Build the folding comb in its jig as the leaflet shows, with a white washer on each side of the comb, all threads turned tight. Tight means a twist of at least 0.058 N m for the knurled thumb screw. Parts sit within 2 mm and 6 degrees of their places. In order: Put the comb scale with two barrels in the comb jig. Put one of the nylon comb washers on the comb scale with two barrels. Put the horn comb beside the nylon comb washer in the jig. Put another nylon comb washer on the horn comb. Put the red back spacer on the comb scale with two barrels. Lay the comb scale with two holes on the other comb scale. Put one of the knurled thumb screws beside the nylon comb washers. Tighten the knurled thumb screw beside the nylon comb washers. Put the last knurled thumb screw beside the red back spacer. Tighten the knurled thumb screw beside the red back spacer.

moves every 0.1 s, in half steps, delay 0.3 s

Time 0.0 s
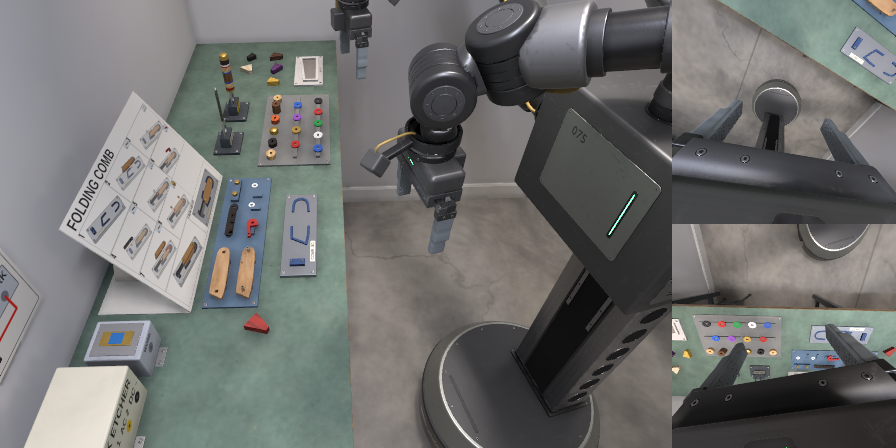C547 R508629492500600500526500403110e567554515 L528624366500600500473500596110e591539336

hold
B500500504
B501500513
B502500527
R498500496 L500500496 B503500540
B505500552
R498498494 L500500494 B506500561
B506500568
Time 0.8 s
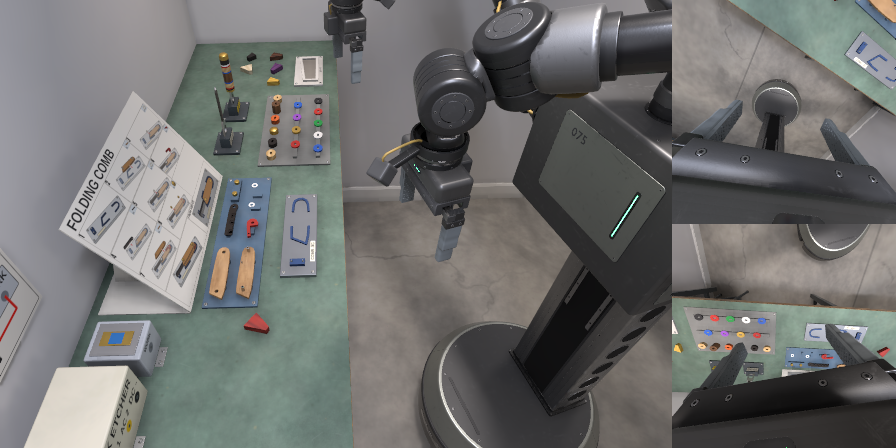C547 R502629483500600500533500405110e559554510 L530623359500600500467500594110e596539333

R500500496 L502500498 B506500574
B506500577
B506501577
L502500498 B506501574
B506500569
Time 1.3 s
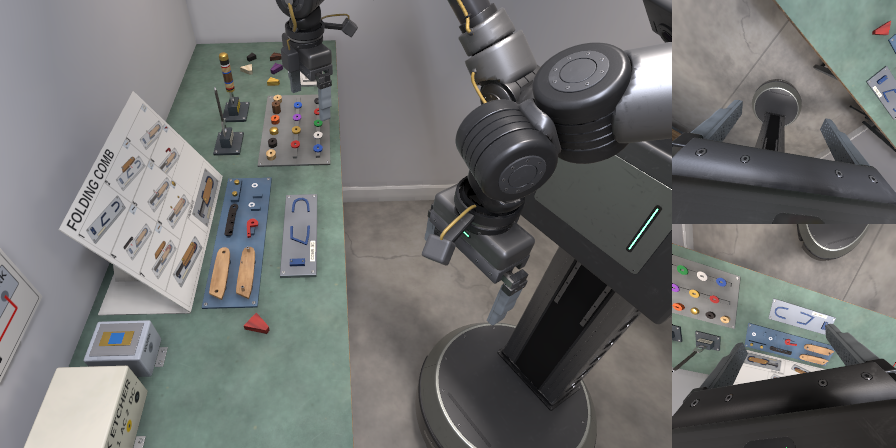C547 R482629444500600500556500417110e531554485 L541623332500600500444500583110e611539324

B505500562
B504500552
R502498504 L500498504 B504500542
R502498504 B503500530
R500500504 L498500502 B502500516
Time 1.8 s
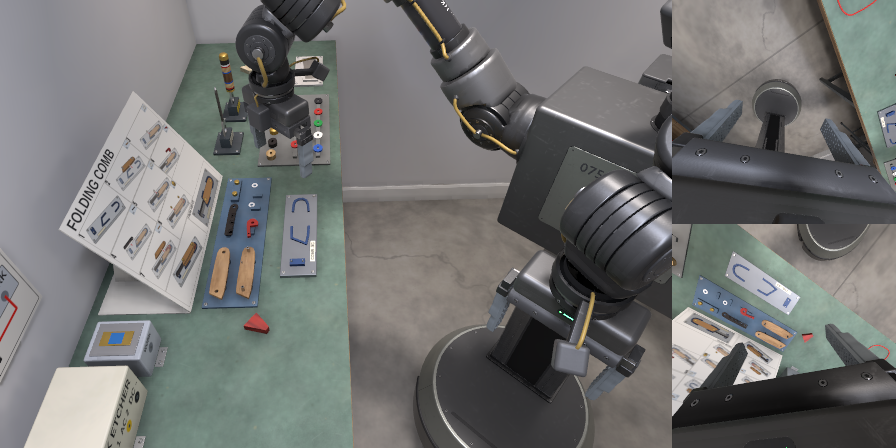C547 R474629401500600500575500434110e511554456 L560624308500600500424500565110e628539319

R498502506
L498500504
R500500504
hold
hold
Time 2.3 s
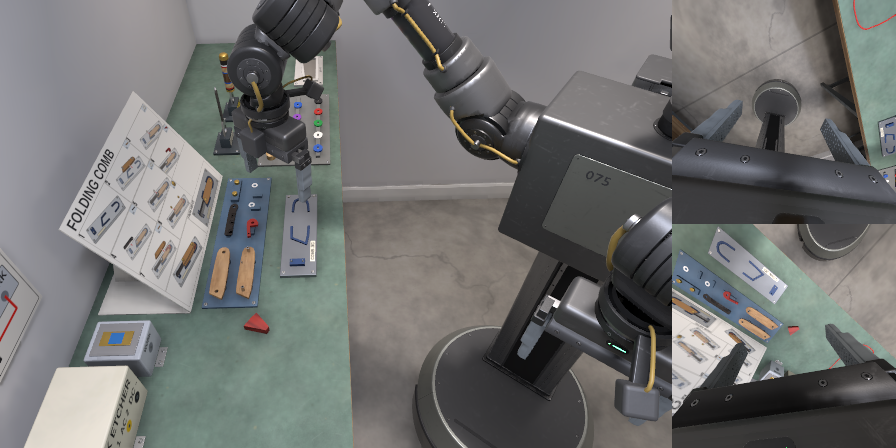C547 R473629395500600500578500437110e507554448 L563624305500600500422500562110e632539318

hold
hold
hold
R494514504500496500460
R486532505500488500460
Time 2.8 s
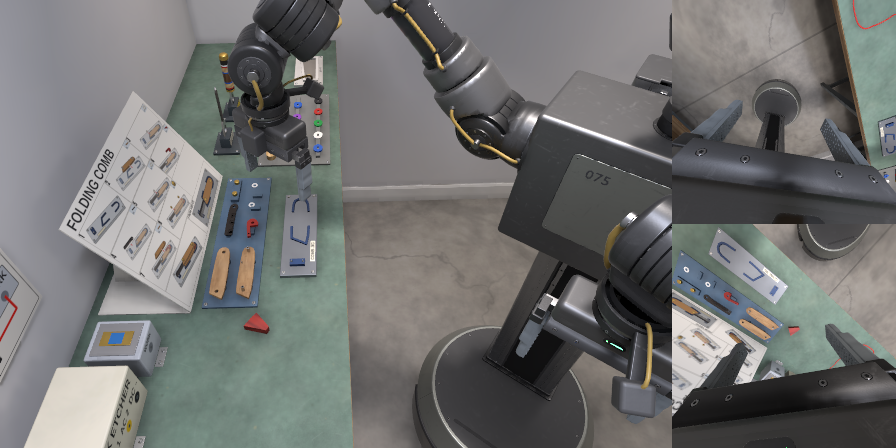C547 R473629395500600500578500437110e507554449 L563624305500600500422500562110e632539318

R474562507500480500460
R463584512500472500460
R455600517500468500460
R453602517500466500471
R455604517500464500500
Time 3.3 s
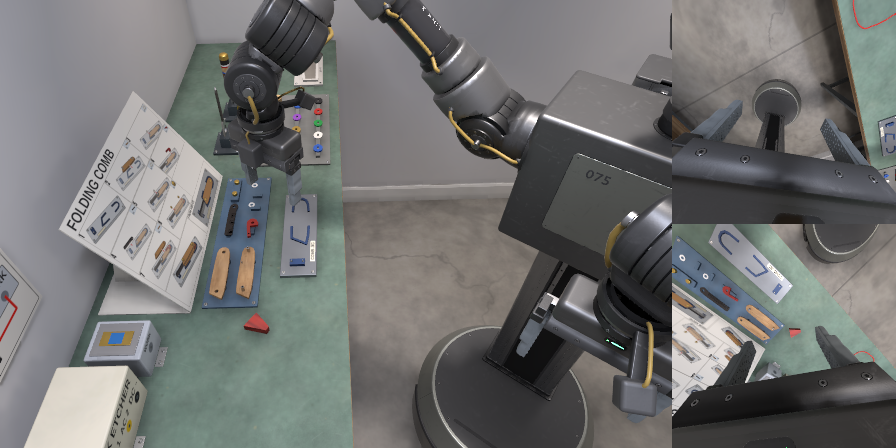C547 R469640397500600500585500448070e502560449 L563624305500600500422500562110e632539318

R457602516498464502500
R457602516498466502500
R455604517500466502500
R455606517500466500500
R459604514500466500500
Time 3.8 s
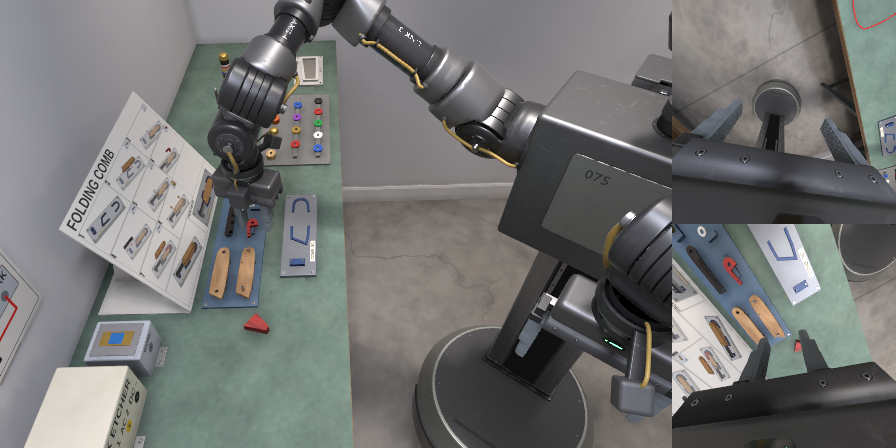C547 R457666401501600500597499476041e491573448 L563624305500600500422500562110e632539318

R470590510498474502500
R482570505498482502500
R492546502
R498526500
R500512498500500502500
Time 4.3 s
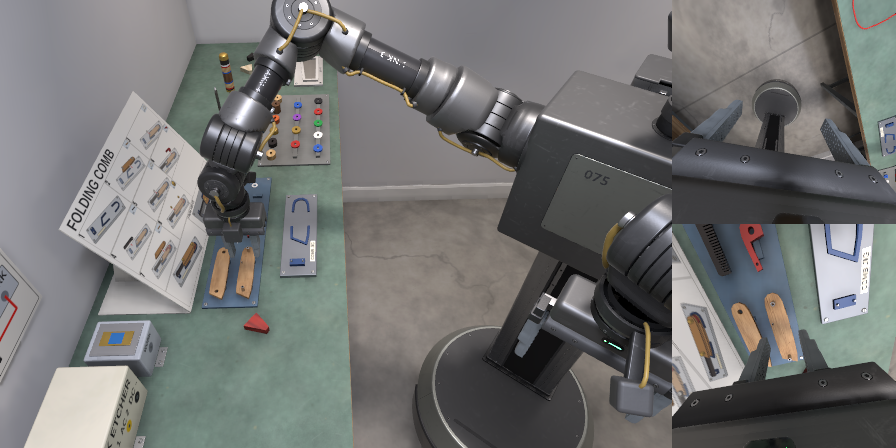C547 R448690404501600500600499500041e483586444 L562624305500600500422500562110e632539318

hold
hold
hold
R502514500
R500526500
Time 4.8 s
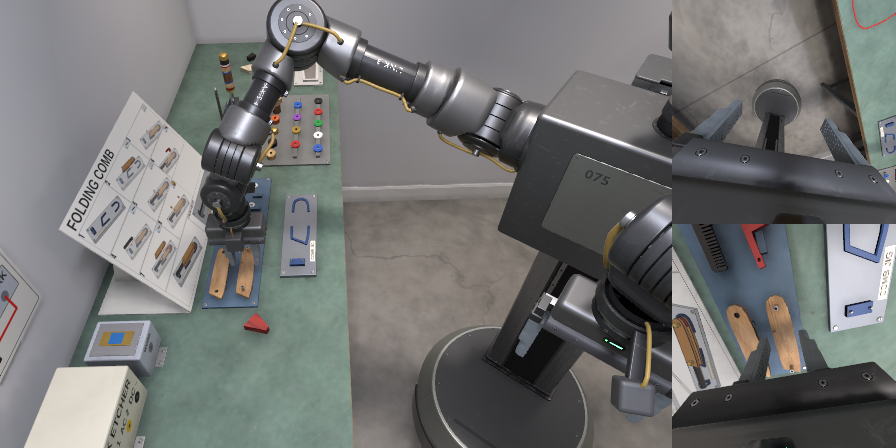C547 R448694404500600500600500501041e482588443 L563624305500600500422500562110e632539318

R500528500
R500520500
R500512500
R500506500
hold
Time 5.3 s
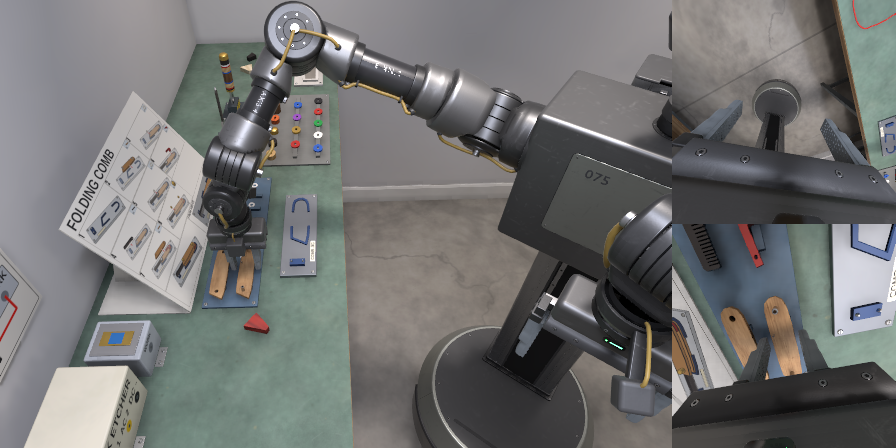C547 R448699404500600500600500501041e481591442 L563624305500600500422500562110e632539318

hold
R502500500500500500488
hold
hold
hold
hold
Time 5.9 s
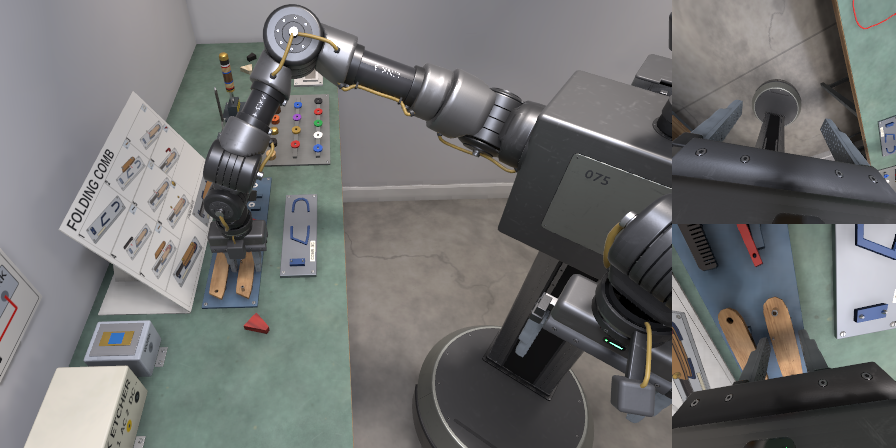C547 R448700404500600500600500501032e481591441 L563624305500600500422500562110e632539318

R500500500500500500496
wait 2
R500484500
R504466506
R520454527
R537456552
R552470575
R563488591
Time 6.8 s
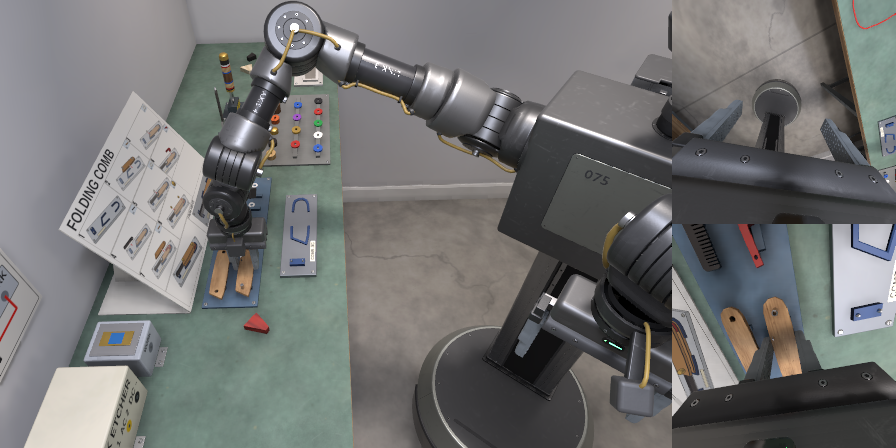C547 R449694406500600500600500501032e483588445 L562624305500600500422500562110e632539318

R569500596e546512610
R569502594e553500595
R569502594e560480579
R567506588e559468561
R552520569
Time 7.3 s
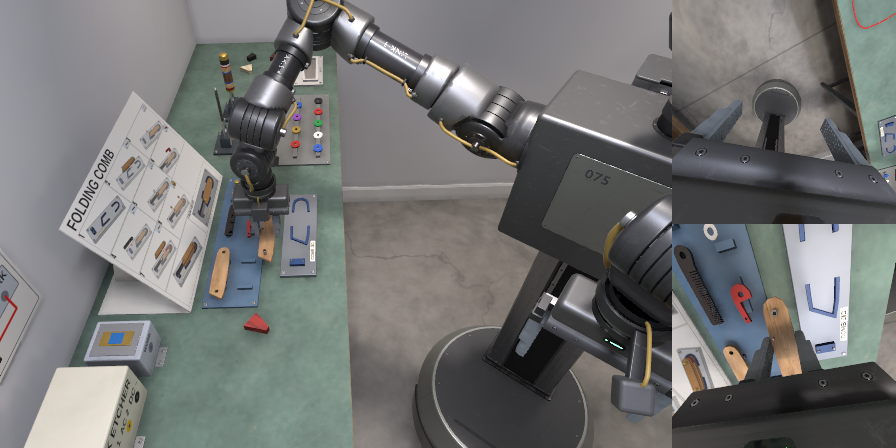C547 R464691428500600499600500501032e494588472 L562624305500600500422500562110e632539318

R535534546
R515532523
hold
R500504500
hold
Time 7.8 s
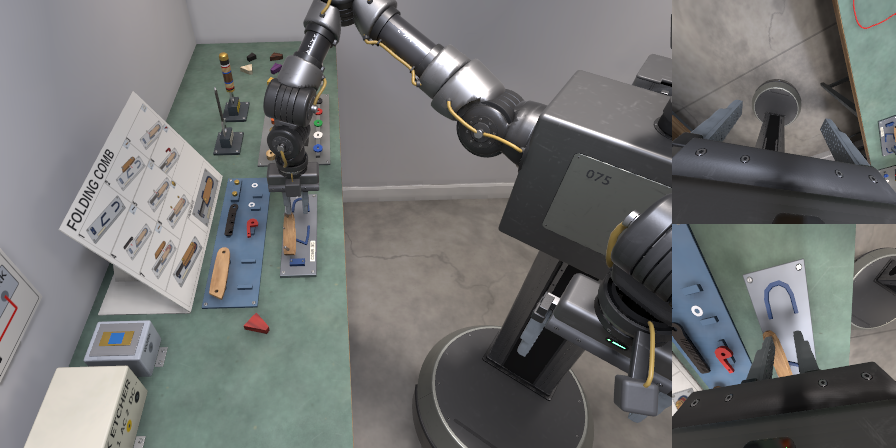C547 R475696443500600500600500501028e502586481 L563624305500600500422500562110e632539318

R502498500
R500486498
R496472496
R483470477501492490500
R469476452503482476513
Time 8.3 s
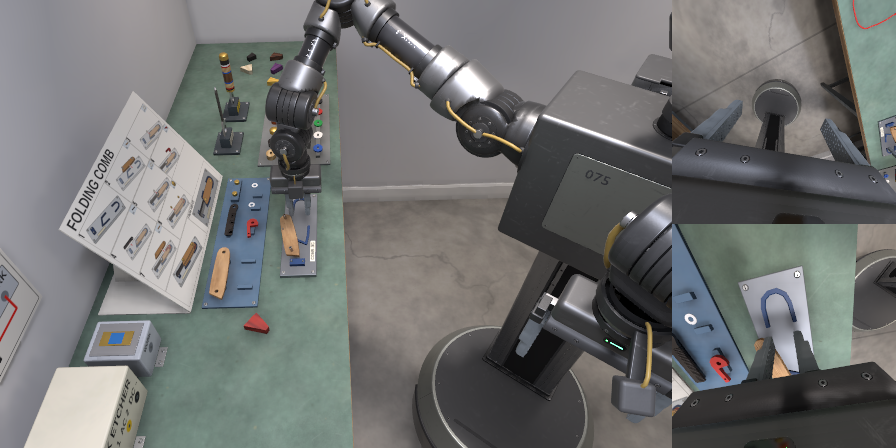C547 R476696443500600500600500501028e502586481 L563624305500600500422500562110e632539318

R465490440502478468500
R469502446502478466500
R480510459500482472500
R493512476499490484500e470518458
R501512490
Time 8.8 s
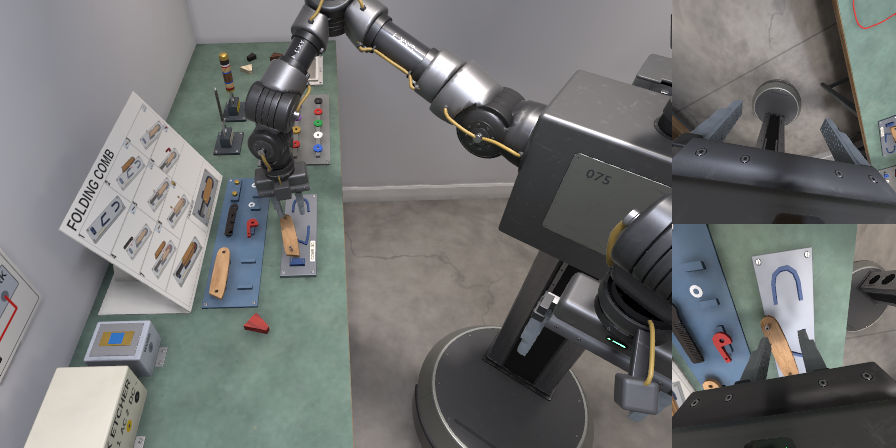C547 R470691434516599502598484513041e492590470 L563624305500600500422500562110e632539318

R504510498
R502506500
hold
hold
hold
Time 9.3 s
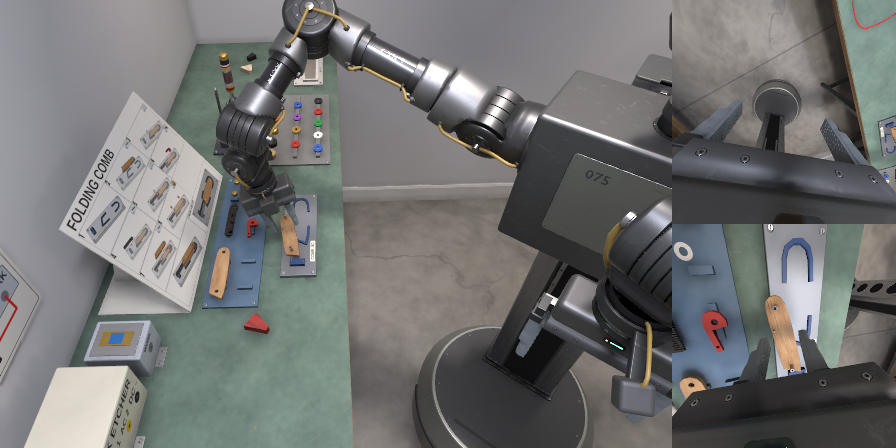C547 R468694430526597504595474519041e488593464 L563623305500600500422500562110e632539318

hold
R504512502498498504500
R504526502496498506500
R506528502
R504520502498500502500
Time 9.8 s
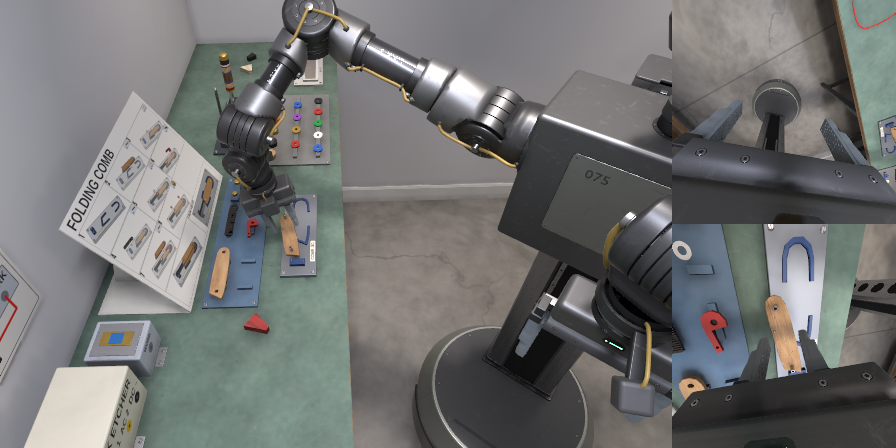C547 R468694429525597504595474519041e488594465 L563624305500600500422500562110e632539318

R504512500
R502506500
hold
hold
R500500500500500500488
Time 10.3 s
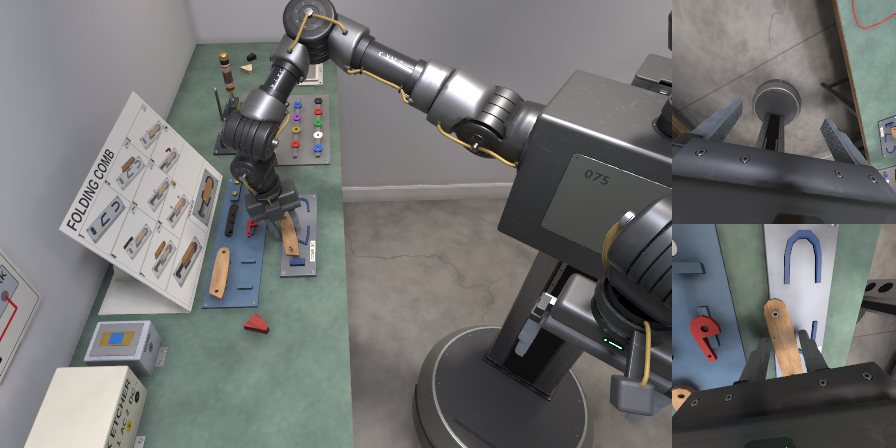C547 R469700430523597502595477520041e488597467 L563624305500600500422500562110e632539318

hold
hold
hold
hold
R500498500500500500496
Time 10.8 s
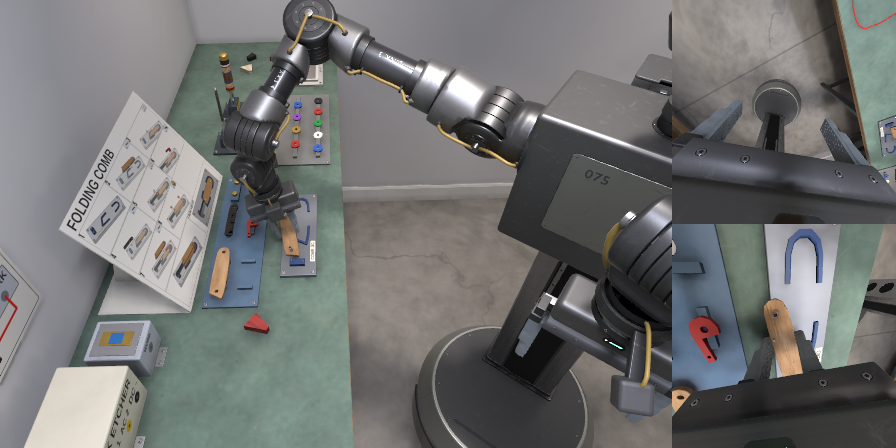C547 R469700430523597502595477520032e488597467 L563624305500600500422500562110e632539318

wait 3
R498486500
R496472502500500502500
R501460516500506508500
R512456531503512514500
R525472551501516522500e555458559
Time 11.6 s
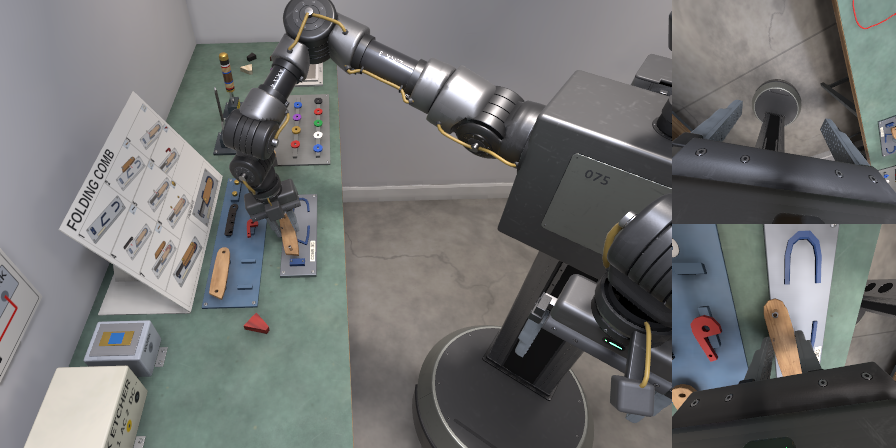C547 R468696430522598502596478520031e489596468 L562624305500600500422500562110e632539318

R538494564501520526500e565448558
R535516554499520524500
R524532533499518518500
R509532516499510510500
R502524506500504504500
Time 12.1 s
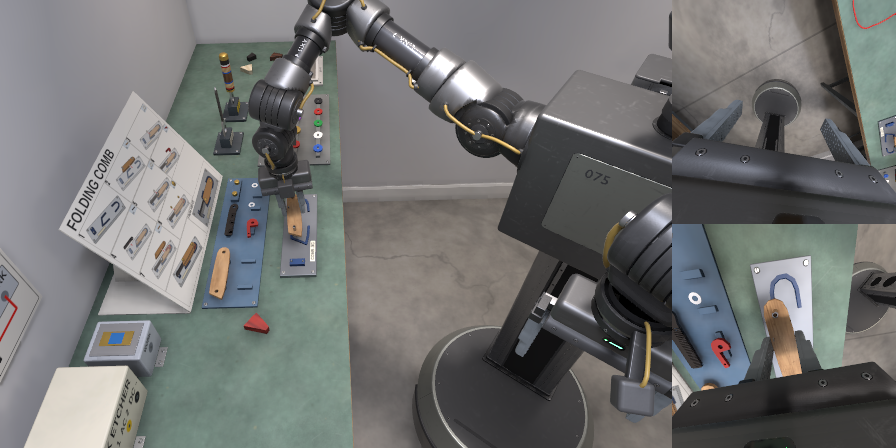C547 R474693441505600500600495506031e501587481 L563624305500600500422500562110e632539318

R498512502
hold
hold
hold
R500500500
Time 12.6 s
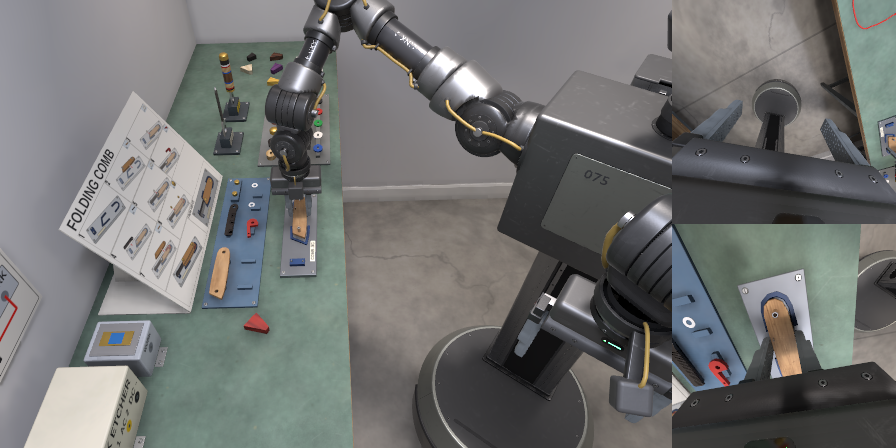C547 R475698444500600500600500502031e502589483 L562624305500600500422500562110e632539318

hold
hold
R500500500
R500504498
R500506498
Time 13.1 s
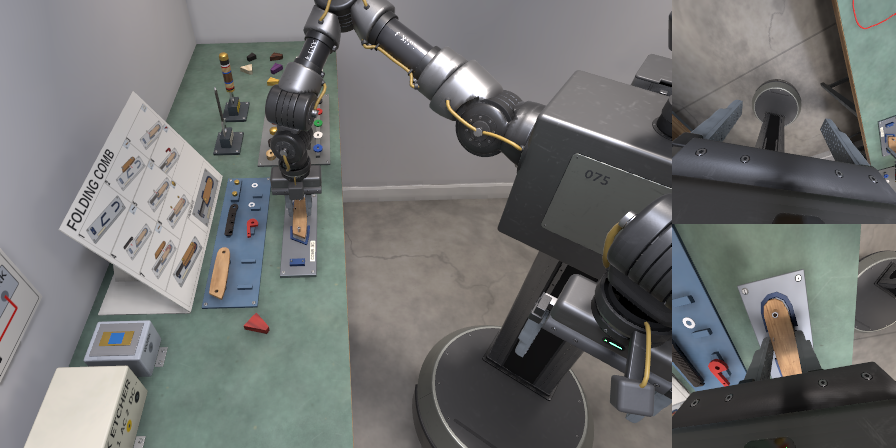C547 R475698444500600500600500502031e502589483 L563624305500600500422500562110e632539318

R500506500
R500506500
hold
R502504500
R502504500
R500506500
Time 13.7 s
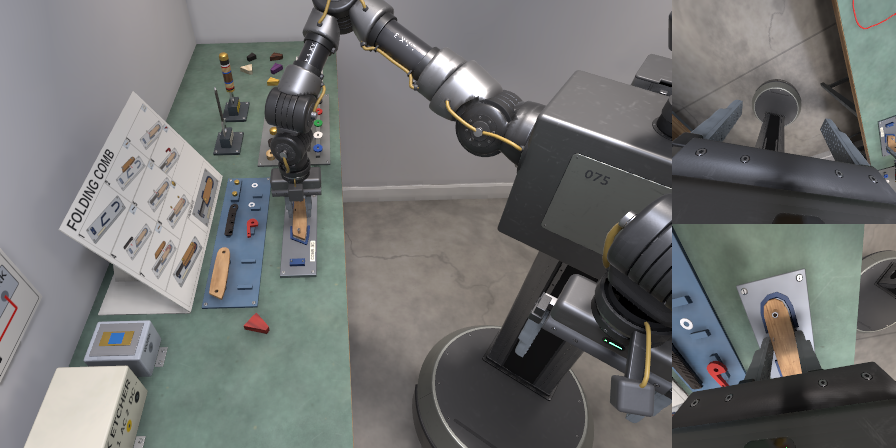C547 R475700444500600500600500502031e501590483 L563624305500600500422500562110e632539318

hold
R500502500
R500500500
hold
hold
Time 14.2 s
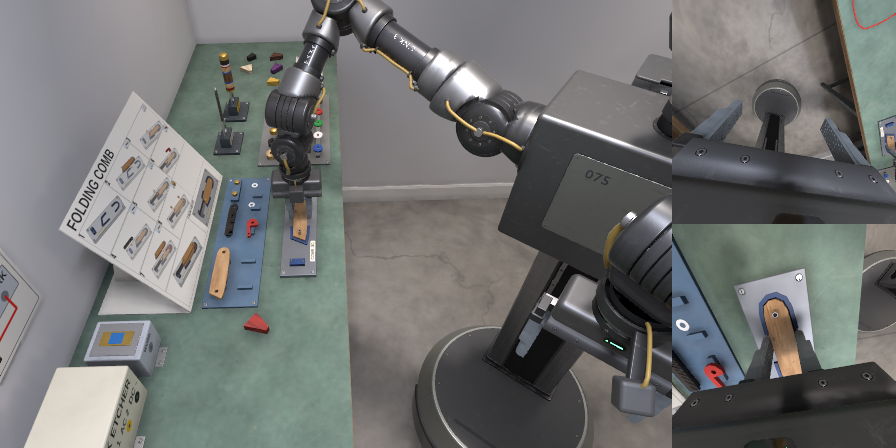C547 R476701443500600500600500502031e501591483 L563624305500600500422500562110e632539318

hold
hold
hold
R500500500500500500510
R500500500500500500508
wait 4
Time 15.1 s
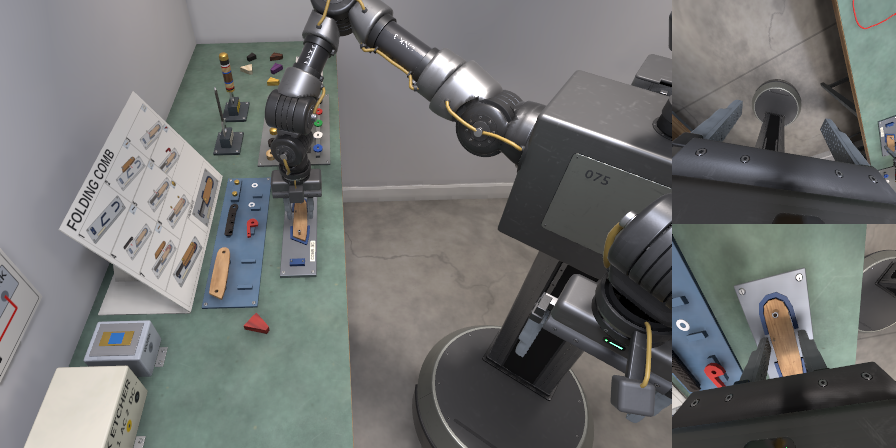C547 R475701443500600500600500502039e501591483 L563624305500600500422500562110e632539318

R500486500
R494470502500498500500
R476454509500484500500
R455450517500470500481
R427464528500454500500
R408486535500444500500
R398500540500438500500
R402504537500440500500
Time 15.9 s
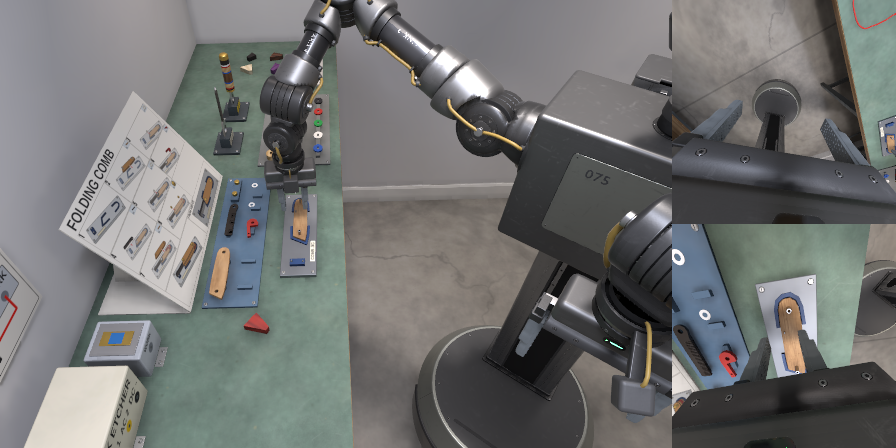C547 R467691447500600500598500520038e503585482 L563624305500600500422500562110e632539318

R422506530500450502500
R445510521500462502500
R471512512500476502500
R488514505
R498510500
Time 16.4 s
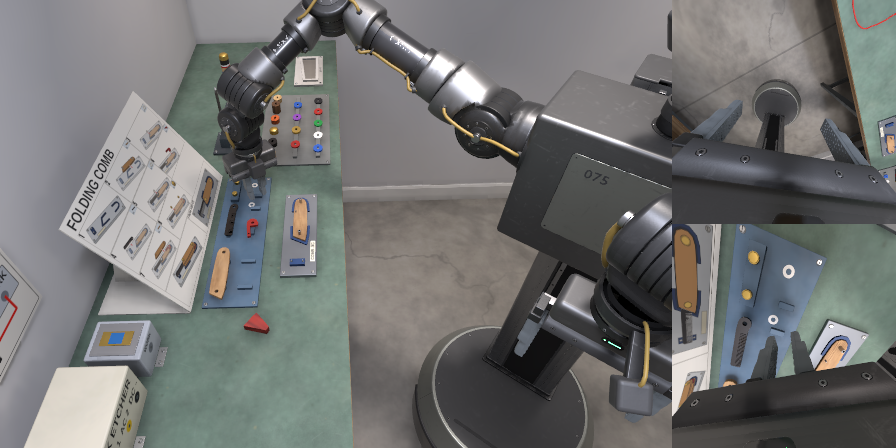C547 R447692454500600500580500560020e496590475 L562624305500600500422500562110e632539318

R500506500
hold
hold
hold
R500516500500500500489
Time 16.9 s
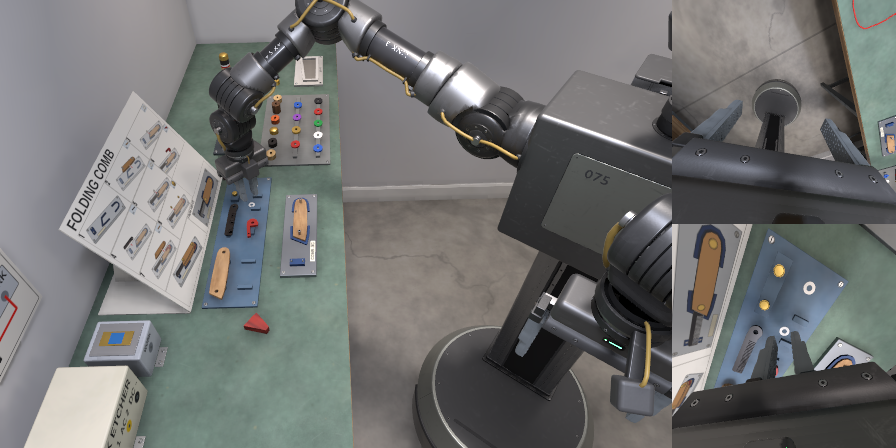C547 R444694455500600500576500565020e494591475 L563624305500600500422500562110e632539318

R500530500
R502532500
R500524500500502500512
R500514500
R502506500
hold
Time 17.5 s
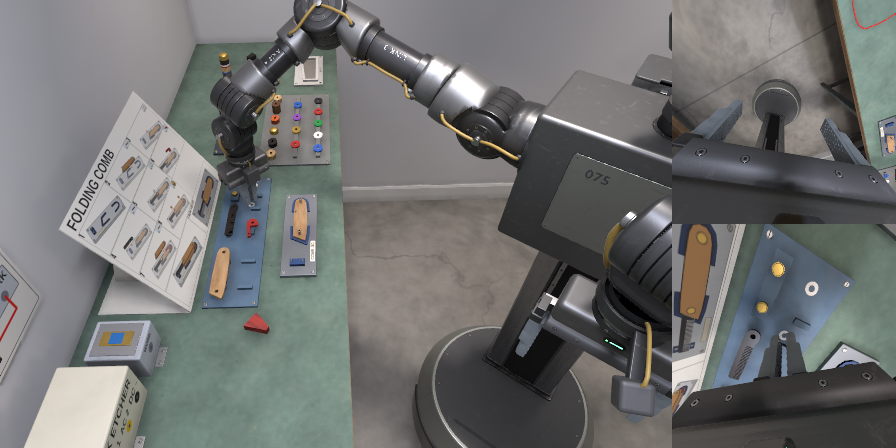C547 R444699455500600500576500565009e493595475 L562624305500600500422500562110e632539318

hold
R500500500
hold
hold
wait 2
R500496500500500500489
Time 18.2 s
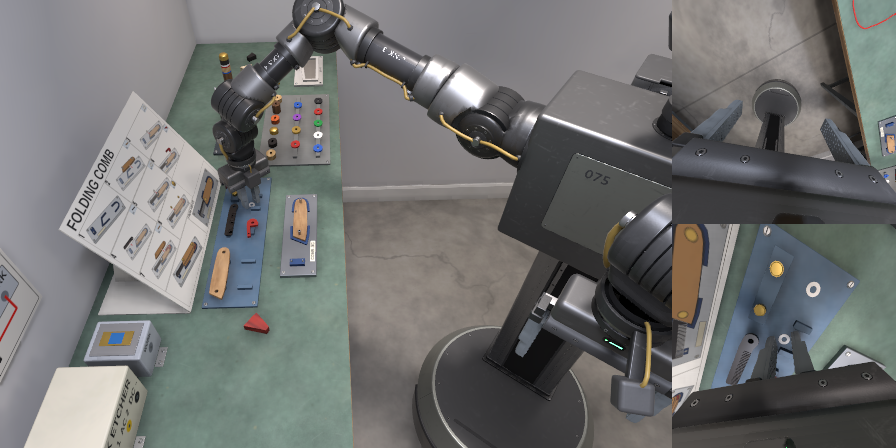C547 R444701455500600500576500565021e493596475 L563624305500600500422500562110e632539318

hold
R500498500500500500504
R500502500
hold
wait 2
R502500498
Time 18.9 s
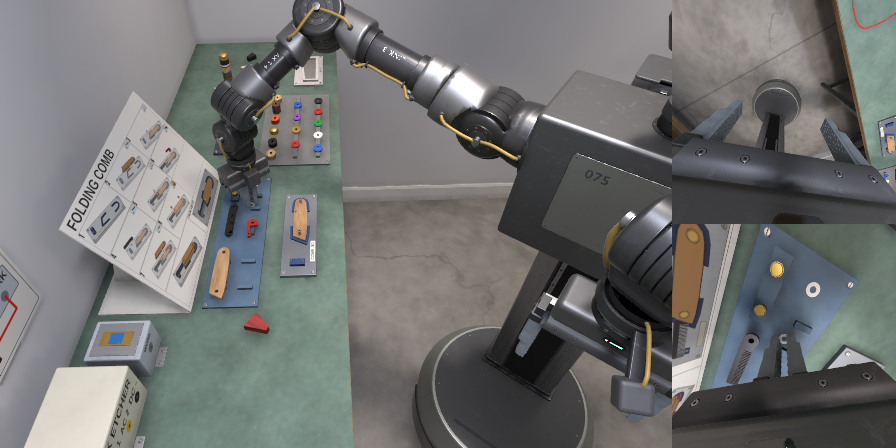C547 R444701456500600500576500565021e493596475 L563624305500600500422500562110e632539318

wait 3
R500500500
R500504500
R500506500
hold
R500502500
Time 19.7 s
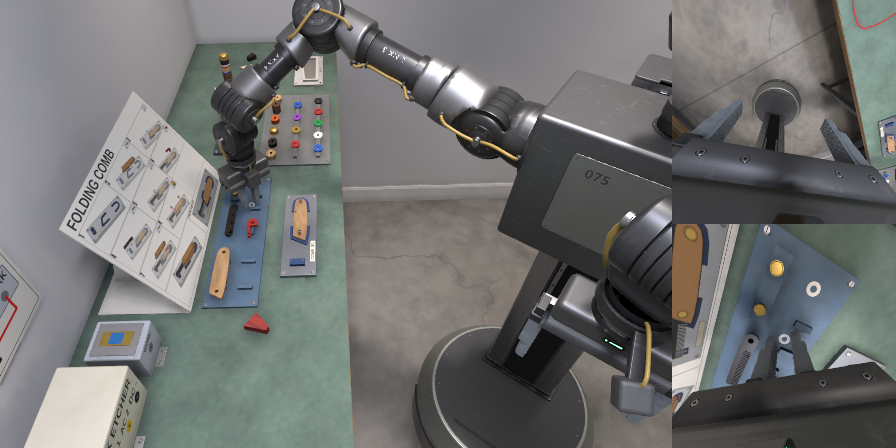C547 R444701455500600500576500565021e493597475 L563624305500600500422500562110e632539318

R502502500
R502504500
R502504500500498500500
R500500500500500500500
hold
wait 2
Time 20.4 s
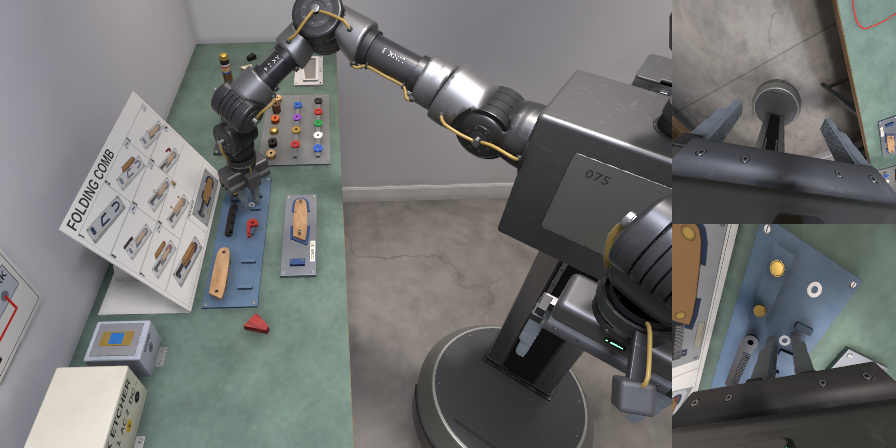C547 R444702455500600500576500565021e493597475 L563624305500600500422500562110e632539318

hold
hold
R502500500500498500500
R502502500500498500495
hold
R500502500
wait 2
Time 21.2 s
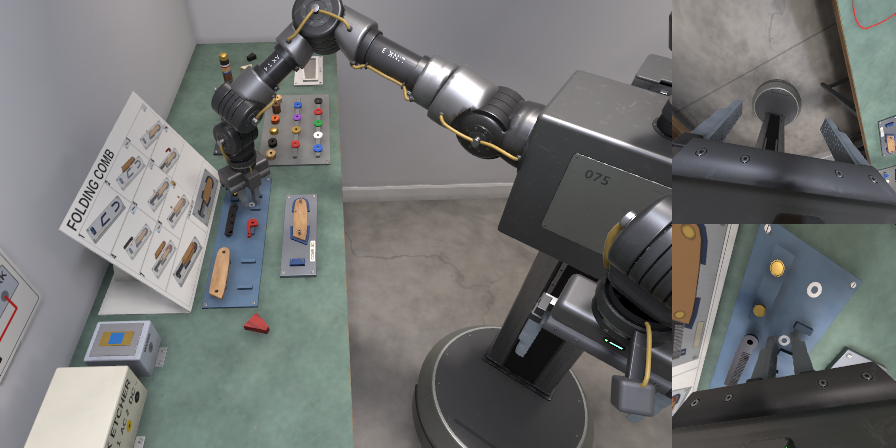C547 R444702455500600500576500565016e493597475 L563624305500600500422500562110e632539318

hold
R500500500
R500498500
R500496500
R500492500
R500488500
R502486500
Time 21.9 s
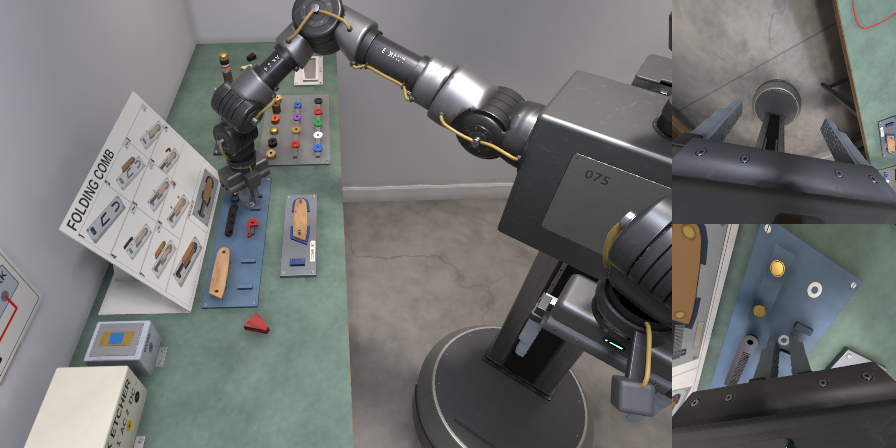C547 R444702455500600500576500565016e493597475 L563624305500600500422500562110e632539318

R502486500
R500490500
hold
hold
hold
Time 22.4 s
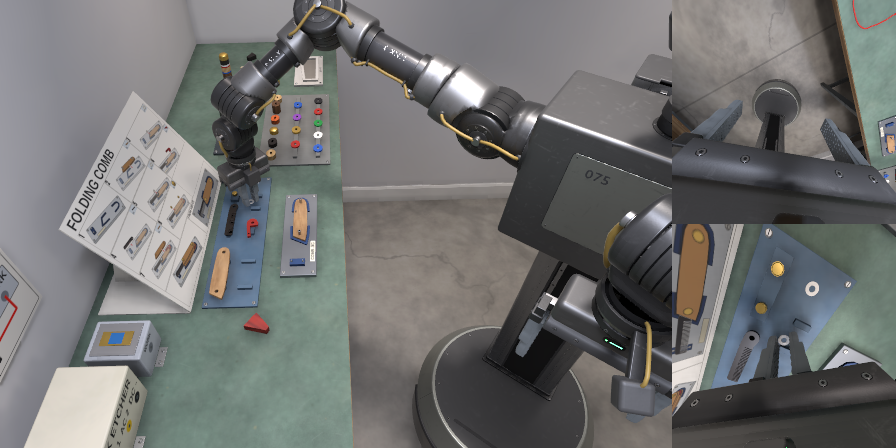C547 R444699455500600500576500565016e493595475 L563624305500600500422500562110e632539318

R504498496
R508498492500498500500
R507498490500484500500
R507498490500468500500
R508498492500448500500
R508498492500434500500
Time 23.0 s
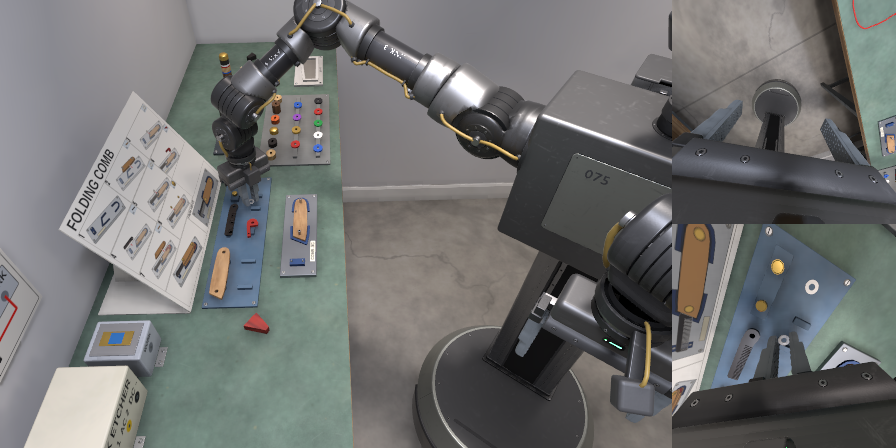C547 R445698454500600500575500566016e493594475 L563624305500600500422500562110e632539318

R508500492500426500500
R508500492500424500500
R506502494500432500500
R506504494500444500500
R504508496500466500500
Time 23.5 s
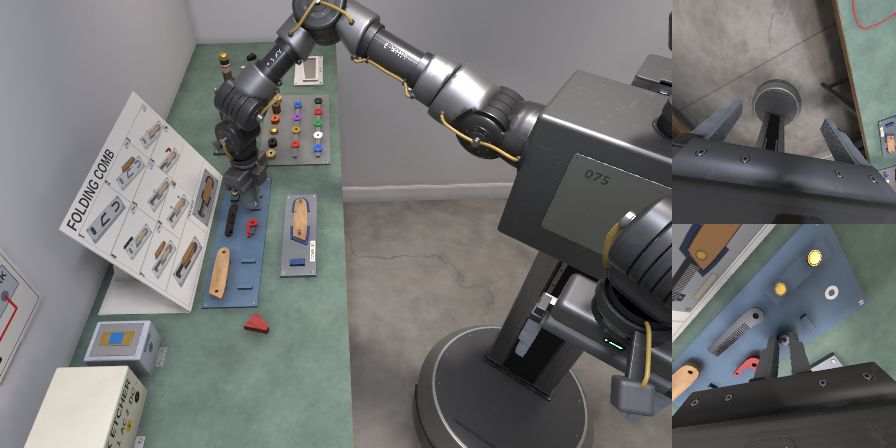C547 R447698452500600500526500597016e493590472 L563624305500600500422500562110e632539318

R500510498
R500510498
R500506500500500500496
hold
R500500500500500500497
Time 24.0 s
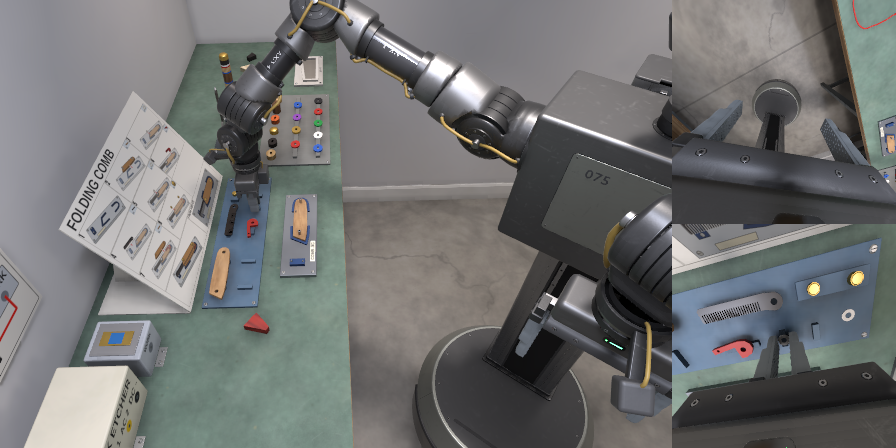C547 R447700451500600500499500600016e492590470 L563624305500600500422500562110e632539318

R500500500500500500496
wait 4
R502484500
R506468496
R523452481
R546450461
R569466442
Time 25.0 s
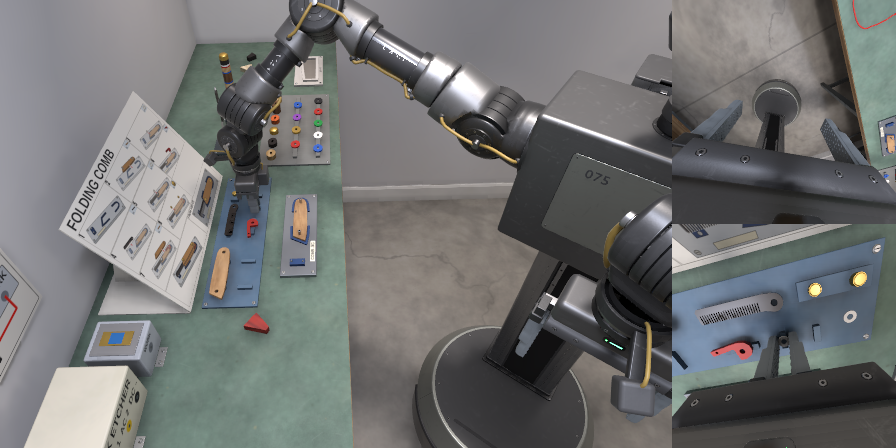C547 R448698451500600500499500600015e493588470 L562624305500600500422500562110e632539318

R582486431e514472497
R586498427e506482494
R582502429e499490490
R571510442e493502490
R554516457e487510491
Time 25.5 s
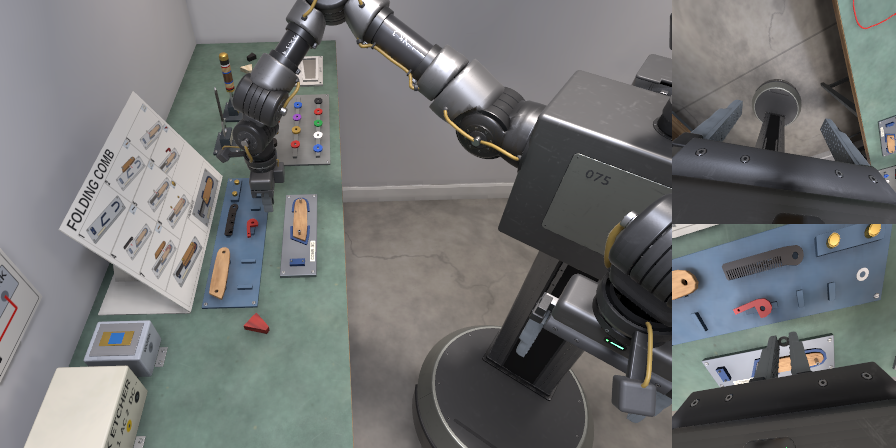C547 R464691437500600501499499600015e497579470 L563624305500600500422500562110e632539318

R531520476e488514495
R511518489
R502514498
hold
hold
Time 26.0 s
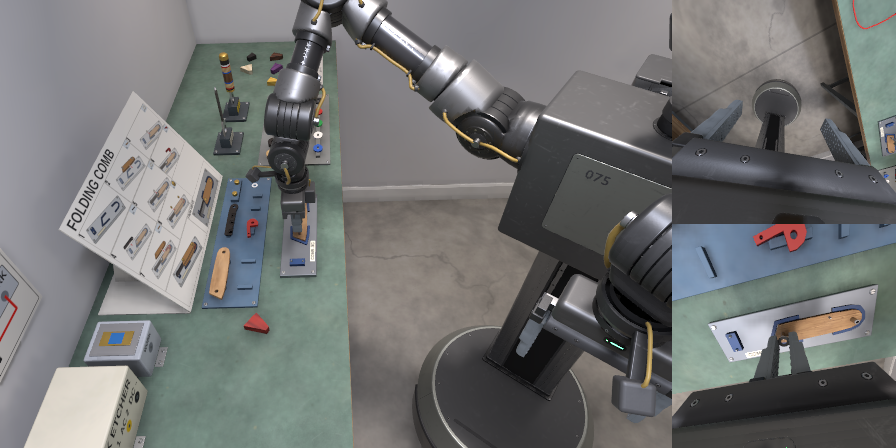C547 R476695428500600500499500600015e495581467 L563624305500600500422500562110e632539318

R500500500
hold
hold
hold
hold
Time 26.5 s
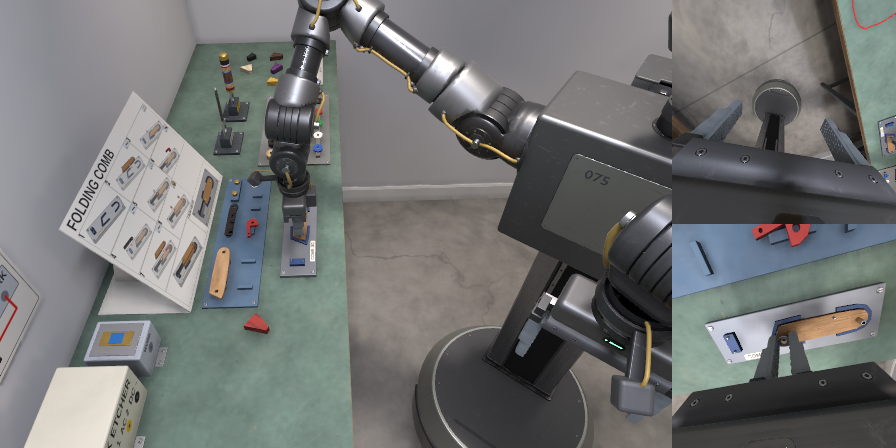C547 R476695428500600500499500600015e494582467 L563624305500600500422500562110e632539318

R500504500
R500506500
R500506500
R500504500
R500504500
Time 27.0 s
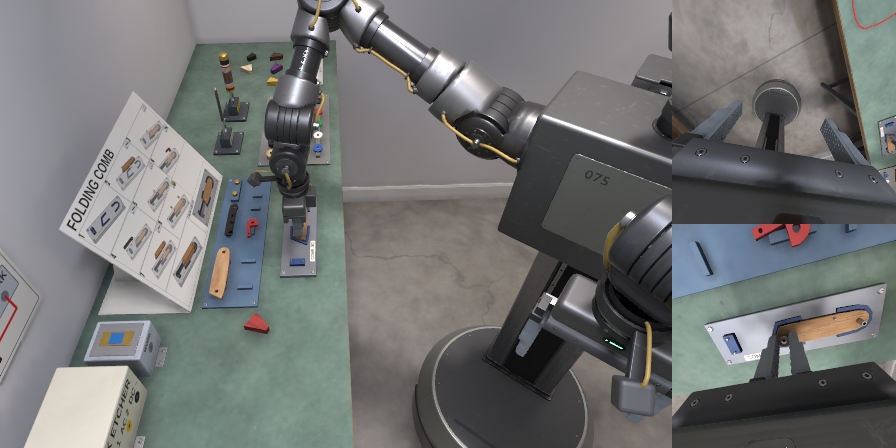C547 R476696428500600500499500600015e494583467 L563624305500600500422500562110e632539318

R500506500
R500506500
R500508500
R500508500
R502506500
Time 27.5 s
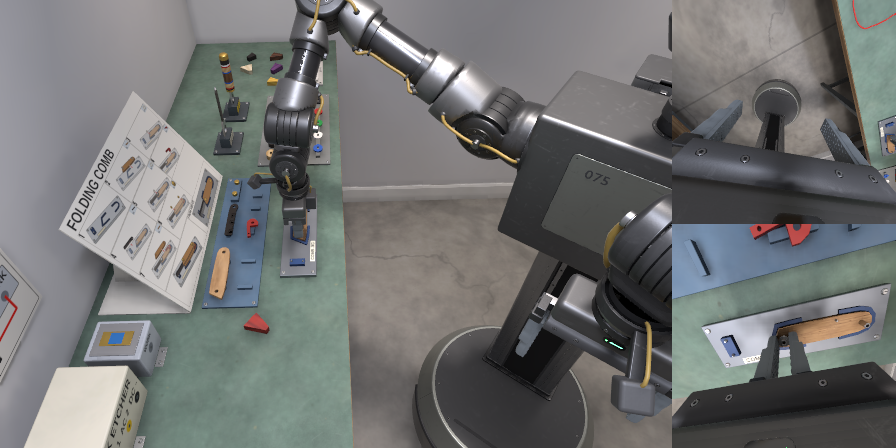C547 R476698428500600500499500600015e493584467 L563624305500600500422500562110e632539318

R502504500
hold
hold
R500500500500502500510
R500500500500502500508
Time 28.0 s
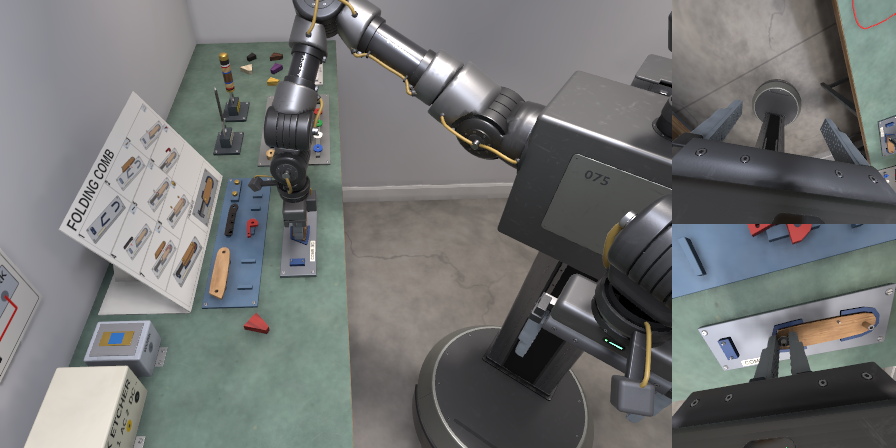C547 R476699428500600500499500600015e493585467 L563624305500600500422500562110e632539318

hold
hold
hold
hold
hold
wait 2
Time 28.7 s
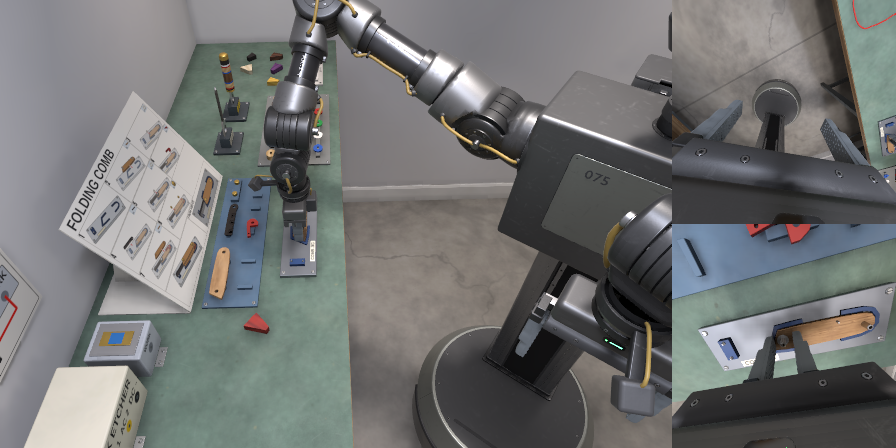C547 R476699428500600500500500600023e493585467 L563624305500600500422500562110e632539318

hold
R498482500
R490466503
R463458512
R433464524500500500540
R406478531500498500540
R388492536500500500540
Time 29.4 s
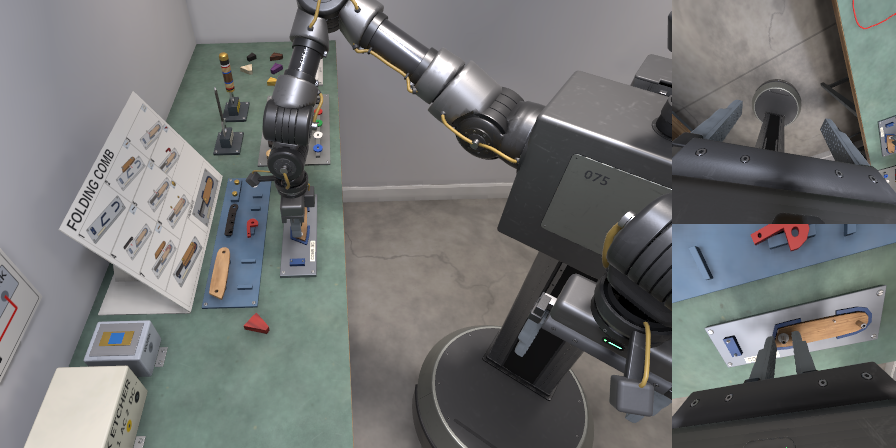C547 R473694429500600500500500600023e495581468 L563624305500600500422500562110e632539318

R382500537500500500540
R384502536500500502540e468524464
R398502532500500502540e468524460
R417504527500500502527e472524463
R451512517e481522477
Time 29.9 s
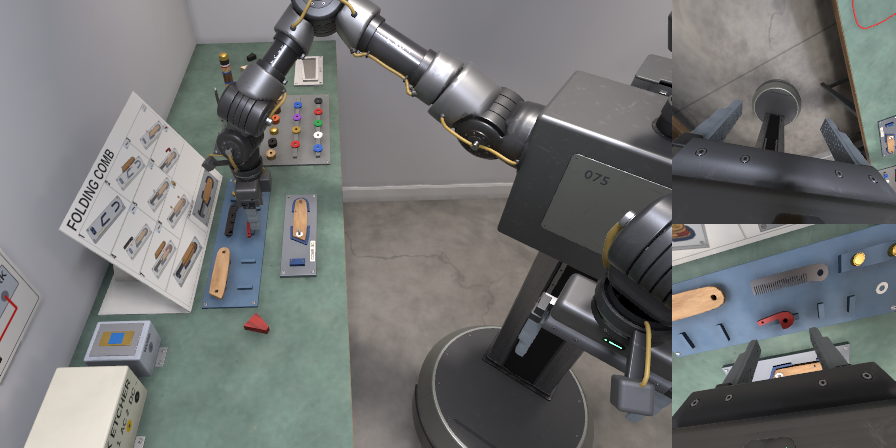C547 R446691437501600500499500600084e491584463 L562624305500600500422500562110e632539318

R476516507
R494514502
R500508500
hold
hold
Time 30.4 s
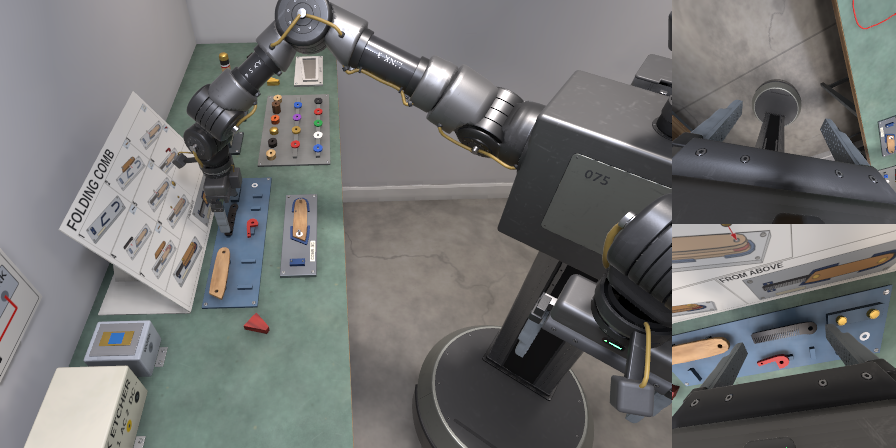C547 R434694441500600500499500600110e486589457 L563624305500600500422500562110e632539318

hold
R502512500
R502524500
R502528500
R500522500
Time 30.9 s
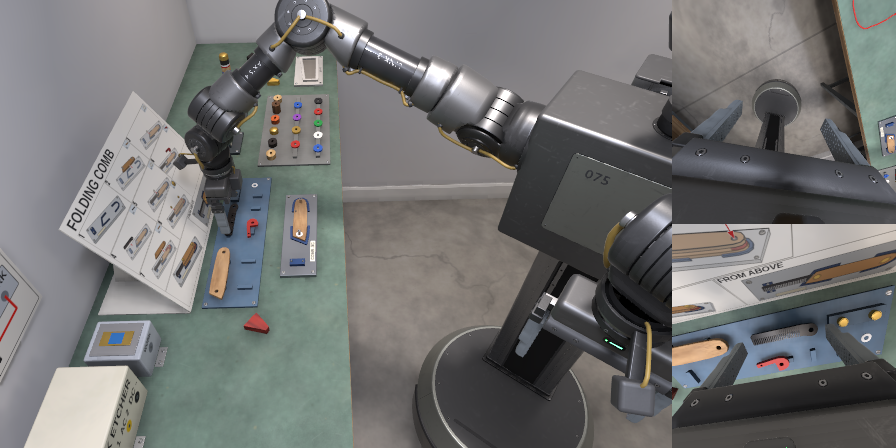C547 R434696441500600500499500600110e486590457 L563624305500600500422500562110e632539318

R500512500
hold
R502500500
R502500500500498500489
R500500500
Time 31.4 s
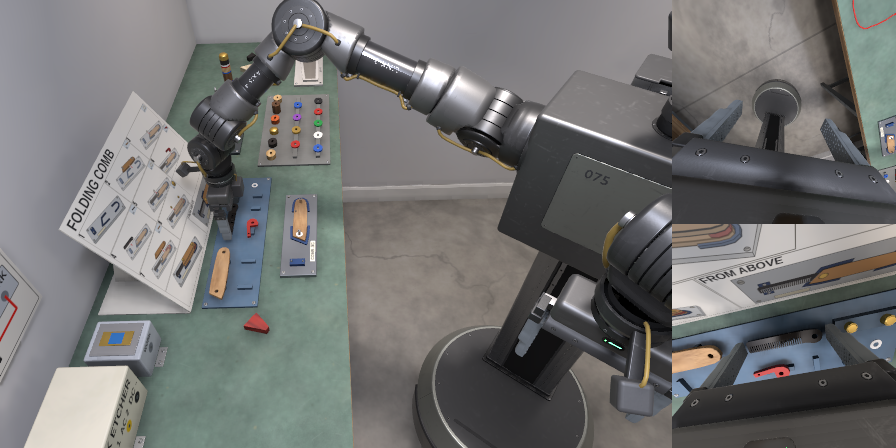C547 R434700441500600500499500600110e485593457 L563624305500600500422500562110e632539318

R500500500500500500500
hold
hold
hold
R500484498500500500496
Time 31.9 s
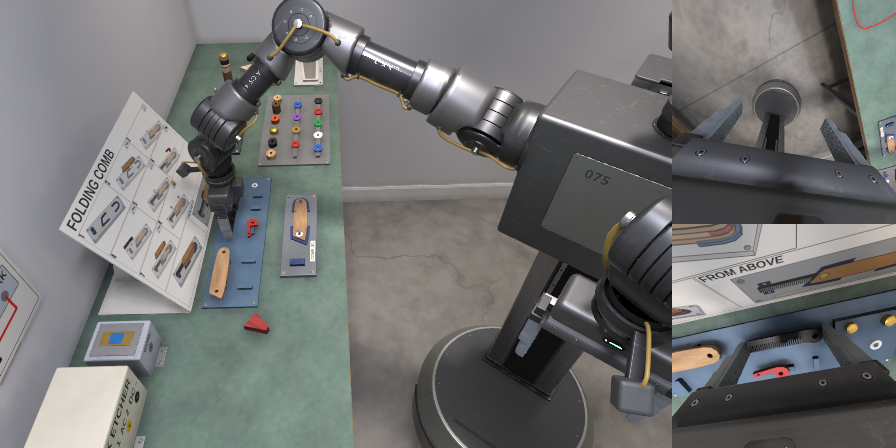C547 R434700441500600500499500600102e485593457 L563624305500600500422500562110e632539318

R506468496
R525456485
R553456473
R576468458
R589486449
R599498442
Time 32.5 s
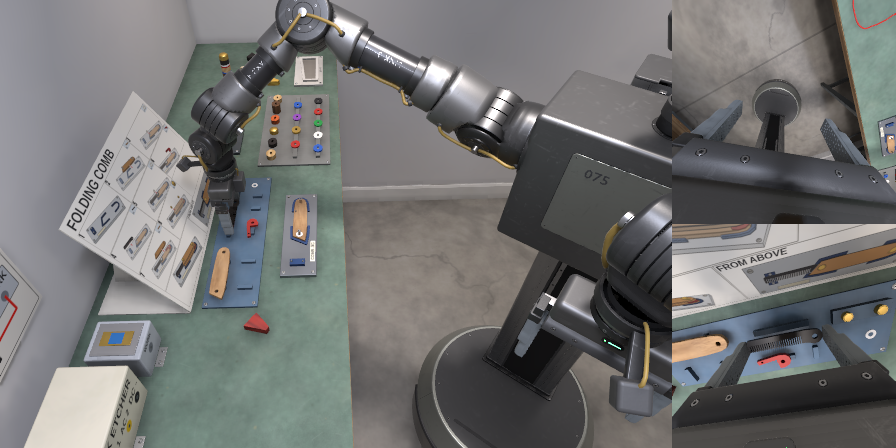C547 R439693438499600500499500600102e488587459 L562624305500600500422500562110e632539318

R599502444
R597502445
R593500447
R580504454e497492484
R558512467e493498482
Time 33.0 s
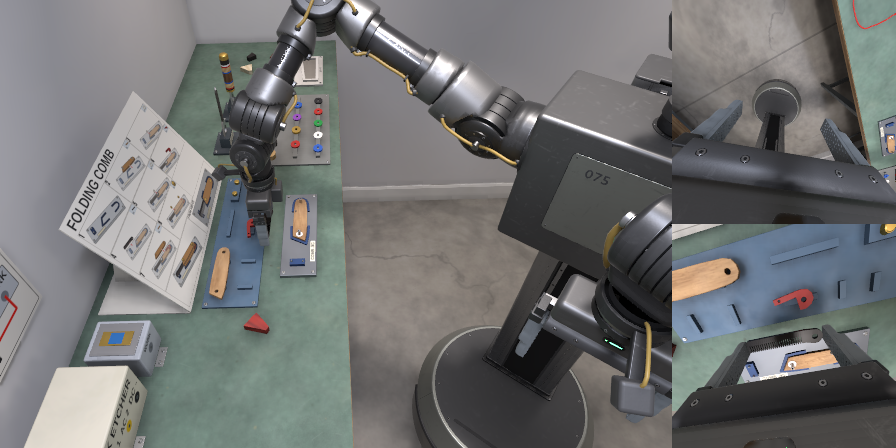C547 R463691425499600500499500600102e492582463 L563624305500600500422500562110e632539318

R533516480
R512516493
R500512500
hold
R500502500
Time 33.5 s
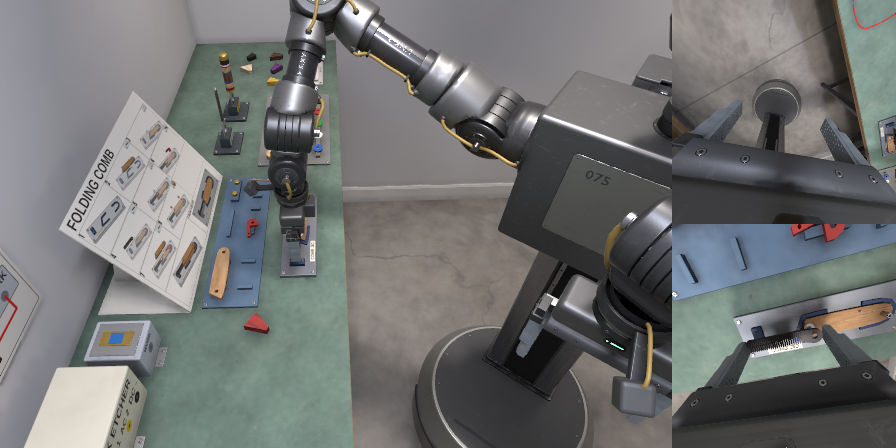C547 R475694418500600500499500600102e491581460 L563624305500600500422500562110e632539318

hold
hold
hold
hold
R500500500
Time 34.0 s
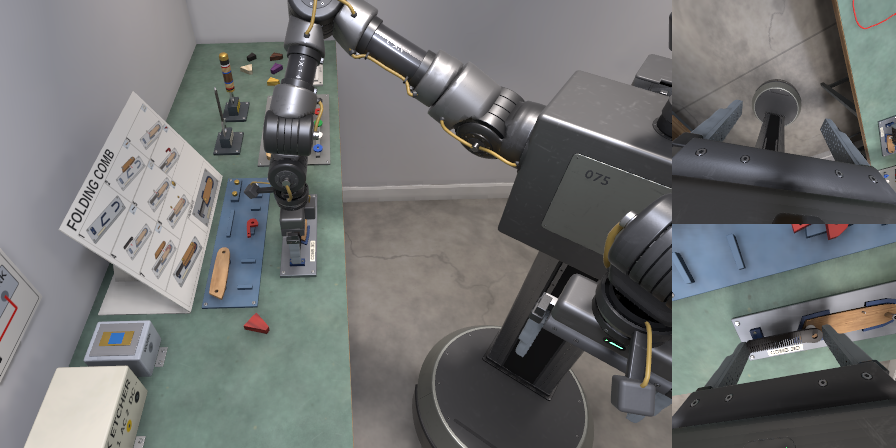C547 R475695418500600500499500600102e490582460 L563624305500600500422500562110e632539318

R502504500
R502506498
R500506500
R500506500
hold
R502506500
R500508500
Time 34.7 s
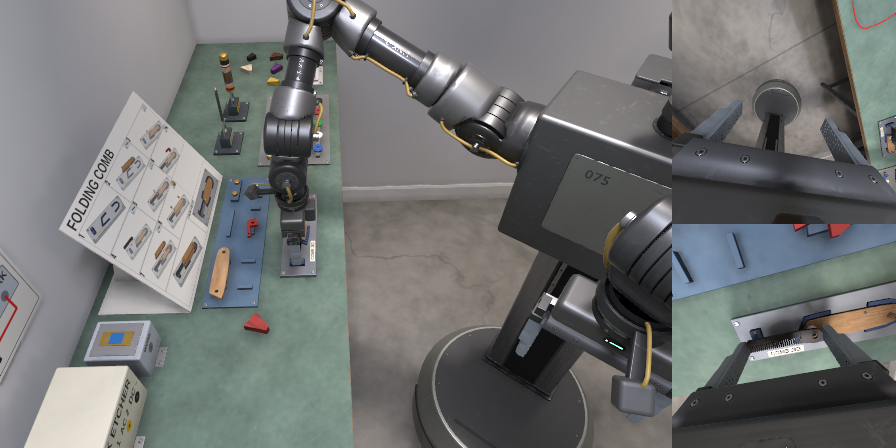C547 R475696418500600500499500600102e490583460 L563624305500600500422500562110e632539318

R500510500
R500512500
R500512500
hold
hold
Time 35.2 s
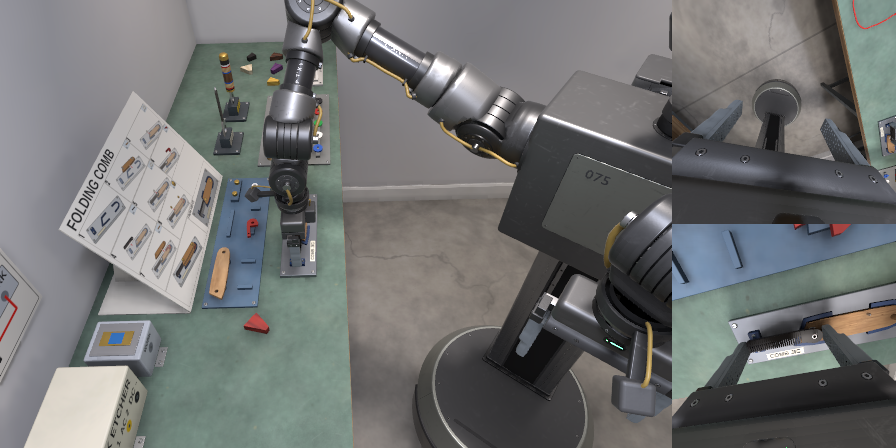C547 R475698418500600500499500600102e489585460 L563624305500600500422500562110e632539318

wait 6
R500500500500500500510
R500500500500500500506
hold
hold
hold
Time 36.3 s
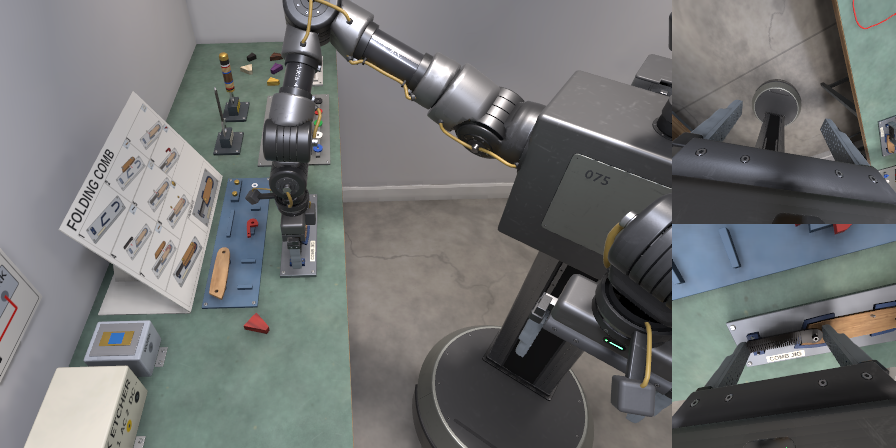C547 R475699418500600500499500600102e489586460 L563624305500600500422500562110e632539318

hold
R500482500
R496466506
R484458531
R471466560500500500460
R456478583
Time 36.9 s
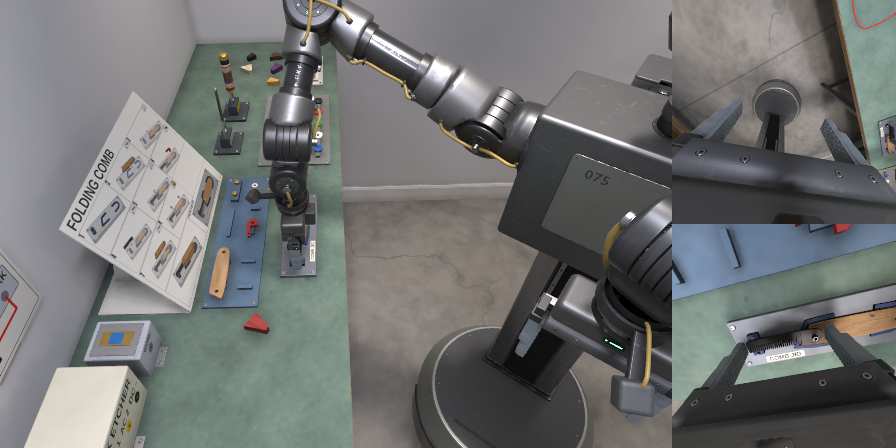C547 R475697418500600500499500600108e490583461 L562624305500600500422500562110e632539318

R445492597
R442500605
R444502603502500500500
R444500601e511496513
R444498603
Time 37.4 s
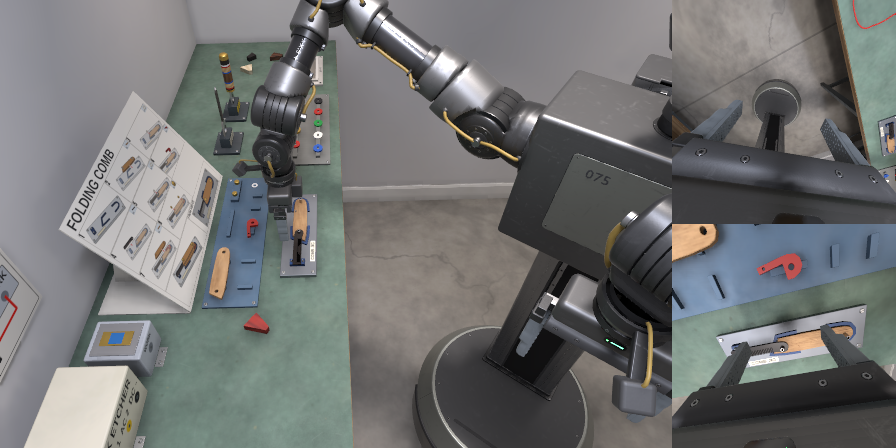C547 R465691436500600499499501600083e498581472 L563624305500600500422500562110e632539318

R444498603
R444500601500500500460
R453504587
R464508568
R478512539502500502500
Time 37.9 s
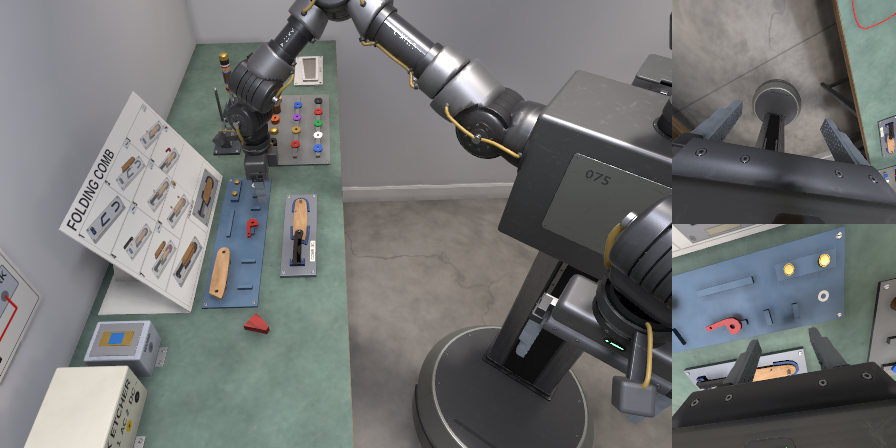C547 R449691464500600499499501600068e499582475 L563624305500600500422500562110e632539318

R491514517
R498512502
R500506498
hold
hold
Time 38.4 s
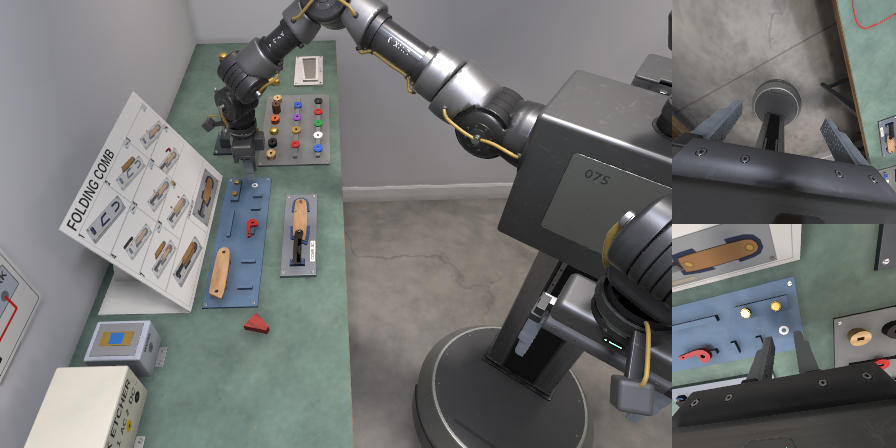C547 R444694474500600500499500600028e497587475 L563624305500600500422500562110e632539318

hold
R502516500500502500493
R502530500
R502536500
R500528500
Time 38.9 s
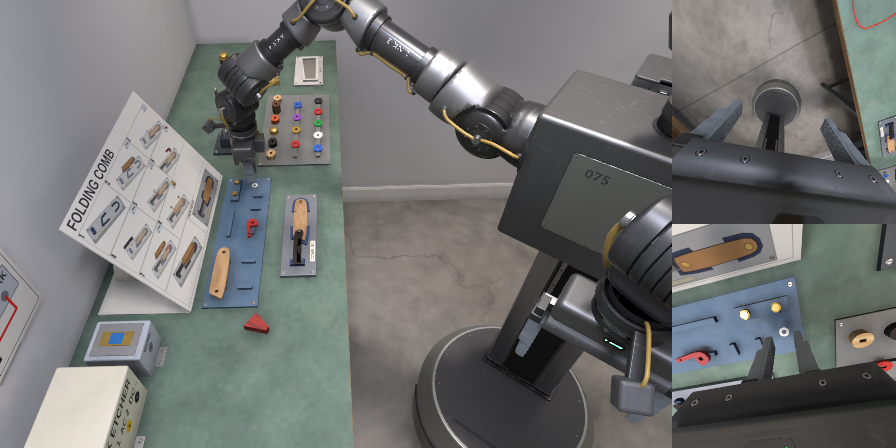C547 R444695473500600500499500600022e497587476 L563624305500600500422500562110e632539318

R502518500
R502508500
hold
hold
hold
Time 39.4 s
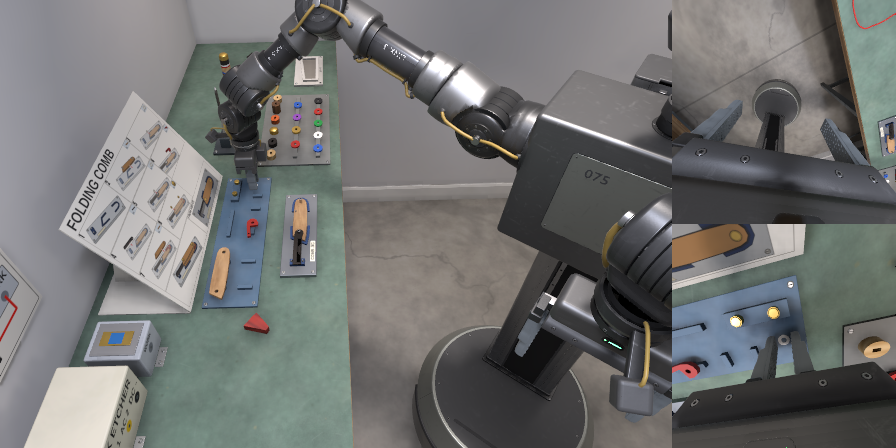C547 R444701473500600500500500600021e495592476 L563624305500600500422500562110e632539318

hold
R500500500
hold
R502502498
hold
R500504500
hold
R500500500
hold
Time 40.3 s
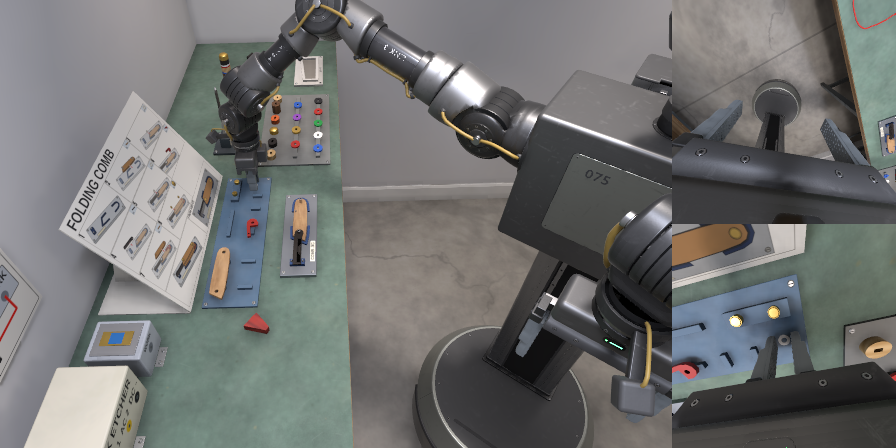C547 R444702473500600500500500600021e495592476 L563624305500600500422500562110e632539318

hold
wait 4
R500502500500498500495
hold
R500502500500500500500
hold
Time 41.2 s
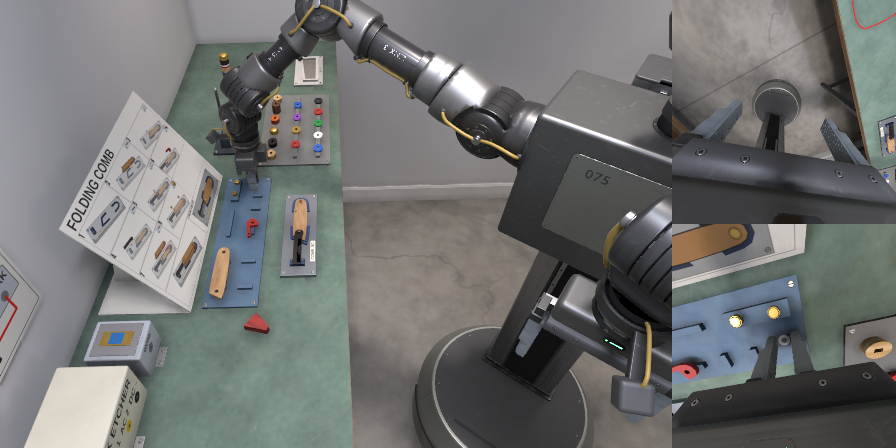C547 R444702473500600500499500600020e495592476 L563624305500600500422500562110e632539318

hold
R500500500
hold
R500498500
R500496500
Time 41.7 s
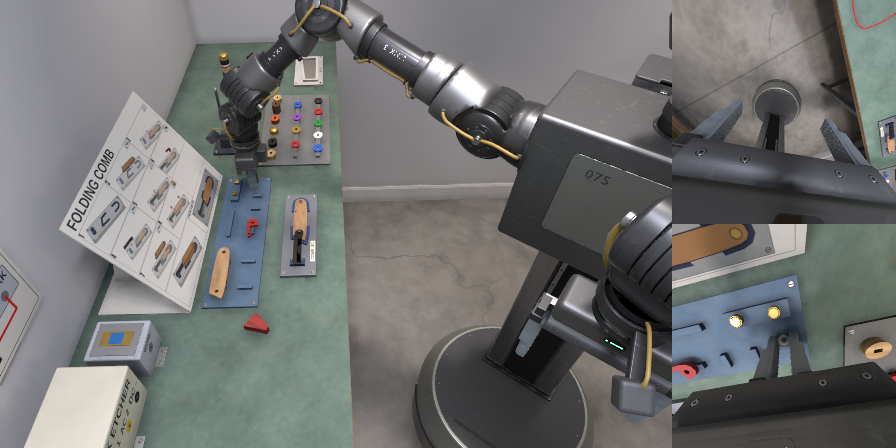C547 R444702473500600500499500600016e495592476 L563624305500600500422500562110e632539318

R500492500
R502490500
R502486500
R500484500
R500488500
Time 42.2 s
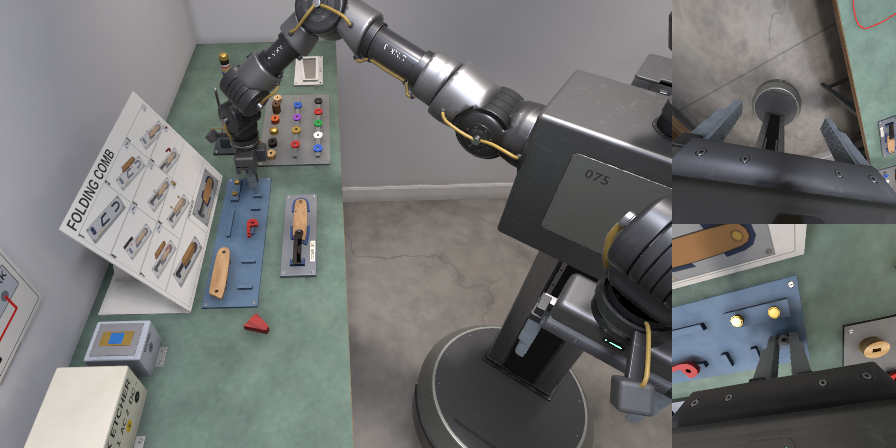C547 R444701473500600500499500600016e495591476 L563624305500600500422500562110e632539318

hold
hold
hold
R502498494
R505498486
R510498469
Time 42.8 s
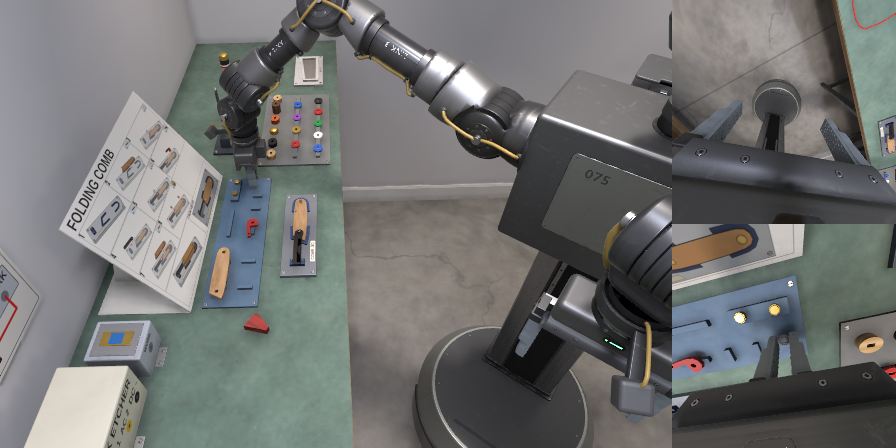C547 R444699473500600500499500600016e496590476 L563624305500600500422500562110e632539318

R514498455
R513500453
R510502461
R507508476
R503512488
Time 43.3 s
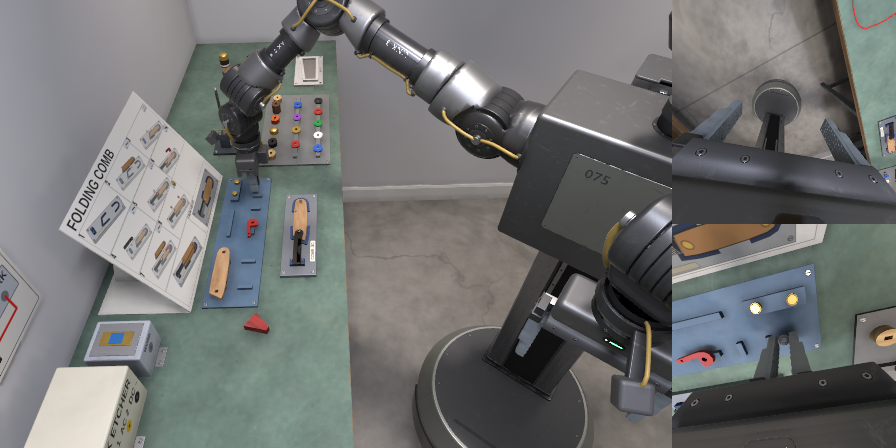C547 R447698466500600500499500600016e496589475 L563624305500600500422500562110e632539318

R502510498
R500506500
hold
R500502498500500500496
hold
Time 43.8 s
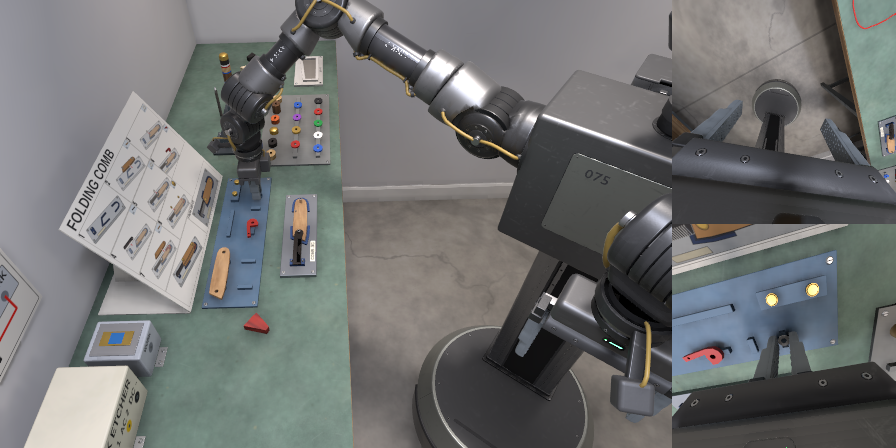C547 R447700462500600500499500600016e495590475 L563624305500600500422500562110e632539318

hold
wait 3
R502486500
R504470496
R517454481
R534450460
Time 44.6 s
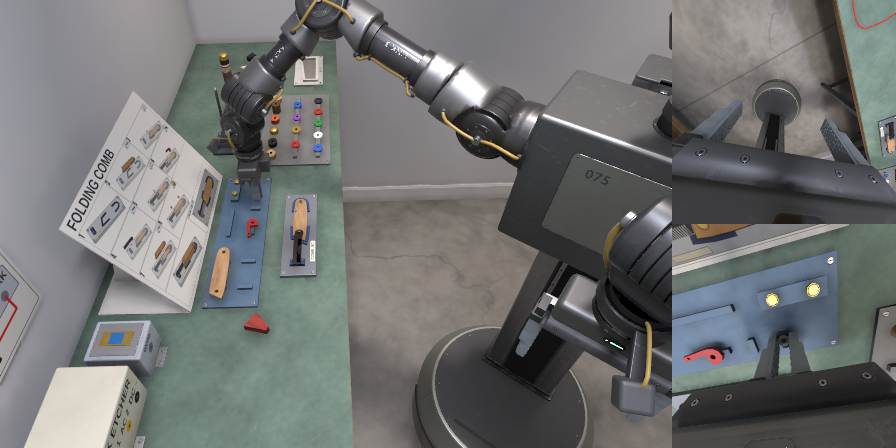C547 R447700462500600500499500600015e495589475 L563624305500600500422500562110e632539318

R553464437
R564484420
R569498414
R567502416
R567500414
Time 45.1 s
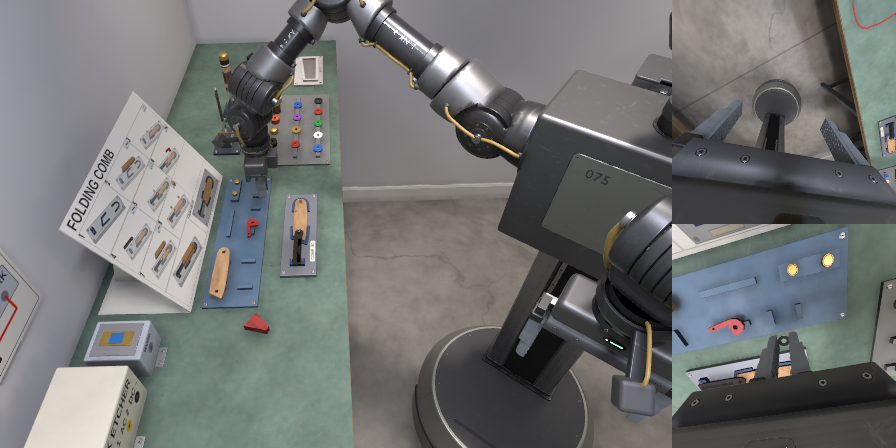C547 R457691451500600500499500600015e499581474 L563624305500600500422500562110e632539318

R566500418
R554508435e483506479
R538516454
R521520475
R506516492
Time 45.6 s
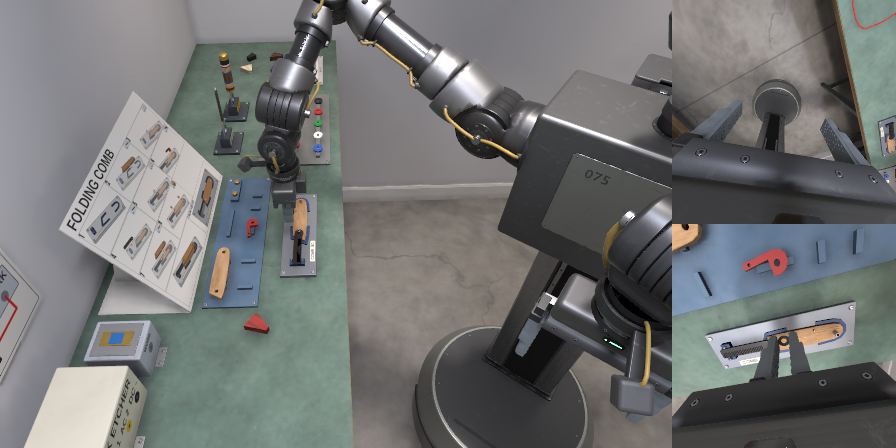C547 R473691431500600500499500600015e497581471 L563624305500600500422500562110e632539318

R500510500
R500506500
hold
hold
hold
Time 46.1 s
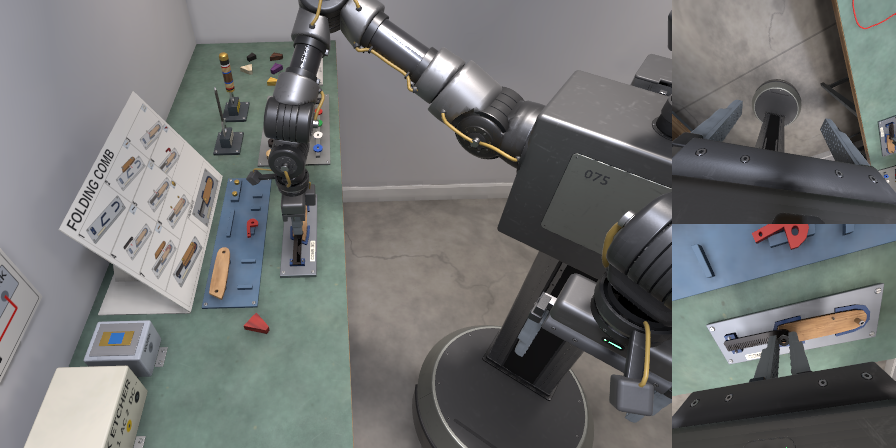C547 R475695428500600500499500600015e495583469 L563624305500600500422500562110e632539318

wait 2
R500502500
R502504500
R502506500
R500506500
R500506500
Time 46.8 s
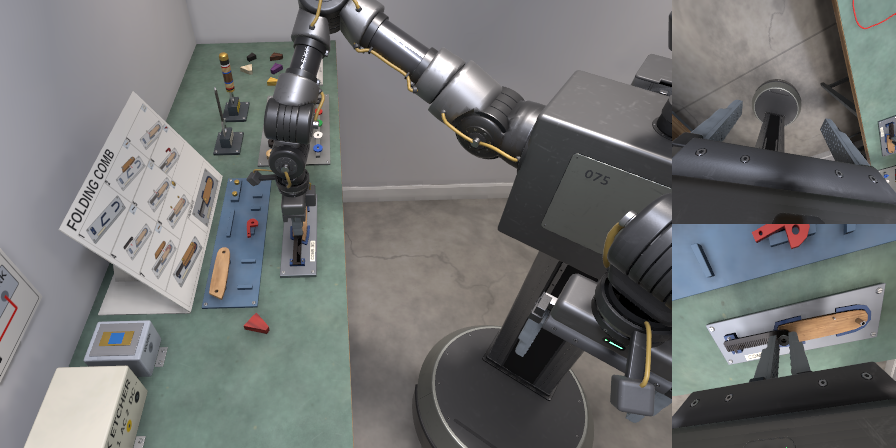C547 R475695428500600500499500600015e494584469 L563624305500600500422500562110e632539318

R500504500
R500504500
R500506500
hold
R500502500
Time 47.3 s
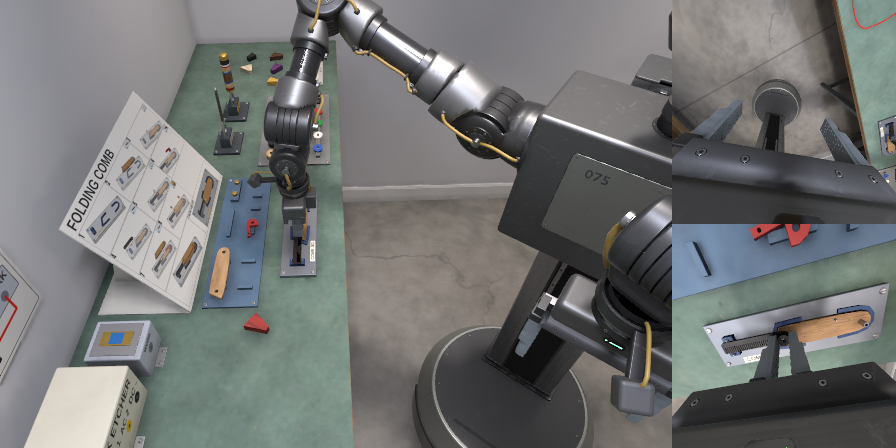C547 R475697428500600500499500600015e494585469 L563624305500600500422500562110e632539318

hold
hold
R500500500500500500510
R500500500500500500508
hold
hold
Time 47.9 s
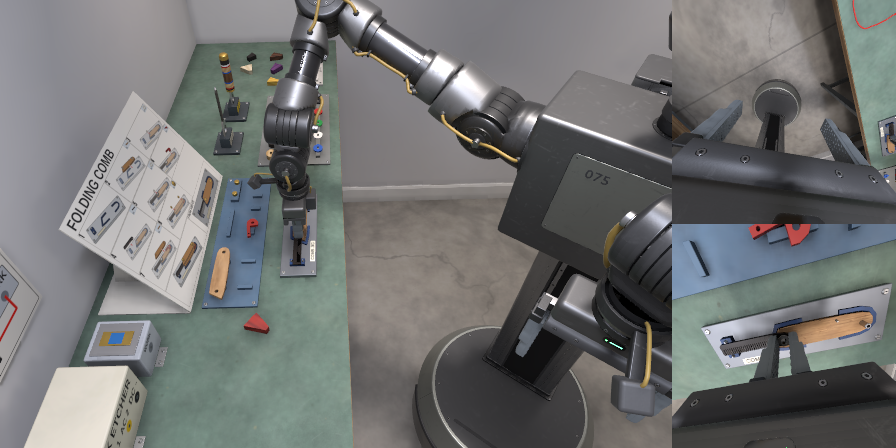C547 R475698428500600500499500600015e494586469 L563624305500600500422500562110e632539318

hold
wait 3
R498484500
R492468502500498500500
R467462514500494500500
R437470525500488500508
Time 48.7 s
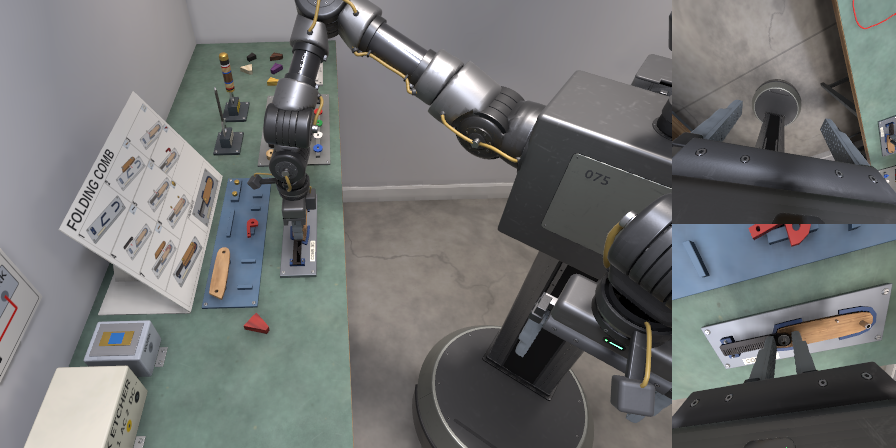C547 R475697428500600500499500600023e494585469 L563624305500600500422500562110e632539318

R410484533500484500500
R398496538500482500500
R406504535500482500500
R425508528500484502500
R457512516
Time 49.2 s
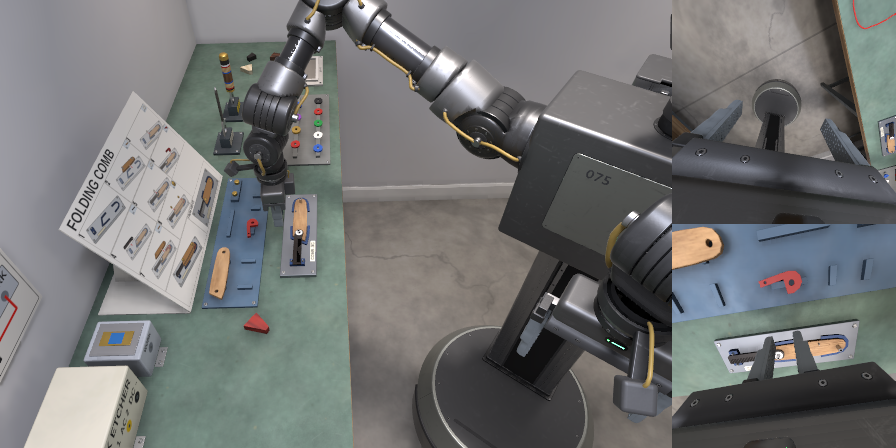C547 R456691435501600500487501599031e494583468 L563624305500600500422500562110e632539318

R482514507
R498512502
hold
R500502498
hold
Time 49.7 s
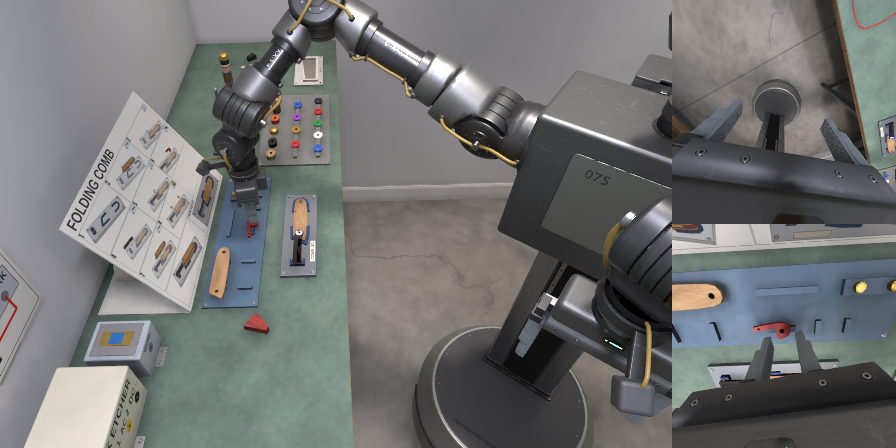C547 R448694438500600500482500598031e491586466 L563624305500600500422500562110e632539318

hold
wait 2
R502512500
R502524500
R502528500
R500522500
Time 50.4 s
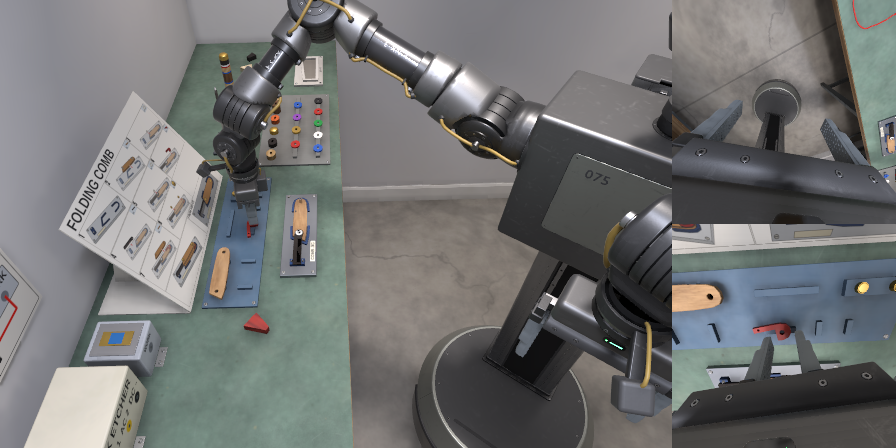C547 R448694438500600500482500598031e491587466 L563624305500600500422500562110e632539318

R500512500
R500506500
hold
R502500500
hold
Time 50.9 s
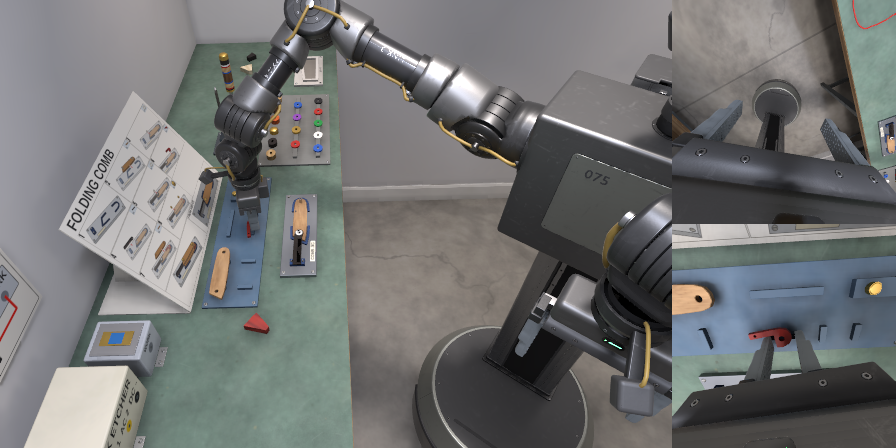C547 R448700438500600500482500598031e489590466 L563624305500600500422500562110e632539318

R500500500502502500487
hold
R500498500500500500500
hold
hold
R502500500500500500494
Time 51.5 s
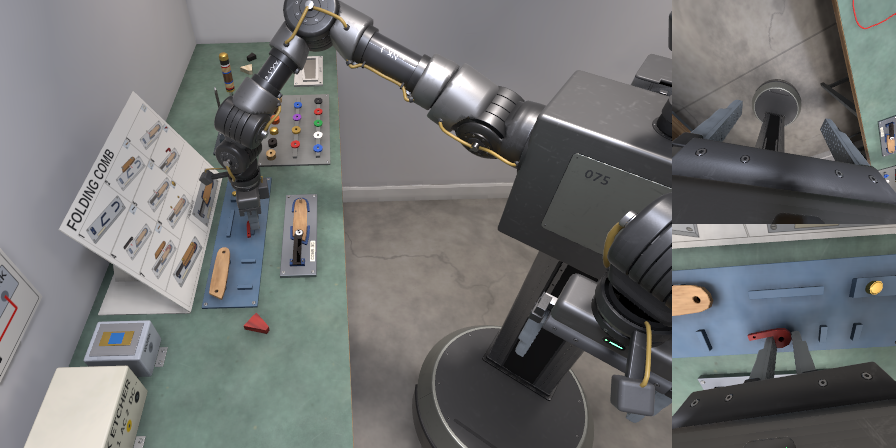C547 R449700438500600501483499599022e489590465 L563624305500600500422500562110e632539318

hold
hold
hold
R500486500
R504470504
R523458513500504500500e525460513
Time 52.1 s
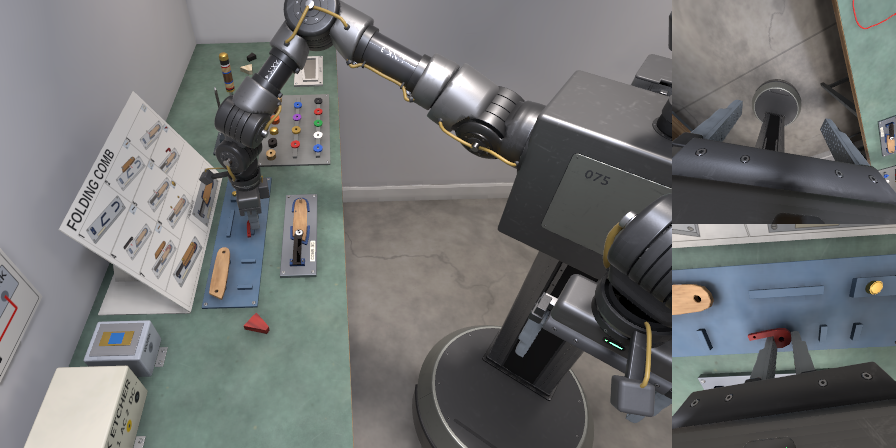C547 R449699438500600500482500598022e489590466 L563624305500600500422500562110e632539318

R545456526500508498500
R568468540500512498500
R585486551500516500500
R591498555500516500500
R589502553500516498500
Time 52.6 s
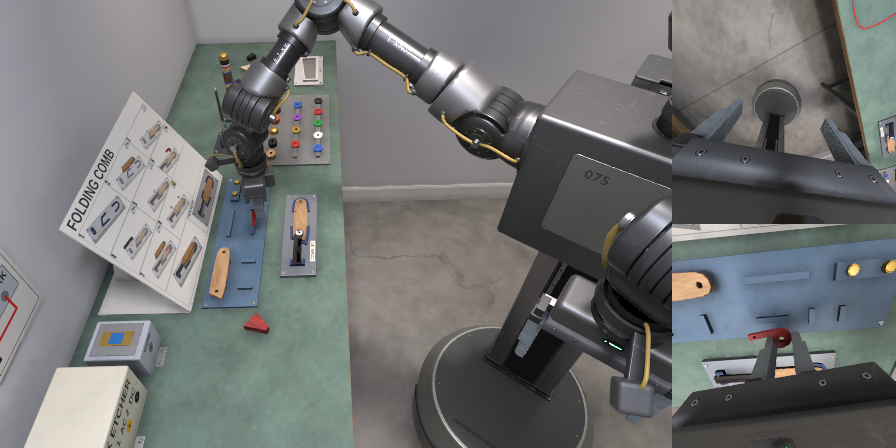C547 R458691444500600500489500599022e497582471 L563624305500600500422500562110e632539318

R570506542500514498500
R550512527502510498500
R527514515
R510514505500502500500
R500510502
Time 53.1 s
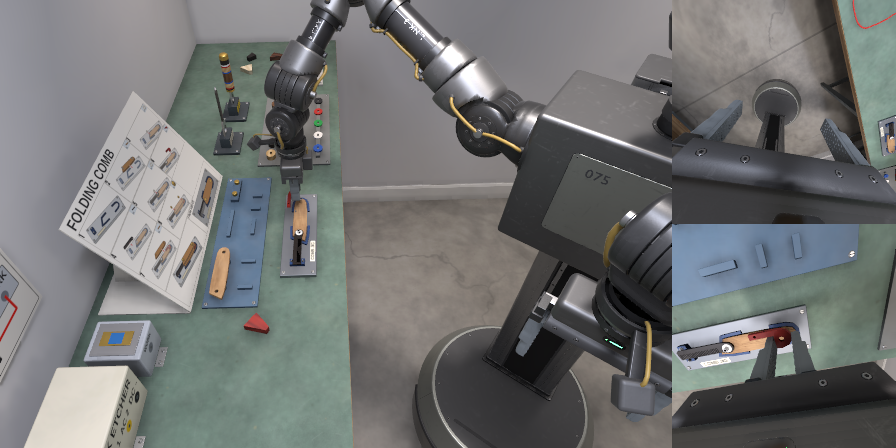C547 R476692454500600500500500600022e508576481 L563624305500600500422500562110e632539318

R500506500500500500500
hold
hold
hold
hold
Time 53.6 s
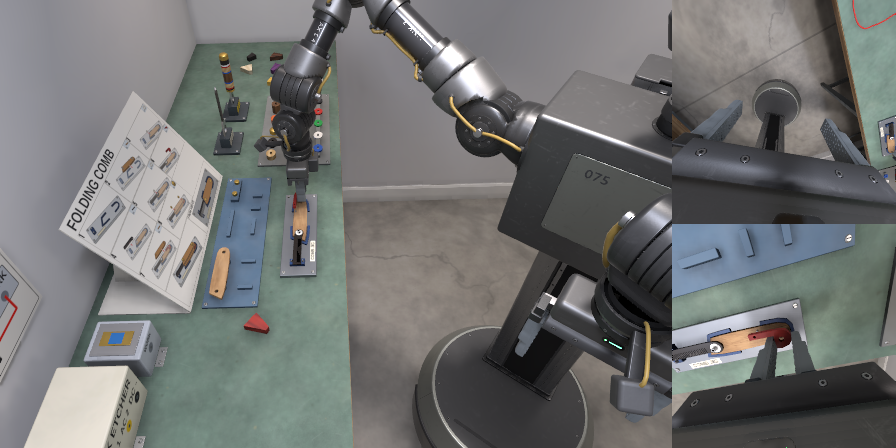C547 R477694455500600500500500600022e507577481 L563624305500600500422500562110e632539318

hold
R500500500
R500504500
R500506500
R500506500
R500504500
R500504500
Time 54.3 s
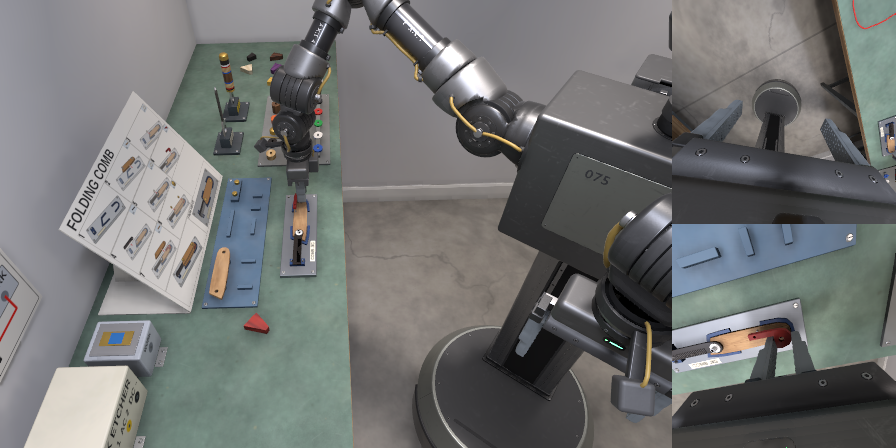C547 R477695455500600500500500600022e507578481 L563624305500600500422500562110e632539318

R500506500
R500506500
R500500500
hold
hold
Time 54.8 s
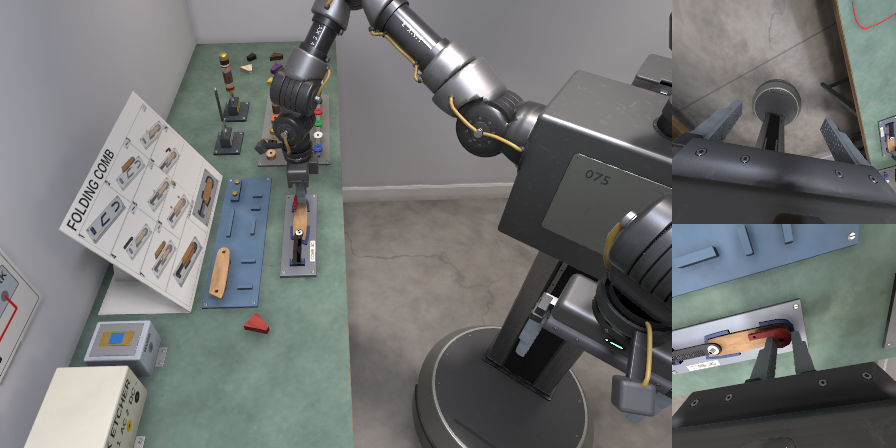C547 R477696455500600500500500600022e507578481 L563624305500600500422500562110e632539318

hold
R500498500
hold
hold
hold
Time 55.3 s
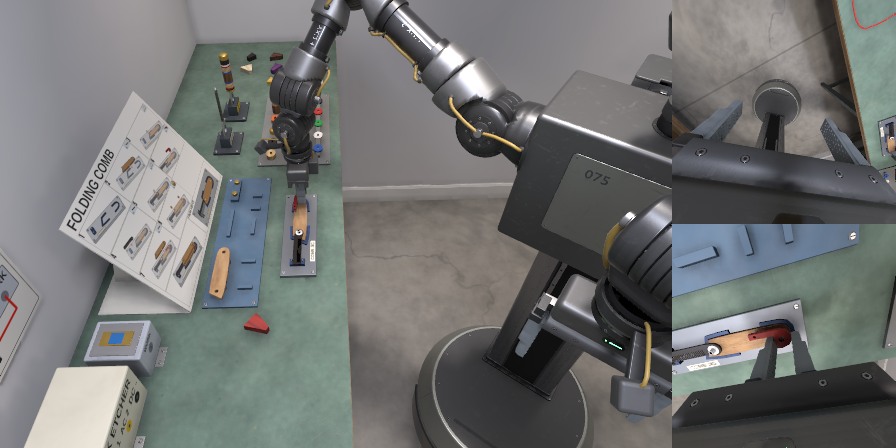C547 R476696455500600500500500600022e507578481 L563624305500600500422500562110e632539318

R500498500
R502496500
hold
R502500500
R500504500
R500506500
R500504500
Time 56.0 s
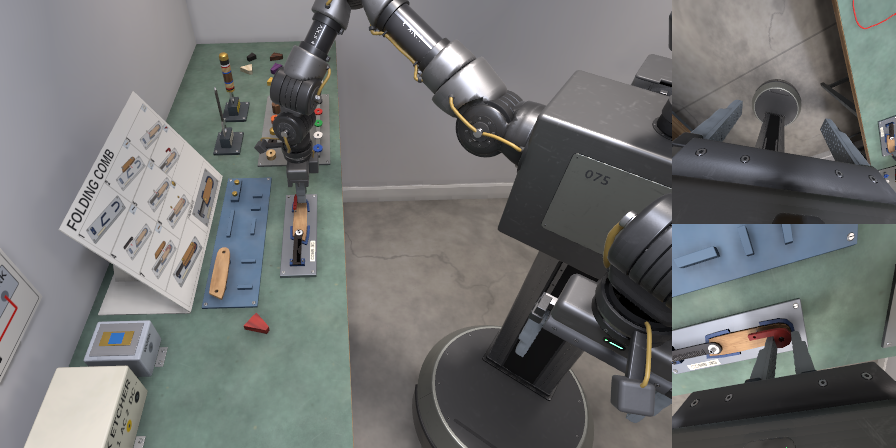C547 R477695455500600500500500600022e507578481 L563624305500600500422500562110e632539318

R500506500
R500508500
R500510500
R500510500
R500508500
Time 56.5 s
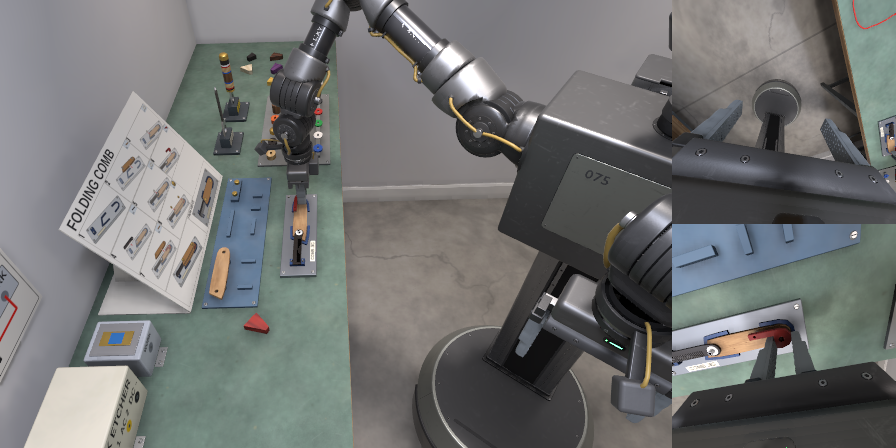C547 R477697455500600500500500600022e506579481 L563624305500600500422500562110e632539318

R500506500
hold
hold
hold
R500500500500500500510
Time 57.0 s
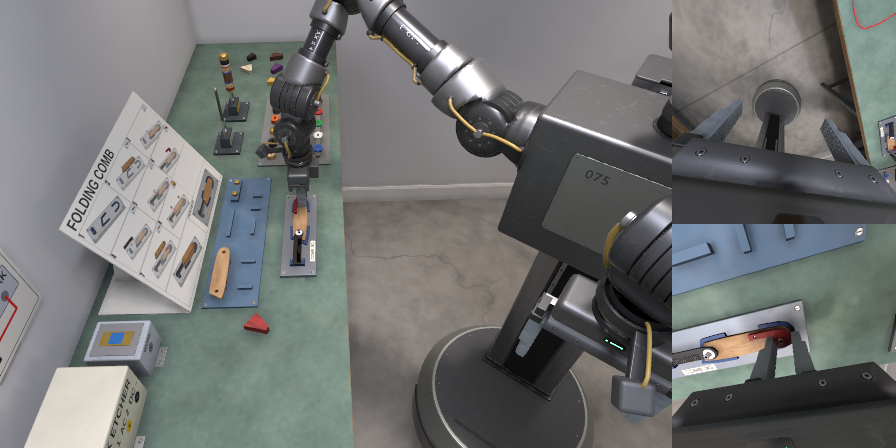C547 R477699454500600500500500600022e505581482 L563624305500600500422500562110e632539318

R500500500500500500508
hold
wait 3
R500482498
R494464492500496500500
R476458469500482500500
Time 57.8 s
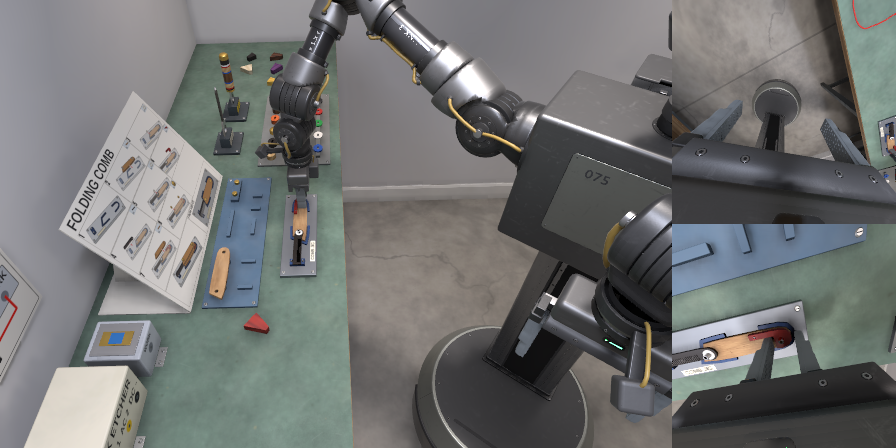C547 R477699455500600500500500600030e505581482 L563624305500600500422500562110e632539318

R457464444500462500511
R438480421500440500500
R425492408500422500500e441522439
R422502402500412500500e436522423
R423500404500410500500e439514409
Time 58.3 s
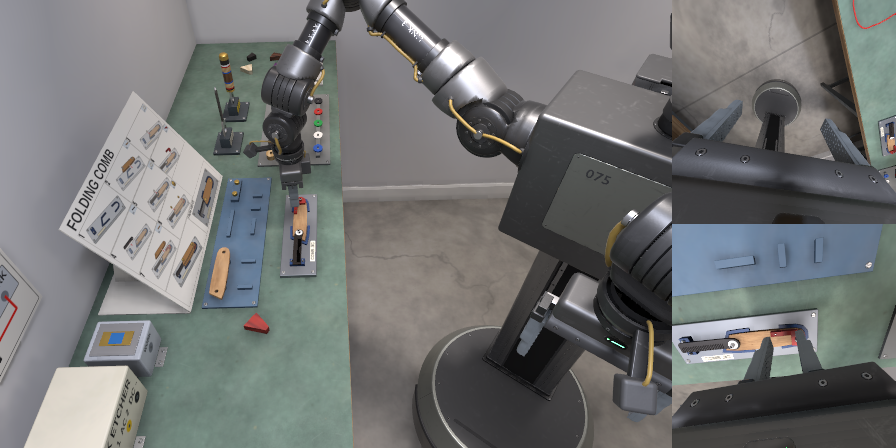C547 R469691445500600500476500597041e502579476 L563623305500600500422500562110e632539318

R425498404500412500500e446504397
R422496402498410502500e454498384
R422500402498410502500
R424500402498412500500
R431500414498426500500
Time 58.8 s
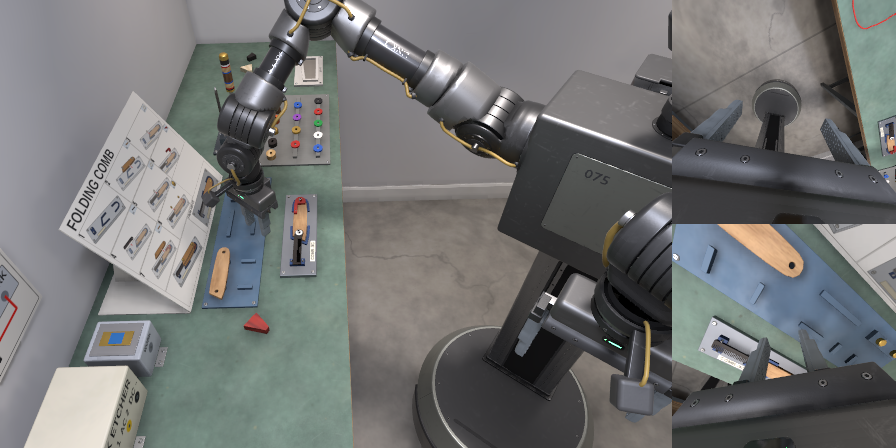C547 R448691418500600501411500546041e488581452 L563624305500600500422500562110e632539318

R444502429498444502500
R466508458498470502500
R485512481
R496512498
R498506502500500502500
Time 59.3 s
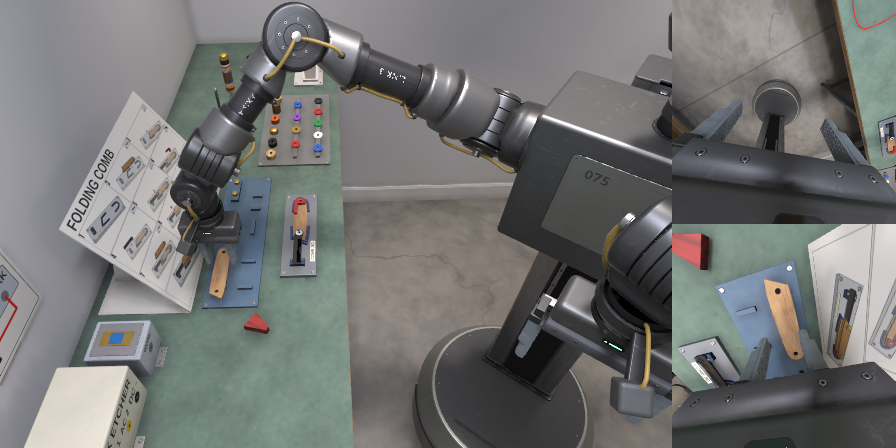C547 R434693401501600500400501499041e482584427 L563624305500600500422500562110e632539318

hold
R500500500
hold
hold
hold
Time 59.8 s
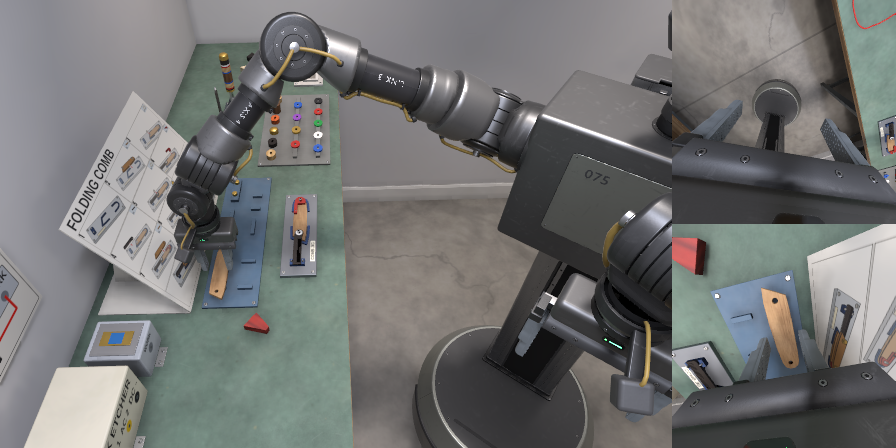C547 R434694401500600500400500499041e481586426 L563624305500600500422500562110e632539318

R502512500
R502524498
R502528500
R500520500
R500512500
hold
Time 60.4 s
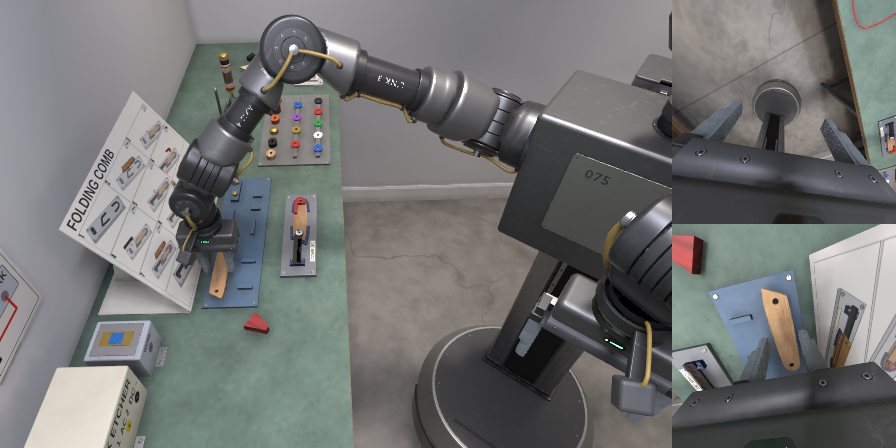C547 R434698401500600500400500499041e480588425 L563624305500600500422500562110e632539318

R500502500
hold
R500500500500500500487
hold
hold
hold
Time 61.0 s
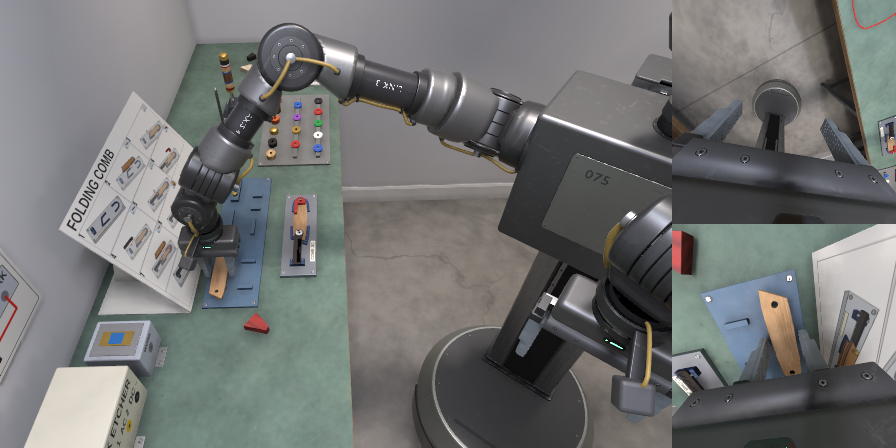C547 R434699401500600500400500499041e480589425 L563624305500600500422500562110e632539318

hold
R502500500500500500495
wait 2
R500484500
R504470504
R521458519
R542458538
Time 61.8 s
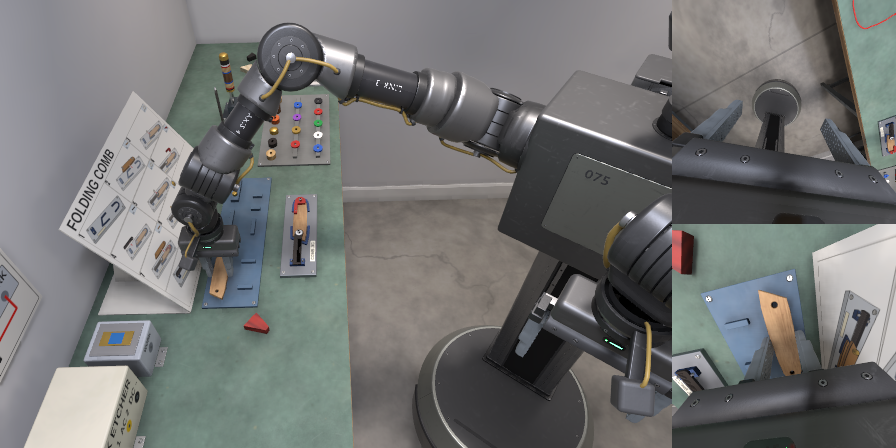C547 R434699401500600500400500499032e480589425 L563624305500600500422500562110e632539318

R561470557
R574488570500500498500
R580498578
R580500576
R582500576
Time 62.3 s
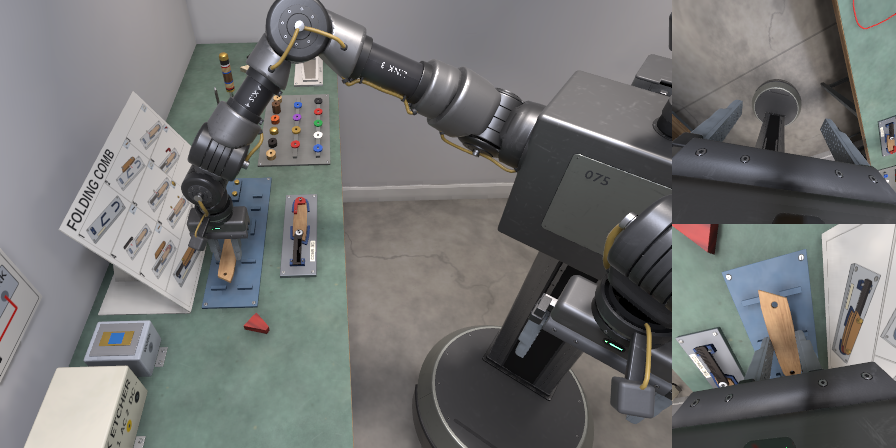C547 R443691409499600500400499499032e486579439 L563624305500600500422500562110e632539318

R582500576
R582500576
R578500572
R563504559
R546510544
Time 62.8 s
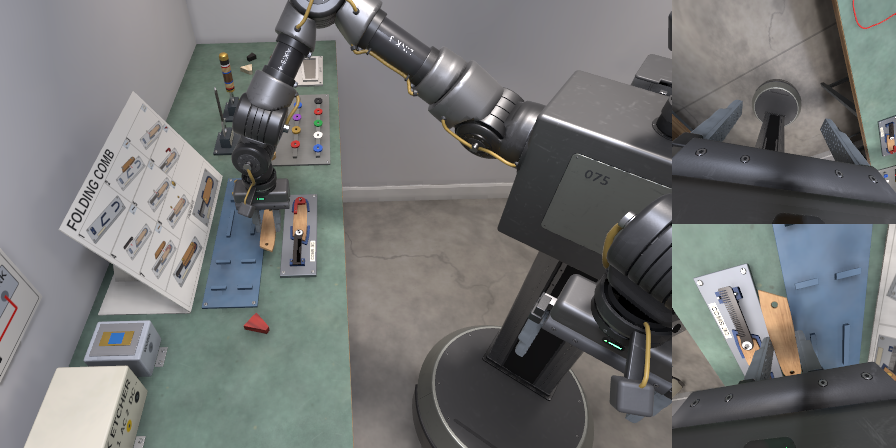C547 R463691429500600500400500499032e495574461 L563624305500600500422500562110e632539318

R525514523
R509514510
R500510502
hold
hold
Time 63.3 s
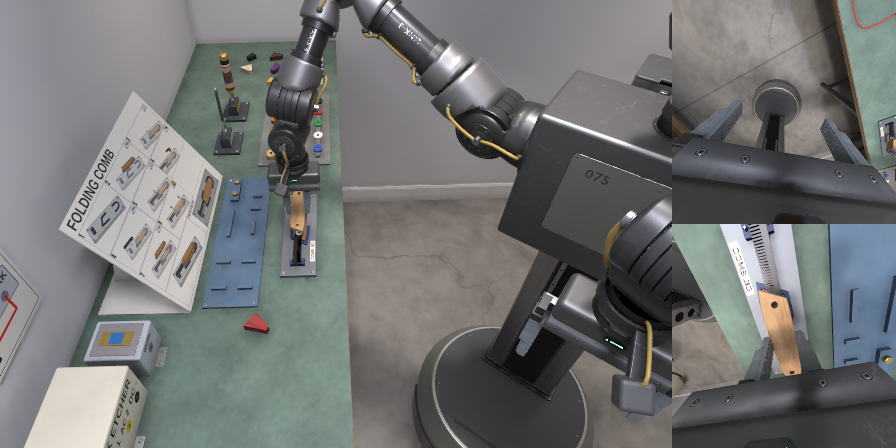C547 R475693440500600500400500499032e500573468 L563624305500600500422500562110e632539318

R502500500
hold
hold
hold
R500502500
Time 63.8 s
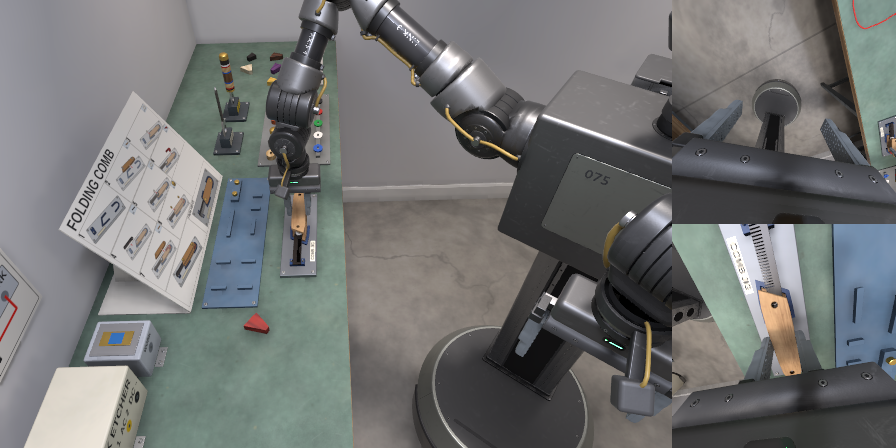C547 R475694440500600500400500499032e500574469 L563624305500600500422500562110e632539318

R500504500
R500506500
R500506498
R500504498
R500504500
R500504500
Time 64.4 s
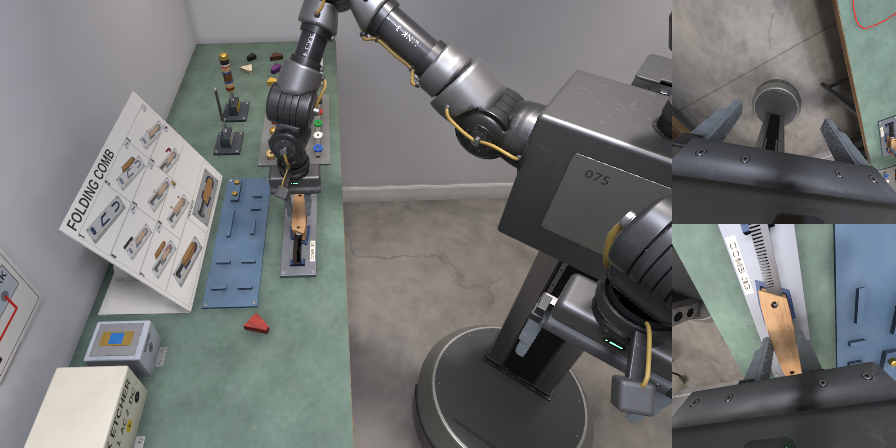C547 R475695440500600500400500499032e499575469 L563624305500600500422500562110e632539318

R500508500
R500500500
R500496500
hold
hold
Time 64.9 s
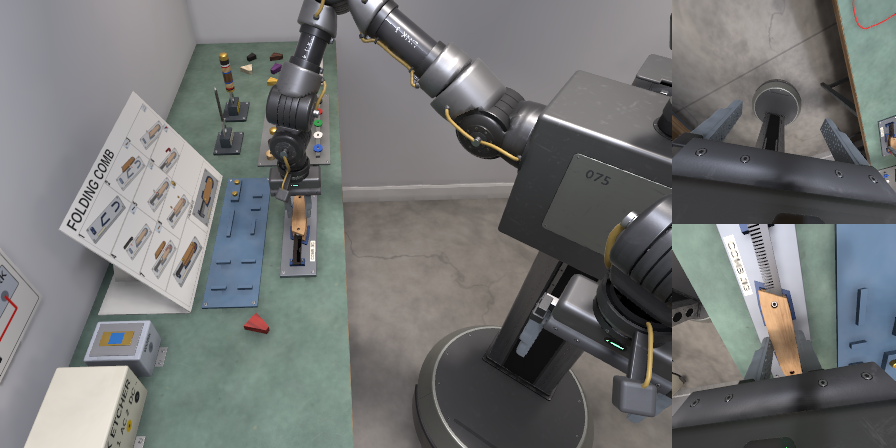C547 R475696440500600500400500499032e499576469 L563624305500600500422500562110e632539318

hold
hold
hold
R500498500
R500496500
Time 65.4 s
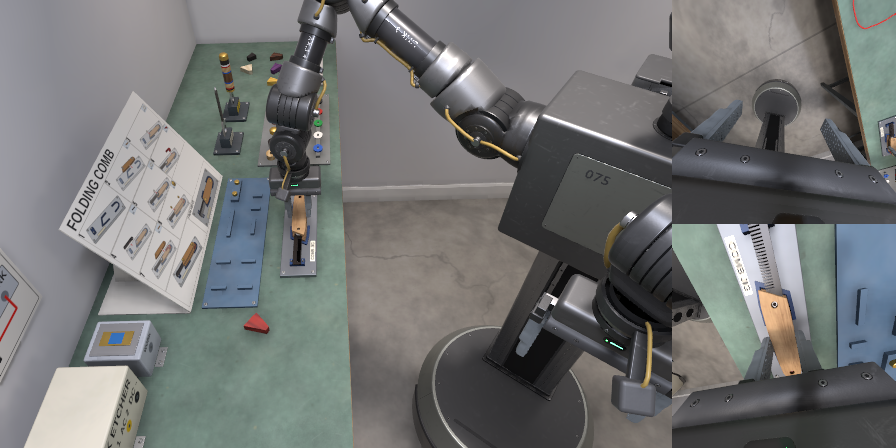C547 R475696440500600500400500499032e499575469 L563624305500600500422500562110e632539318

R502496500
hold
R502502500
R500504500
R500506500
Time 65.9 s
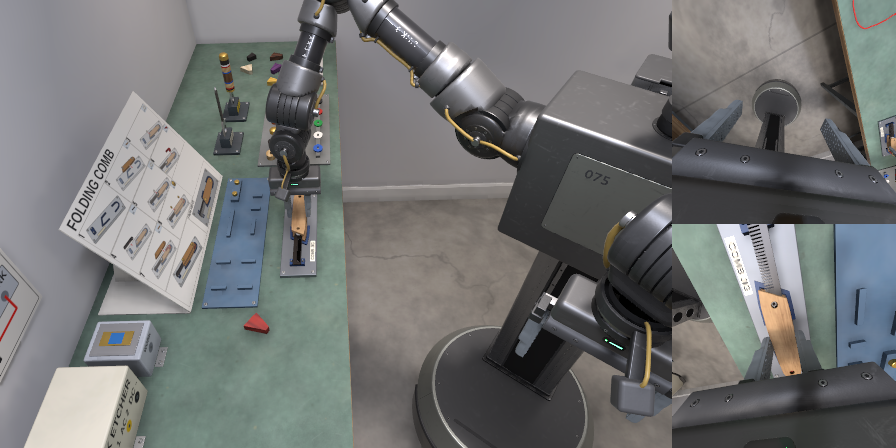C547 R476695440500600500400500499032e499575469 L563624305500600500422500562110e632539318

R500506500
R500506500
R502504500
R502504500
hold
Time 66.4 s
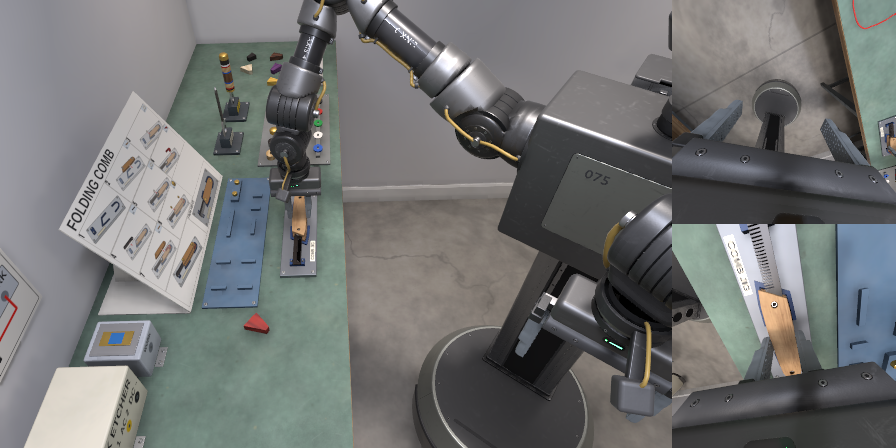C547 R475696440500600500400500499032e499576469 L563624305500600500422500562110e632539318

hold
R500500500
hold
hold
hold
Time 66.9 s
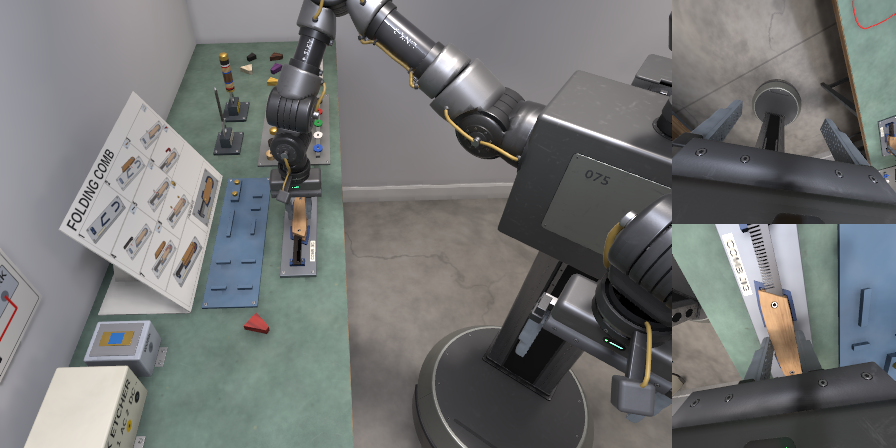C547 R476697440500600500400500499032e498577469 L563624305500600500422500562110e632539318

R500500500500500500510
R500500500500500500508
hold
hold
hold
hold
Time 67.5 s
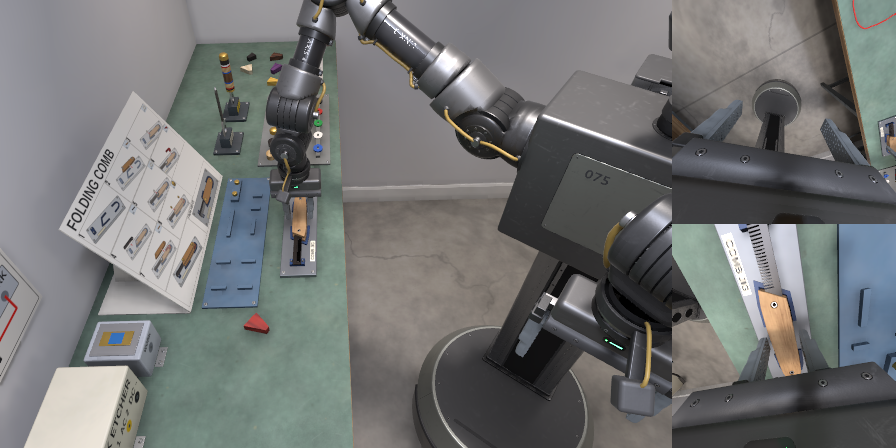C547 R475697440500600500400500499040e498577469 L563624305500600500422500562110e632539318

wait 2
R500486500
R494472504
R473466516500496500500
R448470529500492500482
R424484540500486500500
R408496547500484500500
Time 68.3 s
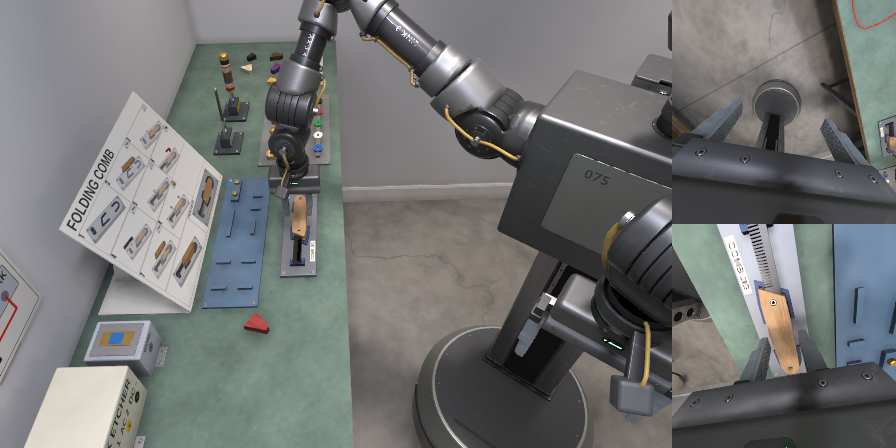C547 R473693441500600500400500498040e500573469 L563624305500600500422500562110e632539318

R401502554500482500500
R401500554500482500500
R403498551500482502500
R409500549500482502500
R422502542500484502500
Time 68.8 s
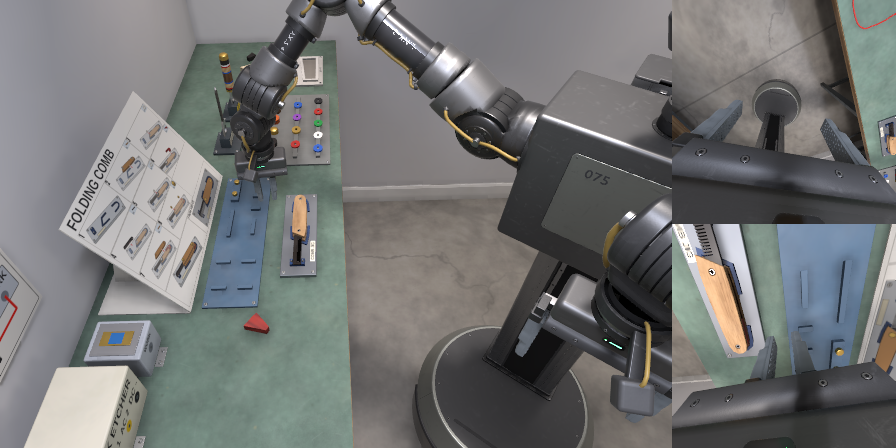C547 R451691453501600500401501484022e496578467 L562624305500600500422500562110e632539318

R440506531500490502500
R467510516502494502500
R486512507
R500510500
hold
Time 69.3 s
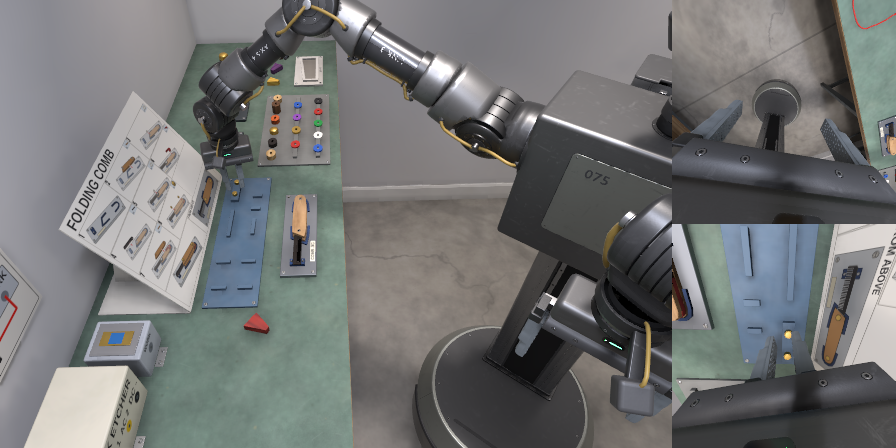C547 R433692462500600500404500473022e489586462 L562624305500600500422500562110e632539318

hold
R500500500
hold
hold
R500512500
R498524500
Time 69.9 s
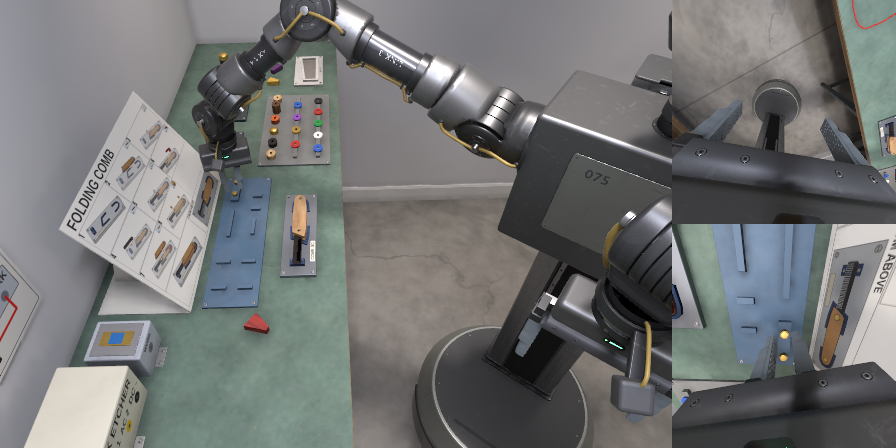C547 R434694462500600500404500473022e489587462 L563624305500600500422500562110e632539318

R498528500
R498522500
R500512500
R502504500
R502500498
R502500498498502500487
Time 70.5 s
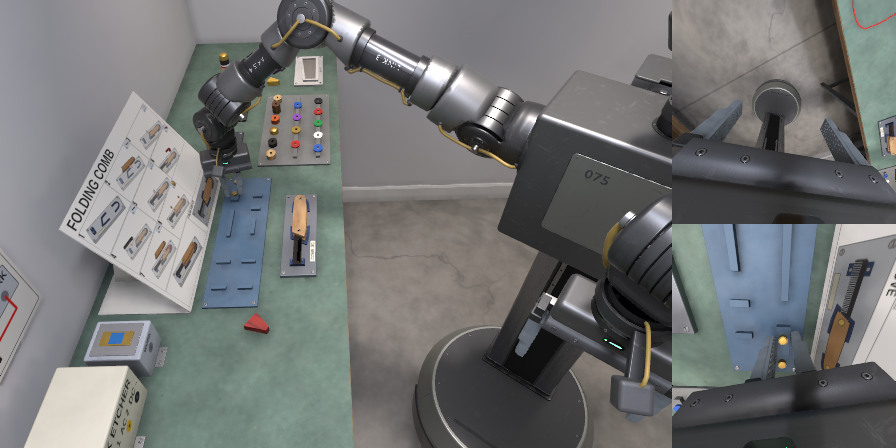C547 R433699462500600500404500473022e487591462 L562624305500600500422500562110e632539318

R500500500
R500500502500500500500
hold
hold
R500500500500500500496
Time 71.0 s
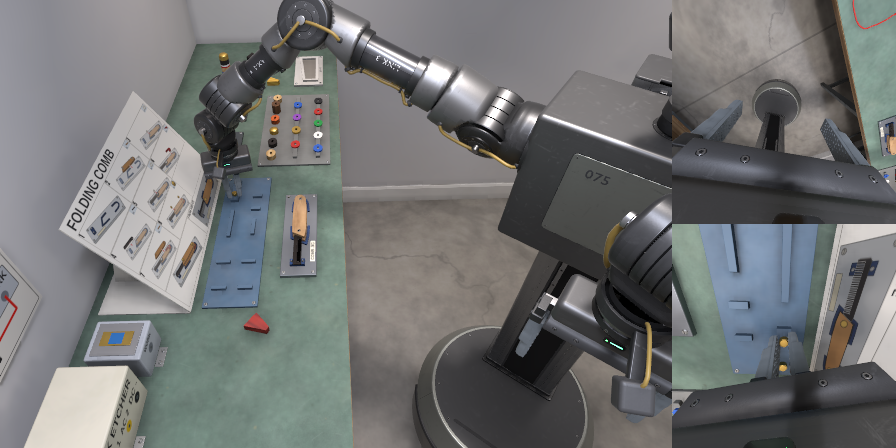C547 R433699462500600500404500474012e487591462 L563624305500600500422500562110e632539318

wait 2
R502482498
R508464494500498500500
R529452476500486500500
R554452457500472500500
R577468438500458500500
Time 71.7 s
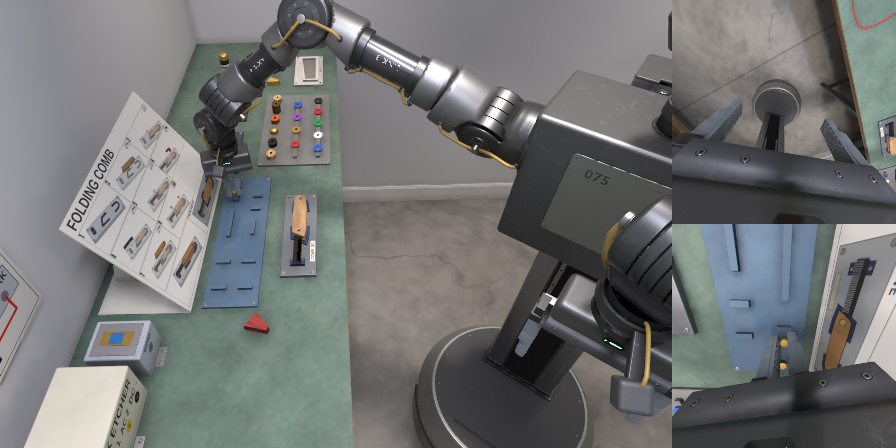C547 R434696462500600500404500473012e488588462 L562624305500600500422500562110e632539318

R590486427500450498500
R596498423500444498500
R594500423500442498500
R594500423500442498500
R592500425500446498500
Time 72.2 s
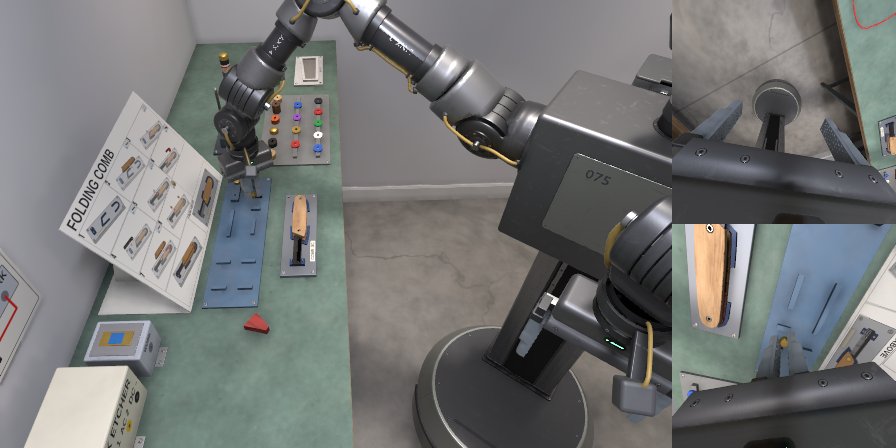C547 R452689447500600500420500440012e495573460 L563624305500600500422500562110e632539318

R582504431498452500500
R567508444498462500500
R540514466500476498500
R515518487500490498500
R502516498
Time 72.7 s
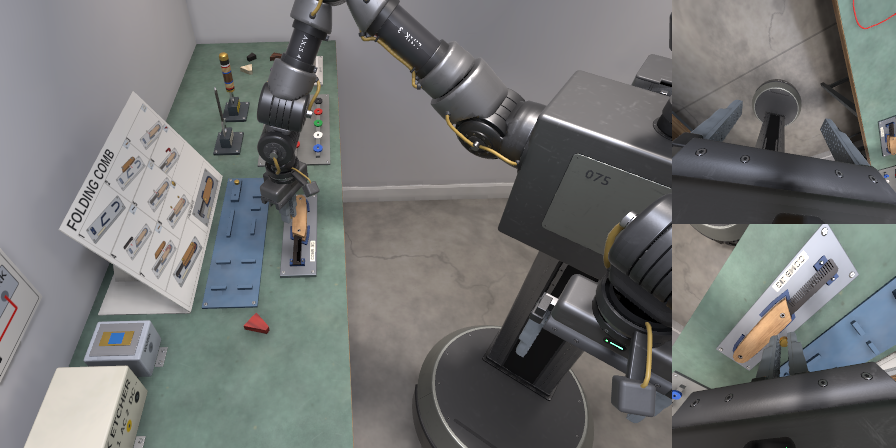C547 R475691428500600500455500411012e497567453 L563624305500600500422500562110e632539318

R500510500
hold
hold
hold
hold
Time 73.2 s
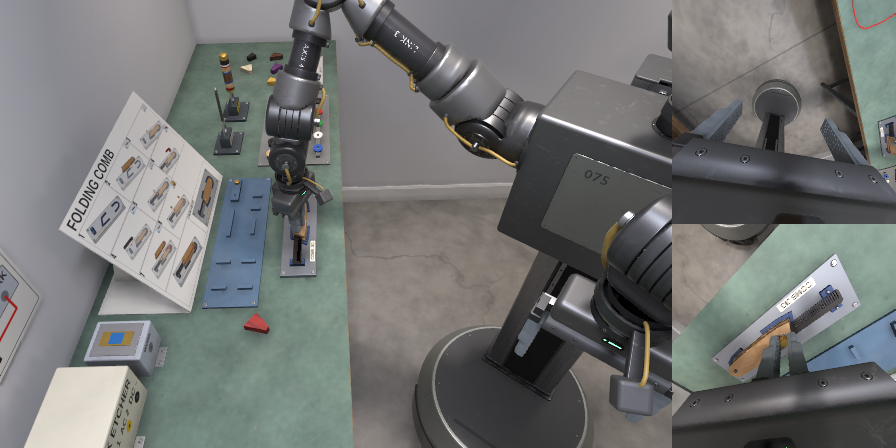C547 R476693428500600500457500410012e495569452 L563624305500600500422500562110e632539318

hold
R500500500
R502504498
R502506498
R502506500
R500504500
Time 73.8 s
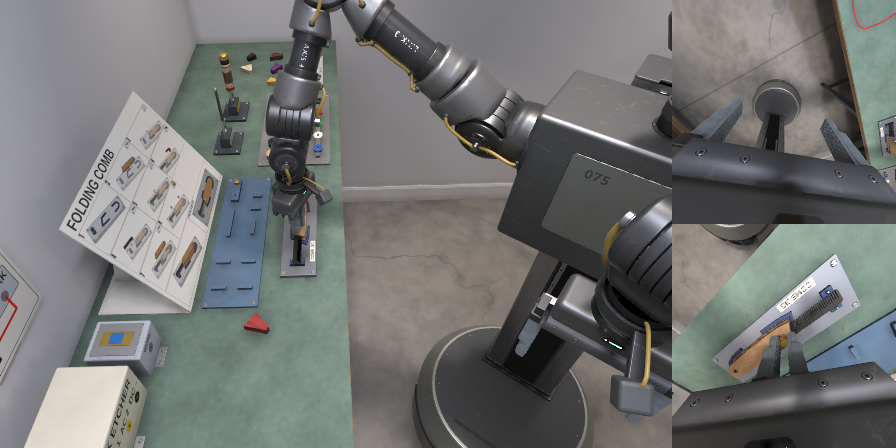C547 R476694427500600500457500410012e495569452 L563624305500600500422500562110e632539318

R500504500
hold
hold
hold
R500500500500530500500
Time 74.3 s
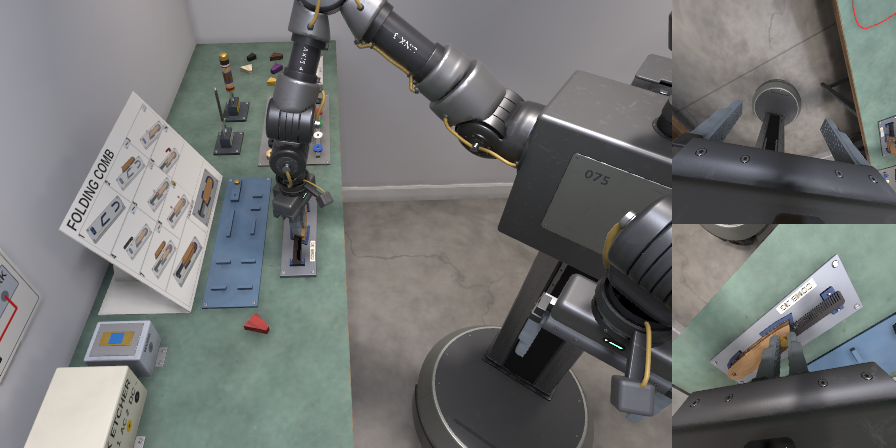C547 R476695427500600500457500410012e494570452 L563624305500600500422500562110e632539318

R500500500500562500500
R500500500500592500500e500504504
R500500500500612500500
R500500500500626500500
R500500500500628500500
R500500500500626500500e499506510
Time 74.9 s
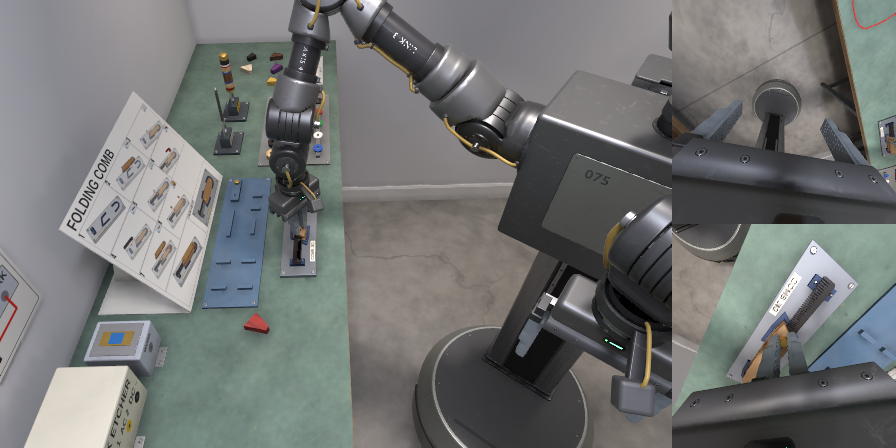C547 R476695427500600500415500448012e494571454 L563624305500600500422500562110e632539318

R500500500500626500500
R500500500500626500500
R500500500500628500500
R500500500500630500500e501508510
R500500502500628500500
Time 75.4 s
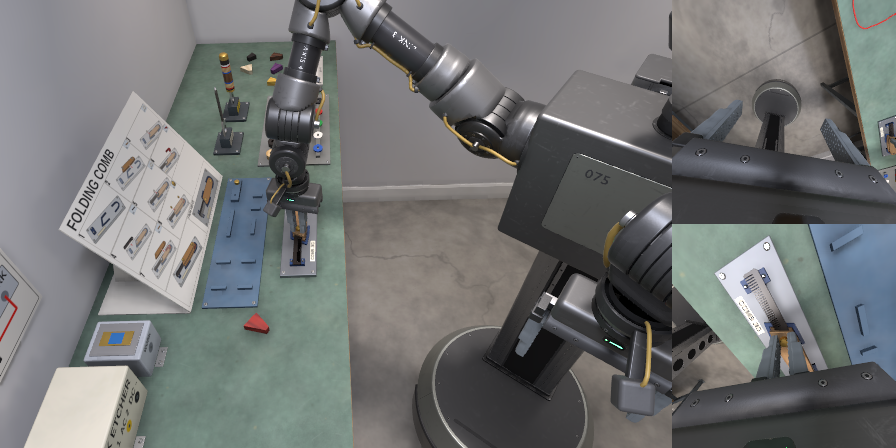C547 R475695427500600500415500553012e494573457 L563624305500600500422500562110e632539318

R500500502500628500500
R500500500500630500500
R500502500500630500500e498508508
R500500500500626500500
R500500500500626500500
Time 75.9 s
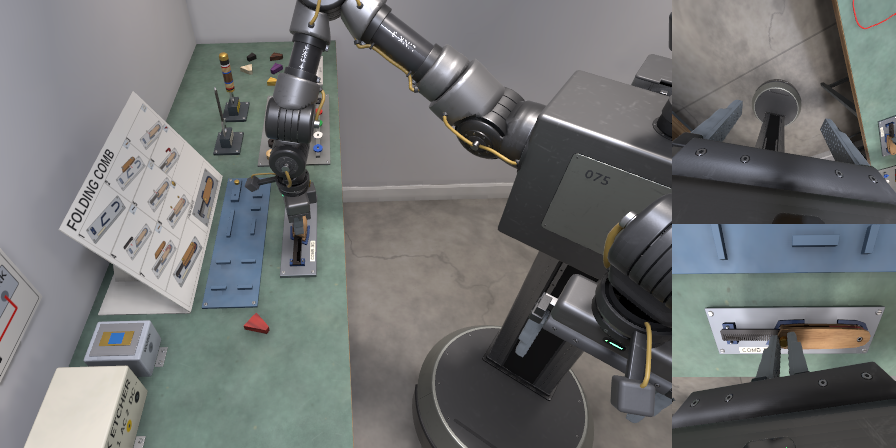C547 R475695428500600500512500599012e495576461 L563624305500600500422500562110e632539318

R500500500500628500500
R500500502500628500500e501508510
R500500502500628500500
R500500500500628500500
R500500500500628500500e501510510
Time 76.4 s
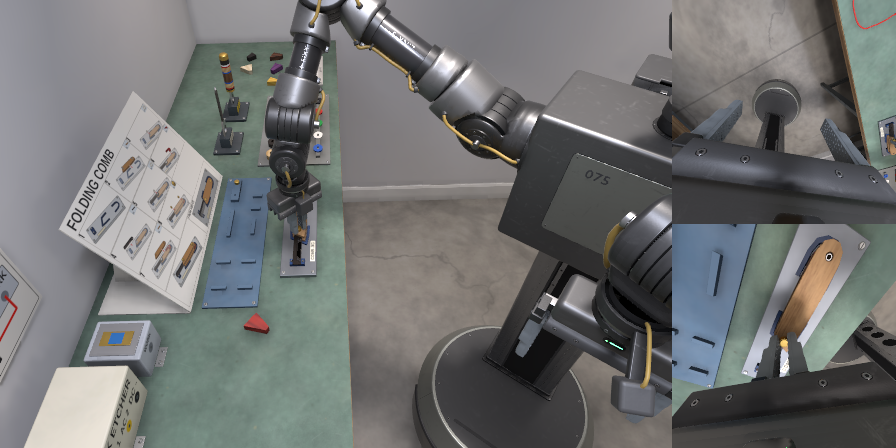C547 R475695428500600500590500543012e495578464 L563624305500600500422500562110e632539318

R500500500500626500500
R500500500500626500500
R500500498500606500500e498506506
R500500498500578502510
R500500498500508502508
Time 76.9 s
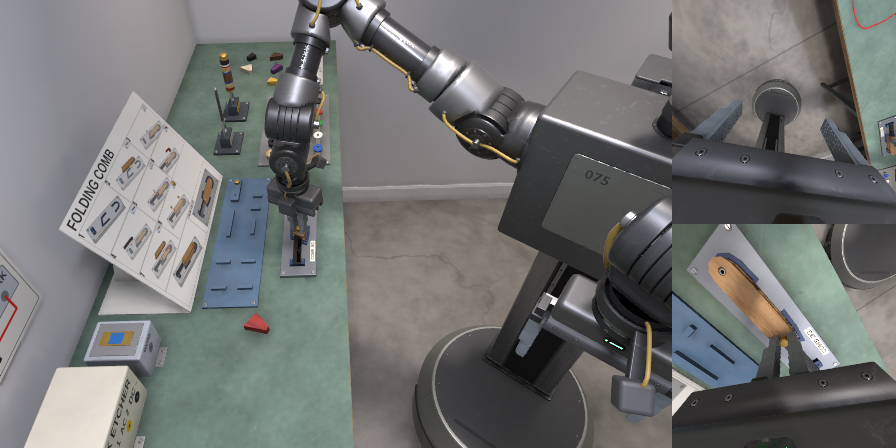C547 R476695428500600500579500438012e495581467 L563624305500600500422500562110e632539318

R498498500500440500500
R500498500500396500500
R500498500500380500500e501486488
R500498500500372500500
R500498500500370500500
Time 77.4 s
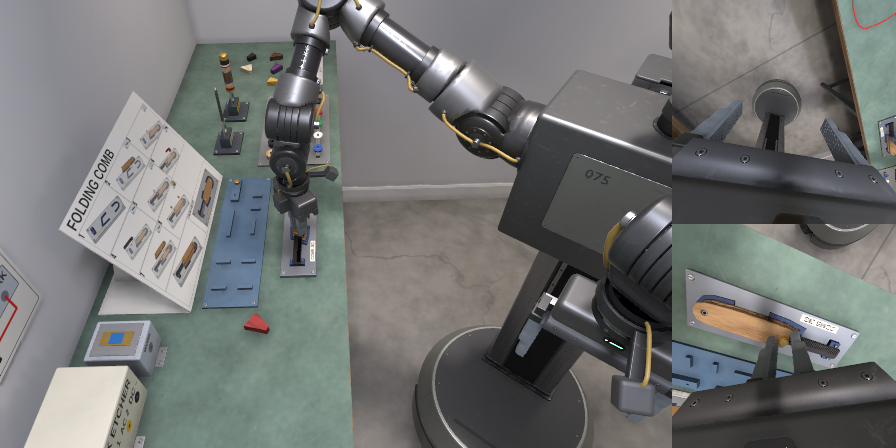C547 R475695428500600500569500428020e495580466 L563624305500600500422500562110e632539318

R502500500500372500500e501490490
R502500500500372500500
R500500500500372500500
R500500500500374500500e499490488
R502500500500372500500
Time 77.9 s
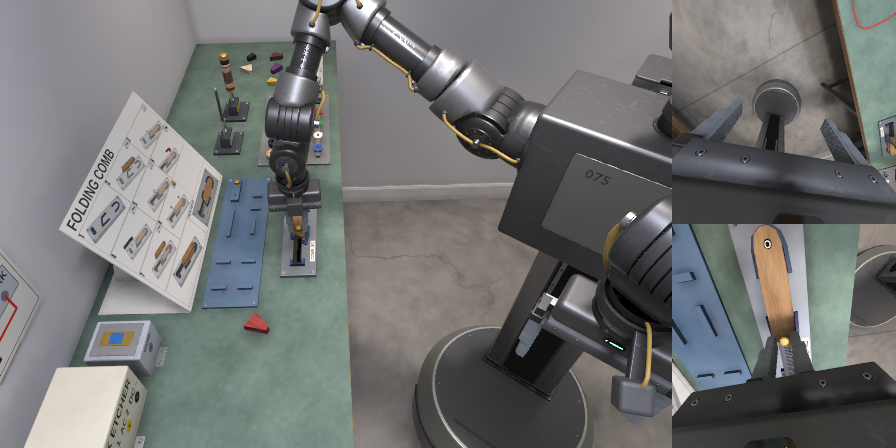C547 R475695428500600500596500529020e495577463 L563624305500600500422500562110e632539318

R502500500500370500500
R500498498500374500500e499490488
R500498500500372500500
R500500500500372500500
R502500500500372500500e501490486
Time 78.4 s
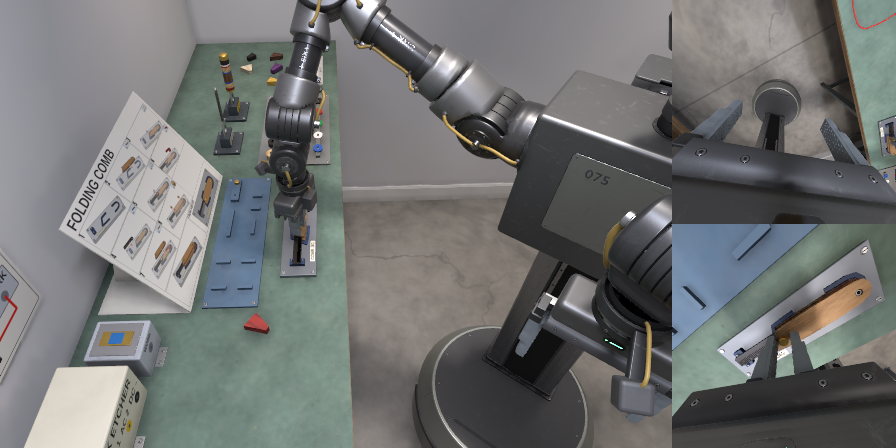C547 R476695428500600500515500599020e495575461 L563624305500600500422500562110e632539318

R500500500500372500500
R502498500500372500500
R502500500500372500500e499490486
R502500500500374500500
R500500500500372500500
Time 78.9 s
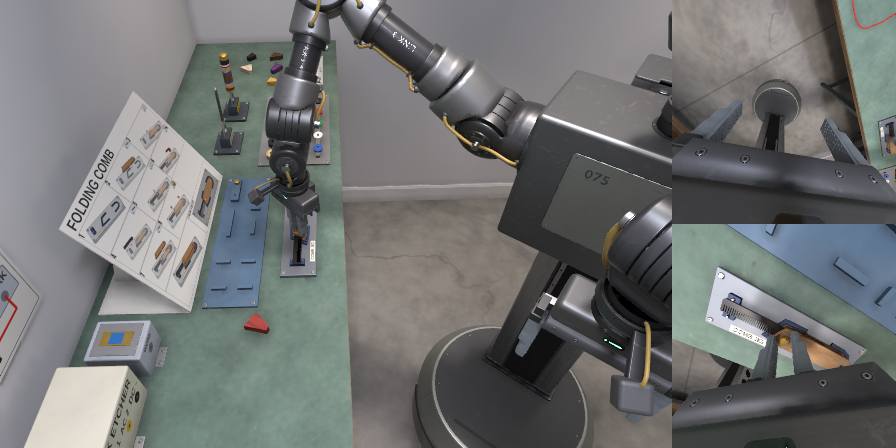C547 R475695428500600500418500557020e495573457 L563624305500600500422500562110e632539318

R500500498500372500500
R500500500500374500500e501492484
R500498500500372498500
R500498500500380498500
R500498500500404500489
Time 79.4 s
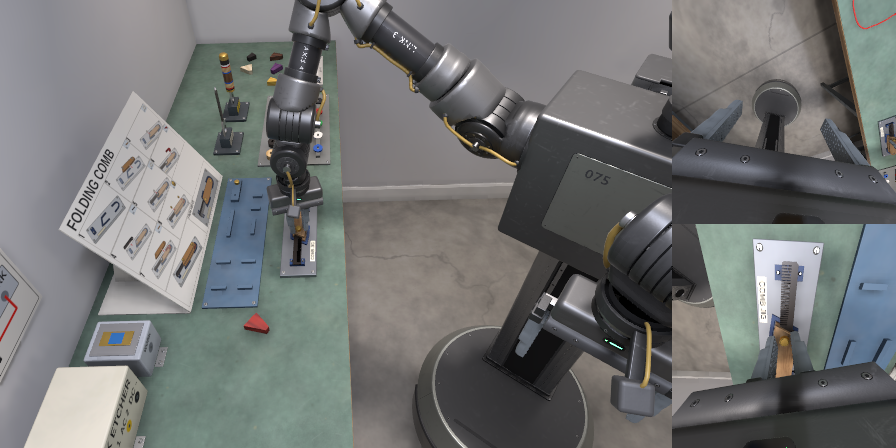C547 R476695427500600500418500442020e494571454 L563624305500600500422500562110e632539318

R500500500500474500500
R500500500500552500500e498500502
R500500500500602500500
R500500500500622500500
R502500500500626500496e501508514
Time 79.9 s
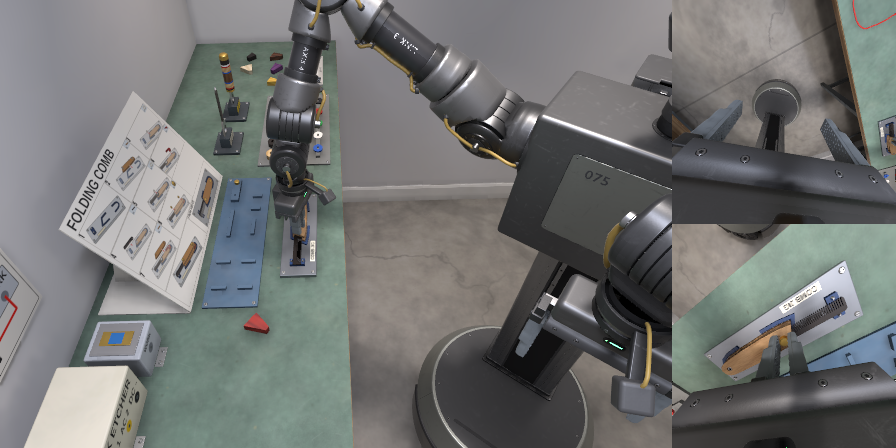C547 R476695428500600500459500409012e495570452 L563624305500600500422500562110e632539318

R502500500500628500500
R500500500500630500500
R500500500500628500500e501508512
R500500500500628500500
R500500500500628500500
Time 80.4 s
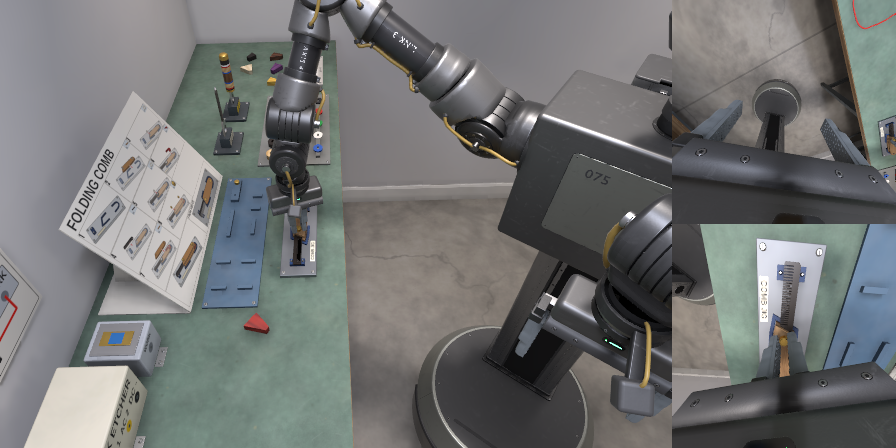C547 R476695428500600500400500502012e495572456 L563624305500600500422500562110e632539318

R500500500500628500500
R500500500500630500500e501508510
R500500500500628500500
R500500500500626500500
R500500500500626500500e499508510
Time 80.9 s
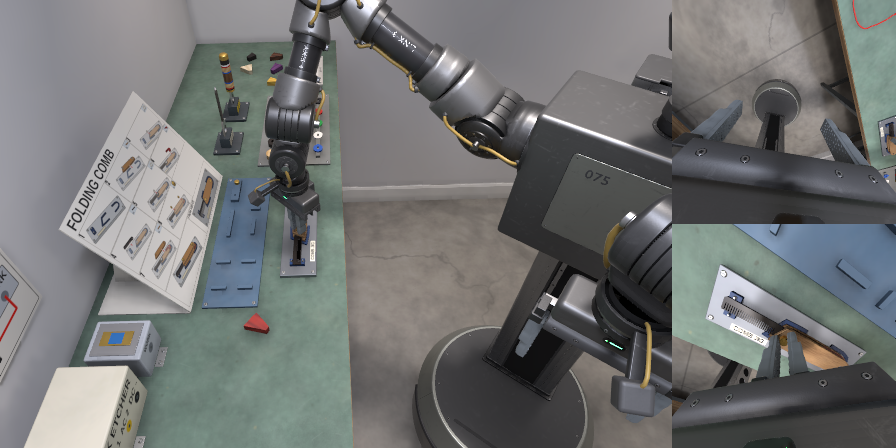C547 R476695428500600500449500586012e495574459 L563624305500600500422500562110e632539318

R500500500500628500500
R502500500500628500500
R500500500500628500500
R500500500500628500500e500508508
R500500500500630500500
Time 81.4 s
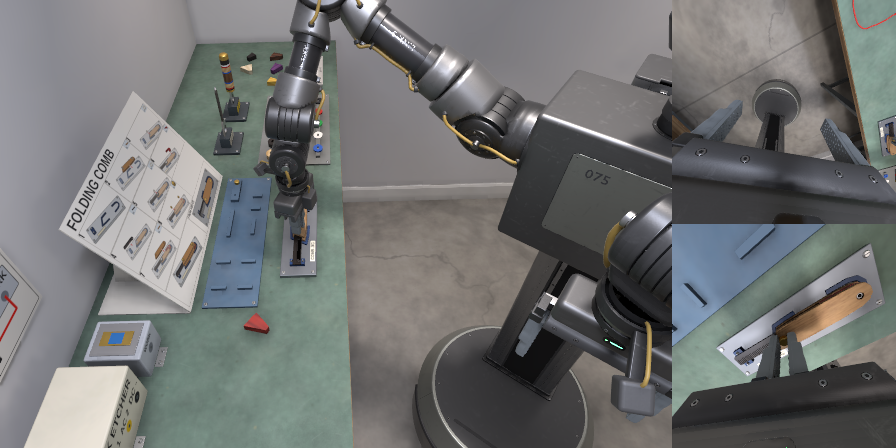C547 R475695428500600500554500584012e495576462 L563624305500600500422500562110e632539318

R500500500500628500500
R500500500500626500500
R500500500500628500500e498510506
R500500500500626500500
R500500500500618500500
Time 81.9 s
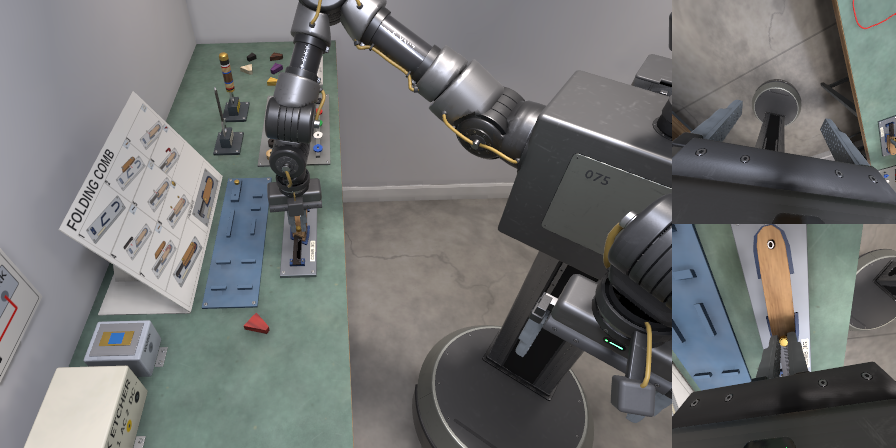C547 R476695428500600500597500477012e495579465 L563624305500600500422500562110e632539318

R500500500500604500500e500508506
R500500500500564500500
R500500500500526500500
hold
hold
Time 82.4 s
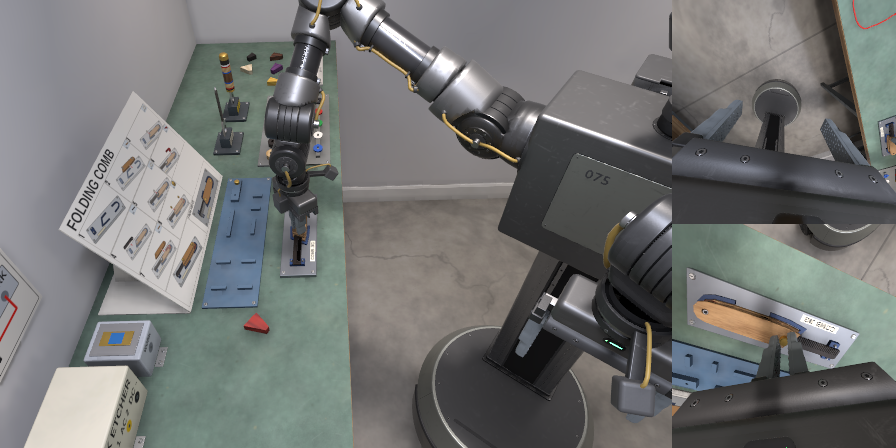C547 R476695428500600500544500410012e495581467 L563624305500600500422500562110e632539318

R500500500500460500510
R500500500500418500508
R500500500500388500500
R500500500500376500500e499488488
R500500500500372500500
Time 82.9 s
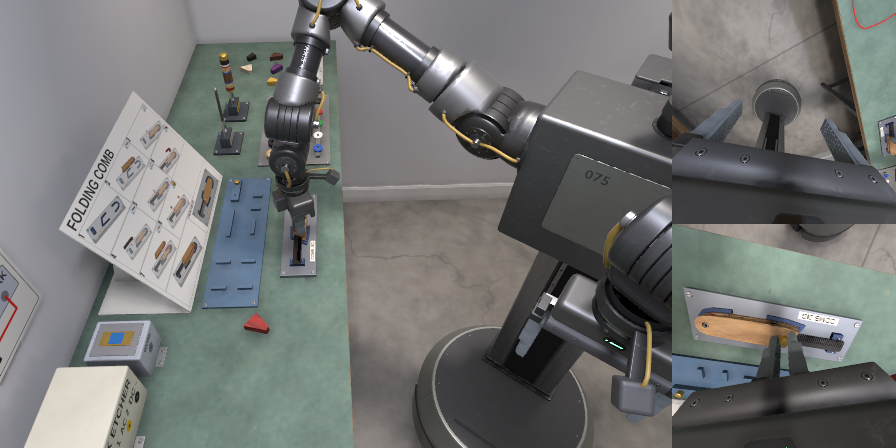C547 R476695428500600500554500416013e495581467 L563624305500600500422500562110e632539318

R500500500500372500500
R500500498498370500500e501488488
R500498500498372500500
R500498500500374500500
R502500500500372500500
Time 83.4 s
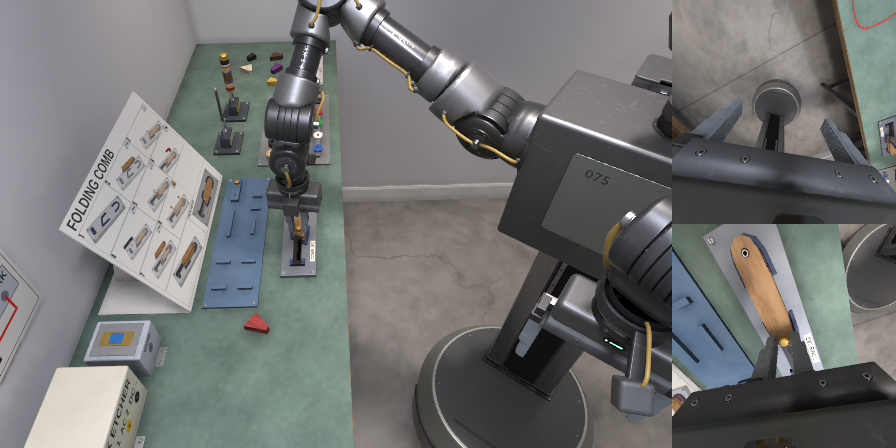C547 R475695428500600500600500508020e495578464 L563624305500600500422500562110e632539318

R502500498500374500500e499490488
R502500500500372500500
R500498500500374500500
R500500500500372500500e499490488
R500500500500372500500
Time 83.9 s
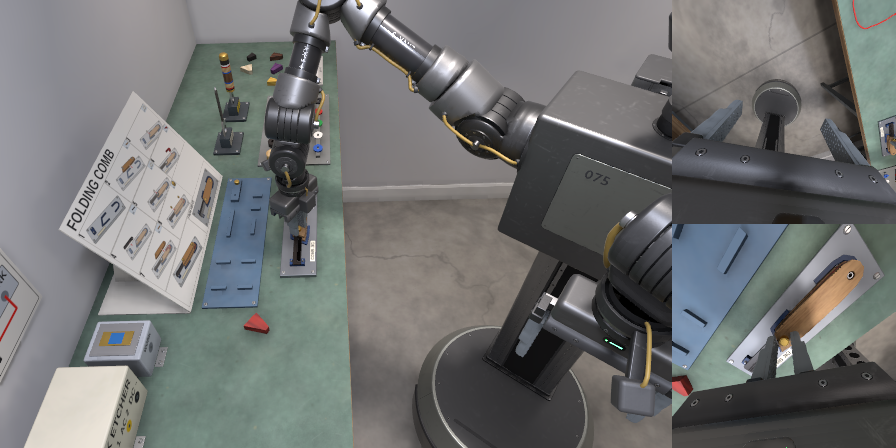C547 R476695428500600500537500593020e495576461 L563624305500600500422500562110e632539318

R502500500500370500500
R502498498498374500500e501488488
R502498500498372500500
R500500500500372500500
R500500500500372500500
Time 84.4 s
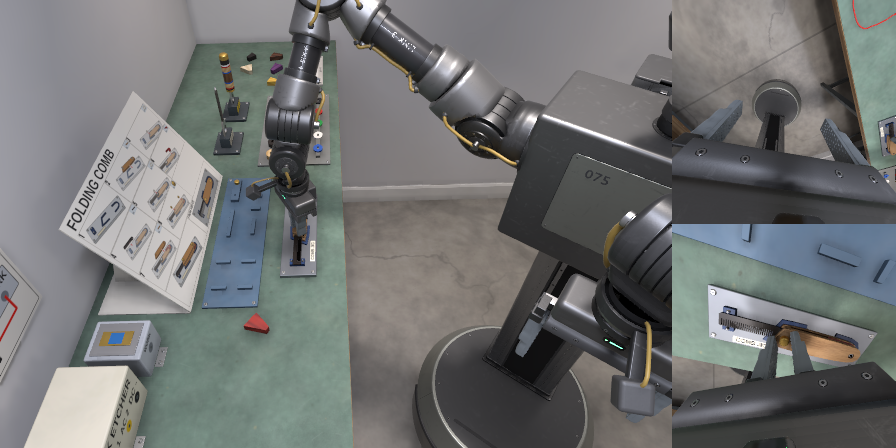C547 R476695428500600500425500566020e494574458 L563624305500600500422500562110e632539318

R500500500500370500500e501490484
R500500500500372500500
R502500500500370500500
R500498500500372500500e499492486
R500498500500380500500
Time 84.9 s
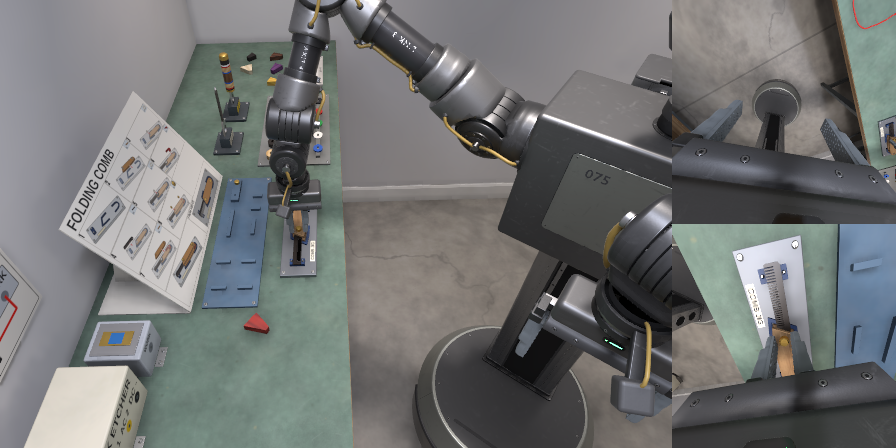C547 R476695428500600500404500472020e494571454 L563624305500600500422500562110e632539318

R500500500500404500489
R502500500500476500500
R500500500500552500500
R500500500500604500500e500504506
R500500500500622500500
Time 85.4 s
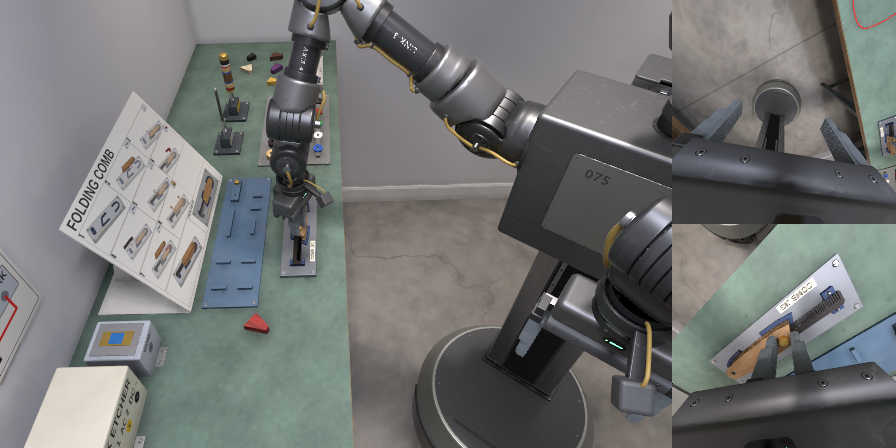C547 R476695428500600500467500405014e494570452 L563624305500600500422500562110e632539318

R500500500500626500496
R500500500500628500500
R500500500500628500500e501506512
R502500500500630500500
R500500500500628500500
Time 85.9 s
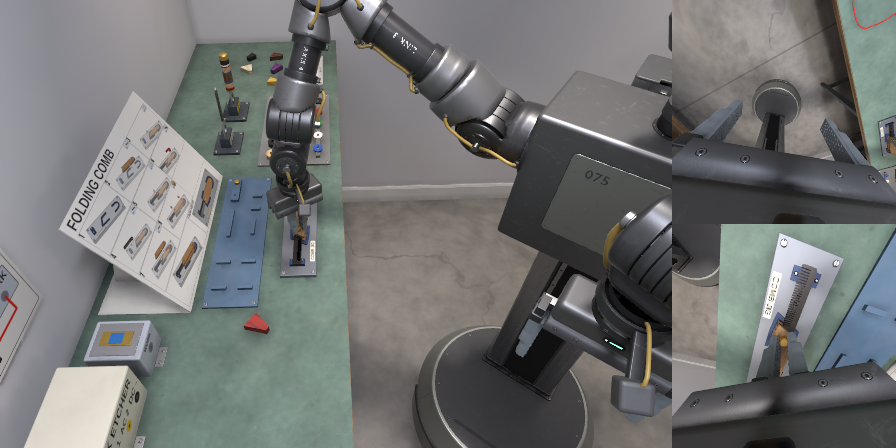C547 R476695427500600500405500469012e494572455 L563624305500600500422500562110e632539318

R500500500500628500500e501506512
R500500500500626500500
R500500500500628500500
R500500500500628500500
R500500500500628500500e501506510
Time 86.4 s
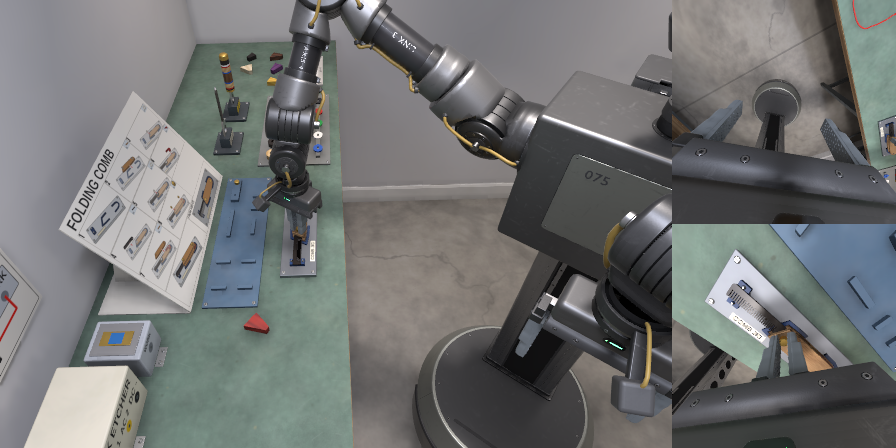C547 R475695428500600500431500572012e495574458 L563624305500600500422500562110e632539318

R500500500500628500500
R502500500500628500500
R500500500500628500500
R500500500500628500500e498508508
R500500500500628500500
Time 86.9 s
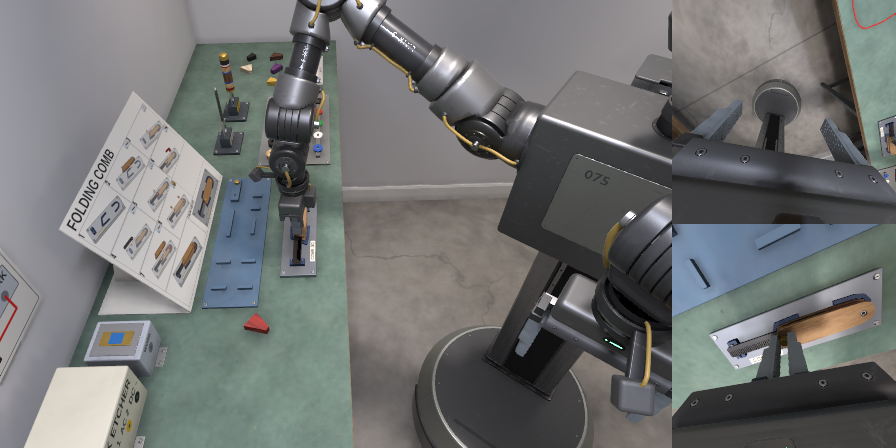C547 R475695428500600500535500594012e495576462 L563624305500600500422500562110e632539318

R500500500500628500500
R500500500500626500500
R500500500500626500500e500506508
R500500500500628500500
R500500500500626500500
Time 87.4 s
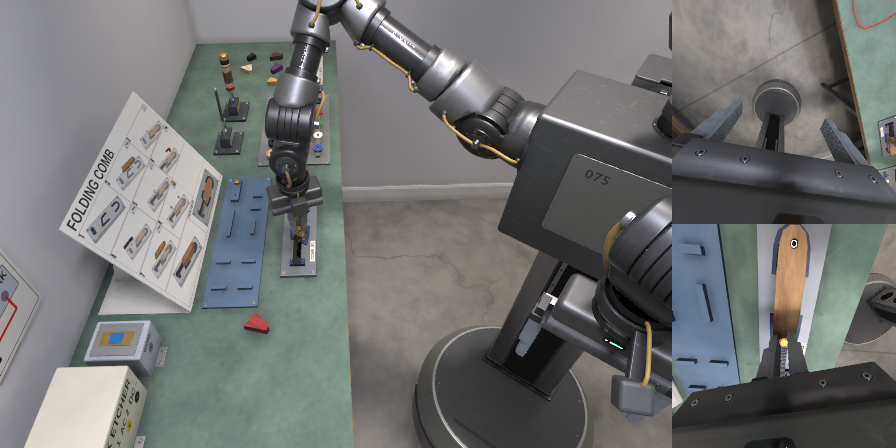C547 R476695428500600500599500510012e495579465 L563624305500600500422500562110e632539318

R500500498500618500500
R500500500500596500510e500506504
R500500500500524500508
R500500500500448500500
R500500500500396500500
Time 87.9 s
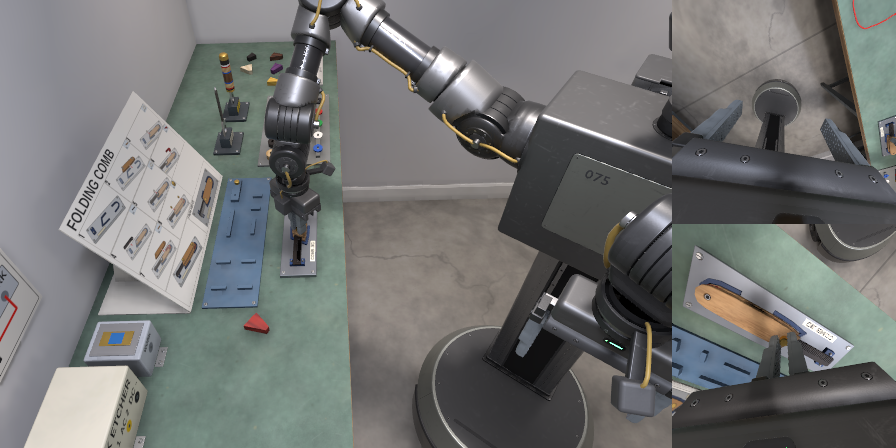C547 R476695428500600500551500414012e495581467 L563624305500600500422500562110e632539318

R500498500500380500500e499488488
R500498500500372500500
R500498500500370500500
R502500500500372500500e499490488
R500500500500372500500
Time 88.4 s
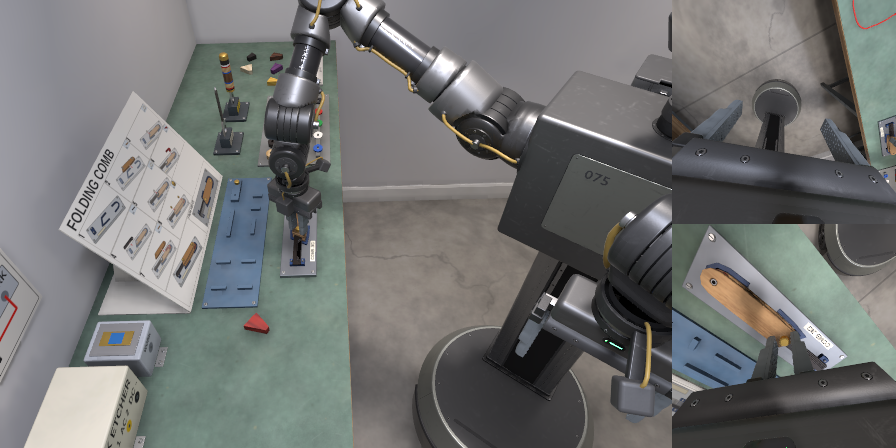C547 R475695428500600500593500463020e495579465 L563624305500600500422500562110e632539318

R500500500500374500500
R500500500500370500500e501490488
R502500500500372500500
R502500500500374500500
R502498500500372500500e499488488
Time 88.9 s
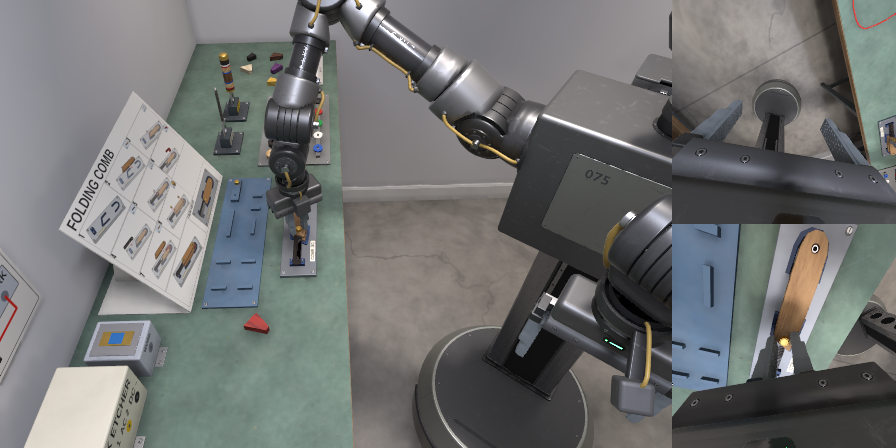C547 R475695428500600500565500576020e494577462 L563624305500600500422500562110e632539318

R500498500498372500500
R500500500500372500500
R500500498500372500500e499490486
R502500500500372500500
R502498500500374500500
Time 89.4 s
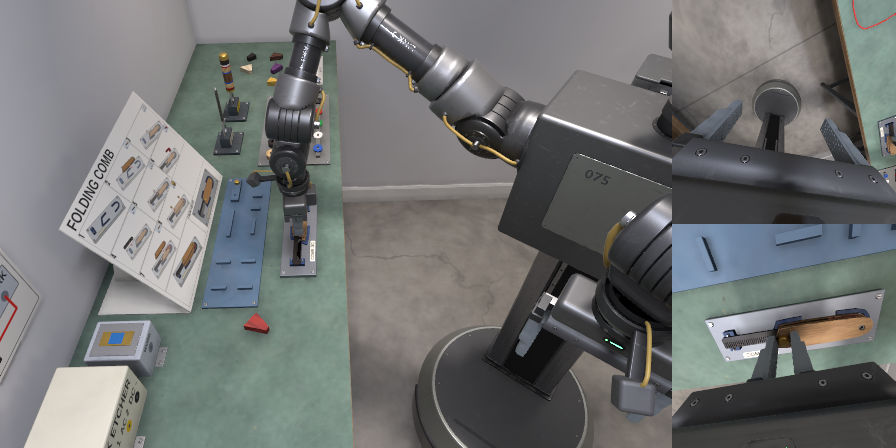C547 R476695428500600500471500596020e494575460 L563624305500600500422500562110e632539318

R502500500500372500500e501492486
R500500500500372500500
R500500500500372500500
R500498500500374500500e499490486
R500500500500374498500
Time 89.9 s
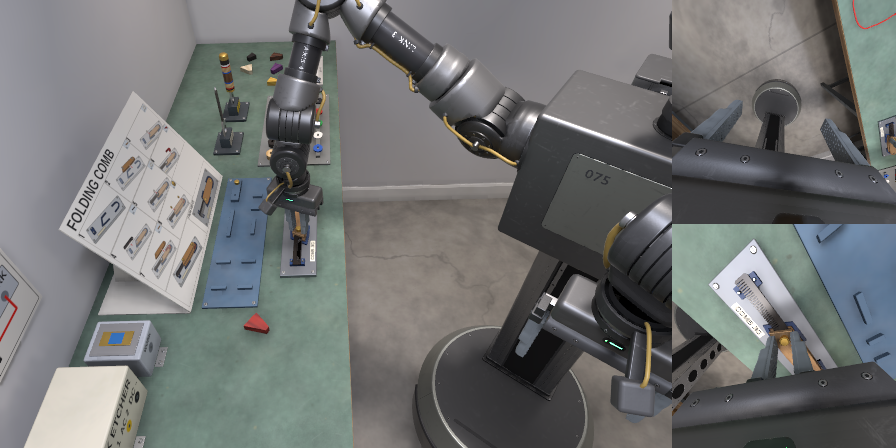C547 R476695428500600500401500516020e494572456 L563624305500600500422500562110e632539318

R500500500500374498500
R500500498500380500500
R500498500500396500500e501492486
R502500502500434500500
hold
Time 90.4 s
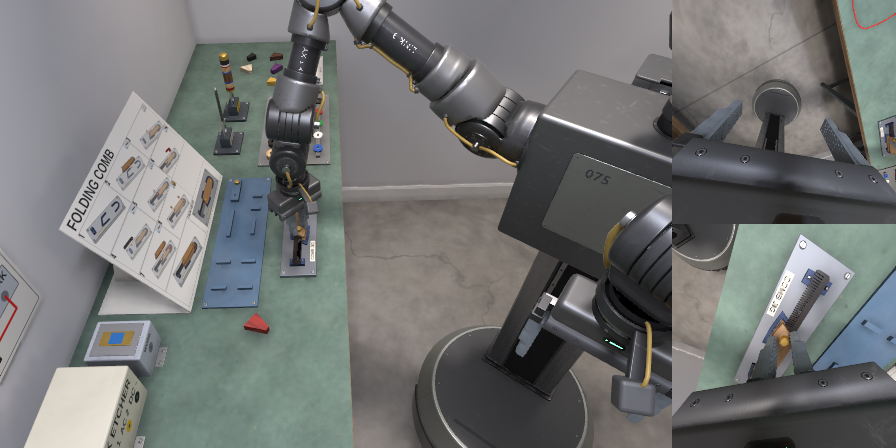C547 R476695427500600500441500419020e494571453 L563624305500600500422500562110e632539318

hold
hold
R500498500500540500489
R500498498500582500500
R500500498500612500500e500506508
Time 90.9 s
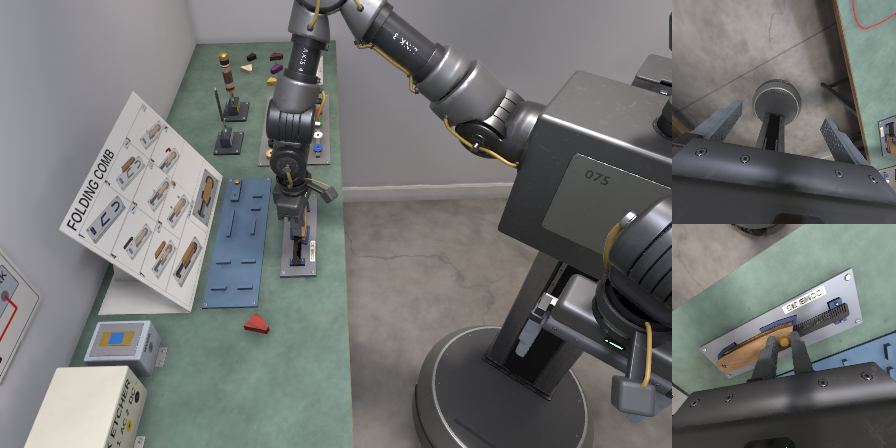C547 R476695428500600500476500403020e494570452 L563624305500600500422500562110e632539318

R500500500500622500500
R500500500500628500500
R500500500500630500500e499508514
R500500500500628500496
R502500500500628500500
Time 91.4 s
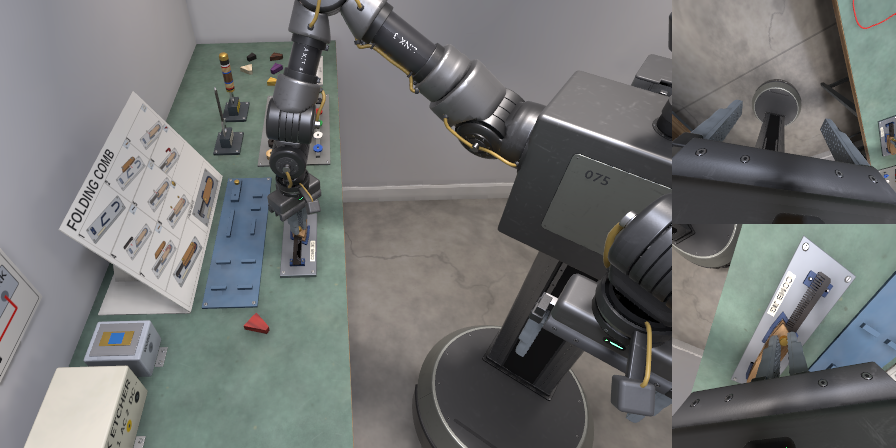C547 R476695427500600500409500459012e495572455 L563624305500600500422500562110e632539318

R502500500500626500500e501508512
R500500500500628500500
R500500500500626500500
R500500500500628500500e501508512
R500500500500630500500
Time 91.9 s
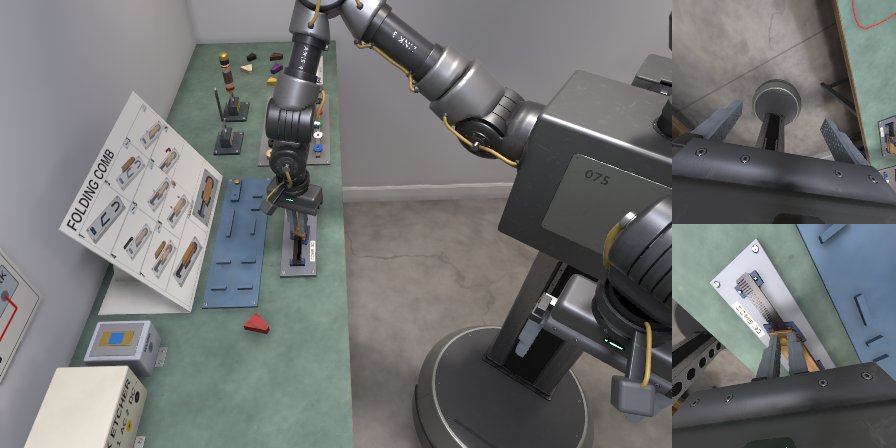C547 R476695428500600500423500564012e495573458 L563624305500600500422500562110e632539318

R500500500500628500500
R500500500500626500500
R500500500500628500500e498508508
R500500500500630500500
R500502500500626500500
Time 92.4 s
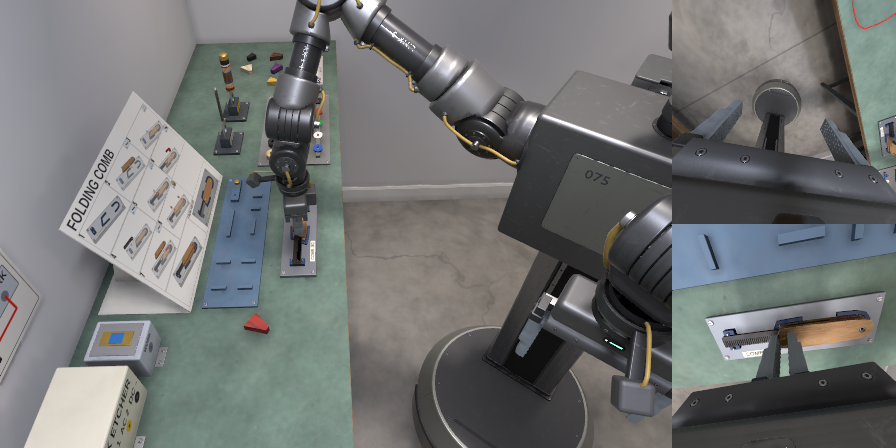C547 R475695428500600500513500599012e495576462 L563624305500600500422500562110e632539318

R500500500500628500500e501510510
R500500500500628500500
R500500500500628500500
R500500500500628500500e499510510
R500500500500628500500
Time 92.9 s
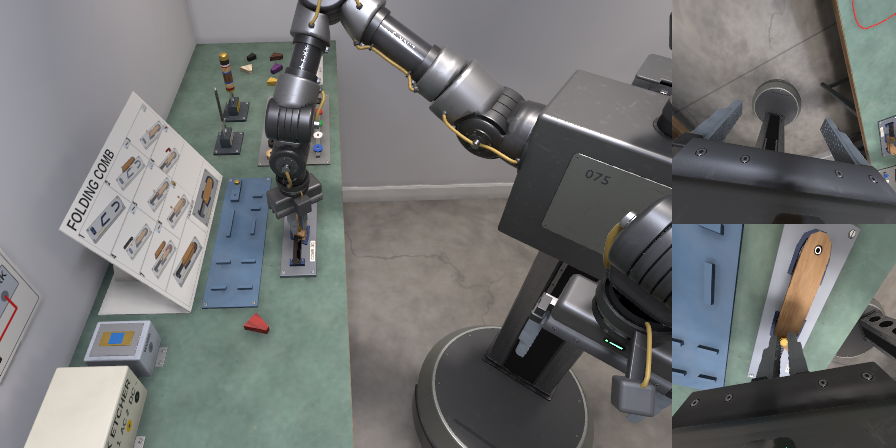C547 R475695428500600500595500532012e495578464 L563624305500600500422500562110e632539318

R500500500500626500500
R500500500500620500500e500508508
R500500500500598500510
R500500500500524500508
R500500500500446500500
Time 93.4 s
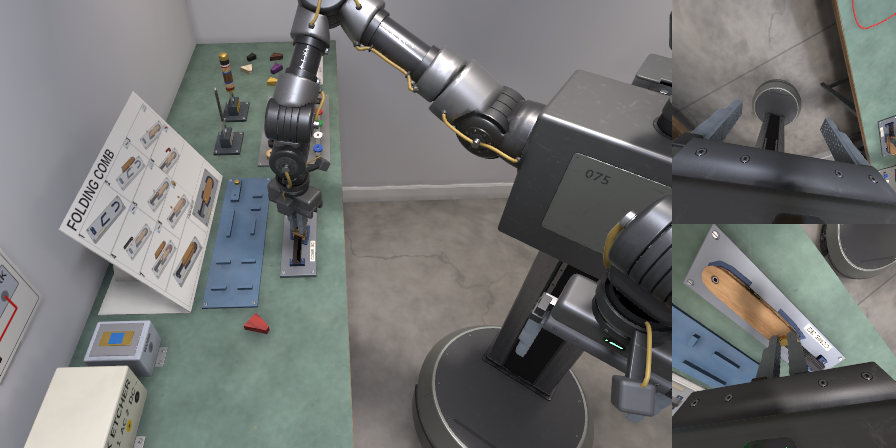C547 R476695428500600500571500429012e494581467 L563624305500600500422500562110e632539318

R500500500500396500500
R500500500500378500500e501488488
R500500500500374500500
R500500500500370500500
R502500498500372500500e499488488
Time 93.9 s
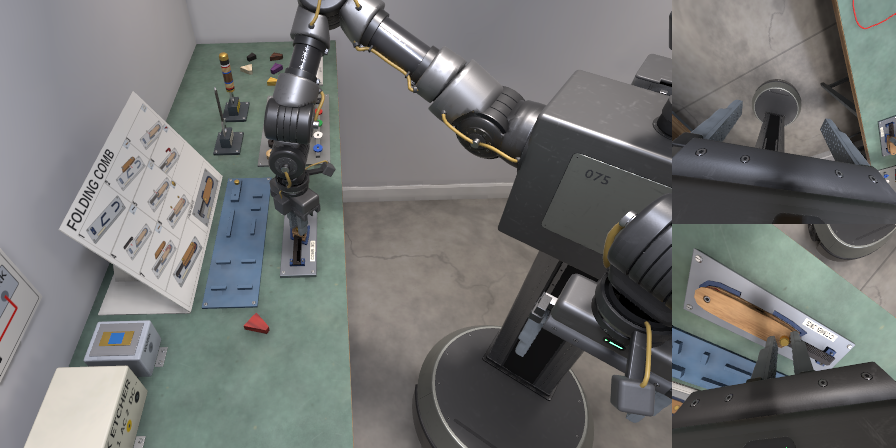C547 R475695428500600500583500444020e494580466 L563624305500600500422500562110e632539318

R500500500500372500500
R500498500500372500500
R500498500500370500500e501488490
R502500500500372500500
R502500500500372500500
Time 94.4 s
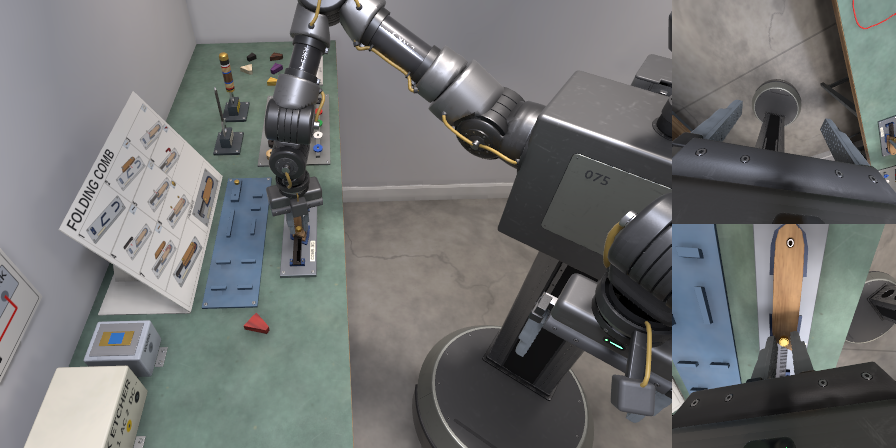C547 R475695428500600500587500550020e494578463 L563624305500600500422500562110e632539318

R502500500500374500500e499490488
R500500500500372500500
R500500500500370500500
R500498498498372500500e501490486
R502498498500372500500
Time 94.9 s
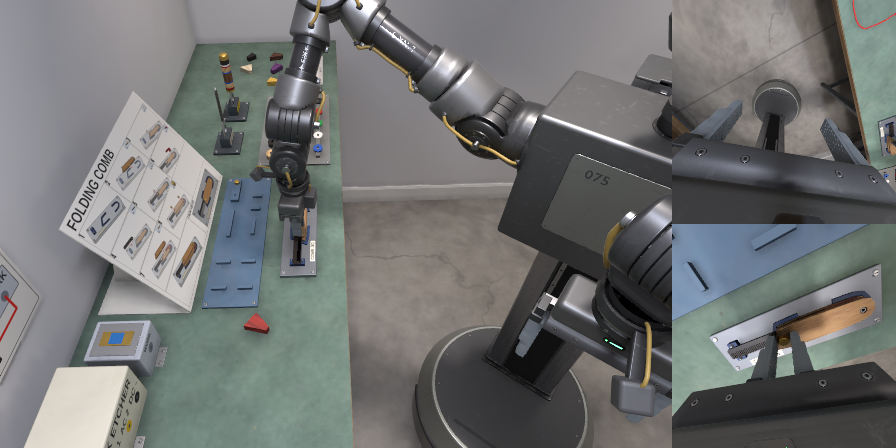C547 R476695428500600500482500598020e494575460 L563624305500600500422500562110e632539318

R502498500500372500500
R502500500500372500500
R500500500500372500500e499492486
R500500500500372500500
R500500500500374500500
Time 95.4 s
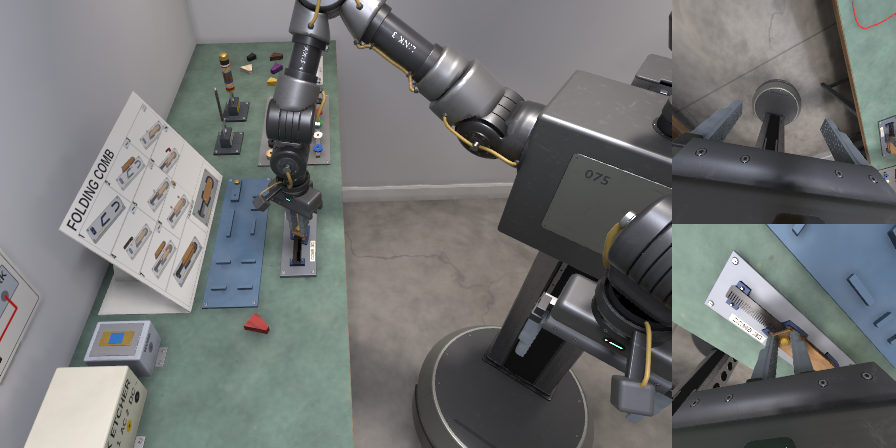C547 R476695427500600500404500527020e494573457 L563624305500600500422500562110e632539318

R500500500500374498500e499492484
R500500502500374500500
R500498500500380500500
R502498500500400500489
R502500500500458500500
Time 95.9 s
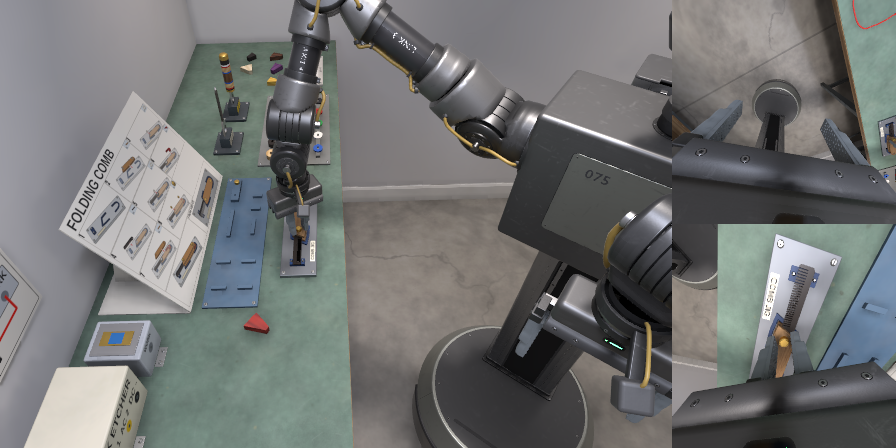C547 R475695428500600500433500426020e494571453 L563624305500600500422500562110e632539318

R500500500500522500500
R500500500500578500500e500502502
R500500500500612500500
R500500500500626500496
R500500500500628500500
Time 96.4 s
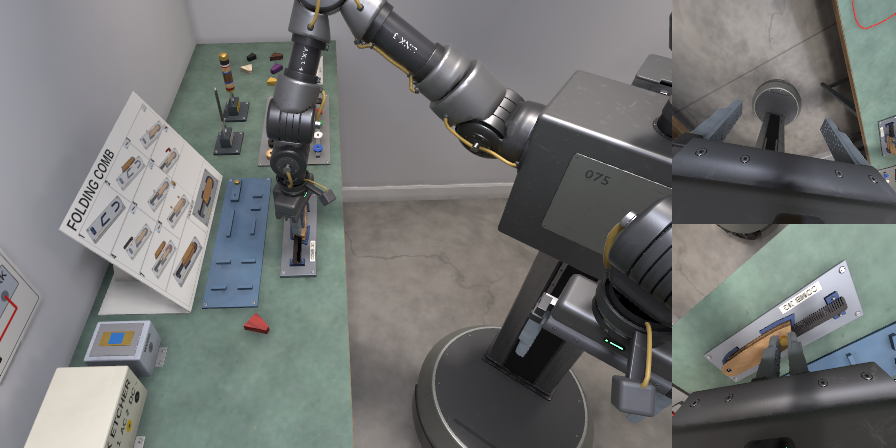C547 R476695428500600500456500410012e494571453 L563624305500600500422500562110e632539318

R500500500500628500500e499508512
R502500500500630500500
R500500500500628500500
R500500500500626500500e501508512
R500500500500628500500
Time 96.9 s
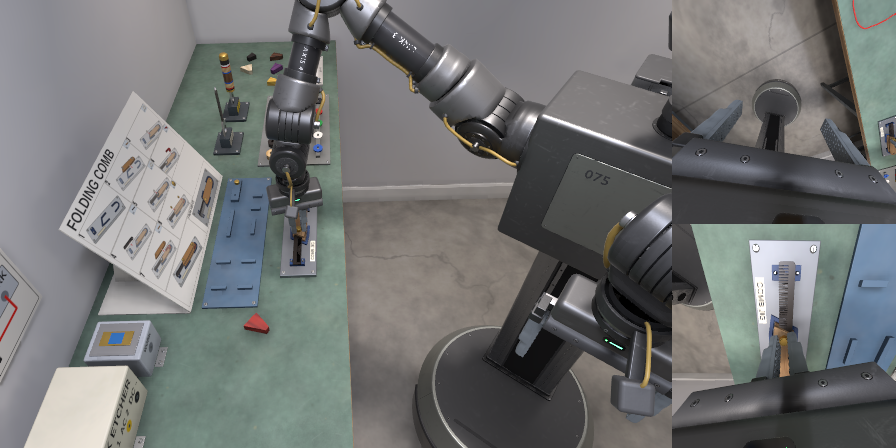C547 R476695428500600500400500498012e494572456 L563623305500600500422500562110e632539318

R500500500500628500500
R500500500500630500500e501508512
R500500500500628500500
R500500500500628500500
R500500500500626500500e501508512
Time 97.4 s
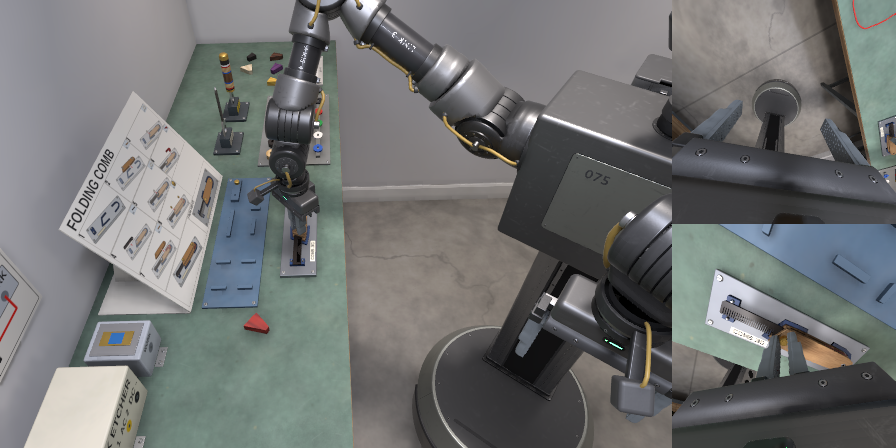C547 R475695428500600500454500589012e494575459 L563624305500600500422500562110e632539318

R500500500500628500500
R500500500500628500500
R500500500500630500500e499510510
R500500500500628500500
R500500500500630500500
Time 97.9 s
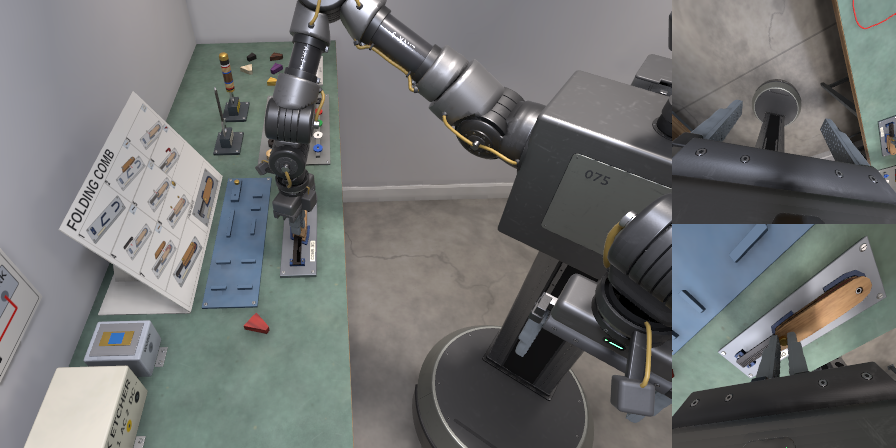C547 R475695428500600500560500580012e495577463 L563624305500600500422500562110e632539318

R500500500500628500500e501510510
R500500500500628500500
R500500500500624500500
R500500500500602500500
R500500500500572500500e500502500
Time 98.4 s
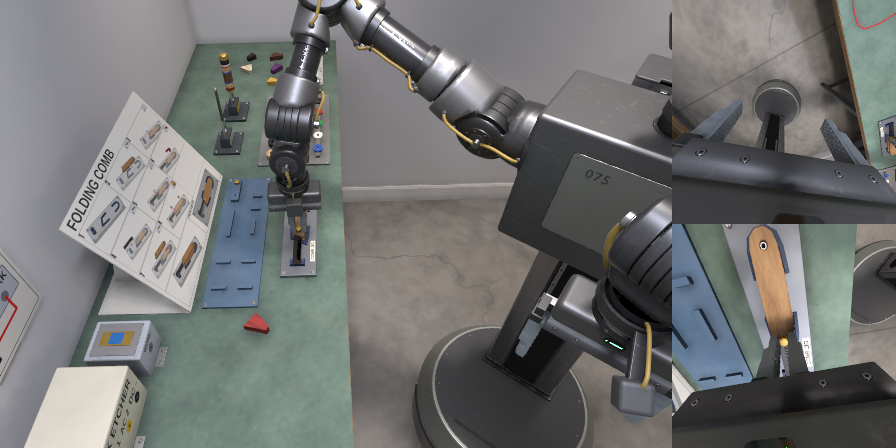C547 R476695428500600500598500482012e495579465 L563624305500600500422500562110e632539318

R500500500500540500500
hold
hold
hold
R500500500500534500500
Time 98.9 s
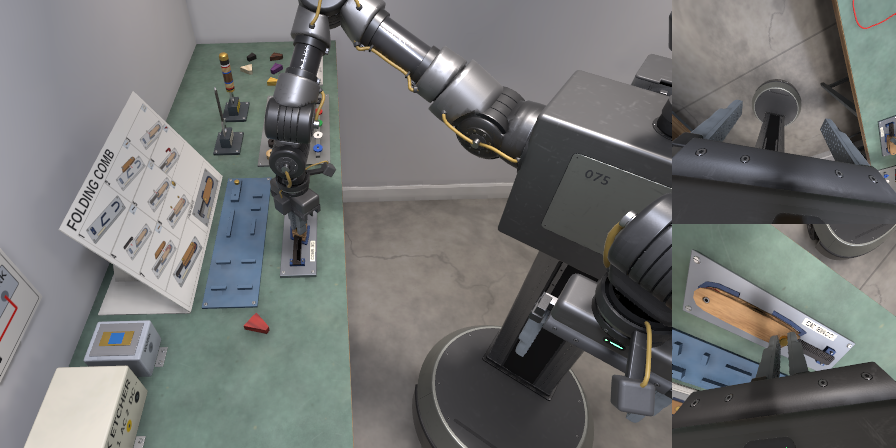C547 R476695428500600500566500425012e495580466 L563624305500600500422500562110e632539318

R500500500500566500500
R500500500500584500500
R500500500500580500500
R500502500500552500500
R500502500500522500500
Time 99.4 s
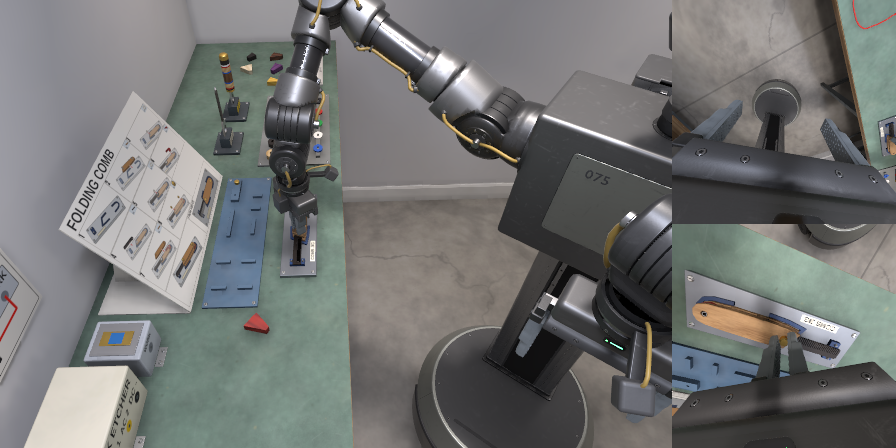C547 R476695428500600500535500406012e495582468 L563624305500600500422500562110e632539318

hold
hold
R500500500500500500510
R500500500500500500508
hold
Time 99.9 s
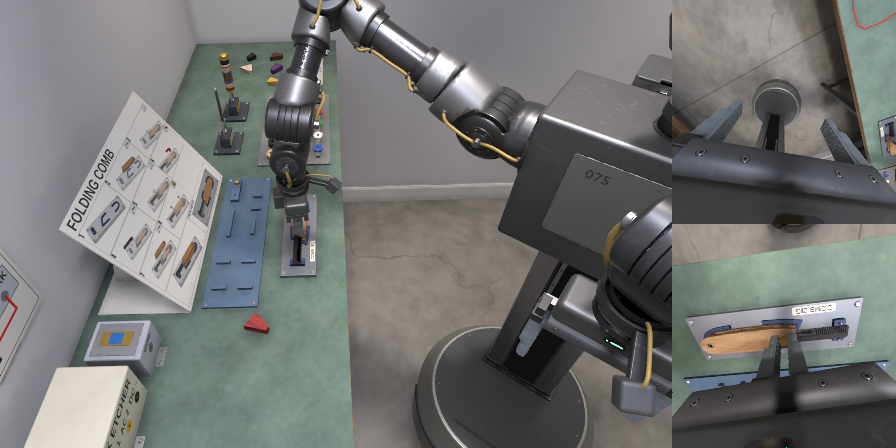C547 R476695428500600500512500401012e495582468 L563624305500600500422500562110e632539318

hold
hold
hold
R498486502
R492474508500498500500
R479474523500486500500
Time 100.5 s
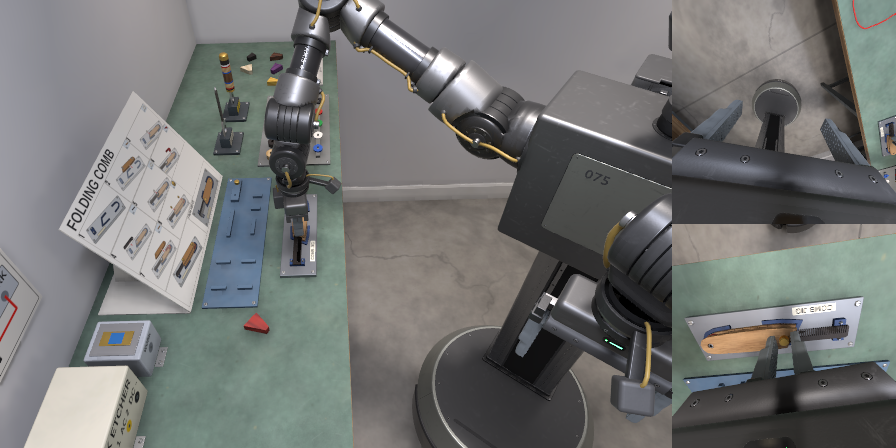C547 R476695428500600500512500401020e495582468 L563624305500600500422500562110e632539318

R466484538500470500503
R458494546500444500500e510486501
R455500549500422500500
R455502551502406500500
R455500549500398500500
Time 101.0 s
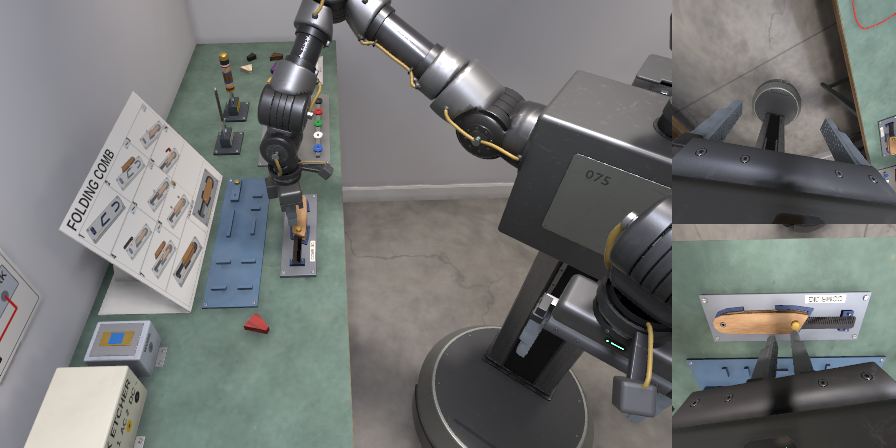C547 R468691435500600500539500408023e498578470 L563624305500600500422500562110e632539318

R455498549500394500500e497488486
R455498549500394502500e495488480
R455500551500392502500e493492478
R455500551500392502500e491498478
R455498549500392500500
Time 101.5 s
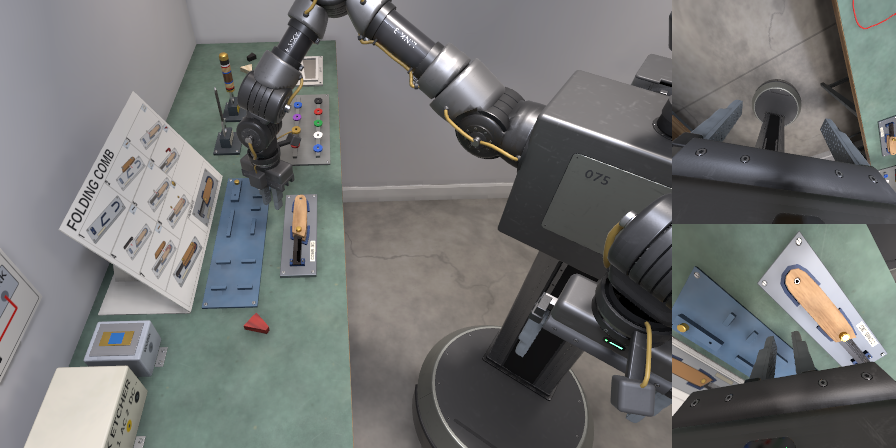C547 R458691447500600500593500464023e498576467 L563623305500600500422500562110e632539318

R457498548500392500500
R457500548500392502500
R455500551500394502500
R455500549500400502500
R455500549500408500500e477520475
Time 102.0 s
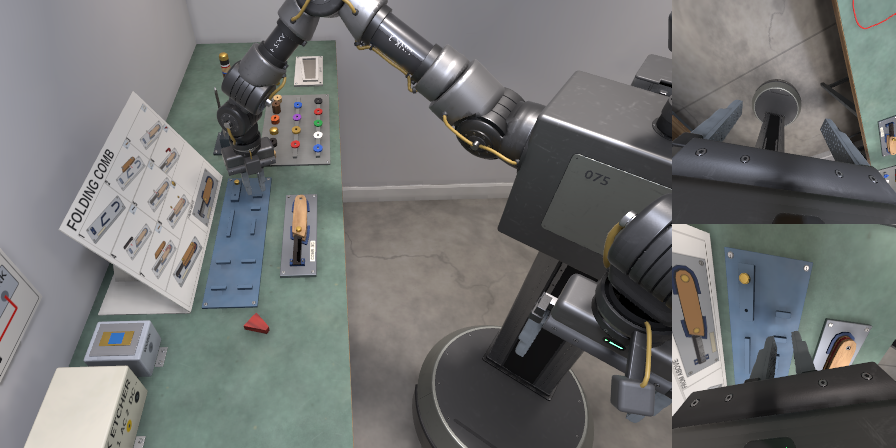C547 R445691460500600500578500562023e495577462 L563624305500600500422500562110e632539318

R456500546500428500500
R460502544500452502500
R474510530500476502500
R487514517
R498512504
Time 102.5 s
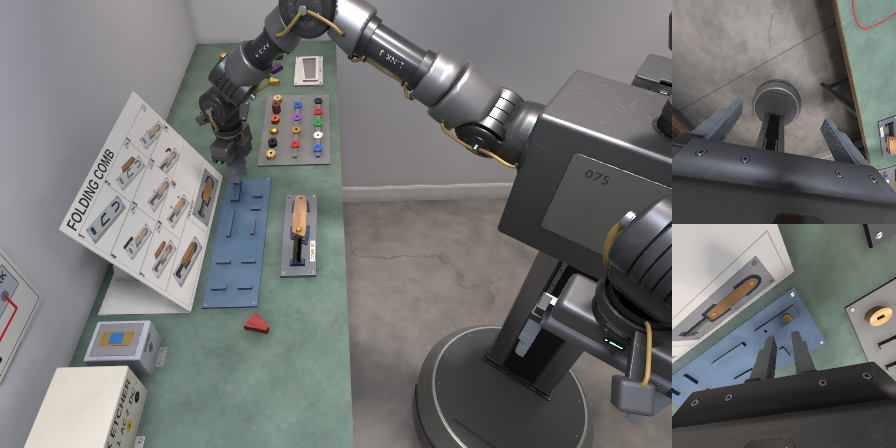C547 R434691472500600500527500596023e489582457 L563624305500600500422500562110e632539318

R500506500
hold
hold
hold
R500512500500498500500
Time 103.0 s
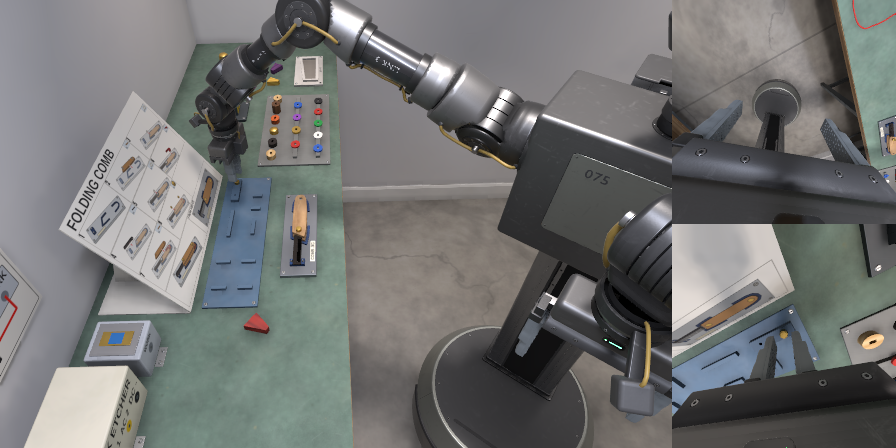C547 R433693473500600500526500597023e488585458 L563624305500600500422500562110e632539318

R500524498
R500528498
R500522500
R500512500
R500506500
hold
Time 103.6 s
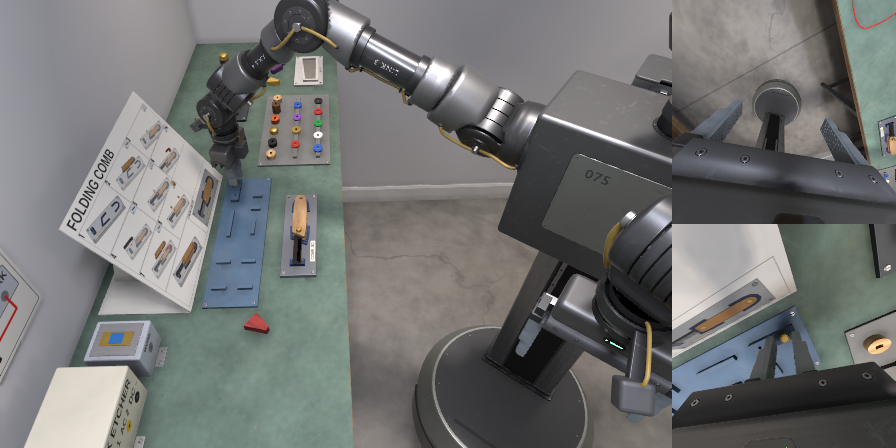C547 R433698473500600500525500597023e487589458 L563624305500600500422500562110e632539318

R502500500
hold
R500498500500500500486
hold
hold
R502500500
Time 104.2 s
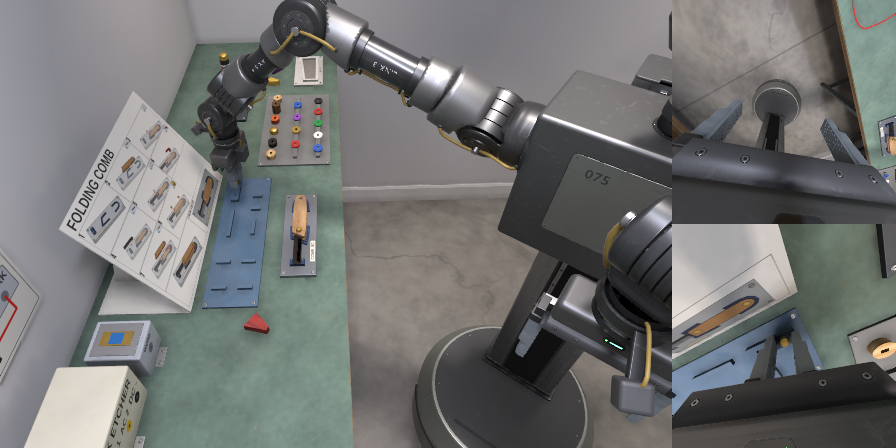C547 R433699473500600500525500597023e486589458 L563624305500600500422500562110e632539318

hold
R502500500500500500496
R500500500
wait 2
R502486500
R504470498500498500500
R512458493500488500500
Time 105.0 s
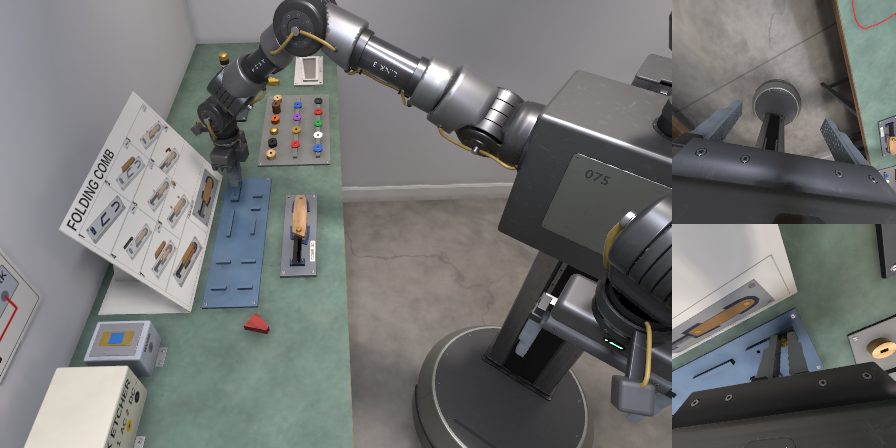C547 R433699473500600500525500597012e486589458 L563624305500600500422500562110e632539318

R523456489500472500500
R535466484500448500500
R543480480500426500500
R549492477500408500500
R551498477500400500500e503468454
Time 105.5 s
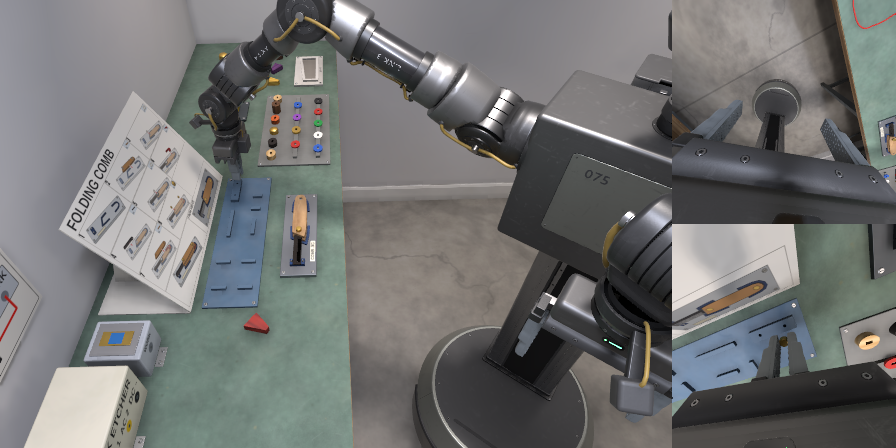C547 R438690471500600500499500600012e490580456 L563624305500600500422500562110e632539318

R551500477500398498500
R551500477500396498500
R549500477500396500500
R551500477498396500500
R551498477500396498500
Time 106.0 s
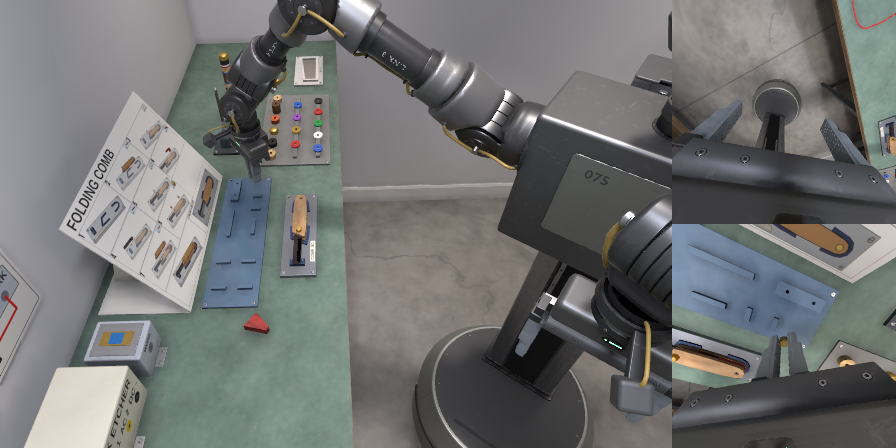C547 R451690465500600500422500563012e491572445 L563624305500600500422500562110e632539318

R549498477500396498500e497490450
R549500477500396500500e497492450
R551500477500398500500e504488470
R551500477500402498500e518476505
R549500479500412498500e519476511
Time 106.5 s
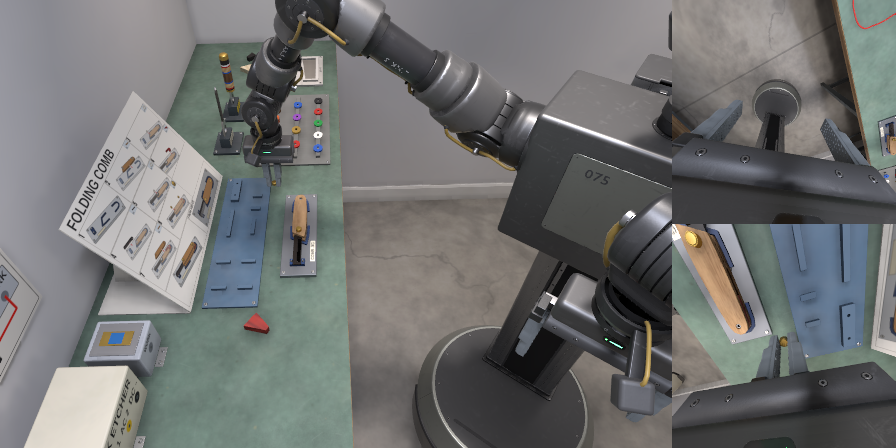C547 R462690460500600500401500486012e491568433 L563624305500600500422500562110e632539318

R549504479500432498500e512486501
R543508482500454500500e506492500
R527514486500476500500e503498512
R512516493e499504520
R504514498
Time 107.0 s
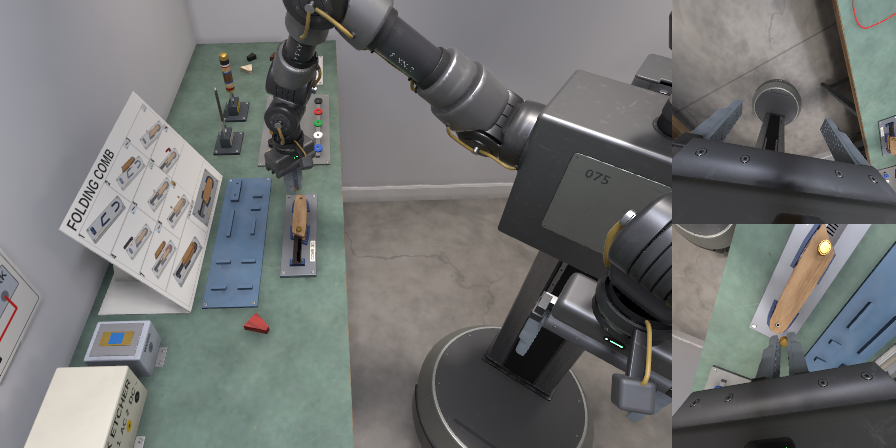C547 R474691454500600500431500427012e494564433 L563624305500600500422500562110e632539318

hold
hold
R500500500
hold
R500500500
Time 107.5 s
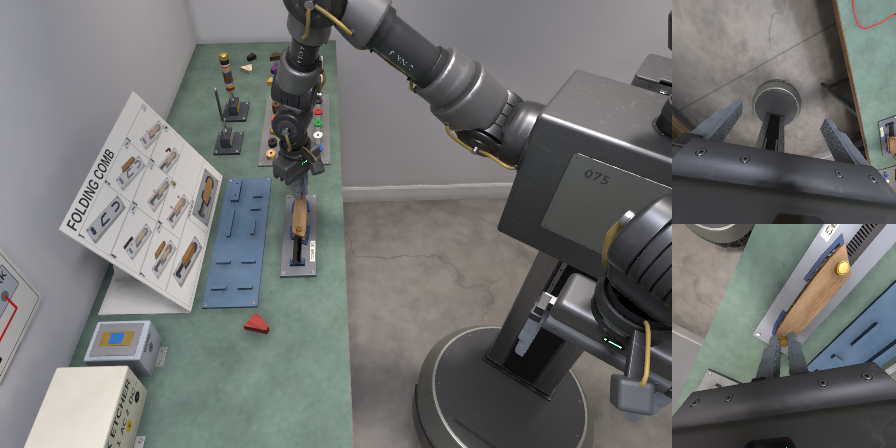C547 R476693454500600500434500425012e494565435 L563624305500600500422500562110e632539318

hold
R500500500
R502504500
R502506500
R502506500
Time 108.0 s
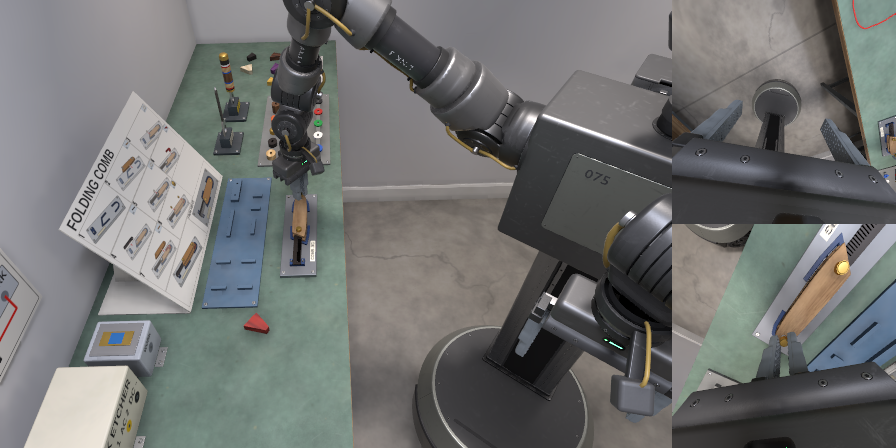C547 R476693454500600500434500425012e494565436 L563624305500600500422500562110e632539318

R500506500
hold
R500502500
hold
hold
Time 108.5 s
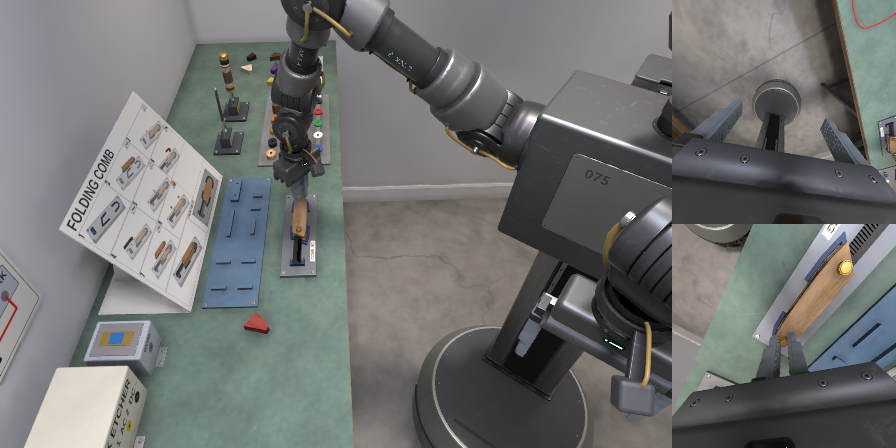C547 R476695454500600500434500425012e493566436 L563624305500600500422500562110e632539318

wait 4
R500500500500524500500
R500500500500552500500
R500500500500586500500e512494543
R500500500500610500500
R500500500500626500500
R500500500500626502500e507500522
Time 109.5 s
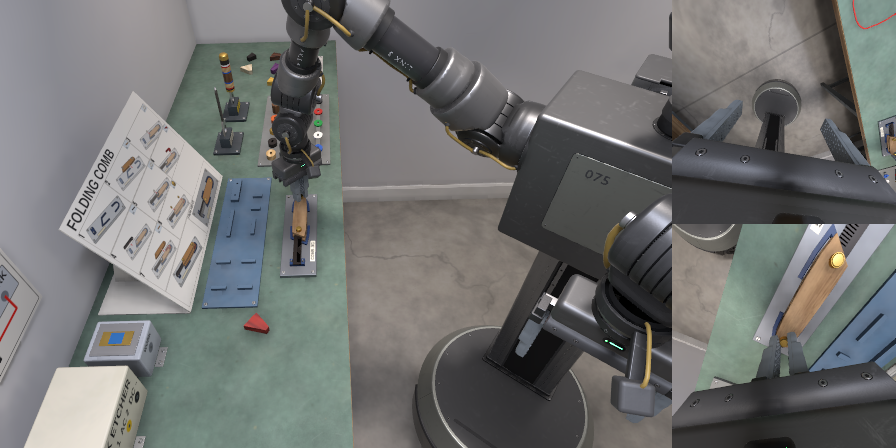C547 R476695454500600500418500442012e494566440 L563624305500600500422500562110e632539318

R500500500500628502500
R500500500500630500500
R500500500500628500500e505502518
R500500502500628500500
R500500502500628500500
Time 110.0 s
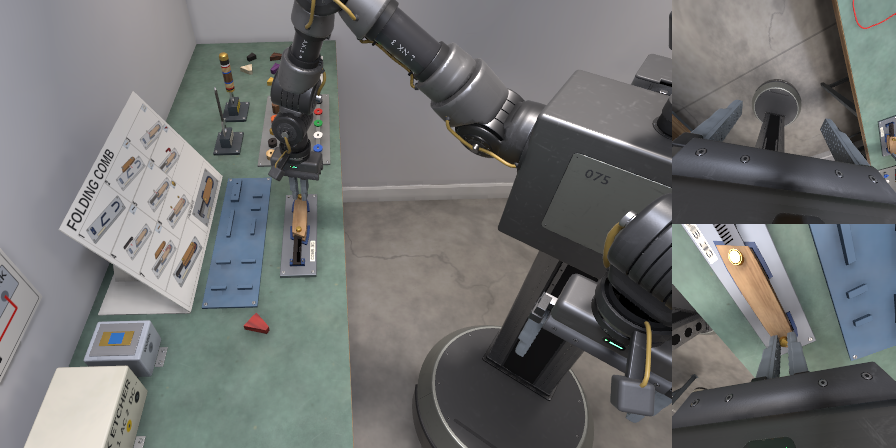C547 R476695454500600500411500545012e497565448 L563624305500600500422500562110e632539318

R500500502500628500500e505502518
R500500502500626500500
R500500502502626500500
R500500500502628500500e505504518
R500500500500628500500
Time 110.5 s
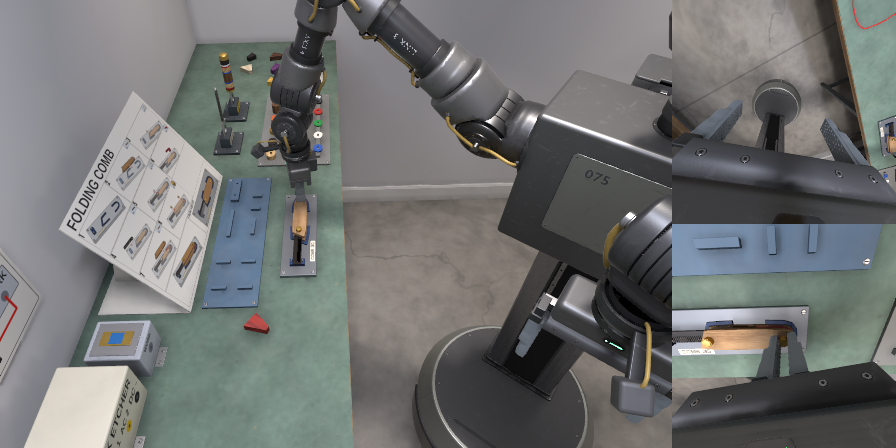C547 R475695454500600499513501599012e498565453 L563624305500600500422500562110e632539318

R502500502500628500500e505504518
R502500500500628500500
R502500500500626500500e505504516
R502500500500628500500
R500500500500628500500
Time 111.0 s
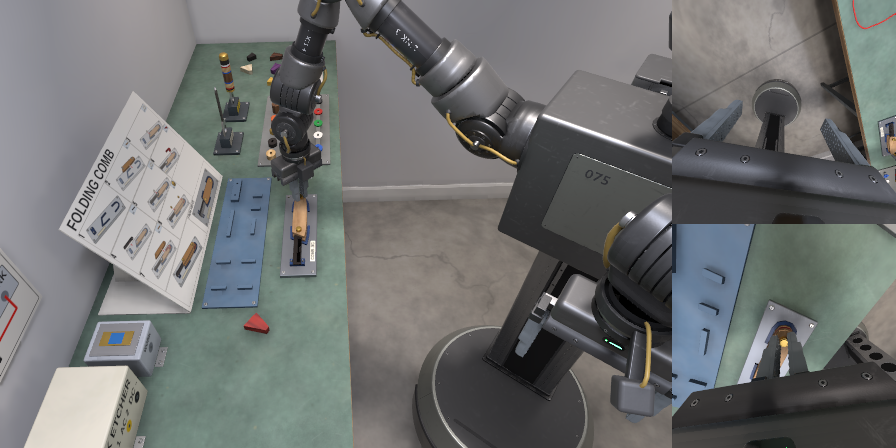C547 R475695454500600500590500543012e500566458 L563624305500600500422500562110e632539318

R500500500500628500500e505506518
R502500500500628500500
R502500500500624500500
R502500498500600500500e503506514
R500500500500570500510
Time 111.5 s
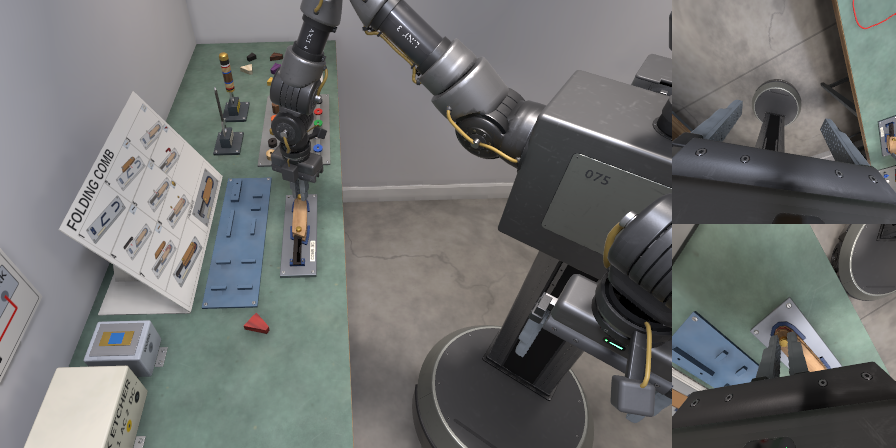C547 R476695454500600500578500438012e501568463 L563624305500600500422500562110e632539318

R500500500500514500508
R498498500500460500500
R498498500500412500500e495494482
R500498500500386500500
R502500500500372500500
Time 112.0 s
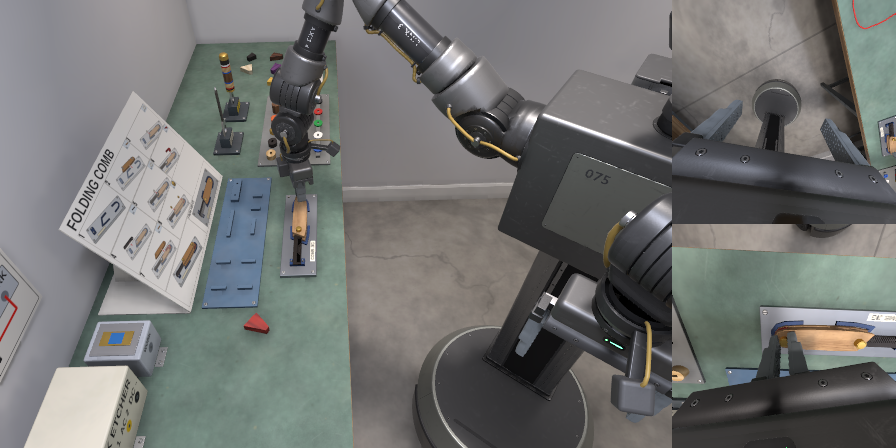C547 R476695454500600500534500406019e502568465 L563624305500600500422500562110e632539318

R500500500500372500500e495494478
R500500500500372500500
R500498500500372500500
R500498498500372500500e493494480
R500500500500372500500
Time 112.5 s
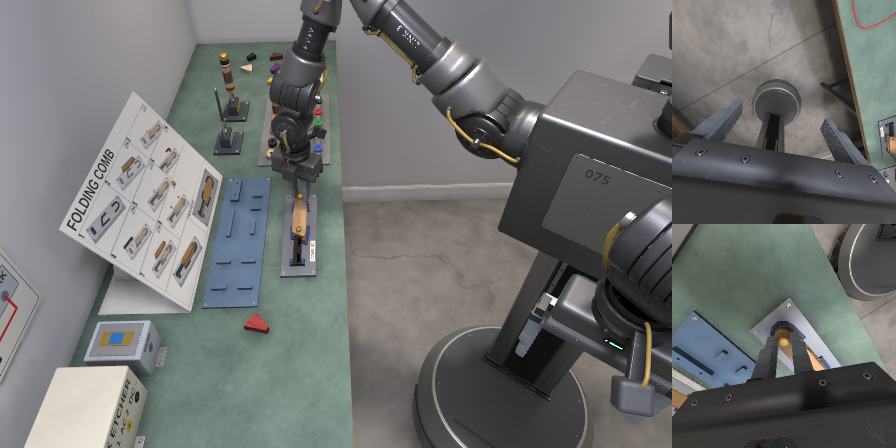C547 R475695454500600500598500478020e500567460 L563624305500600500422500562110e632539318

R500500500500372500500e493496476
R502500500500370500500
R502500500500372500500e493496476
R502500498500374500500
R500498500500370500500
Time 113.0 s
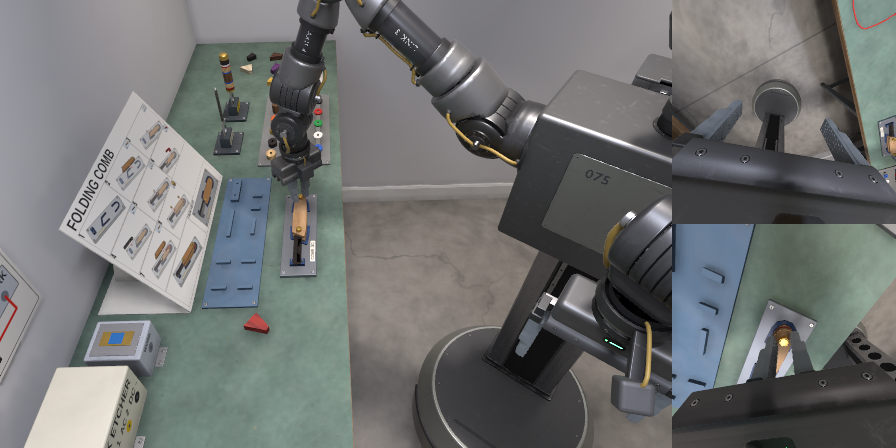C547 R475695454500600500562500578020e499566454 L563624305500600500422500562110e632539318

R500498500500370500500e495498480
R500500500498372500500
R502500500500372500500e493500476
R500500500500372500500
R500498500500372500500
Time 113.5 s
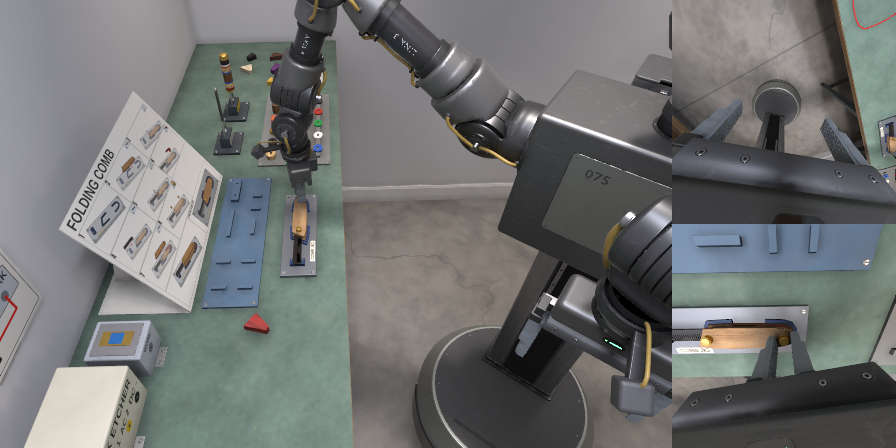C547 R475695454500600500457500590020e497565450 L563624305500600500422500562110e632539318

R500500500500372500500e493500478
R502500500500374500500
R502500500500374498500
R500500498500374498500e493502478
R500500500500392500500
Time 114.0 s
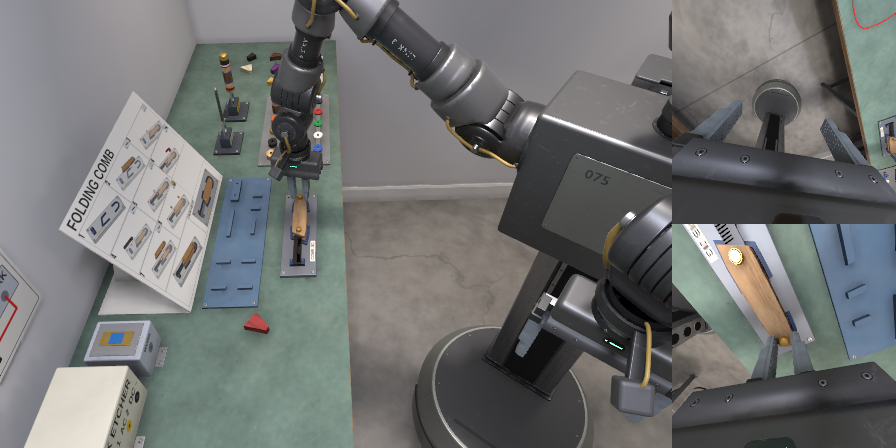C547 R476695454500600500400500491020e496565444 L563624305500600500422500562110e632539318

R500500500500420500489
R502498500500482500500e500500498
R502498500500540500500
R500500500500588500500e505498512
R500500500500614500500
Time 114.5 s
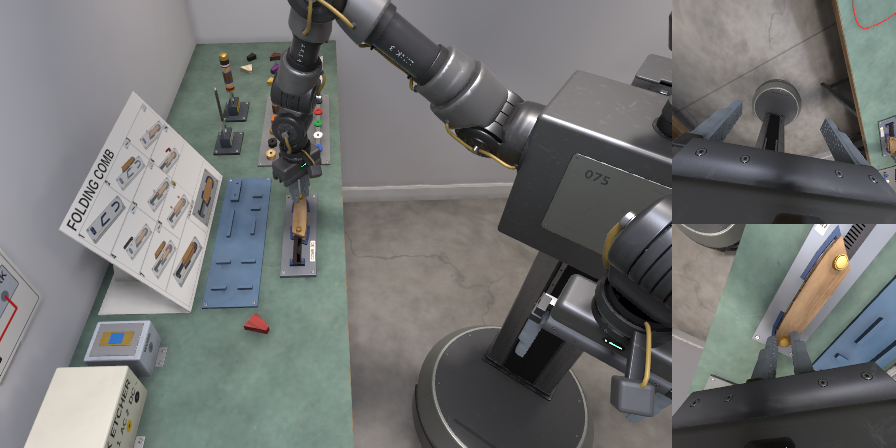C547 R476695454500600500434500425020e494565441 L563624305500600500422500562110e632539318

R500500500500626500500e505498520
R500500500500628502496
R500500502500630502500e505500520
R500500502500628500500
R500500502500628500500e505502518
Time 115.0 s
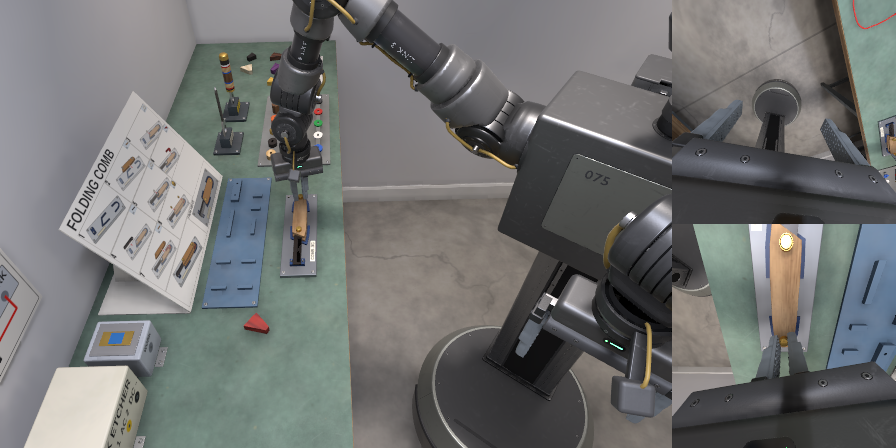C547 R476695454500600500400500509012e496565445 L563624305500600500422500562110e632539318

R502500500500626500500
R502500500500628500500
R502500500500628500500e505502518
R502500502500626500500
R502500500500628500500
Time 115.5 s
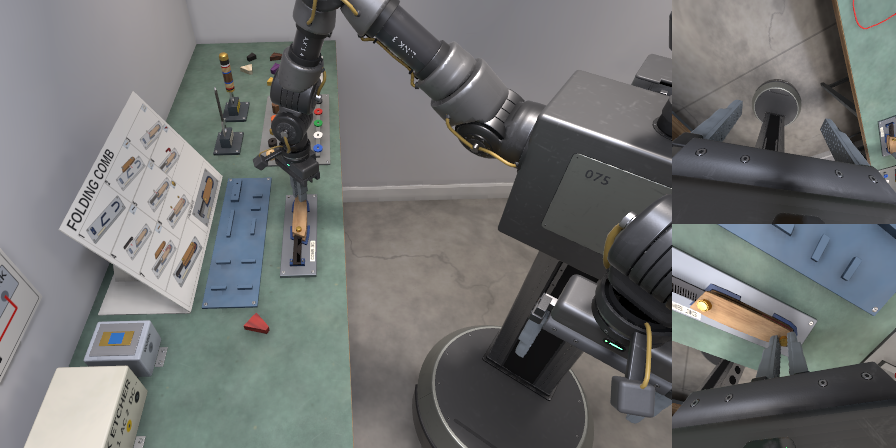C547 R475695454500600500455500589012e498565451 L563624305500600500422500562110e632539318

R500500500500628498500e505504516
R500500500500626498500
R500500500502626500500
R500500500502628500500e505504518
R500500500500628500500
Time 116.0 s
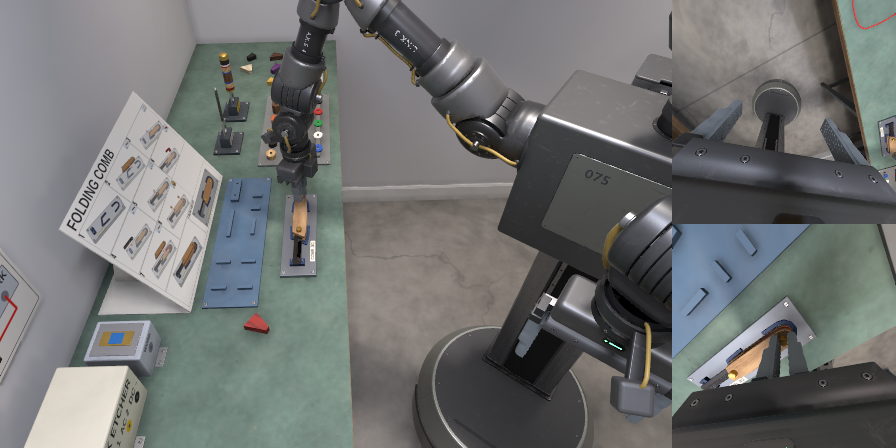C547 R475695454500600499560501580012e499566456 L563624305500600500422500562110e632539318

R500500500500630500500e505504518
R500500500500628500500
R502500500500628500500e505506518
R500500500500626500500
R500500500500626500500e505506516
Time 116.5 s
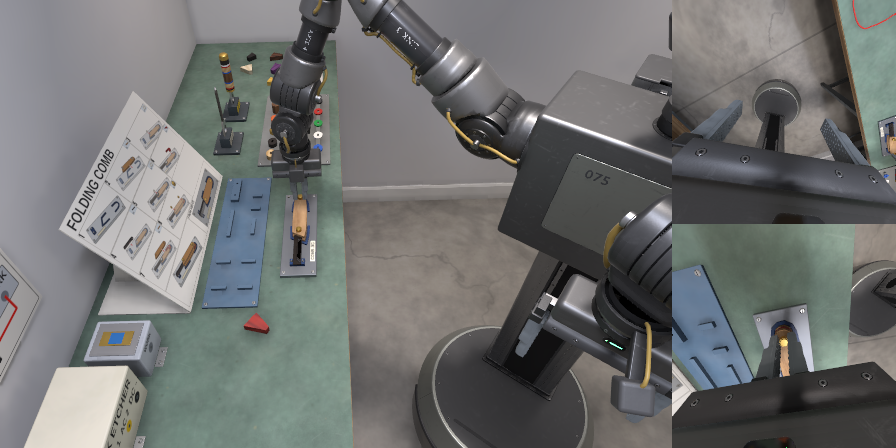C547 R475695454500600500598500480012e501567461 L563624305500600500422500562110e632539318

R500500500500606500500
R500500500500582500500
R500500500500546500500
hold
R500500500500504502500
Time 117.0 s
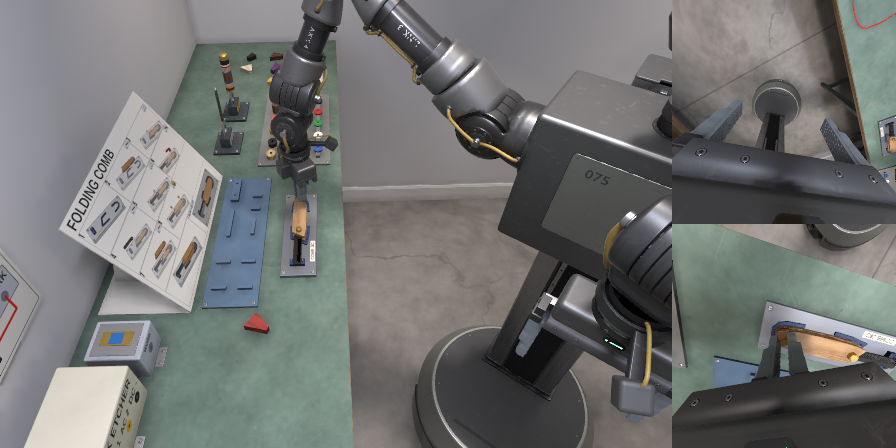C547 R476695454500600500535500406012e502568465 L563624305500600500422500562110e632539318

hold
R500500500500500500500
R500500500500484500510
R500500500500458500508
R500500500500426500500e495494484
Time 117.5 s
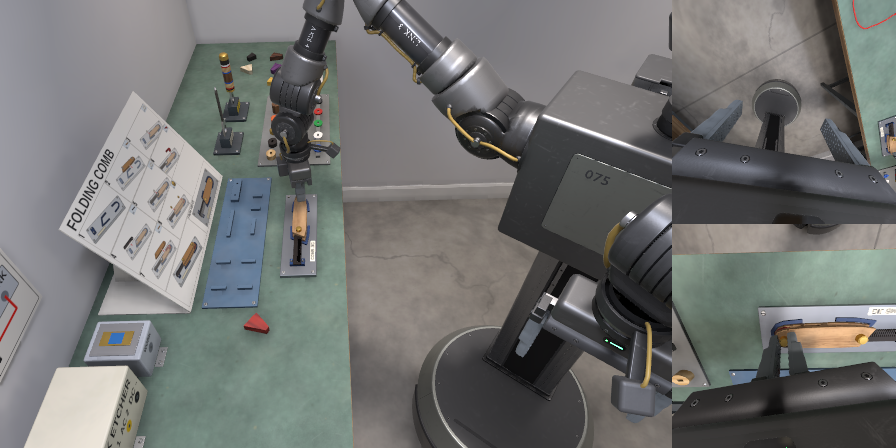C547 R476695454500600500521500402012e502569466 L563624305500600500422500562110e632539318

R500500500500396500500
R500500500500378500500
R500500500500374500500e493494480
R500500500500374500500
R500498500500372500500e493492476
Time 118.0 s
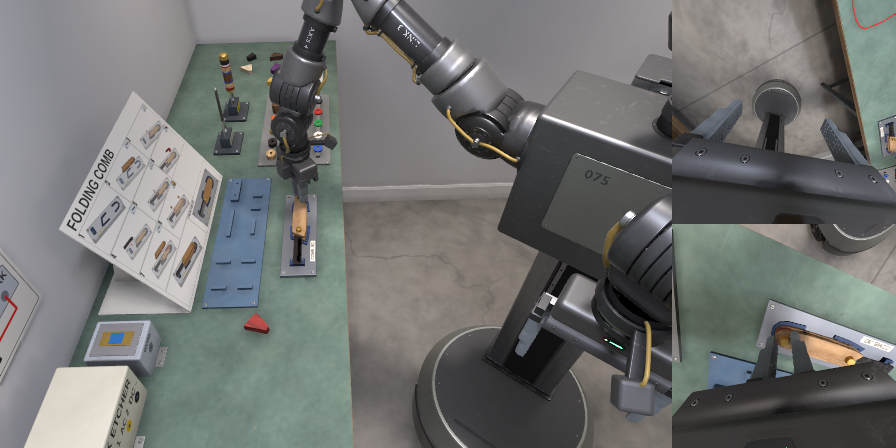C547 R475695454500600500579500439020e501568463 L563624305500600500422500562110e632539318

R500498500500372500500
R502500500500370500500
R502500498500372500500e495496478
R502500500500372500500
R500498500500374500500e493496476
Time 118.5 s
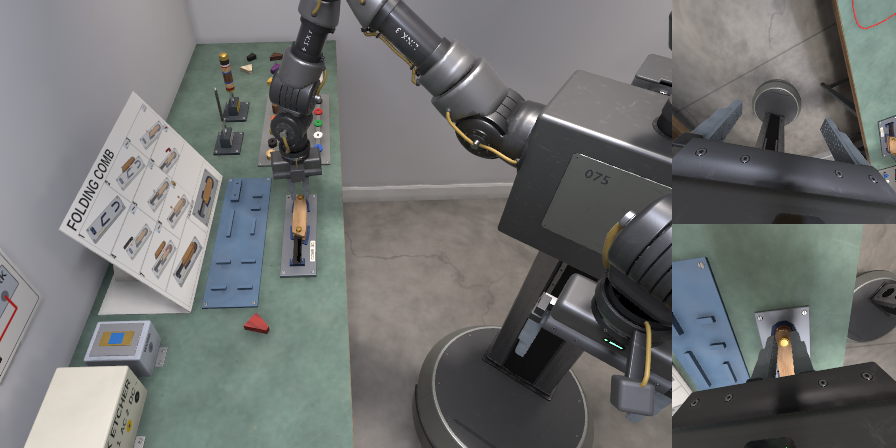C547 R475695454500600500594500533020e500566458 L563624305500600500422500562110e632539318

R500500498498372500500
R500500500500370500500e493498478
R500500500500370500500
R502498500500374500500e495498476
R502498500500374500500
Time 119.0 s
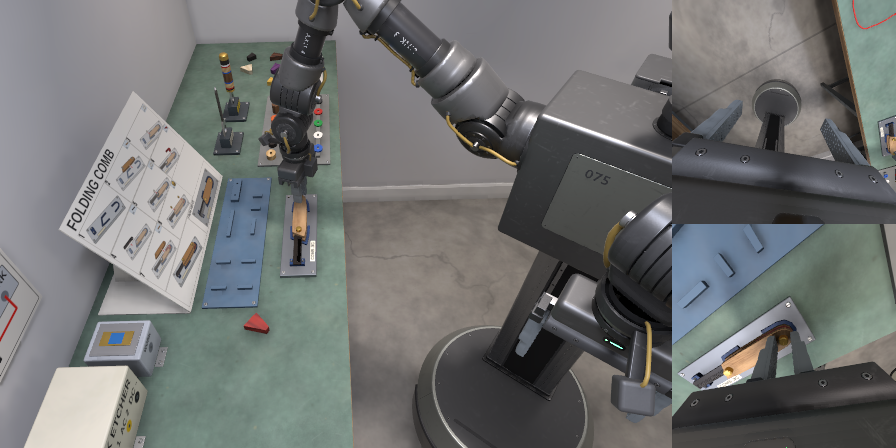C547 R475695454500600500500500600020e498566452 L563624305500600500422500562110e632539318

R502500500500372500500e493500478
R500500500498372500500
R500500500500372500500e493500478
R500500500500372500500
R502500500500372500500e491502474
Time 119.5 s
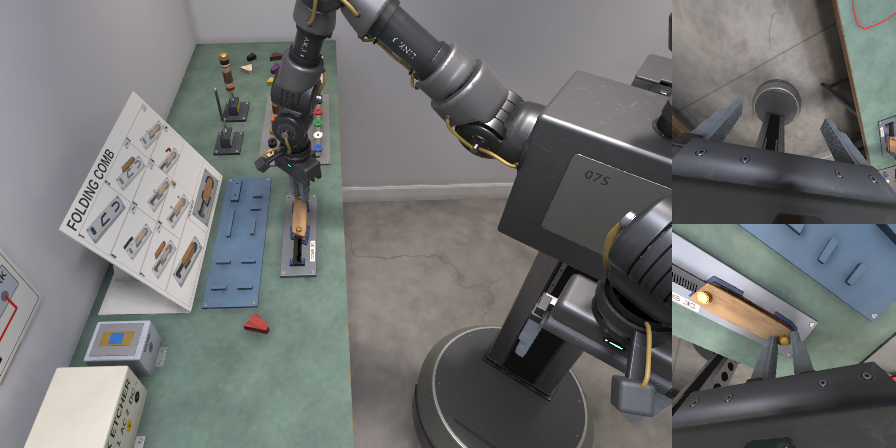C547 R476695454500600500410500544020e496565447 L563624305500600500422500562110e632539318

R502498500500372500500
R500498500500382500500
R500500500500406500500
R500500500500450500489
R500500500500510500500e498500496
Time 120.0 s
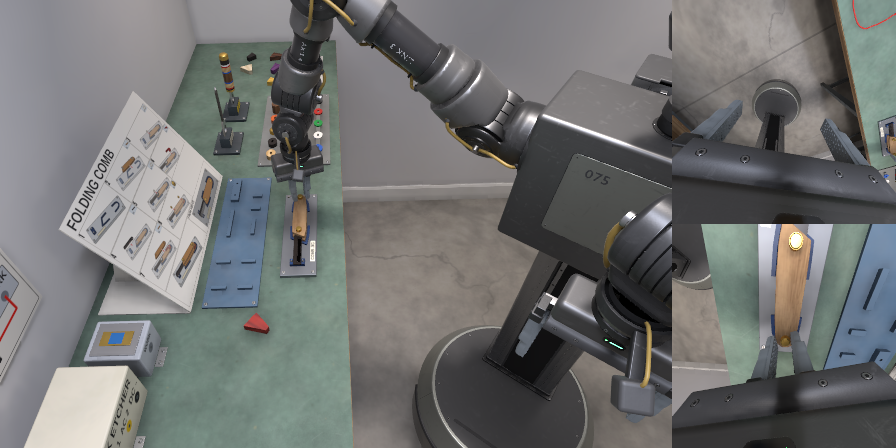C547 R476695454500600500414500448020e495565442 L563624305500600500422500562110e632539318

R500500500500566500500e502500504
R500500500500604500500
R500500500500622500500
R500500500500626500496e505498520
R500500500500628500500
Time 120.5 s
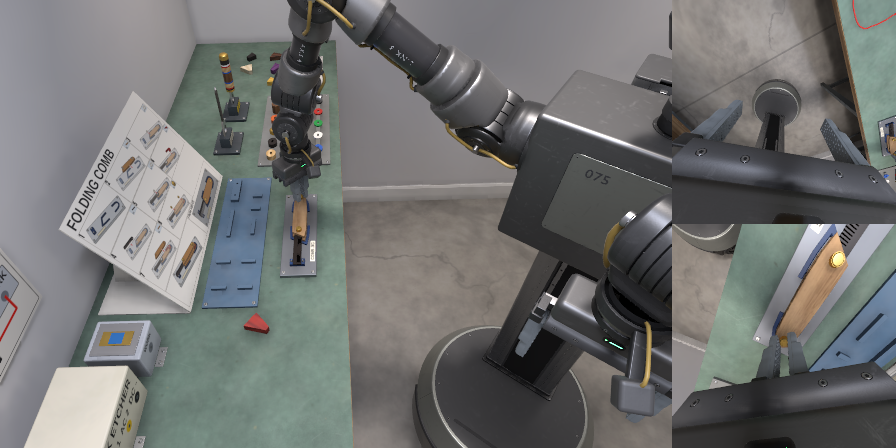C547 R476695454500600500416500446012e495565442 L563624305500600500422500562110e632539318

R500500500500630500500e505498520
R502500500500628500500
R502500500500628500500e507500520
R502500500500628500500
R500500502500628500500e507500518
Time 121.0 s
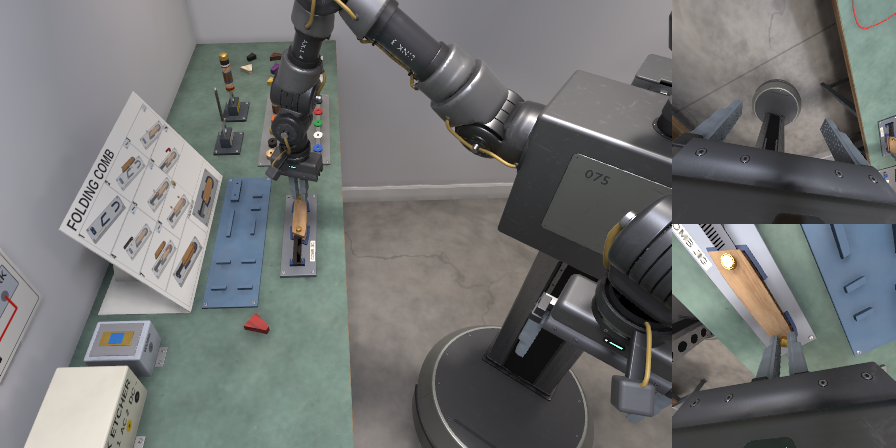C547 R475695454500600500414500551012e496565448 L563624305500600500422500562110e632539318

R502500500500626500500
R502500500500628500500
R502500500500628500500e505502520
R500500502500628500500
R500500502500628500500
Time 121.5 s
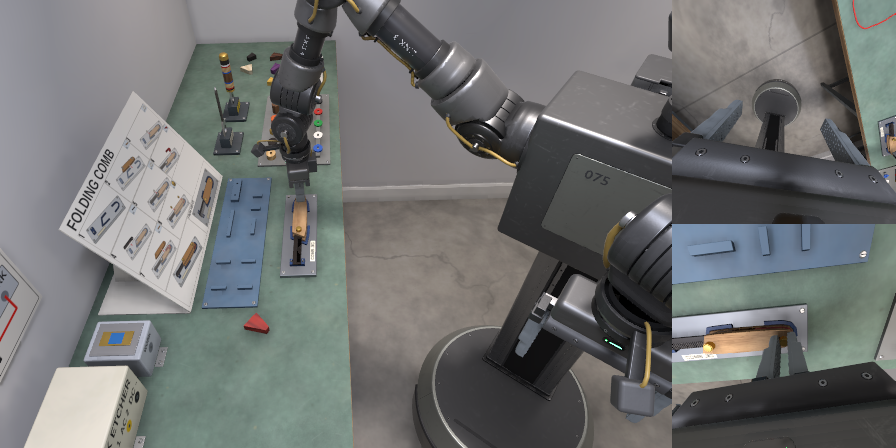C547 R475695454500600500509500600012e499566454 L563624305500600500422500562110e632539318

R500500500500628500500e505504516
R500500500500628500500
R500500500500628500500
R500500500500628500500e505504518
R500500500500628500500
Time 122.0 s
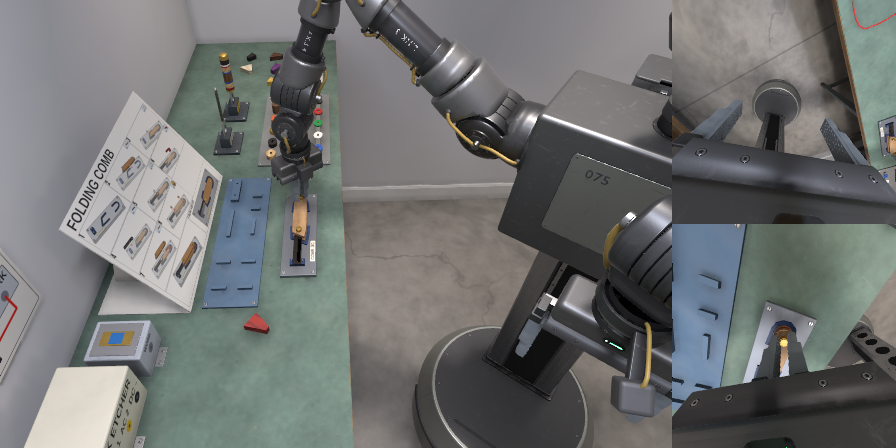C547 R476695454500600500593500536012e500566458 L563624305500600500422500562110e632539318

R500500500500630500500
R500500498500628500500e505506518
R500500500500614500500
R502500500500596500500
R502500500500550500510
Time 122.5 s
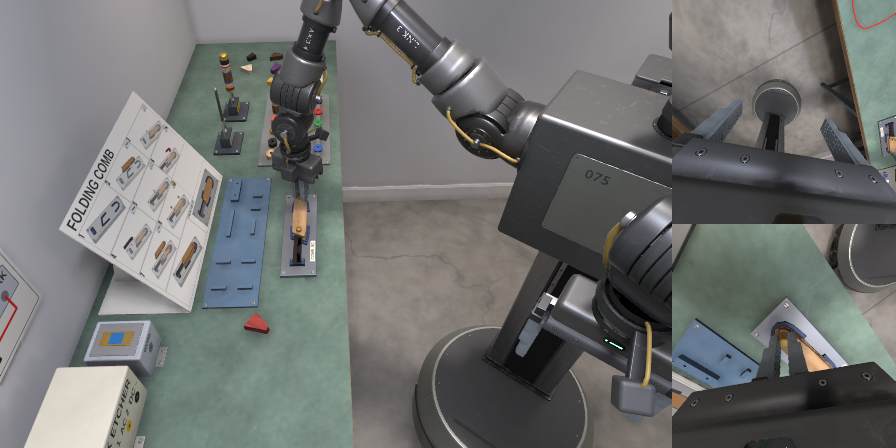C547 R475695454500600500573500431012e501568463 L563624305500600500422500562110e632539318

R500500500500488500508
R500500500500434500500e495494484
R500498500500398500500
R500498500500380500500
R500500500500372500500e493494480
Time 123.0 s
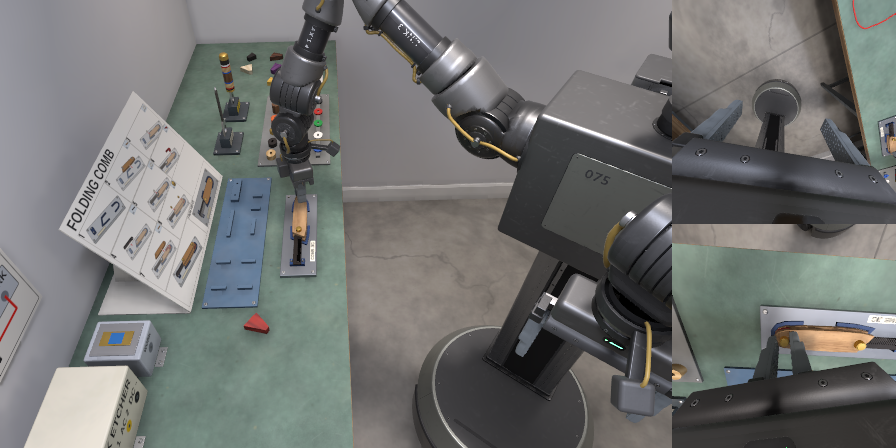C547 R476695454500600500540500408020e502568464 L563624305500600500422500562110e632539318

R500500500500372500500
R500500500500372500500
R500498498500372500500e495494478
R502498500500372500500
R502500500500372500500e493494476
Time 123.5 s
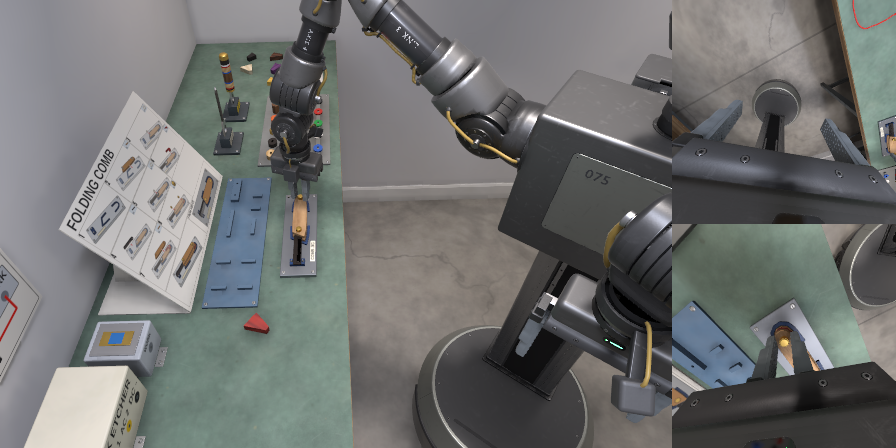C547 R475695454500600500599500489020e500567460 L563624305500600500422500562110e632539318

R500500500500370500500
R500500500500372500500
R500500498500372500500e495496480
R502500500500372500500
R502498500498372500500e493498478
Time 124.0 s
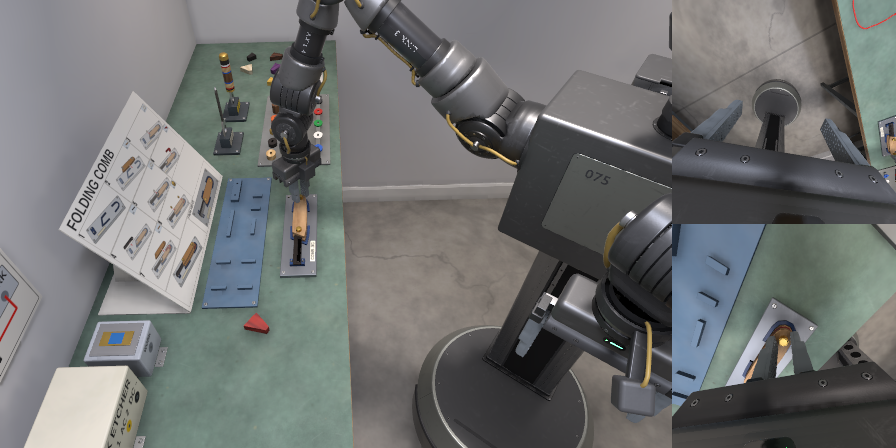C547 R475695454500600500553500585020e498566454 L563624305500600500422500562110e632539318

R500498500498372500500
R500500500500372500500
R500500500500372500500e493500478
R502500500500372500500
R502500500500372500500
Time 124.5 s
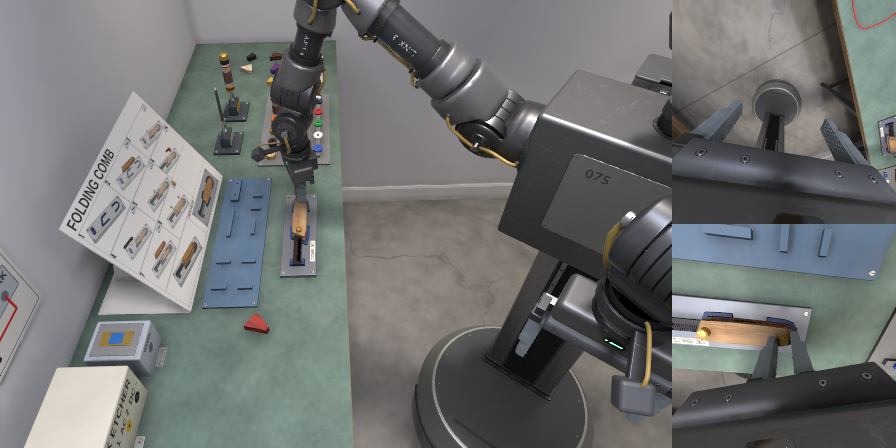C547 R476695454500600500447500585020e497565449 L563624305500600500422500562110e632539318

R502500498500372500500e495500478
R500498500500372500500
R500498500500372500500e493502476
R500500500500384500500
R500500500500402500500
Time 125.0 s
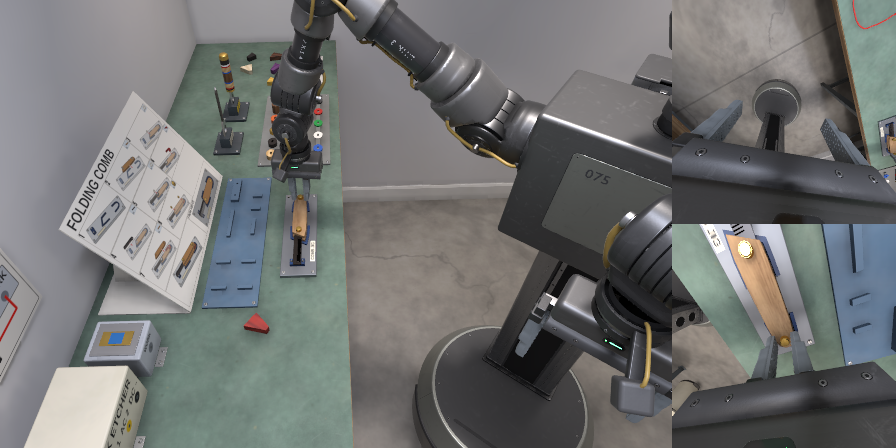C547 R476695454500600500402500479020e495565444 L563624305500600500422500562110e632539318

R500500500500436500500e495502488
R500498500500468500500
hold
hold
hold
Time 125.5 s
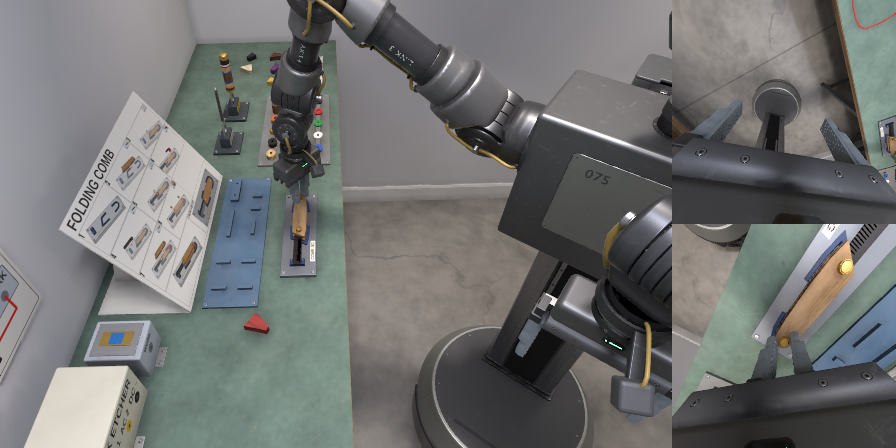C547 R476695454500600500440500420020e494566440 L563624305500600500422500562110e632539318

R500500502500530500489
R500500502500560500500
R502500500500594500500e505500514
R502500498500614500500
R502500500500626500500e507500520
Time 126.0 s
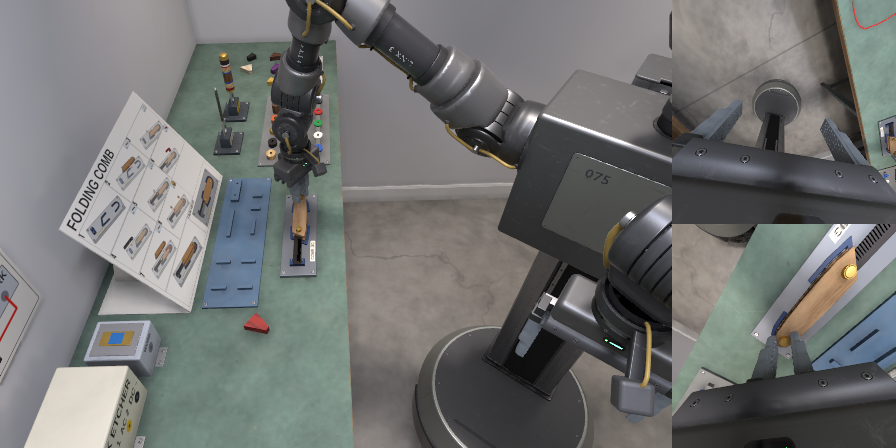C547 R476695454500600500431500428020e494565441 L563624305500600500422500562110e632539318

R500500500498626500500
R500500500500628500496e505500520
R500500500500630500500
R500500500500628500500e505500518
R500500500500630500500
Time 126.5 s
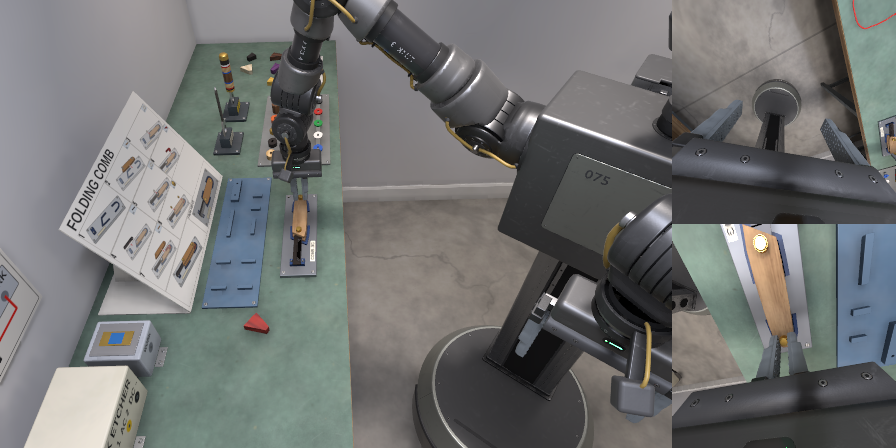C547 R476695454500600500402500520012e496565447 L563624305500600500422500562110e632539318

R500500500500628500500
R500500500500628500500e507502520
R500500500500628500500
R500500500500630500500
R500500500500628500500e505502518
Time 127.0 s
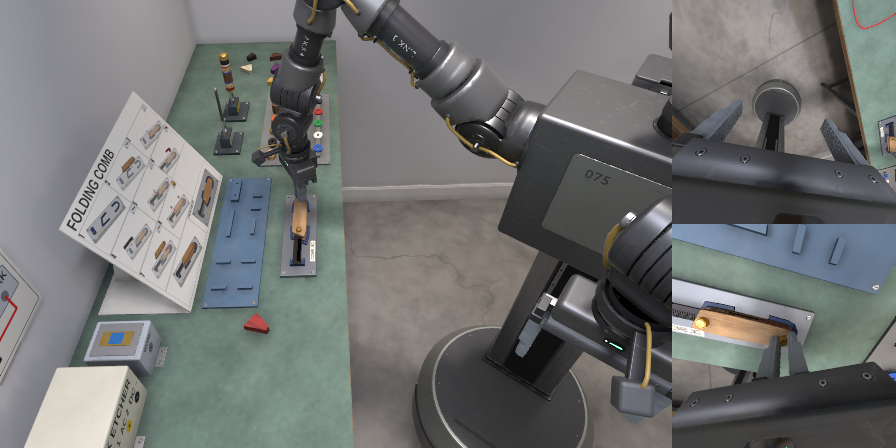C547 R476695454500600500486500599012e498566452 L563624305500600500422500562110e632539318

R500500500500626500500
R500500502500630500500
R500500500500628500500e505504518
R500500500500628500500
R500500500500626500500
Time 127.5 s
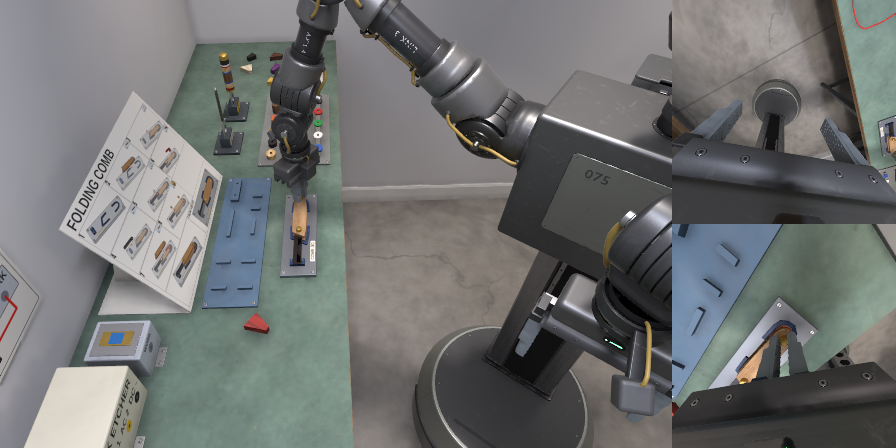C547 R475695454500600500576500565012e499566457 L563624305500600500422500562110e632539318

R500500500500630500500e505506520
R502500500500630500500
R502500500500628500500
R502500500500624500500e505506516
R500500500500606500500
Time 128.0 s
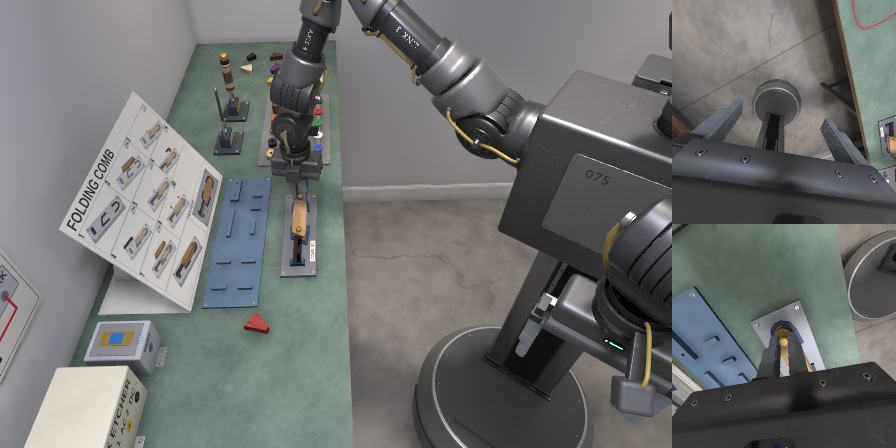C547 R475695454500600500586500450012e501567462 L563624305500600500422500562110e632539318

R500500500500578500510
R500500500500520500508
R500500500500460500500
R500500500500412500500e495494482
R500498500500384500500
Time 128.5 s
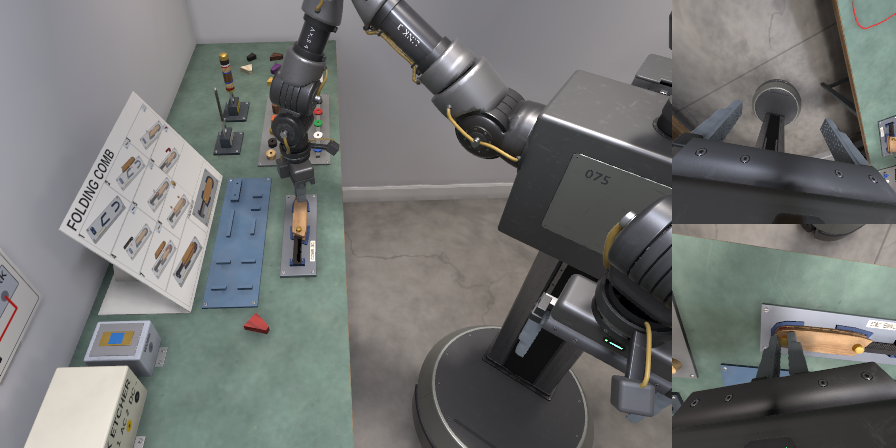C547 R476695454500600500527500404017e502569465 L563624305500600500422500562110e632539318

R502498500500376500500
R502500500500372500500e493494478
R500500502500370500500
R500500500500370500500
R500500498500372500500e493496480
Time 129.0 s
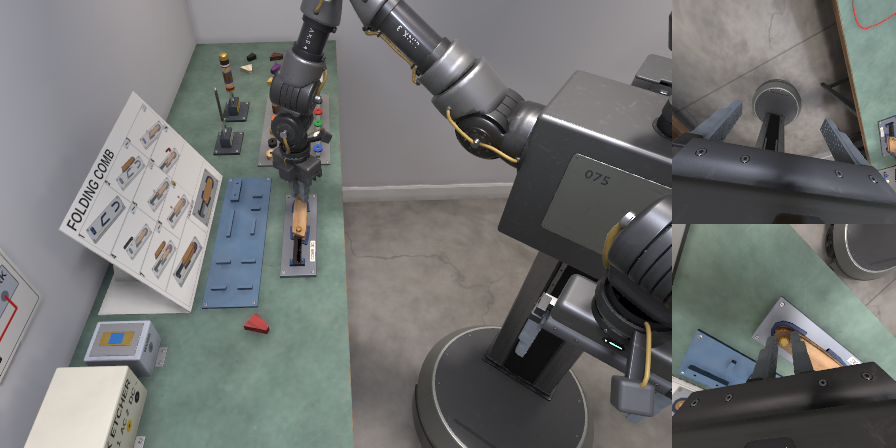C547 R476695454500600500590500456020e501567461 L563624305500600500422500562110e632539318

R502500498500372500500
R500498500500372500500
R500498500500370500500e495496478
R500500500500372502500
R502500500500374500500e493496476
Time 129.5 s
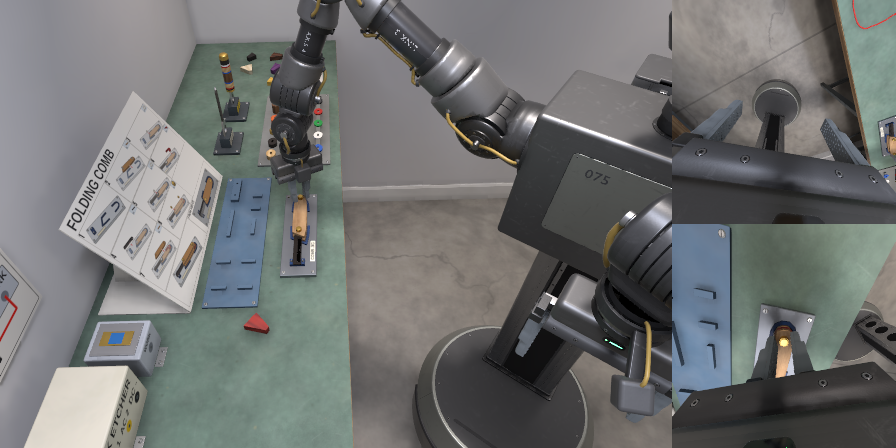C547 R476695454500600500578500562020e499566456 L563624305500600500422500562110e632539318

R502500500500372500500
R500498500500370500500e493498476
R500500500500372500500
R500500500500372500500e493500476
R500500500500374500500
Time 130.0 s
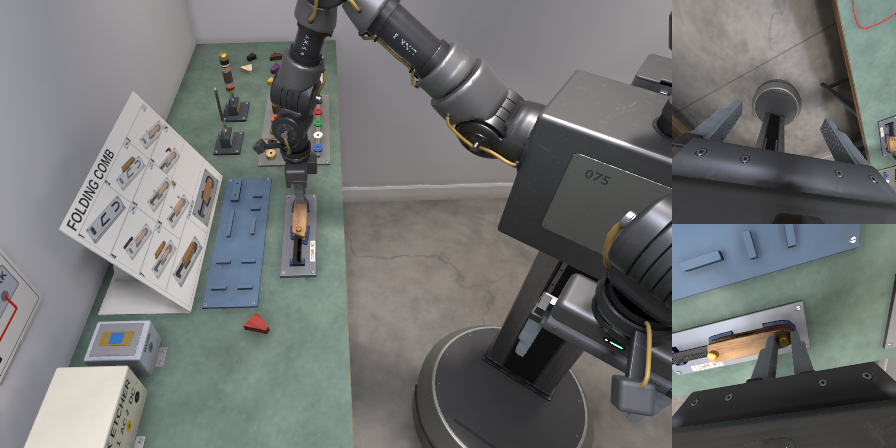C547 R476695454500600500468500595020e497565451 L563624305500600500422500562110e632539318

R502498500500372500500
R502498500500370500500e493500478
R502500500500370500500
R500500500500372500500
R500500500500374498500e493504478
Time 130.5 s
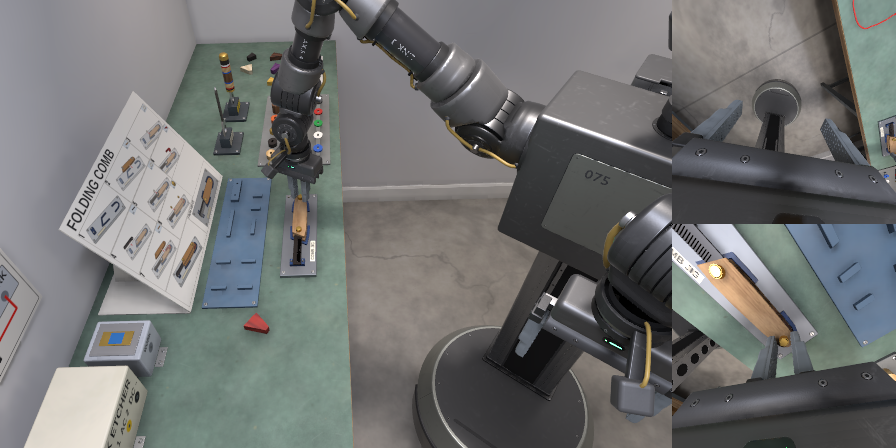C547 R476695454500600500403500523020e496565445 L563624305500600500422500562110e632539318

R500500500500394498500
R500500500500424500489
R500498498500488500500
R502498500500552500500e502498506
R500500500500598500500
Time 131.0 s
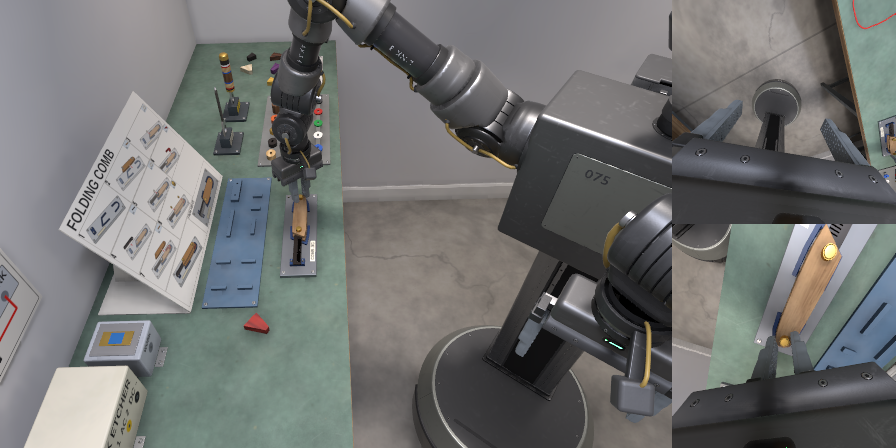C547 R476695454500600500429500429020e494566441 L563624305500600500422500562110e632539318

R500500500500620500500e505500520
R500500500500628500500
R500500500500630500496e507498520
R500500500500628502500
R500500500500628502500e507500520
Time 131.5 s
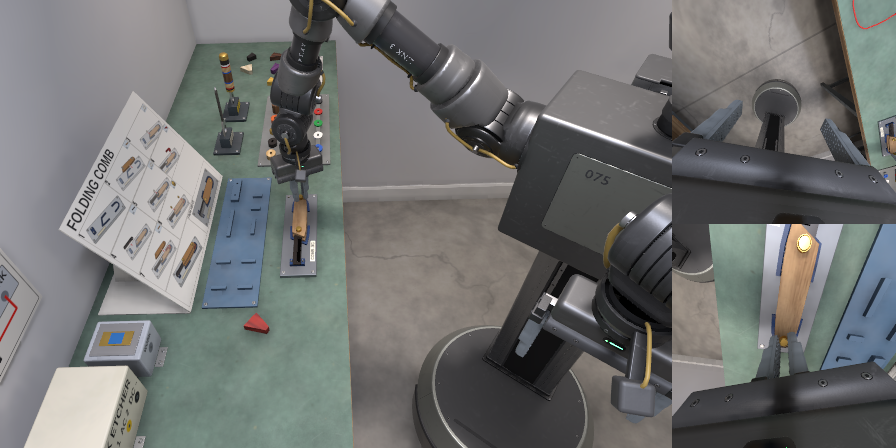C547 R476695454500600500402500482012e495565444 L563624305500600500422500562110e632539318

R500500500500628500500
R500500500500630500500e505500520
R500500500500630500500
R502500500500628500500e505500518
R502500500500626500500
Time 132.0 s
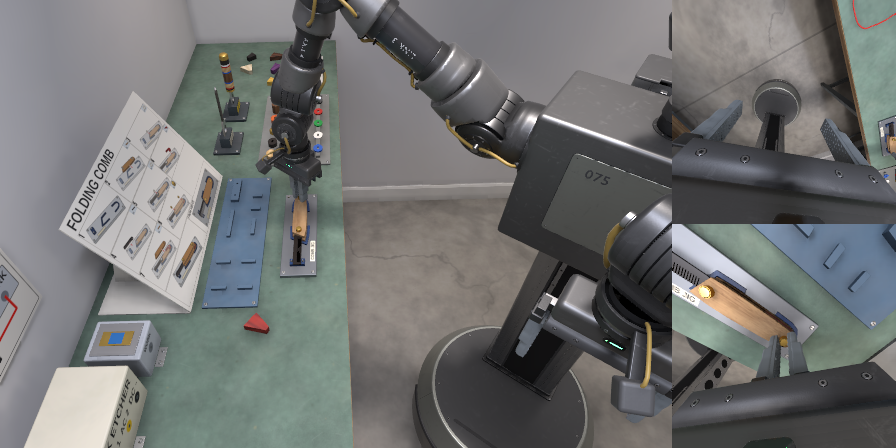C547 R475695454500600500441500580012e497565450 L563624305500600500422500562110e632539318

R500500500500628500500
R500500500500628500500e505504518
R500500502502628500500
R500500502502628500500
R500500500500628500500e507504518
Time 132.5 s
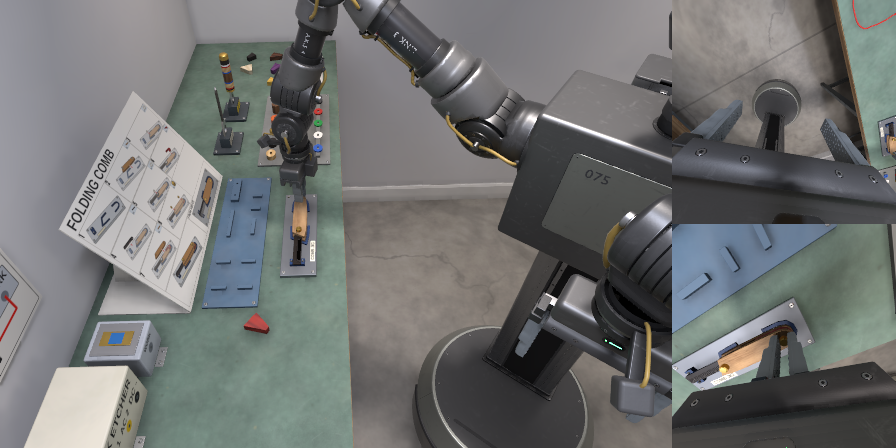C547 R475695454500600499547501588012e499566455 L563624305500600500422500562110e632539318

R500500500500628500500
R500500500500626500500
R500500500500628500500e505506520
R500500500500626500500
R500500500500614500500
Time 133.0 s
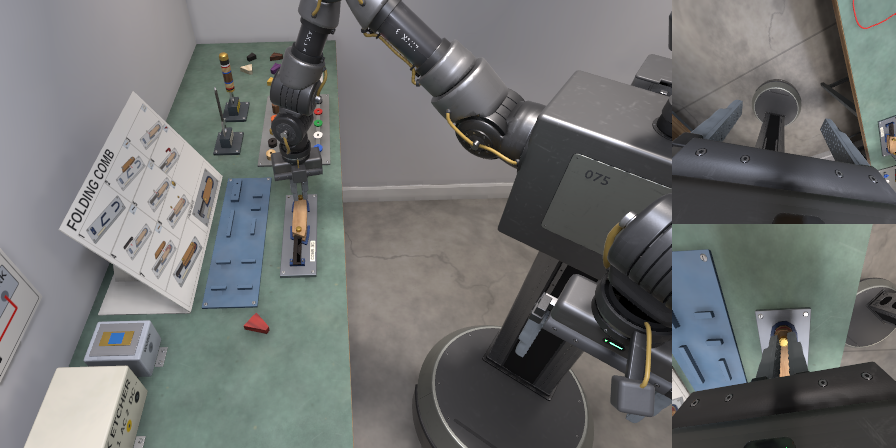C547 R475695454500600500600500497012e500567460 L563624305500600500422500562110e632539318

R500500498500596500500e505504514
R500500500500560500500
hold
hold
hold
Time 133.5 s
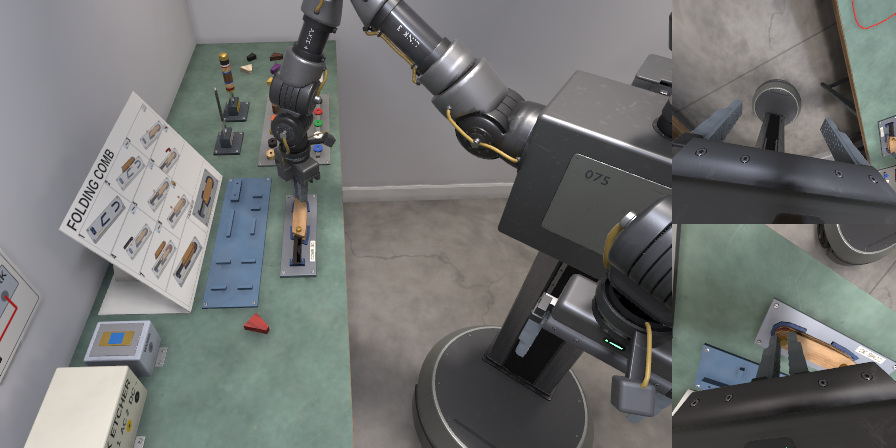C547 R475695454500600500555500416012e501568464 L563624305500600500422500562110e632539318

R502500500500534500500
R502500500500566500500
R500500500500584500500e503502510
R500500500500580500500
R500500500500554500500
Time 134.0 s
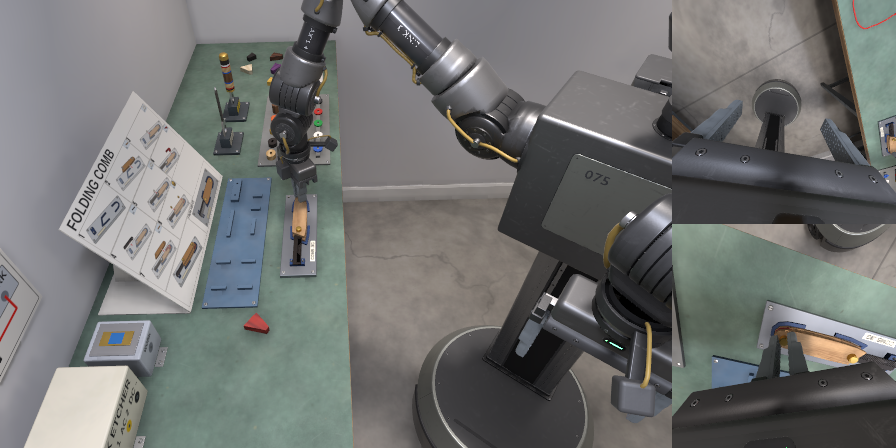C547 R476695454500600500538500408012e502569465 L563624305500600500422500562110e632539318

hold
hold
hold
R500500500500500500510
R500500500500500500508
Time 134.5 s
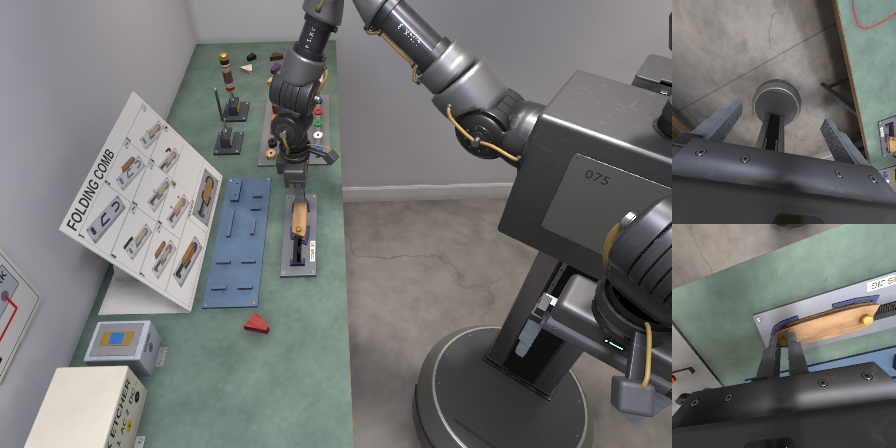C547 R476695454500600500494500400012e502569467 L563624305500600500422500562110e632539318

hold
hold
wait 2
R502486500
R502470500
R504442500
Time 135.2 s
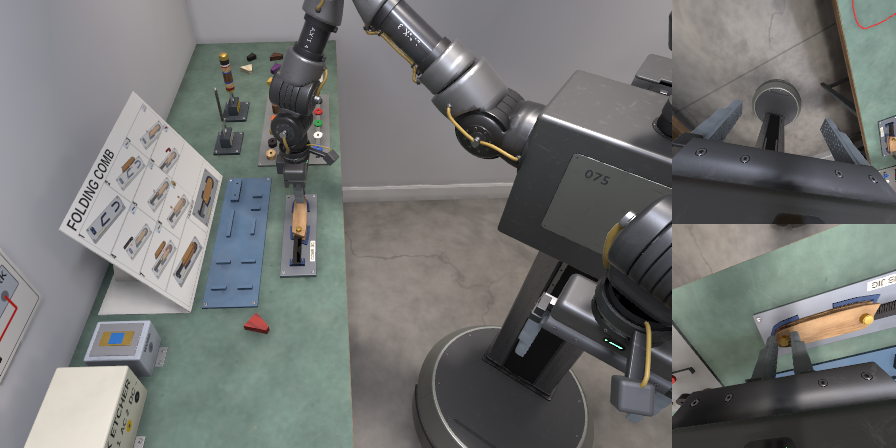C547 R476695454500600500494500400020e502569467 L563624305500600500422500562110e632539318

R510420499e552444499
R518408499e571446524
R526412499500500500540e579464546
R526430501e569480546
R520448503e550490537
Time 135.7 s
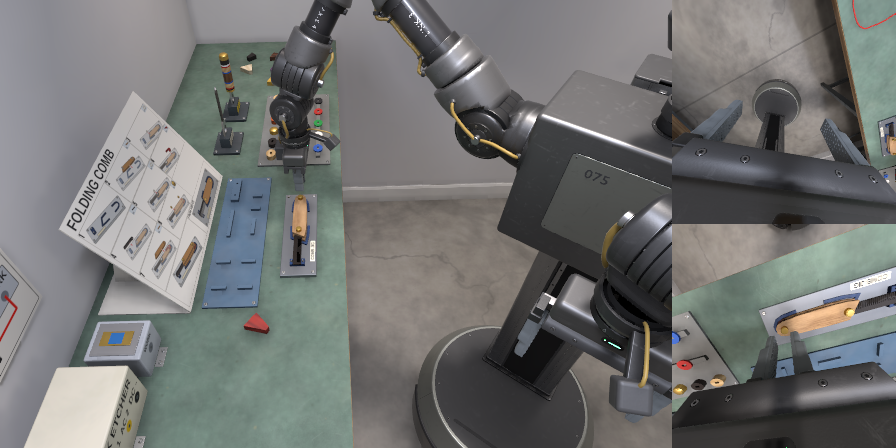C547 R478678454500600500494500400020e513559468 L563624305500600500422500562110e632539318

R512470501e529498524
R506484498e515504519
R504492498e507508516
Re503510514
hold
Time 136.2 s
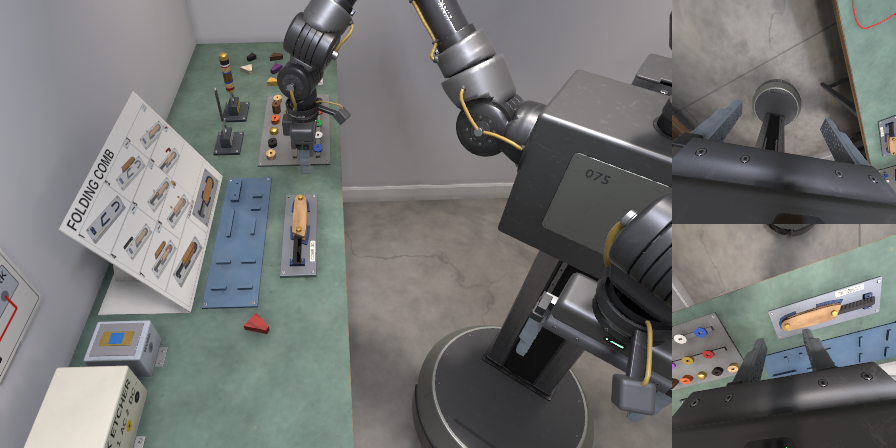C547 R482668454500600500494500400060e524556476 L563624305500600500422500562110e632539318

R500500500
hold
hold
hold
hold
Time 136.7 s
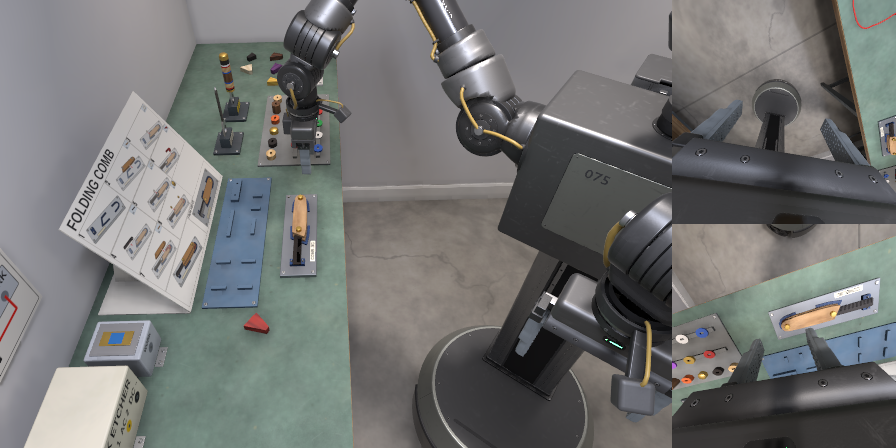C547 R482668454500600500494500400060e525558478 L563624305500600500422500562110e632539318

hold
hold
hold
hold
hold
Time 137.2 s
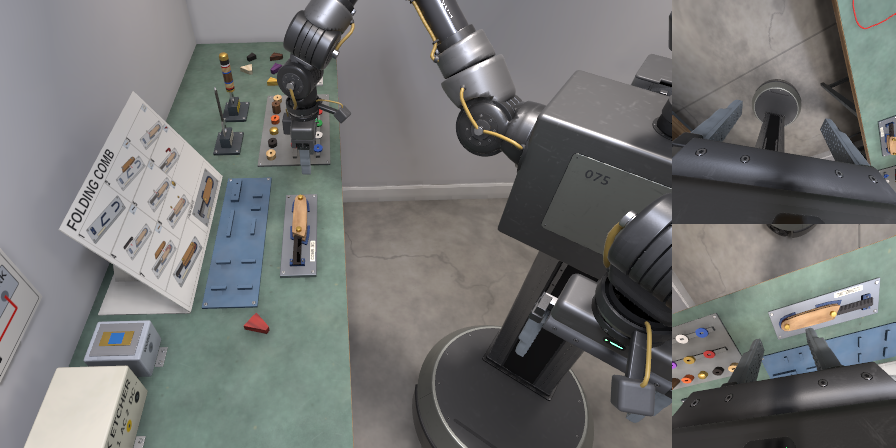C547 R482668454500600500494500400060e525558478 L563624305500600500422500562110e632539318

hold
hold
hold
hold
hold
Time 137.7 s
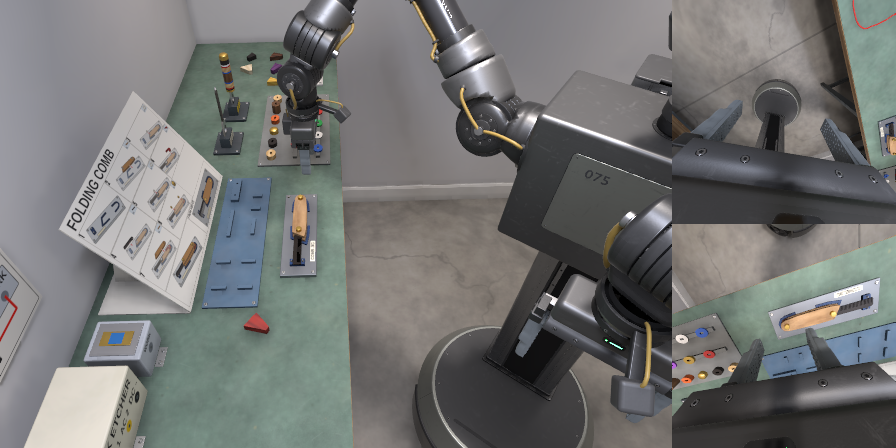C547 R482668454500600500494500400060e525558478 L563624305500600500422500562110e632539318

done
